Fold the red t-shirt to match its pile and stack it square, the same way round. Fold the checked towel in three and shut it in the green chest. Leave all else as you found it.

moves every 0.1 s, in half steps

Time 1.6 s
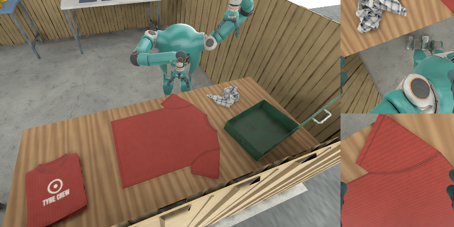C550 R519705486499600500600501494126t500425646i512574647m488574647e448662503 L597632537499600499400499506126t500575645i512426647m488426647e639612587

hold
R496492498500502500500e495488502
R489480495500506500500e491466505
R482466492500512500500e483462508
R475452487500518500500e483458510
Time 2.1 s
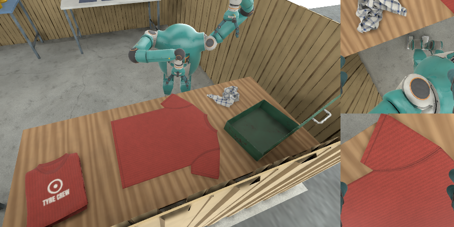C550 R516700485499600500599501487126t500425646i512574647m488574647e446656504 L597632537499600499400499506126t500575645i512426647m488426647e639612587

R466438483500522500500e478442517
R460422481500526500500e476438520
R457414479500528500500e479436524
R455416478500530500500e480438526
R455414478500530500500e482432532
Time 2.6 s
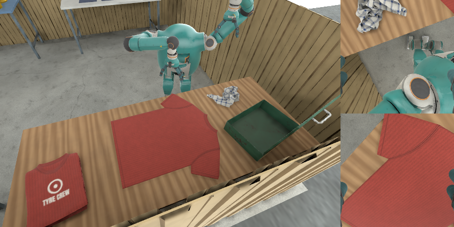C550 R505678479500600500592500462126t500425646i512574647m488574647e440640510 L597632537499600499400499506126t500575645i512426647m488426647e639612587

R457416479500530500500e490432533 Le499500502
R457414479500528500500e496432535
R455414478500528500500e502434536
R455416478500530500500e508442532
R455414478500530500500e514444532
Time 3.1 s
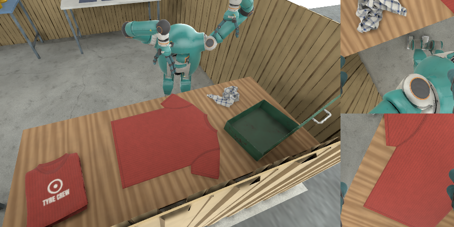C550 R494656474500600501580500440126t500425646i512574647m488574647e440622519 L597631537499600499400499506126t500575645i512426647m488426647e638612587

R460424481498526499500e518456523
R468436484499522502500e522470516
R473450486499518502500e523474512
R481462489500512500500e519478512
R490482493500508500500
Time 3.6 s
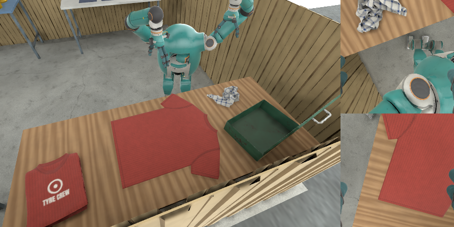C550 R485639469501600500566500425126t500425646i512574647m488574647e445613524 L597632537499600499400499506126t500575645i512426647m488426647e638612587

R496490498
hold
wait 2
B500499500
B500497502
B500494503
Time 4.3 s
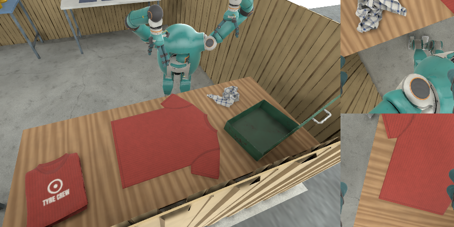C550 R484639469500600500565500424126t500425646i512574647m488574647e445612524 L597632538499600499400499506126t500575645i512426647m488426647e638612587

B501491505
B501488506
B501485508
B501482509
B501480511
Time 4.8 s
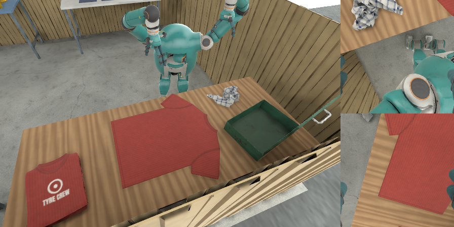C550 R480639468500600500568500426126t500425646i512574647m488574647e440612522 L590632540499600499400499503126t500575645i512426647m488426647e631612590

B501478512
B501475513
B502473514
R498500499 B502471515
B502469516
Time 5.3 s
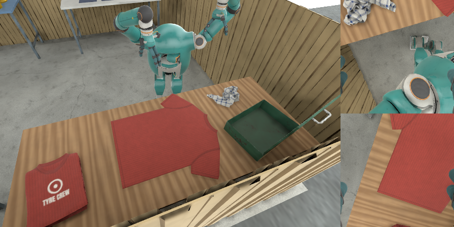C550 R473639465500600500571500430126t500425646i512574647m488574647e430612518 L580632543499600499400499498126t500575645i512426647m488426647e617612595

B502467517
B502466518
B502464519
B503463520
B503462520
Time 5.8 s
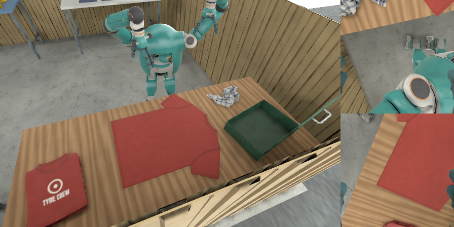C550 R462639461500600500576500435126t500425646i512574647m488574647e416612511 L562631547499600499401499490126t500575645i512426647m488426647e597612602

B502462520
B502462520
B503461520
B503461520
B502462520
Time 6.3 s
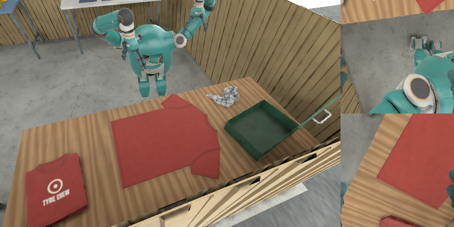C550 R452639457500600500581500441126t500425646i512574647m488574647e402612502 L546631549499600499401499483126t500575645i512426647m488426647e575612607

B502462520
B503463520
B503464519
B502465518
B502466517
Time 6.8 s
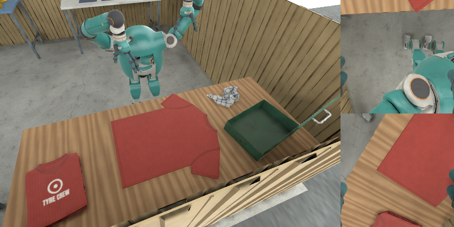C550 R441639450500600500585500448126t500425646i512574647m488574647e389612492 L528632550499600499403499475126t500575645i512426647m488426647e554612610

B502468517
B502470516
B502472515
B502474514
B501477512
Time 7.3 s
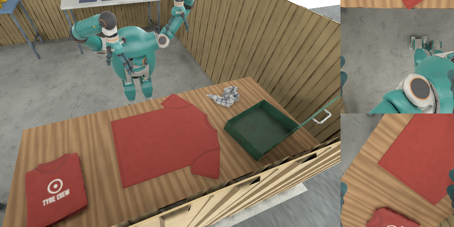C550 R434639445500600500588500453126t500425646i512574647m488574647e379612484 L514631550499600499405499469126t500575645i512426647m488426647e537612611

B501479511
B501481510
B501484508
B501487507
B500490506
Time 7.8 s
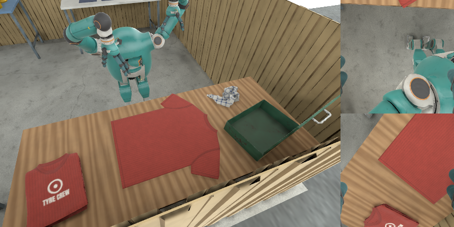C550 R430639442500600500590500456126t500425646i512574647m488574647e373612479 L507631549500600499406499466126t500575645i512426647m488426647e526612611

B500493504
B500496502
hold
hold
hold
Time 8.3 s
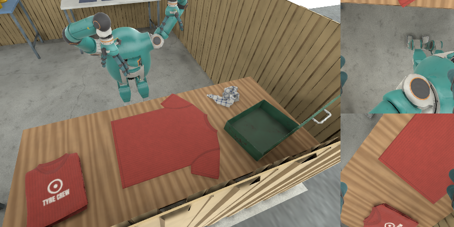C550 R430639442500600500590500456126t500425646i512574647m488574647e372612478 L506632550499600499406499466126t500575645i512426647m488426647e524612612

hold
hold
hold
L504502500500496500500
L514506497499490502500
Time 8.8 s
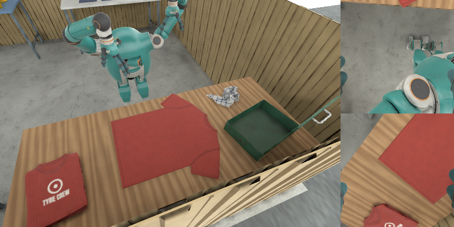C550 R430639442500600500590500456126t500425646i512574647m488574647e372612478 L506632550499600499407499463126t500575645i512426647m488426647e524612612

L525512493497482503500e522518499
L537518490496472505500e531526498
L547526487498462506500e538532497
L554534482497454507500e544540493
L556544476499450508500e549548486
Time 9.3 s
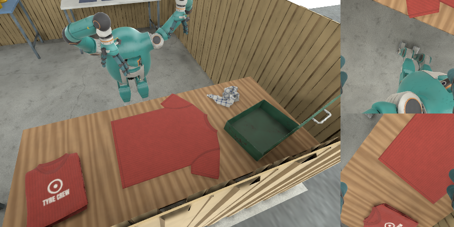C550 R430639442500600500590500456126t500425646i512574647m488574647e372612478 L518639546494600495425492434126t500575645i512426647m488426647e533620611

L555552469501446509500e551552478
L553560462501442507500e552556470
L548566455504442506500e551558461
L538570447507442505500e549558451
L527572442507444503500e543556445
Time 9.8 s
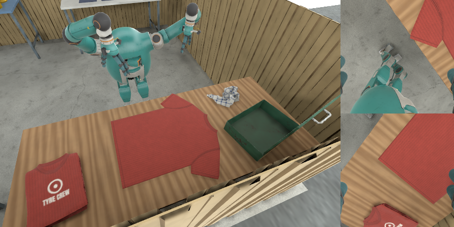C550 R430639442500600500590500456126t500425646i512574647m488574647e372612478 L531655536490599494466491406126t500575645i512426647m488426647e548635602

L518574438508446501500e538554438
L508570436507450499500e530548435
L496566437508454497500e523542431
L487558440507460494500e516534428
L483550443506464492500e510526437
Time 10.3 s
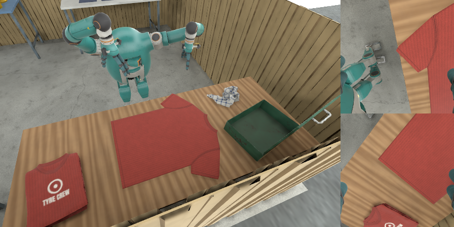C550 R430639442500600500590500456126t500425646i512574647m488574647e372613478 L532675517493600499514500401126t500575645i512426647m488426647e556648583

L482542451503470493500
L481536459501474492500
L483528469499480493500
L488518477500486496500
L493510486499492497500
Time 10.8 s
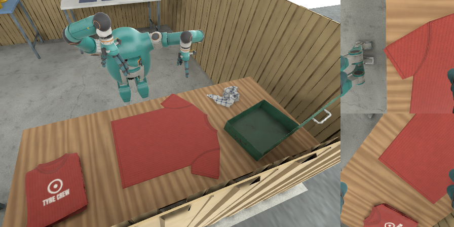C550 R430639442500600500590500456126t500425646i512574647m488574647e372613478 L528683507500600500534500406126t500575645i512426647m488426647e556654570

L496504494e500496496
Le499494502
hold
hold
R496510498500504500500t500502500i500498500m500498500 L496506498t500497500i500503500m500503500
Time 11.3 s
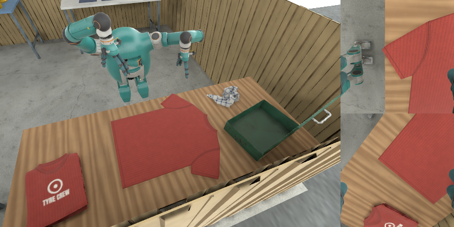C550 R430639442500600500590500456126t500425646i512574647m488574647e372612478 L528684507500600500534500406126t500575645i512426647m488426647e556653570

R491522496500508500500t500511500i500489500m500489500 L493512497t500489500i500511500m500511500e501496498
R485534494500512500500t500512500i500488500m500488500 L489518495t500488500i500512500m500512500e497494503
R482544492500514500500t500511499i500489499m500489499 L487522494t500489500i500511500m500511500e499496497
R476558490500520500500t500508499i500490499m500490499 L483530493t500492500i500511500m500511500e501504492
R474564489500524500500t500506500i500489500m500489500 L482534492t500494500i500511500m500511500
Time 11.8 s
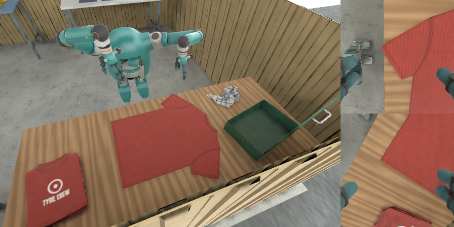C550 R425651440500600500582500443099t500440645i512557646m488557646e364616475 L524690505500600500534500406100t500560646i512443647m488443647e556653569

R474570489501524498500t500506500i500488500m500488500 L480536491t500495500i500511500m500511500
R474572489501524498500t500506500i500487500m500487500 L482536492t500494500i500511500m500511500
R476572490500524500500t500507500i500488500m500488500e462522492 L483538493t500493500i500511500m500511500
R478570491500524500500t500508500i500488500m500488500e469516496 L483538493t500492500i500511500m500511500
R478570491502524501500t500508500i500488500m500488500e472520494 L483538493t500492500i500511500m500511500
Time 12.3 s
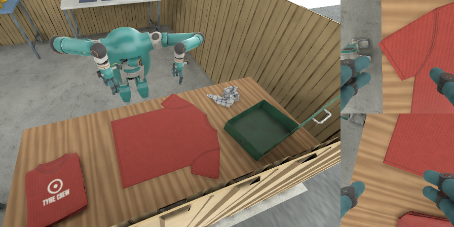C550 R418671437500600500567500426072t500450646i512539647m488539647e353622472 L520701503500600500534500406074t500550646i512459647m488459647e556657566

R478572491502524501500t500509500i500490500m500490500e472522494 L485538494t500491500i500511500m500511500
R480572491500524500500t500509500i500495500m500495500 L487536494t500491500i500505500m500505500
R483570493500524500500t500509500i500497500m500497500 L489538495t500491500i500505500m500505500
R483572495500524500500t500511500i500498500m500498500 L489540495t500490500
R485572494500524500500t500507499i500493499m500493499 L489538495t500497499i500505499m500505499
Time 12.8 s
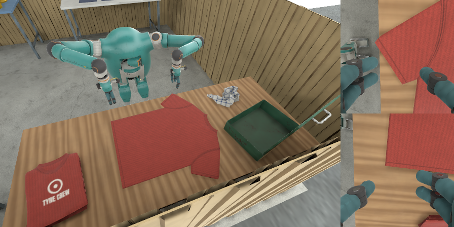C550 R413691435500600500548500412050t500464646i512532647m488532647e347629470 L516712501500600500534500406052t500537646i512468647m488468647e556662563

R485574494501522498500t500502500i500499500m500499500 L490538498t500487497i500512497m500512497
R487572494501520498500t500506499i500496499m500496499e489518495 L493540497t500497499i500502499m500502499
R489572495500512500500t500502500i500502500m500502500 L493540497t500487498i500507499m500507499
R491574496500506500500 L493540497t500502501i500494501m500494501
R491574496 L493540497i500495501m500495501
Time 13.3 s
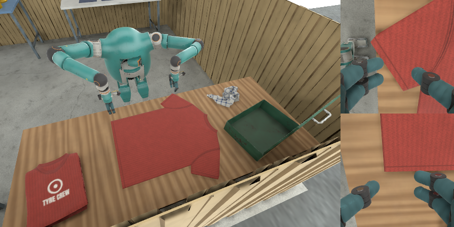C550 R410710434500600501536500407044t500468645i512529646m488529646e344636467 L514722500501600500534500406035t500527644i512475645m488475645e556667561

R489574495 L493540497501500503500
R491574496500502500500 L494540498
R493574497e507524490 L496540498
R494564498498502499500e503520493 L496536498
R496552498498502499500 L498530499
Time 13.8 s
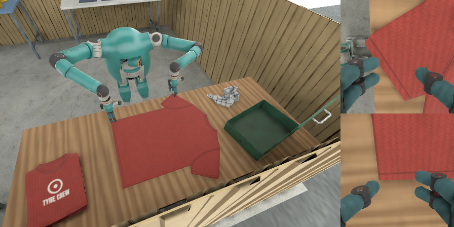C550 R407731433500600500535500406045t500468645i512530646m488530646e345644464 L513734500500600501534501406046t500532645i512469646m488469646e556672560

R497540501 L498522499
R498526499 L498514499
R498514499 L499508502
R500504500
hold
hold
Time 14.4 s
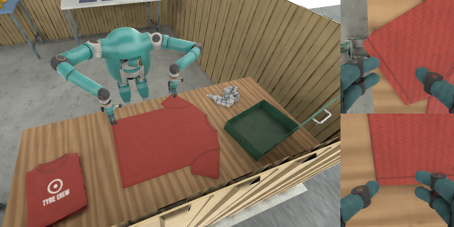C550 R407736433500600500534500406045t500468645i512530646m488530646e345647463 L513736500500600500534500406046t500532645i512469646m488469646e556674560

R498506499 L501506498
R498514499 L501512498
R499522497 L500520500
R499526497 L502524501
R497526497 L502528501
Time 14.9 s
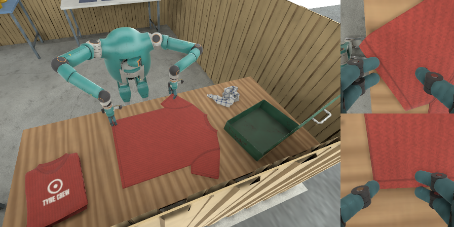C550 R407741433500600500535500406045t500468645i512530646m488530646e346649462 L513740500500600501534501406046t500532645i512469646m488469646e556676560

R497526497 L502526501
R499522497 L503522499
R501514498 L503516499
R500508500
hold
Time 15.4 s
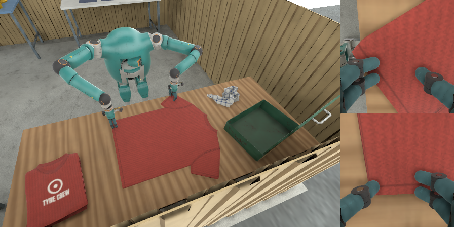C550 R406745432500600500534500406045t500468645i512530646m488530646e347652462 L514746500500600501534500406046t500532645i512469646m488469646e556679560

L500500500
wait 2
R498502499 L500502500
R498506499 L500506500
R500508500 L500506500
R502506501 L500506500
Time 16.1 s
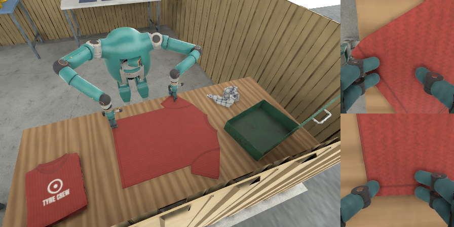C550 R406746432500600500535500406045t500468645i512530646m488530646e347653462 L514746500500600501534501406046t500532645i512469646m488469646e556679560

R500506500 L498506499
R500506500 L498506499
R500506500 L500506500
R500506500 L500506500
R500506500 L500506500
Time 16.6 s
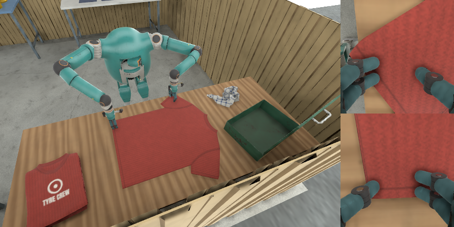C550 R406748432500600500535500406045t500468645i512530646m488530646e347653461 L514748500500600500534500406046t500532645i512469646m488469646e555680560

R500506500
R500506500m500501501 Li500500501m500500501
Ri500501501
L500506500
Li500499501
Rt500503501i500497501m500497501 Lt500496500i500504500m500504500
R500506500500500500500t500504500i500495500m500496500 Li500505500m500505500
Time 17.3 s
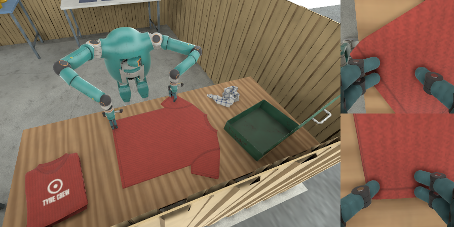C550 R406748432501600499534499406043t500469646i512529647m488529647e347653461 L513748500500600501534501406044t500531645i512470647m488470647e555680560

Rt500505500m500495500 L500506500502500501500t500495500
R499506502500500500500t500505500i500495500m500495500 Lt500495500i500505500m500505500
Rt500505500i500495500m500495500 Li500505500m500505500
Rt500505500i500495500 Lt500495500i500505500m500505500
R497506501t500505500i500495500m500495500 Li500505500m500505500
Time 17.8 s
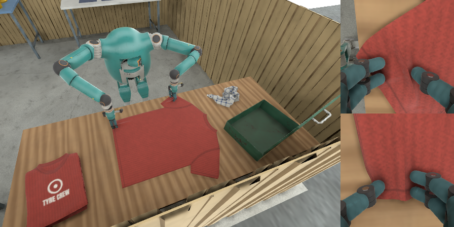C550 R406748432501600498534498406031t500476645i512524647m488524646e347653461 L513748500500600501534501406032t500526645i512477646m488477646e555680560

Rt500505500i500495500 Lt500495500i500504500m500505500
Rt500505500i500495500m500496500 L502506501i500504500m500505500
Rt500505500i500495500m500496500 Lt500495500i500504500m500504500
Rt500505500i500495500m500496500 Lt500495500i500504500m500504500
Rt500505500i500495500m500496500 Li500504500m500504500
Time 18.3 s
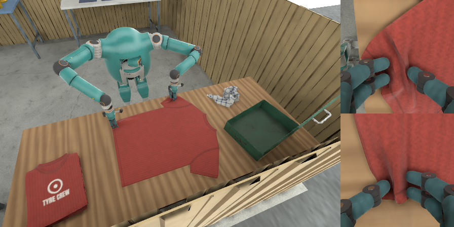C550 R406748432501600498534498406019t500483645i512518647m488519646e347653461 L513747499500600501534501406022t500521645i512482646m488483646e555680560

Rt500505500i500495500m500496500 Lt500495500i500504500m500504500
Rt500505500i500495500m500496500 Lt500495500i500504500m500504500
R497508501t500505500i500495500m500496501 Li500504500m500504500
Rt500505500i500495500m500496501 Lt500495500i500504500m500504500
Rt500505500i500495500m500496500 Lt500495500i500504500m500504500
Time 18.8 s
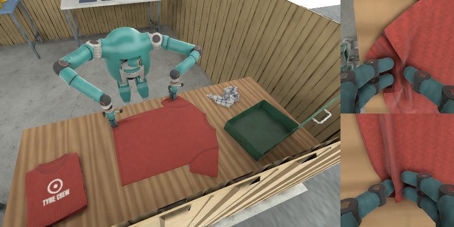C550 R406748432501600498534498406008t500489646i512514647m488514647e347653461 L514747499500600501534501406013t500517645i512487646m488488646e555680560

R497506503t500505500i500495500m500495500 Lt500495500i500504500m500504500
Rt500505500i500494500m500495500 Lt500495500i500504500m500504500
R497508501t500505500i500494500m500495500 Lt500495500i500504500m500504500
Rt500506500i500494500m500494500 Lt500495500i500504500m500504500
R497508503t500502499i500498499m500494500 Lt500497500i500504500m500505500
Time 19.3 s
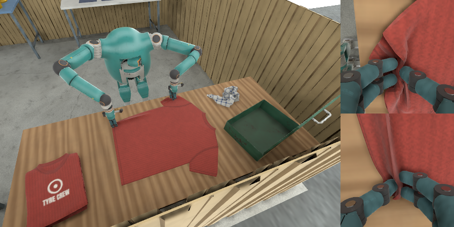C550 R406748432501600498534497406001t500492647i512510648m488511648e346653461 L514747499500600501534501406002t500511646i512493646m488493647e555680560

R497508503t500504498i500496498m500497499 Lt500501500i500505500m500505500
Rt500516492i500486494m500488495 Li500505500m500506500
Rt500527485i500478490m500480490 Li500505500
Rt500533478i500472485m500474486 Lt500498499i500501499m500502499
Lt500486494i500509495m500509495
Lt500475487i500517490m500518490
Lt500468481i500523487m500524486
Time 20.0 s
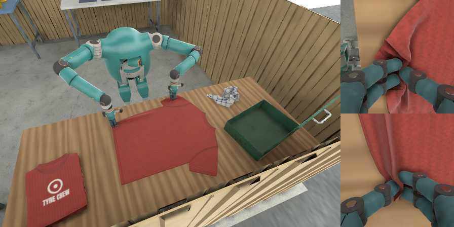C550 R406748432501600498534498406000t500496645i512509647m488510647e346653461 L513748499500600501534501406000t500511645i512498645m488497646e555680560

Li500521488
hold
Lt500471482
Rt500530480
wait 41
R497502503 L501502503
R497498503 L500496504
R496490505504500502500 L498488506
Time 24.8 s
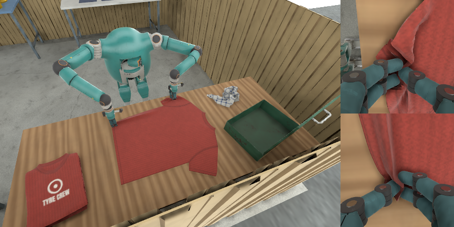C550 R406748432501600498534498406000t500496645i512509647m488509647e346653462 L513747500500600501534502406000t500510645i512499645m488497646e555680560

R496482509 L498480506
R495478511502500501500 L498476510498500499500
R494480515501500503500 L497476512
R493486517 L496478514
R495490517502502501500 L496484515
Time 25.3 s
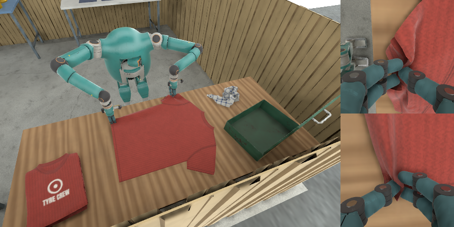C550 R404743436499600500534500406000t500496645i512509647m488509647e344650463 L512740503500600500534500406000t500510645i512499645m488497646e556676562

R494492519 L493486517
R491492520 L495488517
R491494522 L494488519
R492494523 L492488523
R492494525e488488508 L492490525
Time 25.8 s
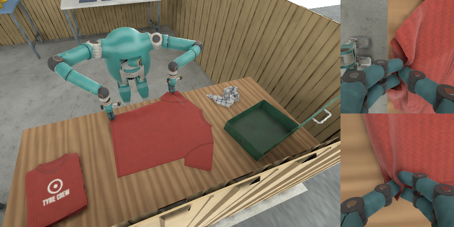C550 R402740442499600500534501406000t500496645i512509647m488509647e340648465 L510737508500600500534500406000t500510645i512499645m488497646e557673565

R491496527e488488508 L492490525
R491496527e491490507 L491490527
R490496528 L490492528
R489494530 L492492529
R488498532 L491494531
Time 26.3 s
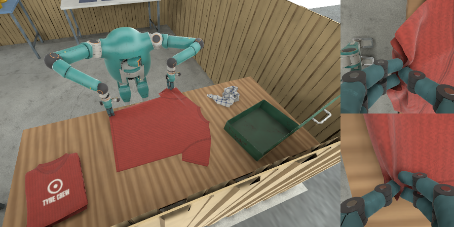C550 R399739450499600500534501406000t500496645i512509647m488509647e336645467 L508734516500600500534500406000t500510645i512499645m488497646e558670570

R488498534 L488494534
R489498535 L489496535
R489500530 L491498531
R492500525 L491498527
R494500519 L491500520e500524511
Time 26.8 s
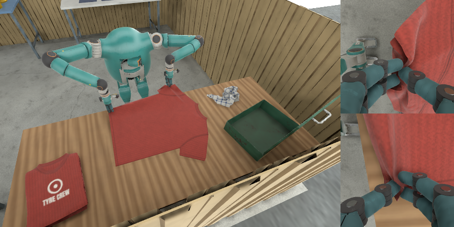C550 R397739458499600500534501406000t500496645i512509647m488509647e332645469 L505733523500600500534500406000t500510645i512499645m488497646e558666574

R496500515 L494500513e502554512
L499500506e501544509
L501500503
hold
hold
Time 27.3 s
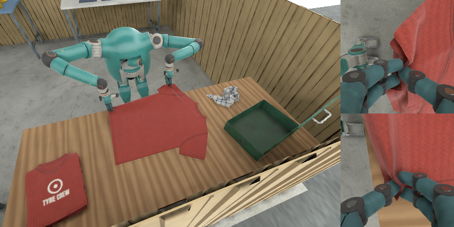C550 R396739460499600501534501406000t500496645i512509647m488509647e331644470 L504733525500600501534501406000t500510645i512499645m488497646e558674576

hold
hold
hold
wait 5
L502496494
R499500497 L506490487
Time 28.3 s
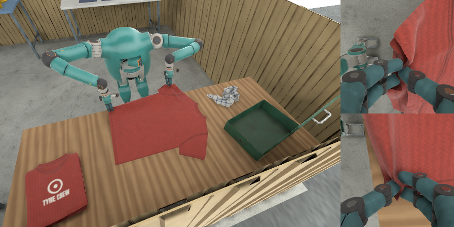C550 R396739459499600501534501406000t500496645i512509647m488509647e331644469 L505733524500600501534501406000t500510645i512499645m488497646e558674576

R501498494 L507482479
R501498492502500501500 L510476472
R504498491 L513470464
R504500491502500501500 L516468459
R503498488504500502500 L515466454
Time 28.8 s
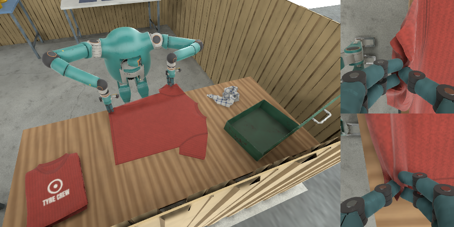C550 R397738457499600502534502406000t500496645i512509647m488509647e332645469 L507726516500600501534501406000t500510645i512499645m488497646e558674571

R504498486 L516468452499500497500
R504498486504500502500 L519470451
R504498486506500501500 L519472451500500500500
R504498485506500501500 L518476449502500501500
R504498485506500502500 L518480447e491492461
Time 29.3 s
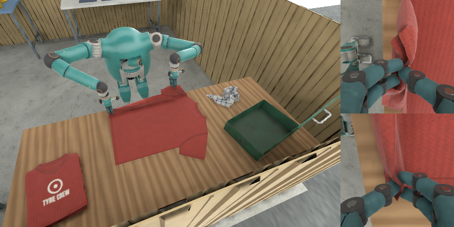C550 R398737453497600507534508406000t500496645i512509647m488509647e335645468 L513717502499600502534502406000t500510645i512499645m488497646e556674561

R505500483507500503500 L519486445502500501500e490482463
R505500483507500503500 L519490445502500501500e488488462
R503502482507500503500 L519496445504500502500e485488459
R505504483507500503500 L520504443504500500500e485490459
R505504483507500503500 L521510441504500500500
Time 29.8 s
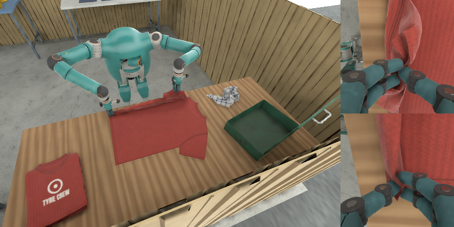C550 R399738449494599514533515407000t500496645i512509647m488509647e339647465 L519716486498600506534506406000t500510645i512499645m488497646e553671550

R504506485509500504500 L520518443506500502500
R507506483510500502500 L519524445506500502500
R506508485510500502500 L517528446506500502500
R504508485509500504500 L516532448506500501500
R504510486509498504500 L516534452506500501500
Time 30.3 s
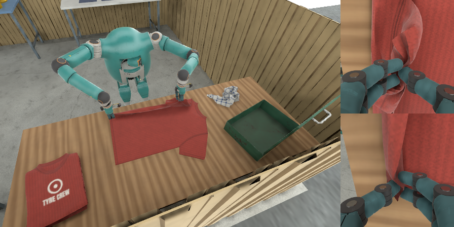C550 R401740445491597523533524409000t500496645i512509647m488509647e345651462 L524723473496599512534513407000t500510645i512499645m488497646e546675537

R505510489509500504500e525508491 L514536458506500502500
R505510489509500504500 L512538462506500502500
R505508489509500504500 L511540465506500501500
R504508491510500502500 L509538469504500500500
R503508493508500501500 L507536473504500502500
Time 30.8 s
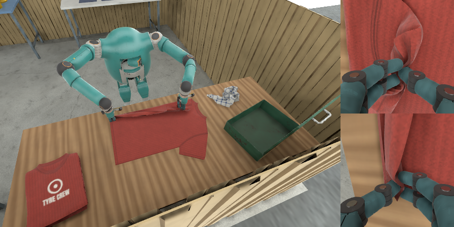C550 R402742442488594532532534411000t500496645i512509647m488509647e352654460 L527733463494598518533519408000t500510645i512499645m488497646e538679527

R502508494507500503500 L508534477506500502500
R502508494507500503500 L506528481
R502508494506500502500 L504524485504500500500
R502506496506500502500 L505522489
R502506496506500502500 L502520490502500501500
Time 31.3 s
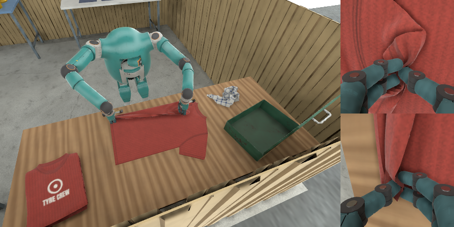C550 R403744441486592538531540414000t500496645i512509647m488509647e356658459 L528741459492597523533524409000t500510645i512499645m488497646e531682520

R501506498504500502500 L503516493502498501500
R501504498 L501512494502500501500
R501502498502500501500 L501508498502500501500
L501506498
hold
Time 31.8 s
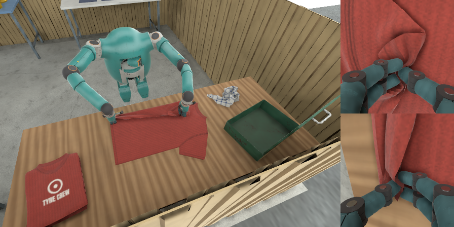C550 R403745441485590540530543415000t500496645i512509647m488509647e358660458 L529744457491597524533526409000t500510645i512499645m488497646e528683517

hold
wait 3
L500500500502500501500
hold
hold
R501500498t500525484i500477488m500478489 Lt500475484i500516490m500520488
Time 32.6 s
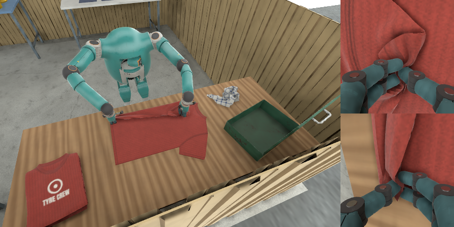C550 R403745441485590540530543415000t500496645i512509647m488509647e358660458 L529744457491596525533527409000t500510645i512499645m488497646e527682517

R502500496t500507493i500492494m500493495 L501500498498500499500t500490494i500500497m500503496
R502500494t500485500i500510499m500510499 L502500494t500510500i500482501m500484500
R502500494t500477501i500517500m500517500 L503502493496500498500t500517501i500476502m500478500
R502500494t500475502i500519501m500518501 L501500492t500521502i500475502m500477501
R503500493t500485501i500512501m500512501 L501500494498500499500t500512501i500486501m500486500
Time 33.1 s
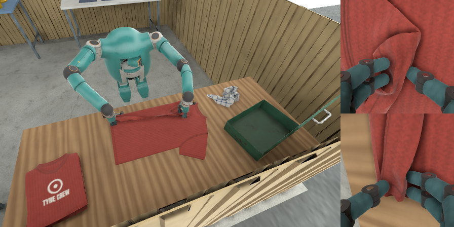C550 R403745439485590540530543415021t500481645i512519646m488519646e359660458 L529744456492597523533524409021t500520645i512482646m488482646e527682517

R503500493t500495500i500504500m500504500 L501500494496500498500t500504500i500495500m500495500
R501500492t500501500 L503500493
R501500492 L503500493498500499500t500499500i500501500
R503500493t500501500 L501500494496500498500
R502500494 L502500494
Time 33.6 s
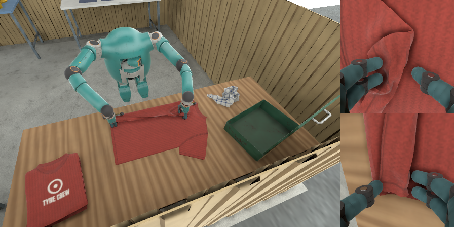C550 R404745437485590540530543415036t500473646i512526647m488527647e361661458 L530744454493598520533521408037t500527645i512474646m488474646e527682516

R502500494 L502500494498500499500
R502500494 L501500494498500499500
R502500494 L502500496498500499500
L501500498
hold
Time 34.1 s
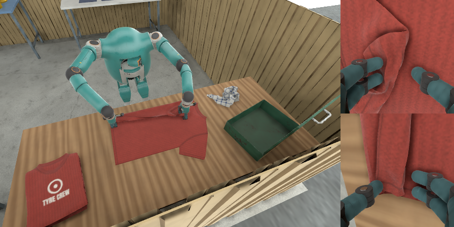C550 R405745436485590540530543415036t500473646i512526647m488527647e362662458 L530744453494598519534520408037t500527645i512474646m488474646e526682516

hold
R500498500498500499500 L500500500496500498500
R499498502494500498500 L499498502494500499500
R499496502489500495500 L501496503492500499500
R499496502485500494500 L501496503491500496500
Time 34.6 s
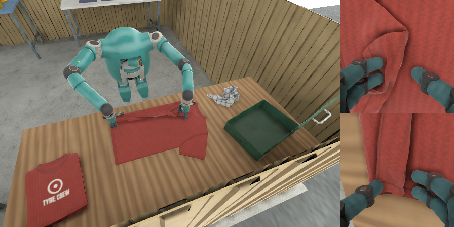C550 R404744436487593534531537412036t500473646i512526647m488527647e359660458 L531744453495599514534515407037t500527645i512474646m488474646e529682519

R499496502481500494500e473472506 L500496504489500495500
R499496502479500493500 L499496506486500496500
R499496502477500492500 L499496506485500496500
R499498502477500492500 L499498506485500496500
R498498504477500492500 L499496506485500496500
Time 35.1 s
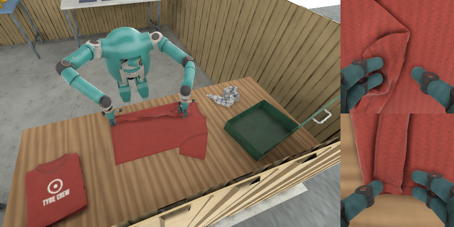C550 R404744436494599514534516407036t500473646i512526647m488527647e351653461 L531743454501600500534500406037t500527645i512474646m488474646e538683527

R498498504478500491500 L499498508485500496500
R499498502478500491500 L501500509485500496500
R499500502479500493500 L501500509485500496500
R500504504479500493500e481486509 L499502506485500496500
R498504504477500492500 L499504506486500496500
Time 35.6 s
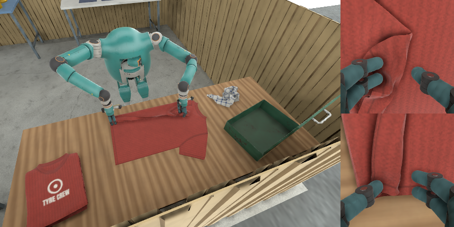C550 R404744436502600493534493406036t500473646i512526647m488527647e343649463 L531743456506599486534484407036t500527645i512474646m488474646e544683536

R498506504481500494500 L499506508488500497500
R499506502485500494500 L499506508488500497500
R499506502489500495500 L499506506492500499500
R499506502491500496500 L501504503494500499500
L499504502
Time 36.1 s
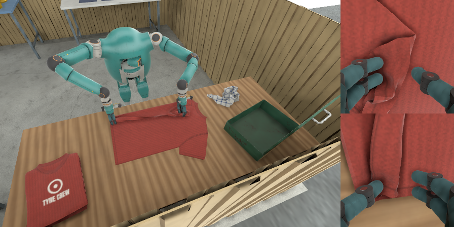C550 R404745437507598481534480408036t500473645i512526647m488527647e339648465 L531744457508597477533476409036t500527645i512474646m488474646e547684541

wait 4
R500500500
hold
hold
hold
L501502498
R500500500
Li500499500
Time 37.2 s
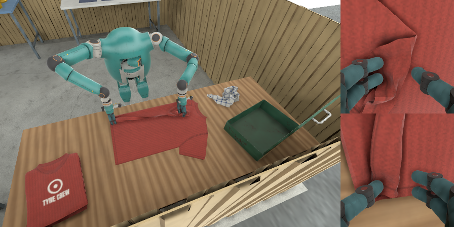C550 R404745437507598481534480408036t500473645i512526647m488527647e339648465 L531745457508597478533476409036t500527645i512474646m488474646e547685541

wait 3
R501500498 L501502498i500499501m500500501
R502500496t500499500 L502502494
R503500493 L502500490
R505502489 L503500488
R505502489 L506502487
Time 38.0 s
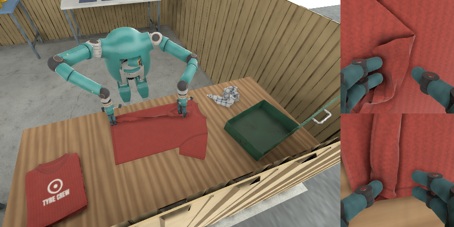C550 R405745435507598481534480408037t500472645i512526647m488527647e340648465 L531745455508597478533476409037t500527645i512473647m488474647e546685540

R503500488 L506502487i500501500m500501500
R503500488 L503502488
R503500488 L504502486
R505500489 L504502486
R505500489t500501501 L506502487m500501499
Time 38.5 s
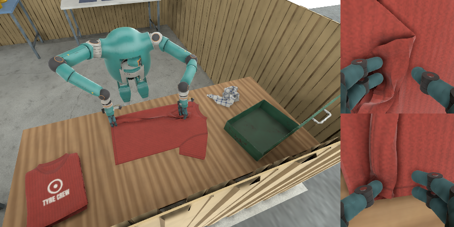C550 R406745432507598481534480408037t500472645i512526647m488527647e341649464 L532745452508597478533476409037t500527645i512473647m488474647e545685537

R504500491 L505500489i500501499
R502500494 L503502493
R502500496t500501500 L502502496i500501499
Li500501500m500499500
Rt500501499
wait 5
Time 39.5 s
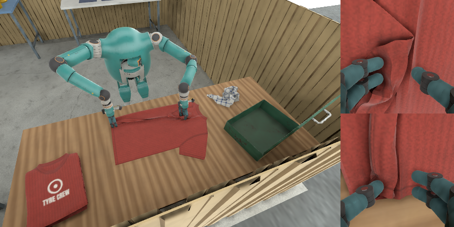C550 R407745431507598481534480408036t500474645i512526647m488527647e342649464 L533745450508597478533476409036t500527645i512474646m488474646e544685536

R499500502t500499500 L498500504
R498500506 L497500507
R496500509 L495502511i500499500m500499501
R494502513 L496502515
R494502513 L495500517i500499501
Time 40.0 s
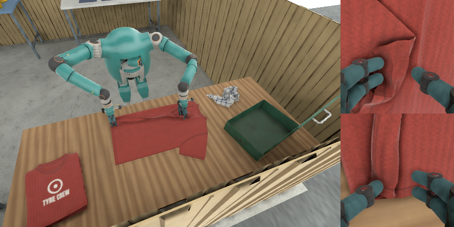C550 R406745433507598481534480408036t500473645i512526647m488527647e341649464 L532745453508597477533476409036t500527645i512475646m488474647e545685538

R496500514 L495500517
R496500514 L495502517
R495500511 L495502517i500498500
R496502509 L496502514
R497502507 L496502509
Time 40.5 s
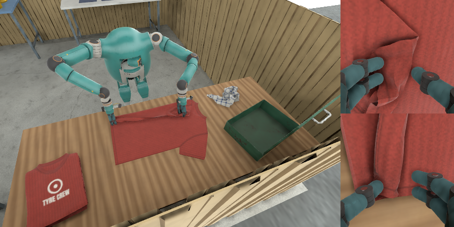C550 R405745436507598481534480408036t500473645i512526647m488527647e339649465 L531745457508597477533476409036t500527645i512475646m488474647e547685542

hold
L499500502
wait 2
R500496500t500503500i500495500m500496500 L500496500503500499500t500496500i500503500m500504500
R500492500t500511500i500488500m500488500 L499490502t500489500i500510500m500510500
R499488502t500507499i500494499m500495499 L498486504504500502500t500493498i500506499m500506498
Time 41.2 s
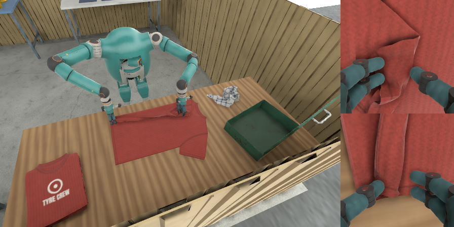C550 R404745436507598481534480408029t500476645i512522647m488523647e339648465 L530744458508597479533477408029t500523645i512477647m488478647e547684542

R498488504502502501500t500502500i500497500m500498500 L500484504506500502500t500498500i500502500m500503500
R498490504t500503500i500498500m500497500 L499490506507500503500t500498500i500502500m500502500
R498492506502500501500t500512496i500489497m500490497 L498496510507500503500t500488497i500509498m500509498
R497496512504500502500t500502500i500497500m500498500e504490502 L497500512510500502500t500499500i500502500m500502500
R495498517504500502500t500504499i500496499m500497499 L496500514510500502500t500495499i500504499m500505499
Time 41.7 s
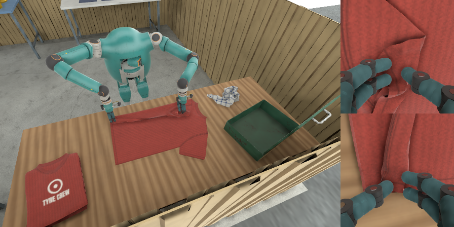C550 R404742438506598483533482407011t500486644i512514646m488515645e338646466 L530742460506599484534483407012t500514644i512485646m488485646e547683541

R493502517504500502500t500512495i500490496m500490497 L495500517510500502500t500487495i500511496m500512496
R492504514504500502500t500501500i500499500m500499500 L495502517509500504500t500498500i500502500m500502500
R494506513504500502500t500508497i500493498m500493498 L496504515509500504500t500491497i500508498m500507498
R496508509t500492504i500507503m500505503 L496508514508500501500t500510504i500494503m500493503
R498508506502500501500 L495510511t500508503
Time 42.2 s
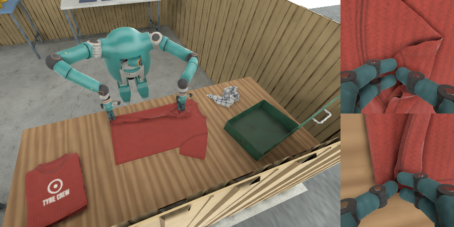C550 R402743442505599486533485407000t500492642i512508644m488510644e337646466 L529742465503600493534493406000t500507642i512491644m488492644e547683540

R498506504 L496510509504500502500
R499504502i500503501
hold
hold
R503506493 L502504494
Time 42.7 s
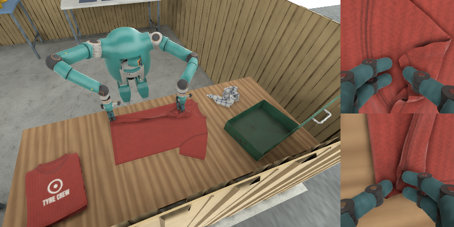C550 R402744443504599487533486407012t500485645i512514647m488514647e337647466 L528744466502600496534495406014t500516645i512485646m488486647e547683540

R506510485502498501500 L503510493
Rt500499500 L502508494499500502500
R502502496
hold
hold
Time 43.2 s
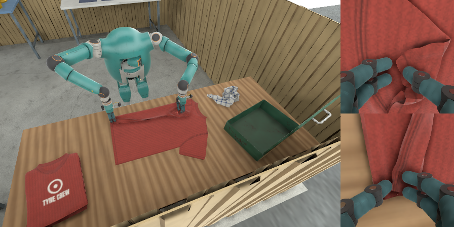C550 R403745441504599487534487407013t500484645i512514647m488514647e339648465 L528745465501600495534495406014t500516645i512485646m488486647e546684540

hold
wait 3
R500502500 L500502500
R500504500 L500504500
R500504500 L500506500
R500504500 L500506500
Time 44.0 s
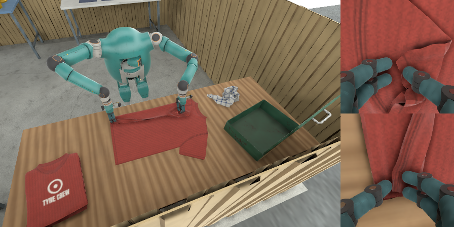C550 R403746441504599487534487407013t500484645i512514647m488514647e339648465 L528746465501600495534495406014t500516645i512485646m488486647e546684540

hold
R500502500 L501504498
R500502500 L501504498
Rt500500501 L500506500
R501502498
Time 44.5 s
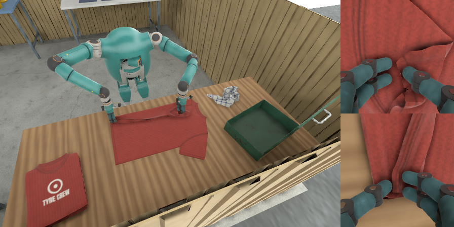C550 R403747441504599487534487407013t500484646i512514647m488514647e339649465 L528747465501600495534495406014t500516645i512485646m488486647e546685540

hold
R500502500 Lt500501501m500499500
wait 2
Rt500498499i500502500m500502500 Lt500503500i500497500m500496500
R502500496t500488499i500510500m500510500 L501504498t500513500i500487500m500486500
R502502494503500499500t500482499i500514500m500514500 L502504496t500519500i500481500m500481500
R502502494t500482499 L502504494t500519500i500480500m500481500
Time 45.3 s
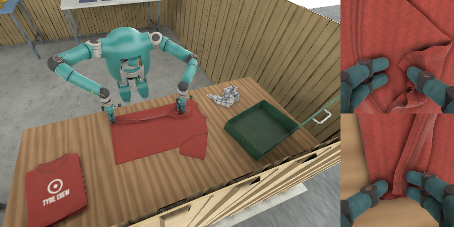C550 R403747440504599488534487407028t500476645i512521647m488521647e339649465 L529747465501600495534495406030t500525645i512478646m488477646e546685540

R502502494502500501500t500486499 L501504494t500515500i500484500m500485500
R502502494504500502500t500491500 L500504496i500488500m500489500
R502502494504500502500t500492500i500499500m500499500 L502504496502500501500t500496499i500501500m500501500
R501502494t500507500i500493499m500493499 L502504496t500479496i500515498m500515498
R501502494502500501500t500521497i500485496m500484496 L502504496t500467490i500525495m500525495
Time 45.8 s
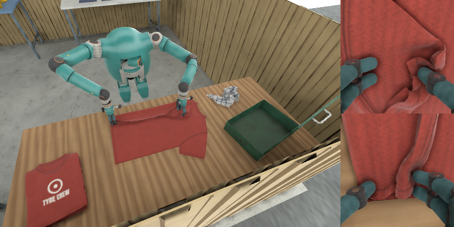C550 R403747439504599491534490407046t500464644i512527647m488526647e341650464 L529747463501600496534496406046t500531644i512469645m488468646e545685538

R502502494504500502500t500532491i500478492m500477492 L502504494t500469488i500525493m500526493
R502502494504500502500t500527491i500481493m500481493 L502502494500500500500t500481493i500518495m500518495
R502500496t500513496i500489497m500489497 L502500496t500495501i500508500m500508500
R501502498t500499503i500498502m500498502 L499500497t500504506i500500503m500500503
Rt500494504i500502503m500501503 Lt500507506i500498503m500498503
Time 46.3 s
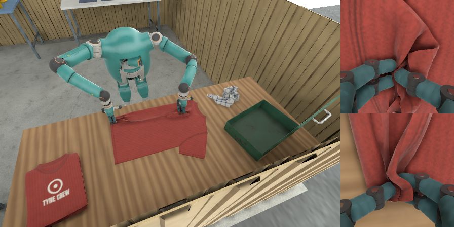C550 R404748438503600493534493406001t500490639i512508642m488508642e342650463 L529747462501600496535496406000t500506639i512491642m488490643e544685537

Rt500494504i500502503m500502503 L500502500i500498502m500498502
Rt500495503 Lt500505503i500498502m500498502
Rt500496503i500502502m500502502 Lt500504503i500498502m500498502
Rt500497502 Lt500504503
Ri500501501 Lt500504502m500498501
hold
Rt500498501 Li500499501
hold
Rm500501501
Li500498501
hold
Lm500498501
Ri500500501
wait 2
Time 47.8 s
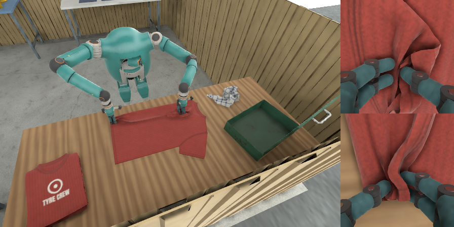C550 R404748438503600493534492406011t500483644i512511646m488511646e342650463 L529747462501600496534496406008t500513644i512489645m488488646e545685537

hold
hold
Lt500503502
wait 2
Lm500499501
Rt500503500i500497499m500497499 L500504500
R500498500t500512496i500490496m500489496 L500500500t500504501i500497501m500498501
Rt500522489i500482491m500481491 L500496500t500505501i500495501m500495501
R501496498t500526485i500478489m500478489 L500492500t500506501i500494501
R501494498 L500490500m500495500
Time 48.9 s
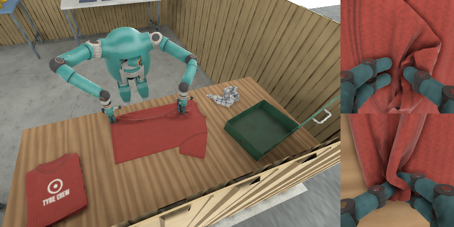C550 R404747438503600493534493406000t500490642i512505644m488504644e342650464 L529746462501600496534496406017t500518645i512484647m488484647e545685537

L500488500
R500498500 L502488501m500499500
L503490499
L501492498
L500494500
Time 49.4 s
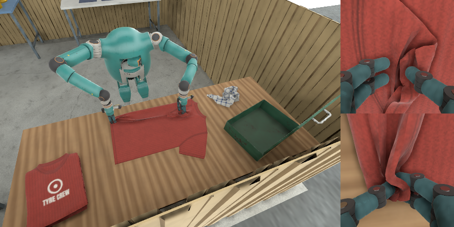C550 R404746438503600493534492406000t500490642i512504644m488504644e341650464 L529743462501600496534496406020t500519646i512482647m488482647e545683537

L500496500
hold
hold
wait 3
R501490498
R502480496
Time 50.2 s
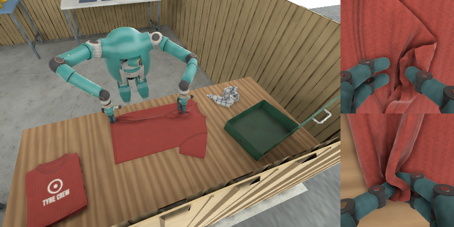C550 R404746438503600493534493406000t500490642i512504644m488504644e341649464 L529743462501600496534496406020t500519646i512482647m488482647e545683537

R502474496
R502476496
R501486498
hold
hold
hold
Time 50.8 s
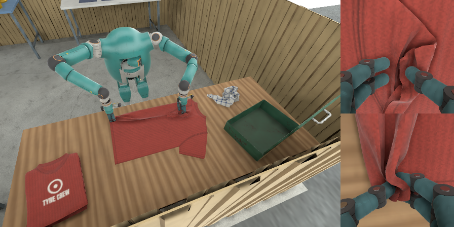C550 R404741437503600493534492406000t500490642i512504644m488504644e341648465 L529743462501600496534496406020t500519646i512482647m488482647e545683537

R500502500498500499500
R501502498496500498500 L500500500496500498500
R501504498494500498500 L500502500494500498500
R501508498493500497500 L500502500493500497500
R499510497490500498500 L500504500491500496500
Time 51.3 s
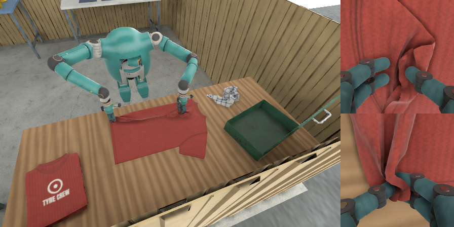C550 R404742436505599488534487407000t500490642i512504644m488504644e340648465 L530743462503600491534491406020t500519646i512482647m488482647e546683539

R499510497488500497500 L499504502489500495500
R501510498487500494500 L499504502487500494500
R502510496487500494500 L500504500486500496500
R503510497489500495500 L500504500490500498500
R503508499493500497500 L500502500493500497500
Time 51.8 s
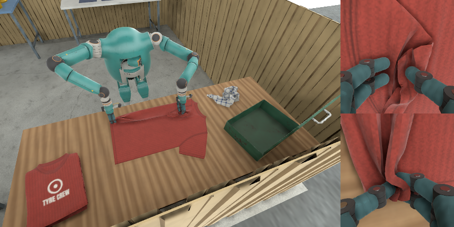C550 R405745435508597478533476409000t500491642i512504644m488504644e338649465 L530744462507598482534480408020t500519646i512482647m488482647e548684543

R501504498494500498500 L498502499493500497500
R499502497494500499500
R500502500e504492500
R500502500500500500500e504494500
R500500500
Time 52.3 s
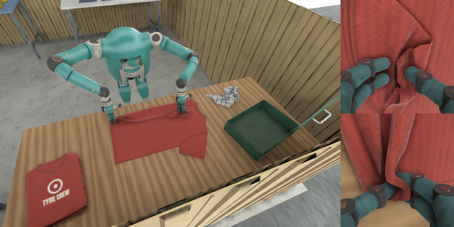C550 R405745435509596474533473410000t500491642i512504644m488504644e338649465 L530744462509597478533477409020t500519646i512482647m488482647e549684545

hold
hold
R501500498t500522488 L502500496
R502500496t500513493i500491495m500491495 L502500494
R502500494t500496500i500508500m500508500 L504500491
R503500493t500484503i500520502m500520502 L503500488
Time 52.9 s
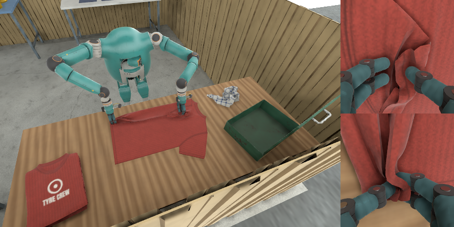C550 R405746434509596474533473410000t500491642i512506644m488506644e338649465 L530744461509597479533477409020t500519646i512482647m488482647e548684544

R504500491t500481504i500522503m500522503 L503500488
R504500491t500484503m500518502 L505500489498500499500
R503500493t500493501i500508501m500508501 L506500487
R503500493t500498500i500502500m500502500 L504500486
R501500492 L504500486
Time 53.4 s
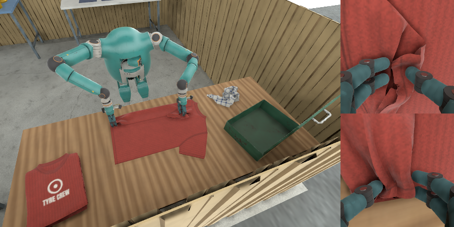C550 R406745432509596474533473410037t500472645i512526647m488527647e340649465 L531744458509597478533476409020t500519646i512482647m488482647e547684541

R501500492t500501500m500499500 L504500486
R503500493 L503500488
R503500493 L505500489
R503500493 L506500487
R501500492 L504500486
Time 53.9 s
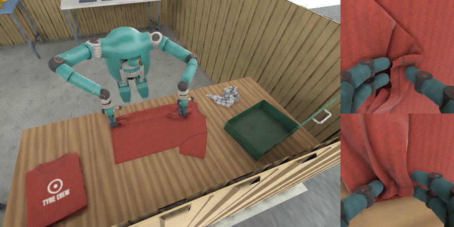C550 R407745430509596474533473410036t500473645i512526647m488526647e341650464 L533744454509597478533476409020t500519646i512482647m488482647e546685539

R501502492 L502500490
L502500494
R503500499 L502500496
hold
hold
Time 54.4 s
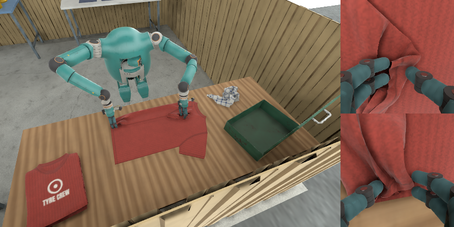C550 R407746429509596474533473410036t500473645i512526647m488526647e341650464 L533744452509597478533476409020t500519646i512482647m488482647e545685538

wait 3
R500496500 L503500497
R498494499 L503500493
R500494500 L503500488
R500494500 L506500487
L506500485
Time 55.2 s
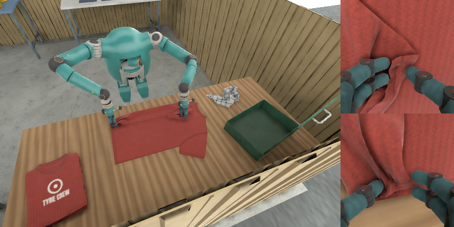C550 R407744429509596474533473410036t500473645i512526647m488526647e341649464 L534744450509597478533476409020t500519646i512482647m488482647e544685536

R501498498 L506500485
R502500496 L506500485
R502500494 L504500485
R502500494 L504500485
R502500494 L506500485
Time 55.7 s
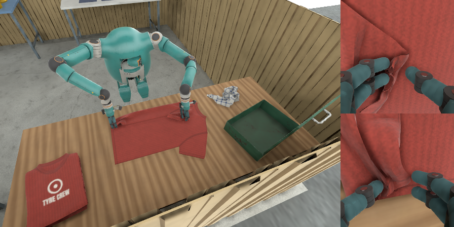C550 R408744428509596474533473410036t500473645i512526647m488526647e341649464 L536744446509597478533476409020t500519646i512482647m488482647e541685533

R503500493 L506502485
R504500491 L506502485
R502502490 L506500485
R502502490 L507500483
R503500488 L504500485
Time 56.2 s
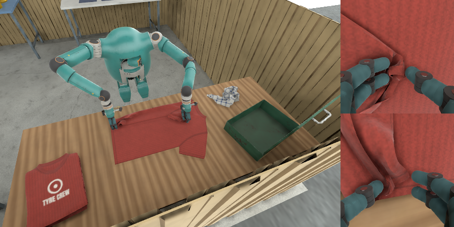C550 R408744425509596474533473410036t500473645i512526647m488526647e342650463 L538745442509597478533476409020t500519646i512482647m488482647e538685529

R504500486 L506500485
R504500485 L507500483
R506500485 L504500485
R506500485 L504500485
R504500485 L506502485
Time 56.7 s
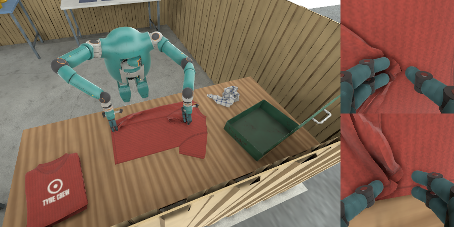C550 R410744421509596474533473410036t500473645i512526647m488526647e344651462 L539745438508597478533476409020t500519646i512482647m488482647e535684525

R505500483e512498497 L506502485
R508500482 L506500485
R507500483 L506500487
R502502490 L502500490
R500500496
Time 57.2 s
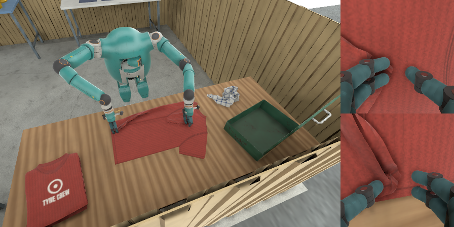C550 R411744417509596474533473410036t500473645i512526647m488526647e347651462 L541745434508597478533476409020t500519646i512482647m488482647e532684522

hold
hold
hold
hold
R500496500t500493500i500507500m500507500 L500490500t500508500i500492500m500492500
R500492500 L502478501t500515500i500485500m500485500
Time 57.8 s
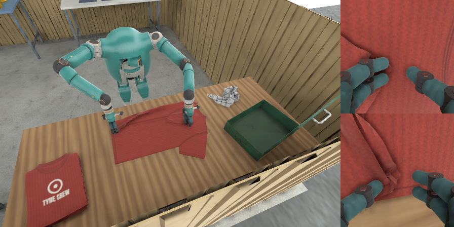C550 R411744417509596474533473410041t500470645i512529647m488529647e347651462 L541743434509597478533476409027t500523646i512479647m488479647e532684522

R500486500 L502464501
R500484500 L500456500
R500482500 L499446502504500502500
R500480500502500501500 L501438503506500502500
R500480500506500502500 L503434508506500501500
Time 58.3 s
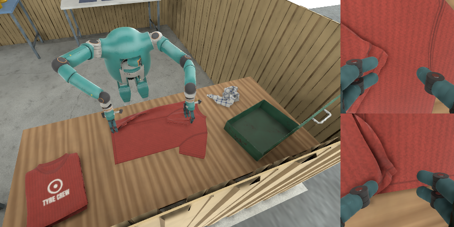C550 R411739417509596475533474409049t500466645i512533647m488533647e346649462 L541729435507598480534479408050t500534646i512467647m488467647e533677521

R503484499507500503500 L503434512508500501500
R502486501507500503500 L504436515507500503500
R502484501508500501500 L505436519506500502500
R503486503508500501500 L506436527506500501500
R505486504507500503500 L507436529508500501500
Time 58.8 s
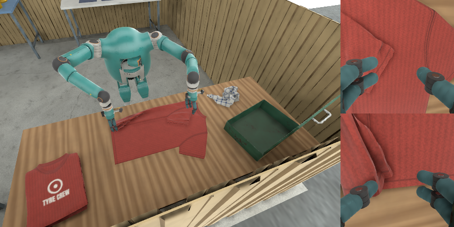C550 R412735418507598483534481408050t500466645i512533647m488533647e348648462 L542711441506599486534485407050t500534646i512467647m488467647e534667522

R505488504509500504500 L506440531507500503500
R506488502509500504500 L507440535507500503500
R507488505507500503500 L509440541508500501500
R508488506507500503500 L510440543507500503500
R508490508510500502500 L510442548507500503500
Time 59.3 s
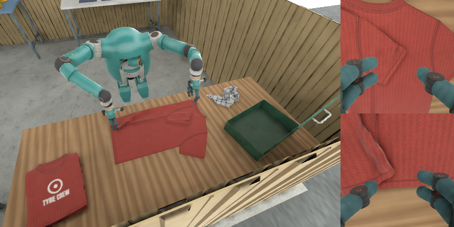C550 R413732419504599490534489407050t500466645i512533647m488533647e351648462 L543696450503600492534492406050t500534646i512467647m488467647e538659526

R508492508508500501500 L510444552508500501500e521462533
R508496508507500503500e516494498 L511446555506500501500e523452538
R509496508507500503500 L510446557507500503500e519452541
R508494506507500503500 L510452552507500503500e514456539
R507500505506500502500 L509466545506500502500e512458533
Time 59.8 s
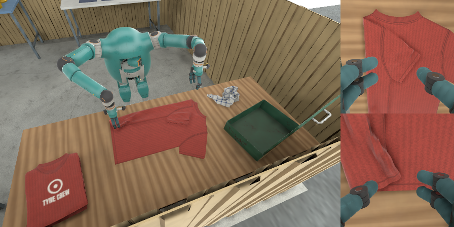C550 R416730422501600498534498406050t500466645i512533647m488533647e355647461 L546680466501600498534498406050t500534646i512467647m488467647e543648536

R505498504504500502500 L505474535504500502500e509466530
R503502503504500502500 L504482526504500502500e505476524
R502500501 L503490512
L501498503
hold
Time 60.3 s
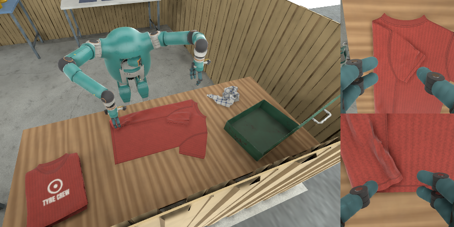C550 R416730422500600500534500406050t500466645i512533647m488533647e356648461 L547676471500600500534500406050t500534646i512467647m488467647e544642541

hold
hold
B506499498
B518497495
B530494491
B541491487
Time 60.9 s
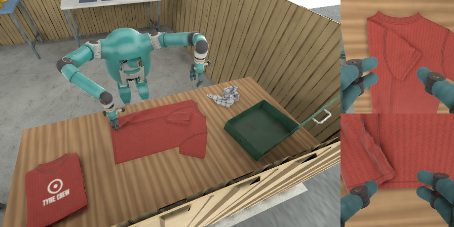C550 R415729416500600499533499406050t500466645i512533647m488533647e356647455 L546676463500600499533500405050t500534646i512467647m488467647e545642533

B550489484
B556488483
R501500498 B560488482
B561487481
B560487481
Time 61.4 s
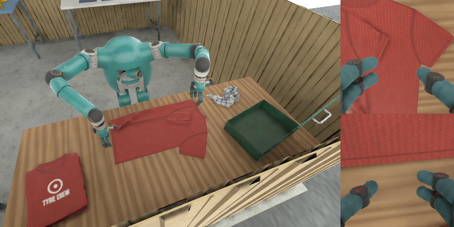C550 R409730388500600500527500404050t500466645i512533647m488533647e352647427 L543676427500600500527500404050t500534646i512467647m488467647e546642492

B555488483
B549490485
B540492488
B530494491
B518496494
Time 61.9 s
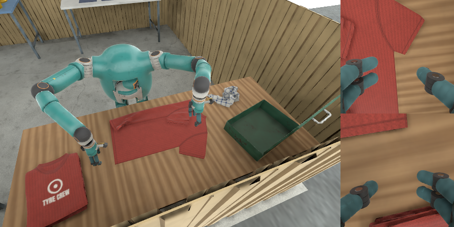C550 R402730359500600500521500402050t500466645i512533647m488533647e347648406 L537677389500600500521500402050t500534646i512467647m488467647e544642460

B507499498
hold
hold
hold
hold
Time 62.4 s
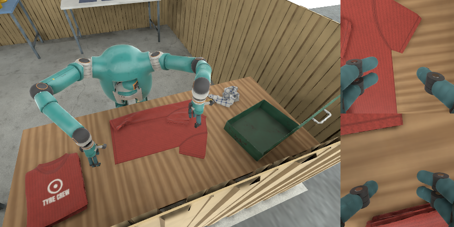C550 R401730358500600500521500402050t500466645i512533647m488533647e347648404 L537676388500600500521500402050t500534646i512467647m488467647e544642458

hold
hold
Ri500499500m500499500 L502500501t500499500i500501500m500501500
R506500502t500509500i500491500m500490500 L505508498t500491500i500510500m500509500
R510500502500498500500t500512500i500488500m500488500 L511518496500498500500t500488500i500512500m500512500
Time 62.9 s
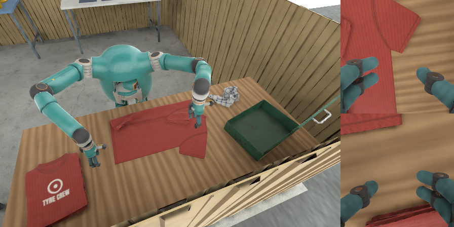C550 R402730358500600500521500402046t500468645i512531647m488531647e347648404 L537677388500600500521500402047t500532646i512469647m488469647e545642458

R518500503500496500500t500511500i500489500m500489500 L517528492498496499500t500497500i500501500m500501500
R522500505500496500500t500507498i500493498m500494498 L522536490498496499500t500491497i500507498m500508498
R527500507500494500500t500502500i500497500m500497500 L527546488498494499500t500496500i500504500m500504500
R532498507500494500500t500508498i500493498m500493498 L530554485497494501500t500490497i500509498m500508498
R532500507500494500500t500517494i500487496m500486496 L530558485497494501500t500482493i500515495m500514495
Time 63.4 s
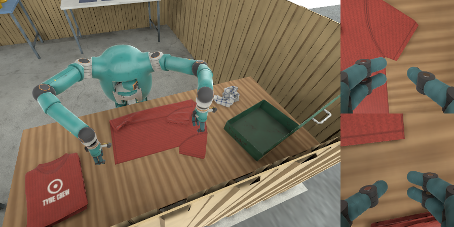C550 R407730359500600500525500403024t500479645i512520646m488520646e352648403 L543686385500600499525499403026t500521645i512479646m488479646e546647458

R530500506500494500500t500503500i500498500m500498500 L530560487496492498500t500501501i500501500m500501500
R529500508500494500500t500494503i500504502m500505502 L524560489496492498500t500497500i500504500m500504500
R529500508500494500500t500489504 L523560488498494499500t500510504i500493503m500494503
R527500507500492500500 L521560487498494499500t500506502
R525500507500492500500 L518562488496494498500
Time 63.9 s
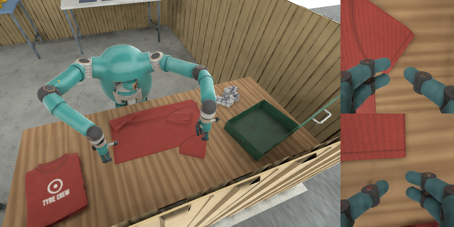C550 R416730362500600500532500405022t500480645i512519647m488519647e357649402 L551705381501600497532496405020t500519644i512482646m488482646e548655457

R525500507i500501500e520496498 L516562489498494499500
R525502507500496500500e520498498 L515562491502496501500
R522508505498498499500e516500498 L513562490504500502500
R521516507 L513564490504500502500
R519520506498500499500 L510566491504500502500
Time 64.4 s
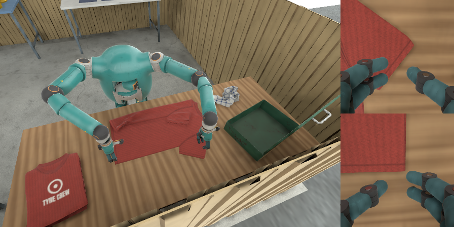C550 R423732363500600499534499406024t500479645i512520647m488520647e362649401 L555722379501600498534498406024t500521645i512480646m488481646e546663454

R518526503496500498500 L510564491504500502500
R515526504 L508556492504500502500
R513522506 L504546495
R510516502498500499500 L502534496502500501500
R506512501 L501524498
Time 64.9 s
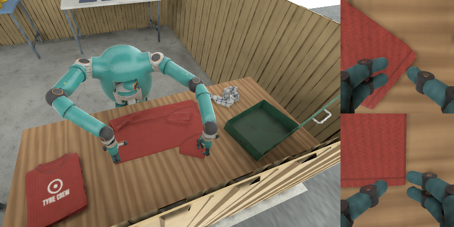C550 R427738364501600497534497406024t500479645i512520647m488520647e365652400 L557736377499600501534501406024t500521645i512480646m488481646e542670449

L501514498
R500502500
hold
hold
R497514501 L501514498
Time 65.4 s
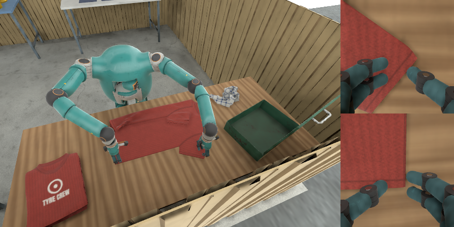C550 R427739364501600497534496406024t500479645i512520647m488520647e365653400 L557738377499600501534501406024t500521645i512480646m488481646e542671449

R496530500 L502528494
R494538499502500501500 L501536494502500501500
R492534499 L502532494
R496520500 L501520498
L500506500
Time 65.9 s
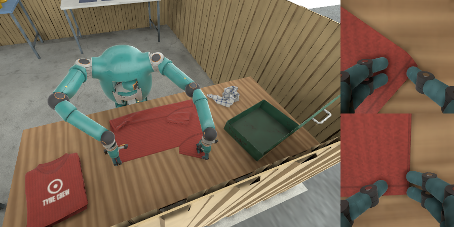C550 R426747364501600497534497406024t500479645i512520647m488520647e365657399 L558746376499600502534502406024t500521645i512480646m488481646e538676446

hold
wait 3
R500500500
R500502500 L500502500
R500504500 L500504500
R500506500 L500506500
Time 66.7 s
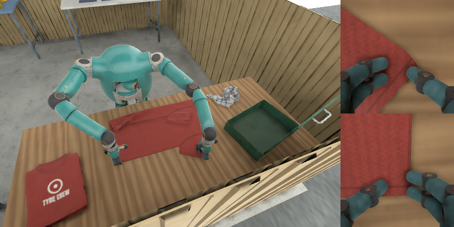C550 R426747365501600497534497406024t500479645i512520647m488520647e365658399 L558746376499600502534502406024t500521645i512480646m488481646e538676446

R500506500 L500506500
R500506500 L500508500
R501506498 L500508500
R501508498
R501508498 Lt500501501
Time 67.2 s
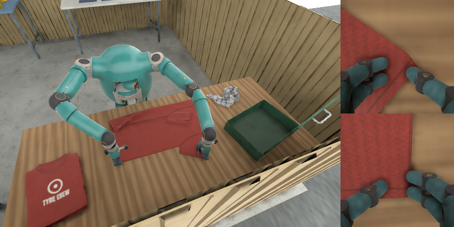C550 R426748365501600497534497406024t500479645i512520647m488520647e366659399 L558747376499600502534502406023t500520645i512480646m488480646e538676446

hold
hold
Lm500499500
hold
Lt500502501
Rt500500501 Lm500499501
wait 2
R500506500t500505500i500495500m500495500 Lt500496500i500505500m500505500
R499506502 L498506504
R498506504t500505500i500495500m500494500 L498506506t500495500m500506500
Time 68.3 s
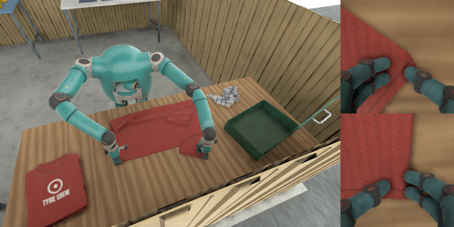C550 R426748365501600498534498406016t500483645i512516647m488516647e366659399 L557747376499600502534502406017t500517645i512483647m488483647e538676446

R497504503t500505500i500495500m500494500 L499506506t500496500i500505500m500506500
R497504503t500504500i500495500m500494500 L499506506t500496500i500505500m500505500
R498506506t500504500i500495500m500494500 L499506508t500496500i500505500m500506499
R498506506t500504500i500495500m500494500 L499508508t500496501i500505500m500506500
R498506506t500504501i500495500m500494500 L498508506t500496500i500505500m500505500
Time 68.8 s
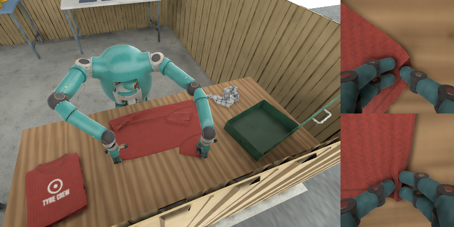C550 R425748366501600497534497406005t500488645i512511647m488509647e365658399 L557747378499600502534502406006t500512645i512489646m488490647e541676448

Rt500504501i500495500m500494500 L498508506t500496500i500505500m500505500
R497506501t500505500i500495500m500494499 Lt500495500i500505500m500506500
Rt500501500i500494500m500493499 Li500505500m500505500
Ri500493499 Lt500496500i500505500m500505500
Ri500492499m500497499 L502508501t500495500i500506500m500505500
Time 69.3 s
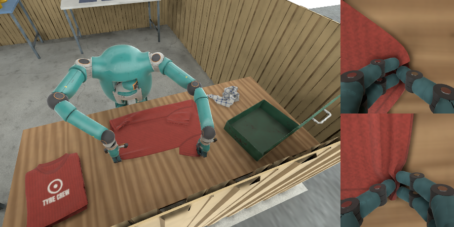C550 R425748367501600497534497406000t500489646i512507648m488506648e364658399 L557747378499600502534502406000t500508646i512494647m488496647e541676449

R499506502t500514494i500490495m500489495 L502508501t500494498i500505498m500505498
Rt500525486i500482490m500480489 Lt500482490i500515492m500514492
Rt500534479i500476485m500473484 L502508501t500472482i500524486m500522487
R497506501 Lt500470479i500527484m500523486
Rt500532480 Lt500472481i500527485
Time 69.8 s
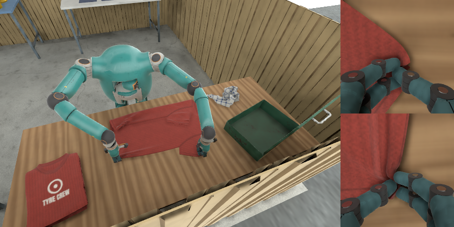C550 R425748367501600497534497406000t500491646i512504646m488505647e364658399 L557747378499600502534502406000t500498641i512503643m488504644e541676449

hold
Lt500480486i500516490m500517490
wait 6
R497502501 L500496500
R497496501 L499492502
R497490501 L499486502
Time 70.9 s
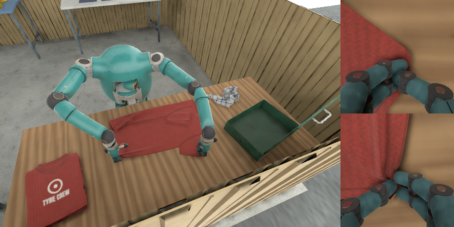C550 R425748367501600497534497406000t500491646i512504646m488505647e364657399 L557747378499600502534502406000t500497641i512504643m488506643e542675449

R498484504 L499480502
R498480504 L498478504
R498480504 L498480504t500480486
R498486504 L499484502i500516490
R499490502 L498490499m500516490
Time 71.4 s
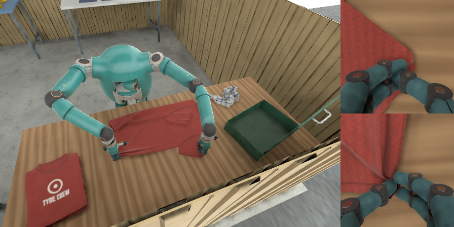C550 R424743368501600497534497406000t500491646i512504646m488505647e362655400 L557741379499600502534502406000t500497641i512504643m488506643e543672451

L500496500t500509504i500492503m500490503
R500498500
Lt500508504i500493503m500491503
Lt500507503i500494502m500492503
Lt500508503
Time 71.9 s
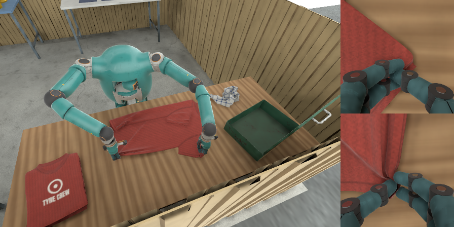C550 R424742368501600497534497406000t500491646i512504646m488505647e362654400 L557740379499600502534502406000t500498642i512500645m488502644e543672451

Li500494502m500492503
Lt500507503i500495502m500493503
Lt500507502
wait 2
Lm500493503
Lt500509503i500492503m500490504
L498500499t500518504i500484504m500482505
L498500499501500498500t500527504i500477504m500473505
L501500498t500530504i500477504m500474505
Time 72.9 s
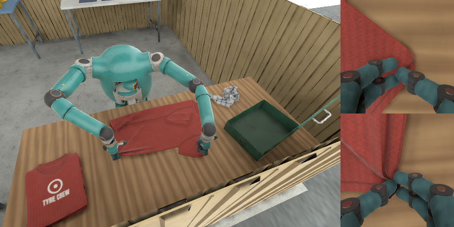C550 R424742368501600497534497406000t500491646i512504646m488505647e362654400 L556741379500600502534502406000t500507642i512492646m488496645e543672450

L501500498i500480501m500476503
L501500498498500499500t500509500i500490500m500489500
Lt500502500
Lt500499500i500499499m500499499
L501500498
L501500498498500499500t500498500i500501499m500501499
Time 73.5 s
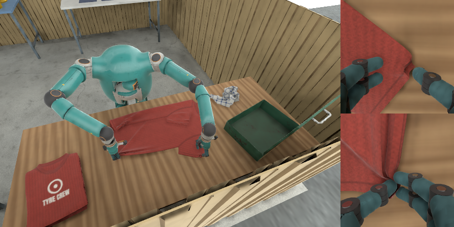C550 R424742368501600497534497406000t500491646i512504646m488505647e362654400 L557740379500600502534501406037t500528644i512474647m488474647e543672450

L501500498t500498501i500501500m500501500
L501500498m500501500
hold
Lt500499500
Lt500499500i500501499m500501499
hold
Li500501500m500501500
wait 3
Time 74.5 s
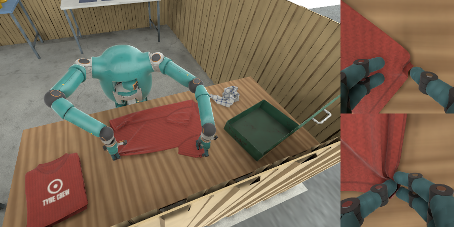C550 R424742368501600497534497406000t500491646i512504646m488505647e362654400 L557740378501600501534501406033t500525645i512476647m488476647e543672450

L498512506497500501500
L495522511
L494524513
L494522513
L496514509
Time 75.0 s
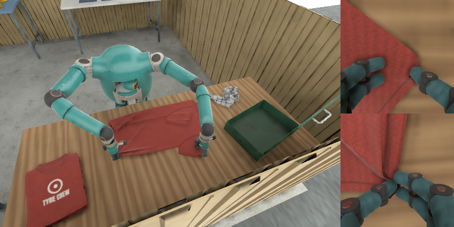C550 R424742368501600497534497406000t500491646i512504646m488505647e362654400 L556745380500600500534499406033t500525645i512476647m488476647e546674454

hold
hold
hold
L500502500
L500506500
L500508500
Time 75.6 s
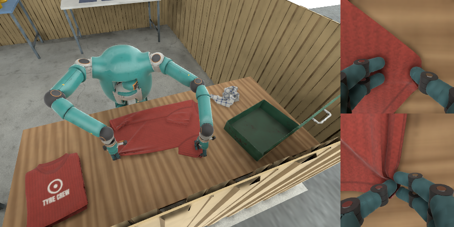C550 R424742368501600497534497406000t500491646i512504646m488505647e362654400 L555746381500600500534500406033t500525645i512476647m488476647e546674454

L500508500
L500508500
L498508499
L500510500
hold
L500508500
Li500499500
hold
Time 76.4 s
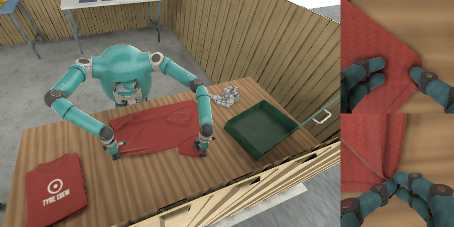C550 R424742368501600497534497406000t500491646i512504646m488505647e362654400 L555747381500600500534500406032t500525645i512476646m488476646e546675454

hold
hold
Li500499501m500499500
Lt500499501
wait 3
Lm500500501
Lt500494499i500504500m500504500
L499508502i500505500
L498508504t500494499m500505500
L498508504t500495500i500504500m500504500
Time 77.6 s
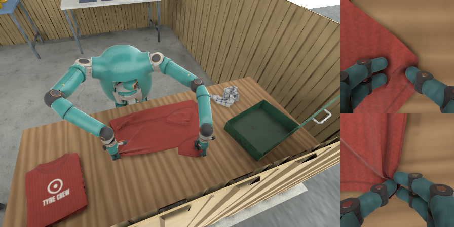C550 R424742368501600497534497406000t500491646i512504646m488505647e362654400 L555747381500600500534500406023t500519645i512480646m488479646e546674454

L498508504t500496500i500504500m500504500
L498508504t500496500i500504500m500504500
L500508504t500496500i500504500m500504500
L500508504t500496501i500504501m500504501
L500508504t500496501m500504501
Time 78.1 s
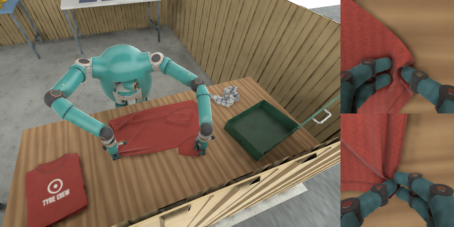C550 R424742368501600497534497406000t500491646i512504646m488505647e362654400 L555747382500600499534499406013t500514645i512484646m488484646e547674455

L499510506t500495500i500504500m500504500
L500510504t500494500i500505500m500505500
Lt500494500i500505500m500505500
L501508503t500495500m500505500
Lt500495500i500505500m500505500
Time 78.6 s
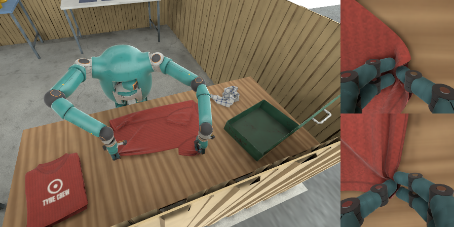C550 R424742368501600497534497406000t500491646i512504646m488505647e362654400 L555747383500600499534499406000t500507646i512490647m488490647e548674456

Lt500494500i500505500m500505500
Lt500499500i500505500m500506500
Li500506499m500507499
L499510502t500496498i500503499m500503499
Lt500484492i500511495m500511495
Lt500473485i500519490m500519490
L502508501t500467478i500525486m500525486
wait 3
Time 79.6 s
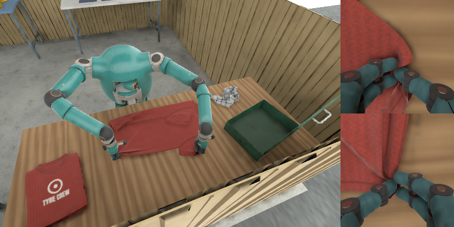C550 R424742368501600497534497406000t500491646i512504646m488505647e362654400 L555747383500600499534499406000t500505646i512492647m488493647e548674456

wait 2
L499502502
L498496504
L500488504
L500480504
L500478504
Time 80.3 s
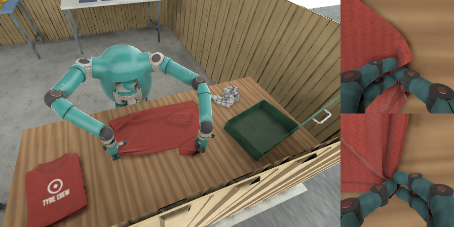C550 R424742368501600497534497406000t500491646i512504646m488505647e362654400 L554744384500600500534499406000t500504646i512492647m488493647e549672457

L498478504
L498482504
L499488502
L500494500
hold
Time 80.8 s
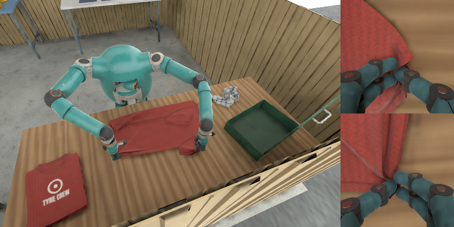C550 R424742368501600497534497406000t500491646i512504646m488505647e362654400 L554740384500600500534500406000t500504646i512492647m488493647e549670458

hold
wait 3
R499500502 L498494504
R498496504 L499486508
R498492504 L496474514
R498492506 L495468517
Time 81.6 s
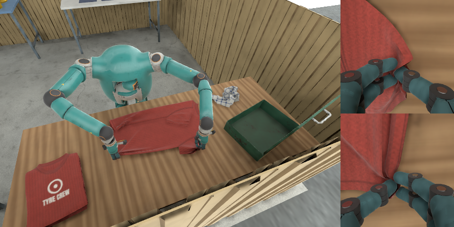C550 R424742368501600497534497406000t500491646i512504646m488505647e362654400 L553737386500600499534499406000t500504646i512492647m488493647e551668460

R496490509498500499500 L494460524502500501500
R496488509 L491454527
R495488511498500499500 L488450532
R494490513498500499500 L489452535
R496490514496500498500 L490456539500500500500
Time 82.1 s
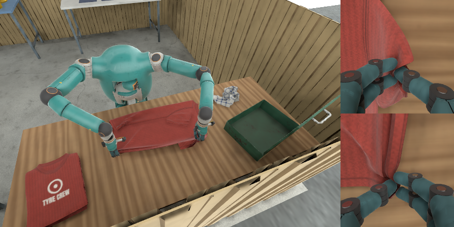C550 R423739371502600496534495406000t500491646i512504646m488505647e358651401 L551724393500600500534500406000t500504646i512492647m488493647e555661468

R494490513 L486460542
R494490515496500498500 L484462548498500499500
R494492515494500498500e489482506 L485466550
R493494517494500498500 L483472554497500501500
R495496517494500498500 L483476556497500501500
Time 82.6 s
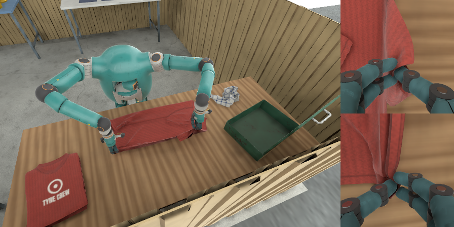C550 R421736375504600491534490407000t500491646i512504646m488505647e355647403 L546714406501600497534497406000t500504646i512492647m488493647e560655481

R493500517494500498500 L482484558498500499500
R493500517494502498500 L481492559498500499500
R493502517494500498500 L480500561496500498500
R493504517494500498500 L480504561
R493506517494500499500 L481512559497500501500
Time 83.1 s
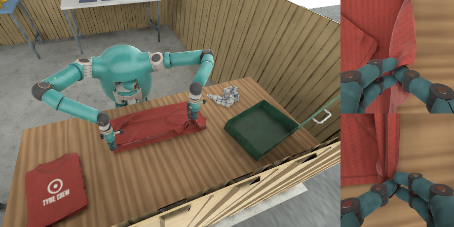C550 R420736380506599485534484407000t500491646i512504646m488505647e351645404 L541713423502600494534494406000t500504646i512492647m488493647e562649497

R493508517492500499500 L482520558496500500500
R496508515493500497500 L481526555
R496510515494500498500 L481532555497500501500
R494512513494500498500 L482536551496500500500
R495510511494500498500 L484540548496500498500
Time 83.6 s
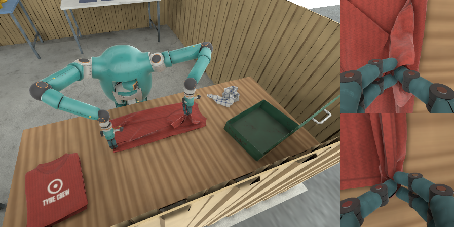C550 R418739384508597479533477408000t500491646i512504646m488505647e348645404 L535720438503599490534490407000t500504646i512492647m488493647e561645511

R496510509494500498500 L484544543496500498500
R498512510496500498500e500498500 L486544538496500500500
R497512507496500498500 L488542534
R499510508496500498500 L489540530498500499500
R498510506496500498500 L490536524496500498500
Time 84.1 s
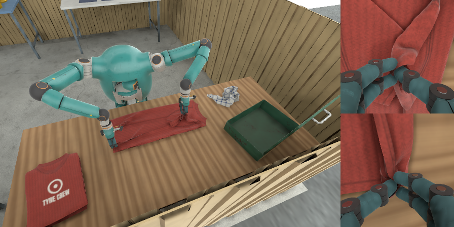C550 R417742386510596475533473410000t500491646i512504646m488505647e348646404 L532732448505599487534486407000t500504646i512492647m488493647e559643516

R498508504496500500500 L491532520496500500500
R498508504496500500500 L493530517
R498508504 L494526513498500499500
R498508504498500499500 L496522509498500499500
R499506502 L498516506
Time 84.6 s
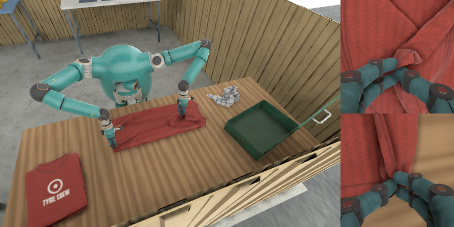C550 R417744387510595472533470410000t500491646i512504646m488505647e348647404 L530740452505599485534484407000t500504646i512492647m488493647e560644516

L498512506498500499500
R500502500 L498508504
hold
hold
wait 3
R499500502502500501500t500527483i500481489m500478487 L500500500502500501500t500473482i500521489m500520489
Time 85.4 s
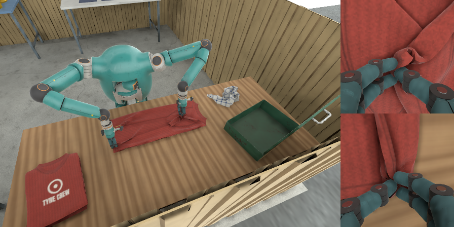C550 R417744387511595472533470410000t500491646i512504646m488505647e348648404 L530742453506598484534483408000t500504646i512492647m488493647e560644515

R498500504506500502500t500510493i500497496m500495495 L499502502506500501500t500491492i500506495m500505495
R498500504509500504500t500490499i500516500m500514499 L500502504508500501500t500514499i500488499m500487499
R498500504514500504500t500482500i500522500m500521499 L499502506510500502500t500522500i500482500m500481500
R498500504515500504500t500479501i500523501m500523500 L499502506511500505500t500525501i500480501m500479501
R498500504515500506500t500487501i500513501m500514501 L498502506511500505500t500515501i500488501m500488501
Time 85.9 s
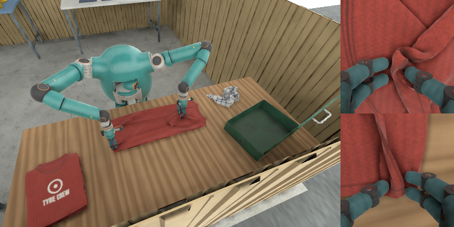C550 R416745388507598481533480408027t500477645i512522646m488521646e348647404 L530743454503600491534491407028t500523645i512478646m488478646e560645514

R498500506517500507500t500496500i500505500m500505500 L498502506512502503500t500505500i500496500
R498500506517500505500e512496498 L498502506512502503500m500500501
R500502504515500504500t500501500m500499500 L498500506512500503500t500499500
R500500504515500504500 L499500506511500505500t500499500m500501500
R498502506515500506500 L500502504511500505500
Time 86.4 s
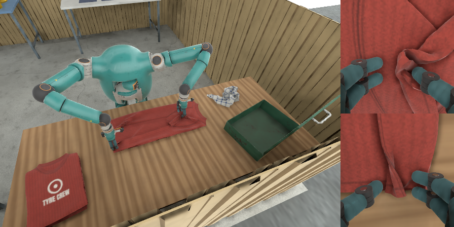C550 R416745390502600495534494406037t500473645i512526646m488526646e351648403 L529743456500600501534501406037t500528645i512474646m488474647e561647511

R498500506515500506500 L498502506512500503500
R498500504514500504500 L498502504510500502500
R499500502510500502500 L500502504507500503500
R499500502
hold
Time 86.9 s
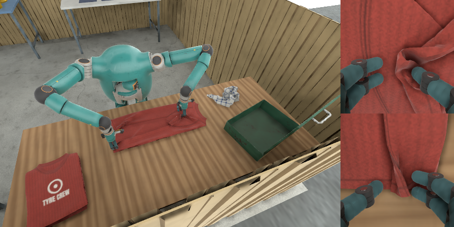C550 R415745391498600506534507406036t500473645i512527646m488526646e353649402 L528743457496599510534510406037t500527645i512474646m488474647e562649509

hold
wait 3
R499500502 L498500504
R498500504502500501500 L497500507503500499500
R499500508 L497500512506500501500
R500500511504500502500 L496498514507500503500
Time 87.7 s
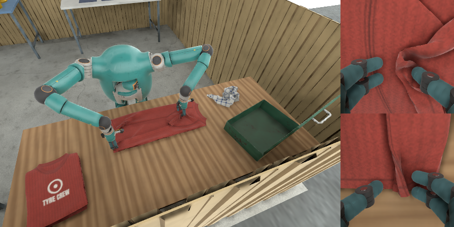C550 R415745392498600507534507406036t500473645i512527646m488526646e352649402 L528743459496599512534513407037t500527645i512474646m488474647e562649509

R498500510 L498498514507498503500
R498500510504500502500 L497500516508498501500
R498500510503500503500 L496500515508500501500
R498500510503500503500 L496498515507500503500
R498498510504500502500 L496498515506500502500
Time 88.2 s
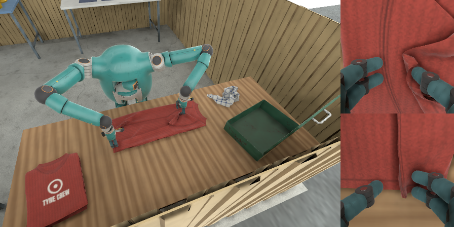C550 R414745395496599510534511407036t500473645i512527646m488526646e353649402 L527743463493598519534520408037t500527645i512474646m488474647e562649509

R497498512 L496500515506500501500
R497500512502500501500 L496500515508500501500
R498500510 L496498515507500503500
R498500510 L497498516507500503500
R496500509502500501500 L496500515507500503500
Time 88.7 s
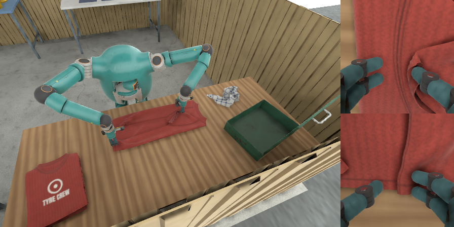C550 R414744398495599512534513407036t500473645i512527646m488526646e352649402 L525742468491596525533527410037t500527645i512474646m488474647e562649509

R496500509 L496500515507500503500
R498500510 L496500515508500501500
R498500510 L496498515508500501500
R498500510502500501500 L496498515507500503500
R496500509 L496500514506500502500
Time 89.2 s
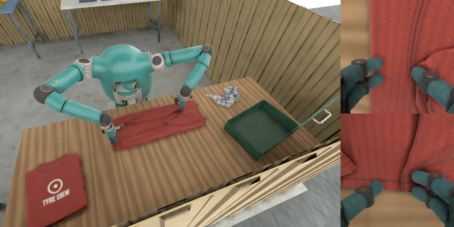C550 R413744401494599513534514407036t500473645i512527646m488526646e352649403 L524742472489594532533534412037t500527645i512474646m488474647e562649509

R495500511 L496500514506500502500
R495500511502500501500 L496498515507500503500
R496500509 L496498515508500501500
R499500508e502494501 L497500512506500501500
Re502494501 L497500507504500502500
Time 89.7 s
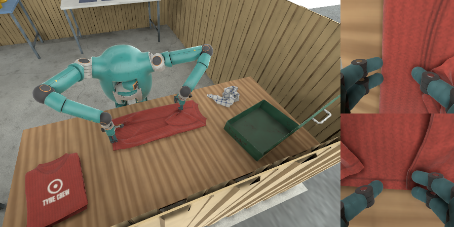C550 R412744404494599514534515407036t500473645i512527646m488526646e351648403 L523742476487592537532540414037t500527645i512474646m488474647e562649509

R499500502 L498500504
L499500502
hold
hold
R500490500 L500488500
R500478500 L500474500
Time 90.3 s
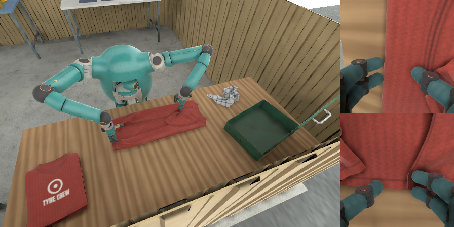C550 R412744404494599514534515407036t500473645i512527646m488526646e351648403 L522741477486591538532540414037t500527645i512474646m488474647e562649510

R500466500 L502462501
R499460502501498498500 L503454499
R500456500499490497500 L508446486491498496500
R501456498497482497500 L512442472483494493500
R500456496496478498500 L521444457480494491500
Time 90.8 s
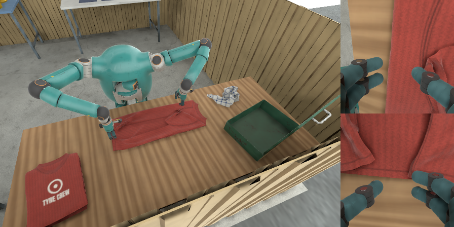C550 R412734404495599513539514409036t500473645i512527646m488526646e347642405 L524729474488594533534535413037t500527645i512474646m488474647e559642517

R501458494494478498500 L524448443478494491500
R502460490495478496500e491474511 L523448440478494491500
R501462487495476496500 L517444444480492491500
R500462485495476496500 L508440456483492493500
R501466483497478497500 L502436466489494495500
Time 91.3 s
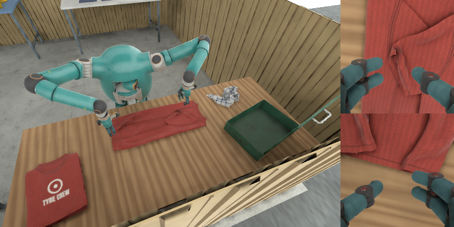C550 R412721401496600507560508420036t500473645i512527646m488526646e345637408 L529712459495599512543513410037t500527645i512474646m488474647e557639520

R502472481496478498500 L497434472491494496500
R502474479494478498500 L495430472491494496500
R504478476495478496500 L492426477493494497500
R502482475495478496500 L489426480493494497500
R501488477495480496500 L487434484493496497500
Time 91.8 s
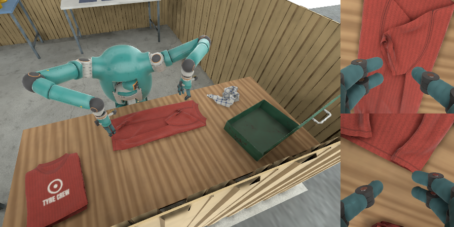C550 R413715394499600503576503435036t500473645i512527646m488526646e343636409 L527692452498600504548504412037t500527645i512474646m488474647e558640517

R502494479496484498500 L489446491494496498500
R502498486498488499500 L489460495496498498500
R502500490498492499500 L493470497496498498500
R501500494 L496484498
hold
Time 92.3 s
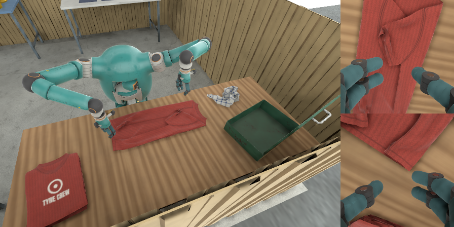C550 R413714391500600500582500442036t500473645i512527646m488526646e343636409 L525681450500600500550500413037t500527645i512474646m488474647e559640514

R500500500
hold
B499500501
B498497508
B496491521
B494484536
B491478549
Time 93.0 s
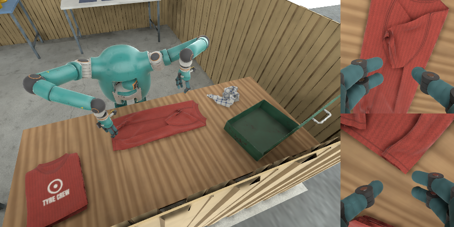C550 R417714391500600500585501447036t500473645i512527646m488526646e345636405 L525681457500600500555500416037t500527645i512474646m488474647e554640523

B489474560
B489471566
B489469570
B489469570
B489471566
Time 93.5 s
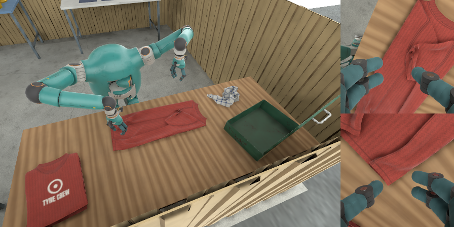C550 R429714395500600500596501470036t500473645i512527646m488526646e357636391 L517681486500600500574500433037t500527645i512474646m488474647e529640558

B490475559
B491479550
B493485537
B496491522
hold
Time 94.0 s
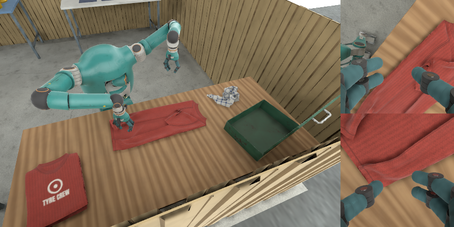C550 R437714399500600500599500487036t500473645i512527646m488526646e367636383 L508681504500600500584500446037t500527645i512474646m488474647e508640577

hold
hold
hold
hold
R497502497500498500500 L489502491500498500500
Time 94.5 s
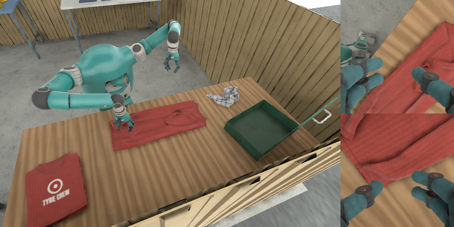C550 R437714399500600500599500487036t500473645i512527646m488526646e367636383 L508681504500600500584500447037t500527645i512474646m488474647e508640577

R496504494500496500500 L480506481500496500500
R492506492500494500500 L469510471500494500500
R491506490500492500500 L459512463500492500500
R488508486500490500500 L446514453500490500500
R487510486500490500500 L439518445500488500500
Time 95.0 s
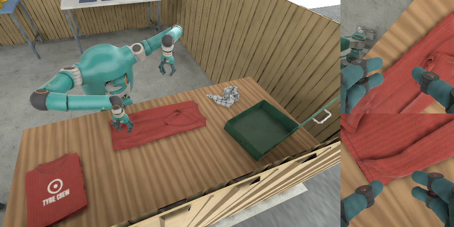C550 R435715397500600500600500492036t500473645i512527646m488526646e364638382 L500684496500600500587500451037t500527645i512474646m488474647e517644565

R487512486500488500500 L433522443500488500500
R487512486500488500500 L432524445500488500500
R487510486500488500500 L433526447499488502500e519512399
R487510486498488499500 L433526449499488502500
R488512488498488499500 L433526449497488501500
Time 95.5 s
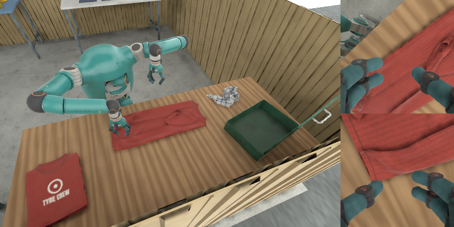C550 R432718393500600500600500504036t500473645i512527646m488526646e360640381 L482690481500600500592500461037t500527645i512474646m488474647e525650536

R488514488500488500500 L432528451499488502500
R488514488500488500500 L434530452500486500500
R487514490500488500500 L433530454500486500500
R489514491500488500500 L432530456499488502500
R489514491500488500500 L433530458499488502500
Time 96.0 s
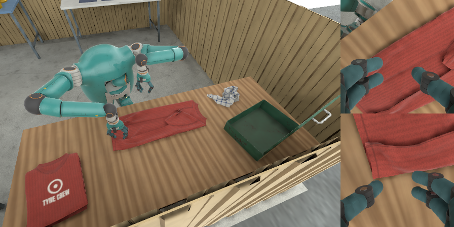C550 R428722390500600500599500517036t500473645i512527646m488526646e357642380 L462699465500600501597500474037t500527645i512474646m488474647e522653507

R491514492500488500500 L432532460499488502500
R491514492500488500500 L432534460499488502500
R490514493500488500500 L431534462500488500500
R490516493500488500500 L431534464498490499500
R491516492500488500500 L433536465497490501500
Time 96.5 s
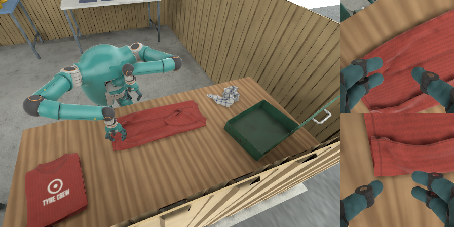C550 R425726388500600500596500528036t500473645i512527646m488526646e355644380 L443709454501600501599499485037t500527645i512474646m488474647e510657484

R491516492500488500500 L432540466499490502500
R490516493500488500500 L432542466499490502500
R492518494498488499500 L431542468499490502500
R492518494498488499500e494502499 L430544470499490502500
R491518496500488500500e500502500 L430546470500490500500
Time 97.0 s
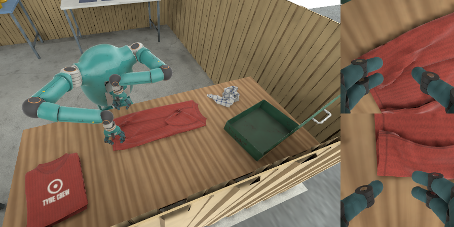C550 R423731386500600500592500539036t500473645i512527646m488526646e353646379 L424721444500600501600500495037t500527645i512474646m488474647e494664468

R493518497500488500500 L429548472500490500500
R493518497500488500500 L432548475499490502500
R495514496500490500500 L440542478497492501500
R494514498500492500500 L451536483497494501500
R496510498500494500500 L464528489500494500500
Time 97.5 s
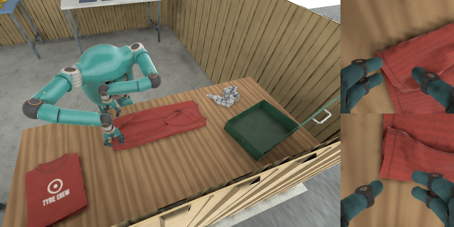C550 R421736385500600500588500548036t500473645i512527646m488526646e352648379 L407733437500600500600500503037t500527645i512474646m488474647e478671458

R498508499500496500500 L475520492
L487510494499498502500
hold
hold
hold
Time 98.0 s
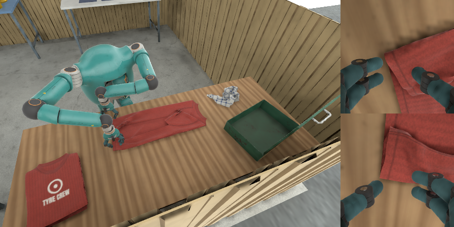C550 R421737385500600500587500550036t500473645i512527646m488526646e352649379 L403736436500600500600500505037t500527645i512474646m488474647e474673457

hold
R500504504 L507504499500502500500
R503510508 L513508495500504500500
R504518511 L516516494500506500500
R504524511 L517522492498508499500
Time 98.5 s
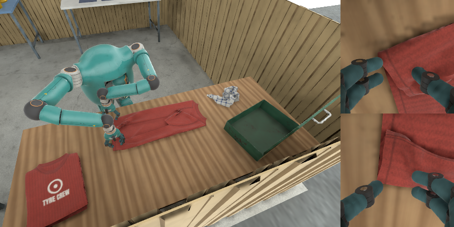C550 R421740387500600500587500550036t500473645i512527646m488526646e353650378 L406738435500600500600500502037t500527645i512474646m488474647e476674458

R503526508501500498500 L513526495498506499500
R503526503 L505528498500504500500
R501524503501500498500 L501524498500504500500
R500516500 L500518500
R500508500 L500510500
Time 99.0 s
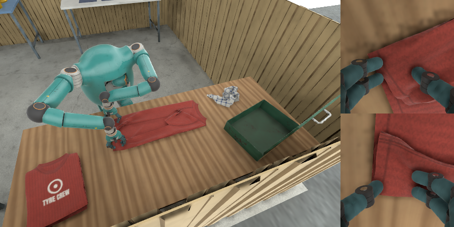C550 R422745387501600500587499550036t500473645i512527646m488526646e355653378 L407745435500600500600500498037t500527645i512474646m488474647e477677459

hold
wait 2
R500502500 L500502500
R500504500 L500504500
R500506500 L500506500
R500506500 L500506500
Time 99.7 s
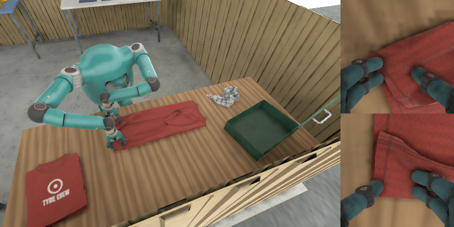C550 R422746388501600500587499550036t500473645i512527646m488526646e355654378 L407746434500600499600500498037t500527645i512474646m488474647e477678459

R500508500 L500506500
R500508500 L500506500
R500506500 L500506500
R500506500 L500506500
L500508500
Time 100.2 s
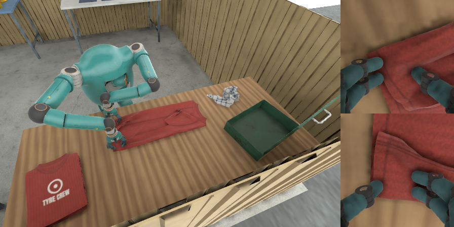C550 R422748388501600500587499550036t500473645i512526646m488526646e355654377 L407747434500600499600500498036t500527645i512474646m488474647e477679459

R500506500i500499501
Rt500500501 Li500500501
Lm500499500
Lt500499500
R498508499
hold
R498506499
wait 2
R500506500t500506500i500494500m500495500 L502506501t500495500i500505500m500504500
R503506499 L504506502
R504506500 L506506501501500498500i500505500m500504500
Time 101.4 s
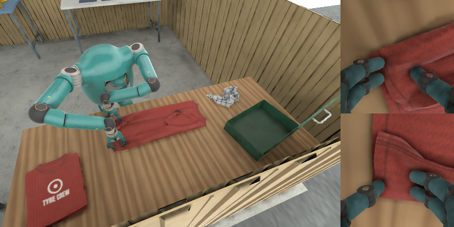C550 R422748388501600500587499550030t500476646i512523647m488523646e356655377 L408747435500600499600500498032t500525645i512477647m488476646e477679459

R504506502t500505500i500494500m500495500 L506506501t500496500i500505500m500504500
R504506502500500500500t500505500i500494500m500495500 L506506501t500496500i500505500m500504500
R506506502t500505500i500494500 L506506501t500496500i500505500m500504500
R506506502t500505500i500494500m500495500 L506506501t500496500i500505500m500504500
R504506500t500505500i500494500m500495500 L506506502t500496500i500504500m500504500
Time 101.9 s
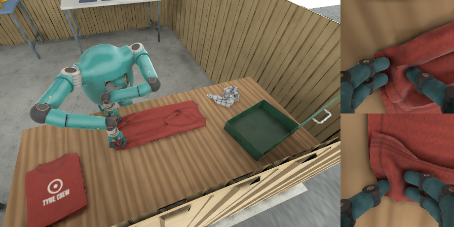C550 R423748388501600500587499550017t500482646i512516647m488517646e357655377 L409747435501600500600499498021t500520645i512483646m488481646e478679459

R504506500t500505500i500494500 L506506502t500496500i500504500m500504500
R504506502t500505500i500494500m500495500 L506506501t500496500i500504500m500505500
R504506502t500506500i500494500m500495500 L508506501t500496500i500504500
R504506500t500506499i500494499m500495500 L508506501t500496500i500504500m500505500
Rt500504499i500493499m500495500 Lt500496500i500504500m500505500
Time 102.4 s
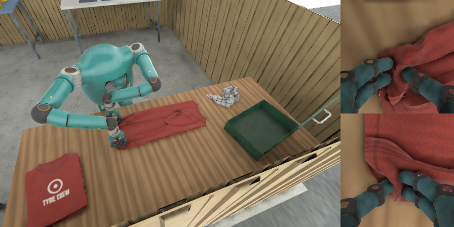C550 R425747389501600500587499550006t500487646i512510647m488511647e358655377 L410747435501600499600499498012t500515645i512487646m488485647e479679460

R500508500t500501499i500493499m500495500 Lt500496501i500505500m500505500
Rm500494500 L502508501m500506499
Ri500499499m500494499 Lt500501500i500505500m500507499
Rm500493499 L502508501t500501499i500506499m500507499
R496506498t500502499m500493499 L502506501m500507499
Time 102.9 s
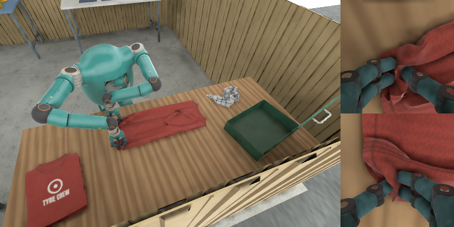C550 R425747389501600500587499550004t500486646i512507647m488507647e358655377 L410747435501600499600499498008t500514646i512490647m488489647e479678460

Rt500507497i500494498m500494497 Li500506500m500507499
R498508499t500518492i500485494m500486493 Lm500507499
Rt500528484i500478488m500478487 Lt500500501i500505500m500507499
Rt500530482i500476487m500476486 Li500506499m500507499
Ri500477487 Lt500488495i500510495m500511495
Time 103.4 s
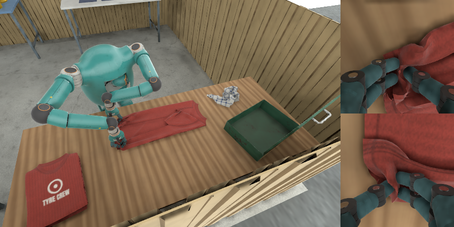C550 R425748389501600500587499550000t500488645i512505646m488506647e358655377 L410747435501600500600499498005t500516646i512495647m488494648e479678460

Lt500476488i500519490m500519489
Lt500468481i500525485m500526484
hold
Lm500524486
Lt500470483i500524486
R498504499 L503504499
R502498501 L506498501
R506490501 L510490502
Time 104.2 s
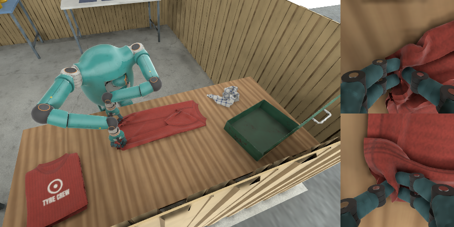C550 R425747389501600500587499550000t500488645i512505646m488506647e359655377 L411746435501600500600499498000t500514645i512497646m488497646e480678460

R510482502 L512482503
R513476506 L514476504
R515474506 L513474506
R513476506 L513474506
R514476504 L514476504
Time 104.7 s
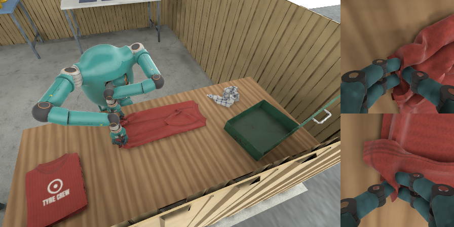C550 R429740390501600500587499550000t500488645i512504646m488506647e360652378 L415740437501600500600499498000t500514645i512497646m488497646e484675461

R514478504 L514480504
R509482504 L510484502
R506490502 L506490502
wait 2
L500500500
hold
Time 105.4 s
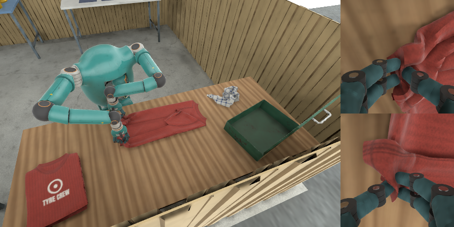C550 R431737391501600500587499550000t500488645i512504646m488506647e362651378 L416736437501600500600499498000t500514645i512497646m488497646e486672462

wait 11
R504492502 L504494502
R510484502501500498500 L509484504501500498500
R515474504502500494500 L515474504
R519468506503500493500 L519470506501500498500
R525460508503500493500e500480504 L527462509502500496500
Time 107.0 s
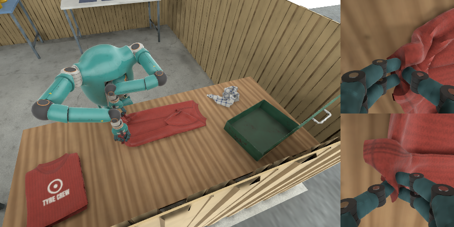C550 R434732392504600502587495550000t500488645i512504646m488506647e361649379 L419731438502600500600498498000t500514645i512497646m488497646e488669464

R529454508503500493500e507480505 L530454511502500494500
R535450511504500491500e508480506 L532452512502498496500
R533454510504502491500 L534456512502498496500
R537452509502502490500 L536454513502500494500
R536458513504500491500 L536458513
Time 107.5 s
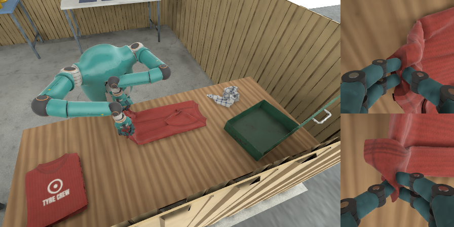C550 R443719395513599505586487549000t500488645i512505646m488506647e364644380 L429718442506600502600494499000t500514645i512497646m488497646e494660468

R536456513505500489500 L536456511502498496500
R536456511505500489500 L538458512502498494500
R538458512504500491500 L538460514502500494500e522464525
R538462512504502491500 L538462514502500494500e523446532
R540462513502502490500 L538462512e521450533
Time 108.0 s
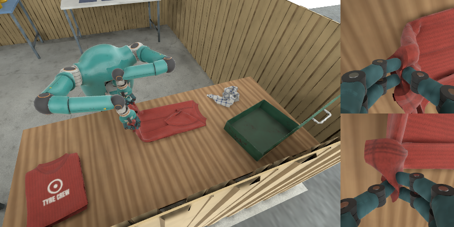C550 R454707398522597509585477547000t500489645i512505646m488506647e367642381 L439707446509600503600491500000t500514645i512497646m488497646e501650476

R540462513502500490500 L540464513502500496500
R540466513504500491500e523488508 L541466516502500496500e521474533
R542464514504500491500 L542466514502500496500e519456541
R543466516503500493500 L544466514e522458546
R543468516503500493500 L544468514502500496500
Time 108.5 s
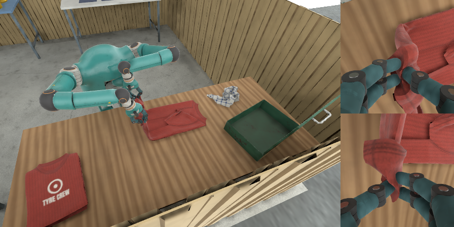C550 R464698402529595511583469547000t500489645i512505646m488506647e374639384 L449698450512599504599488499000t500514645i512497646m488497646e507640487

R546466515502502490500 L546468515502500496500
R546468515502502490500 L546468515502498496500e520474545
R548470516504500491500 L548470516502498496500e516466548
R549470517504500491500 L548470516502500496500e517474551
R549470517502500490500 L548470514
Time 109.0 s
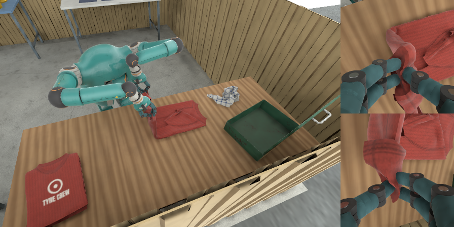C550 R479688407538591514580460545000t500489644i512505646m488506647e383637387 L463688455514599505599486500000t500514645i512497646m488497646e512633500

R547476518503500493500 L548474516502500496500
R543476516503502493500 L544478514502500496500
R536480513502502494500 L535482511
R527486509501500494500 L527486507501500498500
R518492508 L519490506
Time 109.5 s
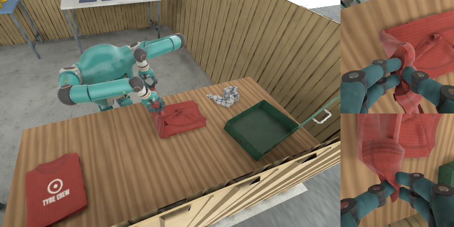C550 R490682411543589516578454543000t500489644i512505646m488506647e391637390 L474682459516599506599484499000t500514645i512497646m488497646e516633509

R509496504501500498500 L509496504
hold
hold
hold
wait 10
R498500499 L498500499 B500501500
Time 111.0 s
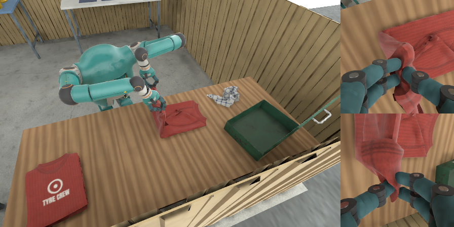C550 R491682412544588516577453543000t500489644i512505646m488506647e391637391 L475682459516598506599484499000t500514645i512497646m488497646e516633510

hold
R496500498 L496500498 B501502500
R494500498 L494500498 B502503500
R493500497 L493500497 B502504500
R493502497 L493500497 B502504500
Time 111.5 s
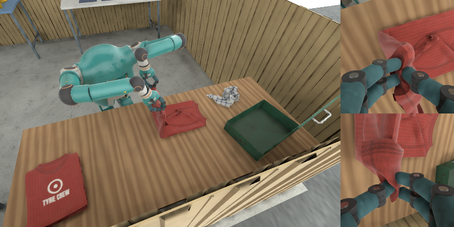C550 R491682412544588516577453543000t500489644i512505646m488506647e392637391 L475682459516598506599484499000t500514645i512497646m488497646e517632509

R490500498e494490499 L490498498 B502505500
R488498497e488494497 L488500497 B502505500
R486500496e491496496 L488500497 B502506500
R487500494e489498495 L486498496 B502507500
R485500494 L485500496 B503508500
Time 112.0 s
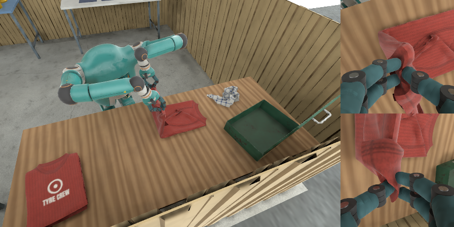C550 R491682412544588516577453543000t500489644i512505646m488506647e391636391 L475681459516598506599484499000t500514645i512497646m488497646e519632507

R483500495 L485502496 B503508500
R483498495 L483500493 B504509500
R481502494 L481500494 B504509500
R479500493 L479500493 B504510500
R477500492 L479500493 B504511500
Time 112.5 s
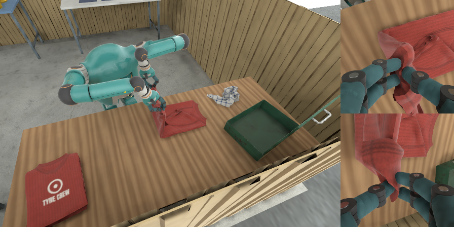C550 R491682412544588516577453543000t500489644i512505646m488506647e391636390 L475682459516598506599484499000t500514645i512497646m488497646e521631504

R477500492 L478500495 B504511500
R476502494 L476500494 B504512500
R475500492 L473498491 B505512500
R475498492 L473500491 B505512500
R473500491 L475500492 B505513500
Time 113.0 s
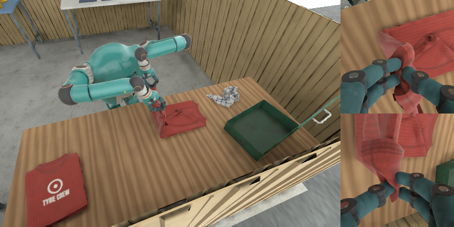C550 R491682412544588516577453543000t500489644i512505646m488506647e391637390 L475682459516598506599484499000t500514645i512497646m488497646e524630501

R473500493 L473500493 B505514500
R473500493e474496495 L473500493 B506514500
R472500490e473496497 L473500493 B506514500
R470500489e473498497 L470500489 B506515500
R469502491e471500496 L469502491 B505515500
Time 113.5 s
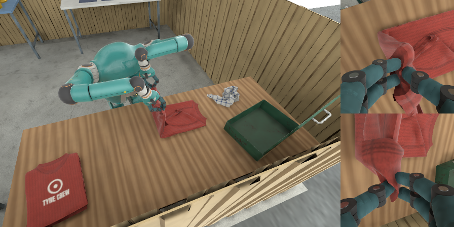C550 R491682411544588516577453543000t500489644i512505646m488506647e391636391 L475682459517598506599483499000t500514645i512497646m488497646e527628497

R469500491 L471500492 B505515500
R467498490 L467498490 B506515500
R467502490 L467500490 B506515500
R470500489 L470500489 B506516500
R470500489 L470500489 B506516500
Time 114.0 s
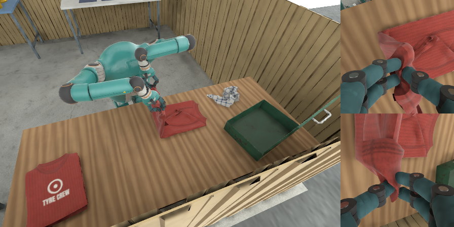C550 R491682412544588516577453543000t500489644i512505646m488506647e391637393 L475682459516598506599484499000t500514645i512497646m488497646e529627494

R469498491499500502500 L469500491 B507516500
R467500490 L467500490 B507516500
R466502488 L467500490 B506516500
R468502488 L467500490 B506516500
R467498490 L467498490 B506516500
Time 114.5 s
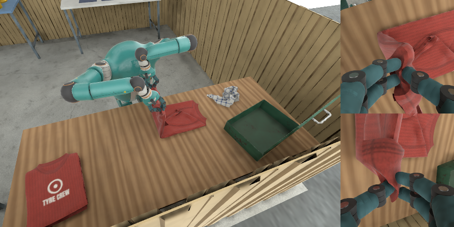C550 R491682412544589516578454543000t500489644i512505646m488506647e391638396 L475682459517598506599484499000t500514645i512497646m488497646e531626491

R467498490 L469500491 B506516500
R467500490e467500505 L467500490 B506515500
R469502491e466496507 L467500490 B506515500
R470500489 L467500490 B506515500
R470498489 L469500491 B506516500
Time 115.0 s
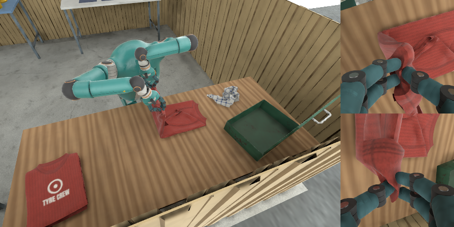C550 R491682412544588516578454543000t500489644i512505646m488506647e391638400 L475682459516598506599484499000t500514645i512497646m488497646e532625489

R469502491 L472502490 B506516501
R471500492 L473500491 B506515501
R470500489 L471500492 B506514500
R470500489 L469500491 B505514499
R473500493 L471500492 B505513500
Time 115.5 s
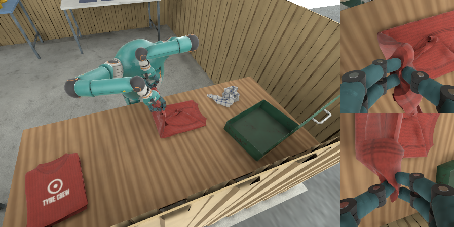C550 R491682412544589516578454543000t500489644i512505646m488506647e391639405 L476682459516598506599484499000t500514645i512497646m488497646e533624489

R475500493 L473498493 B505513500
R473500491 L475500492 B505513500
R474500489 L475500492 B505513500
R475500492 L475500492 B505512500
R476500494 L477500492 B504511500
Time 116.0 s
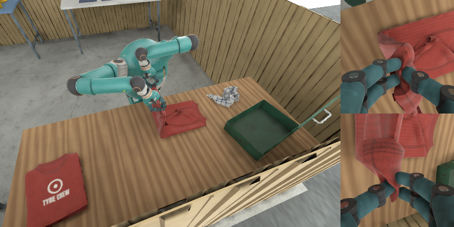C550 R491682412544589516578454543000t500489644i512505646m488506647e392640410 L476682459516598506599484499000t500514645i512497646m488497646e533624488

R479500493 L479500493 B504511500
R479500493 L478500495 B504510500
R481500494 L481500494 B504510500
R481500494 L481500494 B504509500
R483500495 L483500495 B503508500
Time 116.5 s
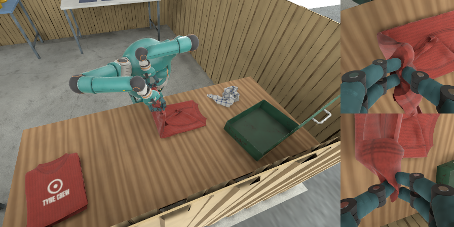C550 R491682412544589516578454543000t500489644i512505646m488506647e392641414 L476682459516598506599484499000t500514645i512497646m488497646e533624489

R485500496 L483500495 B503508500
R485500496 L485500496 B503508500
R487500494 L488498497 B503507500
R489500495 L488500497 B502506500
R489500495 L489500495 B502505500
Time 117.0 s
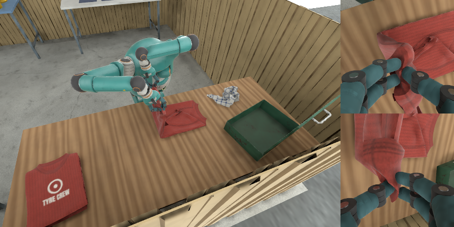C550 R492682412544589516578454543000t500489644i512505646m488506647e393641417 L476682460516598506599484499000t500514645i512497646m488497646e533624489

R488500497 L491500496 B502504500
R493500497 L492500499 B501504500
R494500498 L494500498 B501503500
L496500500 B501502500
R496500498 L496500498
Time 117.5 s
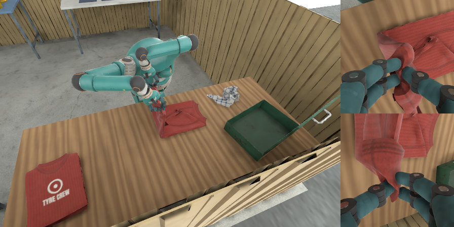C550 R491682412544589516578454543000t500489644i512505646m488506647e393641418 L476682460516598506599484499000t500514645i512497646m488497646e533625489

L496500498 B500501500
hold
hold
hold
hold
hold
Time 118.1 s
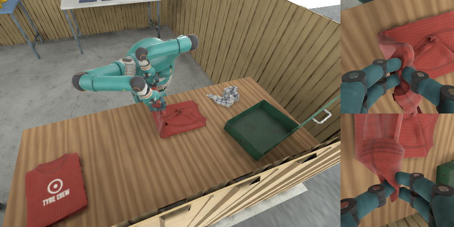C550 R491682412544589516578454543000t500489644i512505646m488506647e393641419 L476682460516598506599484499000t500514645i512497646m488497646e533625489

hold
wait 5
R506504502499500502500 L506506502
R511510505 L511512505499498502500
R519518506498502504500 L519516506498498504500
R525524508499502506500 L525522508498498504500
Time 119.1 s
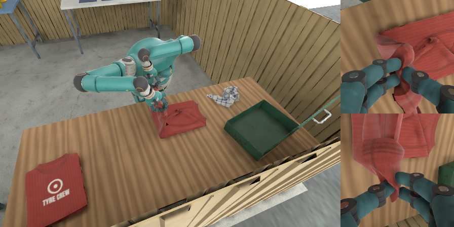C550 R494685413542590515579456543000t500489644i512505646m488506647e396641417 L479685461515599505599485501000t500514645i512497646m488497646e536625490

R532528512499502508500 L532528512498498504500
R538532512496502509500 L536534513499498506500
R542534514496502509500 L538536514499496506500
R542536514498502510500 L538536514498496506500
R540534513498502510500 L538534514498496506500
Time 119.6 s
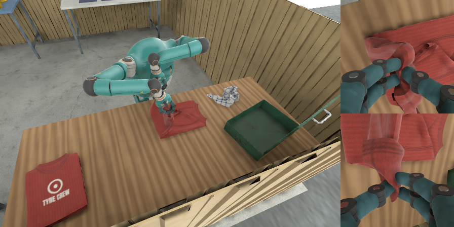C550 R505694417533594512584465542000t500489644i512505646m488506647e409642411 L488694464510599504599490504000t500514645i512497646m488497646e549629491

R538534512496502509500 L538534514498496506500
R538534512496502509500 L538534512498496504500
R539536515498504510500e562500487 L538534512498496504500
R539536515498504510500 L538534514499498506500
R540534513496502509500 L539536515499498506500
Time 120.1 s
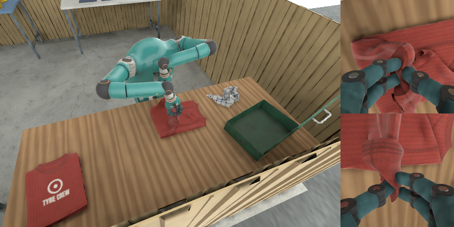C550 R515704421524597509587474541000t500489644i512505646m488506647e425643407 L499704468504600502600495507000t500514645i512497646m488497646e563635495

R540536513496502509500 L538536514498496506500
R540536513498502510500 L538534514498496506500
R539534515498502510500 L538534514498496506500
R539534515496502509500 L538534514498496506500
R540536513495502511500 L538534514498496506500
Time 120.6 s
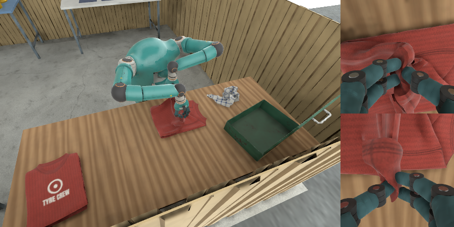C550 R526714425515599505590484540000t500489644i512505646m488506647e443646406 L510714472499600500599501511000t500514645i512497646m488497646e575641502

R540536513495502511500 L538534512499496506500
R541534516495504511500e569506512 L538534512499496506500
R539534515495504511500e569506517 L538534514498494506500
R542534514495502511500 L538534514498494506500
R542534514497502512500 L538534514499494506500
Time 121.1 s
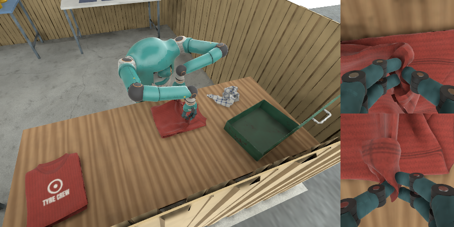C550 R537724429504600501592496538000t500489644i512504646m488506647e462649410 L520724476494600498599507516000t500514645i512497646m488497646e586648511

R539538515497502512500 L538536514499494508500
R539534515495502511500 L538534512497496507500
R539534515495502511500 L538534512498496506500
R539536515495504511500 L538534514498496506500
R540538513495504511500 L538534514499494506500
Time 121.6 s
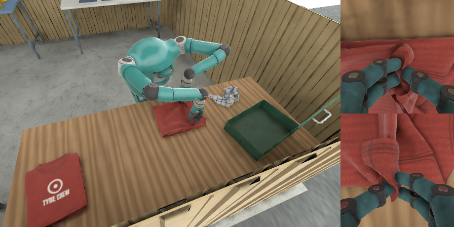C550 R548734433492600497593508536000t500489644i512504646m488506647e480656418 L531734480487599495597513520000t500514645i512497646m488497646e596656523

R538536512495502511500 L536534511499494506500
R534530512496502509500 L533530510498496504500
R527526509497502507500 L527524509498496504500
R519520506498500506500 L519518506
R513514506498500504500 L514512504
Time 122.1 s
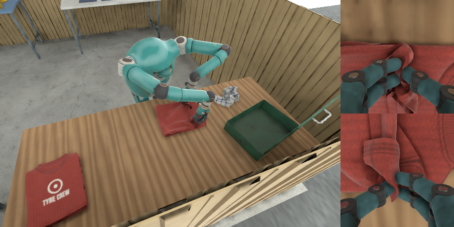C550 R555741435485599494593516534000t500489644i512504646m488506647e492664428 L538740482484599494596517523000t500514645i512497646m488498646e600661533

R507506503 L508506501500498500500
hold
R502500501
hold
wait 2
R500500500499500502500
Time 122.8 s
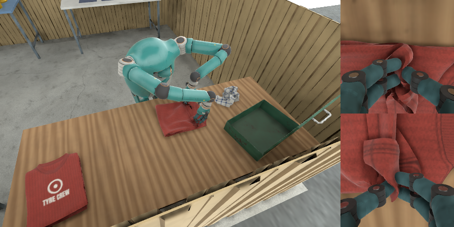C550 R556742436484599494593517534000t500489644i512504646m488506647e494664429 L539741482484599494596517524000t500514645i512497646m488498646e601661534

hold
hold
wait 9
R503500499501500498500t500528483 L501500503501500498500
R504500500502500496500t500521488i500486492m500483490 L501502503502500496500t500477487i500516490m500515490
R504502500503500493500t500504496i500503498m500501497e493492491 L504502502503502493500t500494496i500497497m500496497
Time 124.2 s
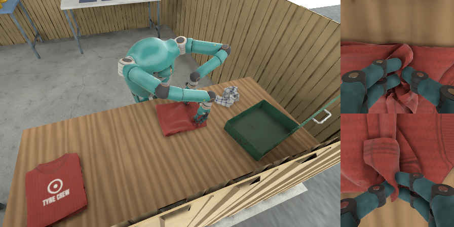C550 R556742435484599494593517534000t500489644i512504646m488506647e494664429 L539741483485599494596516524000t500514645i512497646m488498646e601661533

R506502502505500489500t500488501i500518501m500517500 L506502501504500491500t500510500i500480500m500480500e493490482
R506500502505500489500t500483501i500521501m500520500 L508502501505500489500t500514501i500477501m500477501
R506500501503500488500t500481502i500521501m500521501 L506500501503500488500t500517502i500478501m500477501
R506504502504500491500t500491501i500510500m500510500 L506502502503500488500t500508501i500490501m500489501
R506502502504500491500t500498500i500503500m500503500 L506502502503500488500m500497500
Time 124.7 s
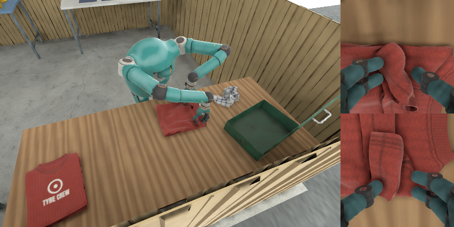C550 R558742436494600498594506534036t500473645i512526646m488526646e490663425 L541742483494600498597506524036t500527645i512474646m488474646e599659528

R506502502505500489500t500501500 L506502502505500489500
R506502501503500488500 L506502502504500491500t500499500i500501500
R506502501503500488500 L508502501502500490500
R506502502504500491500 L506504502503500488500
R504502502503500493500 L504502502504500491500i500501500
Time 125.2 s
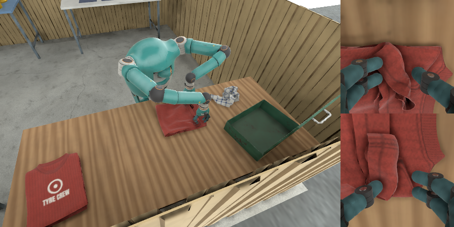C550 R560743437505600502594495534037t500472645i512527646m488527646e486664422 L543742484505600502597494524037t500527645i512474647m488473646e597658524

R504500502502500494500 L504502502502500494500
R502500501502500496500
hold
hold
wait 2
R504500502 L502500501
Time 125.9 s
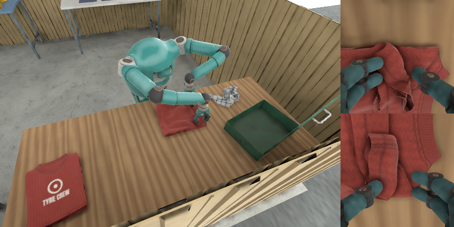C550 R560743437508600503594492534037t500472645i512526646m488527646e485664421 L543743484508600503597492524037t500527645i512474647m488473646e596658523

R506500502 L506498501
R509500504 L510498502
R511500505 L512498503
R511500505 L511500505
R512498503 L511500505
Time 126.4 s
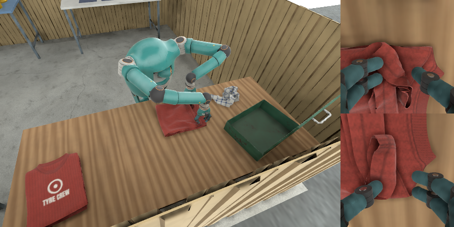C550 R563743438508600503594492534037t500472645i512526646m488527646e487665423 L545742485508600503597492524037t500527645i512474647m488473646e597658525

R512498503 L511500505
R511500505 L512500503
R513502506 L512500503
R512500503 L511500505
R511500505 L511502505
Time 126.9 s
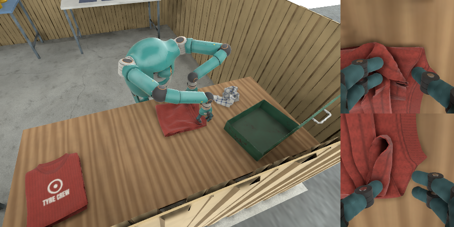C550 R566743439507600503594492534037t500472645i512526646m488527646e490666425 L549742486508600503597492524037t500527645i512474647m488473646e599657528

R511500505 L512502503
R512502503 L512500503
R512502503 L511500505
R509500504 L509500504
R506500502 L506500502
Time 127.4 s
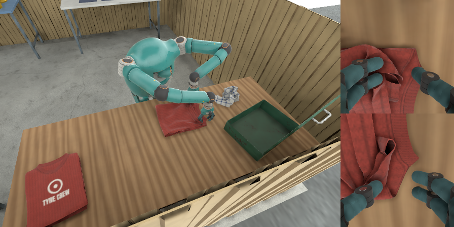C550 R569743440507600503594492534037t500472645i512526646m488527646e493667428 L552742487508600503597492524037t500527645i512474647m488473646e600657531

L504500502
R502500501
hold
R500500500
hold
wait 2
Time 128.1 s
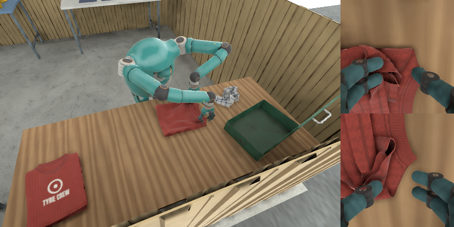C550 R570743440508600503594492534037t500472645i512526646m488527646e493667428 L552742488508600503597492524037t500527645i512474647m488473646e600657532

R504500502t500495500i500505500m500505500 L503502499t500505500i500495500m500496500
R507500503t500494500i500507500m500506500 L508502501t500507500i500493500m500494500
R511502505i500506500m500506500 L513502506
R515502504t500497500 L515502506
R517502505 L519502506e503492514
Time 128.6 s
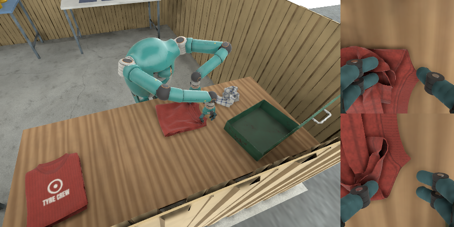C550 R572743441508600503594492534048t500467645i512532646m488532646e495668430 L555743489508600503597492524049t500534645i512468647m488468646e601657534

R520502509 L524502506
R525502508 L525500507
R527502509 L527502509
R523500508 L521498507
R515498504 L515494504499500502500
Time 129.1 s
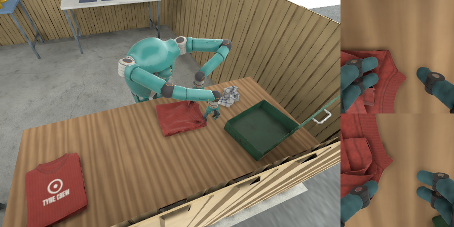C550 R579744444507600503594492534049t500466645i512533646m488533646e500670437 L562742491507600503597492524050t500534645i512467647m488468646e602656540

R512490503498500504500 L510484502498500504500
R509480504498500506500 L507474503498500506500
R506474502498500506500 L504470502498500506500
R502474501498500506500 L500472500
R500478500 L498476499501500503500
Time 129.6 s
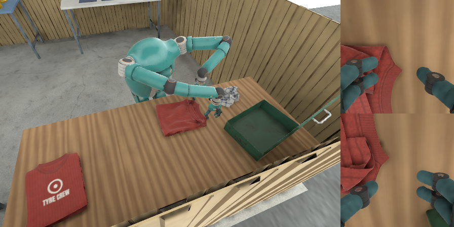C550 R580738444503600501594497534049t500466645i512533646m488533646e504668443 L563736491503600501597496524050t500534645i512467647m488468646e603653546

R497480501499500502500 L498478499
R496482500 L496478500499498502500
R493482501 L494476499
R489482500e493478486 L492478499
R486482498499500502500 L490478498500498500500
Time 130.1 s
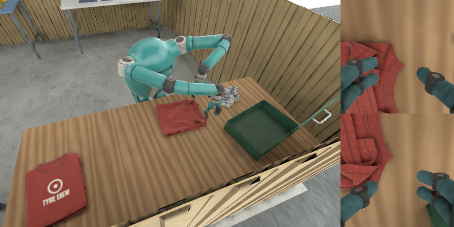C550 R578733444502600501594498534049t500466645i512533646m488533646e503664441 L561729491502600501597498525050t500534645i512467647m488468646e602650548

R485484500 L488478497
R480486500 L488478497
R478484499 L486478498499498502500
R477484499499500502500 L484478497e492480492
R475486498 L482480497e494484489
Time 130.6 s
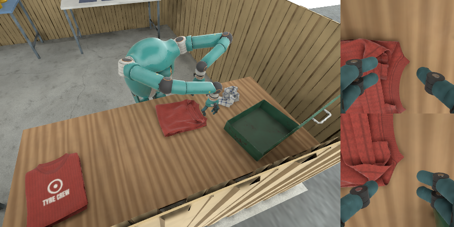C550 R572729444501600500594499534049t500466645i512533646m488533646e499660435 L557723490501600500596499527050t500534645i512467647m488468646e601646546

R472490499 L478480495e497490488
R474492500 L480484496499498502500e493492486
R477494499 L484488497
R483492499499500502500 L488488497
R489496500 L490492498
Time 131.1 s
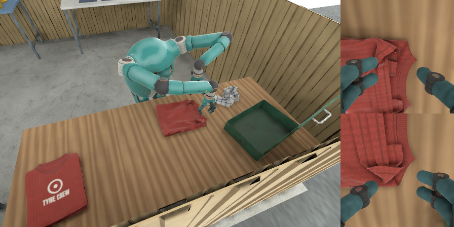C550 R566726444500600500594500534049t500466645i512533646m488533646e493656430 L552719489500600500596500527050t500534645i512467647m488468646e600643543

R494498499
hold
hold
hold
R499504497500502500500t500502500i500498500m500498500 L498506499t500498500i500502500m500501500
R498506495499504502500t500509498i500493499m500493499 L497514497501500503500t500491498i500507498m500506499
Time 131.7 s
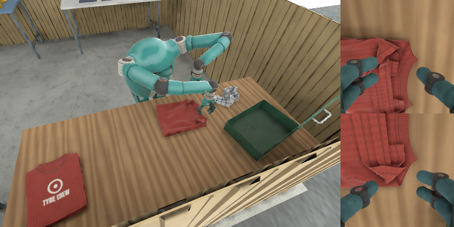C550 R565727443500600500594500533048t500467645i512532646m488532646e493656429 L551720489500600500596500527049t500533645i512468647m488468646e600643542

R497512492501508503500t500504500i500497500m500497500 L495522496500498504500t500496500i500503500m500503500
R498516490500510504500t500511498i500491499m500491499 L494528493498498504500t500490498i500508499m500508499
R496522489498512504500t500496501i500502501m500502501 L494536493498498504500t500504501i500498501m500498501
R496526489498512504500 L494542493498498506500
R496530489498514506500 L494544493498498506500
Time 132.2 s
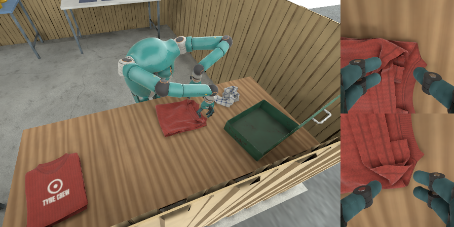C550 R564732440496600499597504523042t500470645i512529647m488529647e494659429 L550729487496600499596504529043t500531645i512471647m488470647e601649540

R497532492498514506500 L495544496498496506500
R498534495498512504500 L496544498498496506500
R500536496498510504500 L498544499499498506500i500499500e504522500
R500534496498508506500 L500538500499500506500
R501530498498506506500 L500532500
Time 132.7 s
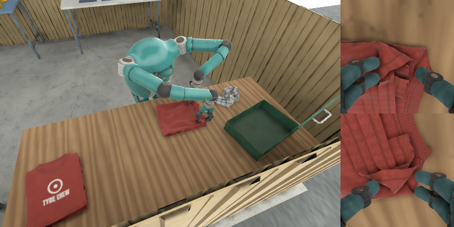C550 R564742439491600498599509513045t500468645i512530647m488530647e496665432 L550741486491600498595509531046t500532645i512469647m488469647e602656539

R500524500 L500524500499500502500
R500516500497502501500 L500516500497500501500
R500510500 L500508500
hold
R500500500
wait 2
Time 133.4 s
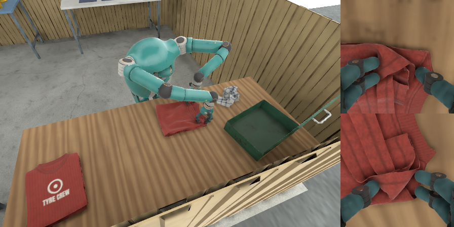C550 R564745439490599496599510512045t500468645i512530647m488530647e498668434 L550744486490599497595510531046t500532645i512469647m488469647e602659539

R500502500 L500502500
R500506500 L500506500
R498510499 L498508499
R498508499 L498508499
R500508500 L500506500
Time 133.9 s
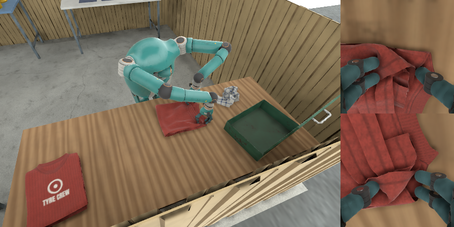C550 R564746439490599496599510512045t500468645i512530647m488530647e497669434 L549745486490599497595510531046t500532645i512469647m488469647e602660539

R500508500 L499506502
R500508500 L499508502
R500508500
R500508500 L500506500
R498508499i500501500 L500506500502500501500
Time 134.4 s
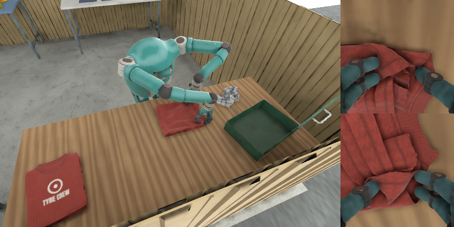C550 R564748439490599496599510512045t500468645i512530647m488530647e498669434 L549746486490599496595511531046t500532645i512469646m488470646e602660539

Lm500499500
R498508499t500499501 L500506500i500499500
Ri500501500
Rm500501500 Lm500498501
L500506500
Ri500502501
Lt500499500
hold
R500510500 Lm500497501
hold
Li500499501m500497502
hold
Rm500501500
Lm500496501
Rt500498501
Rt500498500i500503501 Lt500500501m500496501
Li500499500
hold
Rt500502500i500498501m500498500 Lt500496500i500503500m500501501
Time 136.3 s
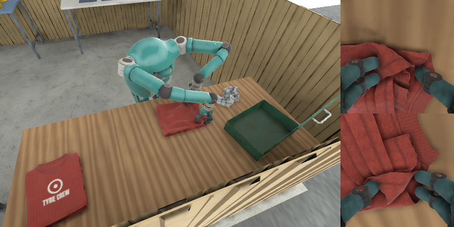C550 R564748439490599496599510512045t500468645i512530646m488531647e498670434 L549746486490599497594511531046t500532646i512469647m488470647e602661539

R498508499t500504500i500496500m500495500 L500508500500500500500t500494500i500505500m500504501
R498508499501500503500i500495500 Lt500494499i500505500m500505500
Rt500505500i500495500m500495500 L502506501501500503500t500494500i500505500m500505500
R500510500498500504500i500495500m500495500 Lt500494500i500506500m500505500
R500508500498500504500t500505500i500496500m500495500 L504508502499500502500t500495500m500505500
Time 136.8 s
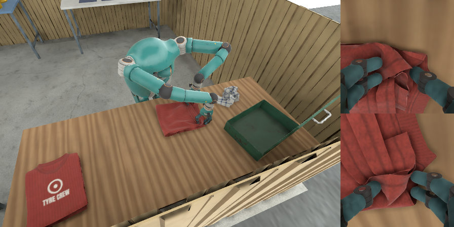C550 R563748439488599496599512512037t500471645i512524646m488524646e498670435 L549746486487599496594513531034t500524646i512474647m488473647e603661540

R500508500498500504500t500500501i500496500m500495500 L502508501499500502500t500494500i500506500m500505500
R500510500498500504500t500499500i500496500m500495500 L502508501501500503500t500494500i500506500m500505500
R500510500498500504500m500495500 L504508502501500503500t500494500i500507500m500506500
R500510500499500506500i500496501m500495500 L504508502500500504500t500494499i500507499
R500508500499500508500m500495500 L504508502500500504500t500493500i500508499m500501500
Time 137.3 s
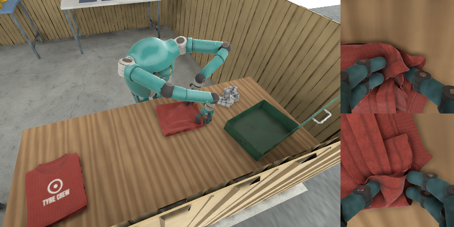C550 R564748439485599495598515511033t500469646i512520646m488519647e500671438 L549746486484599495594517530025t500518646i512477648m488475647e603661542

R500508500497500507500i500497501m500495500 L504508502498500506500i500508499
R498510499498498506500i500497501m500495500 L502506501498500506500t500494499
R498510499497498507500i500497501m500495500 L501508503499500506500t500493499i500507499
R498508499497500507500i500497501m500495500 L500508500499500506500t500493499i500508499
R498508499499500506500i500497501m500495500 L502506501500500504500t500495498i500506498m500504499
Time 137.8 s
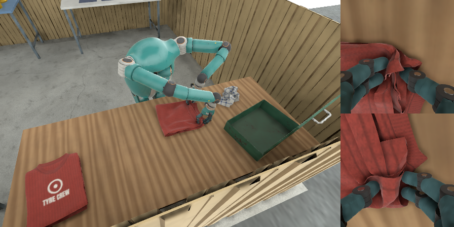C550 R564748439479598493597521511026t500469646i512513646m488512647e503672442 L549747486478597492593523530017t500511646i512481648m488474647e604662545

R498508499500500504500i500497501m500495500 L502506501501500503500t500484492i500516494m500515496
R498508499498500504500i500497501m500495500 L499508502t500474485i500525489m500524492
Ri500497501m500495500 L499508502500500500500t500472482i500527487m500525490
R498508499i500497501m500495500 Lt500476484m500522491
Ri500497501m500494500
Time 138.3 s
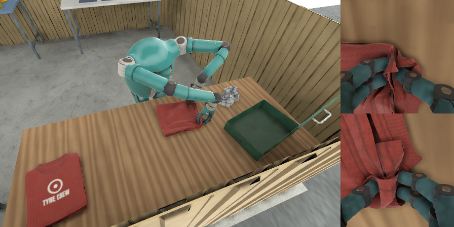C550 R564748439477597492597523511020t500469646i512507646m488506647e504673444 L549747486477597492592525529006t500504643i512483647m488481645e604663546

R498508499i500497501m500494500 Lm500521492
R498510499t500501500i500496501
Rt500501500i500496501
Rt500501500i500496501
Rt500511497i500494497m500491495
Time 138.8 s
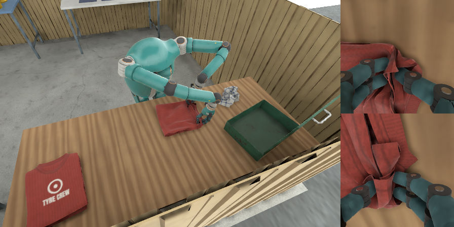C550 R564748439477597492597523511017t500467646i512502646m488502647e505673445 L549747486477597492592525529006t500504643i512483646m488481645e604663546

Rt500524492i500487492m500483490
Rt500535486i500480487m500476485
Rt500531487
Rt500529488m500481488
R501504498i500481489
R499498497501500498500 L502500501
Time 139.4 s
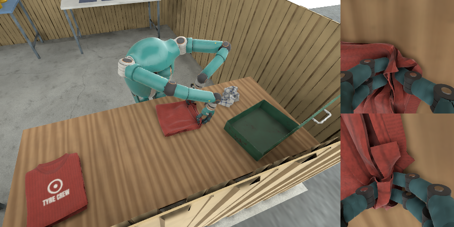C550 R563748439477597492596524511005t500475644i512499644m488495644e504673444 L549747486477597492592525529006t500504643i512483646m488481645e604663546

R497488497502500494500 L497490501502500494500
R493474495503500493500 L494478499503500493500
R490462493501500492500 L491466496504500491500
R489458495502500490500 L489460495504500491500
R487458494504500491500 L488458497504500491500
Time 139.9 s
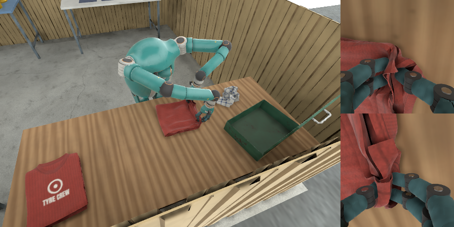C550 R561741438483598494598517511004t500475644i512499644m488495644e498666435 L547740485483598494594518530005t500505643i512484646m488482645e603658542

R487458494503500493500 L490458498504500491500
R489458495503500493500 L491460496504500491500
R491466496503500493500 L490470498503500493500i500526489
R494476498 L492478499
R496488498503500499500 L496488498501500498500
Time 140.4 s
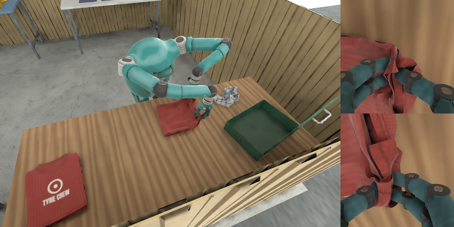C550 R559731437490599496599510512004t500475644i512499644m488495644e492660428 L544730484489599497595511531005t500505643i512484646m488482645e601652538

Re498492499
L502500501
hold
hold
hold
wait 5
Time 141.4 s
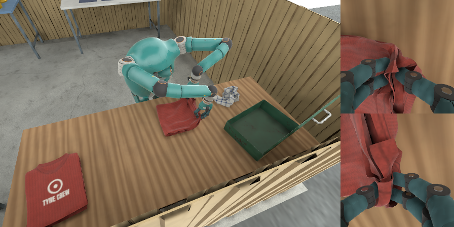C550 R559730437490599497599510512004t500475644i512499644m488495644e492659427 L544729484490599497595511531005t500505643i512484646m488482645e601652538

hold
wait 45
R496494498 L496494498
R493484497499500497500 L491484496501502498500
R489474495501500494500 L485476496502502496500
R485468496502500494500 L483468495502500496500
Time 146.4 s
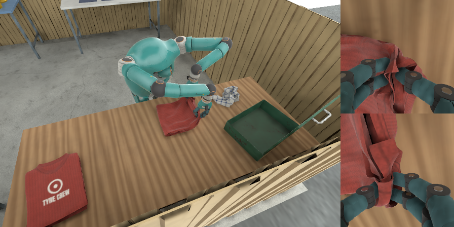C550 R557726436493600497599507512004t500475644i512499644m488495644e489657425 L542725484491600498595509530005t500505643i512484646m488482645e600650536

R479460493503502493500 L479460493501502494500e484470476
R477454492504502491500 L477454492501502494500e481462474
R473450491504502491500 L475450493502502494500
R475450492501502492500 L477448492502502494500
R478450491501502492500e460468483 L480448491503502493500
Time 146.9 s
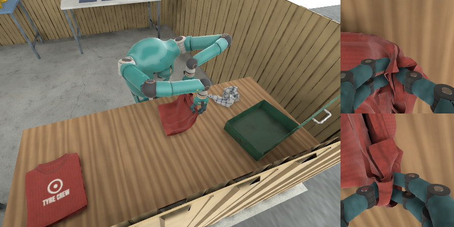C550 R551713434501600500599499510004t500476644i512499645m488496644e478650418 L536712481497600499596504528005t500505643i512485646m488482645e595641529

R476450490503502493500e459468484 L482448490503502493500
R476450490504502491500 L482448490501504494500
R478448491502504490500 L484448491501504494500
R478448491502506490500 L486446492503506493500
R478446491504506491500 L488442493503508493500
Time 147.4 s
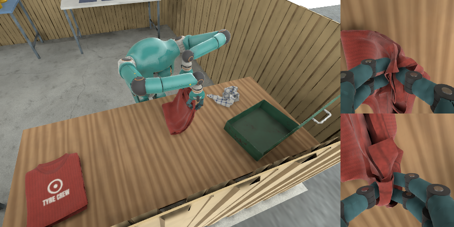C550 R545699431511599502599489506004t500476644i512499645m488496645e466643413 L531696479503600501597497524005t500505643i512485646m488483645e589632524

R478446491504506491500 L489440491501508492500
R478446491502508490500 L489440491501508492500
R478446491502508490500e460474496 L489442491501508492500
R478448491502508490500e461472499 L491444492502508490500
R481450489502508490500t500527489 L494448493502508490500t500475484
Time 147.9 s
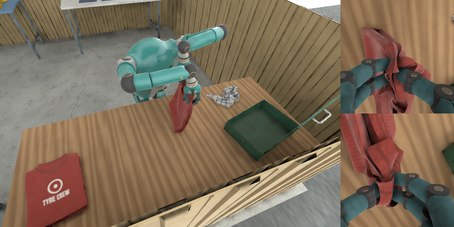C550 R539684428521598503598479498004t500476644i512499645m488496645e455637412 L528680477511599502598489517005t500505643i512485646m488483645e582623521

R480454491504508491500 L494452493501508492500
R482460492503508493500i500480488 L499460493502510490500
R484460491500510489500 L501462492500514489500
R483462493500514489500t500527488 L506464492498516488500e477468508
R482464492500516489500 L508464492499516487500e474460515
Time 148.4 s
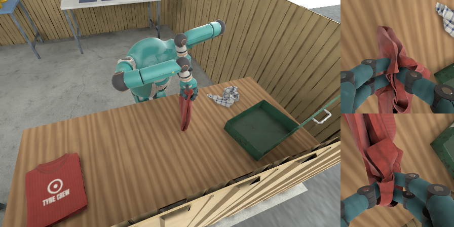C550 R534673426530595502595470488004t500476644i512499645m488496645e445633411 L529669475521598501598479505005t500506644i512485646m488483645e576616521

R483464493500516489500 L511466494499516487500e478470510
R486466492500516489500 L513468495501516487500e487482505
R486468492500516489500 L516470494501516487500
R486474492501516492500 L516476494499516487500
R487478494499516491500 L516480494499514487500
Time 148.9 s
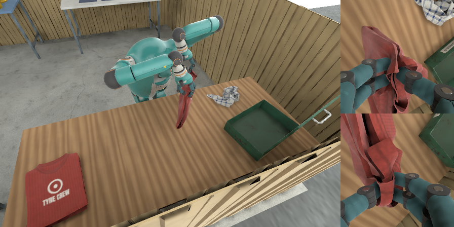C550 R531664423539592497588461474004t500477644i512499645m488496645e437630411 L533661473532595497594468490004t500506644i512485646m488484645e572611522

R486478496500516489500 L517482492498516488500
R487484499500516489500 L517488492498516488500
R490490498499516491500 L515492491498516488500
R490492498499518493500 L515494491498516488500
R489494500499518493500 L517494492496516489500
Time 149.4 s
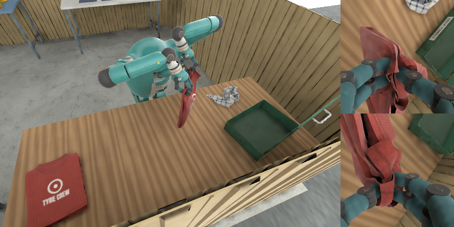C550 R528661423546588491580454462004t500477644i512499645m488496645e431629412 L538658471540591491588459478004t500506644i512485646m488484645e571610523

R492494499497518492500 L518494493496518489500
R491496501497518492500 L518496493498518490500
R491496501499518493500 L519496491496516489500
R492496499499518493500 L519496491496516489500
R494496499498518495500 L519496491496516489500
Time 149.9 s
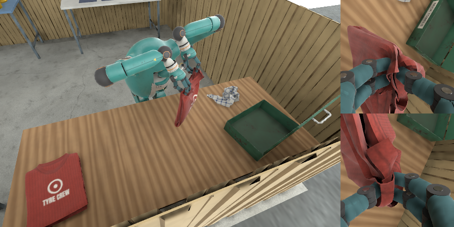C550 R526660422550584480569448450004t500477644i512499645m488496645e427628413 L543657468547586481579449466004t500506644i512486646m488484645e574611525

R493498501498518495500 L520498489495516491500
R493498501499516493500 L520498489497518492500
R493498501497516492500 L518498488498518490500
R493500501496518494500e497488507 L518500488497518492500
R492500503497520497500 L518502488496518494500
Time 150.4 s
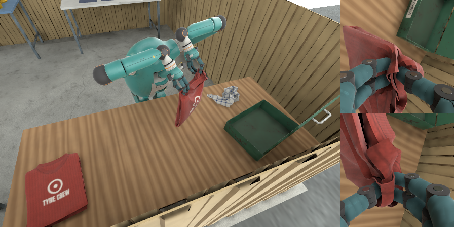C550 R523659422550580468555442440004t500477644i512499645m488496645e425626414 L549656465550581469567441455004t500506644i512486646m488484645e578613529

R492500503499520497500 L519500486498518495500
R493500501499518497500 L518498484497520497500
R492500503499518497500 L517500481497520497500
R494500504497520497500 L519500482497520497500
R494500504497520497500 L517500481497520497500
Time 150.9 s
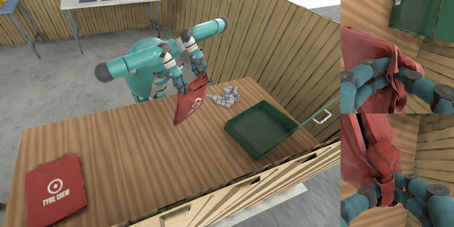C550 R521659423546578458542439432003t500477643i512499645m488496645e427624415 L555656460546578458556438445004t500506643i512486646m488484645e583617532

R494502504499518497500 L517500481497520497500e515508520
R496500505499516497500 L513500484497516497500
R496500505498514499500 L512500488498514499500
R497500503498510499500 L509500489498510499500
R497500501498508499500 L508498492498508499500
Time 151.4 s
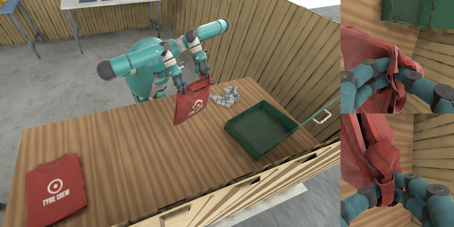C550 R520659423542577452532437429003t500477643i512499645m488496645e430622416 L558656456542577451548436440004t500505643i512486646m488484645e586619536

L502500496
hold
hold
L500500500
hold
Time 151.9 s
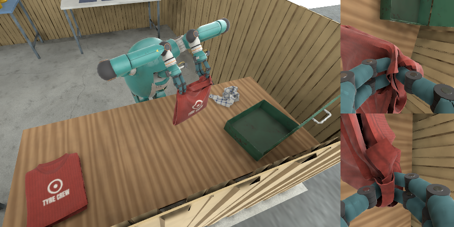C550 R520659423541576450531437429003t500477643i512499645m488496645e431622416 L558656455541577450547436439004t500505643i512486646m488484645e587620536

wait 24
B499498500
B499496499
B499493498
B498491498
B497489498
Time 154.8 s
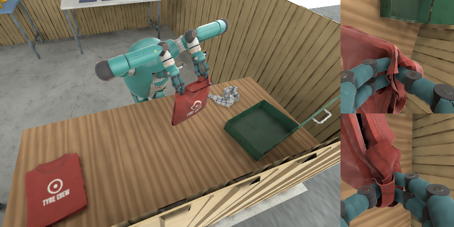C550 R518659422541576450531437429003t500477643i512499645m488496645e428622415 L556656454541577450546436439004t500505643i512486646m488484645e584620535

B496488498
B496486497
B496484497
B496481497
B495479496
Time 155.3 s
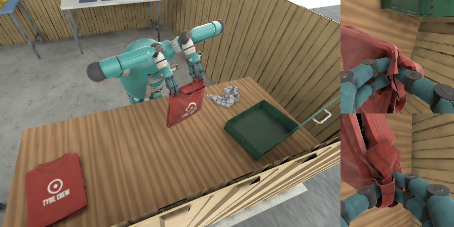C550 R508659418540576450530437428003t500477643i512499645m488496645e419622412 L547656449540577450546436439004t500505643i512486646m488484645e576620530

B494478496
B494477495
B493475495
B493473495
B493472495
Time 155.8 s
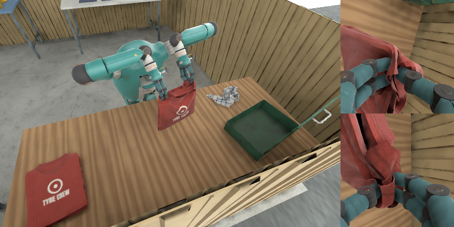C550 R493659411540576449529437428003t500477643i512499645m488496645e404622407 L533656442539577449545436438004t500505643i512486646m488484645e564620522

B492470494
B492469494
B492468494
B491466493
B491465493
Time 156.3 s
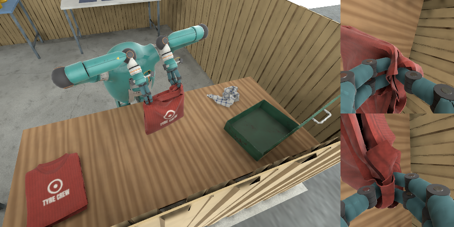C550 R476659404538576448527437427003t500477643i512499645m488496645e384622401 L516656434538577448543436437004t500505643i512486646m488484645e547620512

B491464493
B490463493
B490463493
B490462493
B490462492
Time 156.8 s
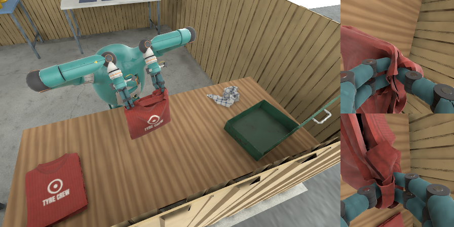C550 R451659394537576447525437426003t500477643i512499645m488496645e361622394 L492656423537577447541436435004t500505643i512486646m488484645e527620501

B490461492
B490461492
B490460493
B489460492
B489460492
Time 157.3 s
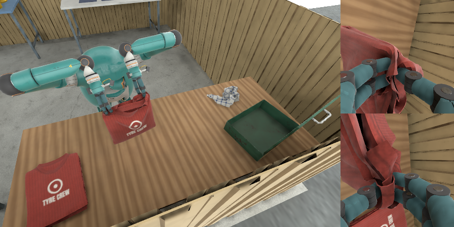C550 R426659385535576446523437426003t500477643i512499645m488496645e337622388 L468656412535577446539436434004t500505643i512486646m488484645e505620490

B490461492
B490461493
B490461493
B490461492
B490462492
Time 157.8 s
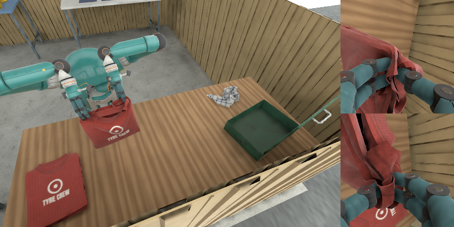C550 R404659378534576445521437425003t500477643i512499645m488496645e312622382 L446657404534577445538436433004t500505643i512486646m488484645e484620479

B490463493
B490463493
B491464493
B491465493
B491466494
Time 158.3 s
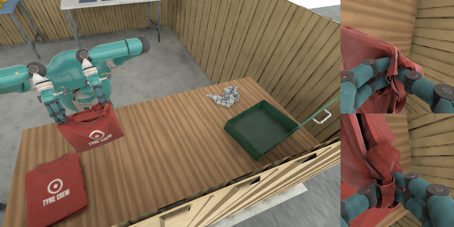C550 R378659370532576444518437424003t500477643i512499645m488496645e289622378 L421656395532577444535436432004t500505643i512486646m488484645e463620470

B491467494
B492469494
B493470494
B493471494
B493473494
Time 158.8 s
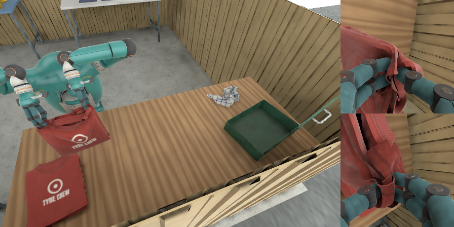C550 R358659364531576443517437424003t500477643i512499645m488496645e269622375 L402656388531577443534436431004t500505643i512486646m488484645e445620462

B493475495
B493476496
B494478496
B495480496
B496481496
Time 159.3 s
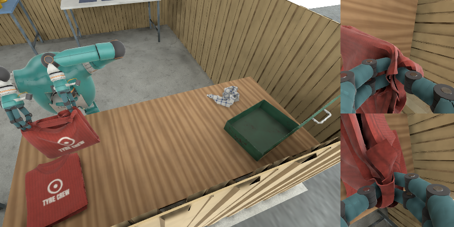C550 R343659361530576443515437424003t500477643i512499645m488496645e254622373 L387656384530577443533436431004t500505643i512486646m488484645e432620457

B496483497
B496485497
B496487497
B497489498
B498491499
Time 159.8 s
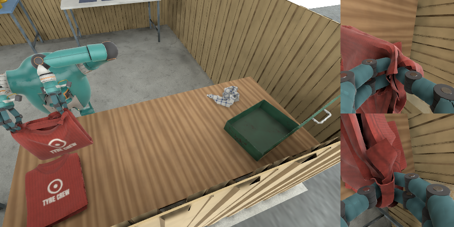C550 R333659359529576443514437424003t500477643i512499645m488496645e245622371 L378656381529577443532436430004t500505643i512486646m488484645e424620454

B498493499
B499495499
hold
hold
hold
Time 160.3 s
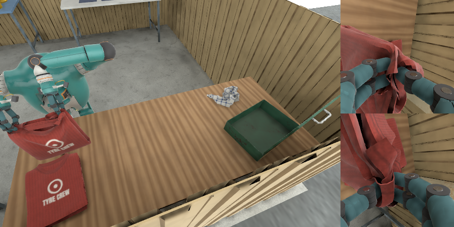C550 R331659358529576442514437424003t500477643i512499645m488496645e242622371 L375656381529577442532436430004t500505643i512486646m488484645e421620453

hold
hold
hold
hold
hold
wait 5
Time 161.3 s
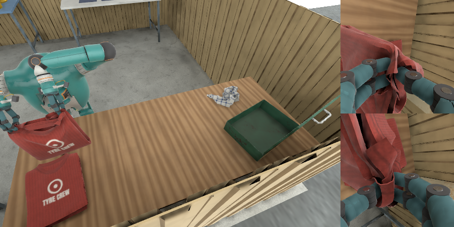C550 R331659358529576442514437424003t500477643i512499645m488496645e242622371 L375656381529577442532436430004t500505643i512486646m488484645e421620453

R501500494 L501500494
R501500483 L500500485
R500500474498500499500 L500500474498500499500
R500500465 L500500465
R501500457499500497500 L499500456496500498500
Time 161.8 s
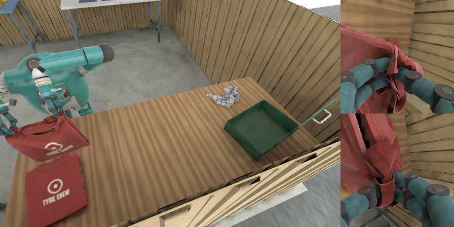C550 R331659351529576442514436424003t500477643i512499645m488496645e242623370 L376657374529576442532435431004t500505643i512486646m488484645e420621450

R502498449497500497500 L502500451
R503500447496500498500 L502500449496500498500
R505500448496500498500 L503500447
R505500448496500498500 L502500449496500498500
R505498448497500497500e499506497 L505500448
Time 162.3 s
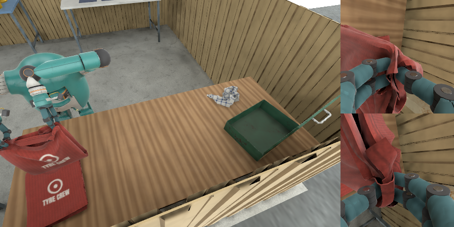C550 R333659338531574440513434426003t500477643i512499645m488496645e241627368 L377657361530574440531433433004t500505643i512486646m488484645e416623443

R505498448497500497500 L505500448496500498500i500525489
R505498448496500498500 L504500450496502498500
R507500449496500498500 L504500450497502497500e478500480
R507500449 L507502449496500498500
R507500449496502498500 L504500450494500498500m500518492
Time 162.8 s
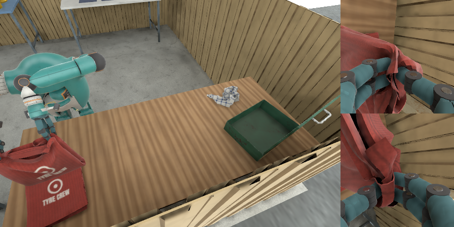C550 R335659322532572438512432427003t500477643i512499645m488496645e242629367 L379657345532572438530431435004t500505643i512486646m488484645e411625436

R509502449496502498500 L506502450
R509500449497500497500 L507502449496500498500
R507498449497500497500 L507502449496500498500m500518493
R509498449496500498500e515502496 L506500450494500498500
R510500452494500498500 L508500451494500498500
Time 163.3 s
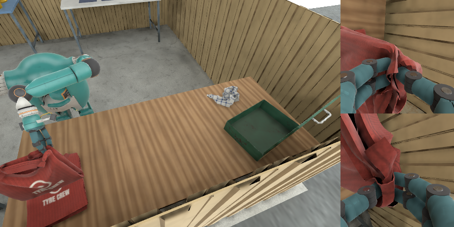C550 R337659308533570436511430430003t500477643i512499645m488496645e246632364 L381657331533569436529428437003t500506644i512486646m488485645e405628429

R511500450495500496500 L509502449494500498500i500525488
R510504446495500496500 L509504447494502498500t500474483
R513502445493500497500 L510504446493502497500
R512502446493500497500 L512506446493500497500
R514504447494500498500 L512506446494500498500
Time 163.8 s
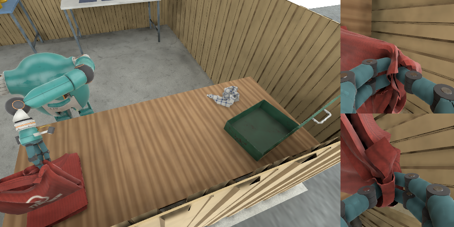C550 R340660294535566433510427433003t500477643i512499645m488496645e252635362 L384659318535566433527425440003t500506644i512486646m488485645e397633423

R514506447495500496500 L512506446494500498500
R515510450493500495500 L513508449493500497500
R514510452493502497500e526510496 L513510449493500495500
R514510452493502497500e530510496 L514510452493500497500
R514510456494500498500e530512496 L514512456493500497500
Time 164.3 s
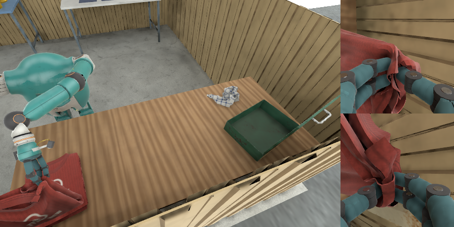C550 R345663280536561429507423437003t500477643i512499645m488496645e260639360 L389661304536561430525421444003t500506644i512486646m488485645e386639416

R515514461494500498500 L513514460
R515520465494500498500 L511522464494500498500
R513522471 L513522471
R511528479497500497500 L512528477
R508524486 L508524486498500499500
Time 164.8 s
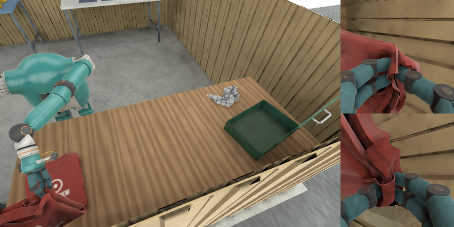C550 R349669271538558428506420440003t500477643i512499645m488496645e267644359 L393668295537558428524419447003t500506644i512486646m488485645e372648411

R505516489 L504518491
R504508495 L506508496
L500504500499500497500
hold
L500500500500500500500e496500500
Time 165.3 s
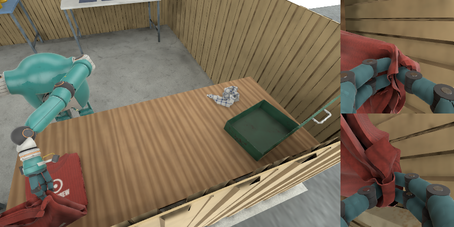C550 R349671270538557427506420440003t500477643i512499645m488496645e269646358 L393670294538557427523418447003t500506644i512486646m488485645e371650410

Le483502499
hold
hold
hold
hold
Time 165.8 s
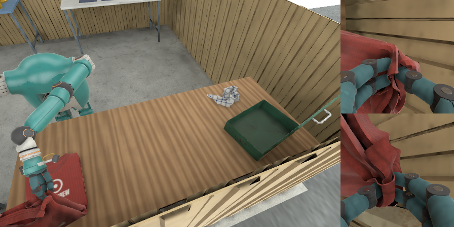C550 R350671270538557427506420440003t500477643i512499645m488496645e269646358 L393670294538557427523418447003t500506644i512486646m488485645e369650410

hold
hold
hold
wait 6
R500506500 L502506501
R499512502502500501500 L501514503502500501500
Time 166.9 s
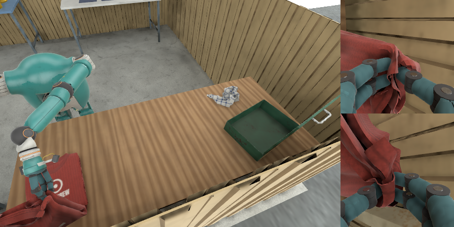C550 R349671270538557427506420440003t500477643i512499645m488496645e269646358 L393670294538557427523418447003t500506644i512486646m488485645e370650410

R499520502506500502500 L499520502504500502500
R498524504506502502500 L498524504506500502500
R494530508507502505500 L495530507507500505500
R493534512507500505500 L494532513507500505500
R492534518507500503500 L493532521509500504500
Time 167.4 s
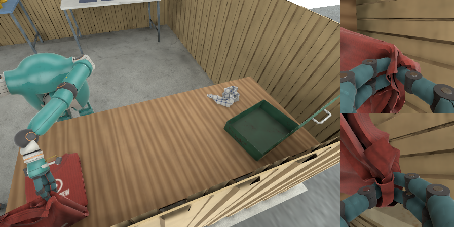C550 R348679272535562430508424436003t500477643i512499645m488496645e268648358 L392677296536562430526422443003t500506644i512486646m488485645e375651410

R490532524509500504500 L489532526509502504500
R487530525509500504500 L486532529507500503500
R487530525507500503500e480498500 L487532529507500503500
R487530525507500503500e480496500 L486530529507500503500e534502508
R487528525507500503500 L487528529507500503500
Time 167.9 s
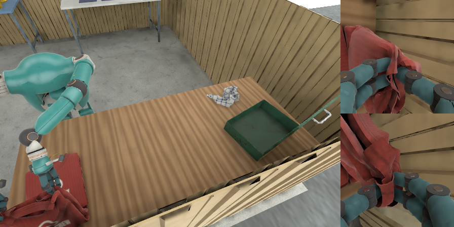C550 R345687278533568435510429431003t500477643i512499645m488496645e263648357 L389686303534568435528427438003t500506644i512486646m488485645e387649413

R486532527507500503500 L487532529509500504500
R486524527506500502500 L486524527507500503500m500518492
R486526527507500503500 L486528529507500503500
R486528527507500503500 L487528529507500503500
R488528528507500503500 L487526529507502503500
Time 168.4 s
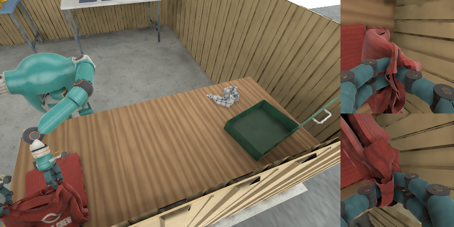C550 R341695286531573439513433426003t500477643i512499645m488496645e257649357 L385694311532573440531432433003t500505644i512486646m488485645e394650415

R486528529507500503500 L485528530507502503500
R486526529507500503500 L487526529507500503500
R486526527507500503500 L486526529507500503500
R486526527507500503500 L486528529507500505500
R486528527507500505500 L487528529507500503500
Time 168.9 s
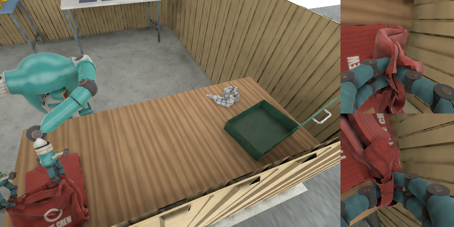C550 R337703294529578444515439422003t500477643i512499645m488496645e252651357 L380702319528578444533437429003t500505644i512486646m488485645e399651417

R486528527507500503500e488500502 L487526529507500503500
R486528527507500503500e490496502 L486528529507500503500
R486526527507500503500 L486528529507500503500
R488528528507500503500 L486530529507500503500
R486528527507500503500 L488528528507500503500
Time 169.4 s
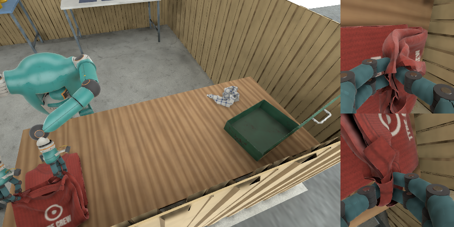C550 R333711301526582449517444419003t500477643i512499645m488496645e249651358 L376710327526582449534443425003t500505643i512486647m488485645e401652418

R486528527507500503500 L488528528507500503500
R486528527507502503500 L486528529507500503500
R486528527507500505500 L486528529507500505500
R486528527507500503500 L486526529507500505500
R487526525507500503500 L486526529507500503500
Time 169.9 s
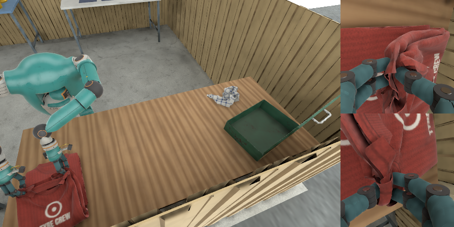C550 R329719309523586454518450415003t500477643i512499645m488496645e246653358 L372718334523586455537449422003t500505643i512486647m488485645e404655419

R486526527507500503500 L486526529507500503500
R486528529507500503500 L487528529507500503500
R486526527507500503500 L487526529507500503500
R488526528507500503500 L486526529507500503500
R486526529509500504500 L485526530507500503500
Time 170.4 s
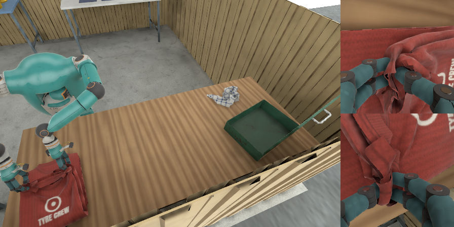C550 R325726316521589460520456412003t500477643i512498645m488496645e243655358 L368726342521589460538455419003t500505643i512485647m488485645e405658420

R486524529508500506500e497496501 L485524530507500503500t500475484
R486522529508500506500 L485524530509500504500
R487522529509500504500 L487524531509500504500
R486522527509502504500 L486520527509502504500
R489518521507502503500 L489516521507500503500
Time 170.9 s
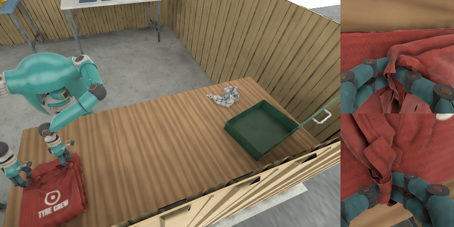C550 R321733324517593467521464409003t500477644i512498644m488496645e242656358 L364732350517593467539463416003t500505643i512485647m488485645e406661420

R491512516506500502500 L491512516506500502500
R493510510 L494508513
R497506507504500502500 L497504507504500502500
R498504504
hold
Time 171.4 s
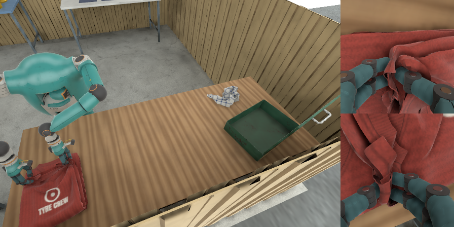C550 R320734327516594470522467408003t500477644i512498644m488496645e241656358 L363734353516594470540466415003t500504643i512485647m488485645e407661420

hold
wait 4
R499502502502500501500i500482489m500481488 L499500502502500501500t500476484
R498500504506500502500t500519493i500493495m500493494 L498498504505500504500t500487491i500516492m500510495
R498498506510500507500t500503499i500516501m500517500 L498496504508500506500t500510500i500498498m500495500
R498496506512500507500t500492501i500530502m500528501 L498494506513500506500t500526503i500485500m500485502
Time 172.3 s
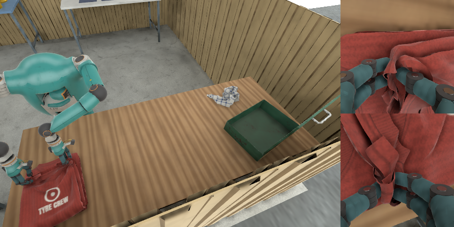C550 R319734328512596474523472407009t500478643i512505645m488504645e242656358 L362734354513596474541471414009t500509643i512485646m488483645e407662420

R498494506513500506500t500488502i500528502m500533501 L498494506513500506500t500529503i500482500m500483502
R498494504513500506500t500487503i500527501m500531501 L498492504513500506500t500525502i500483501
R500496504513500506500t500494501i500512500m500516500 L498496506513500506500t500510500i500492500m500494500
R498498506513500506500t500499500i500505500m500504500 L498500506513500506500t500502500i500498500
R498500506512500507500 L498500504513500506500t500498500
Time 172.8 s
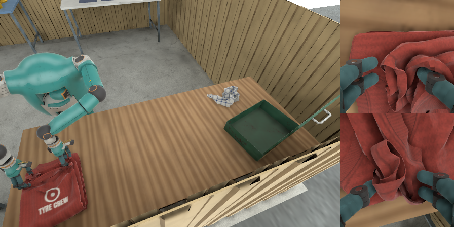C550 R319733329507599486524485404050t500466646i512533646m488534646e245656358 L361733356507599487542485411050t500534645i512467647m488468646e406662419

R496500505512500507500t500505499i500497500m500497500 L497500503513500506500
R498500506513500506500t500511498i500492499m500494500 L498500506513500506500
R498502506513500506500t500514497i500489498m500491499 L498500506512500507500
R498502506514500508500t500509498i500492499m500493499 L498500506512500507500
R498500506512500507500t500504500i500495500 L498500506513502506500
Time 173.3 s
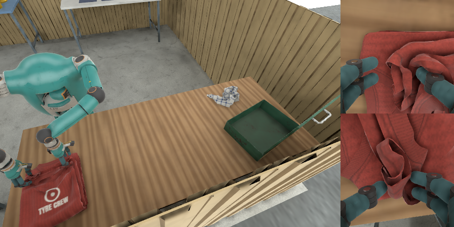C550 R318733331500600499525499403028t500479643i512523645m488526645e249657357 L360733358500600498543498410049t500533645i512468647m488468646e404664418

R498500504509500504500m500498500 L498500504509502504500
R497500503507500503500t500499502i500499501 L498500504507500503500
R499500502m500499501
hold
hold
hold
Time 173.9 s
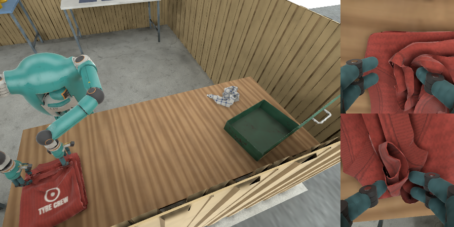C550 R317733332498600503525503403028t500478645i512522646m488525646e250657356 L360733358498600503542503410049t500533645i512468647m488468646e403665418

R499500502t500499500i500501500 L499502502
R498500506502500501500t500494500i500505500m500503500 L498502504502500501500
R495500507504500502500t500490500i500509500m500507500 L497500507
R494500508504500502500t500489500i500509500m500508500 L496500509504500502500
R496500509504500502500i500507500e502492501 L498500510
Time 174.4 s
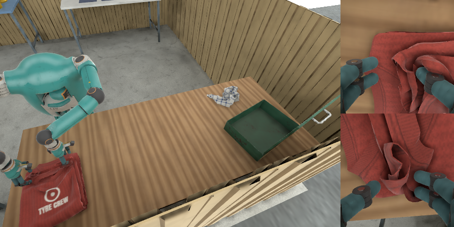C550 R316733334497600505525506403045t500468645i512530646m488531646e250657357 L359733360498600505542505410049t500533645i512468647m488468646e403665418

R495500511504500502500 L496502509504500502500
R495500511504500502500 L495500511
R493502510504500502500 L495502511504500502500
R496500509504500502500 L496500509504500502500
R496500509504500502500 L496502509504500502500
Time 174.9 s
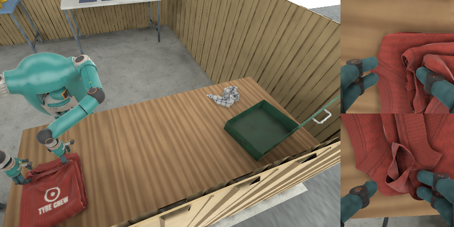C550 R315733336496600508525509403050t500466645i512533646m488533646e250656357 L358733363496600508542509410049t500533645i512468647m488468646e404665418

R496500509504500502500 L498502510504500502500
R493500510505500504500 L497500512
R493500510 L495500511504500502500
R494500508504500502500m500500501 L496500509
R494500508504500502500 L496500509504500502500
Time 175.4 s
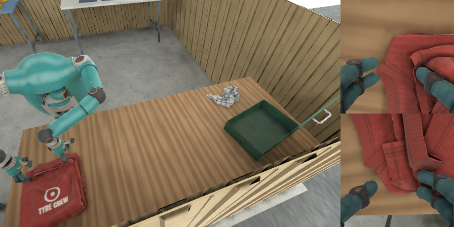C550 R314733339494599511524512404050t500466645i512533646m488533646e249656357 L357733366495599510542511410049t500533645i512468647m488468646e404666418

R496500509504500502500 L495500511
R496500509504500502500i500499501 L496502509502498501500
R497500507 L499502506502498501500
Rm500500499 L499500502502500501500
hold
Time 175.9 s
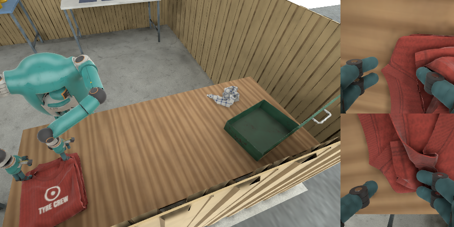C550 R313733341493599513524515404050t500466645i512533647m488533647e249656357 L356733367494599512543514411049t500533645i512468647m488468646e405666419

hold
Ri500500499
hold
hold
Ri500501500
Lt500499500
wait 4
R498498504 L497494507t500504500i500496500m500496500
R497494507 L494488513t500514500i500488500m500487500
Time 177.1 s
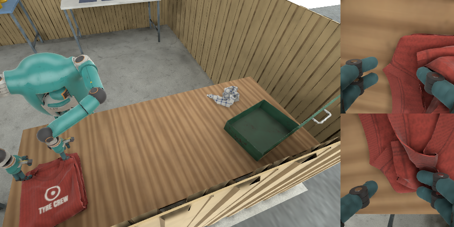C550 R313732341493599513524515404050t500466645i512533646m488533646e248656357 L356732368494599512542514410052t500535646i512466647m488466646e405666419

R495488511 L494480515t500525499i500480500m500480500e507480505
R494486515 L494474515t500519500m500483500
R492482514 L498466510498500499500t500509500
R491480511 L502464505t500501500
R491476507498498499500 L504460500496500498500
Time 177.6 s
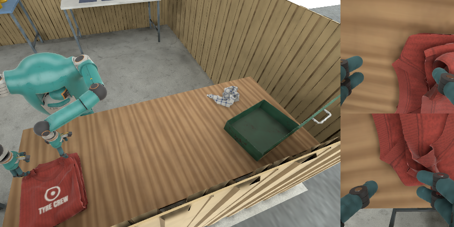C550 R311728345493599513525514404050t500466645i512533646m488533646e245654358 L355724371494599511543512410090t500555646i512448647m488448647e407660420

R489476504496494498500 L508462497496500498500
R488476502497494497500 L512462497496498498500
R487478501497494497500 L516462494496498498500
R486476498494494498500 L519462491496500498500
R486476498494492498500 L523464488497500497500
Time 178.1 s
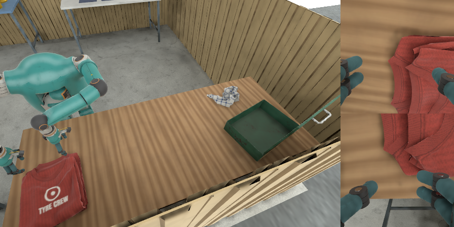C550 R307721344495600508531509405050t500466645i512533646m488533646e240650360 L359713369496600507543508410090t500554646i512448647m488448647e409654422

R486476496494492498500 L527464483495498496500
R486476496495494496500 L533464479
R485476494497494497500 L539464475496500498500
R484476491496492498500 L541464470494500498500
R483474488494492498500 L545466465
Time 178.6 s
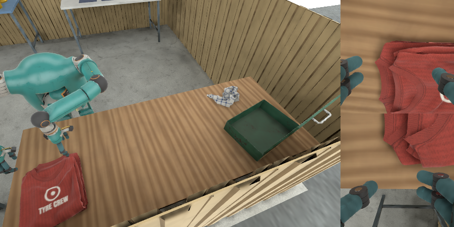C550 R303714343497600504538504407050t500466645i512533646m488533646e234648362 L370703363498600503544503410090t500554646i512448647m488448647e410649424

R482474486494494498500 L550468460496498498500
R485478485497494497500 L545472461494498498500
R487482486497496497500 L542478464
R490488489496496498500 L534484471
R495492491e495490502 L525490478499500497500
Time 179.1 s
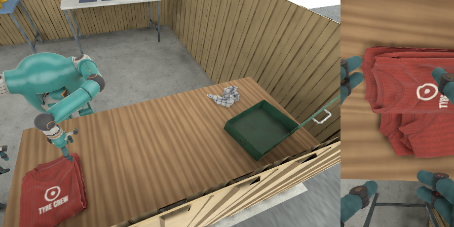C550 R299709339500600500542500409050t500466645i512533646m488533646e229646365 L381697354499600501545501411090t500554646i512448647m488448647e407647423

R498496495 L514494488
R498498499 L503498497498500499500
hold
hold
R508504506496500498500t500504500i500496500m500496500
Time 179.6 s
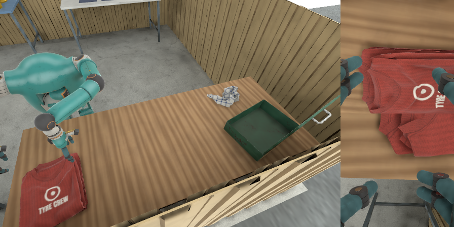C550 R299709339500600500542500409050t500466645i512533646m488533646e229645365 L382696353500600500545500411090t500554646i512448647m488448647e407647423

R518506514494500498500i500495500
R527510523491498496500t500504500m500496500
R536512528488498493500t500507499i500495499m500495499
R543516536484498491500t500502500i500499500m500498500
R552520542480498491500t500509498i500493499m500493499
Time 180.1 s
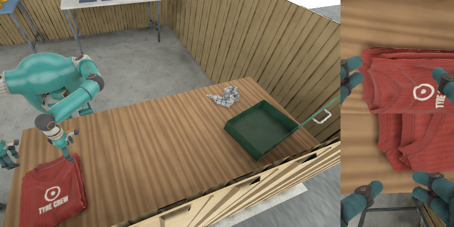C550 R308712345505599490543489410037t500473645i512527646m488527646e231645364 L382696353500600500545500411090t500554646i512448647m488448647e407647423

R557522544480498491500t500498501i500501501m500501501
R557520544481498489500e534500486
R555520543481498489500m500503501e543500486
R554520543481498489500e550504485
R547518538482498490500
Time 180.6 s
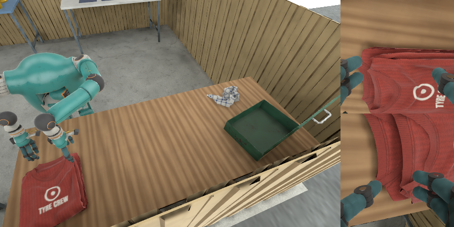C550 R323717357515595471543467416039t500471646i512528647m488528647e243646360 L382696353500600500545500411090t500554646i512448647m488448647e407647423

R539514532486498492500
R529510523489498495500
R519508517493500497500
R509506508
hold
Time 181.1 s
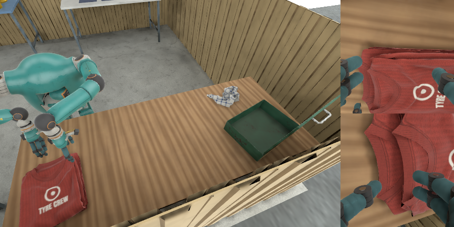C550 R331720363519591463541458419040t500471646i512528647m488528647e252648358 L382696353500600500545500411090t500554646i512448647m488448647e407647423

hold
hold
hold
R501502498498500499500t500505500i500495500m500496500
R501506498496500498500i500494500m500495500
R499512497496500498500t500505500m500495500
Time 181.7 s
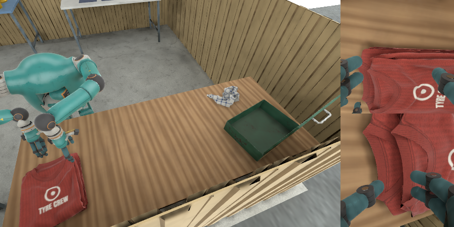C550 R331721362520590461541456420032t500475646i512524647m488524647e252649358 L382696353500600500545500411090t500554646i512448647m488448647e407647423

R499516497494500498500t500508498i500493498m500494498
R502520496493500497500t500501500i500498500m500499500
R503520493491500496500i500501500
R504522491491500496500t500498501i500502501m500501501
R504522491491500496500
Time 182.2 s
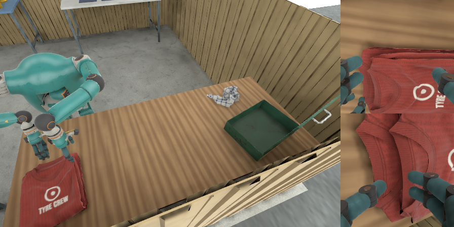C550 R331727360523586455540449424028t500477646i512522647m488522647e253653357 L382696353500600500545500411090t500554646i512448647m488448647e407647423

R502522490491500496500
R502520490492500494500
R505520489492500494500
R507520488491500496500e508512497
R507520488491500496500
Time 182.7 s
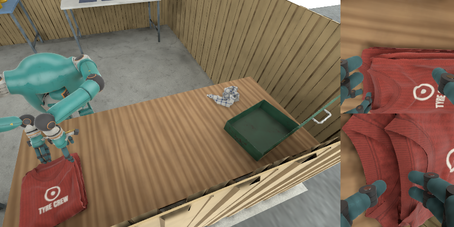C550 R333732357527581447537441428028t500477646i512522647m488522647e254658356 L382696353500600500545500411090t500554646i512448647m488448647e407647423

R506520487493500497500
R504520485494500498500
R508518482494500498500
R510518482494500498500
R511516481
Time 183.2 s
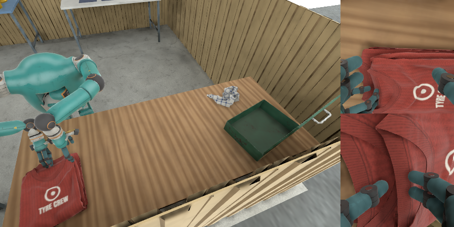C550 R335737353529577443536436432024t500480645i512522647m488522647e256663356 L382696353500600500545500411090t500554646i512448647m488448647e407647423

R510514476498500499500t500497501
R511510474498500499500t500495502
R509508478t500493502
R509506480t500492502
R507506483t500491503
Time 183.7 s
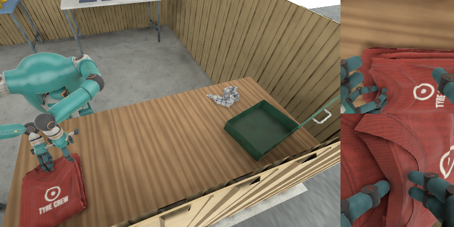C550 R338737347529576442535435432024t500481644i512522647m488522647e256664355 L382696353500600500545500411090t500554646i512448647m488448647e407647423

R506506487t500490503e503496499
Rt500490503e503496499
Rt500489503
Rt500489503
Rt500488503
R499508497t500488503
Rt500487503
Rt500497503i500495500m500496500
R499508497t500501502i500494500m500495500
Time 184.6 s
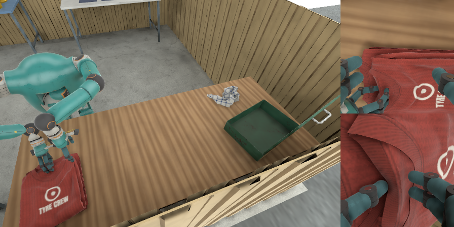C550 R338737346530576442535435432025t500480645i512521647m488522647e257663355 L382696353500600500545500411090t500554646i512448647m488448647e407647423

R500506496t500503501i500494500m500495500
Rt500504501i500494500m500495500
R502500496t500504501i500494500m500495500
Rt500503501i500494500m500495500
R501498498t500504501i500494500m500495500
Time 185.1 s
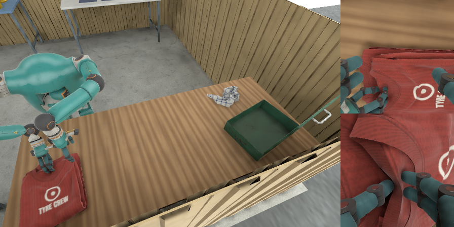C550 R338738345529576443535436432009t500487646i512512647m488514647e257663355 L382696353500600500545500411090t500554646i512448647m488448647e407647423

R501498498t500505500i500494500m500495500
Rt500506500i500494500m500495500
Rt500506499i500493499m500494499
Rt500507499i500492499m500493499
Rt500503499i500492498m500493499
Ri500496498m500493499
Rt500511496i500491496m500492497
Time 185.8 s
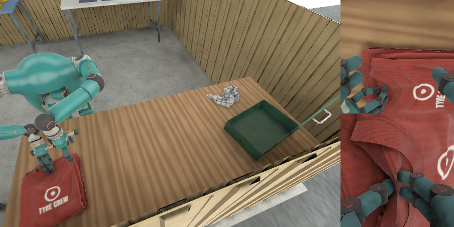C550 R339737345529576442535435432000t500491647i512507648m488509648e257663355 L382696353500600500545500411090t500554646i512448647m488448647e407647423

Rt500523488i500482491m500484492
Rt500532480i500474485m500476486
Rt500534477i500471483m500474484
Rm500474485
hold
Rt500533478
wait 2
R499498502
R498496504
R498492506
R497490507
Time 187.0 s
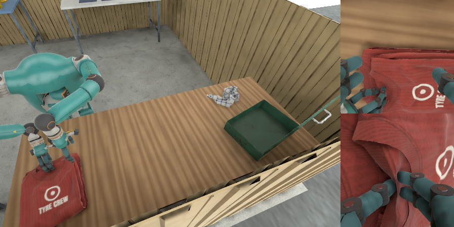C550 R338736346529576442535435432000t500491646i512507648m488509647e256662355 L382696353500600500545500411090t500554646i512448647m488448647e407647423

R493492510i500472484
R493496512
R493498512
R492500514
R493500517
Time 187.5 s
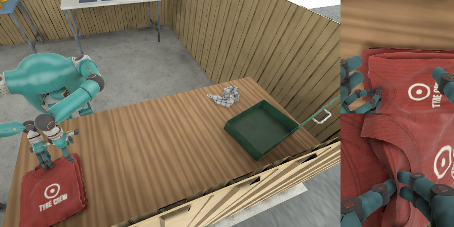C550 R336735349529576442535435432000t500491646i512507648m488509647e256662356 L382696353500600500545500411090t500554646i512448647m488448647e407647423

R493500517
R493500517
R491500516
R492502514
R494502513e500496500
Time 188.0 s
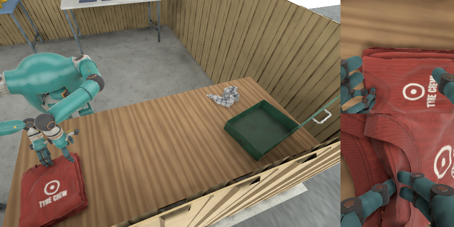C550 R334735354529576442535435432000t500492646i512507648m488509647e255663355 L382696353500600500545500411090t500554646i512448647m488448647e407647423

R496500509e502494501
R497500507e498498499
Re501500498
hold
hold
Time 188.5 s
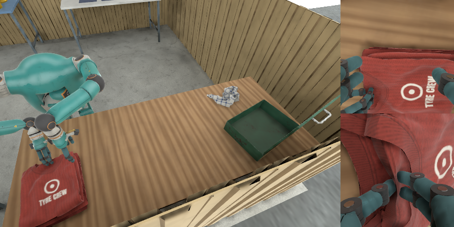C550 R334735355529576442535435432000t500491646i512507648m488509647e256662355 L382696353500600500545500411090t500554646i512448647m488448647e407647422

hold
hold
hold
R500502504
R500504511
R501506513
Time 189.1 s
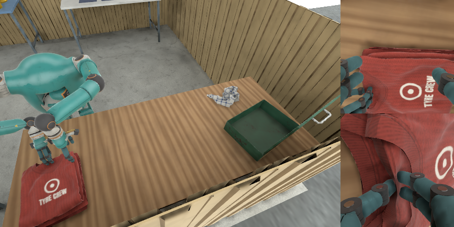C550 R334736356529576442535435432000t500492646i512507648m488509647e256662355 L382696353500600500545500411090t500554646i512448647m488448647e407647423

R502506510
hold
R499500502
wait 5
R498500504t500530481i500475486m500476487
R498498504t500513491i500491493m500491494
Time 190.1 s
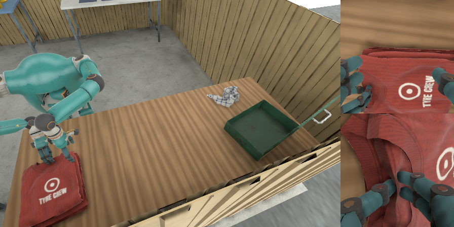C550 R334737357529576442535435432000t500491646i512507648m488509647e257663355 L382696353500600500545500411090t500554646i512448647m488448647e407647423

R498498506t500490498i500512498m500510499
R498498506t500480499i500521499m500518499
R498498506t500477500i500522500m500520500
R498496504t500485500i500515500m500514500
R498498504t500491501i500505500m500505500
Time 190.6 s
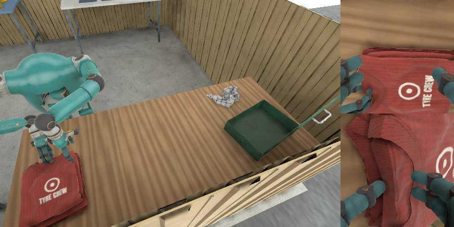C550 R333736358529576442535435432036t500475644i512528646m488527646e257663355 L382696353500600500545500411090t500554646i512448647m488448647e407647423

R498500504t500493501
R498500504
R498500506t500494501
R493498510t500494502
R491496516
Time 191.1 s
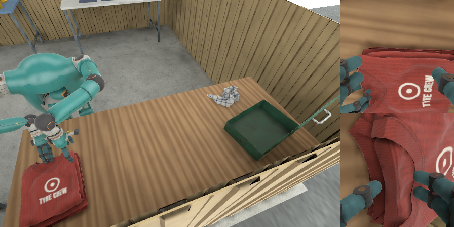C550 R332735360529576442535435432040t500471645i512528646m488528646e257663355 L382696353500600500545500411090t500554646i512448647m488448647e407647422

R489488521
R487480525502500501500
R486470527506500502500t500502500
R486462527511500505500t500504499e491460505
R485452520514500508500
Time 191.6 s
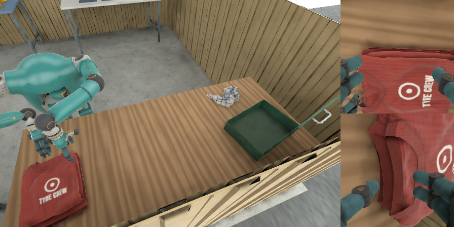C550 R329728367528579446536439430042t500468646i512528646m488528646e255658356 L382696353500600500545500411090t500554646i512448647m488448647e407647423

R482446512519500511500
R480444502525500513500
R478438495527500514500
R474440489529500514500
R474448484529500514500
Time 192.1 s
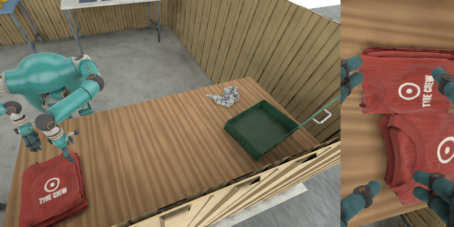C550 R323714368519591463542458419040t500470645i512528646m488528646e244644360 L382696353500600500545500411090t500554646i512448647m488448647e407647423

R477460483525500513500
R482472486519500511500
R491486492513500506500
hold
hold
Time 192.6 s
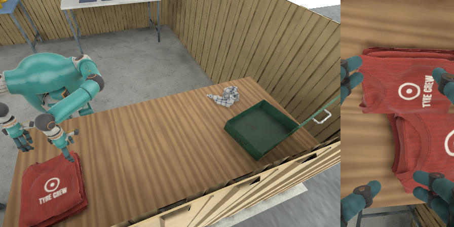C550 R319706365511597480545477414040t500470645i512528646m488528646e239641362 L382696353500600500545500411090t500554646i512448647m488448647e407647423

hold
hold
R500500500 B500501500
B500503500
B500504500
B500505500
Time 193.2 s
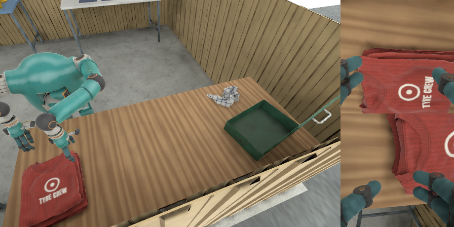C550 R319706365510597480545477414040t500470645i512528646m488528646e240641363 L383696353500600500545500411090t500554646i512448647m488448647e408647423

B499506499
B499508499
B499509500
B500510500
B500512499
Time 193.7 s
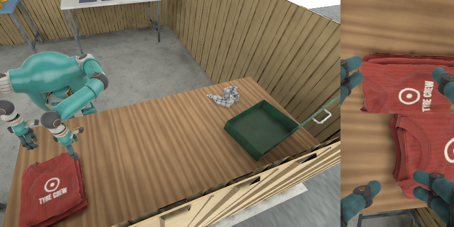C550 R324706368510597480545477413040t500470645i512528646m488528646e244641365 L387696356500600500545500411090t500554646i512448647m488448647e411647425

B499513499
B499514499
B499515499
B499516499
B499517499
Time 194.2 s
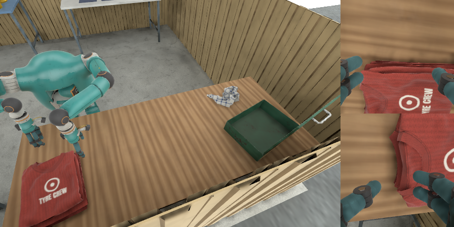C550 R330706372510597480544477413040t500470645i512528646m488528646e250641370 L394696359500600500545500411090t500554646i512448647m488448647e418647429

B498519499
B498520499
B499521499
B499522499
B498523499
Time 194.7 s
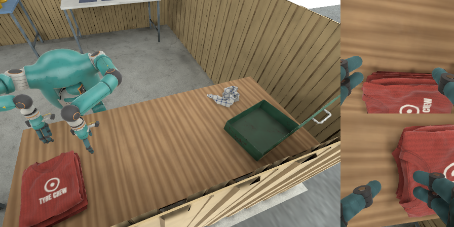C550 R340706378510597480544477413040t500470645i512528646m488528646e259641376 L403696365500600500544500410090t500554646i512448647m488448647e428647434

B498524499
B498525498
B498526498
B499527498
B499528499
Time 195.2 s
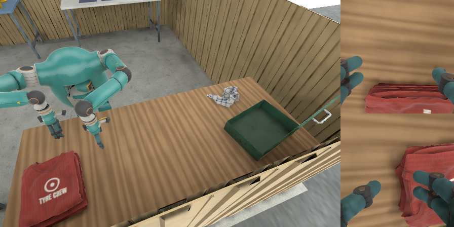C550 R352706385510597480543477413040t500470645i512528646m488528646e271641383 L415696372500600500544500410090t500554646i512448647m488448647e440647441

B498529499
B498530498
B498531498
B498532498
B498533498
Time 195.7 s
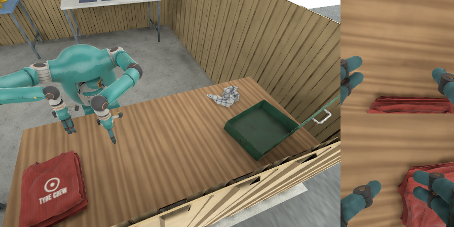C550 R366706393510597480543477413040t500470645i512528646m488528646e285641392 L429696380500600500543500410090t500554646i512448647m488448647e454647448

B497533498
B497534498
B498534498
B498535498
B498536498
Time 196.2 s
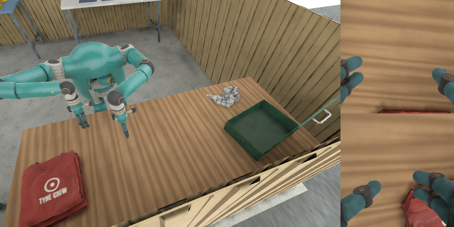C550 R382706403510597480542477412040t500470645i512528646m488528646e301641402 L445696389500600500542500409090t500554646i512448647m488448647e470647457

B497537498
B497537498
B498538498
B498538498
B497538498
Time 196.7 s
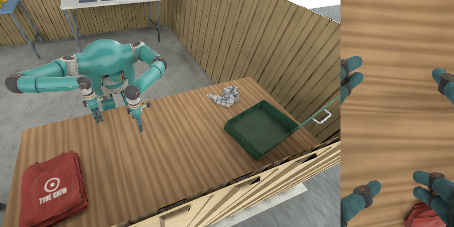C550 R399706413510597480542477412040t500470645i512528646m488528646e318641412 L462696398500600500542500409090t500554646i512448647m488448647e488647466

B497539498
B497539498
B498539497
B498540497
B497540498
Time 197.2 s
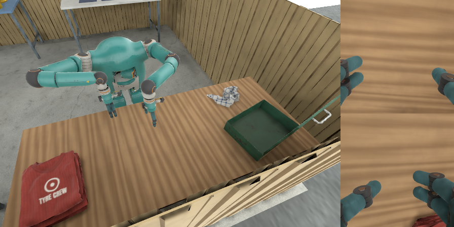C550 R416706422510597479541477412040t500470645i512528646m488528646e336641424 L479696407500600500541500409090t500554646i512448647m488448647e507647476

B497540498
B497540498
B497541498
B498541498
B498541497
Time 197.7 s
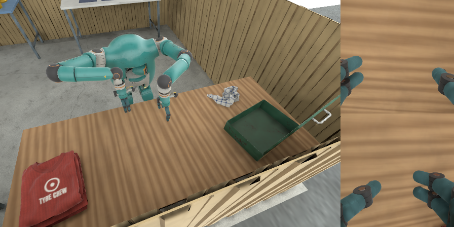C550 R437706434509597479540477411040t500470645i512528646m488528646e355641435 L500696418500600500540500408090t500554646i512448647m488448647e526647486

B497541497
B497541498
B497540498
B497540498
B498540497
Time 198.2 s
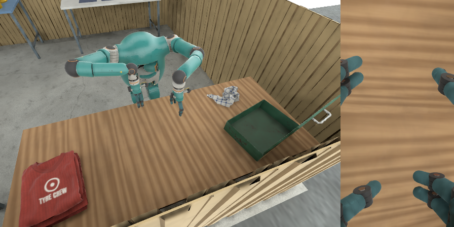C550 R456706444509597479539477411040t500470645i512528646m488528646e374641446 L518696428500600500539500408090t500554646i512448647m488448647e545647495

B498540497
B497540498
B497540498
B497539498
B498539498
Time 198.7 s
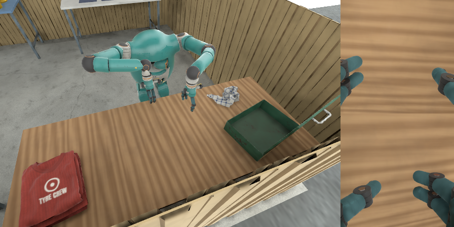C550 R472706453509597479538477411040t500470645i512528646m488528646e393641457 L535696437500600500539500408090t500554646i512448647m488448647e565647504

B498538498
B497538498
B497538498
B498537498
B498536498
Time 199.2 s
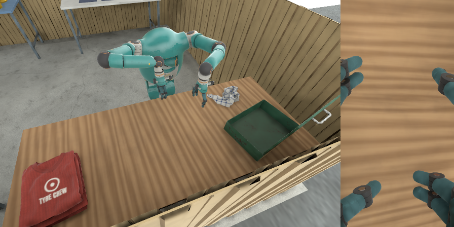C550 R490706463509597479538477410040t500470645i512528646m488528646e411641467 L553696446500600500538500407090t500554646i512448647m488448647e583647513

B498536498
B498535498
B497534498
B497534498
B498533498
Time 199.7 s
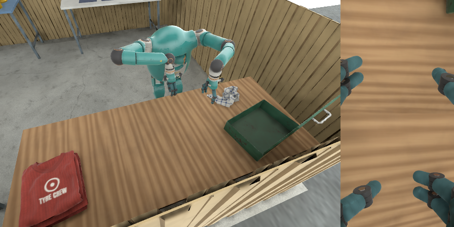C550 R507706471509597479537477410040t500470645i512528646m488528646e428641476 L569696453500600500537500407090t500554646i512448647m488448647e600647521

B498532498
B498532498
B498531498
B498529498
B498528498
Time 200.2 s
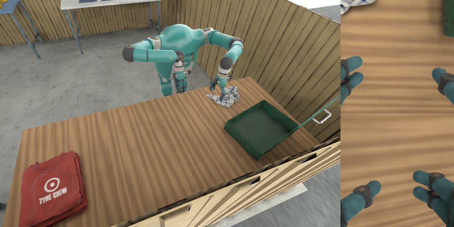C550 R523706479508597479536477410040t500470645i512528646m488528646e443641484 L585696461500600500536500407090t500554646i512448647m488448647e615647527

B498528498
B498527499
B498526499
B499525499
B499524498
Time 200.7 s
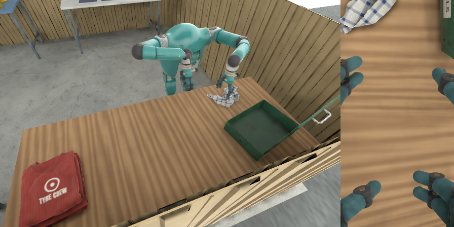C550 R536706485508597479536477409040t500470645i512528646m488528646e456641490 L598696467500600500536500407090t500554646i512448647m488448647e628647533

B498523498
B498521499
B499520499
B499520499
B499518499
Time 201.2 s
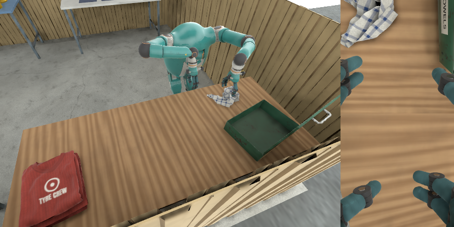C550 R546706490508597479535477409040t500470645i512528646m488528646e466641496 L608696471500600500535500406090t500554646i512448647m488448647e639647538

B499517499
B499516499
B499515499
B499513499
B499512500
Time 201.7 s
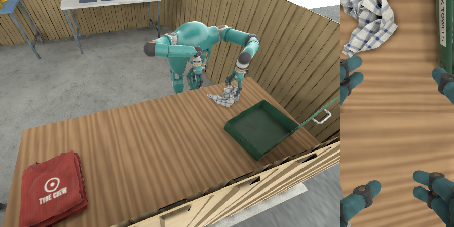C550 R553706493508597479535477409040t500470645i512528646m488528646e473641500 L615696475500600500535500406090t500554646i512448647m488448647e646647541

B499511500
B499510499
B499508499
B500507500
B500506500
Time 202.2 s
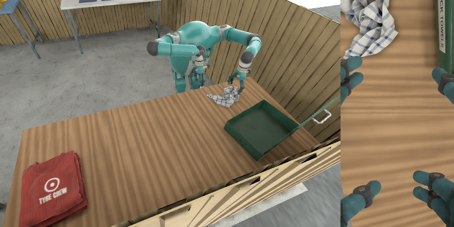C550 R557706496508597479535477409040t500470645i512528646m488528646e478641502 L619696476500600500535500406090t500554646i512448647m488448647e651647543

B500505500
B500503500
B500502500
hold
hold
hold
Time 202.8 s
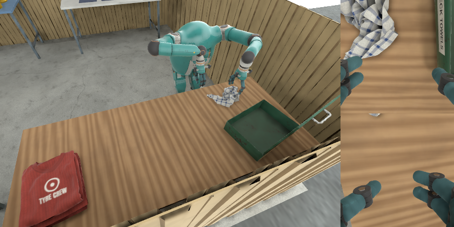C550 R558706496508597479535477409040t500470645i512528646m488528646e479641503 L620696477500600500535500406090t500554646i512448647m488448647e652647544

R503500503500496500500t500491500i500509500m500509500 L503500503t500505500i500494500m500494500
R507500505499490502500t500483500i500517500m500517500 L507500509
R509500508501484503500t500482500i500519500m500519500 L513500514
R511498509501478503500 L518498519
R514498513501472503500 L520498524
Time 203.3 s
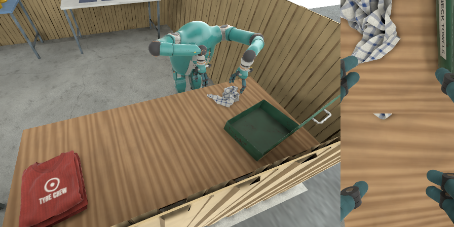C550 R560706498509598480546478414075t500453645i512546647m488546646e481642502 L623696480500600500535500406100t500559646i512442647m488442647e657646546

R515498515502468505500 L523498527
R517498516502468505500 L525500528
R519498517500468504500 L527500529
R518500519500466504500 L525498528
R518500519502466505500 L525496528
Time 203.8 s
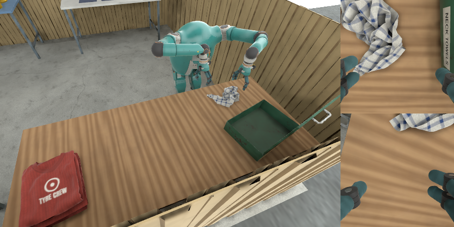C550 R565705503510598485573482434079t500451645i512548647m488548646e485642500 L630696488500600500535500406100t500559646i512442647m488442647e666646552

R517498516502468505500 L524498530
R517498516502466505500e521494496 L524500530
R519498517500466504500 L525500528
R520498515501466503500 L525498528
R517500516502468505500 L525498528
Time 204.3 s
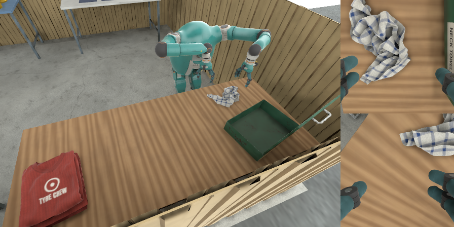C550 R570705508510599490591487461079t500451645i512548647m488548646e491642499 L637695497500600500535500406100t500559646i512442647m488442647e674645559

R517498516502468505500 L525498528
R519498517500466504500 L527498529
R519498517500466504500 L525498528
R517498516502468505500 L525498528
R517498516502468505500 L524498530
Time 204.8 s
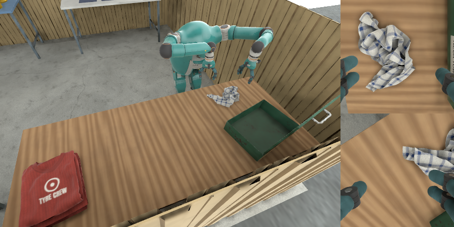C550 R575705512508599494599492488079t500451645i512548647m488548646e498642497 L643695504500600500535500406100t500559646i512442647m488442647e681645567

R519500517503468503500 L524498530
R519500517503466503500 L525498528
R519498517500466504500e527494498 L525498528
R519498517500466504500 L525500528
R519498517500468504500 L525500528
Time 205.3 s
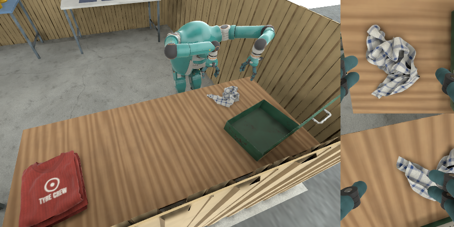C550 R580704517505600497597496524079t500451645i512548647m488548646e505642496 L650694513500600500535500406100t500559646i512442647m488442647e687645576

R517500516502468505500 L525498528
R517498516502466505500 L525498528500502500500
R519498517502468505500 L525498528
R516498513501472503500 L520498524
R512500512501476503500 L517500520
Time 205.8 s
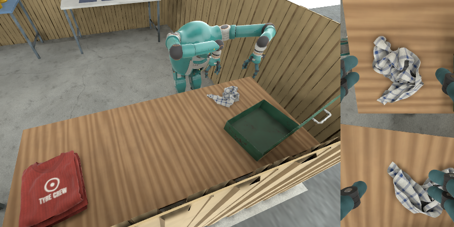C550 R585704522501600500586499551079t500451645i512548647m488548646e513644496 L656694520500600499534499406100t500559646i512442647m488442647e691645585

R509500508501482503500 L513500514
R507500505499488502500 L509500510
R503500503
R501500503500498500500
R500500500
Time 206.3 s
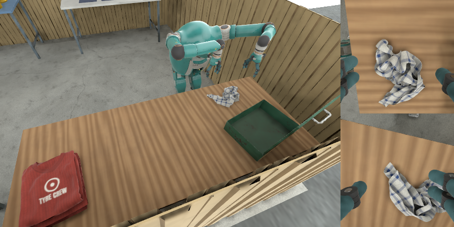C550 R586704523500600500582500558079t500451645i512548647m488548646e516644496 L658694522500600500534500406100t500559646i512442647m488442647e692645588

hold
hold
R501504498500506500500t500509500i500492500m500491500 L499504502t500490500i500508500m500508500
R502510496500512500500t500513500i500488500m500487500 L498510504t500487500i500511500m500512500
R500514496500516500500i500488500m500487500 L498516506i500511500m500512500
R501518494500522500500t500511500i500488500m500488500 L495522507t500494500i500511500m500512500
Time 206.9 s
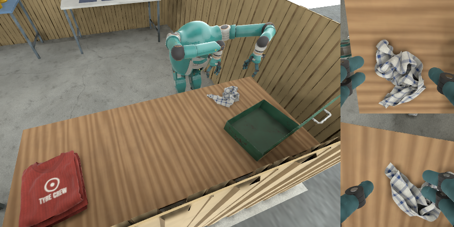C550 R586706522500600500586500551059t500462645i512538647m488537646e516645496 L658696523500600499534500406080t500548646i512451647m488452647e693645588

R501522492500528500500t500511500i500488500m500488500 L494528508t500497500i500511500m500512500
R504526491500532500500t500512500i500488500m500488500e501504498 L494532508t500497500i500512500m500512500
R502528490500534500500t500503500i500498500m500498500e501504498 L492534509t500494500i500512500m500512500e498504504
R502528490500536500500t500513497i500490498m500490498e499508497 L492536509t500492500i500512500m500512500
R502528490501536498500t500502500i500498500m500499500 L492532509500500500500t500489500i500506500m500505500
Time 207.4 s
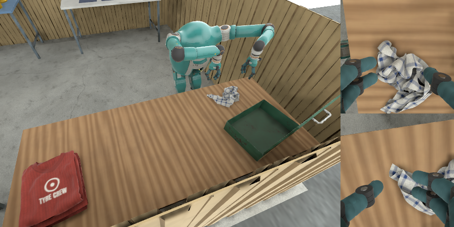C550 R587713520500600500597500523035t500474645i512527646m488526646e516647495 L656705525500600499534499406057t500542646i512467647m488468647e693647589

R502530490501534498500t500513497i500490498m500490498 L493534510t500488500i500506500m500505500
R502530490500534500500t500498501i500499501m500500501 L493536510t500492500i500501500m500501500
R501528492500534500500t500507498i500494499m500494499 L493534510t500493498i500509498m500509498
R502528490500536500500t500495502i500502501m500502501 L493534510t500497500i500502500m500502500
R502528490500536500500m500502501 L492534509t500492498i500506499m500506499
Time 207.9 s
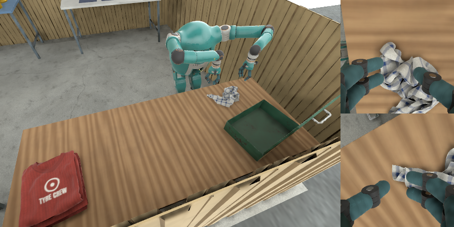C550 R587721517500600500599500489020t500482644i512519646m488519646e517651494 L654714528500600500534500406036t500529645i512475646m488476646e694651590

R502528490500534500500 L492534509502500501500t500482495i500512497m500511497
R502528490500534500500 L492534509t500499500i500499500m500498500
R502528490500534500500t500499500e503508499 L492534509m500495501
R501528492500534500500e503508499 L493534510t500509503
R501528492500534500500e503512499 L493534510
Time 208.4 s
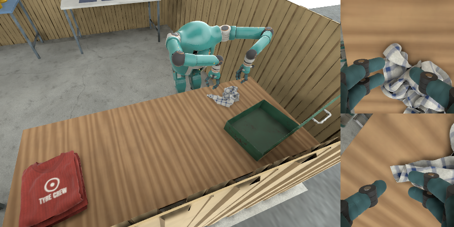C550 R588729514500600500590500457027t500477646i512522646m488522647e517654494 L652724530500600500534500406033t500525645i512476646m488475646e695654589

R504530491501534498500e501514498 L493534510
R502526490500530500500e501514498 L492528508
R501520494500524500500e501512498 L492524508
R502514494500518500500 L496518505
R502510496500514500500 L498512504
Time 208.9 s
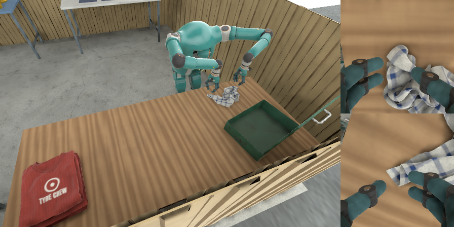C550 R588735512500600500577500436028t500477646i512522646m488522647e518658494 L650731532500600501534500406036t500527645i512475646m488474646e695657589

L499506502
R500502500
hold
hold
hold
R498500499500502500500 L502502501t500498500i500501500m500501500
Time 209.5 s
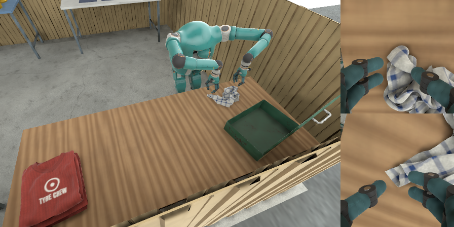C550 R588736512500600500574500433028t500477646i512522646m488522647e518658494 L650732533500600501534500406036t500527645i512475646m488474646e695658589

R499500497500504500500 L503506499t500493498i500505499m500505499
R499500497500506500500 L503510499t500497500i500502500m500502500
R501502498500510500500 L503512499t500501500i500500501
R500504496500512500500 L505514498t500503501i500498501m500499501
R500506496500512500500 L505518498
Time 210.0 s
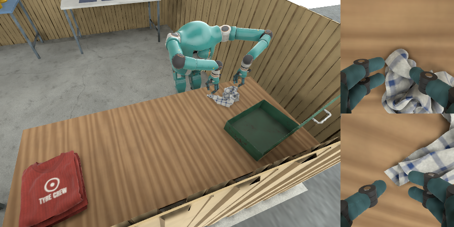C550 R588736511500600500568500427028t500477646i512522646m488522647e518658494 L651736532501600501534500406032t500525645i512476647m488476647e695659589

R500506496500514500500 L503520499499500502500
R500508496500514500500 L501520498
R500510496500512500500 L501518498
R501514498500512500500 L501518498
R501516498500512500500 L500520500
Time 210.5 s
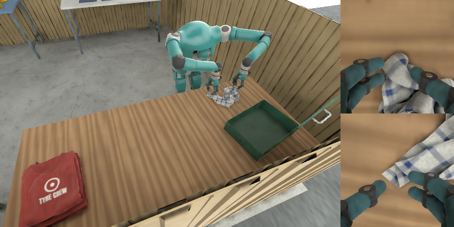C550 R588739510500600500558500419028t500477646i512522646m488522647e518660493 L651741532500600500534500406033t500525645i512476647m488476647e696662588

R501518498500512500500 L500520500
R501522498500508500500 L501516498
R501526498500504500500 L500514500
R501524498500504500500 L500512500
R500518500 L500508500
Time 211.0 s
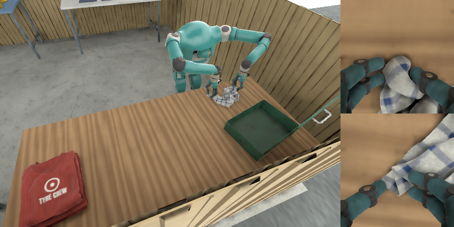C550 R588745510500600500553500415028t500477646i512522646m488522647e519664493 L651745532500600500534500406033t500525645i512476647m488476647e695664588

hold
R500502500
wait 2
R500502500 L500502500
R500504500 L500504500
R500506500 L500506500
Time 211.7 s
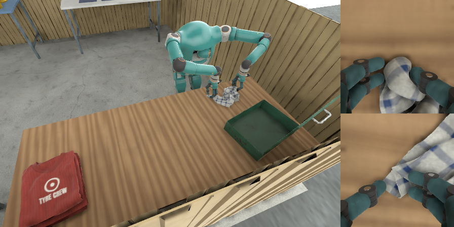C550 R588747510500600500553500415028t500477646i512522646m488522647e519665493 L651746532500600500534500406033t500525645i512476647m488476647e695664587

R500506500 L500506500
R500506500 L500506500
R500506500 L500506500
R500506500 L500506500
R500506500 L500506500
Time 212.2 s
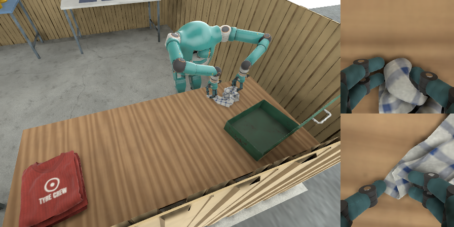C550 R588748510500600500553500415027t500477646i512522646m488522647e519666493 L651748532500600500534500406033t500525645i512476647m488476647e695665587

L500506500
L500506500
hold
R500506500i500501501
Lt500501500m500499500
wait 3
R499504502502500501500t500505500i500497501m500495500 Lt500496500i500505500m500505500
hold
Rt500505500i500496501m500495500
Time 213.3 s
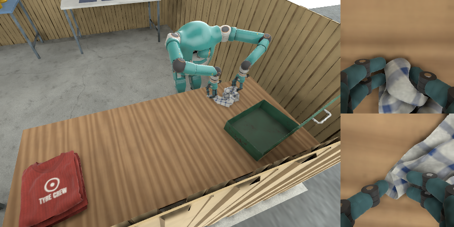C550 R589748510501600500553499415022t500480646i512520646m488519647e519666493 L651748532500600500534500406029t500524645i512477646m488478647e695665587

Rt500505500i500496500m500495500 Lt500496500i500505500m500505500
Rt500505500i500496500m500495500 Lt500496500i500504500m500505500
R497506501t500505500i500496500m500494500 Lt500496500i500504500m500505500
Rt500505500i500496501m500494500 Lt500496500i500504500m500505500
Rt500506500i500496501m500494500 Lt500496500i500504500m500505500
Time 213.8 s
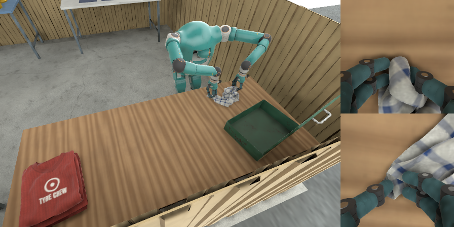C550 R589748510501600500553499415009t500487646i512514646m488513647e519666493 L651748532500600500534500406018t500519645i512483646m488485647e695665587

Rt500506500i500496501m500494500 Lt500496500i500504500m500505500
Rt500506499i500495500m500493499 Lt500495500i500504500m500505500
Rt500506499i500495500m500493499 Li500504500m500505500
Rt500506499i500495500m500493499 Lt500495500i500504500m500505500
R497504501i500500501m500494499 Lt500495500i500504500m500505500
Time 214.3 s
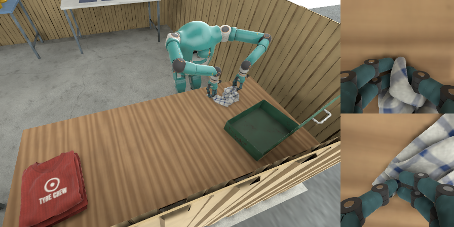C550 R589748510501600500553500415000t500492646i512510647m488507647e519666493 L651748532500600500534500406008t500515646i512488646m488491647e695665587

Rt500501499m500493499 Lt500495500i500505500m500505500
R499506502t500508497i500494498m500495498 L499508502t500495500i500505500m500506500
Rt500519490i500485494m500488494 Lt500494500i500505500m500506500
Rt500529482i500477489m500481488 Lt500494500i500505500m500506500
Rt500529480i500477488m500479487 L500506504t500493499i500505500m500505499
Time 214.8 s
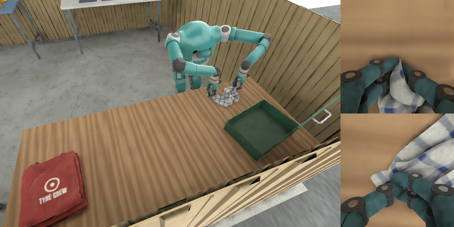C550 R588748510500600500553500415000t500499644i512503644m488502646e519666493 L651747531500600499534499406001t500512647i512493647m488495648e695665587

Rt500525482 Lt500497499i500506500
R500502500 Lt500491497i500505498m500507497
R500504500t500522484i500484491 Lt500479490i500514493m500517492
L501506503t500469482i500522487m500525486
R500504500 Lt500466478i500525485m500527483
R500506500 Lt500468479m500527484
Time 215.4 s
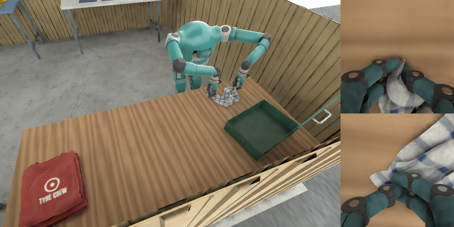C550 R588749510500600500553500415000t500502642i512501643m488499644e519667493 L651748532500600500534500406000t500509645i512497646m488497647e695665587

L500506500i500523486
hold
hold
L500508500
hold
L502506501
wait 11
R500504500
L500508500
R500506500
L500506500
hold
hold
R500496500 L502498501
R500484500 L502486501
R500468500 L500470500
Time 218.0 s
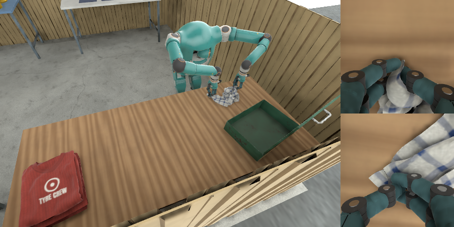C550 R588747510500600500553500415000t500502642i512501643m488499644e519666493 L652746532500600500534500406000t500508645i512497646m488497647e695665587

R500458500 L500458500
R500456500 L500454500
R500458500 L500458500
R499466502t500519487i500487493m500484491 L500466500
R500476500 L502476501
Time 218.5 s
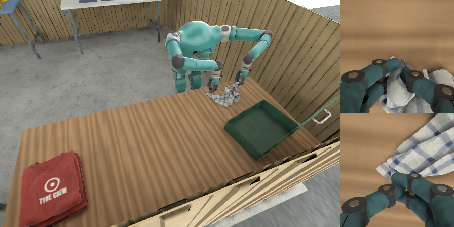C550 R588736510500600500553500415000t500502642i512501643m488499644e517660493 L651735532500600500534500406000t500508645i512497646m488497647e696660589

R500488500 L500488500
Rt500517489i500488494m500486492
Rt500511493i500493497m500490495
Rt500506496i500498499m500495498
Rt500500499i500502501m500499500
Rt500496501i500506502m500503501
Rt500496501m500503501
Rt500496501i500505502m500503501
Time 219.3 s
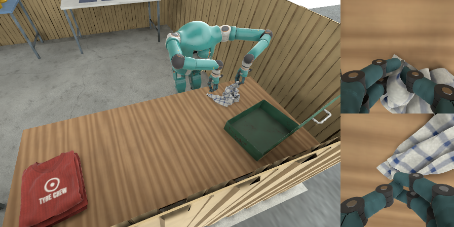C550 R588734510500600500553500415000t500499643i512504645m488502646e517659493 L651733532500600500534500406000t500508645i512497646m488497647e696659590

R500502500t500491501i500509502m500508501
R502506501498500499500t500482502i500516503m500517502
R501510503t500477502i500519502m500522502
R500510504498500499500t500482501m500518501
R500512504496500498500t500491500i500507500m500510500
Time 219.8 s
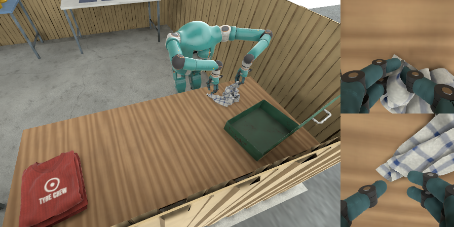C550 R589736510501600499553498415029t500476645i512523647m488522647e518660493 L651733532500600500534500406000t500508645i512497646m488497647e696659590

R502516505496500498500t500497500m500504500
R502518505496500498500
R501516503494500498500t500501501i500499500m500499500
R500516504e506500501
R500516504496500498500
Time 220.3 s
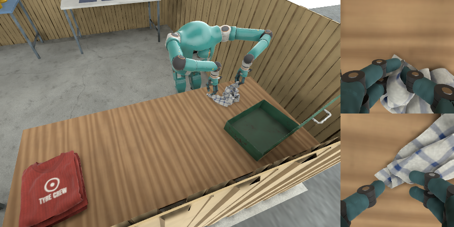C550 R589741512502600495553494415030t500476645i512523647m488523647e519661493 L651733532500600500534500406000t500508645i512497646m488497647e696659590

R501516503
R499516502498500499500t500501500m500499499
R497514503497500501500
R497512503m500499500
R499510502498500499500
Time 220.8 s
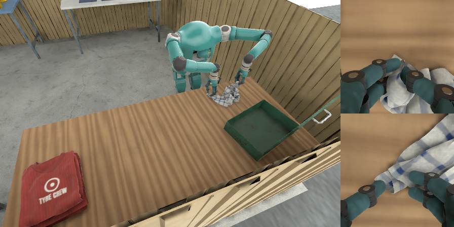C550 R588745512502600492553492415029t500477645i512523647m488522647e520663493 L651733532500600500534500406000t500508645i512497646m488497647e696659590

R500508500
hold
R500500500
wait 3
R500502500
R500506500
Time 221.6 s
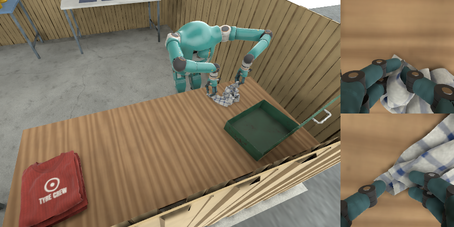C550 R588746512503600492553492416028t500477645i512523647m488522647e519664493 L651733532500600500534500406000t500508645i512497646m488497647e696659590

R500508500
R500506500
R500506500
R501506498
R501506498
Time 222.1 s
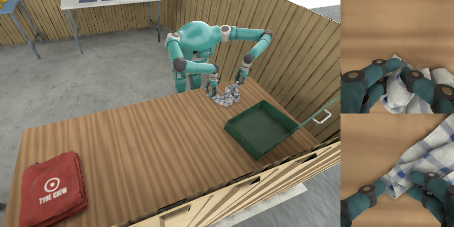C550 R589747512503600492553492415028t500477645i512523647m488522647e520665493 L651733532500600500534500406000t500508645i512497646m488497647e696659590

R500506500
R500506500
R500506500
hold
R500506500
hold
hold
Rt500499501
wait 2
Rt500504501i500494500m500494500
hold
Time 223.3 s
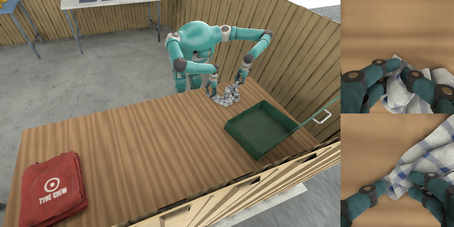C550 R589748512503600492553492416027t500478645i512523647m488522647e520665493 L651733532500600500534500406000t500508645i512497646m488497647e696659590

Rt500505500i500494499
Rt500505500i500493499m500494499
Rt500505500m500494500
Rt500504500i500495500
Rt500504500i500495500m500495500
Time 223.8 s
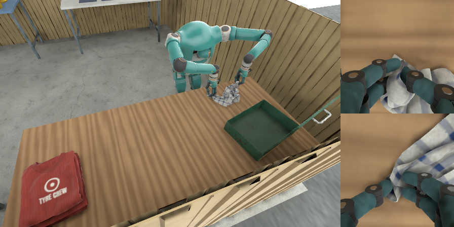C550 R589748512503600492553492416011t500485645i512514647m488513647e520665493 L651733532500600500534500406000t500508645i512497646m488497647e696659590

R498506499t500504500i500495500m500494500
Ri500494500m500494500
Rt500504500i500494499m500494499
Rt500505500i500493499m500494499
Rt500505500i500493499m500494499
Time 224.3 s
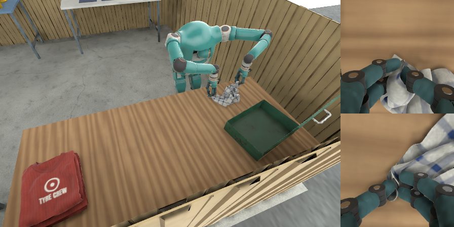C550 R589748512503600492553491416001t500490646i512510647m488506647e520665493 L651733532500600500534500406000t500508645i512497646m488497647e696659590

Rt500505500m500495500
R498508499t500506498i500494498m500495498
Rt500518491i500485493m500485493
R498508499t500529482i500476487m500477487 L501500498
R499506502t500531479i500474486m500475485
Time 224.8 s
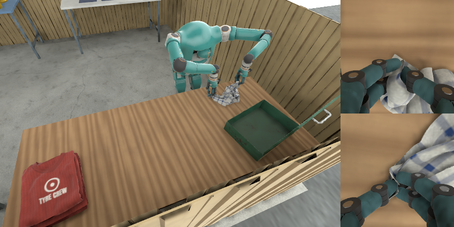C550 R589748512503600492553491416000t500491646i512507647m488504647e520665493 L651733532500600500534500406000t500508645i512497646m488497647e696659590

R499506502498500499500t500530480i500476487
hold
hold
R498506499499500502500
R498506499497500501500
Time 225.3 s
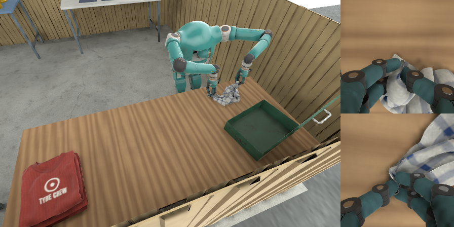C550 R589748512504599491553490416000t500493645i512505646m488502646e520665493 L651733532500600500534500406000t500508645i512497646m488497647e696659590

hold
R497508501498500499500
hold
R498506499
R498506499499500502500
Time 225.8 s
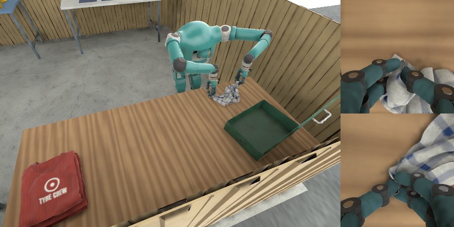C550 R589748512505599489553488416000t500493645i512505646m488502646e520665493 L651733532500600500534500406000t500508645i512497646m488497647e696659590

hold
hold
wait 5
R498498499
R497486501
R500470500m500478487
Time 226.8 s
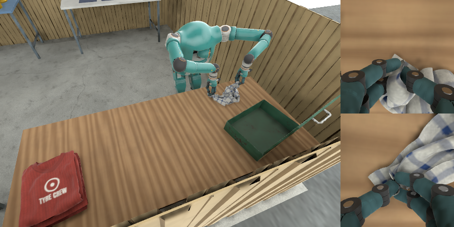C550 R588747512504599489553488416000t500493645i512505646m488501646e520664493 L651733532500600500534500406000t500508645i512497646m488497647e696659590

R500458500t500529481
R500454500
R500458500
R500466500
R499476502
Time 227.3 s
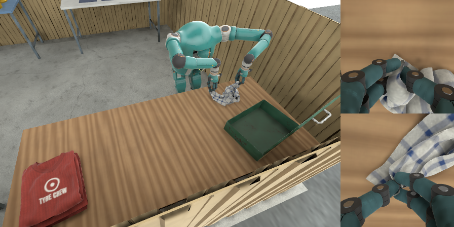C550 R589735512504599489553488416000t500493645i512505646m488501646e518658494 L651733532500600500534500406000t500508645i512497646m488497647e696659590

R500486500
R500496500
hold
hold
hold
R502490496498500499500 L502490496498500499500
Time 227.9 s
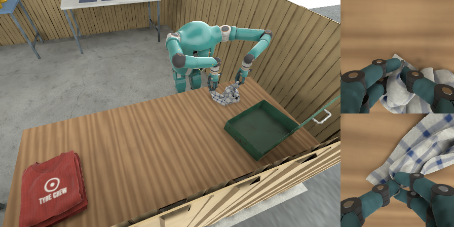C550 R589734512504599489553488416000t500493645i512505646m488501646e518657494 L651733532500600500534500406000t500508645i512497646m488497647e696659590

R503476493496502498500 L503476493496500498500
R505462489496502498500e497474503 L504462491494500498500
R504452485496502498500e491464505 L506454487494500498500
R506438481493504497500 L508440482493500497500
R508428477491504496500 L508428477489500495500
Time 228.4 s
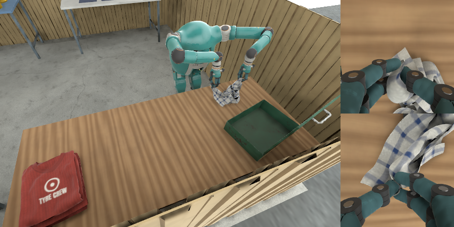C550 R590720508506598483550482415000t500493645i512505646m488501646e517649495 L653720528502600494534493406000t500508645i512497646m488497647e695654591

R506426476493504497500 L507426479489498495500
R506424476493504497500 L506424481489498495500
R505424478493504497500 L504426480489500495500e496470505
R504424480491502496500 L504426480488500497500e494468504
R502424481491502496500 L503424482488500497500
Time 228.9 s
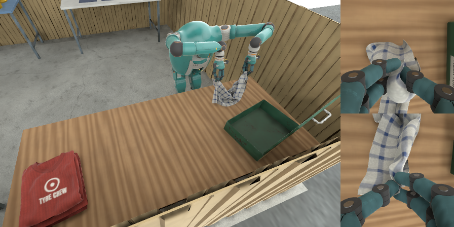C550 R592701502509597476547475415000t500494645i512505646m488501646e514639497 L655701523506599484534483408000t500508645i512497646m488497647e694646592

R499422482491504496500 L501424483487500494500
R497424481487504494500e485458515 L501424483485500494500
R497424481485502494500e486458518 L501424483483500493500e497484503
R498424484485502494500e488462517 L500424485481500494500e491476505
R498424484485504494500e487468516 L498426484483500495500
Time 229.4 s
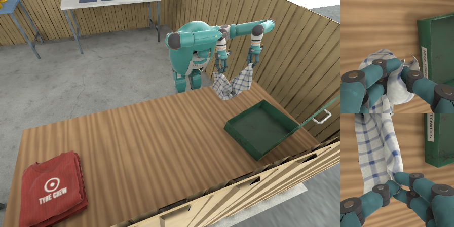C550 R591678496514592464542462418000t500494645i512505646m488501645e510629502 L655677517512594468533466412000t500508645i512497646m488497647e692640593

R498418484485502494500e489464519 L498420484481500494500
R496422483485502494500 L497424486483500493500
R498424484485504494500 L499424487483500493500
R498424484485504494500 L500422485481500494500
R500422485485502494500 L500422485481500494500
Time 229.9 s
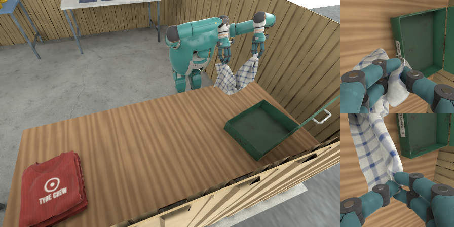C550 R591656491518585451537448423000t500494645i512504646m488501645e508620506 L655655513517586453530450419000t500508645i512497646m488497647e690634593

R497424486485502494500 L498424488483500493500
R497434488487502494500 L498434490485500494500
R498444490489502495500e497478516 L498446490486500496500
R501458494491502496500e496482514 L501460494490500498500
R500472496e501488509 L502472496493500497500
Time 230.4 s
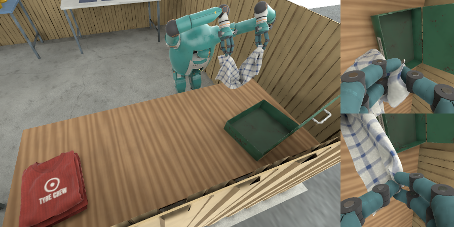C550 R591640488521579443533439428000t500494645i512504646m488501645e507614511 L655640511521580443528439425000t500508645i512497646m488497647e687629591

R501486498496500498500 L499486497t500470481
hold
hold
hold
R500500500
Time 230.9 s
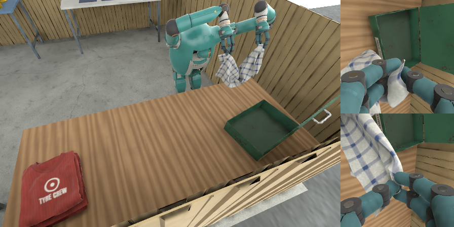C550 R591639488521578442533438429000t500494645i512504646m488501645e507614511 L655639510522579442527439426000t500508645i512497646m488497647e687629591

hold
hold
hold
hold
hold
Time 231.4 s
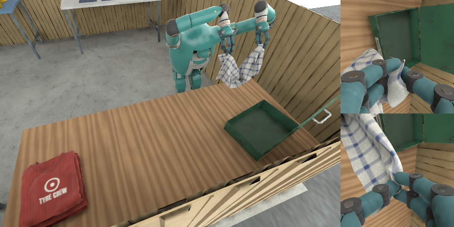C550 R591639488521578442533438429000t500494645i512504646m488501645e507614511 L654639510521579442527439426000t500508645i512497646m488497647e687629591

hold
hold
hold
hold
hold
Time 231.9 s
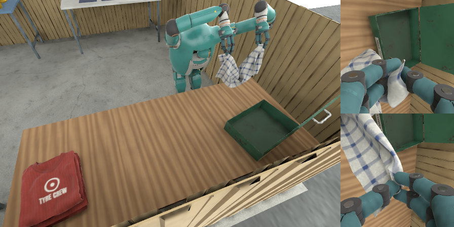C550 R591639488521578442533438429000t500494645i512504646m488501645e507614511 L655639510521579443527439426000t500508645i512497646m488497647e687629591

hold
hold
hold
hold
hold
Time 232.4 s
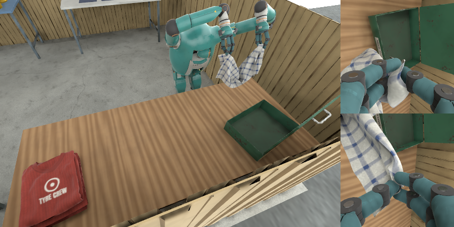C550 R591639488521578442533438429000t500494645i512504646m488501645e507614511 L655639510521579443527439426000t500508645i512497646m488497647e687629591

hold
hold
hold
hold
hold
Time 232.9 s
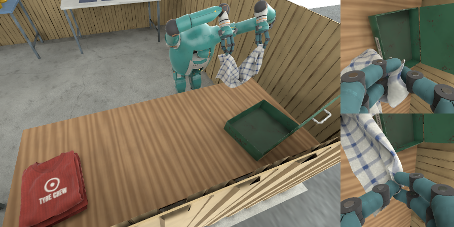C550 R591639488521578442533438429000t500494645i512504646m488501645e507614511 L655639510521579442527439426000t500508645i512497646m488497647e687629591

hold
hold
hold
hold
hold
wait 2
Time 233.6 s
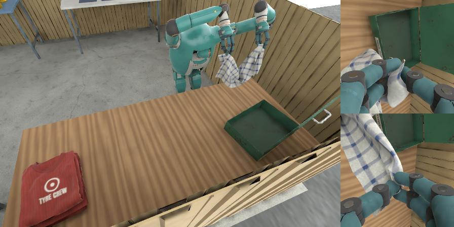C550 R591639488521578442533438429000t500494645i512504646m488501645e507614511 L654639510521579442527439426000t500508645i512497646m488497647e687629591

hold
hold
hold
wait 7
R493502497 L504500502
R485502494 L507502503
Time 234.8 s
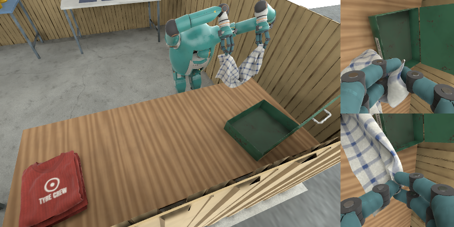C550 R590639487521578442533438429000t500494645i512504646m488501645e506614511 L655639511521579442527439426000t500508645i512497646m488497647e687629591

R477504492 L509504504
R472504490 L514506504
R464506487502502501500 L517508505
R459508484 L520508509
R457510484 L520508509
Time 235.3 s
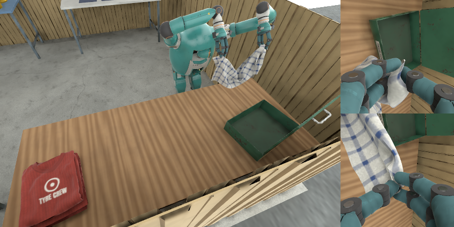C550 R580641484521579442533439428000t500494645i512504646m488501645e498617510 L660641512522579442527439426000t500508645i512497646m488497647e689631595

R454508485 L521508507
R454508485501502498500 L521508507
R455508483e453510508 L520508509
R455508483 L520508509e507502525
R454508485 L521508507
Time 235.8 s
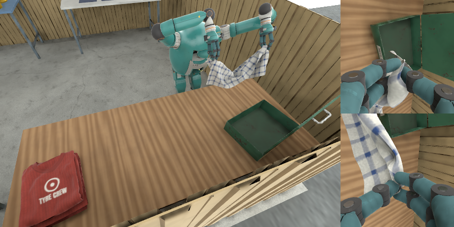C550 R568643479521579442532439428000t500494645i512504646m488501645e486620511 L665643515521579442527438426000t500508645i512497646m488497647e691632601

R454508485 L521506507
R455510483500502500500 L521510507
R455508483 L521508507
R457508484 L521508507
R462506488 L518506508499502502500
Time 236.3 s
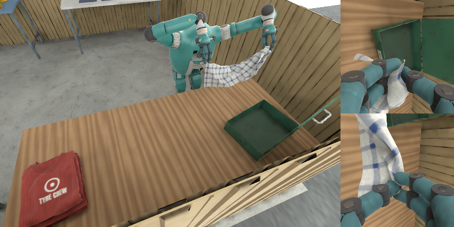C550 R556646475521579442531439427000t500494645i512504646m488501645e474625513 L671646517521579442527438426000t500508645i512497646m488497647e693634606

R470506489 L515506506
R477504492500502500500 L512506503500500500500
R483502493 L508504501
R491502496
hold
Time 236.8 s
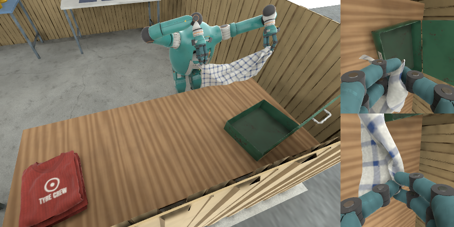C550 R551646473520579442530439427000t500494645i512504646m488501645e469627515 L673646517521579442527438426000t500508645i512497646m488497647e693635609

hold
hold
hold
hold
hold
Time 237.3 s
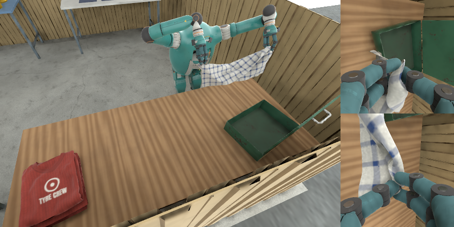C550 R551646473520579442530439427000t500494645i512504646m488501645e469627515 L673646517521579442527438426000t500508645i512497646m488497647e693635608

hold
hold
hold
hold
hold
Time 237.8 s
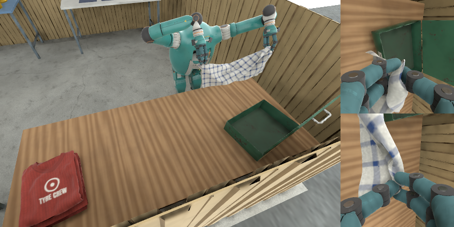C550 R551646473520579442530439427000t500494645i512504646m488501645e469627515 L673646517521579442527438426000t500508645i512497646m488497647e693635608

hold
hold
hold
hold
hold
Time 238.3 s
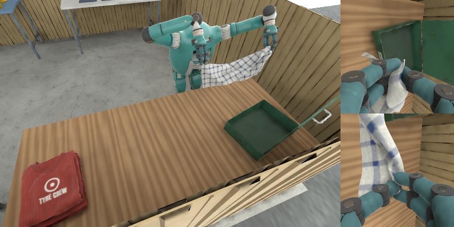C550 R551646473520579442530439427000t500494645i512504646m488501645e469627515 L673646517521579442527438426000t500508645i512497646m488497647e693635608

hold
hold
hold
hold
hold
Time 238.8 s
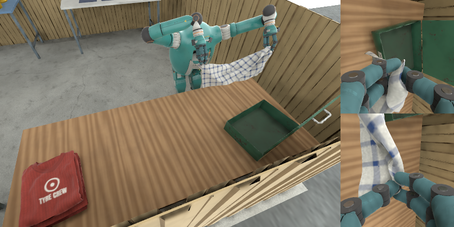C550 R551646473520579442530439427000t500494645i512504646m488501645e469627515 L673646517521579442527438426000t500508645i512497646m488497647e693635608

hold
hold
hold
hold
hold
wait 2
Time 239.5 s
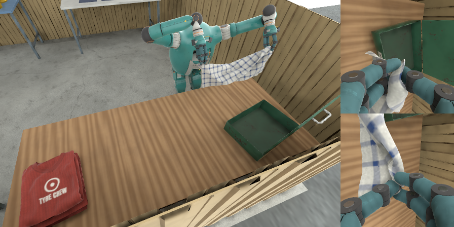C550 R551646473520579442530439427000t500494645i512504646m488501645e469627515 L673646517521579442527438426000t500508645i512497646m488497647e693635608

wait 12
R498500499
R494500498 L504500502
R491500496 L506500502
R490500498 L506500502
R488500497 L506500502
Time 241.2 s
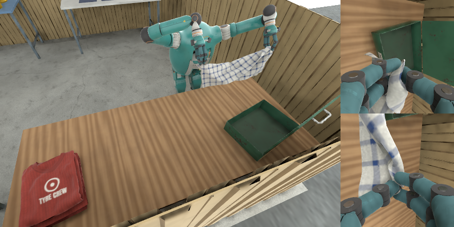C550 R549646472520579442530439427000t500494645i512504646m488501645e468627515 L674646518521579442527438426000t500508645i512497646m488497647e694635609

R489500495 L506500502
R489500495 L506500502
R490498498 L506500502
R490498498 L507500503
R489500495 L507500503
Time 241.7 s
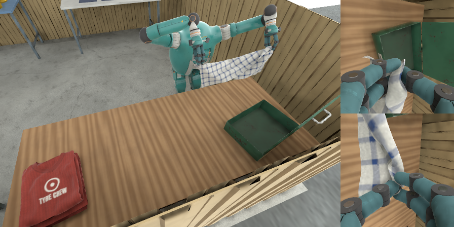C550 R546646471520579442530439427000t500494645i512504646m488501645e466628516 L676647519521579442527438426000t500508645i512497646m488497647e694636611

R489500495 L506500501
R488500497 L506500501
R490500498 L506500502
R491500496 L506498502
R489500495 L506498502
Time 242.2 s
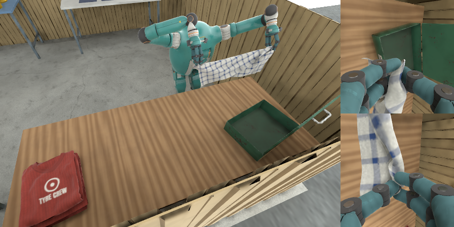C550 R543646470520579442530439427000t500494645i512504646m488501645e464629517 L677646519521579442527438426000t500508645i512497646m488497647e694636612

R489500495 L506500502
R489500495501500498500 L506500502
R490500498 L507500503
R490500498 L507500503
R489500495 L506500501
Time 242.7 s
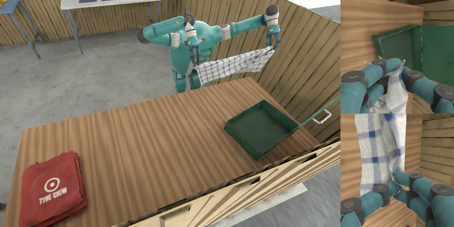C550 R541646469521579443530439427000t500494645i512504646m488501645e461630519 L679647520521579442527438426000t500508645i512497646m488497647e694636613

R489500495 L506498501
R489500495 L506500502
R489500495 L507500503
R488500497 L507500503
R488498497 L506500502
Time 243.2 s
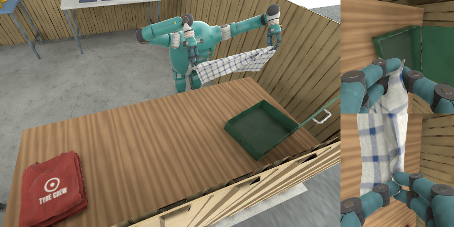C550 R538647468521579443530439427000t500494645i512504646m488501645e459631520 L681646520521579442527438426000t500508645i512497646m488497647e694637614

R489500495 L506500502
R489500495 L507500503
R504500502 L498500499
hold
hold
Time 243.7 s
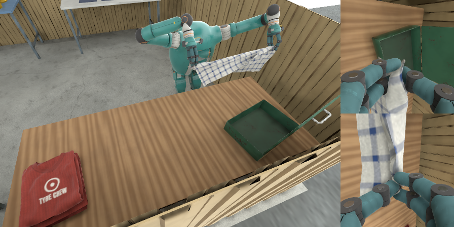C550 R537646468521579443530439427000t500494645i512504646m488501645e459631520 L681647520521579442527438426000t500508645i512497646m488497647e694637614

hold
hold
hold
hold
hold
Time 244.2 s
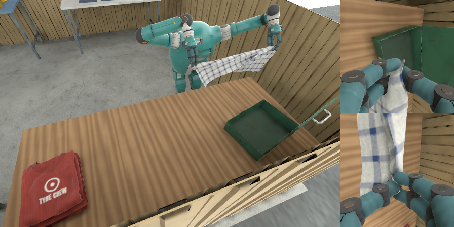C550 R537646468521579443530439427000t500494645i512504646m488501645e459631520 L681646520521579442527438426000t500508645i512497646m488497647e694637614

hold
hold
hold
hold
hold
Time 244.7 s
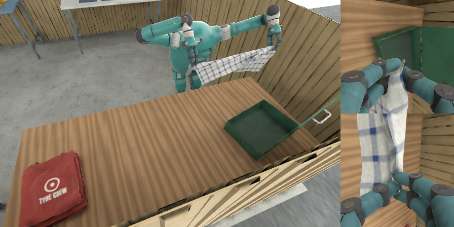C550 R537646468521579443530439427000t500494645i512504646m488501645e459631520 L681646520521579442527438426000t500508645i512497646m488497647e694637614

hold
hold
hold
hold
hold
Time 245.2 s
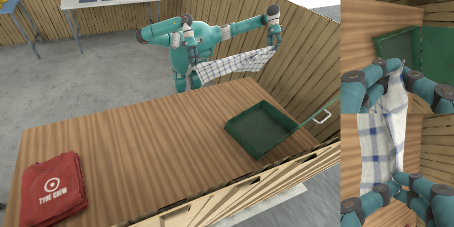C550 R537646468521579443530439427000t500494645i512504646m488501645e459631520 L681646520521579442527438426000t500508645i512497646m488497647e694637614

hold
hold
hold
hold
hold
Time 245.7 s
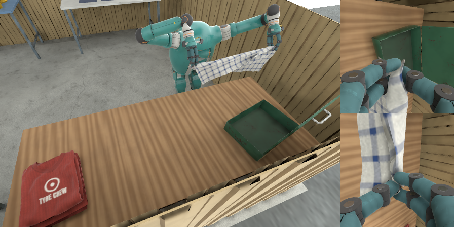C550 R537646468521579443530439427000t500494645i512504646m488501645e459631520 L681646520521579442527438426000t500508645i512497646m488497647e694637614

hold
B500498500
B500495500
B501492500
B501490500
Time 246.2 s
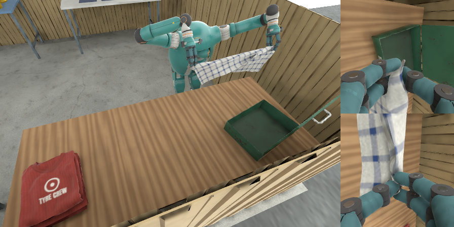C550 R535646467521579443530439427000t500494645i512504646m488501645e457631519 L679646520521579442527438426000t500508645i512497646m488497647e693637613

B501488500
B501486500
B501483500
B502481500
B502479500
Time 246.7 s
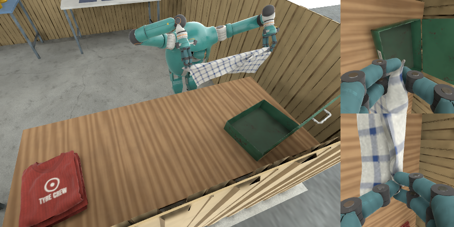C550 R528646464521579443530439427000t500494645i512504646m488501645e450631516 L672646516521579442527438426000t500508645i512497646m488497647e685637610

B502476500
R498500499 B502474500
B502473500
B502472500
B503470499
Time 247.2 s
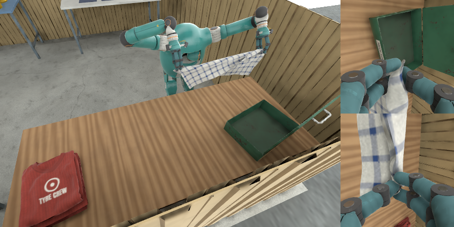C550 R514646457521579443530439427000t500494645i512504646m488501645e437631510 L658646510521579442527438426000t500508645i512497646m488497647e672637604

B503468499
B503466500
B503465500
B503464500
B503464500
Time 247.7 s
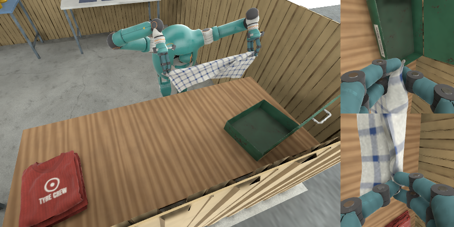C550 R497646449521579443530439427000t500494645i512504646m488501645e419631502 L641646501521579442527438426000t500508645i512497646m488497647e655637595

B503463500
B503462500
B503461500
B503461500
B503461500
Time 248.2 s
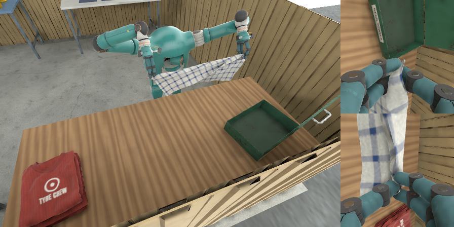C550 R476646439521579443530439427000t500494645i512504646m488501645e400631493 L620646492521579442527438426000t500508645i512497646m488497647e635637586

B503460500
B503460499
B503461499
B503462500
B503462500
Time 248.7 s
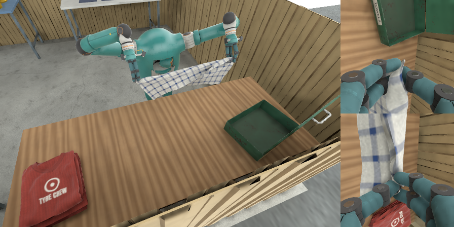C550 R456646430521579443530439427000t500494645i512504646m488501645e380631484 L600646482521579442527438426000t500508645i512497646m488497647e615637577

B503463500
B503463500
B503465500
B503466500
B503467500
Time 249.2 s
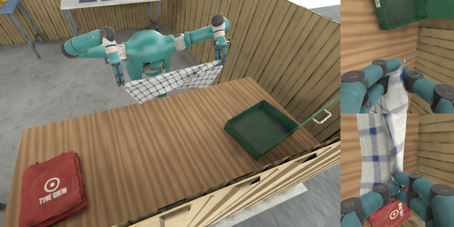C550 R438646422521579443530439427000t500494645i512504646m488501645e362631475 L582646474521579442527438426000t500508645i512497646m488497647e597637568

B503469500
B502470500
B502472500
B502474500
B502476499
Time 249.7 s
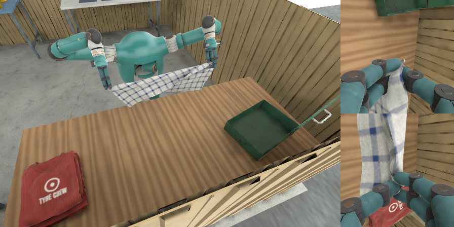C550 R423646415521579443530439427000t500494645i512504646m488501645e347631468 L567646467521579442527438426000t500508645i512497646m488497647e582637561

B502478499
B502480500
B502482500
B501484500
B501486500
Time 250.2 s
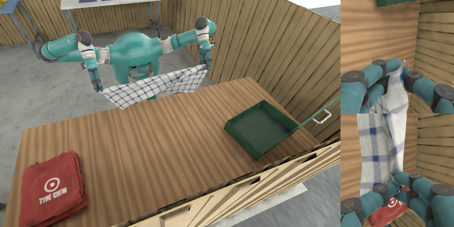C550 R414646411521579443530439427000t500494645i512504646m488501645e337631464 L558647462521579442527438426000t500508645i512497646m488497647e573637556

B501489500
B501492500
B500494500
B500496500
hold
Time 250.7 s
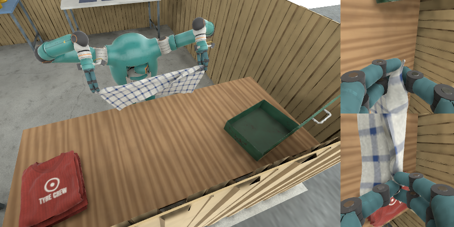C550 R410646409521579442530439427000t500494645i512504646m488501645e333631462 L555646461521579442527438426000t500508645i512497646m488497647e569637555

hold
hold
hold
hold
hold
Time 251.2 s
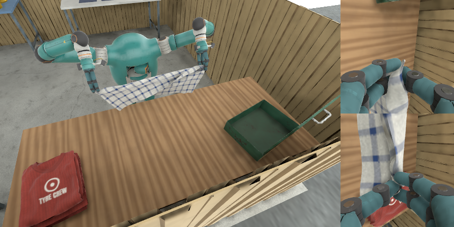C550 R411646409521579442530439427000t500494645i512504646m488501645e333631462 L555646461521579442527438426000t500508645i512497646m488497647e569637555

R500500500 L500500500
hold
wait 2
R501502492 L503502493
R504504485 L504504485
R508506475498500499500 L508506475498500499500
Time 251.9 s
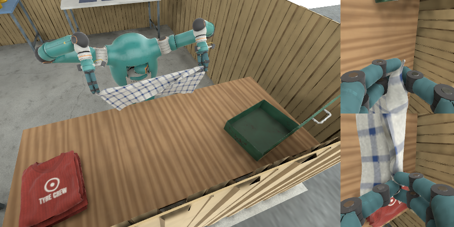C550 R411647407521579442529439427000t500494645i512504646m488501645e334631461 L555647459521579442526438426000t500508645i512497646m488497647e569637553

R512508468 L510508467
R515510461496500498500 L511512459498500499500
R516514452 L513514454496500498500
R517516451496500500500 L516518452496500498500
R516518452 L516518452496500500500
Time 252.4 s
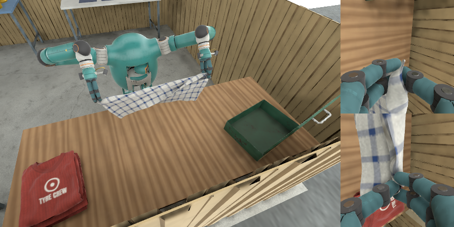C550 R415650396521577440529437428000t500494645i512504646m488501645e338633457 L559651448522577440526437427000t500508645i512497646m488497647e569638546

R515518454496500498500 L513518454
R515520454496500498500 L513520455496500498500
R515520454496500498500 L513520455
R514520456496500498500e516504487 L514522456496498498500
R514522456496500500500 L514522456e495504476
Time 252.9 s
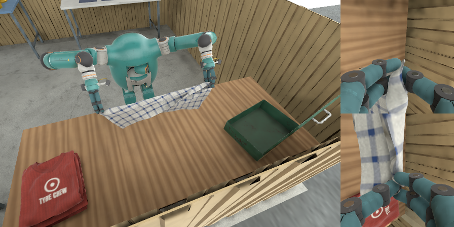C550 R420657382522575438529434430000t500494645i512504646m488501645e343635452 L564657434523575439526434429000t500508645i512497646m488497647e568641538

R514522458496498500500 L514522458496500500500
R514524456496500498500 L514522456
R515526454496500498500 L515528454496500498500
R518528453496500498500 L516528452
R517528451496500498500 L516530452496500498500
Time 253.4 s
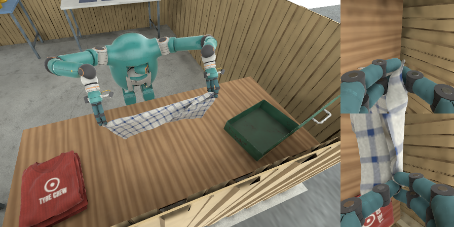C550 R425663371523574436529432432000t500494645i512504646m488501645e349638447 L568663423523574437525433431000t500508645i512497646m488497647e566643530

R517530451496500498500 L517530451496500498500
R517532451496500498500 L517532451496500500500
R516534452 L515534454496500500500
R514536458496500498500e523512486 L514536458496500498500
R513538464 L511536464496500498500
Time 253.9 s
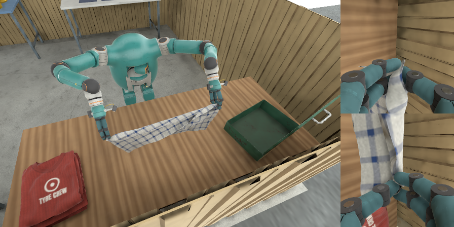C550 R429672358524572435528430434000t500494645i512504646m488501645e357643442 L572673410524572434525430433000t500508645i512497646m488497647e564649520

R511536470496500498500 L511538470496500498500
R508538475 L508540477496500498500
R505542483496502498500 L504542486
R503544493500500500500 L502544494500500500500
R500548500504500502500 L500548500503500503500
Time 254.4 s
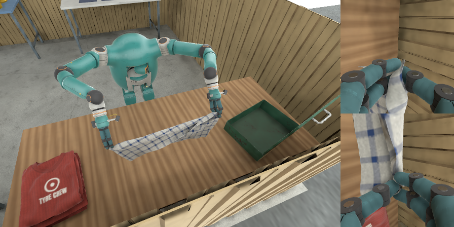C550 R431685352524571434528429435000t500494645i512504646m488501645e360648440 L574685405524571434524429433000t500508645i512497646m488497647e563654517

R498550504506500502500 L500552504506500502500e501510498
R498554504506500502500 L500552504507500503500
R498552506507500503500 L497550507507500503500
R496552509509500504500 L496552509507500503500
R494544515507500503500 L496544515507500503500
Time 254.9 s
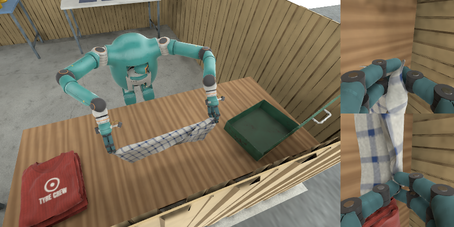C550 R431699354522576439529435430000t500494645i512504646m488501645e360653439 L574700406522576438526435429000t500508645i512497646m488497647e564658517

R493542521507500503500 L492540523507500503500
R489540526507500503500 L489540530507500503500
R488538532508500501500 L489540535510500502500
R486538538508500501500 L488538538510500502500
R485538539509500504500e479498508 L487538540507500503500
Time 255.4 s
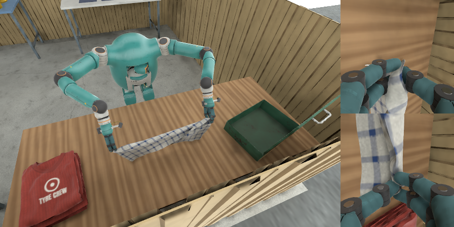C550 R427710363521580444531441426000t500494645i512504646m488501645e356656440 L570711416521581445527441424000t500508645i512497646m488497647e566660521

R484536541509500504500 L486534542507500503500
R486534542507500503500 L486534542509500504500
R484534541507500503500 L486532542509500504500
R485532539509500504500 L486532542509500504500
R485530539510500502500 L487530540509500504500
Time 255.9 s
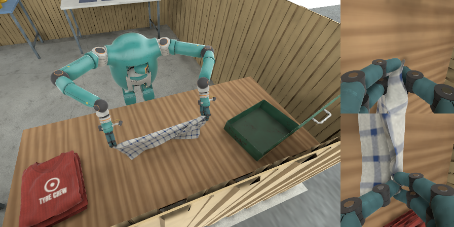C550 R423720375518585451533448422000t500494645i512504646m488501645e350657442 L566720427518585451529448420000t500508645i512497646m488497647e569662528

R487530540510500502500 L487528540509500504500
R485528539509500504500 L487528540510500502500e506494518
R484528541509500504500 L486526542510500502500
R484526543509500504500 L486524542509500504500
R484526543509500504500 L486528544509500504500
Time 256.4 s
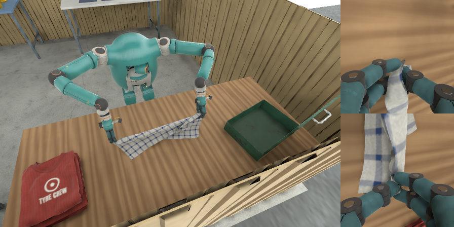C550 R419727386515589458534455417000t500494645i512504646m488501645e345658444 L562728439515590459531456416000t500508645i512497646m488497647e571661533

R486524544510500502500 L485526546509500504500
R484524543510500502500e488496508 L485524546509500504500
R483522545509500504500 L485520546509500504500
R485520546509500504500 L485520546510500502500
R485522546511500505500 L485520546510500502500
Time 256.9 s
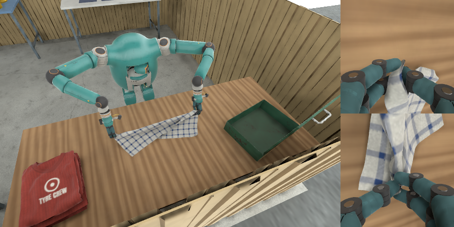C550 R414734399512593466536464414000t500494645i512504646m488501645e341657446 L557734451513593467532464412000t500508645i512497646m488497647e572661539

R486520544511500505500 L486518544509500504500
R484518543512500503500 L485518546511500505500
R483516545512500503500 L485518546513500506500
R483516545511500505500 L485514546511500505500
R484516548511500505500 L485514546512500503500
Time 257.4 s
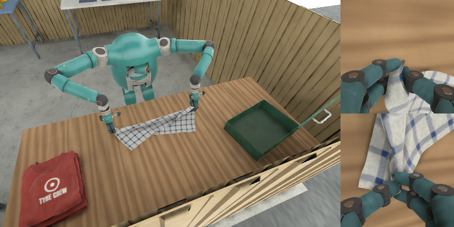C550 R410739412509597476537474411000t500494644i512504646m488501646e338658449 L553739464509597476533474409000t500508645i512497646m488497647e573660544

R484514548513500506500 L486514548514500504500e501488513
R483514545513500506500 L484512548511500505500
R485512539510500502500 L485510539509500504500
R488512534508500501500 L489512535509500504500
R492504525507500503500 L493506525507500503500
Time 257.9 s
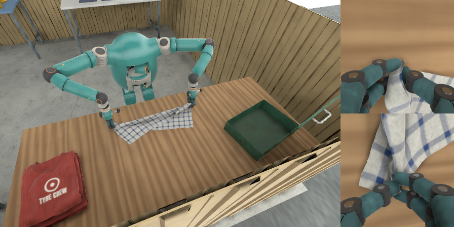C550 R405742423506599485537484409000t500495644i512504646m488501646e335658451 L549742475505599485534484407000t500508645i512497646m488497647e574659548

R495502517 L495504517
R496502509502500501500 L496502509
L499500502502500501500
hold
hold
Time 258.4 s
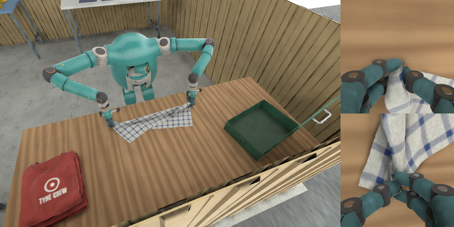C550 R405742425505599487537486408000t500495644i512504646m488501646e334658451 L548742477505599487534486407000t500508645i512497646m488497647e574659548

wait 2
Rt500527482i500478487
Rt500515490i500490493m500491493
Rt500491499i500511500m500514500
Rt500474501i500527501m500525501
Rt500469502i500528501m500533502
Rt500475501i500523500
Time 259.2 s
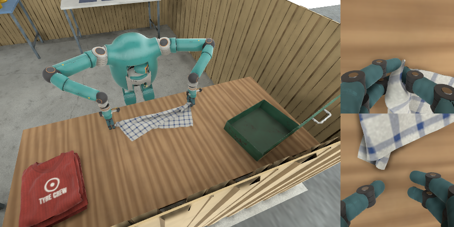C550 R405742425505599487537486408030t500475645i512524647m488521646e334658451 L548742477505599487534486407000t500508645i512497646m488497647e574659548

Rt500490500i500510500m500513500
Rt500498500i500503500m500504500
hold
Ri500499500
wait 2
R500498500
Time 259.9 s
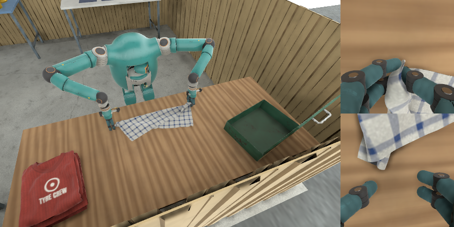C550 R405742425505599487537486408051t500465645i512533646m488534647e334658451 L548742477505599487534486407000t500508645i512497646m488497647e574659548

R500490500
R502480501
R505468498
R506462496
R505476498
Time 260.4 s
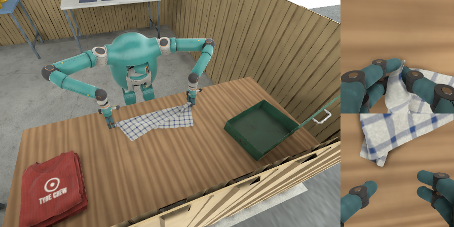C550 R405736424505599487537486408051t500465645i512533646m488534647e334655452 L548742477505599487534486407000t500508645i512497646m488497647e574659548

R502492501
hold
hold
R509488495502500501500t500496500i500505500m500504500
R517474490t500491500i500510500m500509500e516488489
R528462486502498501500m500509500e523480486
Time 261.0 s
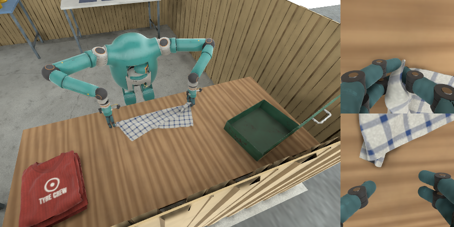C550 R408732423505599487537487408057t500462645i512537646m488537647e336654451 L548742477505599487534486407000t500508645i512497646m488497647e574659548

R537452485504496502500i500506500e532484481
R552436481504496502500
R560440482506496502500
R569438482506496502500
R571446487506496502500
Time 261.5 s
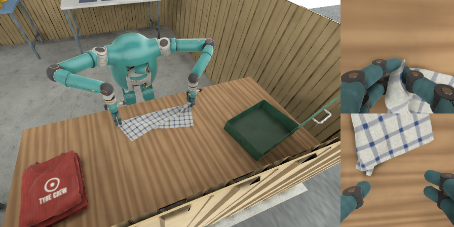C550 R420718419503600491540490409069t500457645i512543646m488542647e349649444 L548742477505599487534486407000t500508645i512497646m488497647e574659548

R574456490504498502500
R575466493
R580472495502500501500
R584472497e581488483
R587474496e584486488
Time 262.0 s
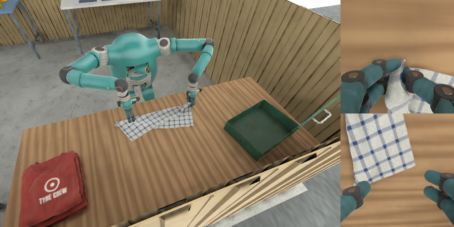C550 R444706417502600495542494409069t500457645i512543646m488543647e370647438 L548742477505599487534486407000t500508645i512497646m488497647e574659548

R588478498e586492491
R592482503e590494497
R594484503500500500500
R585488504
R570496504 L499502502
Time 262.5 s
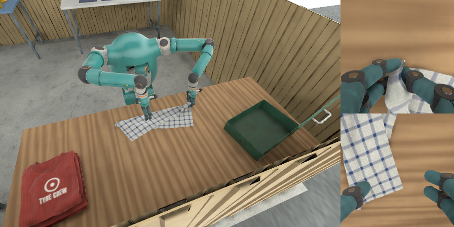C550 R469702418501600495542495409069t500457645i512543646m488543647e395646438 L548742477505599487534486407000t500508645i512497646m488497647e574659548

R553496503501498498500
R538500503
R521500502 L500500500
hold
hold
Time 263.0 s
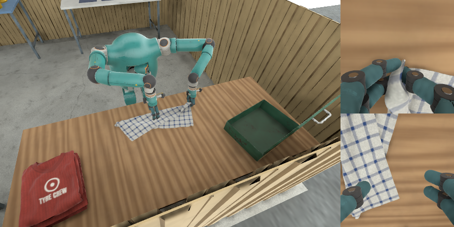C550 R478701419502600496542495410069t500457645i512543646m488543647e404646439 L548742477505599487534486407000t500508645i512497646m488497647e574659548

hold
hold
R490506498500502500500t500505500i500496500m500496500
R479510493500506500500t500512500i500488500m500488500
R469514491502508501500t500512500i500488500m500488500
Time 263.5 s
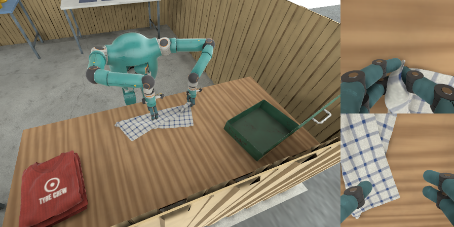C550 R476702419502600495541495409065t500459645i512541646m488541647e401647439 L548742477504599487534486407000t500508645i512497646m488497647e574659548

R461520490502508501500t500512500i500488500m500488500e466502492
R452526486502512501500t500511500i500488500m500488500
R448530484502514501500t500504499i500497499m500497499
R446536483502514501500t500514496i500489497m500489497
R448540484502514501500t500501500i500499500m500499500
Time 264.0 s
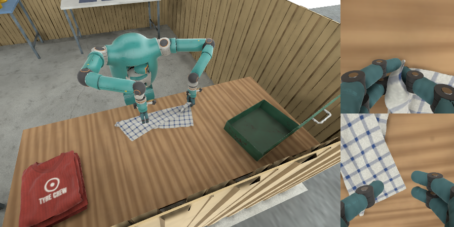C550 R462710414501600497530497405032t500476644i512525646m488525646e390650436 L548742477504599487534486407000t500508645i512497646m488497647e574659549

R454540485502514501500t500511497i500491498m500491498
R458540486502514501500t500497502i500501501m500500501
R462542488503514499500t500506499i500495499m500495499
R464544489503514499500t500514495i500489497m500489497e470514498
R467548490502514501500t500496501i500502501m500502501
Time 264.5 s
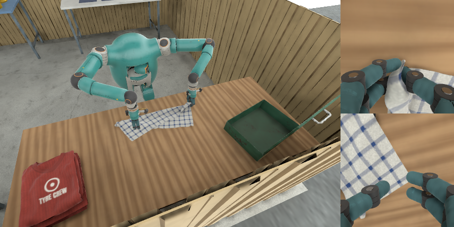C550 R451722411501600499517499401015t500485643i512518645m488517645e380655435 L548742477504599487534486407000t500508645i512497646m488497647e574659549

R472546490502514501500t500492503
R475548492502514501500
R477550492502512501500
R481552494500510500500
R485552494500510500500
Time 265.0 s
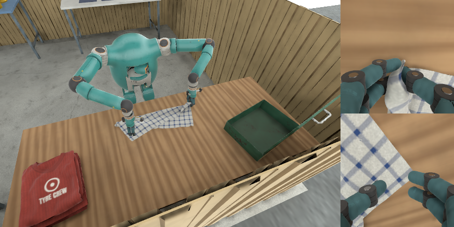C550 R444735408500600500505500400027t500477646i512522646m488522646e375661435 L548742477505599487534486407000t500508645i512497646m488497647e574659549

R491548496500508500500
R494542498498506499500
R494532498
R496522500500502500500e502504501
R498510499
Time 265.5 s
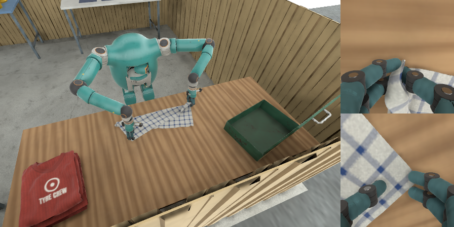C550 R442746408500600499500499400028t500477646i512522646m488522646e375666435 L548742477505599487534486407000t500508645i512497646m488497647e574659549

hold
hold
R500500500
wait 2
R500502500
R500504500
R500506500
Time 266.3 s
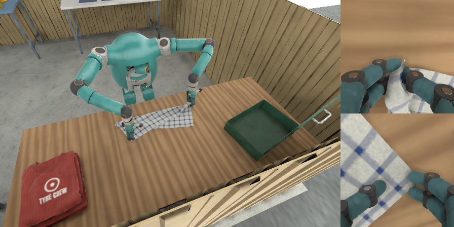C550 R442746408500600499500499400028t500477646i512522646m488522646e375666435 L548742477505599487534486407000t500508645i512497646m488497647e574659548

R500508500
R500508500
R500508500
R500506500
R500506500
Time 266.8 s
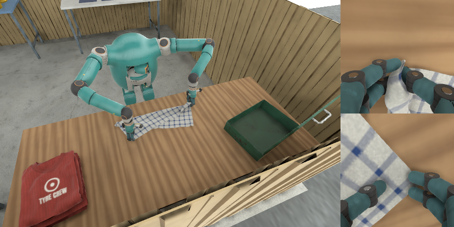C550 R442748408500600499500499400028t500477646i512522646m488522646e375667435 L548742477505599487534486407000t500508645i512497646m488497647e574659548

R502506501
R502508501
R500508500
R500508500
hold
hold
Ri500500501m500501501
R500506500t500499500
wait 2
Rt500504500i500495500m500496500
hold
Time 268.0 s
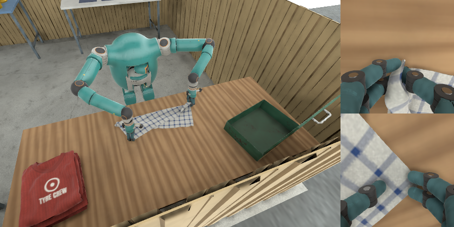C550 R442749408500600499499499400027t500477645i512521647m488521646e376668435 L548742477505599487534486407000t500508645i512497646m488497647e574659548

Ri500495500m500495500
Rt500504500i500495500m500496500
Rt500504500i500495500m500496500
Rt500504500i500495500m500496500
Rt500504500i500495500m500496500
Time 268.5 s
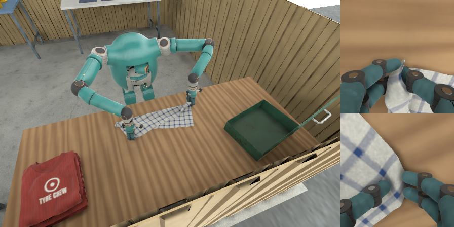C550 R442749408500600499500499400013t500483645i512513646m488515646e376668435 L548742477505599487534486407000t500508645i512497646m488497647e574659548

R500508500t500504500i500496500m500496500
Rt500504500i500496500m500496500
R499508502t500504501i500496501m500496501
Ri500496501
Rt500504500i500496500m500496500
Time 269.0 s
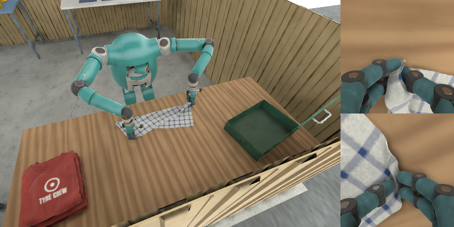C550 R442748408500600499500499400002t500489645i512508647m488509647e376668435 L548742477505599487534486407000t500508645i512497646m488497647e574659548

Rt500505500i500495500m500495500
R497508501t500503500i500494500m500495500
Rt500501500m500495500
R497508501t500500499i500498499m500493499
R499508502m500493499
Rt500515494i500489495m500490495
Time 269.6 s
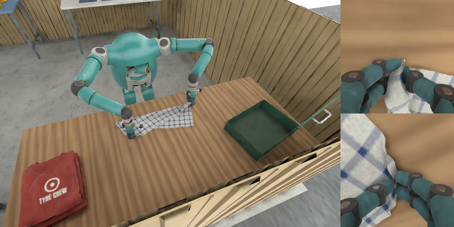C550 R442748407500600499499499400001t500487646i512505647m488505647e376667435 L548742477505599487534486407000t500508645i512497646m488497647e574659548

Rt500526487i500480490m500483490
Rt500534479i500473484m500477485
Ri500474485
hold
Rt500532480
hold
R498508499
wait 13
R498498504
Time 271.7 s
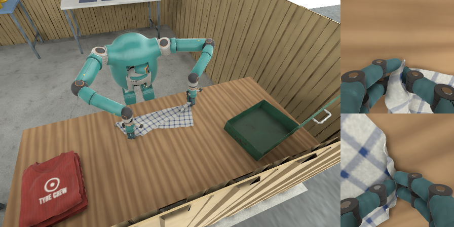C550 R442748408500600499500499400000t500489646i512504647m488507647e376668435 L548742477505599487534486407000t500508645i512497646m488497647e574659548

R497488507
R495470511
R494458513
R494456515
R496456514
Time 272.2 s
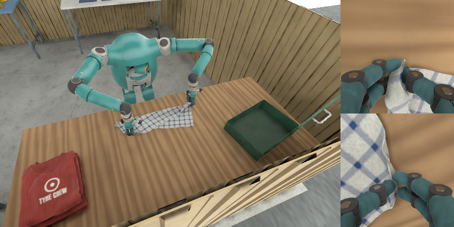C550 R441740411500600499500499400000t500489646i512503647m488507647e372663435 L548742477505599487534486407000t500508645i512497646m488497647e574659549

R495464511
R497476507
R498488504
hold
hold
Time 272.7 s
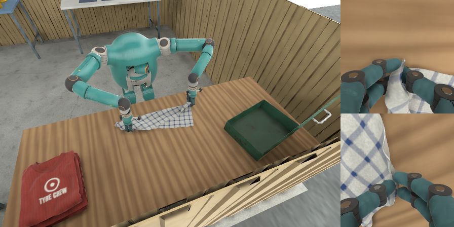C550 R440734412500600499500499400000t500489646i512503647m488507647e370660435 L548742477505599487534486407000t500508645i512497646m488497647e574659548

R498492506 L499490502
R494482513498500499500 L499478502
R490470518496502498500 L497464501498502499500
R486462522496502498500 L497454503
R483450530496502498500e471464512 L494442504499500497500
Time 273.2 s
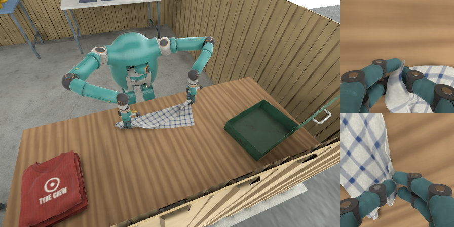C550 R438728416501600497499497400000t500489646i512503647m488507647e366657437 L547735477505599486533485407000t500508645i512497646m488497647e574656551

R479442533496502498500 L494432504
R477438534494502498500 L494428504498500499500
R478438532494502498500 L494428504498500499500
R480438531494502499500 L494428504498500499500
R481438529494502499500 L494428504496500498500
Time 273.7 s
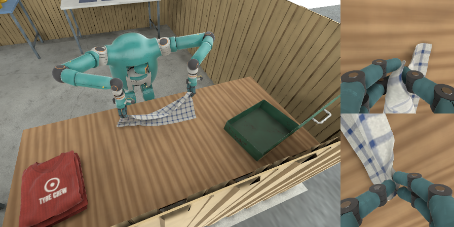C550 R432711425503600491497491400000t500489646i512503647m488507647e357647441 L545715478506599484534483407000t500508645i512497646m488497647e572649555

R480436526494502498500 L491428505
R480434526494502498500 L491428505496500498500
R478436525494502498500e475466524 L491428505496500498500e498492506
R480436526493502497500 L491428505496500498500e493478506
R481434524493502497500 L491430505496500498500
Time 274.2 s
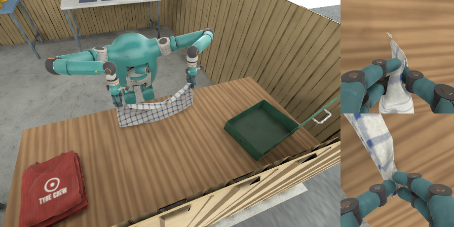C550 R427693432506599485494485401000t500489646i512503647m488507647e349638447 L543695480507598480533479408000t500508645i512497646m488497647e571644558

R480432522494502498500 L489426504496500498500
R480434522494502498500 L489430506496500498500
R481436520493504497500 L489430506496500498500
R484444517494504498500 L489438504
R487452514496502498500 L492450503498500499500
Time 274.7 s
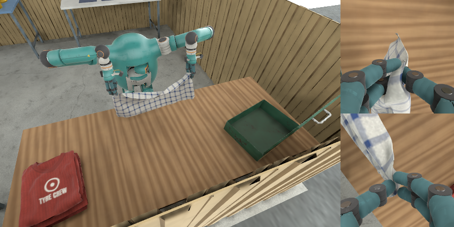C550 R422676437508597478491479403000t500489646i512503647m488507647e343632453 L540676481508597477533476409000t500508645i512497646m488497647e570640556

R490464509496500500500 L495464502498500499500
R493476506 L495474502498500499500
R497488503498500499500 L497486501
hold
R500500500
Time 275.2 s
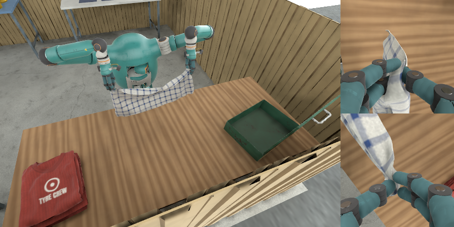C550 R420669438509597476491477403000t500489646i512503647m488507647e342631455 L538669482508597476533474409000t500508645i512497646m488497647e570639555

R500500500
hold
hold
hold
hold
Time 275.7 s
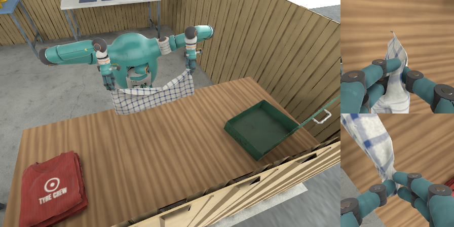C550 R420669438509597476491477403000t500489646i512503647m488507647e342631455 L538669482508597476533474409000t500508645i512497646m488497647e570639555

hold
R496500498 L504500502
R491500496 L510500502
R489500495 L512500503
R488500497 L511500505
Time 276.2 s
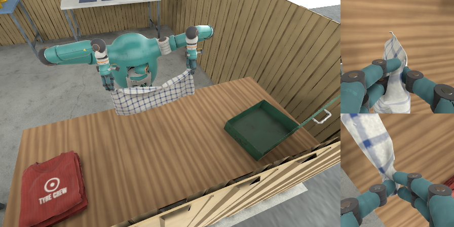C550 R418669438509597476491477403000t500489646i512503647m488507647e341631456 L540669482508597476533474409000t500508645i512497646m488497647e570639557

R488500497 L509500504
R490500498 L509500504
R491500496 L512500503
R489500495 L512500503
R489500495 L511500505
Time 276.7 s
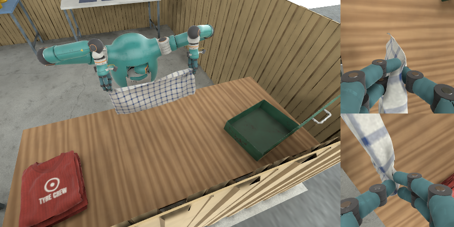C550 R415669437509597476491477403000t500489646i512503647m488507647e338632457 L543669483508597476533474409000t500508645i512497646m488497647e570640559

R488500497 L509498504
R488500497 L510498502
R489500495 L512500503
R502500501 L498500499
Li500522487
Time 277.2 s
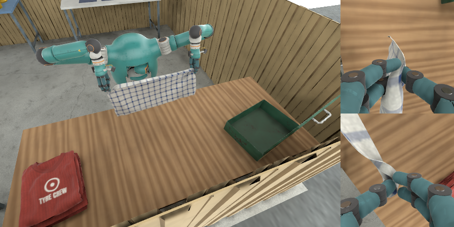C550 R414669436509597476491477403000t500489646i512503647m488508647e337633458 L544669484508597476532474409000t500508645i512497646m488497647e570640560

hold
hold
R500500500
hold
L500500500
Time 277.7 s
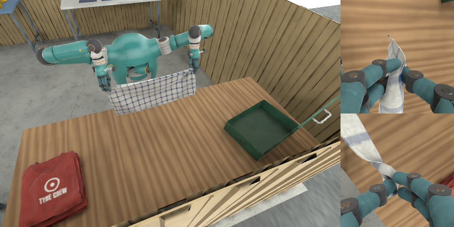C550 R414669436509597476491477403000t500489646i512503647m488508647e337632458 L544669484509597476533474409000t500508645i512497646m488497647e570640560

hold
hold
hold
hold
hold
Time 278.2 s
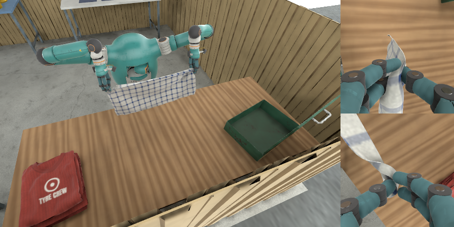C550 R414669436509597476491477403000t500489646i512503647m488508647e337632458 L544669484509597476533474409000t500508645i512497646m488497647e570640560

hold
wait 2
R498504506502500501500 L497504507502500501500
R496510514504500502500 L496510515504500500500
R492514523507502503500 L493516521506498501500
R490520528509502504500 L490520528509498504500
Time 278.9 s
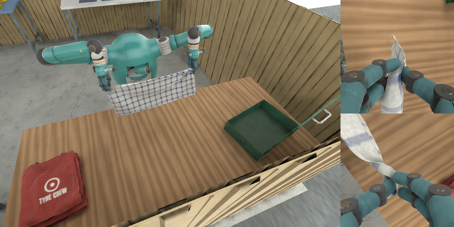C550 R413671439508597479490480403000t500489646i512503647m488508647e336633458 L543671487508597478533477408000t500508645i512497646m488497647e570640561

R490528533511500505500 L488528532511500505500
R489534535513500506500 L488534534514500504500
R489536530515500506500 L488538532515500504500
R492540525515500504500 L491540527515500506500
R494542519514500504500 L493542521511500505500
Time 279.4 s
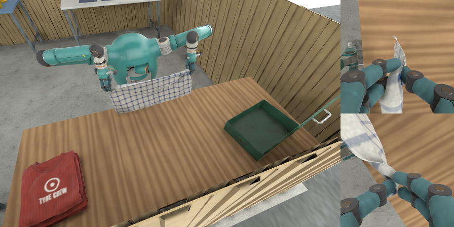C550 R411679447503599489491490401000t500489646i512503647m488507647e335635458 L540679495505599489534488407000t500508645i512497646m488497647e570641565

R496544515509498504500 L494544515509500504500
R495550511507496503500 L495550511509500504500
R496552509507496503500 L498552510507500503500
R498550506507498503500 L499550508506500502500
R500550500506496501500 L499548502506500502500
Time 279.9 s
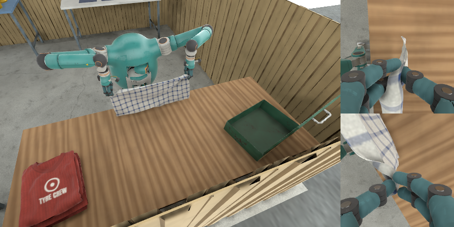C550 R409692451500600498493498400000t500489646i512503647m488507647e335639456 L538693498501600498534497406000t500508645i512497646m488497647e570643566

R503548493 L501548492
R505546483500498500500e504512491 L504546485
R508544475500498500500e509508489 L508544475
R512542468500496500500 L512542468
R511540464 L513540464
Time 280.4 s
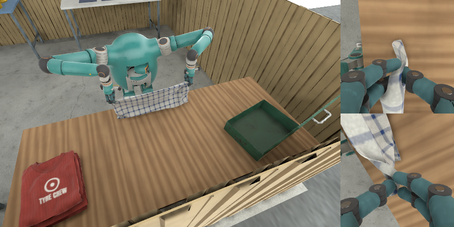C550 R411706446500600500497500400000t500489646i512503647m488507647e337643453 L540707493501600500534500406000t500508645i512497646m488497647e571646561

R511540464500498500500 L511540464
R511538464500498500500 L511538465
R512536466 L511536465502500501500
R512534466500498500500 L513534464e501514463
R513534464502498501500 L514532462502500501500e500510465
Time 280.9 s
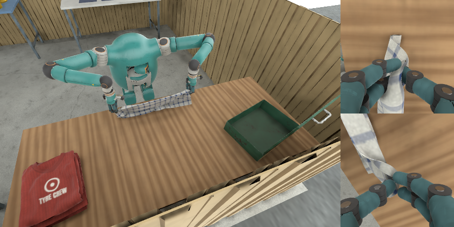C550 R414717437499600501499501400000t500489646i512503647m488507647e342648448 L544717484500600502534501406000t500508645i512497646m488497647e573651551

R513534460502498501500 L513532460502500501500
R513532460502498501500 L512532462
R513530460502498501500 L513532460502500501500
R513528460502498501500 L516530459
R514528458502498501500 L516528459502500501500
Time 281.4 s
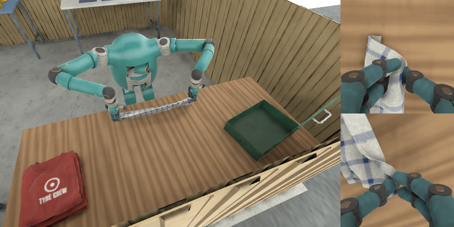C550 R418726426498600504500504400000t500489646i512503647m488507647e348654443 L548726473499600504534504406000t500508645i512497646m488497647e572657540

R516528459502498501500 L514526458
R516526459502498501500 L514526458502500501500
R514524458502498501500 L514524458504500502500
R514524456504498502500e532512486 L514524456
R515522454504498502500e537512485 L515524454502500501500
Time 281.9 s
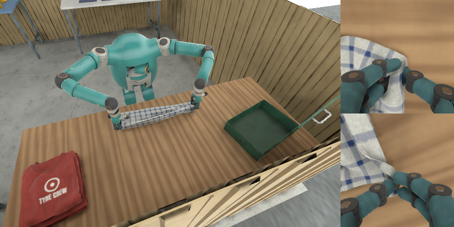C550 R422733415497600506502506400000t500489646i512503647m488507647e357659439 L552733462498600506534507406000t500508645i512497646m488497647e570663529

R515520454503498499500e536516487 L515522454502498501500
R515520454503498499500 L515518454502498501500
R515520454502496501500 L515520454504500500500
R515522454502496501500 L518520453
R515518454 L516518452
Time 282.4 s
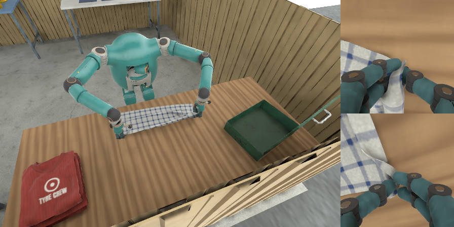C550 R427739401496599510505510401000t500489646i512503647m488507647e368664436 L557739448497599510534510407000t500508645i512497646m488497647e564668516

R516516457500496500500 L515516454
R515514461 L513514460
R512510466498496499500 L512510466
R508508475 L509508473
R505506483 L505504483
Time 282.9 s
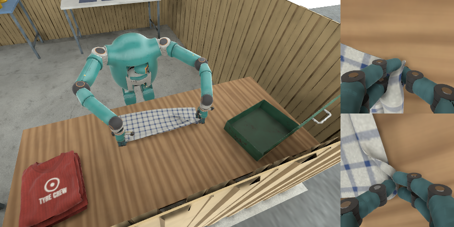C550 R431743392497599510508510401000t500489646i512503647m488507647e378669434 L560743439497599510534510407000t500508645i512497646m488497647e557672506

R502502490 L503502493
L502500496
hold
L500500500
hold
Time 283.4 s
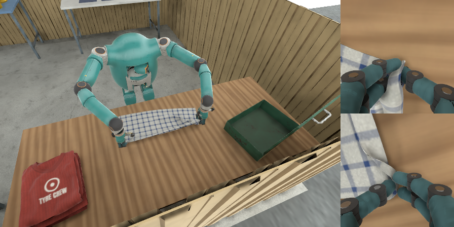C550 R431743390497599510508510401000t500489646i512503647m488507647e379669434 L561743437497599510534510407000t500508645i512497646m488497647e556673505

hold
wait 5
R502502496500498500500t500528483i500480488m500478488 L502502496499500502500t500474483i500518489m500522486
R505504493498498499500t500512492i500497495m500493494 L501502492497500501500t500491493i500502496m500504494
R506504492496498500500t500491499i500516500m500512499 L502504490496500500500t500511499i500484500m500484499
R503504488494500499500t500484500i500522500m500518500 L506502487494500498500t500519501i500477501m500478500
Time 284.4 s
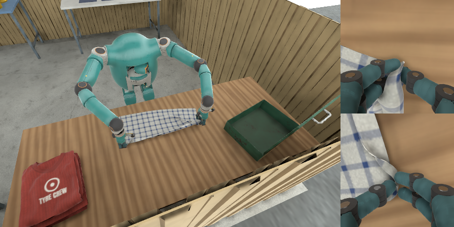C550 R432744389497600508509508401001t500490644i512506645m488508645e380670434 L561743436497600508534508406000t500508643i512494644m488494646e556673505

R504504486493500497500t500480501i500523501m500521501 L506504487493500497500t500522502i500476502m500476500
R504506485493500497500t500488501i500514501m500512501 L504504485492500499500t500513501i500486501m500485500
R504506486493500497500t500496500i500505500 L506504487492500499500t500504500i500495500m500494500
R506506487493500497500 L506504487493500497500
R504504486493500497500 L506504487493500497500i500501500m500501500
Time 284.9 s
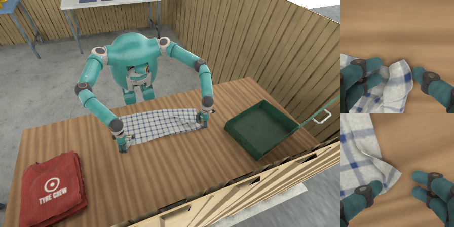C550 R433745385499600501509501400037t500472645i512526647m488526647e380670434 L563745432499600501534501406038t500528645i512473646m488473646e556674505

R504504485493500497500 L504504486493500497500m500501500
R504502486493500497500 L506502487494500498500
R506500487492500499500 L506500485494500499500
R504500485492500499500 L504500485492500499500
R504500486494500498500e503494499 L506500487493500497500
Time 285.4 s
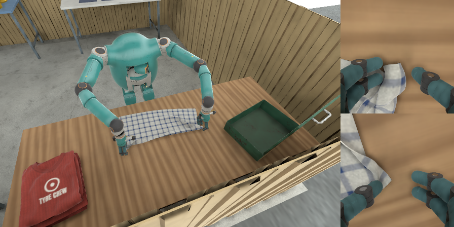C550 R434746381501600494509494401037t500472645i512526646m488527647e380671434 L564745428501600494534494406037t500527645i512474646m488474646e556674504

R504500486494500498500 L506500487493500497500
R504498486493500497500 L506500487493500497500
R506500487493500497500 L506500487493500497500
R504502486493500497500 L506500487492500499500
R504500485493500497500 L506500487492500499500
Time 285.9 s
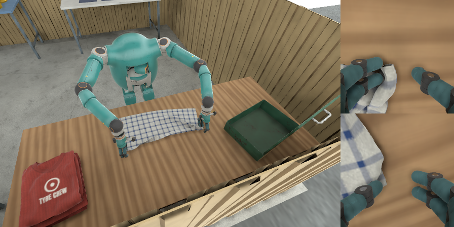C550 R435746378504599489509488401037t500472645i512526646m488527647e380670434 L566745425504599488534488407037t500527645i512474646m488474646e556675505

R504500486492500499500 L506500487493500497500
R504500486492500499500 L504500486494500498500
R504500486493500497500 L504500486494500498500
R503500488 L505500489494500498500
R501500492496500498500 L503500493496500500500
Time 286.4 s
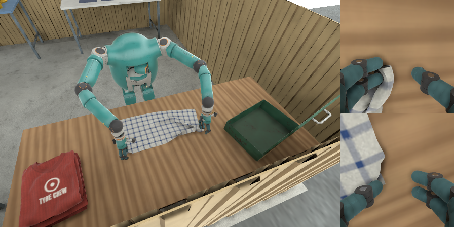C550 R436746373506598482508481402037t500472645i512526646m488527647e380671434 L568745421507598482534481408037t500527645i512474646m488474646e556675504

L502502496
L501500498498500499500
hold
L500500500
hold
Rt500495500i500505500m500505500 L500498500t500505500i500495500m500495500
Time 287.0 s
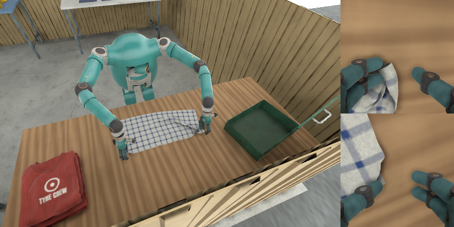C550 R437746373507598481508480402037t500472645i512526646m488527647e380671434 L568745420507598480534479408037t500527645i512474646m488473646e556675505

R500492500t500493500i500507500m500507500 L499488502t500513500i500487500m500487500
R500482500m500506500 L499472502t500521500i500479500m500479500
R499470502 L500456504t500526500i500474500m500474500
R498464506 L499444508t500521500i500479500m500479500
R499456508502496501500 L496430514504500502500
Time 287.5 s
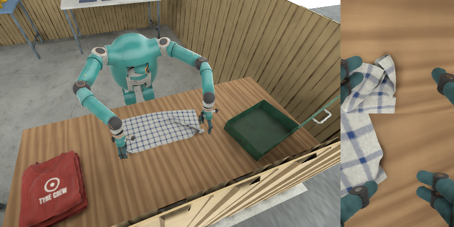C550 R436739373507598481509480402050t500466645i512533646m488533647e378668434 L568734422507598480534479408094t500556646i512445647m488445647e558670507

R501452509504494502500 L497420518508500501500
R501452513505488504500 L496416524508500501500
R502454516505484504500e499470502 L496418529508500501500e509452515
R504456521507484503500 L498420534508500501500e508452517
R504456526507482503500 L496420540507500503500
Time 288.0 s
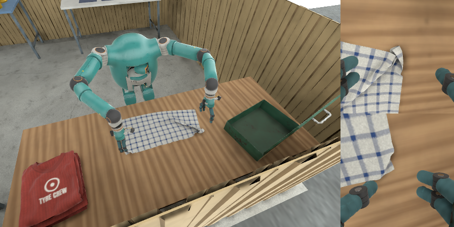C550 R437726378506599487522486403050t500466645i512533646m488533647e377661435 L566711430505599487534487407100t500559645i512442647m488442647e560658511

R506458531507482505500 L496422544507500503500
R507460535508482506500 L497422549508500501500
R509462541508482506500 L498426556510500502500
R510464543507482505500 L498428560510500502500
R511466546507484503500 L496428566507500503500
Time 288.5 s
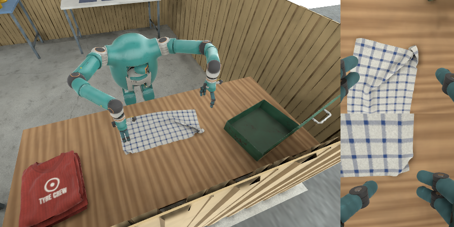C550 R439715389503600494539493408050t500466645i512533646m488533647e376655435 L565690445502600495534494406100t500559645i512442647m488442647e563648520

R512468549507484503500 L495432567507500503500
R511476546507484505500 L497444562508500501500
R510482541507488505500 L499454554506500501500
R508486532506492502500e501484503 L500466541506500502500
R506490522504494502500 L498476530
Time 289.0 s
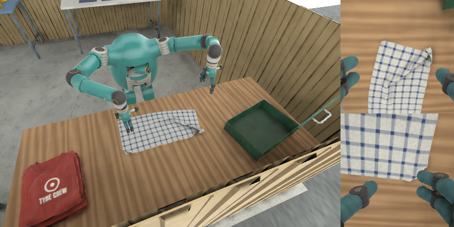C550 R441709400500600500549499413050t500466645i512533646m488533647e375651436 L563677460500600500534500406100t500559645i512442647m488442647e566643530

R502496510502496501500 L497490516
R501500503 L500498504
hold
hold
B501500501
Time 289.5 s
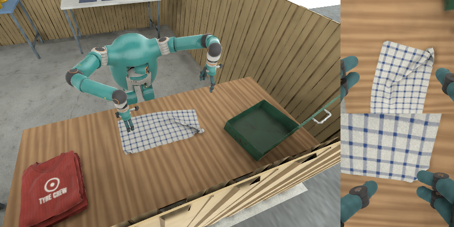C550 R442709401500600500550500413050t500466645i512533646m488533647e375650436 L563676461500600500534500406100t500559645i512442647m488442647e567642531

B508503510
B522507525
R506502496 B536512542
L508508491502500501500 B546516554
B551518560
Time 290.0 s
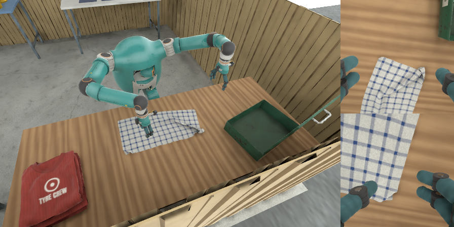C550 R474709390500600500562500421050t500466645i512533646m488533647e399650419 L586676466500600500547500412100t500559645i512442647m488442647e578642536

B551518560
B545516553
B534512541
B520507524
hold
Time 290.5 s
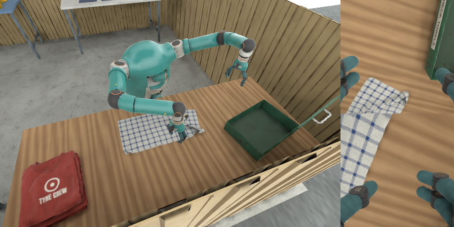C550 R513709383499600500573501432050t500466645i512533646m488533647e438650398 L612677476500600500560501420100t500559645i512442647m488442647e593642544

hold
hold
hold
hold
hold
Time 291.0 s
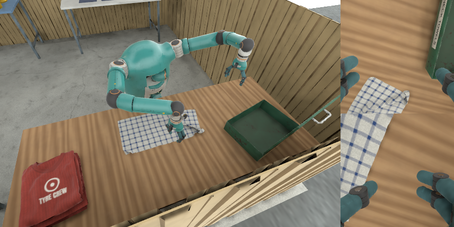C550 R511709384500600500573500431050t500466645i512533646m488533647e438650398 L610676476500600500560500420100t500559645i512442647m488442647e593642544

hold
R504500506500496500500t500502500i500498500m500497500 L487506499500496500500t500496500i500502500m500503500
R512502514500492500500t500510500i500490500m500495500 L475516498500492500500t500488500i500511500m500511500
R519506521500488500500 L463526495500488500500t500487500i500512500m500512500
R526506526500484500500t500504500i500495500m500495500 L450532494500484500500i500512500m500512500
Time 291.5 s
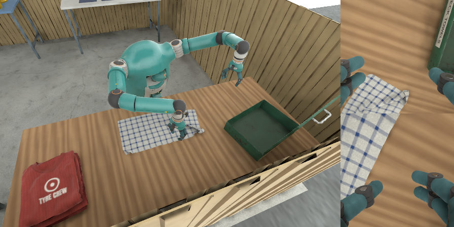C550 R514710387500600500578500437036t500474645i512525647m488529647e440651399 L604680475500600501565500424079t500548645i512452647m488452647e594643545

R530508532500478500500t500503500i500497500m500495500 L438542493499478502500t500495500i500512500m500512500
R536508537500476500500m500495500 L430548492499476502500t500497500i500512500m500512500
R538512538500474500500t500504499i500497499m500498499 L427550493500474500500t500496500i500512500m500512500
R538512538500474500500t500512497i500490498m500492498 L430550492500474500500t500493500i500512500m500512500
R539512536500474500500t500503499i500497499m500497499 L432552491499474502500t500491500i500512500m500512500
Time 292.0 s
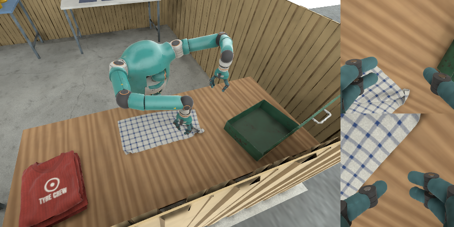C550 R524712397500600500590501457022t500481644i512519645m488522645e448653401 L585694472501600500581500442056t500541646i512469647m488469647e594646545

R540514534498474499500t500508498i500493499m500492499e536502513 L436550492499474502500t500488500i500511500m500511500
R540514534498474499500t500494502i500505501m500502501 L440550492499474502500t500488500i500505500m500505500
R538514534500474500500 L443550491499474502500t500488500i500504500m500504500
R537518531500474500500 L445550492499474502500t500497499i500504499m500503499
R538516529501474498500 L449550491500474500500t500488497i500512497m500512497e499506476
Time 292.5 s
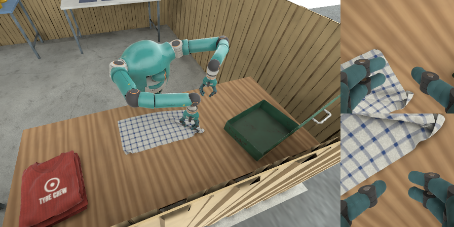C550 R535717407500600500598500481028t500477645i512523646m488522646e459655405 L569708469500600500593500464032t500527645i512478646m488478646e595650540

R540516528501474498500 L453550493500474500500t500498500i500502500m500501500e498508473
R538518527500474500500 L456546492499472502500t500487497i500507498m500508498
R539520525500474500500 L459550493499472502500t500501501i500495501m500495501
R540518524500474500500 L462550492500472500500m500496501
R538520523498474499500 L462548492500472500500t500505502
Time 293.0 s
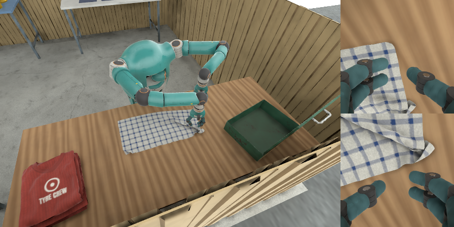C550 R544721413500600500600500504029t500476645i512523646m488522646e470659411 L558720467501600500599499487023t500521644i512481646m488481646e595654531

R538522523498476499500 L464548493499472502500i500497501
R539524521500476500500 L467548495499472502500
R539524521500474500500 L470546494500472500500
R534522517501478498500 L476540494500476500500
R528518512501482498500 L483534495500480500500
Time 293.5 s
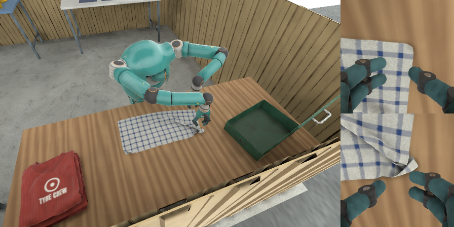C550 R555727419500600500596500527029t500476645i512523646m488522646e480664419 L550733465500600500599500512028t500523645i512478647m488478646e593661523

R520514509498486499500 L488526497500484500500
R514510508498490499500 L492518499499490502500
R507506503 L496508498
R502502501 L498502499500498500500
R500500500500500500500
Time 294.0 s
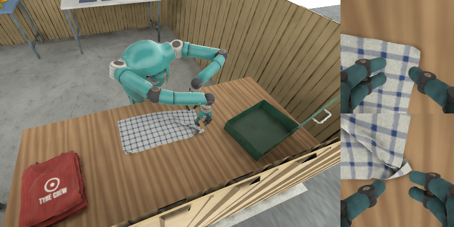C550 R558730421500600500594500534029t500476645i512523646m488522646e483666423 L548738464500600500598500521028t500523645i512478647m488478646e593664521

hold
hold
L503504499500504500500
L504510500500506500500
L506518502500508500500
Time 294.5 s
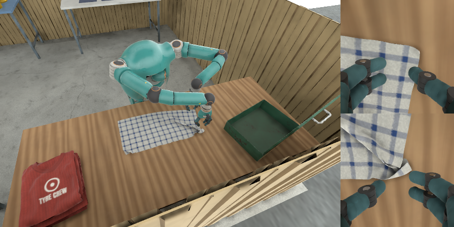C550 R558730421500600500594500534029t500476645i512523646m488522646e483666423 L548739464500600500598500518028t500523645i512478647m488478646e593665521

L508522501500510500500
L508524501500510500500e503504503
L508524501500510500500
L506518501498508499500
L504512502498506499500
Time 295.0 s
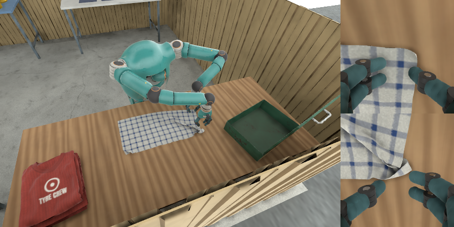C550 R558730421500600500594500534029t500476645i512523646m488522646e483666423 L550745465500600500600500510028t500523645i512478647m488478646e593667522

L502506501500504500500
hold
L500500500
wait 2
L500502500
L500506500
L500508500
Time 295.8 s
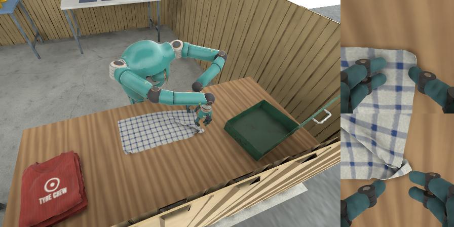C550 R558730421500600500594500534029t500476645i512523646m488522646e483666423 L551746465500600500600500508028t500523645i512478647m488478646e593668522

L500506500
L500506500
L500508500
L500508500
L500506500
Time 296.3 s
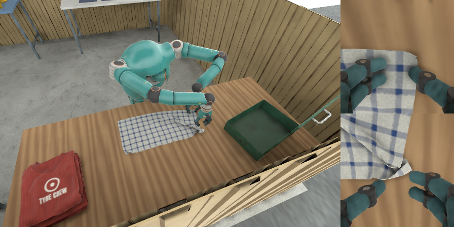C550 R558730421500600500594500534029t500476645i512523646m488522646e483666423 L551748465500600500600500508028t500523645i512478646m488478646e593669522

L500508500
hold
hold
L500506500
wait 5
Lt500495500i500504500m500504500
hold
L500506500501500498500m500504500
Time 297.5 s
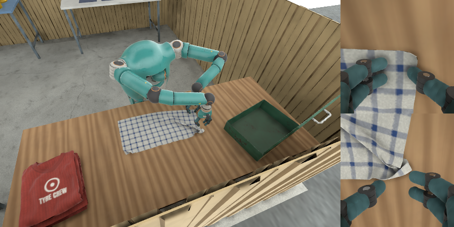C550 R558730421500600500594500534029t500476645i512523646m488522646e483666423 L551748465501600500600499508023t500520645i512480646m488481646e593669522

Lt500496500i500504500m500504500
Lt500496500i500504500m500504500
Lt500496500m500504500
Lt500496500i500504500m500504500
Lt500496500m500504500
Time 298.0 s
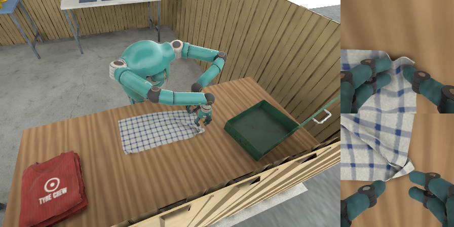C550 R558730421500600500594500534029t500476645i512523646m488522646e483666423 L551748465501600500600499508014t500516645i512485646m488485646e593669521

L499508502t500496500i500503500m500505500
Lt500496500i500503500
Lt500496500i500503500m500505500
L502506501t500496500i500503501m500504500
Lt500496500i500503501m500504500
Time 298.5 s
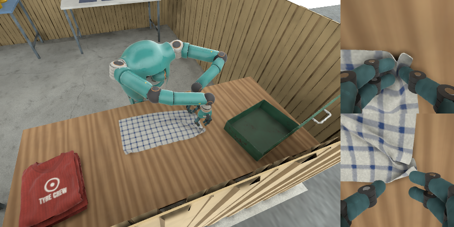C550 R558730421500600500594500534029t500476645i512523646m488522646e483666423 L551748465501600500600499508004t500510645i512489646m488491646e593669521

Lt500496500i500503501m500505500
Lt500496500i500504500
Lt500496500i500504500m500505500
Lt500495500i500504500m500505500
Lt500500499i500505500m500506500
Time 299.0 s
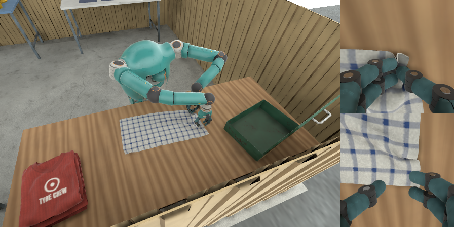C550 R558730421500600500594500534029t500476645i512523646m488522646e483666423 L550747464501600500600499508000t500507646i512492647m488494647e593669521

Lt500500499
Lt500500499i500506499m500502499
Li500506500
Lt500494497i500504498m500506497
Lt500483491i500513493m500515492
Lt500473483i500520488m500523487
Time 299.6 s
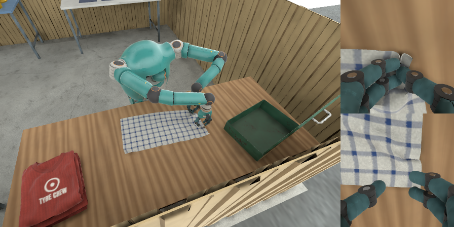C550 R558730421500600500594500534029t500476645i512523646m488522646e483666423 L550748464501600500600499508000t500507645i512496646m488500646e593669521

L501508503500500500500t500471481i500523486m500523486
Lt500477484i500518489m500520488
L501500503t500478485i500517490
L501496507500498500500
L501490509500496500500
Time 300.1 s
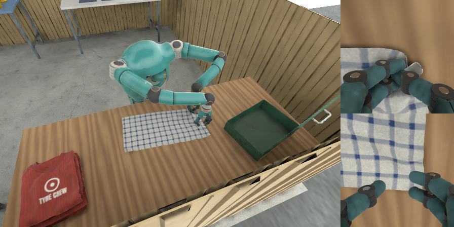C550 R558730421500600500594500534029t500476645i512523646m488522646e483666423 L551748466501600500600499510000t500501642i512502643m488505643e593669522

L499488513499494502500
L497488516501492503500
L498492521502492501500
L497494523500492500500
L497498523500492500500
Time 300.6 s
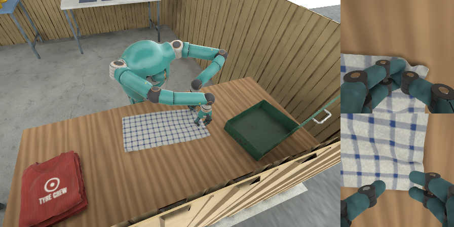C550 R558730421500600500594500534029t500476645i512523646m488522646e483666423 L550745471500600500599500517000t500501642i512502643m488505643e595667526

L496498524500492500500m500514490
L494498524500492500500
L494500524500492500500
L492500525500492500500t500481488i500514492m500513492
L491500527502490501500t500487492i500509495m500508495
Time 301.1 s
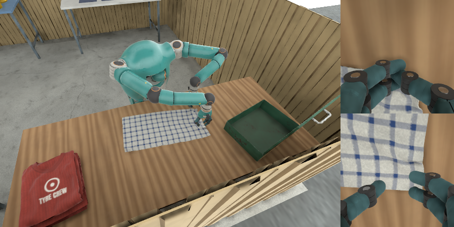C550 R558730421500600500594500534029t500476645i512523646m488522646e483666423 L548745477500600500597500524000t500500642i512502643m488504643e596667530

L493500527502490501500t500493496i500504498m500503498
L492500523500492500500t500499498i500499500m500499500
L492500518500494500500t500505501i500495502m500495502
L494500515t500506501i500495502m500494502
L497500512500498500500
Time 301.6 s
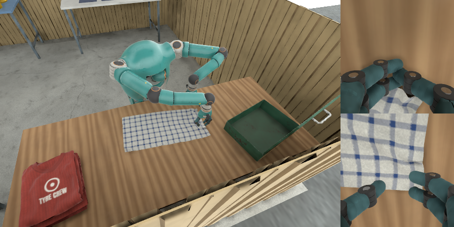C550 R558730421500600500594500534029t500476645i512523646m488522646e483666423 L546745483500600500595500530000t500503642i512499644m488501644e596667534

L499500508t500505502i500496502
L499500502t500505502m500494503
Li500495502
Lt500506502
Lm500494503
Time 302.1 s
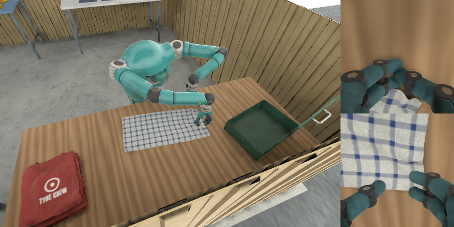C550 R558730421500600500594500534029t500476645i512523646m488522646e483666423 L546745483500600500595500531000t500504642i512497645m488501644e596667534

Lm500493503
L500498500t500506501i500497501
L496488498500502500500t500513502i500491502m500485504
L493476497500506500500t500527503i500478502m500475504e499480493
Re502492501 L490460493500510500500t500532502i500469501m500469502
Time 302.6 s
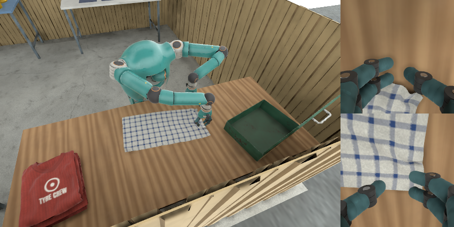C550 R558730421500600500594500534029t500476645i512523646m488522646e483666423 L545742483500600500596500529013t500517644i512487648m488488648e596665533

L486446492500514500500t500526501i500473500m500470500
L484432491500518500500t500514500i500483499m500480499
L485424489502522501500i500493499m500490498
L490424487500524500500t500501500i500498499m500497499
L495428487500526500500t500499500m500500499
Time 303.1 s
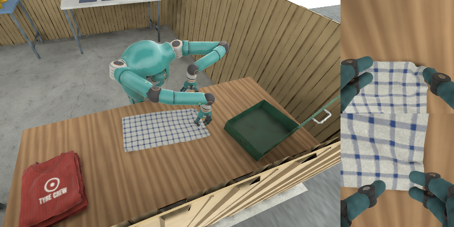C550 R558730421500600500594500534029t500476645i512523646m488522646e483665423 L541723480500600500599500511064t500542645i512461647m488460647e595655531

L498432488500528500500
L500434489500530500500e490462498
L503436488501530498500
L503438488501530498500t500499501i500501500m500501500
L502442490500530500500t500498501
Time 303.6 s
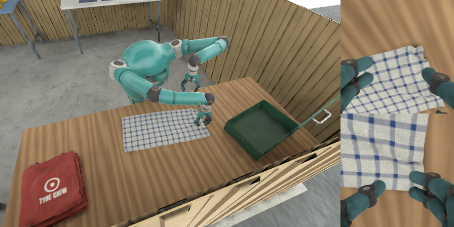C550 R558730421500600500594500534029t500476645i512523646m488522646e483665423 L541703476500600500598500479063t500540645i512461647m488461647e593646530

L504446491500530500500
L508454492500526500500t500499500
L507464494500520500500
L504474495500516500500
L503482497500512500500
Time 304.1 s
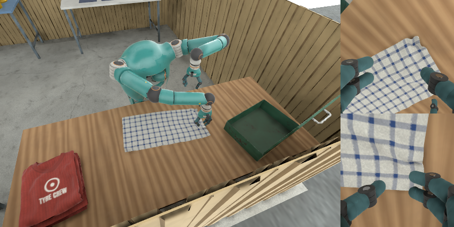C550 R558730421500600500594500534029t500476645i512523646m488522646e483665423 L542692475499600500591500459061t500539646i512462647m488461647e592642531

L503492499
hold
hold
L500500500
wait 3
B500502500
B503508500
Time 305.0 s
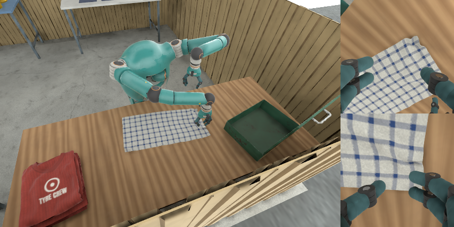C550 R558730421500600500594500534029t500476645i512523646m488522646e483665423 L542691475499600500591500458061t500539646i512462647m488461647e592642531

B508516500
B511523500
B512527501
B512527501
B511523500
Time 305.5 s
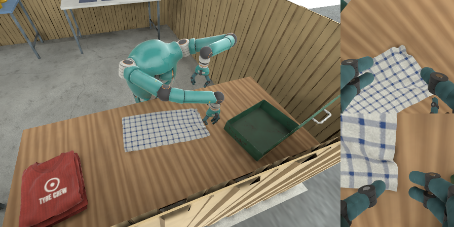C550 R573730425500600500594500534029t500476645i512523646m488522646e497665426 L557691479499600500591500458061t500539646i512462647m488461647e605642534

B508516500
hold
hold
hold
hold
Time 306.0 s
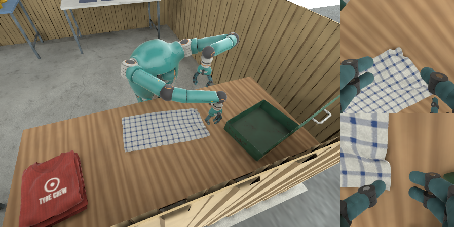C550 R575730425500600500594500534029t500476645i512523646m488522646e501665427 L560691479500600500591500458061t500539646i512462647m488462647e609642535

hold
hold
hold
hold
R499502497t500496500i500504500m500505500 L498508495500496500500t500492500i500508500m500508500
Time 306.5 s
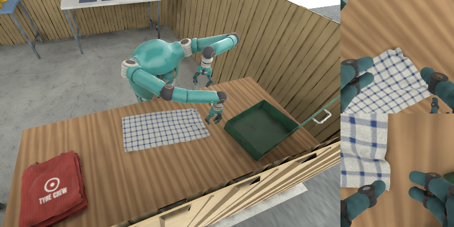C550 R576730425500600500594500534029t500476645i512523646m488522646e501665426 L560691479500600500591500459060t500539646i512462647m488462647e609642535

R496504494500502500500 L498520490500492500500t500497499i500502499m500502499
R493508491 L493530486500486500500t500486497i500510498m500510498
R491508490500504500500 L490538483500482500500t500495500i500506500m500505500
R490510487500504500500t500499500 L488550477500478500500i500505500
R487512484500504500500 L487560475500474500500i500500501
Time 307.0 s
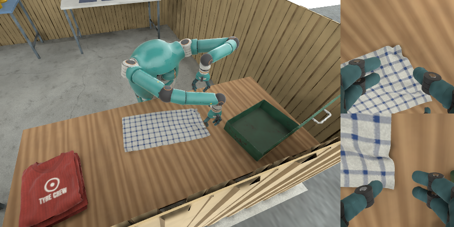C550 R574732422500600500595500532038t500472645i512527646m488527646e499666424 L558702474500600500597500474042t500529645i512471646m488470647e609646529

R486514483500506500500 L486566477500474500500t500487497i500509498m500510498
R487514484500506500500 L487568479500474500500t500498500i500502500m500503500
R487514484500506500500 L488570482500474500500t500491498i500508498m500508498
R487514484500506500500 L487570484500474500500t500506502i500498501m500498501
R487514484500504500500 L487572486497476501500e495534476
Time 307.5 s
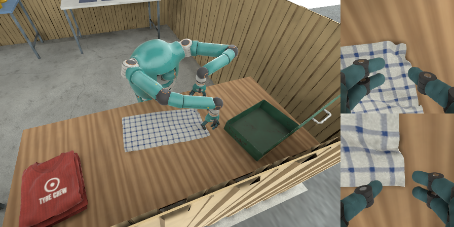C550 R570736417500600500596500526038t500472645i512527646m488527646e496668421 L555722468500600501600500499031t500524645i512476646m488476646e608655520

R487512484500504500500 L486572487497480501500e494534478
R489510484500506500500 L489564491500484500500t500502500
R490508487 L492554492500486500500m500499500
R493508491502502501500 L495542496500490500500
R496506494500502500500 L494530498499494502500
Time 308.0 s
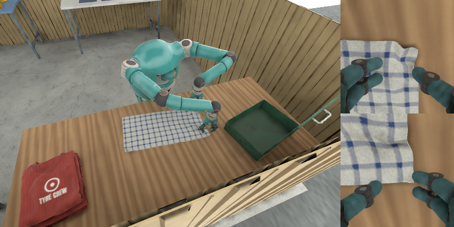C550 R567738414500600500597500523038t500472645i512527646m488527646e493669419 L552737466500600501599500512038t500528645i512474647m488473647e606664515

L496516498
L500504500500498500500
hold
hold
R499514502 L500512500
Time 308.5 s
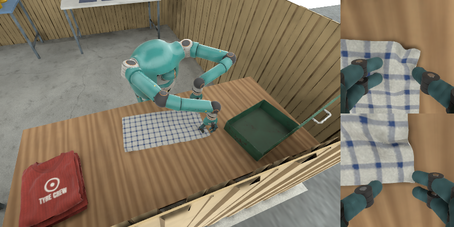C550 R567739414500600500597500523038t500472645i512527646m488527646e493669419 L552739466500600500599500514038t500528645i512474647m488473647e606666515

R499528502 L500526500
R498536504501500503500 L500532500
R498532504 L500528500498500499500
R499520502 L500516500
hold
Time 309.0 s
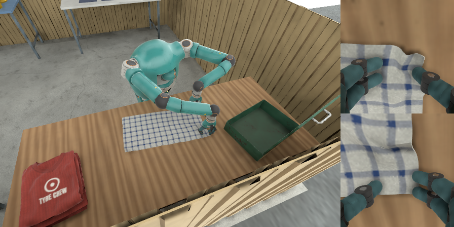C550 R567746414499600500597501523038t500472645i512527646m488527646e494674420 L552745466500600500599500514038t500528645i512474647m488473647e606670514

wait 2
L499502502
R500502500 L500504500
R500506500 L500504500
R500508500 L500506500
R500508500 L500506500
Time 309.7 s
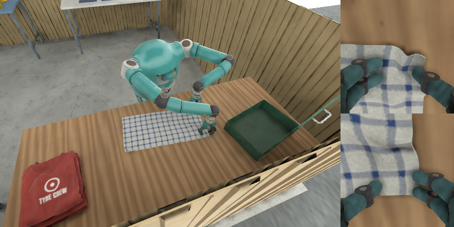C550 R567747414499600500597501523038t500472645i512527646m488527646e494674420 L552746466500600500599500514038t500528645i512474647m488473647e606671514

R500508500 L500506500
R500508500 L500506500
R499506502 L500506500
R499506502 L500506500
R500508500 L500508500
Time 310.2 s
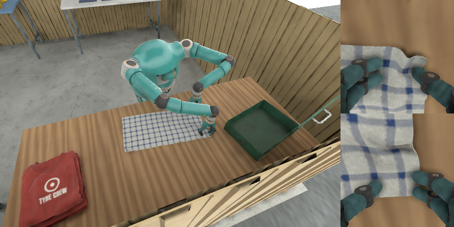C550 R567749414500600500597500523038t500472645i512527646m488527646e494675420 L552748466501600500599500514038t500528645i512474646m488473647e606671514

R500508500i500500501m500500501 L500508500i500499500
Ri500501501
Lm500499500
L500506500t500500501
Rm500501501 Li500498501
Ri500502501
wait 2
R498508499500500500500t500505500i500496500m500495500 Lt500495500i500504500m500504500
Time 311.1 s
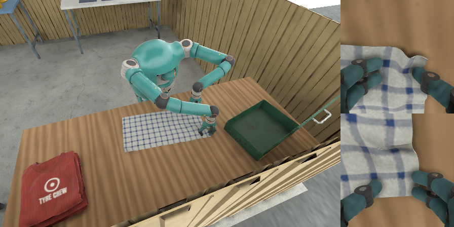C550 R567749414500600500597500523037t500472645i512526646m488526646e494675420 L552748466501600500599499514038t500528646i512474646m488473646e606672514

R496508498501500498500 L498506499501500498500
R494508499i500496500 L496506500t500495500i500505500m500504500
R494508498t500505500i500496500m500495500 L496506500t500495500i500504500m500504500
R496506498t500504500i500496500m500495500 Lt500495500i500504501m500504501
Rt500504500i500496500 L498506499t500495500i500504501m500504501
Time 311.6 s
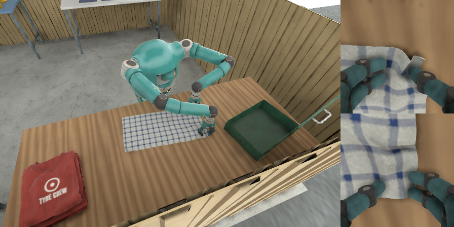C550 R566749414501600500597499523027t500477645i512521646m488520646e492675418 L551748466502600500599498514027t500522646i512479646m488479646e605672513

R496508498t500505500i500496500m500495500 L496506498t500495500i500504500m500505500
R496508498i500496500m500495500 L498506499t500495500i500505500m500505500
R496506498t500505500i500496500 L498506499t500495500i500505500m500505500
R496508498t500505500i500496500m500495500 Lt500495500m500505500
R496508498t500505500i500496500m500495500 L497506501t500495500i500504500m500505500
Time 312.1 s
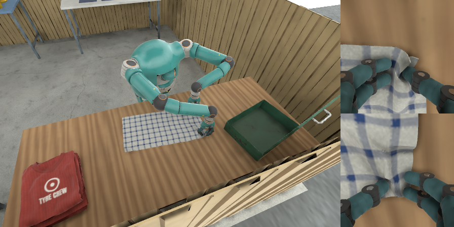C550 R565749414501600500597499523017t500481645i512516646m488514646e491675418 L550748466502600500599498514013t500515645i512485646m488485647e605672512

R496508498t500505500i500496500 L496506500t500495500i500504500m500505500
Rt500505500i500496500m500495500 Lt500495500i500504500m500505500
R500506500t500505500i500496500m500495500 Lt500495500i500504500m500505500
Rt500506500i500495500m500495500 Lt500495500i500504500m500505500
Rt500506500i500495500m500495500 Lt500495500i500504500m500505500
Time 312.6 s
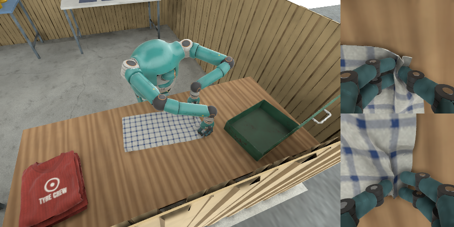C550 R564748414501600500597499523007t500486646i512511647m488508647e491675417 L550748466502600500599498514002t500509646i512490646m488491647e605672511

R500508500t500506499i500495500m500495500 Lt500501500i500504500m500506500
Rt500506499i500495500m500495500 Li500505500m500506499
Rt500506500i500495500m500495500 Lt500501499i500506500m500502499
Ri500495500m500495500 Li500506499
Rt500501499i500494499 Li500503499
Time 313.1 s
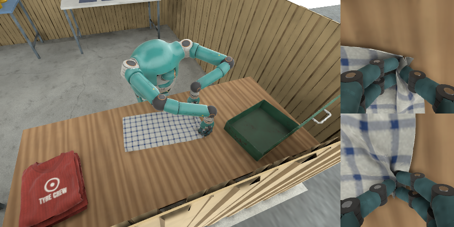C550 R564748414501600500597499523000t500489647i512506648m488504648e491675417 L549748466502600500599498514001t500511646i512494647m488493647e604672511

Rt500509496i500494497m500493497 Lt500487495i500508496m500510496
Rt500521490i500485493m500484492 Lt500477488i500517491m500519491
Rt500532481i500478487m500477486 Lt500469481i500523487m500526486
R500508500t500534478i500476486m500474484 Lm500524486
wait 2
R496502498 L497498501
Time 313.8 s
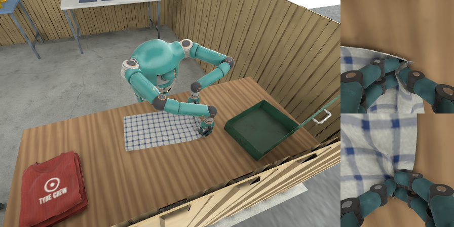C550 R564748414501600500597499523000t500490646i512504647m488503647e491675417 L550748466502600500599498514000t500509645i512494646m488496646e605672511

R493494497 L493492501
R489480495 L489480500m500523487
R487470494 L487472501
R485468496 L484470502
R486470496 L484472502
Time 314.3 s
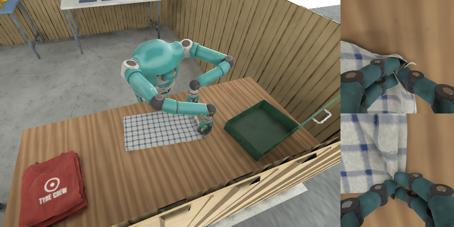C550 R562744413501600500597499523000t500490646i512504647m488503647e487672414 L547743466502600500599498514000t500509645i512495646m488496646e604669510

R491476496 L489478500
R493484497 L491486501
R494492498
L497498501
hold
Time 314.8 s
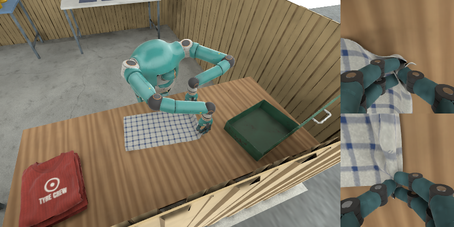C550 R560739412501600501597499523000t500490646i512504647m488503647e485670412 L544738466502600500599498514000t500509645i512495646m488496646e603668509

L500500500
hold
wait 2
R494494499 L496494500502504501500
R487486499 L490486498501508503500
R480476496 L482478497
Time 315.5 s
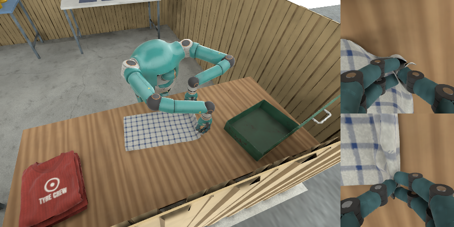C550 R558736412501600500597499522000t500490646i512504647m488503647e483669411 L543736465501600500599499511000t500509645i512495646m488496646e603667508

R472470494 L476472496501502498500
R464462493501500498500 L467464495502500496500
R457458493502500496500e451470477 L464458493502498496500
R454458491 L459458493502498496500
R454458491501500498500 L457460493502498496500
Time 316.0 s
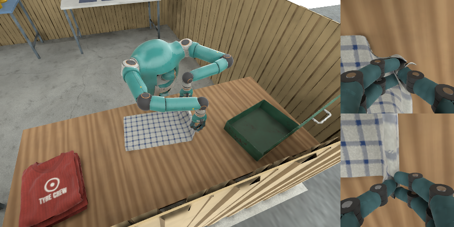C550 R547725409503600501597497523000t500490646i512504647m488503647e472662406 L533725464503600501599496511000t500509645i512495646m488496646e597661500

R452464490501500498500 L457464493
R450468489502500496500 L456468492501498498500
R449476491 L453476493502498496500
R448482489503500499500 L451482492502498496500
R448492489503500497500 L451492492501498498500
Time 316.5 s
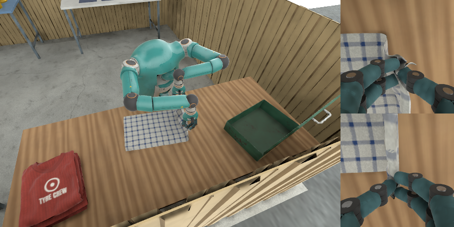C550 R533718406506600502597493522000t500490646i512504647m488503647e457658401 L520718461506600502599494513000t500509645i512495646m488496646e586656490

R448502489502500496500e440492492 L449502491502500496500e450480465
R447512491502500496500 L449512491502500496500e436434471
R448518489502500496500 L451520492502500496500e427412477
R450528489502500496500 L453528493502500494500e420426479
R454534491502500496500 L455534494502500494500e417446480
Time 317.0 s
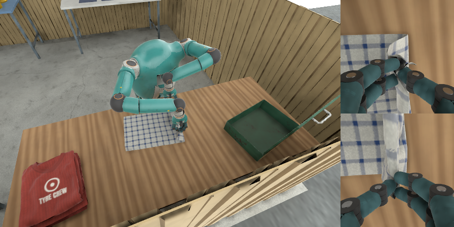C550 R519723404510599504597489522000t500490646i512504647m488503647e440658399 L506723458511599504599489513000t500509645i512495646m488496646e567641481

R456538492502500496500 L457538493502498496500e423464482
R458540491502500494500 L459540493502500496500e427484482
R460542492502500494500 L461542494502500496500e434498482
R465542491502500496500 L465540496502500496500e435502485
R468540493502500496500 L469536496502500496500e443510486
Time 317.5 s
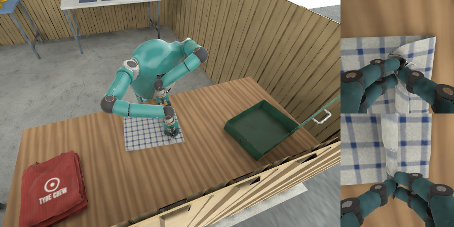C550 R508734402514599506596485522000t500490646i512504646m488503647e427662400 L495734456515599506598485513000t500509645i512495646m488496646e547636476

R470538494500500496500 L473536497502500496500e451516488
R476532494500500496500t500524484i500483489m500480487 L478530495502500496500
R482526497502500496500t500521486m500482489 L480524496500500496500
R486524498502500496500i500484491 L484522497
R488520497t500513492i500491495m500492494 L488518497501500498500
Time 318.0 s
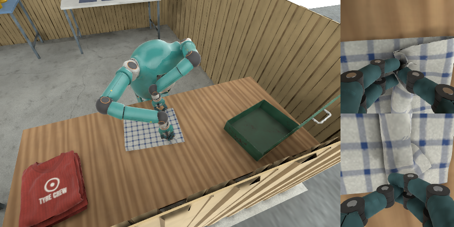C550 R503742400518598506596481522000t500500642i512497643m488496644e420665401 L490741455518598507597481513000t500509645i512495646m488496646e537641473

R490514498501500498500t500512494i500493497m500494496 L492514499501500498500
R494510499501500498500t500511494 L494510499501500498500
R496506500501500498500t500513493i500491495m500491495 L496506500
R496506498t500504497i500498498m500498498 L498504499
Rt500501499i500501500m500501500 L498502499
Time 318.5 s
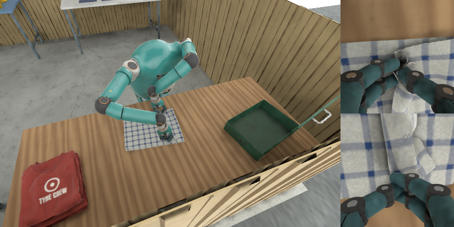C550 R501744400520598507595479522000t500500642i512499644m488498644e418666401 L489744455519598507597480513000t500509645i512495646m488496646e534643472

Rt500498500i500502501m500503501 L498502499
Rt500496501i500503501m500504501
Rt500495501i500504501m500504501
hold
Ri500504502m500504502
R502498501t500495501i500504502m500505502
R504494502t500489502i500510503m500510503
R506490502498500504500t500480503i500520503m500520503
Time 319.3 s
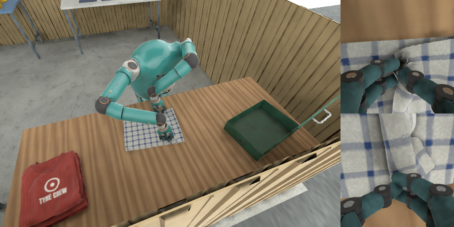C550 R502744400520598507595479522000t500498641i512501644m488501645e418666401 L488744455519598507597480513000t500509645i512495646m488496646e534644472

R509484504498500506500t500474503i500523503m500523503
R515480506497500507500t500481502i500519501m500520501
R523484508498500510500t500490501
R529492508498500510500t500498501i500505500m500505500
R536498511498500510500i500501500
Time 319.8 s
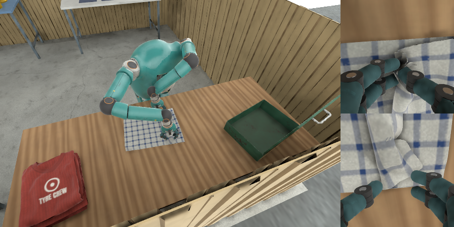C550 R506740402512599505597487522036t500472645i512526647m488526647e426665400 L488744455519598507597480513000t500509645i512495646m488496646e534644472

R540500513496500509500
R542500514496500509500t500501500m500499499e561500496
R542500514496500509500t500501500i500499499
R535502511496500509500
R523506508498500510500t500501500
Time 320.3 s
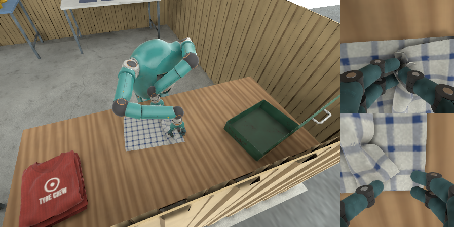C550 R516740405504600501597496522034t500474645i512525647m488525647e442666399 L489744455519598507597480513000t500509645i512495646m488496646e534643472

R512504503496500509500t500501500i500499500m500499500
R504508502495500511500
R500512500495500511500
R498516499495500511500
R496516498498500510500
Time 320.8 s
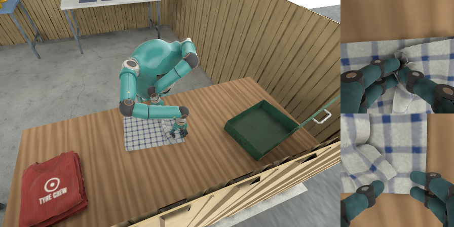C550 R518743405492600497597508522032t500475645i512524647m488524647e450667399 L488744455519598507597480513000t500509645i512495646m488496646e534643472

R496516498499500508500
R494514499497500507500
R494510499
R498504499499500502500
hold
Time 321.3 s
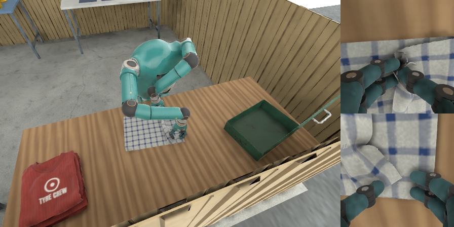C550 R517746405487599495597513522032t500475645i512524647m488524647e452669400 L488744455519598507597480513000t500509645i512495646m488496646e534643472

hold
hold
R497500503 L498500499499504502500t500475484i500519489m500519489
R492502509 L494500499500510504500t500491494i500503496m500503496
R483502514 L489502500499510508500t500511500i500486500m500485500
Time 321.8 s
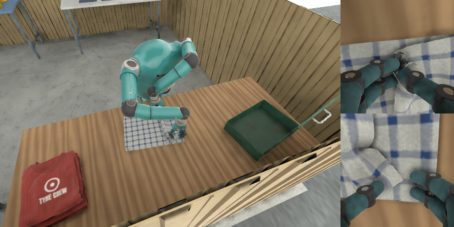C550 R516746407487599495597514522032t500475645i512524647m488524647e452669400 L487744454517598506598482509000t500508644i512494645m488495645e534643472

R476502516 L488502497497506512500t500519501i500479501m500478501
R469500517 L488502497496504514500t500522502i500478502m500477502
R465500515 L487502499496506514500t500513501i500487501m500487501
R469500506 L487502499496506514500t500504500i500496500
R474500495 L487502499497504512500m500500499
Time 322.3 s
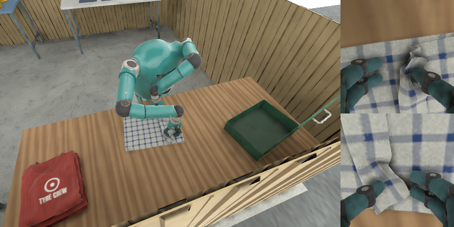C550 R507746409487599495597513522032t500475645i512524647m488524647e445668399 L484744454505600502600495504038t500528645i512473647m488473647e538644473

R477500492e481490498 L488502497497506512500m500501500
R479500493 L486502498496506514500t500499500
R479500493 L487502499494506513500
R479500493 L488500497494504513500
R477502492 L486502498496504514500
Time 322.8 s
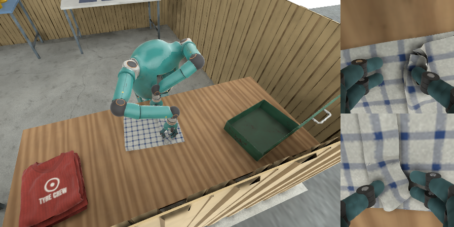C550 R501747407487599495597514522032t500475645i512524647m488524647e439666399 L480745453493600497600507499037t500527645i512474647m488474647e543645473

R479500493 L486502498496506514500
R479500493 L488500497494506513500
R479500493 L488498497495506511500
R479500493 L486500498497506507500
R479500493 L486502498499504502500
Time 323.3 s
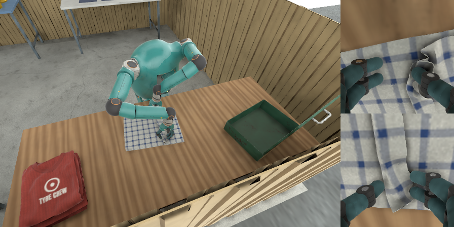C550 R495746405487599495597514522032t500475645i512524647m488524647e433665399 L476745452484599494599515493037t500527645i512474647m488474647e546646473

R477500492 L486502496500504500500
R477500492 L486500496498506499500
R479500493 L486500496498506499500
R479500493 L486500496500506500500
R478500495 L486500498500504500500
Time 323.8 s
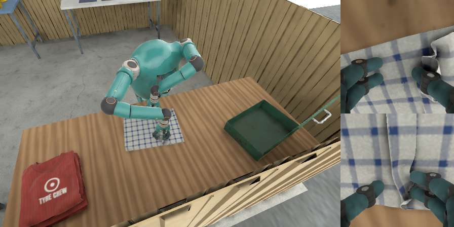C550 R489746403487599496597514522032t500475645i512524647m488524647e427664400 L472745451484599495598515488037t500527645i512474647m488474647e542648472

R479500493 L486500498498504499500
R479500493 L486500496498506499500
R479502493 L486500496500506500500
R479502493 L486500498499506502500
R477500492 L486500496497506501500
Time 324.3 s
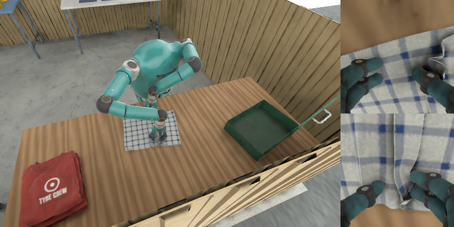C550 R483747401487599496597514522032t500475645i512524647m488524647e421663401 L468745450484599494597515482037t500527645i512474647m488474647e539649471

R478500495 L486500496498506499500
R478500495 L486500496
R483500495 L488500497500504500500
R489500495 L492500499
R494500498
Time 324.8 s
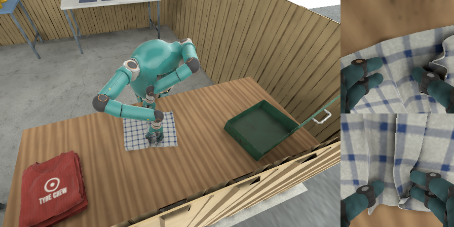C550 R479746400487599496597514522032t500475645i512524647m488524647e416662402 L465745450484599494597514479037t500527645i512474647m488474647e537650471

hold
hold
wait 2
R504492502t500496500i500504500m500504500 L500492500t500509500i500492500m500491500
R507484503 L503482499t500517500i500483500m500483500
R509474504e506484501 L504470500t500524500i500476500m500475500
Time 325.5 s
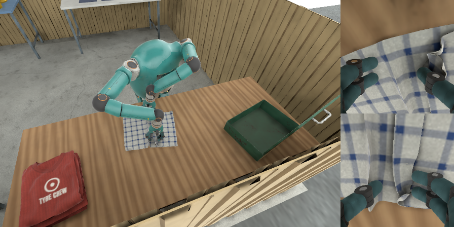C550 R480744401487599496597514522038t500471645i512527647m488527647e417662402 L466742449484599494597514479057t500538645i512464647m488464647e537649471

R512466503e506480501 L504462502t500520500i500480500m500479500
R510462502 L506454502499500497500
R506462502 L509448504502500496500
R498460499502500496500 L511444505502500496500
R493462495501500494500 L513444506502500494500
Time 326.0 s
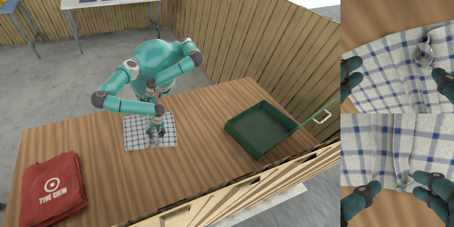C550 R481734401489599496597512522040t500471645i512528647m488528647e416657403 L468728451486599495597512479090t500554645i512448647m488447647e540641474

R486464492501500494500 L514446508503498493500i500499500
R480466487502500494500 L516446509501498492500
R472470484502500494500 L517446512501500492500
R467472479502500496500 L519446512503498493500
R462472477502500496500 L520446513503498493500
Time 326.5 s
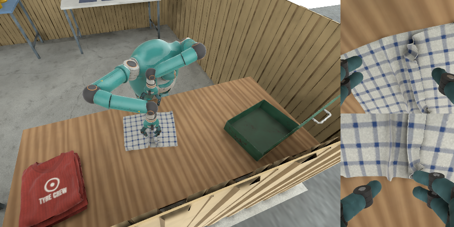C550 R474725396494600498597507522040t500471645i512528647m488528647e406652408 L473713454493600497598506481090t500554645i512447647m488447647e543631478

R457474473502500494500 L522448516502500494500
R448478469502500494500 L523448517502500494500
R443482465502500494500 L525450517503498493500
R446486468 L523456517503498493500
R453490473499500497500 L520464515502498494500
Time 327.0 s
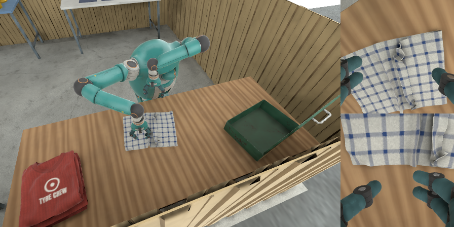C550 R460719388498600499597502523040t500471645i512528647m488528647e394648416 L479700459498600499598501482090t500554645i512447647m488447647e547622483

R464494478501500498500 L517474512
R472496484501500498500 L511482509501500498500
R484498491 L505492504
hold
hold
hold
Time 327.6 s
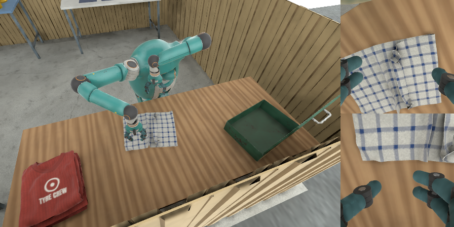C550 R455719385500600500597500522040t500471645i512528647m488528647e390647419 L481696461500600500598500482090t500554645i512447647m488447647e549620485

L500500500
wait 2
R505502504501500498500t500508500i500491500m500492500 L506504496500502500500t500491500i500508500m500508500
R507502509t500512500i500488500m500488500 L515510491499504502500t500488500i500511500m500511500
R511502516502502496500t500512500i500488500m500488500 L523516486498506504500t500489500i500511500m500511500
R513504521502502494500t500503499i500497499m500497499 L528518481498508504500t500493500i500512500m500511500
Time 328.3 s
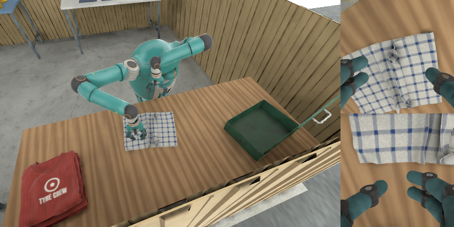C550 R456719386501600500597499522024t500479645i512520647m488520647e390647419 L483698459499600499598501480074t500546645i512455647m488454647e552622485

R517506527502502494500t500513495i500489496m500490496 L534524477497512503500t500496500i500512500m500512500
R520508530502504494500t500503499i500497499m500497499 L537530475496514505500t500496500i500512500m500512500
R522508531503504493500t500513496i500489497m500489497 L539532471498512506500t500492500i500512500m500512500
R522510531503502493500t500518491i500485494m500484494 L539532471498512506500t500488500i500512500m500513500
R520510528503502493500t500499501i500500501m500501501 L534530471495514507500t500488500i500513500m500513500
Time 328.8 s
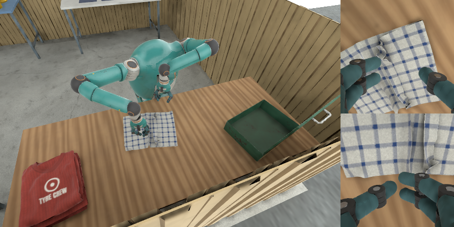C550 R462721395507600503598492519000t500495640i512507643m488507643e389647420 L494706452494600497595505468045t500535646i512473647m488473647e563629484

R520512528503502493500t500490505i500507503m500507503 L532530472495514507500t500488500i500513500m500513500
R520512528503504493500i500509504m500509504 L529532473498512506500t500488500i500506500m500506500
R520514528503504493500 L527532472498514506500t500488500i500505500m500506500
R520514528505502493500 L525532472496514505500t500493498i500507498m500507498
R519514528504502495500 L521532472496512505500t500497500i500502500m500503500
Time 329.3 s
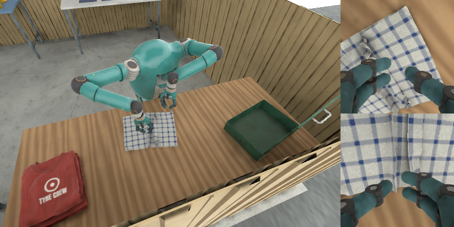C550 R468725403514599505598485516011t500485645i512514646m488514646e390648419 L503715444488599495589508456015t500517645i512485647m488485647e571638484

R519514526502502494500 L516530472495512507500t500494498i500505498m500505498
R519516526503502493500 L514530473495514507500t500485495i500510496m500511496
R519516526503502493500 L511532474498514506500t500499500i500501500m500501500
R519516526503502493500 L507532473498514506500t500503502i500496502m500496502
R520518528503502493500 L503532473495514507500
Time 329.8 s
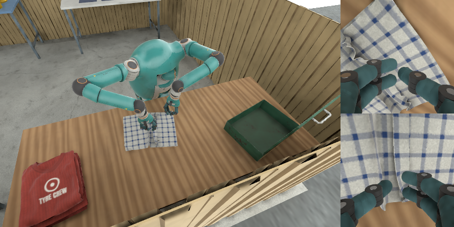C550 R473729410520598508597479513012t500485645i512514646m488514646e391649417 L506724437482598494582512444005t500512644i512490645m488491646e575648483

R522520529502500494500 L501532472493514506500i500496501
R522520529502500494500e514504488 L500532470493514506500m500498500
R521522527501500494500 L500530470493514506500
R520522524501500494500 L499530471493514506500
R518526523502500494500 L499532471493516506500
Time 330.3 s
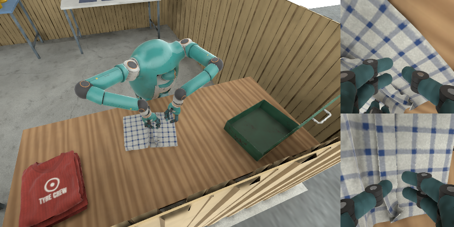C550 R479735418525596509596474513012t500485645i512514646m488514646e395652414 L507733428476597491573512433011t500514645i512486647m488486647e575657481

R514526517502500494500 L499534478493516506500
R512528512502500494500 L498534484493514506500
R508526506502500496500 L498534490495510502500
R504524502 L498532495497508501500
R500520500 L497524497
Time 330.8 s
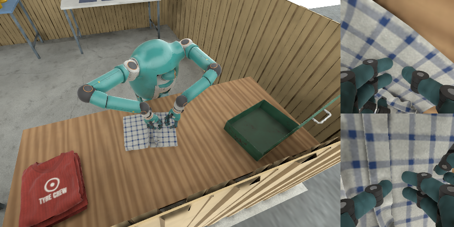C550 R482742421529595511595470512012t500485645i512514646m488514646e397656412 L506742424471595490564511424012t500514645i512486647m488486647e574666480

R500514500 L496518500498502499500
R502508501 L497510501498502499500
hold
R500500500
hold
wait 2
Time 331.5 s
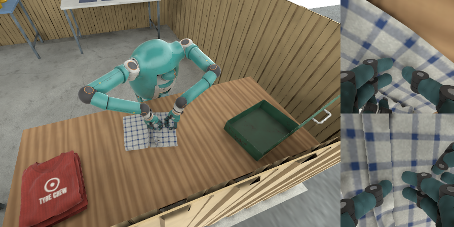C550 R483744421529595511595470512012t500485645i512514646m488514646e398657411 L506745424471595489563510423012t500514645i512486647m488486647e574667480

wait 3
L500502500
L498504499
L498506499
L498506499
L498506499
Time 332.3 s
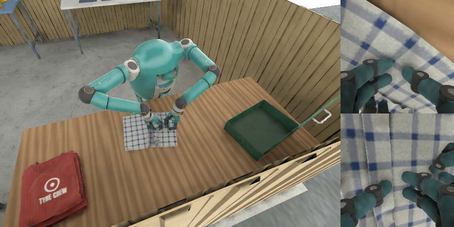C550 R483744421529595511595470512012t500485645i512514646m488514646e398657411 L506746424471595489563510423012t500514645i512486647m488486647e573668480

L498506499
L498506499
L498506499
L498506499
L498508499t500501500
hold
L499506502i500499501
Lt500502501
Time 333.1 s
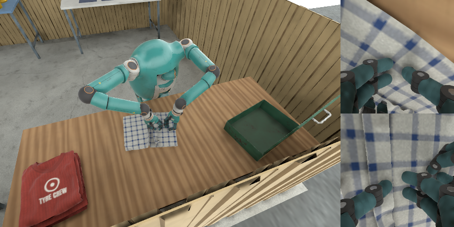C550 R483744421529595511595470512012t500485645i512514646m488514646e398657411 L505747424471595489563510423011t500515645i512487646m488486647e573669480

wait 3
Lt500502501
Li500498502
hold
hold
R504502500 Lt500502501i500497501
R508506501
R508508501 Li500496501
R506506501
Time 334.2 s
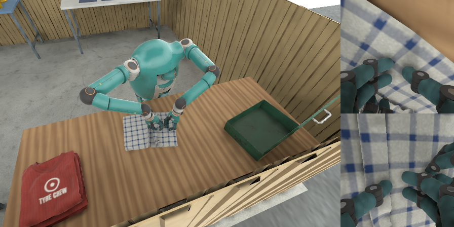C550 R484745422529595511595470512012t500485645i512514646m488514646e399658410 L505747424471595489563510423011t500515645i512487646m488486647e573669480

R504504500
hold
Lt500503501
Li500496502
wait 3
Lt500503501
R500502500
hold
hold
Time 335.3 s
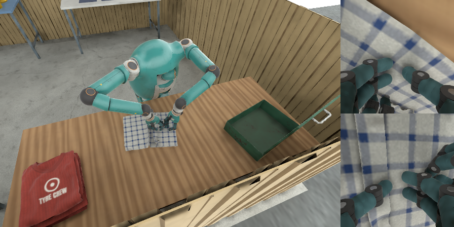C550 R484746422529595511595470512012t500485645i512514646m488514646e400658410 L505747424471595489563510423012t500515645i512486647m488486647e573668480

hold
R502502501 Lt500503501
hold
hold
Li500495502
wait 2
R499502497
R496502498
R492502499
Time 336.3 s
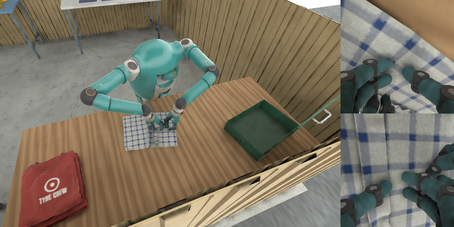C550 R484746422529595511595470512012t500485645i512514646m488514646e400658410 L505747424471595489563510423012t500515645i512486647m488486647e573668480

R488500497
R486500498
R486502498
R486502498
R486502498
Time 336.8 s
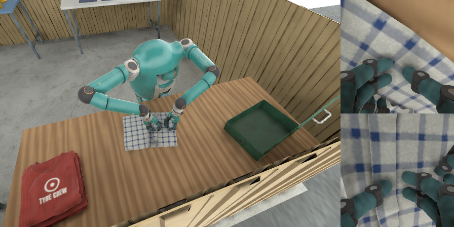C550 R480747421529595511595470512012t500485645i512514646m488514646e397657412 L505747424471595489563510423012t500515645i512486647m488486647e573668480

R486502498
R486502498
R486500496
R486500496 Lt500503501
R486502498
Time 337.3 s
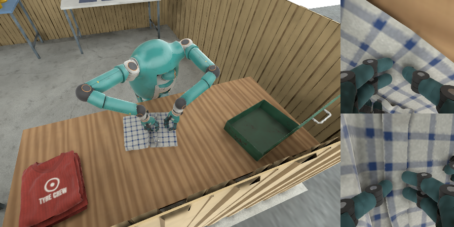C550 R477747421529595511595470512012t500485645i512514646m488514646e394655414 L505747424471595489563510423012t500515645i512486647m488486647e573668480

R487502499
R486502498
R486502498
R486502498
R486502496 Li500494502
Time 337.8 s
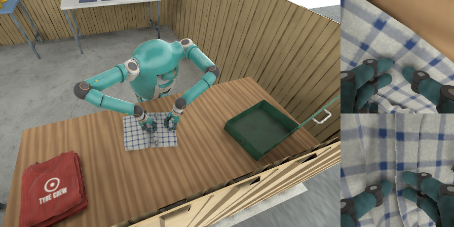C550 R473747420529595511595470512011t500485645i512514646m488514646e391654416 L505747424471595489563510423012t500515646i512486647m488486647e573668480

R486500496
R486500498
R486502498
R486502498
R486502498
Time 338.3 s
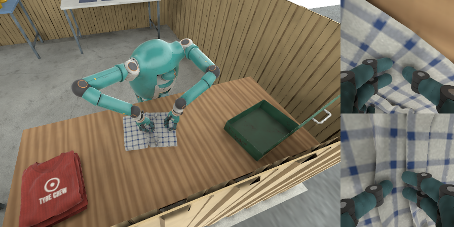C550 R469747420529595511595470512011t500485645i512514646m488514646e388652419 L505747424471595489563510423012t500515646i512486647m488486647e573669480

R490502498
R494502498
Rt500498501
Li500495502
hold
Rt500497501
R500498500t500496501
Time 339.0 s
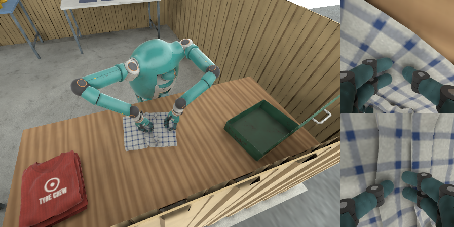C550 R467747419529595511595470512010t500487645i512514646m488514646e388652420 L505747424471595489563510423013t500515646i512486647m488486647e573669480

R504492500
R508486501
R513482501t500499500
R519484502t500501500 Li500496502
R529490504
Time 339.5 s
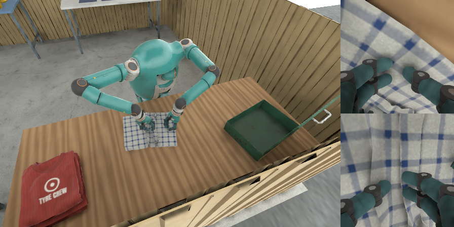C550 R471744420529595511595470512013t500484646i512514646m488514646e388651419 L505747424471595489563510423013t500515646i512486647m488486647e573668480

R535496504
R540500504t500501500 Li500496501
R541500505
R540500504
R533504503
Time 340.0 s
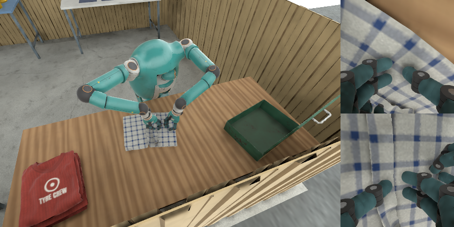C550 R482743421529595511595470513012t500485646i512514646m488514646e396656412 L505747424471595489563510423013t500515646i512486646m488486647e573668480

R523512503
R514514502
R510514502
R506512501
hold
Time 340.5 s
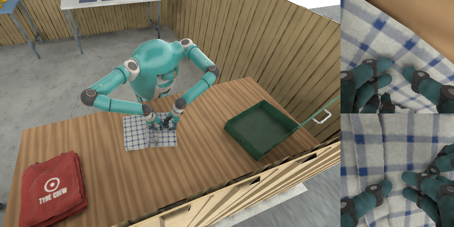C550 R485747422529595511595470512012t500485646i512514646m488514646e400660409 L505747424471595489563510423013t500515645i512486646m488486647e573668480

hold
hold
Li500497502
R501502498
hold
R500502500
R500504500 Lt500502500
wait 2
Rt500499500
Lt500501501
hold
Rt500498501 Lt500500501
Li500496501
hold
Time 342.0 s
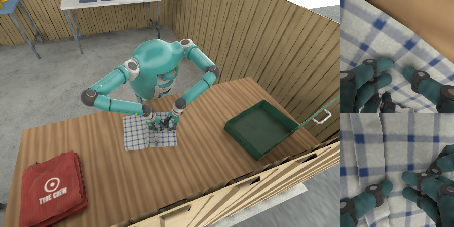C550 R485747422529595511595470512011t500485645i512514646m488514646e400660409 L505747424471595489563510423013t500515646i512485647m488486647e573668480

hold
Rt500498501
Lt500501500i500497501
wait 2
Li500498501
R496502498
R492502499t500497501
R489504500
R487504499
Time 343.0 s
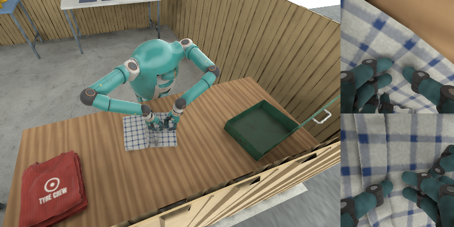C550 R484747422529595511594470512010t500486645i512514646m488514646e399659410 L505747424471595489563510423013t500515645i512485646m488486647e573669480

R486504498
R486506498t500496502
R486506498
R483506499t500494502
R483506499 Li500498502
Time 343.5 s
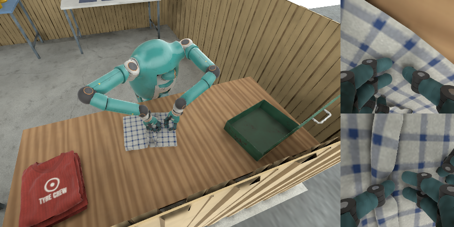C550 R480747421529595510594470513008t500488644i512514646m488514646e397658412 L505747424471595489563510423013t500515645i512486646m488486647e573669480

R485506500t500492503
R485506500t500491503
R483506499t500490503 Li500498501
R483506499t500489503 L500508500
R484506497t500489504 Lt500501501
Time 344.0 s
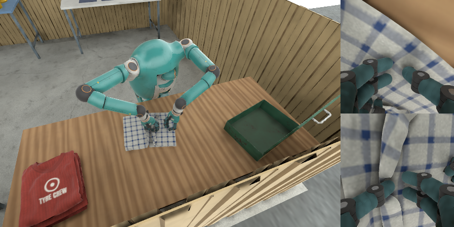C550 R477748421529595511594469513009t500488644i512514646m488514646e394657414 L505747424471595489563510423012t500515645i512486647m488486647e573669480

R484508497t500488504
R484508497t500488504
R483508499t500487504
R481508498t500486504
R482508497
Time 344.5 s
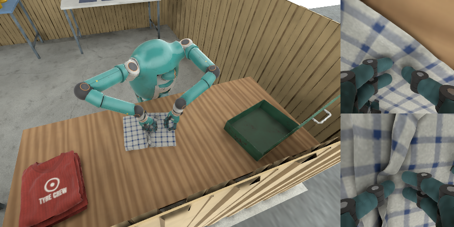C550 R474748421530595511594469513008t500488644i512514646m488514646e391655416 L505747424471595489563510423011t500514645i512486647m488486647e572669480

R482508497t500485505
R481508498t500484505 Lt500503501
R481508498t500483505
R484510497t500483505
R487510499t500482505
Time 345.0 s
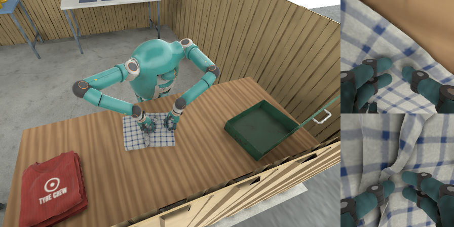C550 R471748420530595511594469513008t500488644i512514646m488514646e389653418 L505747424471595489563510423012t500514646i512485647m488486647e572669480

R489508500t500481505 Lt500503500
Rt500480505
hold
Rt500480505 Lt500503501
hold
Rt500480505e497508501 Li500499500
hold
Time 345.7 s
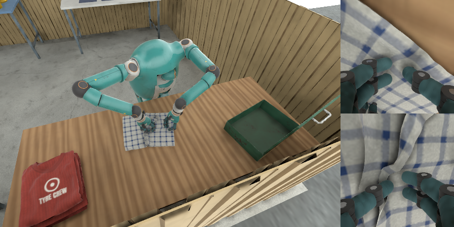C550 R471747420530595510594469513010t500487644i512514646m488514646e389654418 L505747424471595489563511423013t500515645i512485647m488486647e572669479

Re492514503 Lt500502501
Li500500501
Re495516502
Li500501500
Re489520504 Li500501500
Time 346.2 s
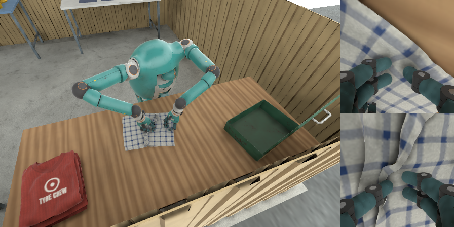C550 R471747420530595511594469513011t500486645i512514646m488514646e387656419 L505747424471595489563510423014t500516646i512485647m488486647e573669479

hold
Re489518504 Li500502500
Rt500482505e491528505
Re489530506 Lt500501501
Re491528507
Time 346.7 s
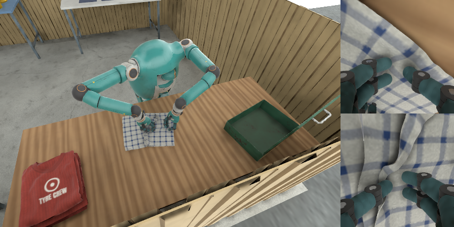C550 R471747420530595511594469513011t500485645i512514646m488514646e385662420 L505747424471595489563510423014t500516646i512485647m488486647e573669479

Re487532505 Li500502500
Rt500483504e486536507 Lt500501500i500503499
Rt500484504e487546510
Re486552512
Re485562515
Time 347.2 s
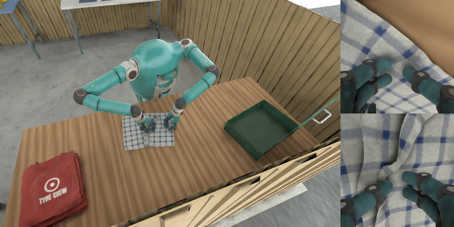C550 R471747420530595511594469512011t500485645i512514646m488514646e382671422 L505747424471595489563510423013t500515645i512486647m488486647e572669479

Re486570518
Rt500484504e489576521
R494510499e496570520
R498506499t500485504e501540509
R502500501e504516500 Lt500501501i500503500
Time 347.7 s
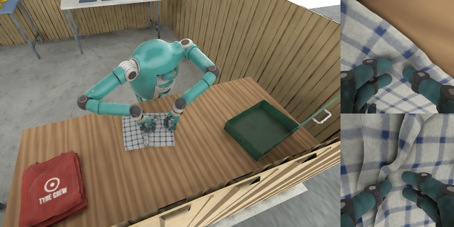C550 R471747420530595511594469512012t500485645i512514646m488514646e380687426 L505747424471595489563510423013t500515645i512486646m488486647e572669479

R505494504
R504486506t500488503
R503480512t500493502 Lt500501500
R504476517t500499500
R502476520t500509498
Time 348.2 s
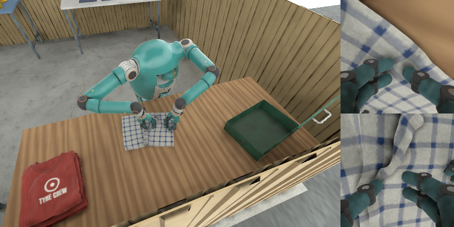C550 R472742423529595511595470512024t500473649i512514646m488514646e381686425 L505747424471595489563510423012t500515645i512487647m488486647e573669479

R501476524t500512497 Li500501499
R501478529
R502480531t500506498e504506500
R502484527502500501500e509542504 Li500499500
R500494515e508542506
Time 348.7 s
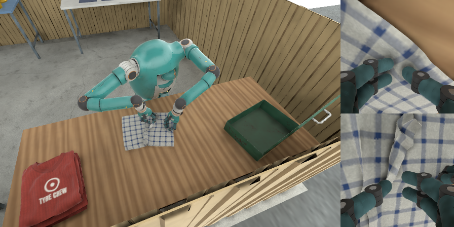C550 R472736431529595511595470512012t500485645i512514646m488514646e381687425 L505747424471595489563510423011t500515645i512487646m488486647e573669479

R500500504 Li500499501
hold
hold
Lt500502501i500499501
R501500498 L505506504
L507506505500498500500i500498501
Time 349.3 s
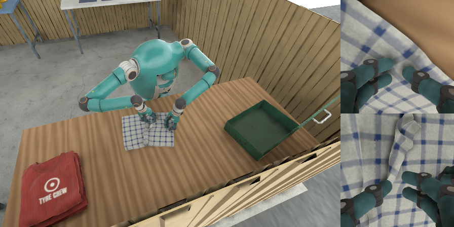C550 R472736431529595511595470512012t500485645i512514646m488514646e381689425 L505747424471595489563510423012t500515645i512487646m488486647e573669480

L510508507500496500500i500498501
L512508507503494499500
L514508508503494499500t500501501
L514508508501494498500i500498501
L513510510501496498500
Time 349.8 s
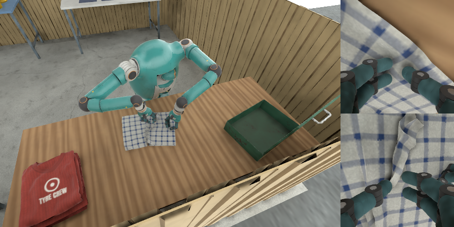C550 R472736431529595511595470512012t500485645i512514646m488514646e381689425 L508747425472595487567510426012t500515646i512486646m488486647e575668481

L513510510503496499500
L514510508502494501500
L516510509500494500500
L516510509501496498500i500499501
L513510510503496499500t500503501
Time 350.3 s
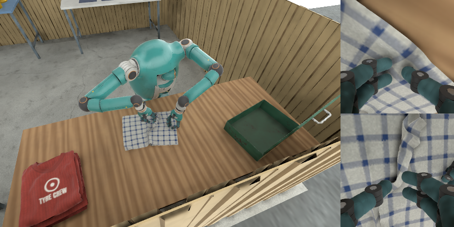C550 R472736431529595511595470512012t500485645i512514646m488514646e381689425 L510747427472595486569510429012t500514646i512485647m488486647e578667483

L514510508503494499500
L516510509501494498500
L516510509501496498500
L515510511503496499500i500500501
L516510509503494499500
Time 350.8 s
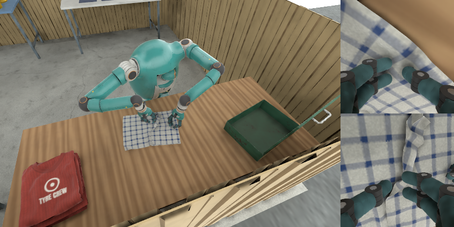C550 R472736431529595511595470512012t500485645i512514646m488514646e381689425 L513747429473595485573510432012t500515646i512485647m488486647e580666484

L514510508501494498500
L513510510501494498500t500503500
L515510511
L516510509500496500500t500502500
L514510508500494500500
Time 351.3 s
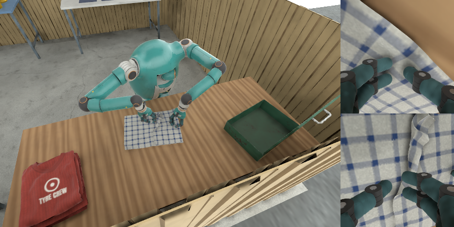C550 R472736431529595511595470512012t500485645i512514646m488514646e381689425 L516747430473595483576510436014t500517645i512486647m488486647e583665486

L514510508501494498500
L516510509503496499500
L516510509503496499500t500500501i500501500
L514510508501496498500i500501500
L512510507501496498500t500500501
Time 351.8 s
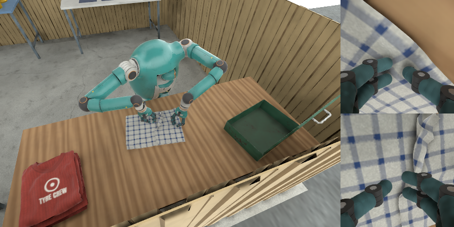C550 R472736431529595511595470512012t500485645i512514646m488514646e381689425 L519747432474595483579510439012t500515646i512486647m488486647e585665488

L510510507
Lt500501500
Li500500499
Li500500499
Li500499500
L503508503i500500501
L503504503
R501498503502498501500 L503496503t500502501
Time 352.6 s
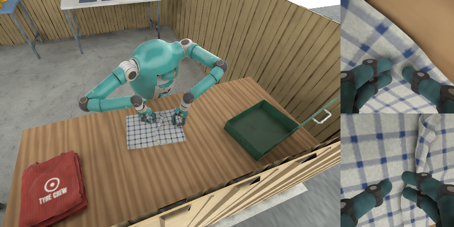C550 R472736431529595512595470512012t500485645i512514646m488514646e381689425 L520747432475595483579510440012t500515645i512486646m488486647e586664489

R500496504506498502500 L503482503
R501492507507498503500 L502466501
R504490511509496504500 L500460500t500499500
R505490513511496505500 L499466502502500501500
R506492518513496506500 L500476504506500502500
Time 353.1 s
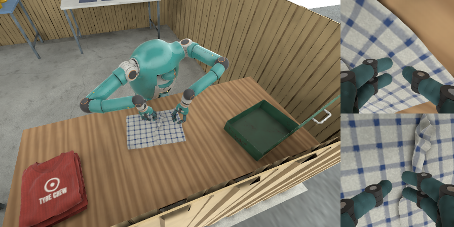C550 R473734434525595520595472513012t500485645i512514646m488514646e384689422 L520738433474595484579511440012t500515646i512486647m488486647e587660490

R508492521515494504500 L501484513511502505500
R512490523515494504500 L502492525514504504500
R518492525513496506500 L502496540514504504500
R523492527511496505500 L501496553513504506500
R529492530512496503500 L504496563513504506500
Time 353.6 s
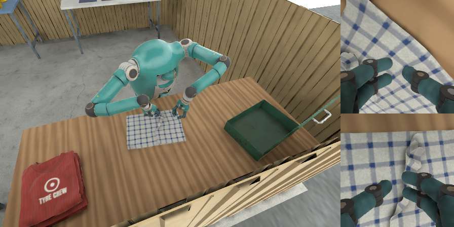C550 R477731440520593532596475514012t500485645i512514646m488514646e392692417 L520736442470595495577521440012t500515646i512486647m488486647e590659493

R532494531512496503500 L503498569513504506500
R533496529511496505500 L504498567513502506500
R529498523509498504500 L503500558512502503500
R522498516506498501500 L503500545508502501500
R514500513504498502500 L499500532
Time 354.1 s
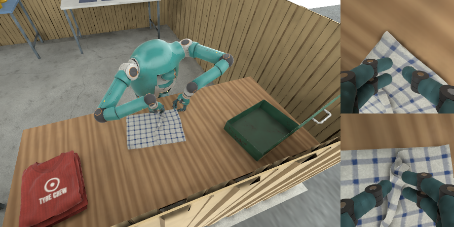C550 R484730448516590541596477514012t500485645i512514646m488514646e404698412 L520736458466594505575530440012t500515646i512486647m488486647e596659499

L500500515502500501500
hold
hold
hold
hold
R506500502503498499500 L498500495499500502500
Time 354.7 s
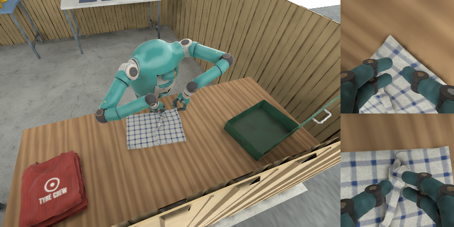C550 R485730449515590542596477515012t500485645i512514646m488514646e406699411 L520736460466594506574531441012t500515646i512486647m488486647e597659500

R511500505503494497500 L497502486
R516502509502490494500 L496502479497500503500
R519502511503488493500 L496504474494500504500
R526504511506484492500 L495508472492498503500
R531506513506482492500 L496510470492498503500e494504493
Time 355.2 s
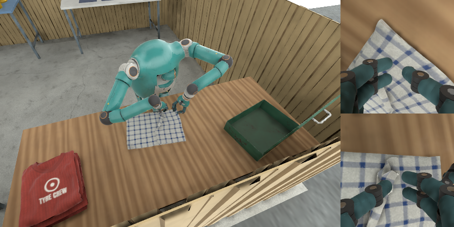C550 R491731452515587547592471525012t500485645i512514646m488514646e411703411 L519737454463593501574530440012t500515646i512486647m488486647e596661499

R533508514506482492500 L494514473491498505500
R533510514506480492500 L496516479491498505500
R535512515506480492500 L497518486491498505500
R534516512506484492500 L498516490491498505500
R530524511504490495500 L500518496
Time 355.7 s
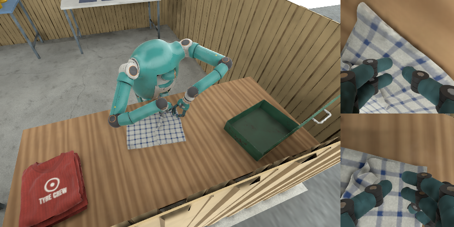C550 R500734455512583554584462538010t500485645i512514646m488510645e422709411 L519742449460591494574528438012t500515646i512486647m488487646e596665499

R527528509 L498516499
R522530509m500507502 L494510498
R518526508m500512504 L491504496m500495501
R512518507m500516505
Rm500519506 Lm500491502
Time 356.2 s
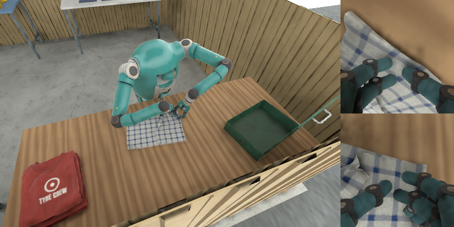C550 R503739456514582555584461538006t500485645i512514646m488502642e425713413 L520746450459591493573528438009t500515646i512486647m488492645e597668500

R508508506m500522507 Lm500489502
Rm500524507 Lm500488502
Rm500526507 Lm500487503
Rm500528506 L483488493m500486503
Rm500529506 L483490493m500486503
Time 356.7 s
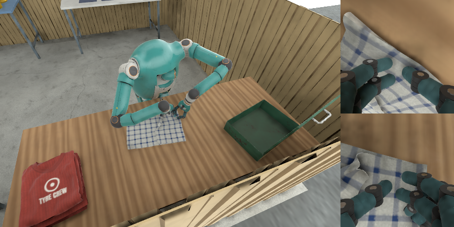C550 R503739456514583555584461538007t500485645i512514646m488505644e424713413 L520746450459591493573528437010t500515646i512486647m488490646e597668500

Rm500530505 L483492493m500485502
Rm500531505 L482496492m500485502
R500500500500500500500m500532505 L500500500500500500500t500501500
Rm500534505 Lm500486502
Rm500528503
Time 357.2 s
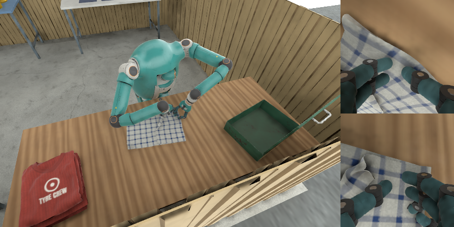C550 R502740456514582555584460538014t500485645i512514646m488518648e423713413 L522747450457590492572529436013t500514645i512486647m488483647e598669502

Rm500523502 Lm500492501
Rm500521502 Lm500493501
Rm500520502 Lt500502501m500494501
Rm500519502 Lm500495501
Rm500518502 L492494499
R506498501m500517502 L499488497m500496501
R504498502m500515502 L501482492m500496500
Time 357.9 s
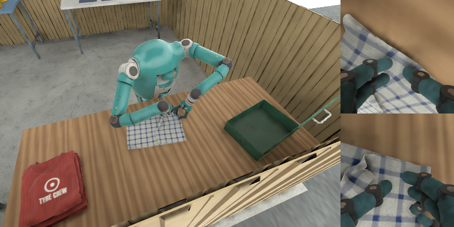C550 R502739456514582555583460538016t500485645i512514646m488523649e423713413 L523745450458590493572529437015t500516646i512486647m488483647e599669502

R500500500m500512502 L503480488m500497500
R498500499m500507501 L501484477t500499500m500497500
R496500500m500502500 L500488465m500498500
R496500500m500497499 L499492462m500499500
R494498499m500490498 L499496467m500503500
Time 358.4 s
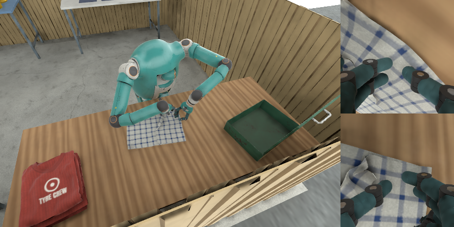C550 R501739456514582555584461538019t500485645i512514646m488528649e422712413 L524742442458591493572529437015t500515646i512486647m488481647e596668499

Rm500487498 L498500480m500504500
R498500499m500488498 L499500491m500505500
hold
hold
R500502500 L499500497
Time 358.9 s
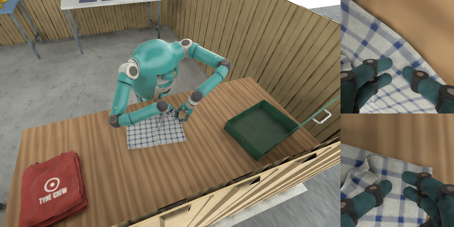C550 R501739456514582555584461538012t500485645i512514646m488515647e422712413 L524742440459591493573528437012t500515646i512486647m488486647e595668498

R506508502 L496504483506502502500
R511514505499500502500 L492508468508502506500
R514518504 L491510461510502507500
R514516504499498502500 L492510464510502507500
R508510501 L494506478
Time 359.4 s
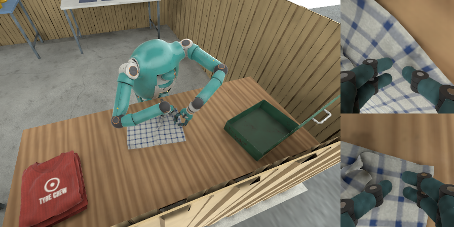C550 R503743457512583555584462539012t500485645i512514646m488514647e425714413 L522744433454589501570537438012t500515646i512486647m488486647e589673492

hold
L500500500500500500500
hold
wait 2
L502502501
L502506501
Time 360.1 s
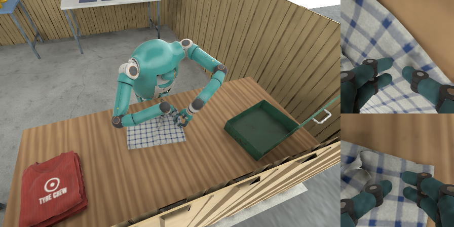C550 R504743457512583554584462539012t500485645i512514646m488514647e426714413 L521744432453588501569538439012t500515646i512486647m488486647e588674491

L500508500
L498508499
L500508500
L500508500
L500508500t500501500
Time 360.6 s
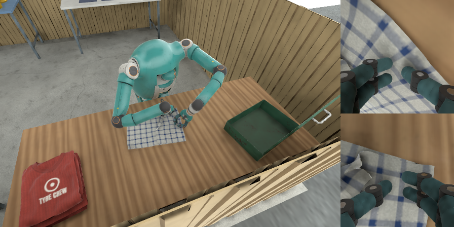C550 R504743457512583554584462539012t500485645i512514646m488514647e426714413 L522746432453589501569537439011t500514646i512486647m488486647e588675491

L499510502
L500500500
L499498502t500504501
Lt500504501
hold
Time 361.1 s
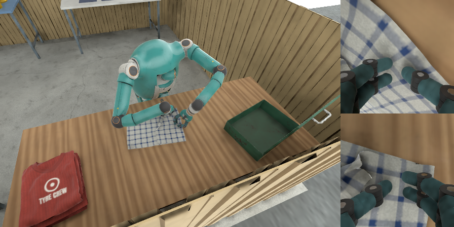C550 R504743457512583554584462539012t500485645i512514646m488514647e426714413 L521746432453589501569537439012t500515645i512486647m488486647e588675491

Lt500503501
Lt500503501
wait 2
R500502500 Lt500503501
R500506500
R500508500
R500508500 Lt500504501
R500508500
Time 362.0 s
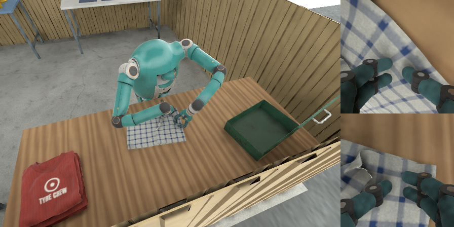C550 R504744457512583554584462539012t500485645i512514646m488514647e425715414 L522746432453589501569537439012t500515645i512486647m488486647e588675491

R502510501
R502510501 L500502500
R501510498
R501508498
R500506500 Lt500503502
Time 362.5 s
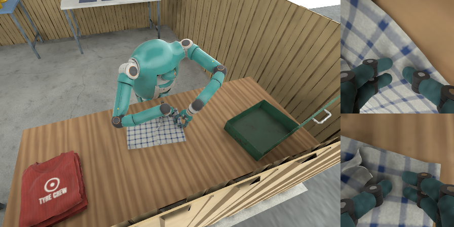C550 R504747457512583554584462539012t500485645i512514646m488514647e425716414 L521746432453589501569537439012t500515645i512486647m488486647e588675491

R500504500
R500500500 L500500500
Rt500499501
hold
Rt500499501
Rt500498501
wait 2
R497500501 L500504500
R495500502 L500506500t500503501
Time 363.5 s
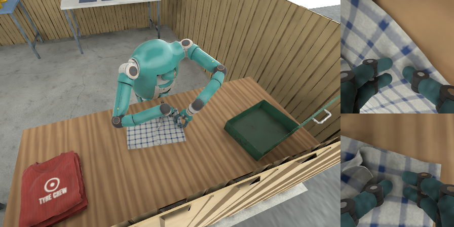C550 R504747457512583554584462539012t500485646i512514646m488514647e425716414 L522746432454589501569537439012t500515646i512486647m488486647e588675491

R495498502 L500506500t500503501
R495498502 L500508500t500503501
hold
Rt500500499 Lt500504501
hold
Lt500505501
hold
Lt500506502
R498500499
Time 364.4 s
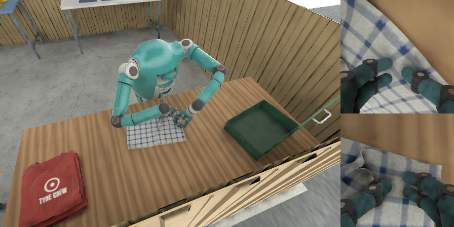C550 R502747458512583554584462539012t500484645i512514646m488514647e424715415 L522747432454589501570537439011t500514645i512486647m488486647e588675491

R495500502
R490500502 Lt500506502
R488500503
R485500504
R482500506 Lt500507503
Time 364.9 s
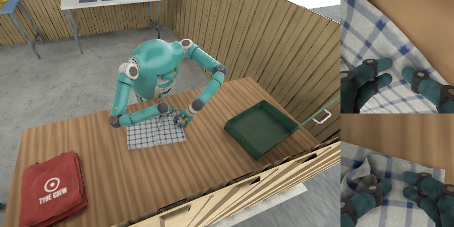C550 R500746459512583554584462539012t500484645i512514646m488514647e421715415 L522747432454589501570537439012t500514645i512486647m488486647e588675491

R481500505
R481500505
R481500505
R482500506
R483500504
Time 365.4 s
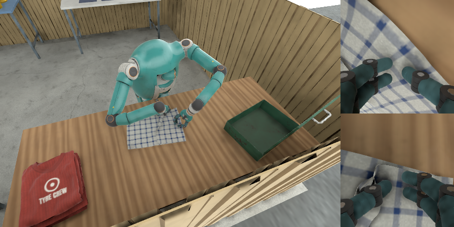C550 R494746460512583554584462539012t500484645i512514646m488514647e416714416 L522746432454589501570537439012t500515645i512486647m488486647e588675491

R481500503
R483500504
R488502503
R490502502 Lt500507503
R493500501
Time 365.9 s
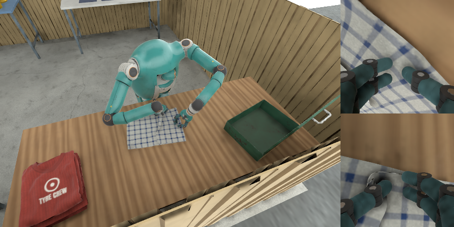C550 R490746461512583554584462539012t500485645i512514646m488514647e411713417 L522746432454589501570537439012t500515645i512486647m488486647e588675491

Rt500500501
Lt500508502
hold
hold
R496500498 Lt500508502
R492500499
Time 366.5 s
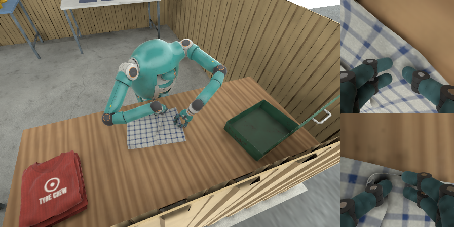C550 R489746461512583554584462539012t500485646i512514646m488514647e410713417 L522746432454589501570537439012t500515645i512486647m488486647e588675491

R487500499
R486502498
R481502498
R478500499
R477500499t500499500 Lt500508503
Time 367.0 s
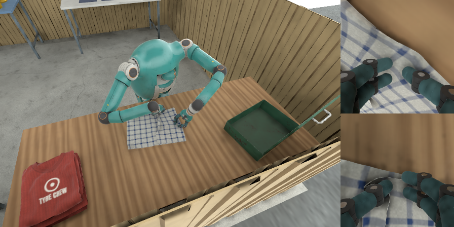C550 R484746461512583554584462539012t500485646i512514646m488514647e405711418 L522746432453589501569537439012t500515645i512486647m488486647e588675491

R477502497
R476502496
R476500494t500499500
R477500497
R478502495
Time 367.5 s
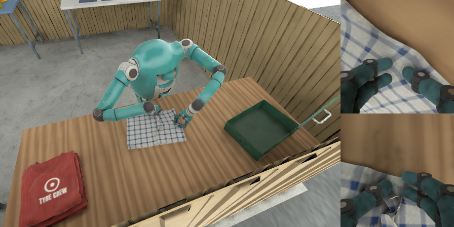C550 R478747460512583555584462539012t500485645i512514646m488514647e398706420 L522746432453589501570537439012t500515645i512486647m488486647e588675491

R478502495 Lt500508502
R478500495
R481500494
R483500495
R488500497 Lt500507503
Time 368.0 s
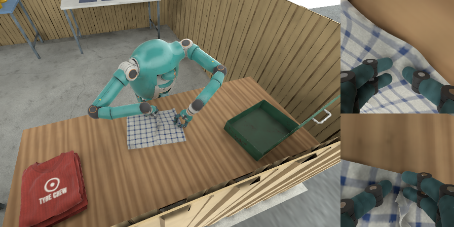C550 R472747458512583554584462539012t500485645i512514646m488514647e391702422 L522746432454589501569537439012t500515645i512486647m488486647e588675491

R493502497
hold
R498500499
Lt500507502
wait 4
R491492496
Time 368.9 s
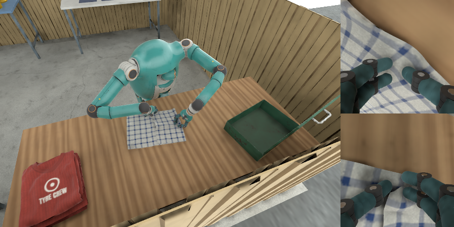C550 R472747458512583555584462539012t500485645i512514646m488514647e390701422 L522746432454589501570537439012t500515645i512486647m488486647e588675491

R483484493
R485472489498500499500
R492462483494500498500
R498456480494500498500
R499454476494500498500
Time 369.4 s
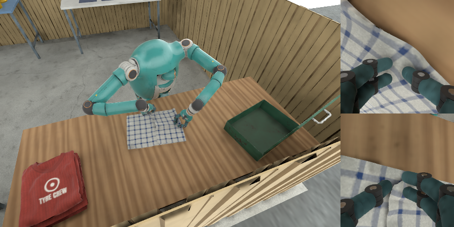C550 R469738455513584552583462540012t500485645i512514646m488514647e386692421 L522746432454589501570537439012t500515645i512486647m488486647e588675491

R501462477494500499500
R501472483496500500500
R502484490498500499500 Lt500506502
hold
hold
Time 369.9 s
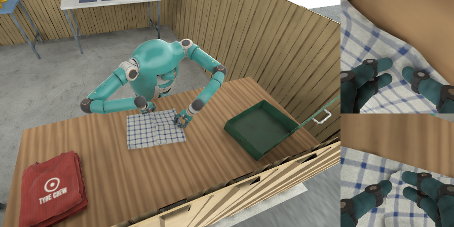C550 R469732451514586549583463541012t500485645i512514646m488514647e386687420 L522746432454589501570537439012t500515645i512486647m488486647e588675491

hold
R495498491497502501500t500492500i500509500m500508500 L500492500t500516502i500492500m500492500
R488494482495504502500t500486500i500514500m500514500 L500476500t500524501i500486500m500486500
R481490472492506503500 L500460500t500523500
R476488464489508504500 L498452504502496496500t500506499
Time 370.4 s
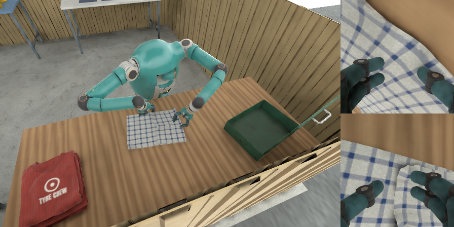C550 R466730446514589544585466540036t500472645i512526647m488526647e384682421 L522740432454589501570537439046t500537646i512474647m488474647e589672491

R475486452486510507500 L499452522505490489500t500496499
R479486443483512508500 L502456540507484483500t500492499
R488490436483514508500 L505462554507480479500
R496492433483512508500 L504470561507480479500t500497500
R504494430483510508500 L499478554509478480500
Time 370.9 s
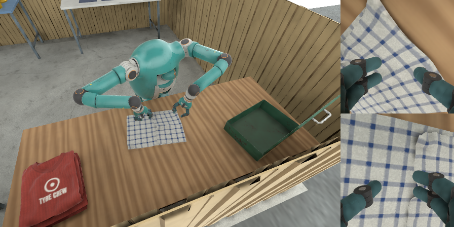C550 R463727428512595529591478534040t500471645i512528647m488528647e381672422 L522729444469595500585527454041t500530645i512472647m488472647e591656495

R509496428485510509500 L491484542508476482500
R516496428483512508500 L474488535507476483500
R519496434483512508500 L455490533504474485500
R523498440483510508500 L442494529504474485500
R526500446486510507500 L433496524504474486500
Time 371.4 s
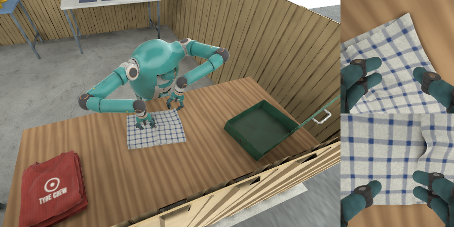C550 R468726410506599513596490527040t500471645i512528647m488528647e390674415 L511727453485599499596515477040t500529646i512472647m488472647e583645490

R535500450489508506500 L428498515504476486500
R544500454489508504500 L429498504504478486500
R554500456489508504500 L424500494503478488500
R559500458491508505500 L421500486502480490500
R556500465491508505500e565504471 L425500481501484492500
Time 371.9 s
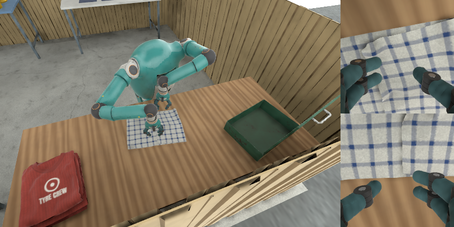C550 R482726397502600505598497520040t500471645i512528647m488528647e407683407 L490726452496600500600504498040t500529646i512472647m488472647e559640478

R548500475492506503500e551494478 L435500479501486494500
R539498484493504501500e539496484 L450502481500488496500
R528500490e528498490 L463502484499492497500e453498493
R516500494497502501500e515496496 L482500492e473496497
hold
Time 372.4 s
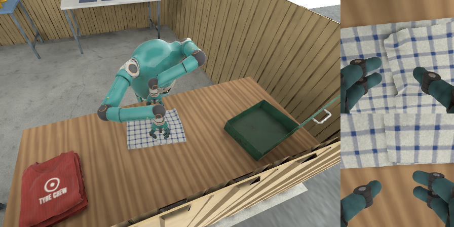C550 R490726394500600500599500517040t500471645i512528647m488528647e417682403 L480726448500600500600500506040t500529646i512472647m488472647e544640474

R500500500 L500500500500500500500
hold
L500500500
hold
B499499500
B495494501
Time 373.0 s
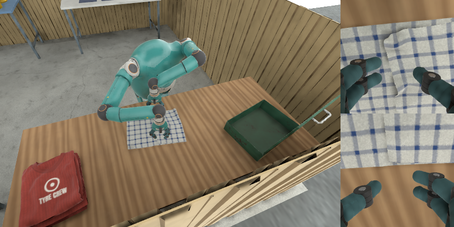C550 R489726394500600500599500517040t500471645i512528647m488528647e417682403 L480726448500600500600500506040t500529646i512472647m488472647e544640474

B490488502
B486481502
B482476503
B478472503
B475469504
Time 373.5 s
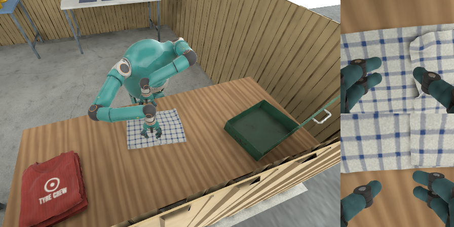C550 R477726394500600500598500518040t500471645i512528647m488528647e404682403 L467726448500600500600500506040t500529646i512472647m488472647e531640475

B474466504
B474466504
B474467504
B476469504
B478471504
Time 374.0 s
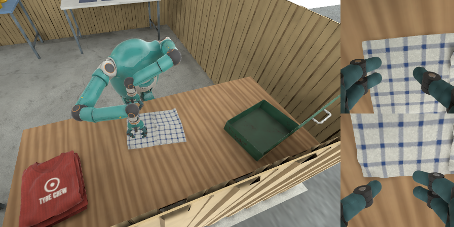C550 R454726394500600500598500520040t500471645i512528647m488528647e383682402 L443726448500600500600500508040t500529646i512472647m488472647e508640476

B481475503
B485481503
B489487502
B494493501
hold
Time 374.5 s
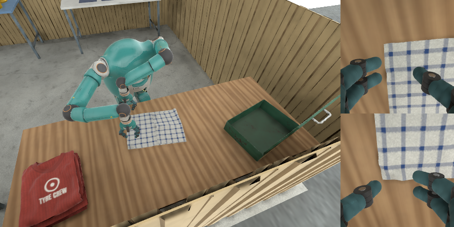C550 R444726394500600500598500520040t500471645i512528647m488528647e372682401 L433726448500600500600500509040t500529646i512472647m488472647e496640477

hold
R503512499 L503510497 B500500500
R501524498 L503522497500498500500
R502536496 L502536496
R502544494500502500500 L504544495500498500500
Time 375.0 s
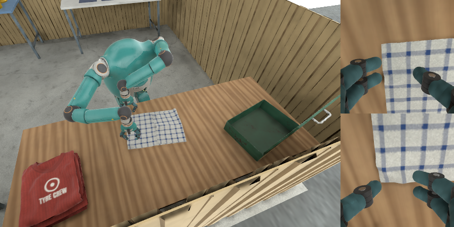C550 R445732394500600500598500520040t500471645i512528647m488528647e372684401 L434732447500600500600500510040t500529646i512472647m488472647e496643476

R504550495 L509550495500498500500
R504548495 L507546494500498500500
R502540496 L504538495500498500500
R503528499 L502526496499498502500
R502514501 L503514499
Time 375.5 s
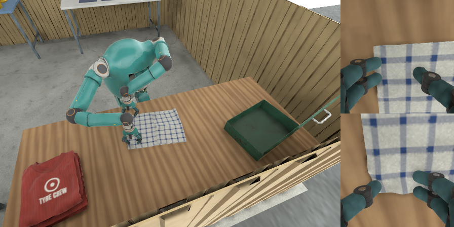C550 R446742393500600500598500520040t500471645i512528647m488528647e372689403 L436742446500600500599500512040t500529646i512472647m488472647e496650474

R500504500
L500500500
hold
R500502500 L500502500
R502510501 L500508500
R502518501500502500500 L500516500
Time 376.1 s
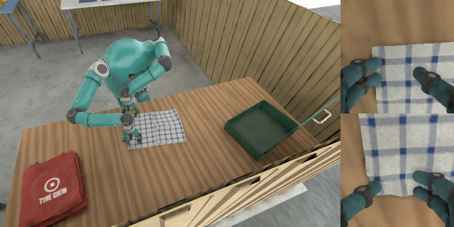C550 R446745393500600500598500519040t500471645i512528647m488528647e372690403 L436744446499600500599501512040t500529646i512472647m488472647e496650474

R500520500 L502518501499500497500
R500520500 L502518501
R502512501501500498500
R502504501 L500504500
hold
hold
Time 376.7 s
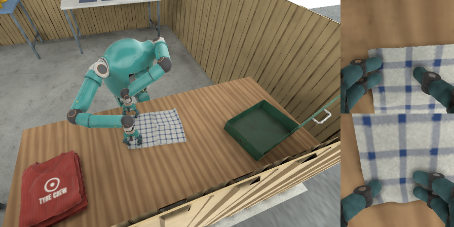C550 R446748393500600500598499519040t500471645i512528647m488528647e372692403 L436747446501600500599500512040t500529646i512472647m488472647e495652474

R500502500
R500504500 L500504500
R500506500 Lm500499499
R500508500 L502506501
R500510500
Li500499500
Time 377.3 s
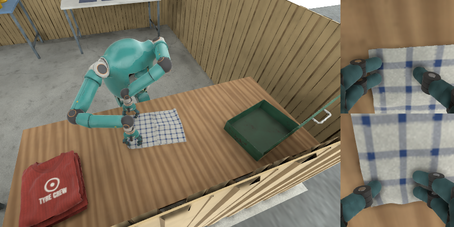C550 R446749393501600500598500519040t500471645i512528646m488528647e372692403 L436747446500600499599500512040t500529646i512472647m488472646e495652474

L500506500
R500508500 Lm500500501
hold
R500506500i500501500
Rt500501501
hold
Lm500499501
hold
Rm500499499
hold
Li500499501
R500506500 Lm500498501
Rm500501500
Rm500501501
hold
R502506501500500500500t500506500i500495500m500496501 L502506501t500495500i500505500m500504500
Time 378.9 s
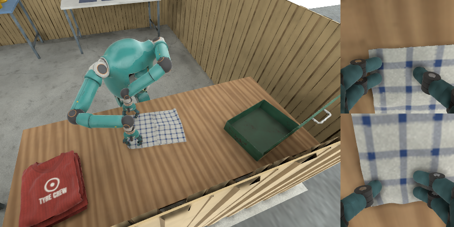C550 R446748393500600500598500519040t500471646i512528646m488528646e372692403 L436747446500600499599500512040t500529646i512472647m488473647e495652474

R504508500499500502500m500495500 L504506500502500501500m500505500
R506508501501500503500m500495500 L508506501t500495500
R506506502t500506500i500495500m500495500 L508506501500498500500t500495500i500505500m500505500
R506508502t500505500i500495500m500495500 L508506501t500495500i500505500m500505500
R506508502t500505500m500495500 L508506501500500500500t500495500i500505500
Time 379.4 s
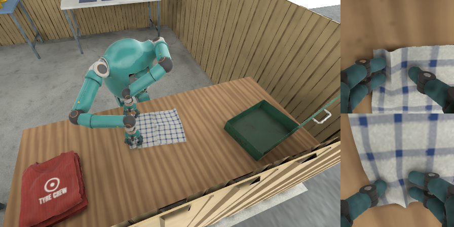C550 R448748393499600500598501519026t500479646i512521646m488522646e374692403 L437747446499600500599501513027t500522645i512479646m488478646e497652474

R506508502t500505500i500496500m500495500 Lt500495500i500505500m500505500
R506508502t500505500i500496500m500496500 L506506502t500496500i500505500m500504500
R506508502t500505500i500496500m500496500 L508506501t500496500i500505500m500504500
R506506502t500505500i500496500m500496500 L508506501t500496500i500504500m500504500
R506508502t500505500i500496500m500496500 L508508501t500496500i500504500m500504500
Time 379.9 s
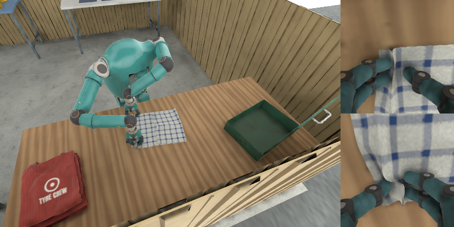C550 R449748394498600499598502519015t500484645i512516646m488516646e376693403 L439747447499600499599501513015t500516645i512485646m488483646e498652474

R506508501t500505500i500496500m500496500 L508506501i500504500m500504500
Rt500505500i500496500m500496500 Lt500497501i500504501m500504501
R502508501t500499500i500496500m500496500 L504508500t500497501i500504501m500504501
Rt500499500i500496500m500496500 Lt500496500i500504500m500504500
Ri500496500m500496500 L502508501t500495500i500505500m500505500
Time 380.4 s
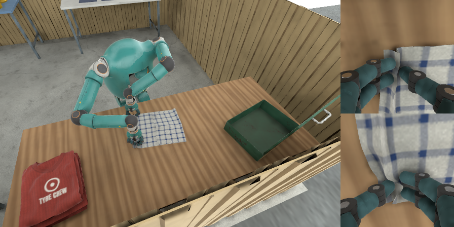C550 R450748394498600499598502519006t500488645i512511646m488511646e377693403 L440747447499600499599501513004t500511645i512491647m488489647e499652474

Ri500496500m500496500 L502506501t500495500i500505500m500505500
Ri500495500m500495500 Lt500500501i500505500m500505500
Ri500495500m500495500 Lt500501500i500506500m500506500
Ri500495500m500495500 Li500507499m500507499
R497508501i500494500m500495500 Lm500507499
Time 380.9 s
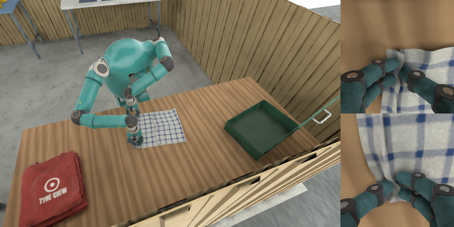C550 R450748394499600500598501519003t500486646i512507647m488507647e377693403 L440747447499600499599501513000t500511646i512495648m488493648e499652474

Ri500494500m500494500 Lt500493497i500506497m500506497
Ri500496499m500496499 Lt500480491i500514493m500514493
Rt500514494i500490495m500490495 Lt500470483i500521488m500522488
Rt500525488i500482490m500483490 Lt500469480i500523486m500523486
Rt500532481i500477485m500477486
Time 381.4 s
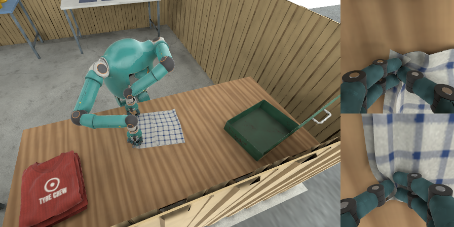C550 R450749394499600500598501519000t500488645i512503646m488503646e377693403 L440747447499600499599501513000t500508645i512497646m488497646e499652474

Rt500530482i500477486m500478487 Lt500471481i500523486m500522487
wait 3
R500498500499500502500 L502498501499500502500
R500490500 L504490500
R504478502498500504500 L506478501498500504500
R508468501499500506500 L508470501499500506500
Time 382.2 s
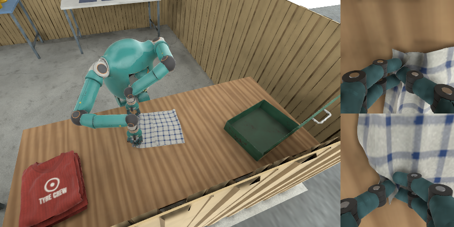C550 R450746394497600499598503519000t500489645i512502646m488503646e378692402 L441745447498600499599502512000t500508645i512498646m488497646e501650475

R514460504499498508500 L516462503498500510500
R520456504496498509500e536470487 L522458505498500510500
R526456505496500509500e543460486 L526458505498500510500
R530458506498502510500e549458488 L528462506498500510500
R535462509498500510500e554460491 L534466506498500510500
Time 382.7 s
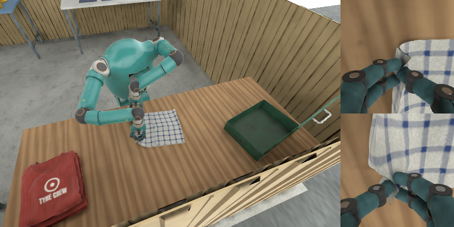C550 R455735395490599496598511519000t500489645i512502646m488503646e388684399 L446735448489599496599511512000t500508645i512498646m488497646e513644481

R540466508497500512500e560460493 L538468508498500510500
R543472507498500510500e560462497 L540472508496500509500
R544474508496500509500e558462501 L541474507496500509500
R538480508497500507500e553466503 L536480507499500508500
R534488508498500506500e544470504 L532488507499500506500
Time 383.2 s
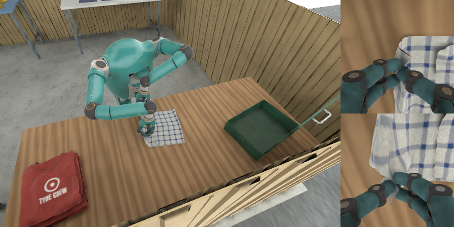C550 R467726398479598493596521518000t500489645i512502646m488503646e404673399 L457726450480598493597521512000t500508645i512498646m488497646e528641490

R526490505498500504500e535474504 L524490504498500504500
R518494503498500504500e524482504 L516494503
R510496502 L508498501
hold
hold
hold
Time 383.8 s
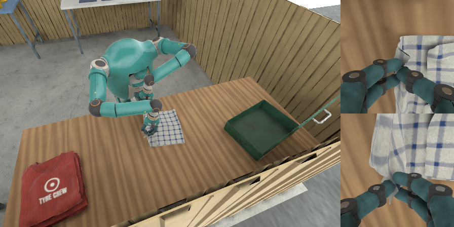C550 R472724398477597492595524518000t500489645i512502646m488503646e410669400 L461724451478597492597522512000t500508645i512498646m488497646e532640493

L500500500499500502500
hold
hold
R506498501 L506496501
R514494502e516484503 L514494502498498504500
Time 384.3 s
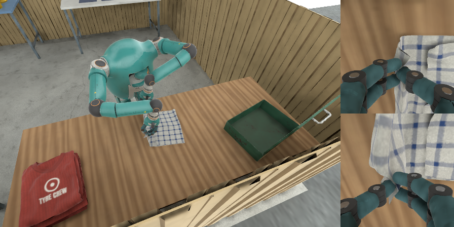C550 R472724398477597492595524518000t500489645i512502646m488503646e411669400 L462724451478597492597523511000t500508645i512498646m488497646e533640494

R524492504e528472506 L524492504499498506500
R534490508497498501500e533470510 L532490507499500506500
R540490508496498500500e542472514 L540490508497500507500
R548494510496500500500e548484516 L546496509496500509500
R551500509496500500500e549496517 L551502509498500510500
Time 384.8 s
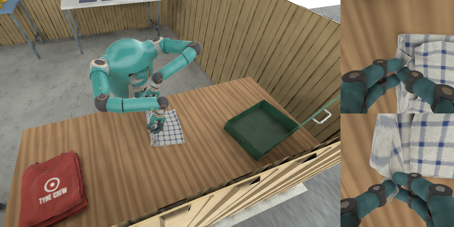C550 R482722400477597489595525518000t500489645i512502646m488503646e421662403 L471722453471595489595530512000t500508645i512498646m488497646e543642503

R551504509496498498500 L551504509498498510500
R551504509496498498500 L551506509496498509500
R550510511496498498500 L548510510497500507500
R550518511496500498500 L546516509
R548522510496500498500 L545522506
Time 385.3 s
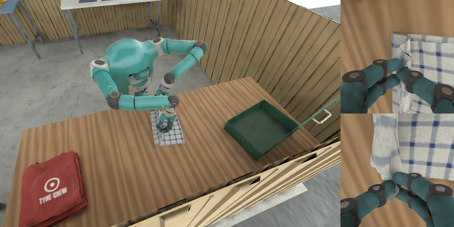C550 R494724403478596486595525519000t500489645i512502646m488503646e434664409 L484724456465593487592537511000t500508645i512498646m488497646e553648516

R544526508494498498500 L543528506
R541530507 L541530507
R536536507496500498500 L534534506499500502500
R534538508496500498500 L531538504
R528542506 L526544505
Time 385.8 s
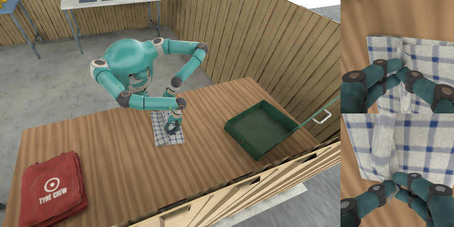C550 R507733405479596482595524518000t500489645i512502646m488503646e444669417 L495734458464592487592538511000t500508645i512498646m488497646e557654522

R522546505 L520546504500498500500
R514544502 L512540503e501516498
R508536501 L506534501
R504526502 L503526499
R502520501 L500520500
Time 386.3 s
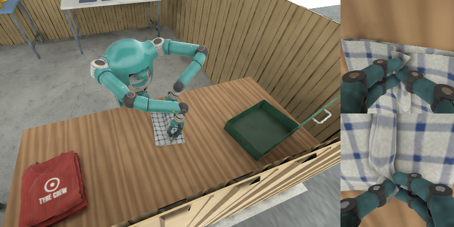C550 R510744406479596482595524518000t500489645i512502646m488503646e449676421 L499744459464592487592537512000t500508645i512498646m488497646e558659522

L500510500
R500502500
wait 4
Rt500525485i500482489m500482489 Lt500476485i500518489m500517490
R503500499t500507495i500501497m500501497 L502500501t500495495i500499497m500498498
R504500500t500484501i500523501m500523501 L504498500t500519500i500478500m500477501
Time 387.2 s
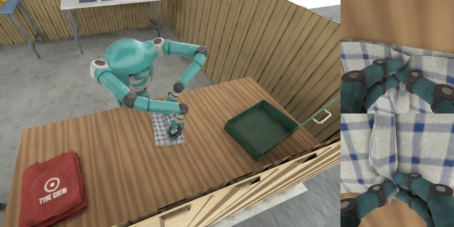C550 R510745406479596482595524518000t500489645i512503646m488503646e449676422 L499745459464592487592537512000t500508645i512497646m488497645e558659522

R504498502t500476501i500525501m500526501 L506498501t500527501i500475501m500474502
R504498502t500473502i500530501m500530501 L506500501t500529502i500471501m500470501
R504498502t500485500i500518500m500517500 L506500502t500516501i500482501m500483501
R504498500t500495500i500509500 Lm500492500
R504500500m500502500 L504500502i500497500
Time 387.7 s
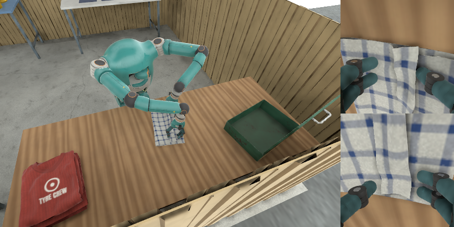C550 R511745406479596482595524518051t500464645i512533646m488533646e450676423 L500745459464592487592537512049t500533645i512468647m488467647e559659523

Lt500504501
R500500500 Lt500504501
hold
Lt500504500
L502502501t500504500
R502492501 L504494502
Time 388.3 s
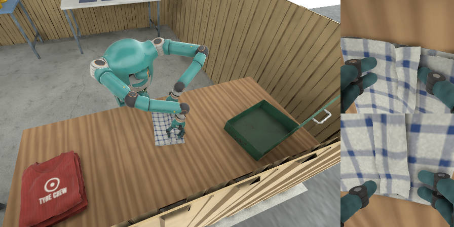C550 R512745406479596482595524518052t500465645i512534646m488534646e450676423 L501744459464592487592537512052t500535645i512466647m488466647e559659524

R501484503 L504482500
R501474503 L504470500t500501500
R501470503501500498500 L503464499501500498500t500498500
R497464501503500497500e488474488 L497462492503500493500
R491460496505502493500 L489462484506500485500
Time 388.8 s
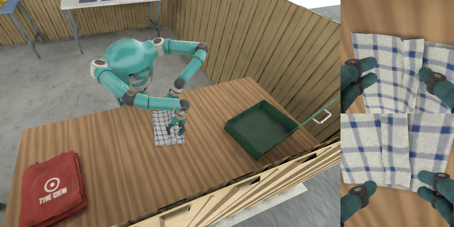C550 R512737407480597483596523518052t500465645i512534646m488534646e449672421 L502736459466593488593535513054t500536645i512466647m488466647e558654524

R482460490508502491500 L477466473506502481500
R472468488512502488500 L469476467506502481500t500499500
R468478488510502487500 L466486472506500481500
R465490491509502489500 L467494481507500479500
R459496493511502490500 L465498489507500479500
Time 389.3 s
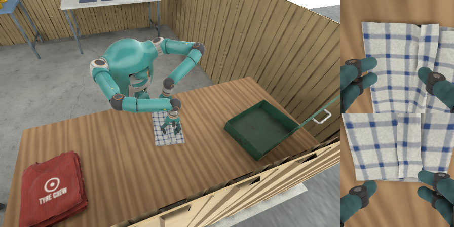C550 R504730404492599492598509518052t500465645i512534646m488534646e436669410 L493730451486599495598515514052t500535645i512466647m488466647e548646508

R455498494512502488500 L465500491506500481500
R457500494509500489500 L466500494507500483500
R460502496508500492500 L469500496506500487500
R470500500504500495500 L477500499504500491500e464484472
R478500499503500497500 L484500502501500492500e475484483
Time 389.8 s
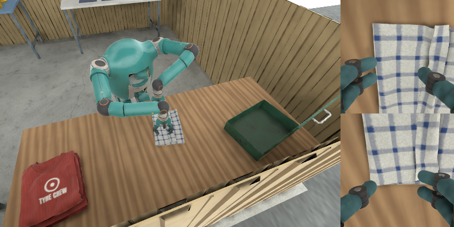C550 R494730403500600499598501518052t500465645i512534646m488534646e420670402 L485730450498600500599502514052t500535645i512466647m488466647e537642496

R489500500
hold
R500502500500500500500
R500500500 L500500500
R500504500 L498504499
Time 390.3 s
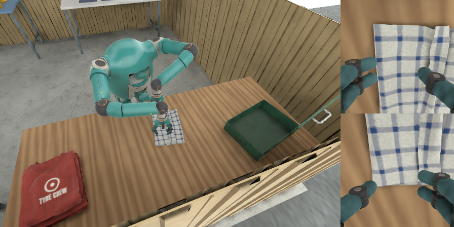C550 R493730403500600500598500518052t500465645i512534646m488534646e418670402 L484730450500600500599500514052t500535645i512466647m488466647e535641495

R498524499e498506499 L498524499
R496550498e494518499 L500544500502500501500
R494560498e496526500 L502554501
R494554498 L500550500
R496534500 L499530502
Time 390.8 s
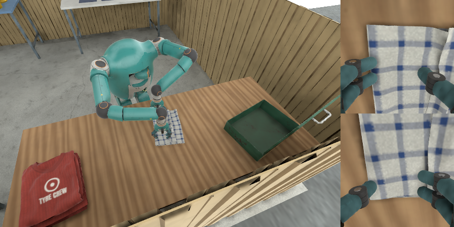C550 R491743403500600500598500518052t500465645i512534646m488534646e417675402 L484742450500600501599500514052t500535645i512466647m488466647e535648493

L499510502
hold
hold
R502514501 L504512500
R504524502500502500500 L506522501497500501500
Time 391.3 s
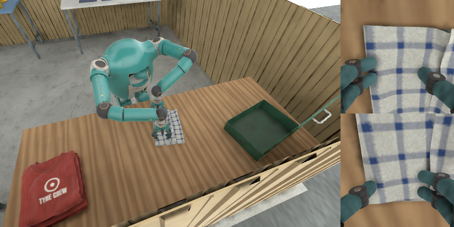C550 R492745403500600500598500518052t500465645i512534646m488534646e417677402 L485744450500600500599500514052t500535645i512466647m488466647e535649492

R504518502 L504516502
hold
L500500500
hold
hold
R500504500 L500504500
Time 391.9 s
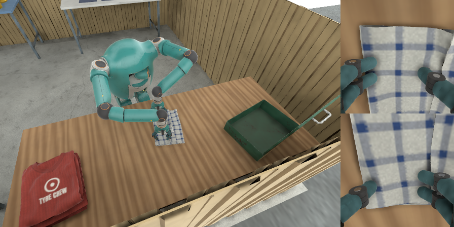C550 R492747403500600500599500517052t500465645i512534646m488534646e418678402 L485746450500600499599501514052t500535645i512466647m488466647e535650492

R500506500 L500506500
R500508500 L500508500
R500508500 L500508500
R500510500
R500510500 L502506501
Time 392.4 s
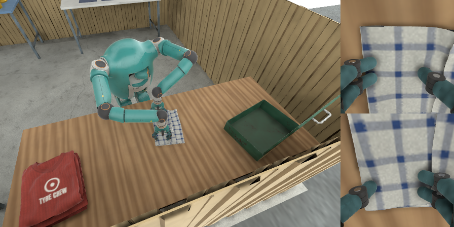C550 R492748403500600500599500517052t500465645i512534646m488534646e418679403 L485747450499600499599501514053t500535645i512466646m488466647e535651492

R500510500 L502508501
hold
Li500500501
R500508500
hold
L502508501
R500506500t500501501
Rm500500501
L502506501
R500508500 Li500500501
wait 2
Rt500505500i500495500m500494499 L504508502t500495500i500505501m500505500
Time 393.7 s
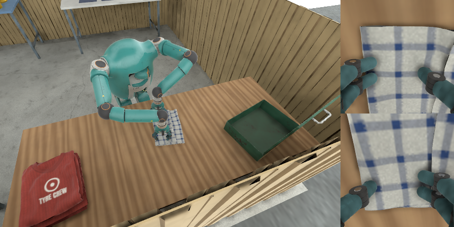C550 R492748403500600500599501517052t500465646i512534646m488534647e418679403 L485747450499600499599501514052t500535645i512466646m488466647e535652492

R504508500501500503500 L506508501500500500500i500505500
R506508501t500505500i500495500 L508508501t500495500m500505500
R508508501t500505500i500495500m500495500 L510508502t500495500i500505500m500505500
R506508501t500505500i500495500 L510508502t500495500i500505500m500505500
R506508501t500505500i500495500m500496500 L510508502t500495500m500505500
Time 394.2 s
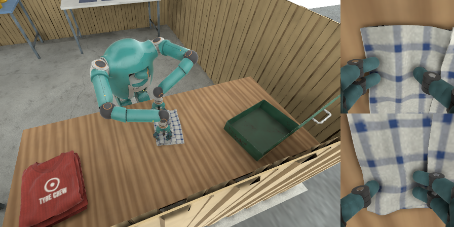C550 R493748404498600500599502517042t500468646i512527646m488527646e421679404 L486747451498600499599502514042t500529646i512470646m488471647e536652493

R506508501t500505500i500495500m500496500 L510508502t500495500i500505500m500505500
R506508501t500506500i500495500m500496500 L510508502t500495500m500505500
R506508501i500495500m500496500 L510508502t500495500i500504500m500505500
R508508501t500506500i500495500m500496500 L510508502t500495500i500504501m500505500
R508508501t500506500i500495500m500496500 L510508502t500495500i500504501m500505500
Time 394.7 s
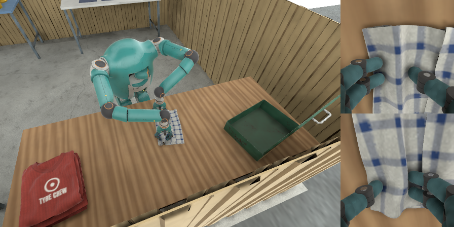C550 R495748404498600500599502517032t500473646i512521647m488522646e422679404 L488747451498600499599502514031t500523646i512473646m488476647e538652494

R506508501i500495500m500496501 L508508501t500495500i500504501m500505500
R506508501t500505500i500495500m500496501 L507510503t500495500i500505500m500505500
Rt500505500i500495500m500496500 Lt500495500i500505500m500505500
Rt500505500i500495500m500495500 L506508502t500495500i500505500m500505500
Rt500505500i500495500m500495500 Lt500495500i500504500m500505500
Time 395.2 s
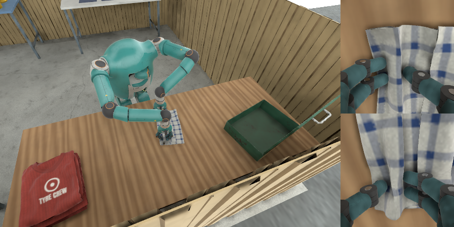C550 R496748404498600500599502517020t500478646i512515647m488516647e423679405 L489747451498600499599502514020t500516646i512478646m488481647e538652495

Rt500505500i500495500m500495500 Lt500494500i500504501m500505500
Rt500499500i500495500m500495500 Lt500494500i500504501m500506500
Rt500499500i500494500m500494500 Lt500494499i500504500
Ri500494500m500494500 Lt500493499i500505500m500504499
Ri500494500m500494500 Lt500498499i500506500m500502499
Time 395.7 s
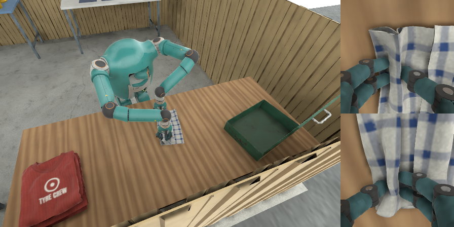C550 R496748404498600500599502517012t500479645i512508647m488509647e423679405 L489746451498600499599502514010t500510646i512482647m488484648e538651495

Ri500493499m500494499
Ri500493499m500493499 Lt500492497i500504499m500507498
Ri500497499m500498499 Lt500480490i500512495m500516494
Rt500513496i500490495m500490496 L504508500t500471482i500520490m500524489
R496510498t500525489i500481489m500482490 Lt500471481i500522490m500525488
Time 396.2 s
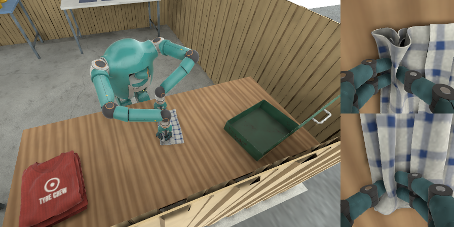C550 R496748404498600500599502517009t500479646i512504648m488505647e423679405 L489747451498600499599502514003t500506645i512485646m488486646e538652495

Rt500532484i500475485m500476486 Li500521490
hold
L499506502502500501500
hold
hold
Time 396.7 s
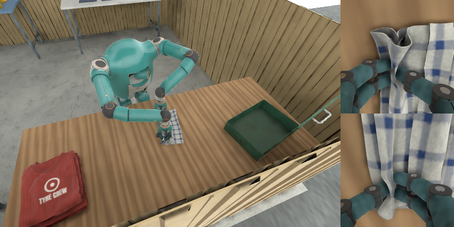C550 R496748404498600500599501517000t500485644i512502646m488501645e423679405 L489747451498600499599502514001t500505644i512486645m488487646e538652495

R499500497 L501498503
R501490498 L504490502
R505478498 L507480503
R509468499 L510470502
R514460504 L515460500
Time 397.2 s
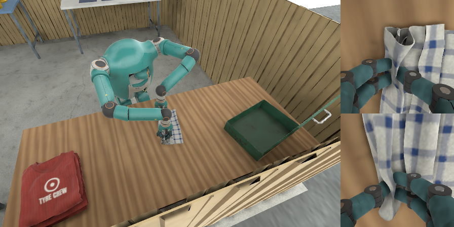C550 R497744404498600500599502517000t500485644i512502646m488501645e424677405 L491742451498600500599502514001t500505644i512486645m488488646e539649497

R517456505 L520456500
R524456506 L524456504
R530458506 L528458506
R532456507 L531456504
R528456506 L531458504
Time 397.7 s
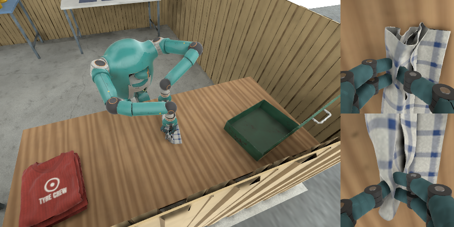C550 R504731406498600500599502517000t500485644i512502646m488501645e430671407 L498730452498600500599502514001t500505644i512486645m488488646e544642504

R524456504 L527456503501502498500
R519454502500502500500 L523454501501504498500
R514450502500506500500 L520452500500504500500
R511448500500506500500e514466508 L517452501500506500500
R508450501500506500500 L517452501500508500500
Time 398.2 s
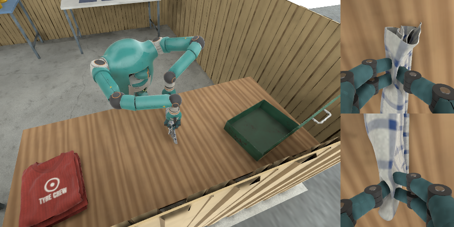C550 R509718407498600500599501514000t500485644i512502646m488501645e436664410 L504717453498600500599502510001t500505644i512486645m488488646e546636511

R502452501500508500500 L517454501500508500500
R497456501500512500500 L516456498500512500500e500478515
R492458499500518500500 L516458498501516498500
R487466499500516500500 L513466499501516498500
R487476499500512500500 L511476500500512500500
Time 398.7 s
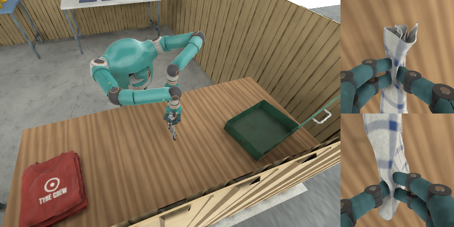C550 R509706407499600500600501503000t500485644i512502646m488501645e435657411 L508705453499600500600501500001t500505644i512486645m488488646e547631516

R489480500500510500500 L507480499500508500500
R491486501500508500500 L504486500500506500500
L502494501500504500500
hold
R500500500
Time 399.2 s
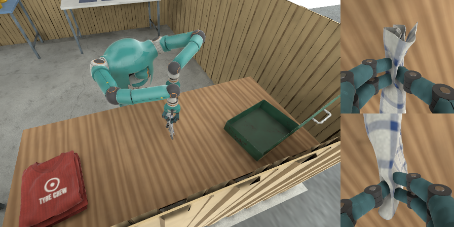C550 R506703406499600500600501496000t500485644i512502646m488501645e433656410 L509701453498600500600502493001t500505644i512486645m488488646e547631517

hold
hold
hold
hold
hold
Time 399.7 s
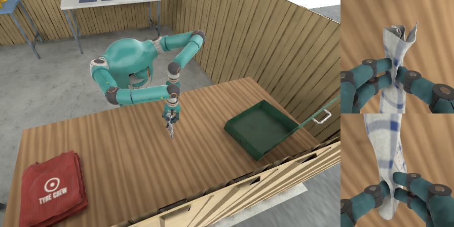C550 R506703406499600500600501496000t500485644i512502646m488501645e433656410 L509701453498600500600502493001t500505644i512486645m488488646e547631517

hold
hold
hold
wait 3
R497496501500504500500 L503496499501504498500
R495488502501508498500 L508490497499508497500
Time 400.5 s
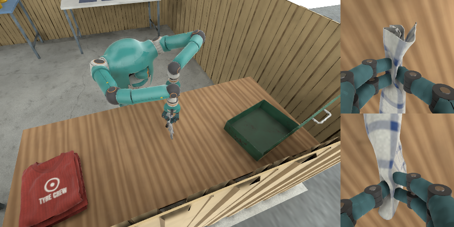C550 R506702407499600500600501494000t500485644i512502646m488501645e433656410 L510701453499600500600501491001t500505644i512486645m488488646e547631517

R491480501500510496500 L511482496498512495500
R487478501499514493500 L512476497499514493500
R484472502498520490500 L513472495498518490500
R483470504498522488500 L517470492496522489500
R483470504500524489500 L518472493498524488500
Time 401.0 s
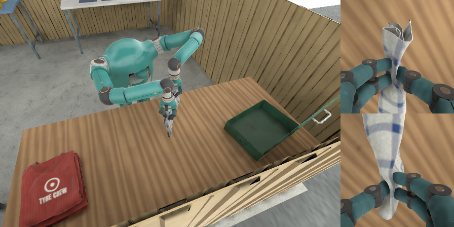C550 R502695407507600498597492478000t500485644i512502646m488501645e426653406 L514694452507600497596493475001t500505644i512486645m488488646e546628518

R483474504499524491500 L518476493498524488500
R483478504497524492500 L517478490496524489500
R484482506495524491500 L517480490495524491500
R483484508495524491500 L517484492495524491500
R484484506495524491500e475484493 L517484490495524491500
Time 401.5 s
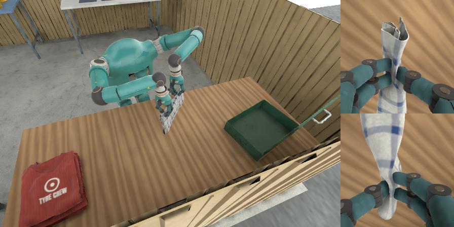C550 R498689408515599492588483456000t500485644i512501646m488501645e418651404 L519688449515598491587483454001t500505644i512486645m488488646e546626520

R485484509494524493500 L516484489494524493500e502494512
R483484510496524494500 L516486489494524493500
R484484511494524493500 L514484487492524492500
R484490511494524493500 L514490487494524493500
R486492512494524493500 L516492487494524493500
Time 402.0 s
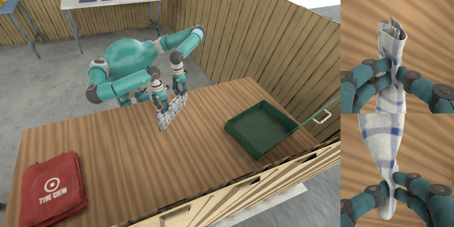C550 R494685411519597482575474438000t500485644i512501646m488501645e413648403 L524684446518597482573474436001t500505644i512486645m488488646e547626522

R486492512497522492500 L514492487494524493500
R486494512496520494500 L512494488494522493500
R489496510496518494500 L509496489494518493500
R492500508497512497500 L508498492496512494500
R496500505499508497500 L505500493499508497500
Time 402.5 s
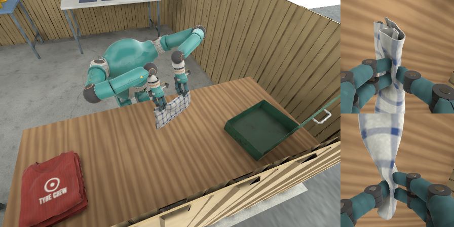C550 R491684413521595476563468429000t500485644i512501646m488501645e411646402 L526683443521595475560468427001t500505644i512486645m488488646e548627524

hold
R499500502500502500500 L501500498500502500500
hold
hold
hold
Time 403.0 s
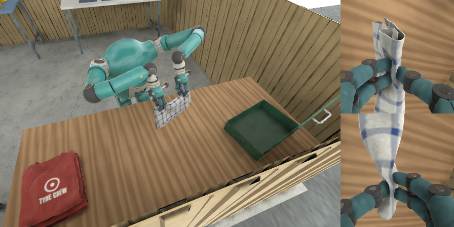C550 R491684414520595475561468428000t500485644i512501646m488501645e411646402 L527683443520595475558468426001t500505644i512486645m488488646e548627524

hold
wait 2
B501502500
B502504500
B503507499
B504510499
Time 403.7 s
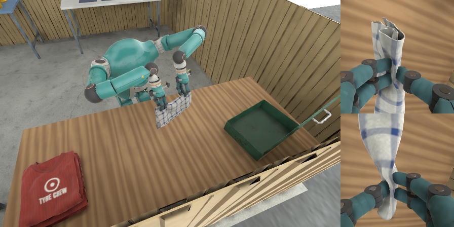C550 R493684414520595475561468428000t500485644i512501646m488501645e412646403 L529683443520595475558468426001t500505644i512486645m488488646e550627524

B505512499
B506515498
B507517498
B508519498
B509521498
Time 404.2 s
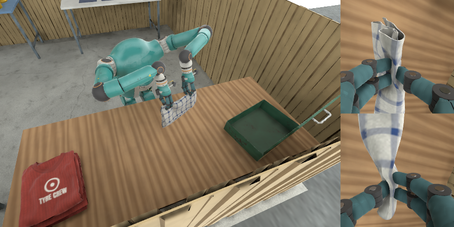C550 R502684417520595475561468427000t500485644i512501646m488501645e420646406 L538683445520595475558468425001t500505644i512486645m488488646e559627526

B510524498
B510526498
B511527497
B512529497
B513531497
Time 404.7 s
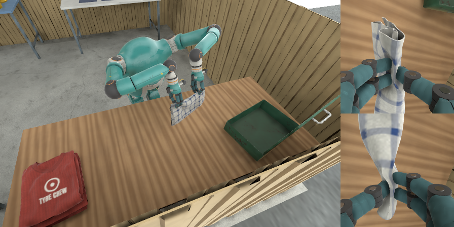C550 R516684420520595475560468427000t500485644i512501646m488501645e434646410 L553683449520595474557468425001t500505644i512486645m488488646e574627529

B514532497
B514534496
B515535496
B515536496
B515537497
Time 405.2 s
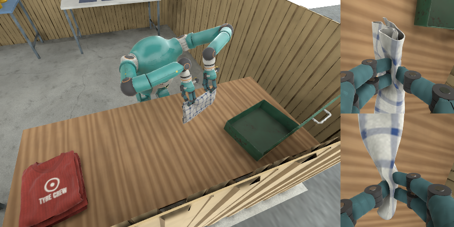C550 R535684425520595475559468426000t500485644i512501646m488501645e452646416 L572683453519595474556468424001t500505644i512486645m488488646e594627533

B516538497
B516538496
B516538496
B516539496
B517540496
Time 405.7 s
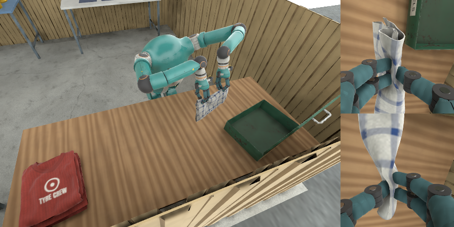C550 R556684430519595475558468425000t500485644i512501646m488501645e473646422 L593683457519595474555468423001t500505644i512486645m488488646e616627537

B517539496
B516539496
L498500499 B516538496
B516538496
B516537496
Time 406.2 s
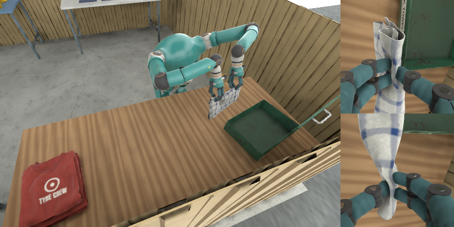C550 R574684434519595474557468424000t500485644i512501646m488501645e494646428 L612683461519595473554468422001t500505644i512486645m488488646e639627541

B515536497
B514535497
B514534496
B514533496
B513531497
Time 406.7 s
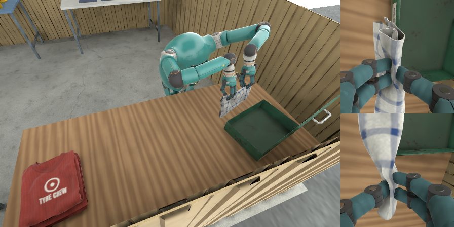C550 R595684438518595474556468423000t500485644i512501646m488501645e513646433 L633683464518595473553468421001t500505644i512486645m488488646e659627544

B512529498
B512528497
B511526497
B510524498
B509522498
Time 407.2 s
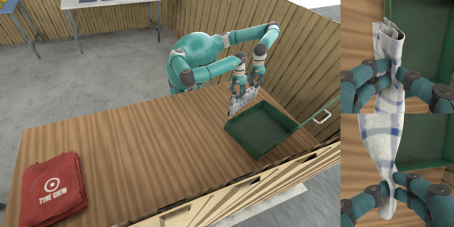C550 R608684441518595474555468423000t500485644i512501646m488501645e527646436 L647683467518595473552468421001t500505644i512486645m488488646e675627546

B508520498
B507517498
B506515498
B505512499
B504510499
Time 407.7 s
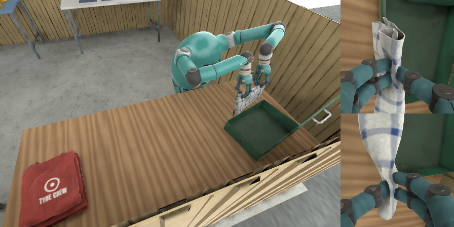C550 R617684442518595474554468422000t500485644i512501646m488501645e536646439 L656683468518595473551468421001t500505644i512486645m488488646e684627547

B503507499
B502505500
hold
hold
hold
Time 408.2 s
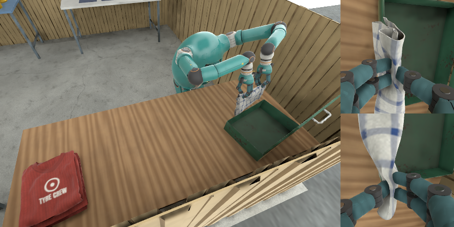C550 R619684443518595474554468422000t500485644i512501646m488501645e539646439 L658683468518595473551468421001t500505644i512486645m488488646e687627547

hold
hold
hold
R504500495 L504500495
R509500489498500499500 L507500488498500499500
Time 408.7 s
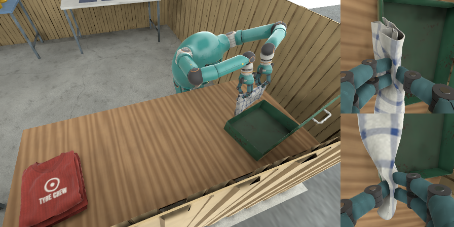C550 R620684442518595473554468422000t500485644i512501646m488501645e539646439 L658683468518595473551467421001t500505644i512486645m488488646e687627547

R514502482496500498500 L514502482496500498500
R517502475495500496500 L518502477494500498500
R522502470495500496500 L523502471495500496500
R526502465493500495500 L526502465495500496500
R529504462493500495500 L525504461493500497500
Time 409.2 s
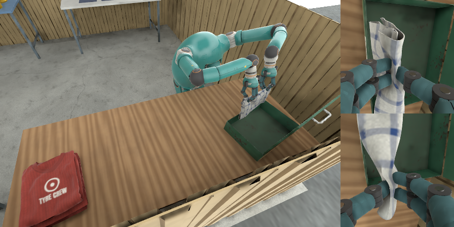C550 R626685434521593469553462424000t500485644i512501646m488501645e541647439 L665684460521593469551462422001t500505644i512486645m488488646e687629545

R528506464493500497500 L525506461493500497500
R526506465493500495500 L527508464493498495500
R526506465493500495500 L526508465493498495500
R525508463493500495500 L524508465493500497500
R525510463493500495500 L525508463493500497500
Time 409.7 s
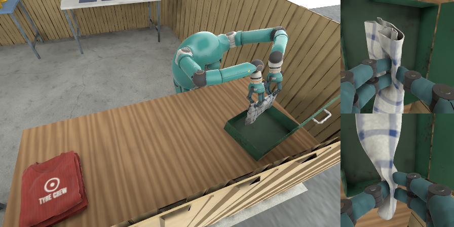C550 R633687424525590464552456427000t500485644i512501646m488501645e546650440 L672686450524590463550456425000t500505644i512486645m488488646e686632541

R527510464494500498500 L525510461493500495500
R527512462494500498500e520502504 L523512462495500496500e491508481
R525514461493500495500 L525514463494500498500e494508484
R523514462493500495500 L523514462494502498500
R522518464495500496500 L523518462494500498500
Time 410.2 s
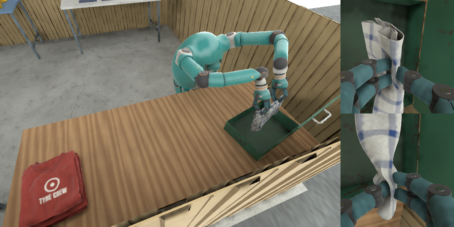C550 R641691413528587459550451429000t500485644i512501646m488501645e550652440 L679690439527587459548451427000t500505644i512486645m488488646e684636535

R524518465495500496500 L522518464493500497500
R523522466495500496500 L521522466493500495500
R521522467494500498500 L521522467495500496500
R520524469494500498500 L518524468496500498500
R520528469 L520528469496500498500
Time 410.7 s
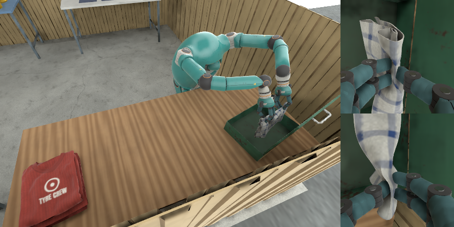C550 R647697404530585456549447431000t500485644i512501646m488501645e555657441 L685696430529585456547447430000t500505644i512486645m488488646e682641530

R522532470497500497500 L520534469496500498500
R521534472 L519536471496500498500
R517538477496500498500 L515538476497500497500
R511540481496500498500e509516504 L510540482
R506542492 L503542493498500499500
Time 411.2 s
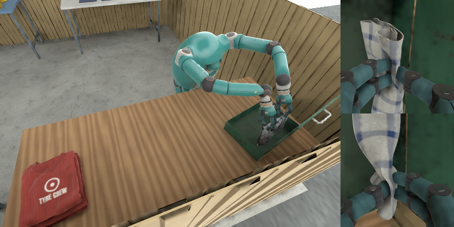C550 R651707398531583454548444432000t500485644i512501646m488501645e560662443 L690707424531583454546445431000t500505644i512486645m488488646e679649524

R500544500 L500544500
R498548506 L498546506
R495542507 L494542508
R490538513504500502500 L491536516503500503500
R484532522507500503500 L485532524507500505500
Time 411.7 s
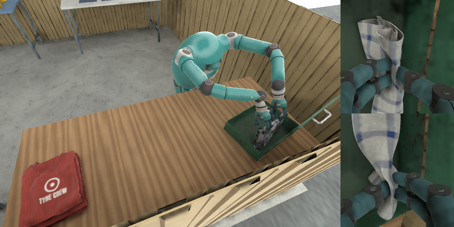C550 R650719400531584456549446431000t500485644i512501646m488501645e559668442 L688718426530584455547446430000t500505644i512486645m488488646e681654525

R480528531507500505500 L479528533508500506500
R476526535507500505500 L476526535509502504500
R476528535508500506500 L479524534507500503500
R480528531508500506500e486502496 L480526531508500506500
R483528525510500507500 L483530525510500507500
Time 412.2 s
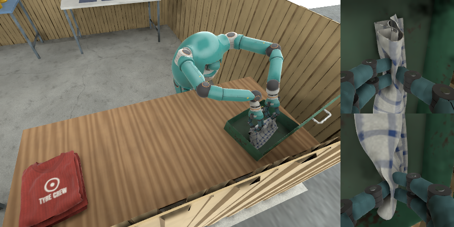C550 R644726409527588461551453428000t500485644i512501646m488501645e554670440 L683725435526588461549453427000t500505644i512486645m488488646e684655528

R486528522514500508500 L486530522512500507500
R488532519516500509500 L487532520515500511500
R491532516514500508500 L489530515515500511500
R492532514513500510500 L490530513514500508500
R493530512513500510500 L492532514514500508500
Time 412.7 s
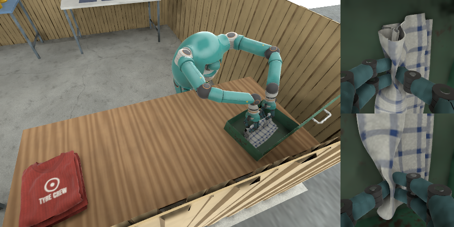C550 R640736414518595474555468423000t500485644i512501646m488501645e555674441 L679735440518595474553468421000t500505644i512486645m488488646e683659526

R494530513514500508500 L493530510514500508500
R493530510514500508500 L494528508512500507500
R495526507512500507500 L495524507510500507500
R498520504508500506500 L496520505510502507500
R498514504507500505500 L498516504507500505500
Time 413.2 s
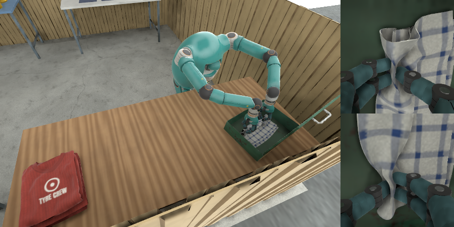C550 R639743417512598484557480420000t500485644i512501646m488501645e559677443 L677742443510598484554481418000t500505644i512486645m488488646e681664523

R497512501505500504500 L501512503505500504500
R498506499 L500506500
hold
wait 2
Rt500522488i500482489m500484490 Lt500478486i500517492m500519491
R500500500502500501500t500506496i500502497m500504498 Lt500499496i500502498m500503497
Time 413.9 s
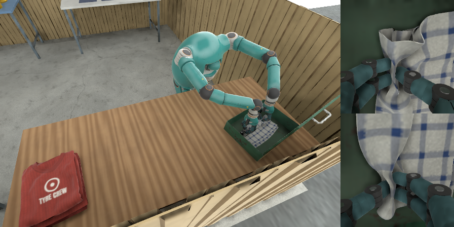C550 R638744417510598486557482420000t500485644i512501646m488501645e560678443 L677743443509598485554483418000t500505644i512486645m488488646e680666523

Rt500485501i500526501m500527502 L503500499502500501500t500523501i500484501m500483500
R503500499502500501500t500478502i500532501m500533502 L503500499504500502500t500529502i500478502m500476501
R503500499504500502500t500476503i500532501m500530502 L501500498504500502500t500534502i500477502m500474502
R501500498505500504500t500487501i500518500m500517500 L501500498504500502500t500518501i500488501m500486501
Ri500507499m500507499 L501500498504500502500t500507500i500496500m500495500
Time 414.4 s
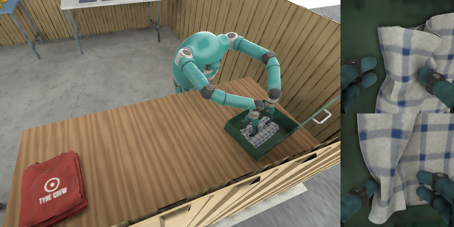C550 R639744417509599488557485419050t500465645i512532647m488532647e562678444 L677743443508599488555485418052t500535645i512466647m488465647e679666522

R501500498504500502500i500501500 L498500499503500503500
R502500501504500502500 L500500500503500503500t500499500m500501500
R502500501504500502500 L501500498504500502500
R501500498504500502500 L501500498504500502500
R499502497503500503500 L501500498504500502500
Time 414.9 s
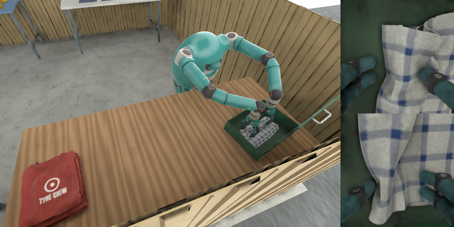C550 R639744417507599492558489419056t500463645i512536647m488536646e565678446 L677743442505599491555489417057t500537646i512464647m488464647e677667520

R501502498503500503500 L501502498506500502500
R502500501506500502500
R502500501504500502500 L502500501504500502500
R501500498501500503500
R499502497501500503500 L500502500501500503500
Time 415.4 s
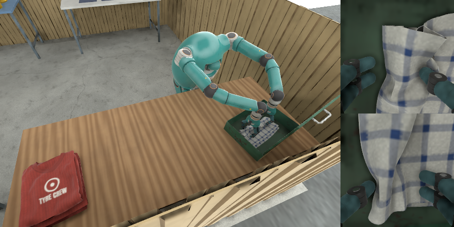C550 R639744416504600495558494419056t500463645i512536647m488536646e568678447 L677743442503600495555494417057t500537645i512464647m488464647e675669518

R500502500502500501500 L501502498
L501500498
hold
hold
hold
R497494501 L499494502
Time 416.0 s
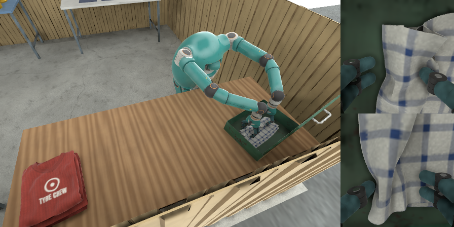C550 R639744416503600496558495419056t500463645i512536647m488536646e568678448 L677743442502600495555494417057t500537645i512464647m488464647e675669518

R497486503 L498488504
R498476504 L498480504
R498472504 L497474503
R499464502496500498500 L497464503499500497500
R499456502492500494500 L499460502495500496500
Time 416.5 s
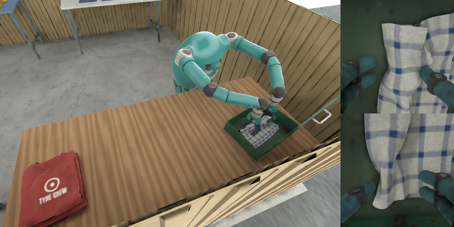C550 R638738417504600495558493419056t500463645i512536647m488536646e566675446 L677737443503600494555494417057t500537645i512464647m488464647e677665520

R500454500490500493500e471470486 L500458500493500495500
R501456498490500493500 L500458500492500494500
R502462496492500494500 L500464500493500497500
R502470494493500495500 L503472499494500498500
R504476495495500496500 L501480498496500498500e502480505
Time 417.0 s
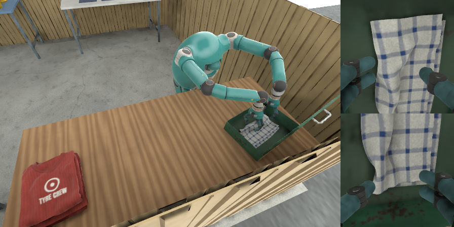C550 R639726416510598485557482420056t500463645i512536647m488536646e560669443 L677726443508599488555485418057t500537645i512464647m488464647e680658523

R502482494 L500484500
R501490498498500499500 L500490500498500499500
hold
hold
hold
R503502503502500501500t500508500i500492500m500492500 L502500494499500497500t500492500i500509500m500509500
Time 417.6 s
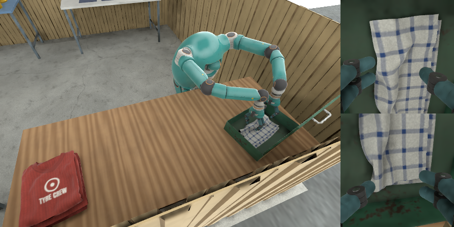C550 R639724416511598484557481420056t500463645i512536647m488536646e560668443 L677724443508599486555484418056t500537646i512464647m488464647e680655524

R505504509504500500500t500512500i500488500m500488500 L507502490497500497500t500488500i500512500m500512500
R506506511505502498500t500512500i500488500m500488500 L512504483494500498500t500488500i500513500m500512500
R507510514507502499500t500512500i500488500m500488500 L516508478493500495500t500488500i500513500m500513500
R511512520510500498500t500512500i500488500m500489500 L517510475492498494500t500488500i500512500m500512500
R512516523512500498500t500502500i500499500m500499500 L521512472490498493500t500492498i500507498m500507498
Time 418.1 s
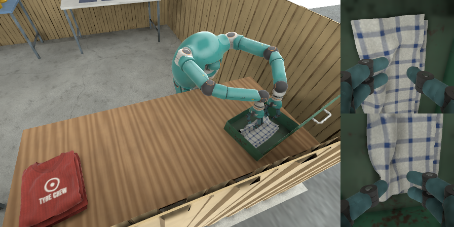C550 R642727420512599491556486418021t500481645i512518647m488520646e562669443 L681726437513597481554477419020t500519646i512482647m488482647e679657522

R512518523512502498500t500508497i500493498m500494498 L519516471490500493500t500497500i500504500m500504500
R512520523512502498500t500503500i500496500m500497500 L517518470490500493500t500495498i500505498m500505498
R513522521512500497500 L517520470489500491500t500485494i500513496m500513496
R515524522512498497500t500501502m500497501 L516524472490500493500t500498499i500502499m500502499
R512526518512498497500t500503499i500497499m500498499 L516528474490500493500t500491496i500508497m500508497
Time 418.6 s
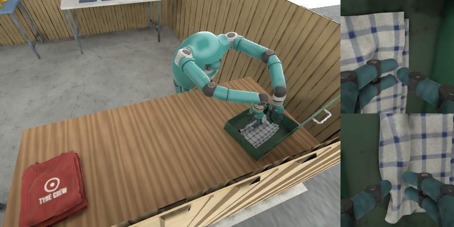C550 R645733427514599503556494417014t500484646i512514647m488516646e564674445 L687731429520594472553466422002t500509642i512491644m488491644e676662519

R512528514512500498500t500515494i500488495m500489496 L513530475490500493500t500507504i500494503m500494503
R506530507509500499500t500500501i500500501m500499500 L507534483492500494500
R503530503t500497501i500503501 L503536493494500498500
R500530500503500499500t500492503 L501532498496500498500i500497501
R500526500m500502501 L502528501i500499500m500499500
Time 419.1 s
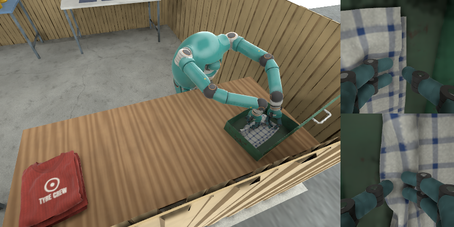C550 R646740428515599509556499417010t500486645i512513646m488514646e567679447 L688740426523591467551460424012t500515645i512486647m488486647e674668518

R500520500 L500522500
R500514500 L500516500
R500508500
hold
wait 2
R499500502 L500502500
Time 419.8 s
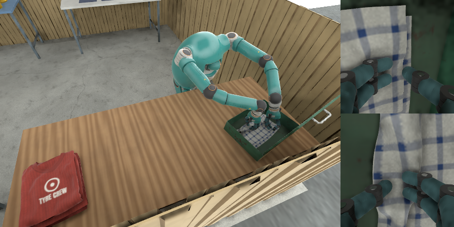C550 R646743428515598509556499417012t500485645i512514646m488514646e567681447 L688743426523591467551459424012t500515645i512486647m488486647e674670517

R498502504 L501504498
R496506505 L502506496
R495508507 L502508494
R496506505 L502506494
R497504503 L502504496
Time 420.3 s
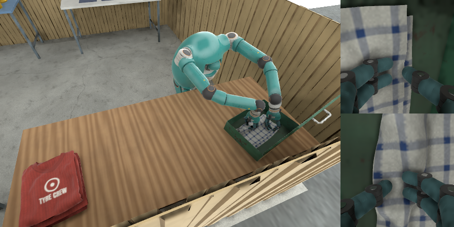C550 R645745430515598509556499417012t500485645i512514646m488514646e565682447 L689745425523591467551459424012t500515645i512487646m488486646e672671516

hold
hold
R500500500
hold
Rm500500501 Li500498501
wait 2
Lm500499501
R500502500 Lm500498501
Li500497501
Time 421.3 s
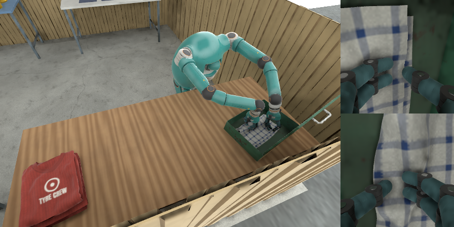C550 R645745430515598509556499417012t500485645i512514646m488514647e565682446 L689745425523591467551459424011t500515645i512487646m488487646e672672516

R501504498
R503504499
R502504501m500499499
L500504500
hold
Rm500501500 Li500497501m500498501
R500502500
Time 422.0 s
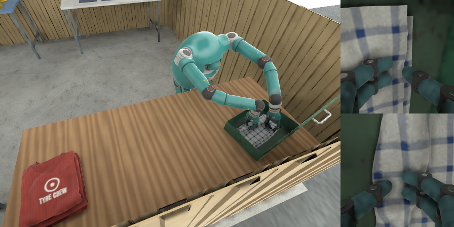C550 R645746430515598509556499417012t500485645i512514646m488513646e565682447 L689745425523591467551459424012t500515645i512487646m488486646e672672516

R500504500
hold
hold
Rm500501501 Lm500497501
Li500496501
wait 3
Rm500501500
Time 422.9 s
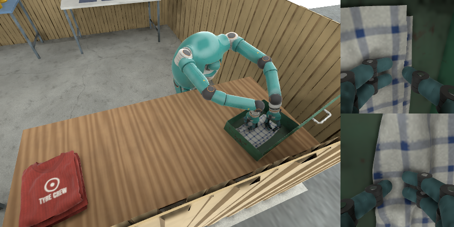C550 R645746430515598509556499417012t500485645i512514646m488514647e565682447 L689745425523591466551459424012t500515645i512486646m488486647e672672516

L501504498
L503504499
R500502500 L503504499
L503504497
R500504500m500501501 L505504493
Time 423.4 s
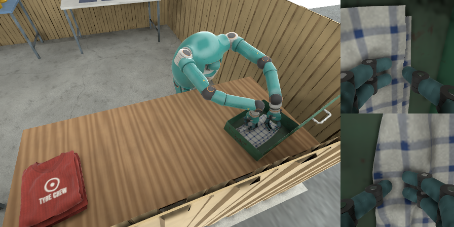C550 R645746430515598509556499417012t500485645i512514646m488514646e565683447 L689744424523591467551459424013t500515645i512485646m488485647e672672516

R499504502 L508504492i500498502
R497502501 L507502494
R497502501 L507502494
L506502492i500498501m500499500
R499504502 L506502492
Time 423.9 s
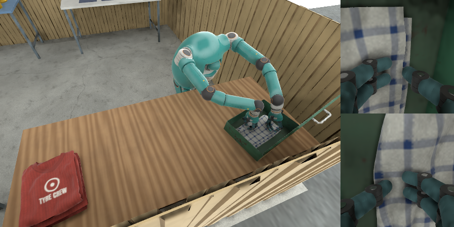C550 R645746431515598509556499417012t500485645i512514646m488515647e564683446 L691744423523591467551459424013t500515645i512485648m488484647e669673514

R497504501 L507502494i500499500
R497502503 L507502494m500501500
L508502492
R499504502 L505500493
Rm500499499 L504500495m500501500
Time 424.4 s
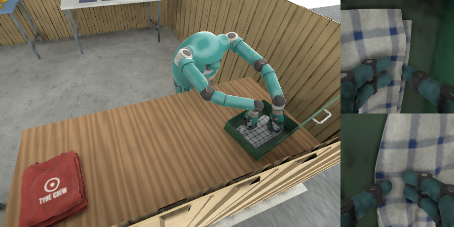C550 R644746431515598508556499417013t500485645i512514646m488515647e563683446 L692744421523591467551459424013t500515645i512485647m488485647e666675512

R499502502 L504502495m500501500
Li500500499
Rm500499500
Li500501500
Li500501500
hold
R500498500 L500496500
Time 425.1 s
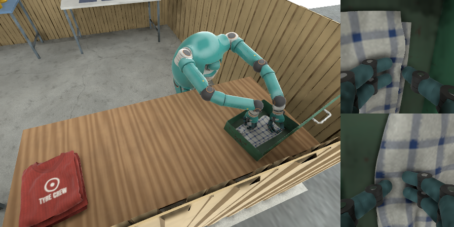C550 R644746431515598509556499417012t500485645i512514646m488515647e563683446 L693744421523591467551459424012t500515645i512486647m488486647e664676512

R500488500m500498500 L499488502
R501478498498500499500 L498478504
R502470496m500499500 L498472506502500501500
R500462489493500501500m500501500 L494466513505500504500
R499456478485502500500m500501500 L492458523509500508500
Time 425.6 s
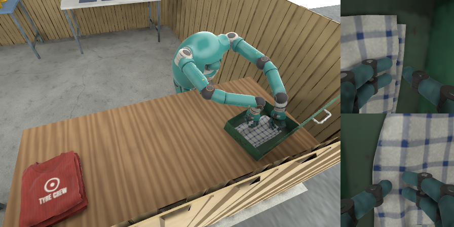C550 R644739429515599504556495417012t500485645i512514646m488513647e563680445 L692737423521593469552462423012t500515645i512486647m488486647e668671514

R499456467481502498500 L490458533513500510500
R497464457480502500500 L488464538516500509500
R496474453480502500500 L486476542518498510500
R501488452481500498500 L483488540517498512500
R505498452482500497500 L481498540517500512500
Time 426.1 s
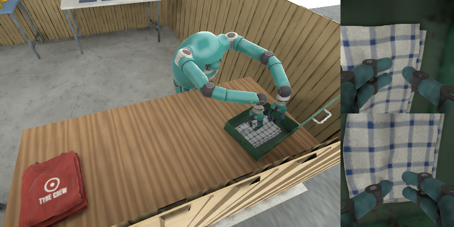C550 R644731418516598488554481418012t500485645i512514646m488514647e562674444 L688730433513597481555477420012t500515645i512486647m488486647e674664517

R511500450482502497500 L478502541515500511500
R517500451484502497500 L477502538516500509500
R518500458486500498500 L479504533514500508500
R512502466488500497500 L481506524510500507500
R509500473490500498500 L485506520507500505500
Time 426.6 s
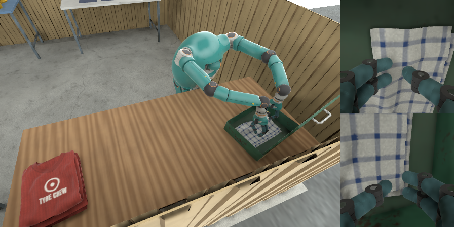C550 R648731405519594473553467422012t500485645i512514646m488514647e566674446 L681731443504600494556493418012t500515645i512486647m488486647e677663520

R507500483 L490504513505500504500
R505500493498500499500
hold
hold
hold
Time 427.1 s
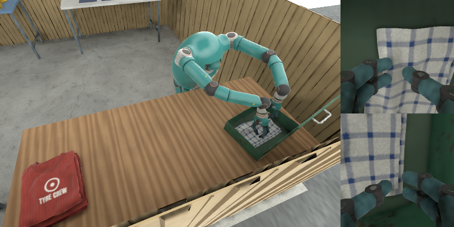C550 R649731403519594472553466422012t500485645i512514646m488514647e568674447 L680731444503600496557495418012t500515645i512486647m488486647e677663520

R500506500 L500504500
R505510498 L500508500499500497500
R508516497 L500514500
R510518498 L502516501496500498500
R514526497 L502522501496500498500
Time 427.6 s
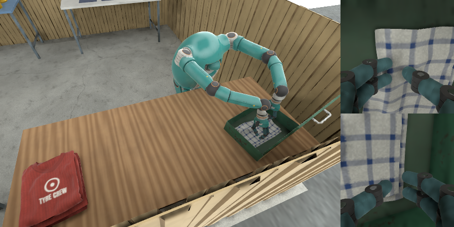C550 R651735403519594472553466422012t500485645i512514646m488514647e570675448 L680735444504600494556492418012t500515645i512486647m488486647e678664521

R517528496 L502524501496502498500
R517532496 L499528502496502498500
R516530494 L499526502497500497500
R515526496 L499522502497500497500
R512520497 L500518500496500498500
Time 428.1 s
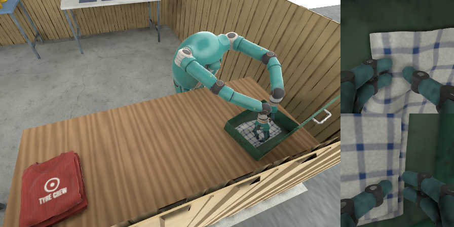C550 R655742401519594472553466422012t500485645i512514646m488514647e579679456 L680741444506599491556489418012t500515645i512486647m488486647e679667522

R510516498 L500516500
R507512499 L500512500498500499500
R503506499500502500500
hold
hold
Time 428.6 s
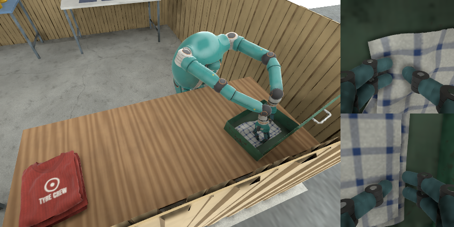C550 R656745401519594472552466422012t500485645i512514646m488514647e584679461 L681743444507599490555488418012t500515645i512486647m488486647e680668522

hold
hold
R501502498 L500502500
Lm500499500
R503502499
L500502500
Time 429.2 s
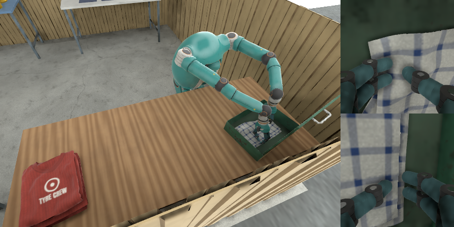C550 R656745401519594472552466422012t500485645i512514646m488514647e586679463 L681743444507599490556488418012t500515645i512486647m488486646e680668522

R502502501
R500504500 L501504498
hold
R500502500 L500502500
hold
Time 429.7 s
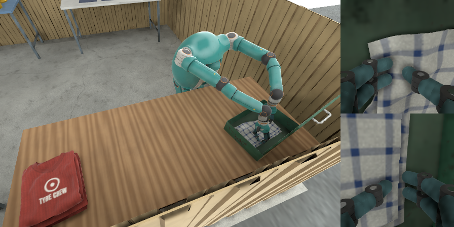C550 R656746401519594472552466422012t500485645i512514646m488514647e588679464 L681744444507599490556488418012t500515645i512486646m488486646e680668522

R501502498
hold
R500502500500500500500
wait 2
L500502500
R501502498
L498504504
L498504506502500501500
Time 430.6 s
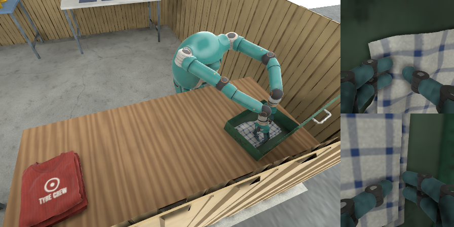C550 R656746401519594472552466422012t500485645i512514646m488514647e588679465 L680744444507599490556488418012t500515645i512486646m488486646e680668523

L498502506
L497502507502500501500
L496502509502500501500
L496502509502500501500
R500502500t500499501 L496504509502500501500
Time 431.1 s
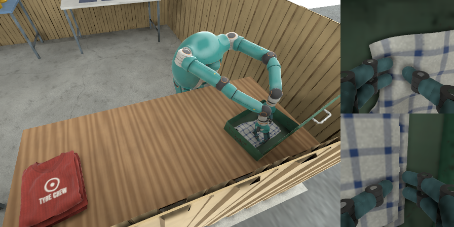C550 R656746401519594472552466422012t500485645i512514646m488514647e588679465 L679744447506599491556489418012t500515645i512486646m488486646e681668524

L496504509502500501500i500499501
L496502509502500501500
L496502509502500501500m500499501
L496502509502500501500
L497504507502500501500i500499500
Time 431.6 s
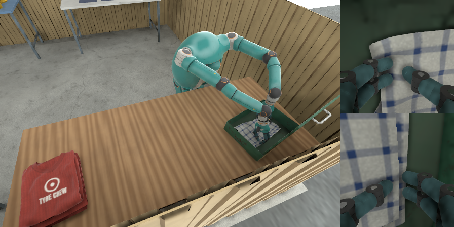C550 R656746401519594472552466422011t500486645i512514646m488514647e588679465 L678744449505600493556491417012t500515645i512486647m488487646e682667525

L497504507502500501500m500498501
Rt500498501 L497502507502500501500
L498502506502500501500
L498504504m500497501
Li500498500
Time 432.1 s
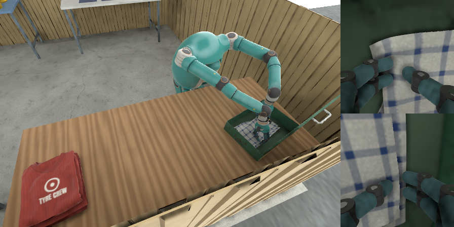C550 R656746401519594472552466422011t500486646i512514646m488514647e588679465 L677745451505600494556493417011t500515645i512487646m488487646e683667526

Rt500497500 Lm500496501
hold
Lm500496502
Li500498501m500496502
R503498499t500498501e494500493 L500498500t500509500i500488501m500486501
R501488503e469496465 L500492500t500517500i500477500m500475500
R495478507e447492447 L501484498t500518500i500473499m500471499
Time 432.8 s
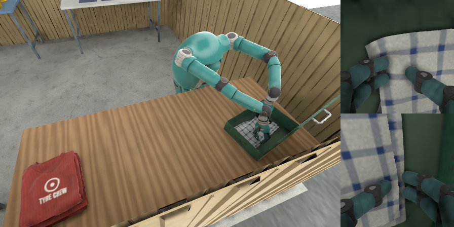C550 R657745401519594472552466422013t500484646i512514646m488514647e585679461 L677744451504600494556493417028t500522646i512478647m488478647e683667526

R489466510t500500501e445486450 L502472496i500477499m500476499
R487458516t500501500 L503466497i500495500m500494500
R482450521 L506458496498500499500i500505500m500505500
R477446523t500501499 L511456494m500509501
R472446525 L513456495498500499500m500507500
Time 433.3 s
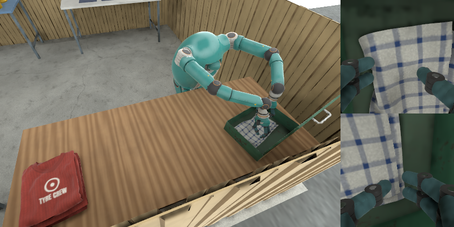C550 R653735405519594471552465422013t500484646i512514646m488514647e571674449 L678735450505600493556492417055t500534646i512463646m488462647e684661526

R471448527t500501500 L515456496496500498500
R469450526 L515454496496500498500
R468450523502498501500 L514456497496500498500
R465450520503498503500 L512454498
R467456516505500504500 L510458502498500499500
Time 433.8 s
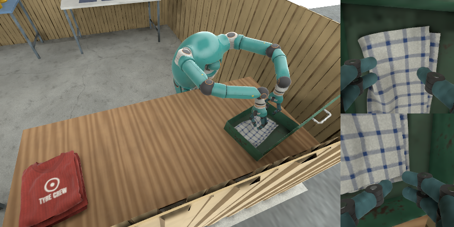C550 R644720411519594472553466422012t500485646i512514646m488514647e558667442 L682723449506599490556489418051t500534646i512466646m488466647e685655529

R470464513e473474491 L508464501499500497500
R476474509504500502500 L506474501499500497500
R481480505 L504480502498500499500
R488488503 L504488502
L502494501
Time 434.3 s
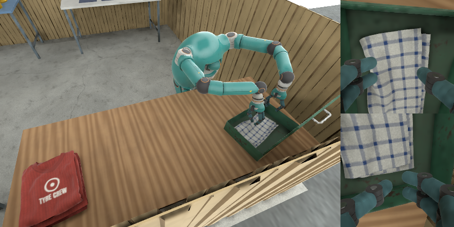C550 R637712414518595474553469421012t500485646i512514646m488514647e553662440 L684714450507599489556487418051t500534646i512466646m488466647e685652530

hold
hold
R500500500 L497508497t500496500i500504500m500504500
L496518494502500501500t500495500m500505500
L493532491506500502500t500495500i500504500m500505500
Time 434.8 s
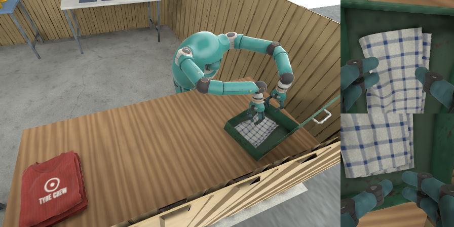C550 R637711414518595474553469421012t500485646i512514646m488514647e553662440 L684717449507599490556488418045t500531646i512469646m488470647e685653529

L490540487506500502500t500495500i500505500m500505500
L490550487507500505500t500497500
L492558488507500505500t500492498i500505499m500506499
L492562488507500503500t500499500i500502500m500501500
L495562491507500503500
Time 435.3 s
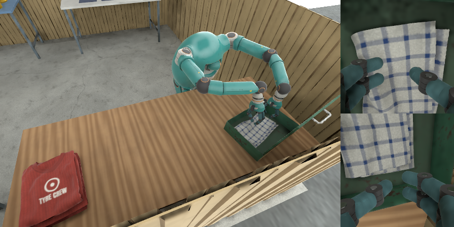C550 R637711414518595474553469421012t500485646i512514646m488514647e553662440 L681732445503600497556496417033t500525645i512474646m488475646e679662522

L495554496505500504500
L497544497503500503500
L499534497504500502500
L500524500
L500512500
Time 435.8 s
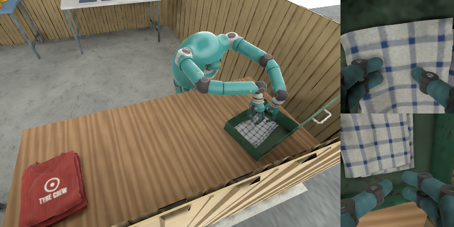C550 R637712414518595474553469421012t500485646i512514646m488514647e553662440 L681742445500600500556500417036t500527646i512474646m488474647e675670518

hold
hold
L502506494
L506512492
L502510494
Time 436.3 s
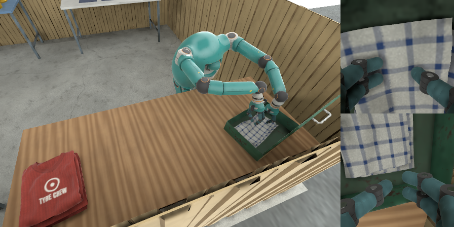C550 R637712414518595474553469421012t500485646i512514646m488514647e553662440 L681743444500600500556500417036t500527646i512474646m488474647e673671517

hold
hold
hold
L502502501
L500504500
L500506500
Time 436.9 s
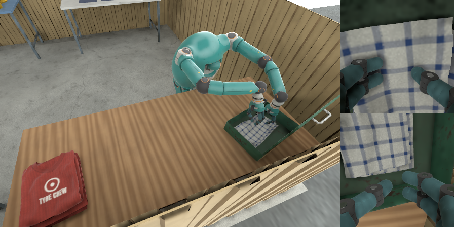C550 R637712414518595474553469421012t500485646i512514646m488514647e553662440 L681744444501600500556500417036t500527646i512474646m488474647e673672517

L500508500
L500508500
L500506500
L500506500
L500506500
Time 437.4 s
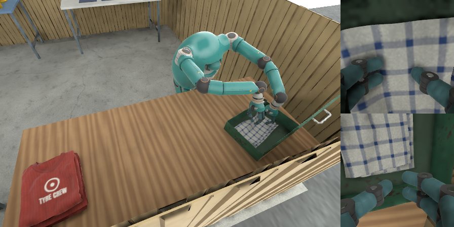C550 R637711414518595474553469421012t500485646i512514646m488514647e553662440 L681746444500600500556500417036t500527646i512474646m488474646e673672517

L500506500
hold
L500506500
hold
Li500500501
hold
Lm500499501
L501508498
hold
L500508500
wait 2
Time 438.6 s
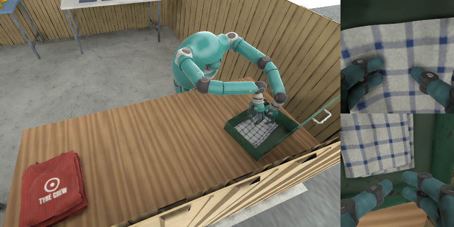C550 R637712414518595474553469421012t500485646i512514646m488514647e553662440 L681746444500600500556500417036t500527646i512474647m488474646e672673516

L501508498499500502500t500495500i500505500m500504500
L502506496501500503500m500505500
L502506494t500495500i500505500
L502506494t500495500i500505500m500504500
L504506495t500495500i500505500m500504500
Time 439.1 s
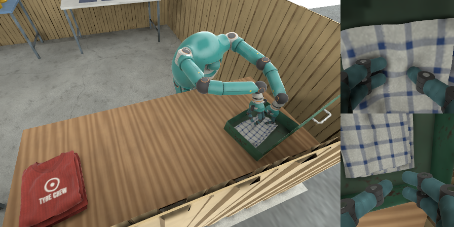C550 R637712414518595474553469421012t500485646i512514646m488514647e553662440 L682746443499600501556501417027t500522646i512478646m488478646e670674515

L504506495t500495500i500505500m500504500
L502506496t500495500i500505500m500504500
L502506496t500495500i500504500m500504500
L504506495t500495500i500505500m500505500
Lt500494500
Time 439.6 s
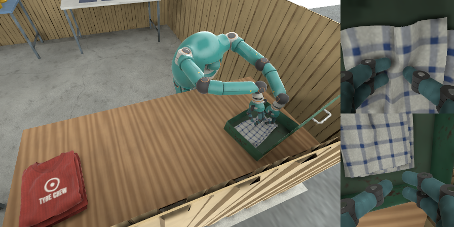C550 R637711414518595474553469421012t500485646i512514646m488514647e553662440 L682746442499600501556501417016t500516646i512484646m488482647e668674514

L502508496t500494500i500505500m500505500
L502508494t500499500i500505500m500506500
Li500505500m500501499
L501508498t500500499i500506499m500501499
L503506499i500506499
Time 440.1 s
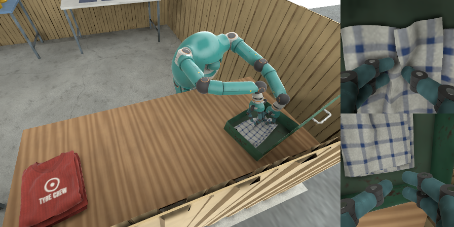C550 R637711414518595474553469421012t500485646i512514646m488514647e553662440 L683746441499600501556501417012t500514646i512488647m488483647e666675512

Li500506500
L500506500
Li500506500
Li500506500
Li500502499
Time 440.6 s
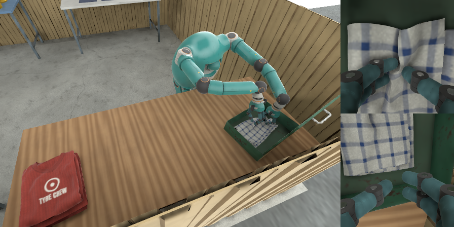C550 R637711414518595474553469421012t500485646i512514646m488514647e553662440 L683745441499600501556501417010t500514646i512493647m488483647e666675512

Lt500487494i500510495m500510497
Lt500476488i500518490m500518493
Lt500470482i500524486m500524489
Li500523487m500520490
Lm500518491
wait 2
L500500500
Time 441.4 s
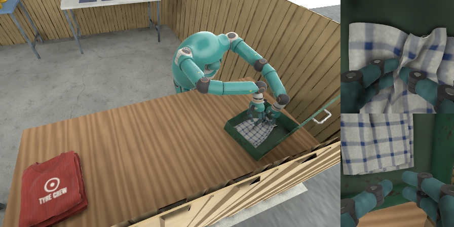C550 R637711414518595474553469421012t500485646i512514646m488514647e553662440 L683746441499600501556501417001t500510644i512495646m488489645e666675512

L500496500
L500488500498500499500
L500482500497500497500
L503474499495500496500
L502472496494500498500
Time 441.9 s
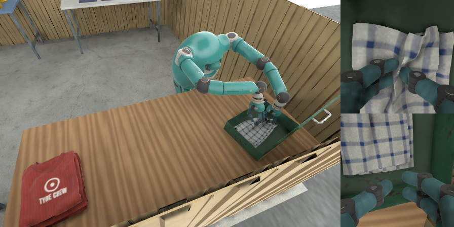C550 R637711414518595474553469421012t500485646i512514646m488514647e553662440 L683742441501600499556498417001t500510644i512495646m488489644e670672515

L501470492493500497500
L500472489493500497500
L503476488495500496500
L503482488
L499486491498500499500
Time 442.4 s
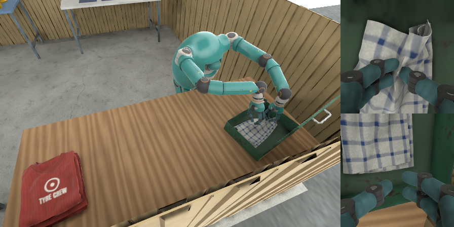C550 R637711414518595474553469421012t500485646i512514646m488514647e553662440 L684735438504600494556492418001t500510644i512495646m488489644e671667515

L499492493496500498500
L502496496
hold
L500500500
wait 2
L499500502
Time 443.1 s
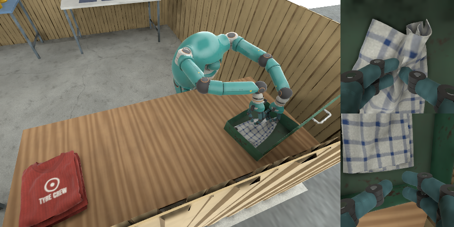C550 R637711414518595474553469421012t500485646i512514646m488514647e553662440 L684733437505600492556491418001t500510644i512495646m488489644e671667515

L498502504500496500500
L498502506500492500500
L499504506500492500500
L499506508500490500500
L498510510500488500500
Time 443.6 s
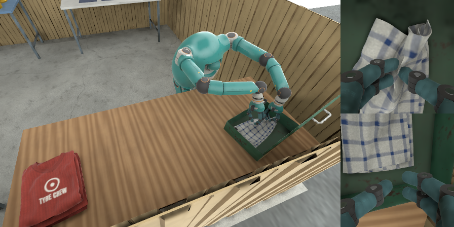C550 R637711414518595474553469421012t500485646i512514646m488514647e553662440 L684734438506600492560490421001t500510644i512495646m488489644e673666517

L496514509500486500500
L498514510502486501500
L499514508502488501500
L499516508500490500500
L499514506500494500500
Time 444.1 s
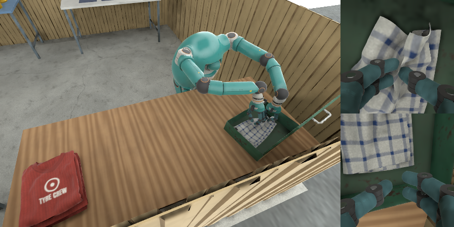C550 R637712414518595474553469421012t500485646i512514646m488514647e553662440 L683738441507600494570491429001t500510644i512495646m488489644e675667518

L500508504500496500500
L499504502
L500502500
hold
hold
L499500497
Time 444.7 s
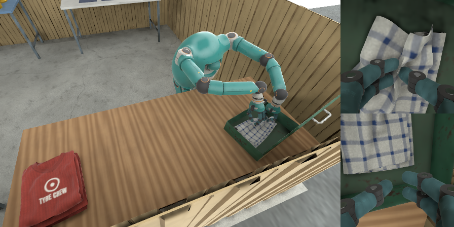C550 R637712414518595474553469421012t500485646i512514646m488514647e553662440 L683739442507600494571491431001t500510644i512495646m488489644e675668519

L502500496498502499500
L502500494496506498500
L505502493496508498500
L504504491496510498500
L506504487496512498500
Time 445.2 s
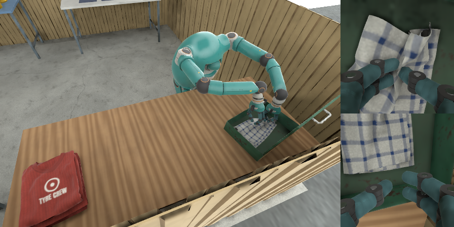C550 R637712414518595474553469421012t500485646i512514646m488514647e553662440 L684740440508599491567488427001t500510644i512495646m488489644e675668518

L506504487496512498500
L506504487494512498500
L507508488494512498500
L507510488496512498500
L506512487496512498500
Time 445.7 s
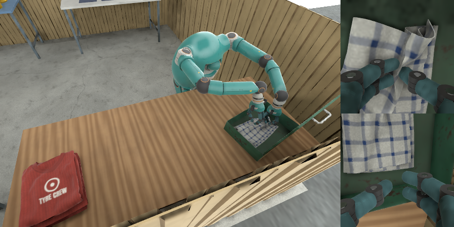C550 R637711414518595474553469421012t500485646i512514646m488514647e553662440 L686741437508599487559485420001t500510644i512495646m488489644e674670517

L503510488496510498500
L503508493498506499500
L504506495498504499500
hold
L500504500
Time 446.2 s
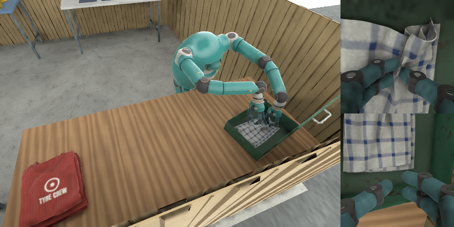C550 R637712414518595474553469421012t500485646i512514646m488514647e553662440 L687743435508598484553482417001t500510644i512495646m488490644e672672517

L500502500
hold
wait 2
Lt500473484m500517492
L500502500502502501500t500483491i500512493m500509496
Lt500504499i500492499m500493501
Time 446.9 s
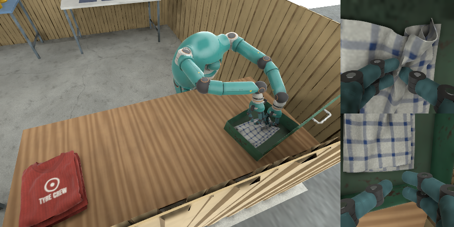C550 R637712414518595474553469421012t500485646i512514646m488514647e553662440 L687744435508598485552483417001t500510644i512495646m488489644e672672516

L500504500502500501500t500519501i500477500m500482502
L499504502504500502500t500523502i500475501m500480502
Lt500520502m500484501
L499500502503498503500t500508501i500491501m500493501
Lt500501500
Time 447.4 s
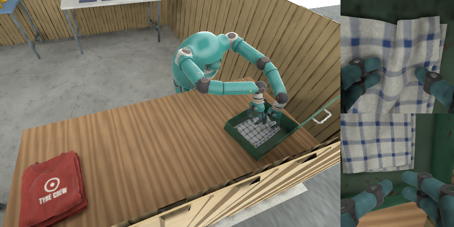C550 R637712414518595474553469421012t500485646i512514646m488514647e553662440 L686744435506599487553486416046t500532646i512470647m488469646e670673515

L497502503504500502500
L496502505m500501500
L498500506504500502500
L499500506504500502500
L495502507503500503500
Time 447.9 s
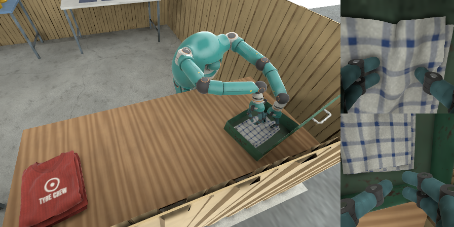C550 R637712414518595474553469421012t500485646i512514646m488514647e553662440 L685745436504599490553489416045t500531646i512470647m488470647e669674514

L494500508503500503500
L497500507
L496500505502500501500
L496500505
L496500505502500501500
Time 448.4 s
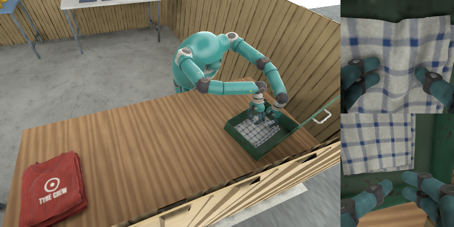C550 R637712414518595474553469421012t500485646i512514646m488514647e553662440 L684745438502600492553492416045t500531646i512470647m488470647e670673515

hold
hold
hold
R495496502502498501500 L498500504
R489492504501498503500 L495500507
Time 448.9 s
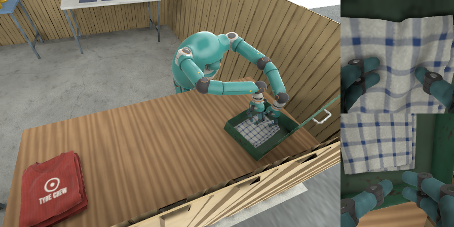C550 R636711414517595475554469421012t500485646i512514646m488514647e552662440 L684745439502600493553493416045t500531646i512470647m488470647e671673516

R483488508501496503500 L494500508
R480484511501496503500 L493500512
R472482514501494503500 L493496510
R467478516503492503500 L496492509498500499500
R461474520504492506500 L496484509496500498500
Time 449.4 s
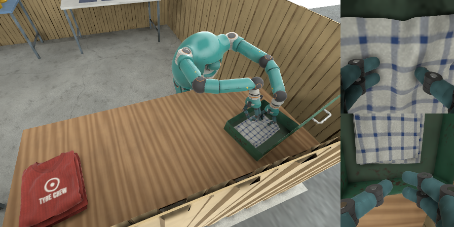C550 R630707418516596477558472424012t500485646i512514646m488514647e546660438 L682744441503600492553492416045t500531646i512470647m488470647e676671519

R456474522504490506500 L499476508495500496500
R450476526504488506500 L499470506
R444482528504488506500 L499468506498498499500
R442486529504488506500 L501468507498498499500
R441490531504486506500e446486499 L501470507499498497500
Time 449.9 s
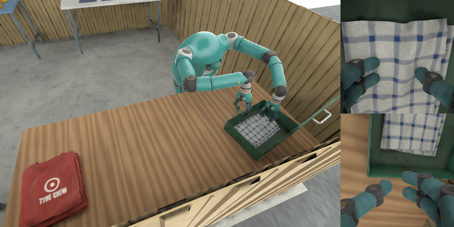C550 R614700426513597482569478431012t500485646i512514646m488514647e534657436 L682735443505599489554488417045t500531646i512470647m488470647e680665523

R439492530506486507500 L501468507
R439492530506486507500 L501468507501498498500
R440494533506486507500 L501470507501498498500
R440494533507488505500 L501468507499498497500
R438494532507488505500 L503468508
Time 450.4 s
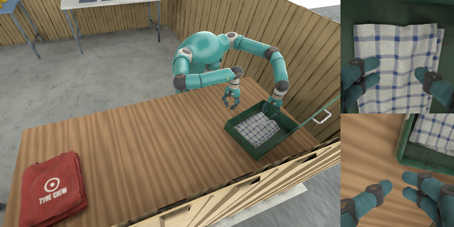C550 R596698435510599488578485440012t500485646i512514646m488514647e519654437 L682726445508599488555486418045t500531646i512470647m488470647e682659525

R438494532504486506500 L503470508502500496500
R438494532504486506500 L503470508504500495500
R438494532506486507500 L504470506505500493500
R437496534506486507500 L506470507505500493500
R437498534507486505500 L506470507504500495500
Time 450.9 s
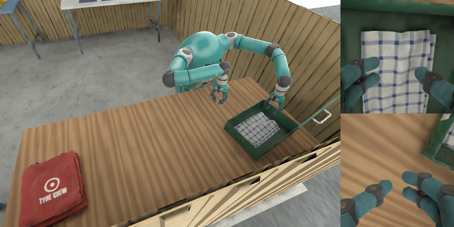C550 R579697444506600493586491450012t500485646i512514646m488514647e504652440 L683718447512599492555486417045t500531646i512470647m488470647e682654526

R437496536507486505500e443480526 L507470509502500494500
R437496536504488506500 L505470509502500494500
R443498532504488506500 L506472507504500495500
R449500528505488504500 L506474507504500495500
R452500525505490504500 L505478504
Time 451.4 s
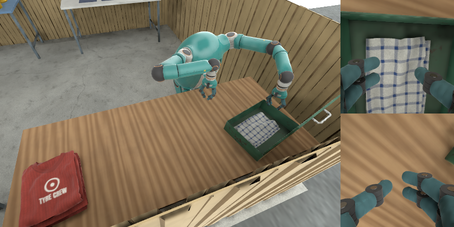C550 R563696453503600498592497461012t500485646i512514646m488514647e488648448 L685710450517598495554486417045t500531646i512470647m488470647e682650527

R457500523505492504500 L507482505502500496500
R467498521503494503500 L505486504
R474500515501494503500 L503488503501500498500
R478500510501496503500 L501490503501500498500
R486500507501498503500 L502494501
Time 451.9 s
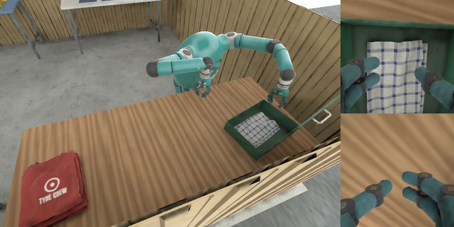C550 R554696457500600500594500466012t500485646i512514646m488514647e480646454 L686706451519598496554486417045t500531646i512470647m488470647e682648527

R494500504502498501500 L502498501
hold
R500500500
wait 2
L500506496
L499514491501500503500
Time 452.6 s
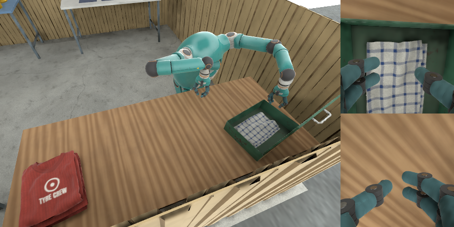C550 R554696458500600500594500466012t500485646i512514646m488514647e480646455 L686707450519598496554486417045t500531646i512470647m488470647e681648527

L501524487500500504500
L501530483498500506500
L502540479498500506500
L501548477497500507500
L501556477496500509500
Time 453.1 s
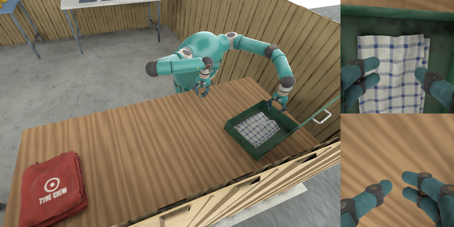C550 R554696457500600500594500466012t500485646i512514646m488514647e480646455 L686718445512599494555488417045t500531646i512470647m488470647e679655523

L501564478496498509500
L501568483496498509500
L499566487497500507500
L497562492498500506500
L498554495
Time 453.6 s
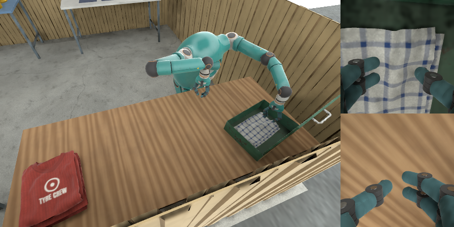C550 R554696457500600500594500466012t500485646i512514646m488514647e480646455 L686736441506600492556490418045t500531646i512470647m488470647e677666520

L499546497
L498536499
L498528499
L500520500
hold
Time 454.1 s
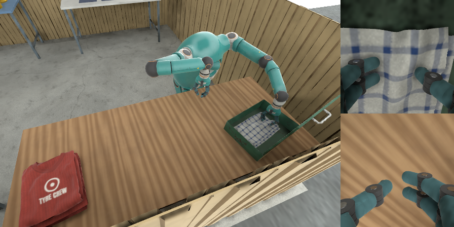C550 R554696457500600500594500466012t500485646i512514646m488514647e480646455 L686744441506599492556490418045t500531646i512470647m488470647e675672518

L500504500
hold
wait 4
L501500498500502500500
hold
L500502500
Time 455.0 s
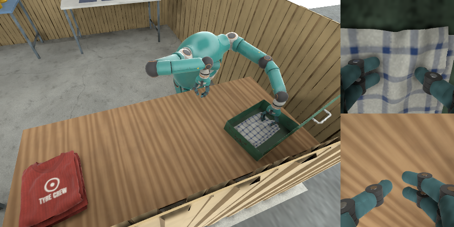C550 R554696457500600500594500466012t500485646i512514646m488514647e480646455 L686744441506599492555490417045t500531646i512470647m488470647e675672518

L500502500
L500502500
hold
L499504502i500501499
L496504505
L495502507
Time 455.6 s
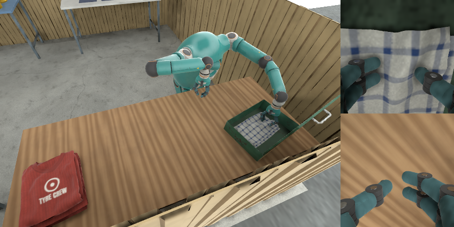C550 R554696457500600500594500466012t500485646i512514646m488514647e480646455 L686745441506599492555490417044t500531646i512471646m488471647e675672519

L496502509i500499500
L496502509
L494502508
L495504507m500498500
L498502506i500498501
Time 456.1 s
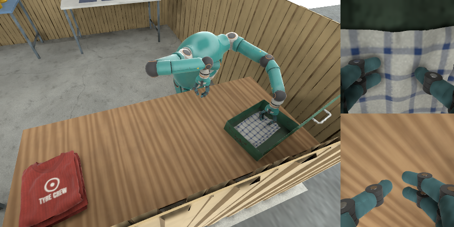C550 R554696458500600500594500466012t500485646i512514646m488514647e480646455 L684745443506599492555490417043t500531646i512471646m488471646e678671521

L498502504
L499502502
Lm500497501
Li500497501
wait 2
L500496500t500504500i500493501m500494500
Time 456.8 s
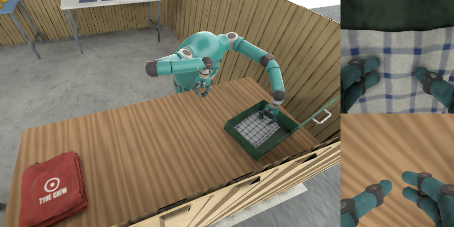C550 R554696458500600500594500466012t500485646i512514646m488514647e480646455 L684745444506599492555490417045t500531646i512470647m488470647e678671521

L500486500t500508500i500488500m500488500
L501472498i500487500m500490500
L501460498i500495500m500496500
L501450503497500501500i500501500m500501500
L502442505495500502500
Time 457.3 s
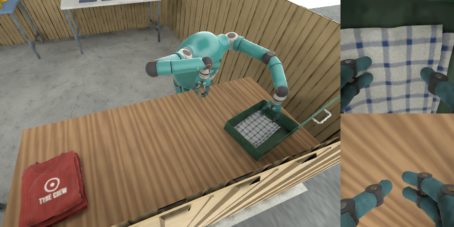C550 R554696457500600500594500466012t500485646i512514646m488514647e480646455 L684735444505599490555489417062t500539646i512460647m488461647e680666523

L503432512492498503500
L506424518491498505500
L508428523492498508500
L509436525493494510500
L513440532494488513500
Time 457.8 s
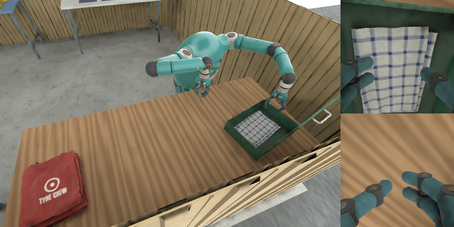C550 R554696457500600500594500466012t500485646i512514646m488514647e480646455 L686716449500598483560486421061t500539646i512462647m488462647e688656533

L515442535494484515500
L519446541494484515500
L522448546494484515500
L527450553494484515500
L529452558494484515500
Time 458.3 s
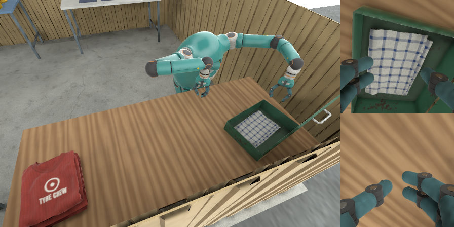C550 R554696457500600500594500466012t500485646i512514646m488514647e480646455 L692701462490596475573490432061t500539646i512462647m488462647e697650549

L533458564494484515500
L534460567494484515500
L533468564496486515500
L531474559496488514500
L528480551496490509500
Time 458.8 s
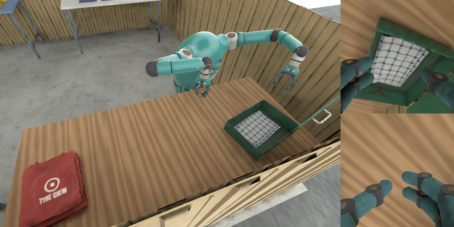C550 R554696457500600500594500466012t500485646i512514646m488514647e480646455 L700691479482593467582496443061t500539646i512462647m488462647e703648570

L523486543497492507500
L518492534499494506500
L514494523500496504500
L506496511499498502500
L501500503
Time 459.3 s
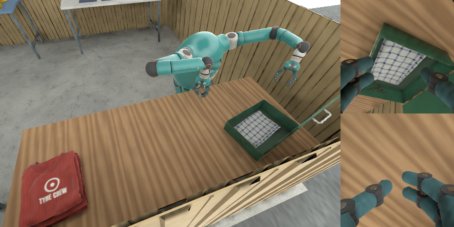C550 R554696457500600500594500466012t500485646i512514646m488514647e480646455 L703689486479591465585499447061t500539646i512462647m488462647e703648580

hold
hold
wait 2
B500501497
B500502486
R500500500 B501504471
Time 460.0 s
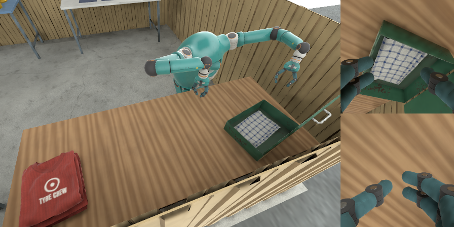C550 R552696458500600500593500464012t500485646i512514646m488514647e478646456 L702689483478591465583498445061t500539646i512462647m488462647e704648577

B501506457
B502507446
B502508438
B502509432
B502510429
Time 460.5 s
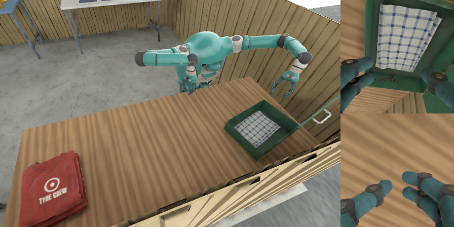C550 R532696466500600500582500443012t500485646i512514646m488514647e461646479 L684689455471591471568499427061t500539646i512462647m488462647e708648549

B502510431
B502509436
B501508443
B501506453
B501504466
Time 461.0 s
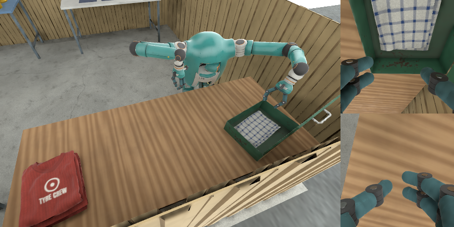C550 R517696476500600500569500428012t500485646i512514646m488514647e449645507 L663689435466591478552499415061t500539646i512462647m488462647e705648519

B501502480
hold
hold
hold
hold
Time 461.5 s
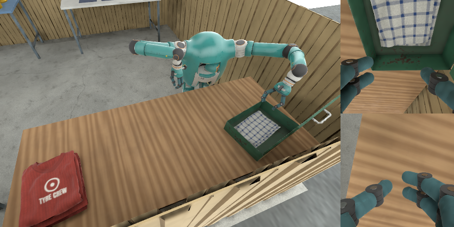C550 R514696478500600500567500425012t500485646i512514646m488514647e448646511 L659689432465591479549498413061t500539646i512462647m488462647e704648514

hold
L507496505497498501500
L515492511495496502500
L523488517491496505500
L528484521489494506500
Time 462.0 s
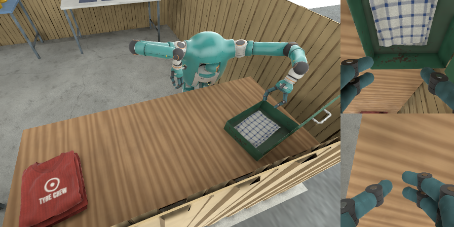C550 R514696478500600500567500425012t500485646i512514646m488514647e448646511 L662688434464590474551496414061t500539646i512462647m488462647e707647519

L537478525485492509500
L545476526483490510500
L556474526480490511500
L563472525477488512500
L567472522475486513500
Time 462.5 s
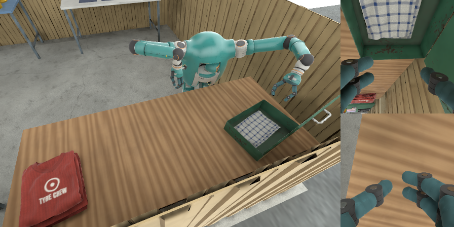C550 R514696478500600500567500425012t500485646i512514646m488514647e448646511 L678680442460578452561485423061t500539646i512462647m488462647e713645540

L567472516475486513500
L568474509477488514500
L568478503477488514500
L573478497478484515500
L576478491481484518500
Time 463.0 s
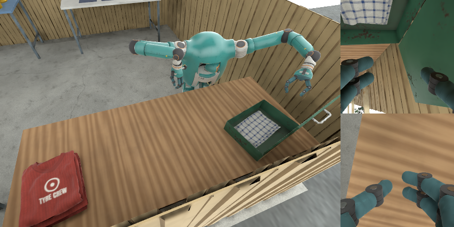C550 R514696478500600500567500425012t500485646i512514646m488514647e448646511 L697672443459560431574477436061t500539646i512462647m488462647e713642556

L578478486484484522500
L578480481485484520500
L577482477483484519500
L577484472482484521500
L572488468484486522500
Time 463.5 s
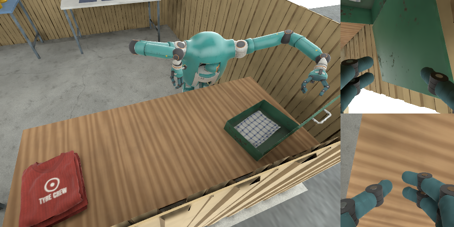C550 R514696478500600500567500425012t500485646i512514646m488514647e448646511 L719667437460539417586484451061t500539646i512462647m488462647e714643555

L566492463484488522500
L554496456487494520500
L545498452489498519500
L534500451490500518500
L527500457492500514500e491520435
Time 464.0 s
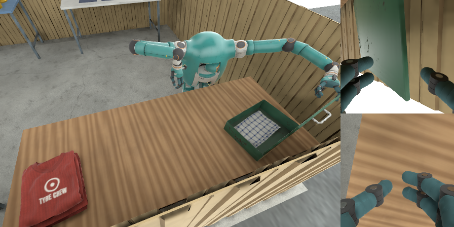C550 R515696478500600500567500425012t500485646i512514646m488514647e448646511 L732666425457522412589494455061t500539646i512462647m488462647e714650539

L521500466493498510500
L513496475495498507500
L507502488
hold
hold
hold
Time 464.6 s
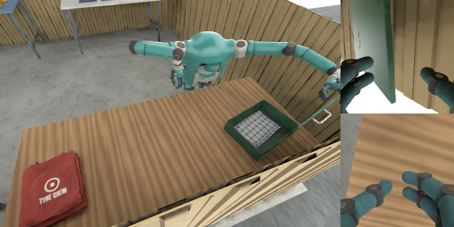C550 R514696478500600500567500425012t500485646i512514646m488514647e448645511 L735665421457518411590496456061t500539646i512462647m488462647e713653530

L496500498t500492500i500509500m500508500
L493500495500502500500t500488500i500512500m500512500
L491500492t500488500i500512500m500512500
L487500490499502502500t500492498i500507498m500507498
L483500488501502503500t500497500i500504500m500503500
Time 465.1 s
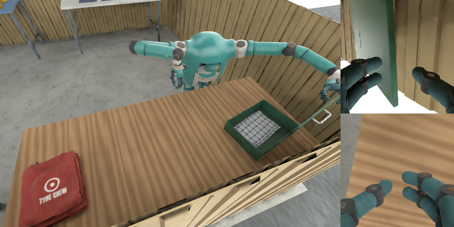C550 R514696478500600500567500425012t500485646i512514646m488514647e448645511 L733665420456518412589496455037t500527645i512473647m488473647e712653529

L482500486502504501500t500491498i500508498m500507498
L481500483502504501500t500483495i500514497m500513497
L481500483t500501500i500499500m500500501
L484500487502502501500t500507502
L487500490502504501500m500493502
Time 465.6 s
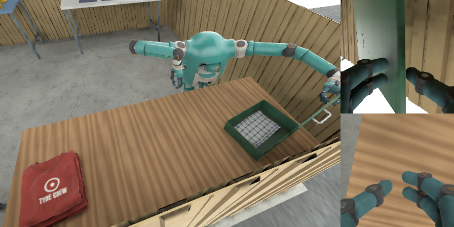C550 R514696478500600500567500425012t500485646i512514646m488514647e448645511 L728665415453519414588498452026t500521644i512479646m488478646e711653526

L490500493
L492500494
hold
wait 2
Lt500497500i500501500m500502500
L498500504500502500500t500488496i500509498m500509497
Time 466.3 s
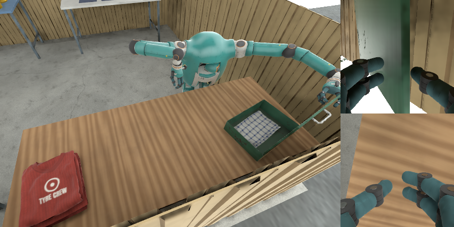C550 R514696478500600500567500425012t500485646i512514646m488514647e448645511 L726665414452519414587499451034t500526645i512475646m488475647e711653525

L496500505498502499500t500497499i500502500m500503499
L495500507496502498500t500488496i500510497m500510497
L493500510497502497500t500504502i500498501m500498501
L493498510497502497500t500504502
L493498510495502496500t500507503m500495502
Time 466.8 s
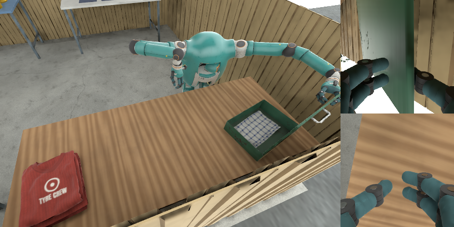C550 R515696478500600500567500425012t500485646i512514646m488514647e448645511 L725665416451518415586496449024t500521645i512480646m488481645e712653528

L492500509495502496500
L493500510497502497500
L493500510497502497500
L492500509497502497500t500499499
L492500509497502497500t500498499
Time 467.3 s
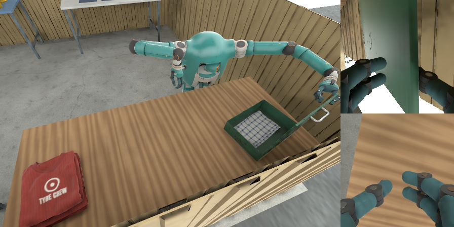C550 R515696478500600500567500425012t500485646i512514646m488514647e448645511 L723665419450517415585491448031t500526647i512478646m488478646e713652532

L492498509497502497500t500497499
L492498509497504497500
L492500509495504496500t500496499
L493500510
L493500510497500497500t500496499
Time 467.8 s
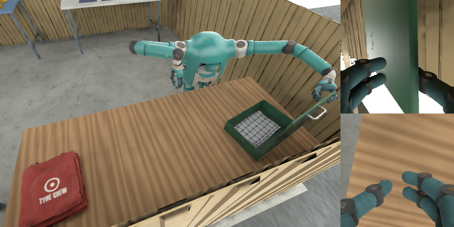C550 R514696478500600500567500425012t500485646i512514646m488514647e448645511 L721665421448516416583487446029t500524646i512478646m488478646e713651535

L493500510497502497500
L493500510495502496500
L493502510495502496500
L493502510497502497500
L493502510497502497500
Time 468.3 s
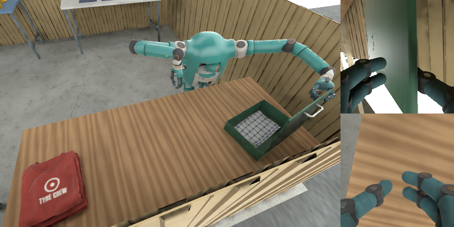C550 R514696478500600500567500425012t500485646i512514646m488514647e448645511 L719665423448515416582482446028t500523645i512478646m488478646e714651538

L494502508497502497500
L494500508497502497500
L493500510497502497500
L493500510497502497500t500499500
L494502508497502497500
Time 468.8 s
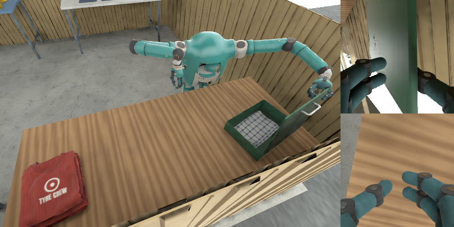C550 R514696478500600500567500425012t500485646i512514646m488514647e448645511 L718666426447515417580478445028t500522645i512478646m488478646e714650541

L496502505
hold
hold
hold
L498500506498500499500m500501500
L493502510497500497500t500491497i500506498m500506498
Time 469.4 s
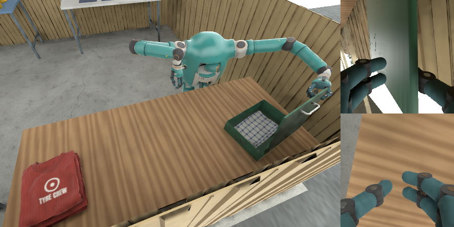C550 R514696478500600500567500425012t500485646i512514646m488514647e448645511 L717666427446514417580476445028t500523645i512478646m488478646e714650542

L492502514496502494500t500481492i500514495m500514495
L491502516494504493500t500472487i500522492m500521492
L487504520492504492500t500477488i500518493m500518493
L484506526491504490500t500484493i500513496m500515495
L483508530490504489500t500489496i500508498m500510498
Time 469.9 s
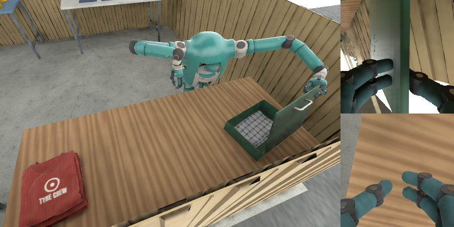C550 R515696478500600500567500425012t500485646i512514646m488514647e448645511 L714667431445514418576468444007t500511642i512488643m488487644e715648547

L479510533488506486500t500495499i500504500m500505499
L479512534490508487500t500501501i500499501m500500501
L477512534490510487500t500503501i500497501m500499500
L478514532490510487500t500503501i500496501m500498501
L480518531491508485500t500501501i500499501m500499501
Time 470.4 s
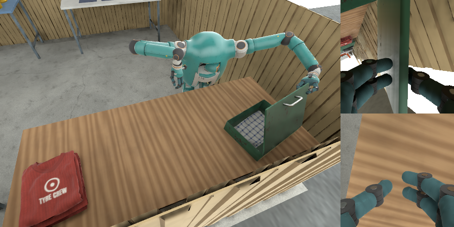C550 R514696478500600500567500425012t500485646i512514646m488514647e448645511 L707671441440513421566452442012t500514644i512485645m488486645e714645554

L483520530491508485500t500503501i500498501m500498501
L481522529491508485500t500505502i500497501m500497501
L482520527491508485500t500504501m500497500
L488514517
L498504506m500498500
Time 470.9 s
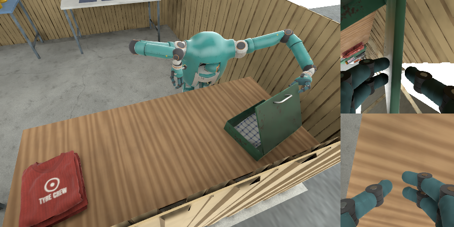C550 R514696478500600500567500425012t500485646i512514646m488514647e448645511 L702676448437515424556440443020t500519645i512482647m488481647e713643558

hold
L500500500m500501500
L499502502i500501500
L498504506499502497500
L494508508496504494500m500502500
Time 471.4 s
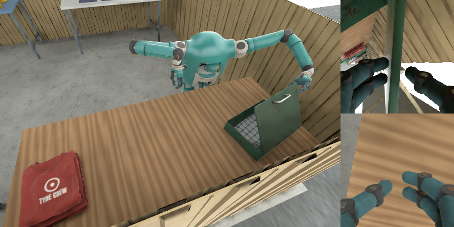C550 R514696478500600500567500425012t500485646i512514646m488514647e448645511 L702677449437516424554439442021t500519645i512481647m488480647e713643559

L493510512497504492500
L489512515497504492500m500503500
L488516517493504491500
L487520520492504488500m500503499
L485524524493506486500
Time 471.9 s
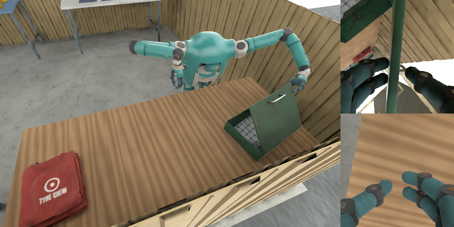C550 R514696478500600500567500425012t500485646i512514646m488514647e448645511 L699681454435518426545431444020t500519645i512482647m488481647e713642561

L485526524494508484500
L485526524494508484500
L486526522494508484500
L486528522494508484500
L487530520494508484500m500503499
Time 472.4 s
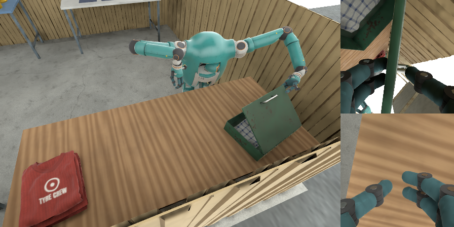C550 R514696478500600500567500425012t500485646i512514646m488514647e448645511 L695689460433524429529422445020t500519645i512482647m488481647e712641564

L487532520494508484500
L488532519494508484500
L488530517496508485500
L488532517496508483500
L488534517494506482500
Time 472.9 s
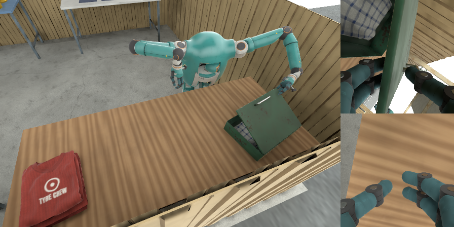C550 R514696478500600500567500425012t500485646i512514646m488514647e448645511 L691698464433531433514416447020t500519645i512482647m488481647e712641564

L489532515494506482500
L490532513494506482500m500504499
L490536513494506484500
L493536512493506486500
L493532510493506486500m500504498
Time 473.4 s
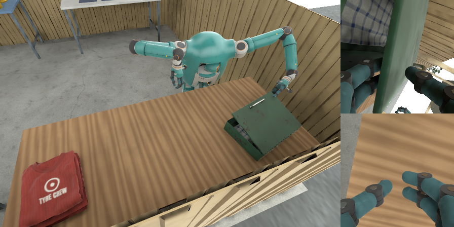C550 R514696478500600500567500425012t500485646i512514646m488514647e448645511 L689709468435538435496412453020t500519645i512482647m488482647e712641564

L494530508492506488500
L495524507493504491500
L496520505497504492500
L496516505496504494500
L498512504498502495500
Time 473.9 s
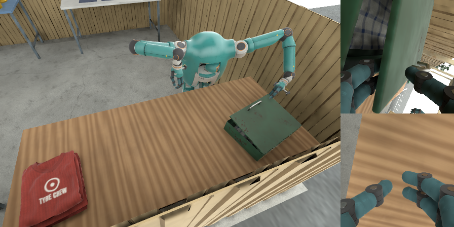C550 R515696478500600500567500425012t500485646i512514646m488514647e448645511 L687715470435540435487411457020t500519645i512482647m488482646e713643562

L499506502499500497500
hold
Lm500503499
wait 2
L500500500501502498500
L501502503502502496500
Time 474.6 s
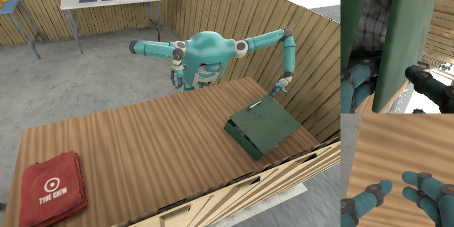C550 R514696478500600500567500425012t500485646i512514646m488514647e448645511 L687716470435541436485411458020t500519645i512482647m488482646e713643562

L501504503501504494500m500504500
L501506503501506492500
L500510504503506488500
L502512505502506486500m500504499
L502512505502506486500
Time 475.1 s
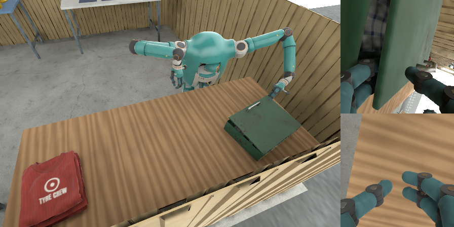C550 R514696478500600500567500425012t500485646i512514646m488514647e448645511 L688718471437548439475413457020t500519645i512482647m488482647e713642562

L505510504501506487500
L505506504502504490500
L503506503501502494500m500503498
L505504504500502496500
L507504505
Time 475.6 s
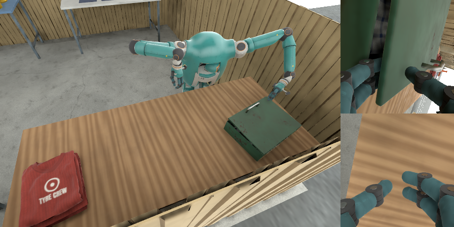C550 R514696478500600500567500425012t500485646i512514646m488514647e448645511 L689721472439554442467416457020t500519645i512482647m488482647e713642562

L508504506
L508504506
L507502505
L507502503
L507502503
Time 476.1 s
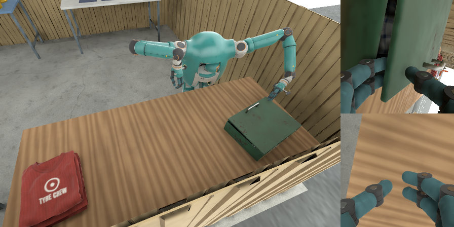C550 R514696478500600500567500425012t500485646i512514646m488514647e448645511 L690722473439554442466416457020t500519645i512482647m488482646e713642562

L505502504
L505502504i500499500
hold
L504502502
L504502502m500502499
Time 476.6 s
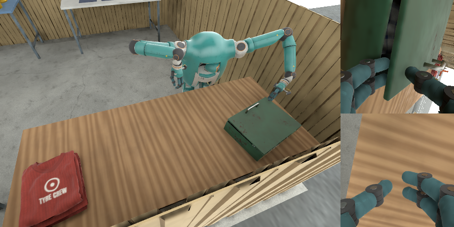C550 R514696478500600500567500425012t500485646i512514646m488514647e448645511 L691722474439554442466416457019t500519645i512483646m488483646e713642562

L503502503i500498500
L503504503
Li500497501
L502504501i500496501
L502504501i500495501
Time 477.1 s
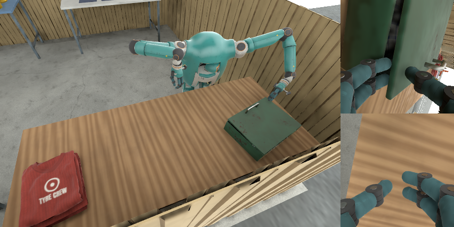C550 R514696478500600500567500425012t500485646i512514646m488514647e448645511 L692723474439554442466416457018t500519645i512485645m488484646e713642562

L504504502i500494502m500499501
L504506502
L502506501i500493502m500498501
L502506501i500492502m500497501
L502508501i500492503m500496501
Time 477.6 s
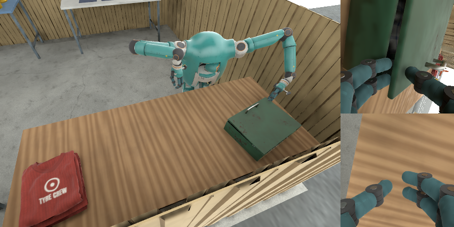C550 R514696478500600500567500425012t500485646i512514646m488514647e448645511 L693723475439554442466416457017t500519645i512485645m488486646e713642562

L502508501i500491503m500495501
L502508501m500494502
L504508502i500490503m500493502
L506510502i500489503m500492502
L509510504m500491502
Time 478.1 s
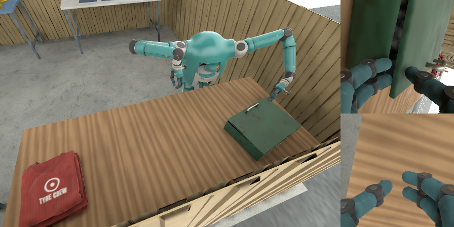C550 R514696478500600500567500425012t500485646i512514646m488514647e448645511 L693724475439554442466416457017t500519645i512485645m488486645e713642562

L510508507i500488504m500490503
L505502504i500500501m500490503
Li500506499m500493502
Li500507498m500502499
Li500505498m500504499
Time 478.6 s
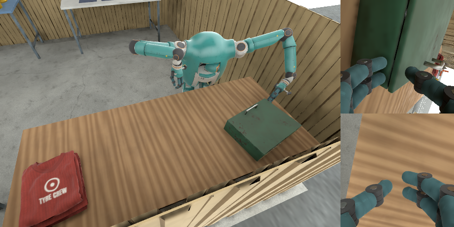C550 R514696478500600500567500425012t500485646i512514646m488514647e448645511 L695725476439554442466416457024t500519645i512480648m488477648e713643562

Rt500498500i500501500m500501500 Lt500502500i500500499m500502499
Rt500490500i500510500m500510500 L503496499t500511500i500491499m500492499
Rt500482500i500518500m500518500 L506492502t500519500i500482500m500483500
R500498500t500478500i500522500m500522500 L510484507t500523500i500478500m500478500
R498496499 L512476507t500516500i500483500
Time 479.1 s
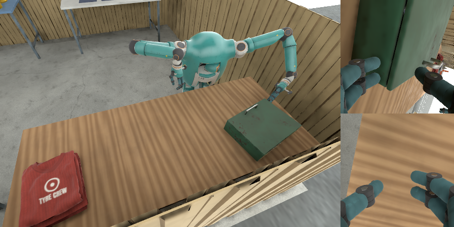C550 R514696478500600500567500425042t500469646i512529647m488528647e448645511 L696723477439554442466416457052t500535646i512467647m488466647e713642563

R498494499 L509468510502500496500
R498494499 L503464512505500493500e488482534
R498494499 L500454515507500490500
R498494499 L498446519508500486500
R497492501 L498440521511500485500
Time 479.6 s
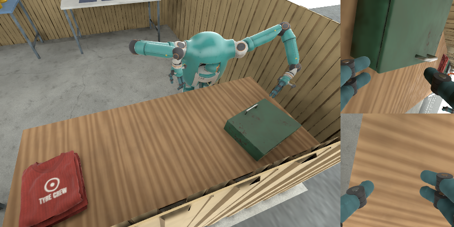C550 R514694478500600500567500425059t500461646i512538646m488537647e448645511 L697711481444562445460421453070t500544646i512457647m488457647e708635572

R497494501 L496442520511500485500
R498494499 L496442520508500486500
R498492499 L494442519507502488500
R500492500 L495448517508502491500
R500494500 L494454515506500492500
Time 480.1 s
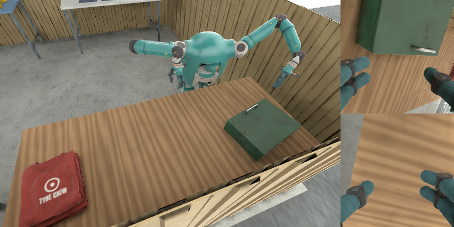C550 R514692478500600500567500425059t500461646i512538646m488537647e448645512 L696695486452573451451431446070t500544646i512457647m488457647e700625579

R498496499 L494462513505500493500
R498496499 L495466511505500493500
L497474507
R500498500 L498482506502500496500
R500498500 L499490502
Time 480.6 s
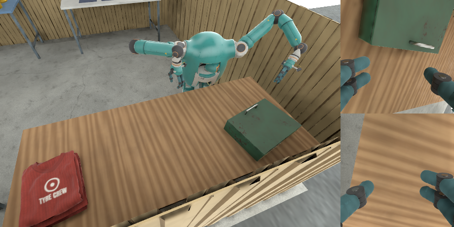C550 R513691478500600500567500425059t500461646i512538646m488537647e448645512 L695687489456577453448436444070t500544646i512457647m488457647e695620583

hold
L500500500
hold
hold
hold
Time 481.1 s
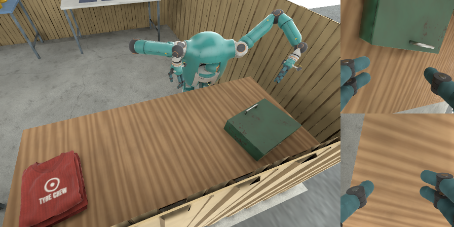C550 R513691478500600500567500425059t500461646i512538646m488537647e448645512 L695686489457577454447436444070t500544646i512457647m488457647e694620583

hold
hold
hold
hold
hold
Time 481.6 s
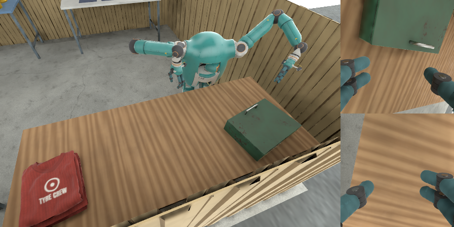C550 R513691478500600500567500425059t500461646i512538646m488537647e448645512 L695686489457577454447436444070t500544646i512457647m488457647e694620583

done
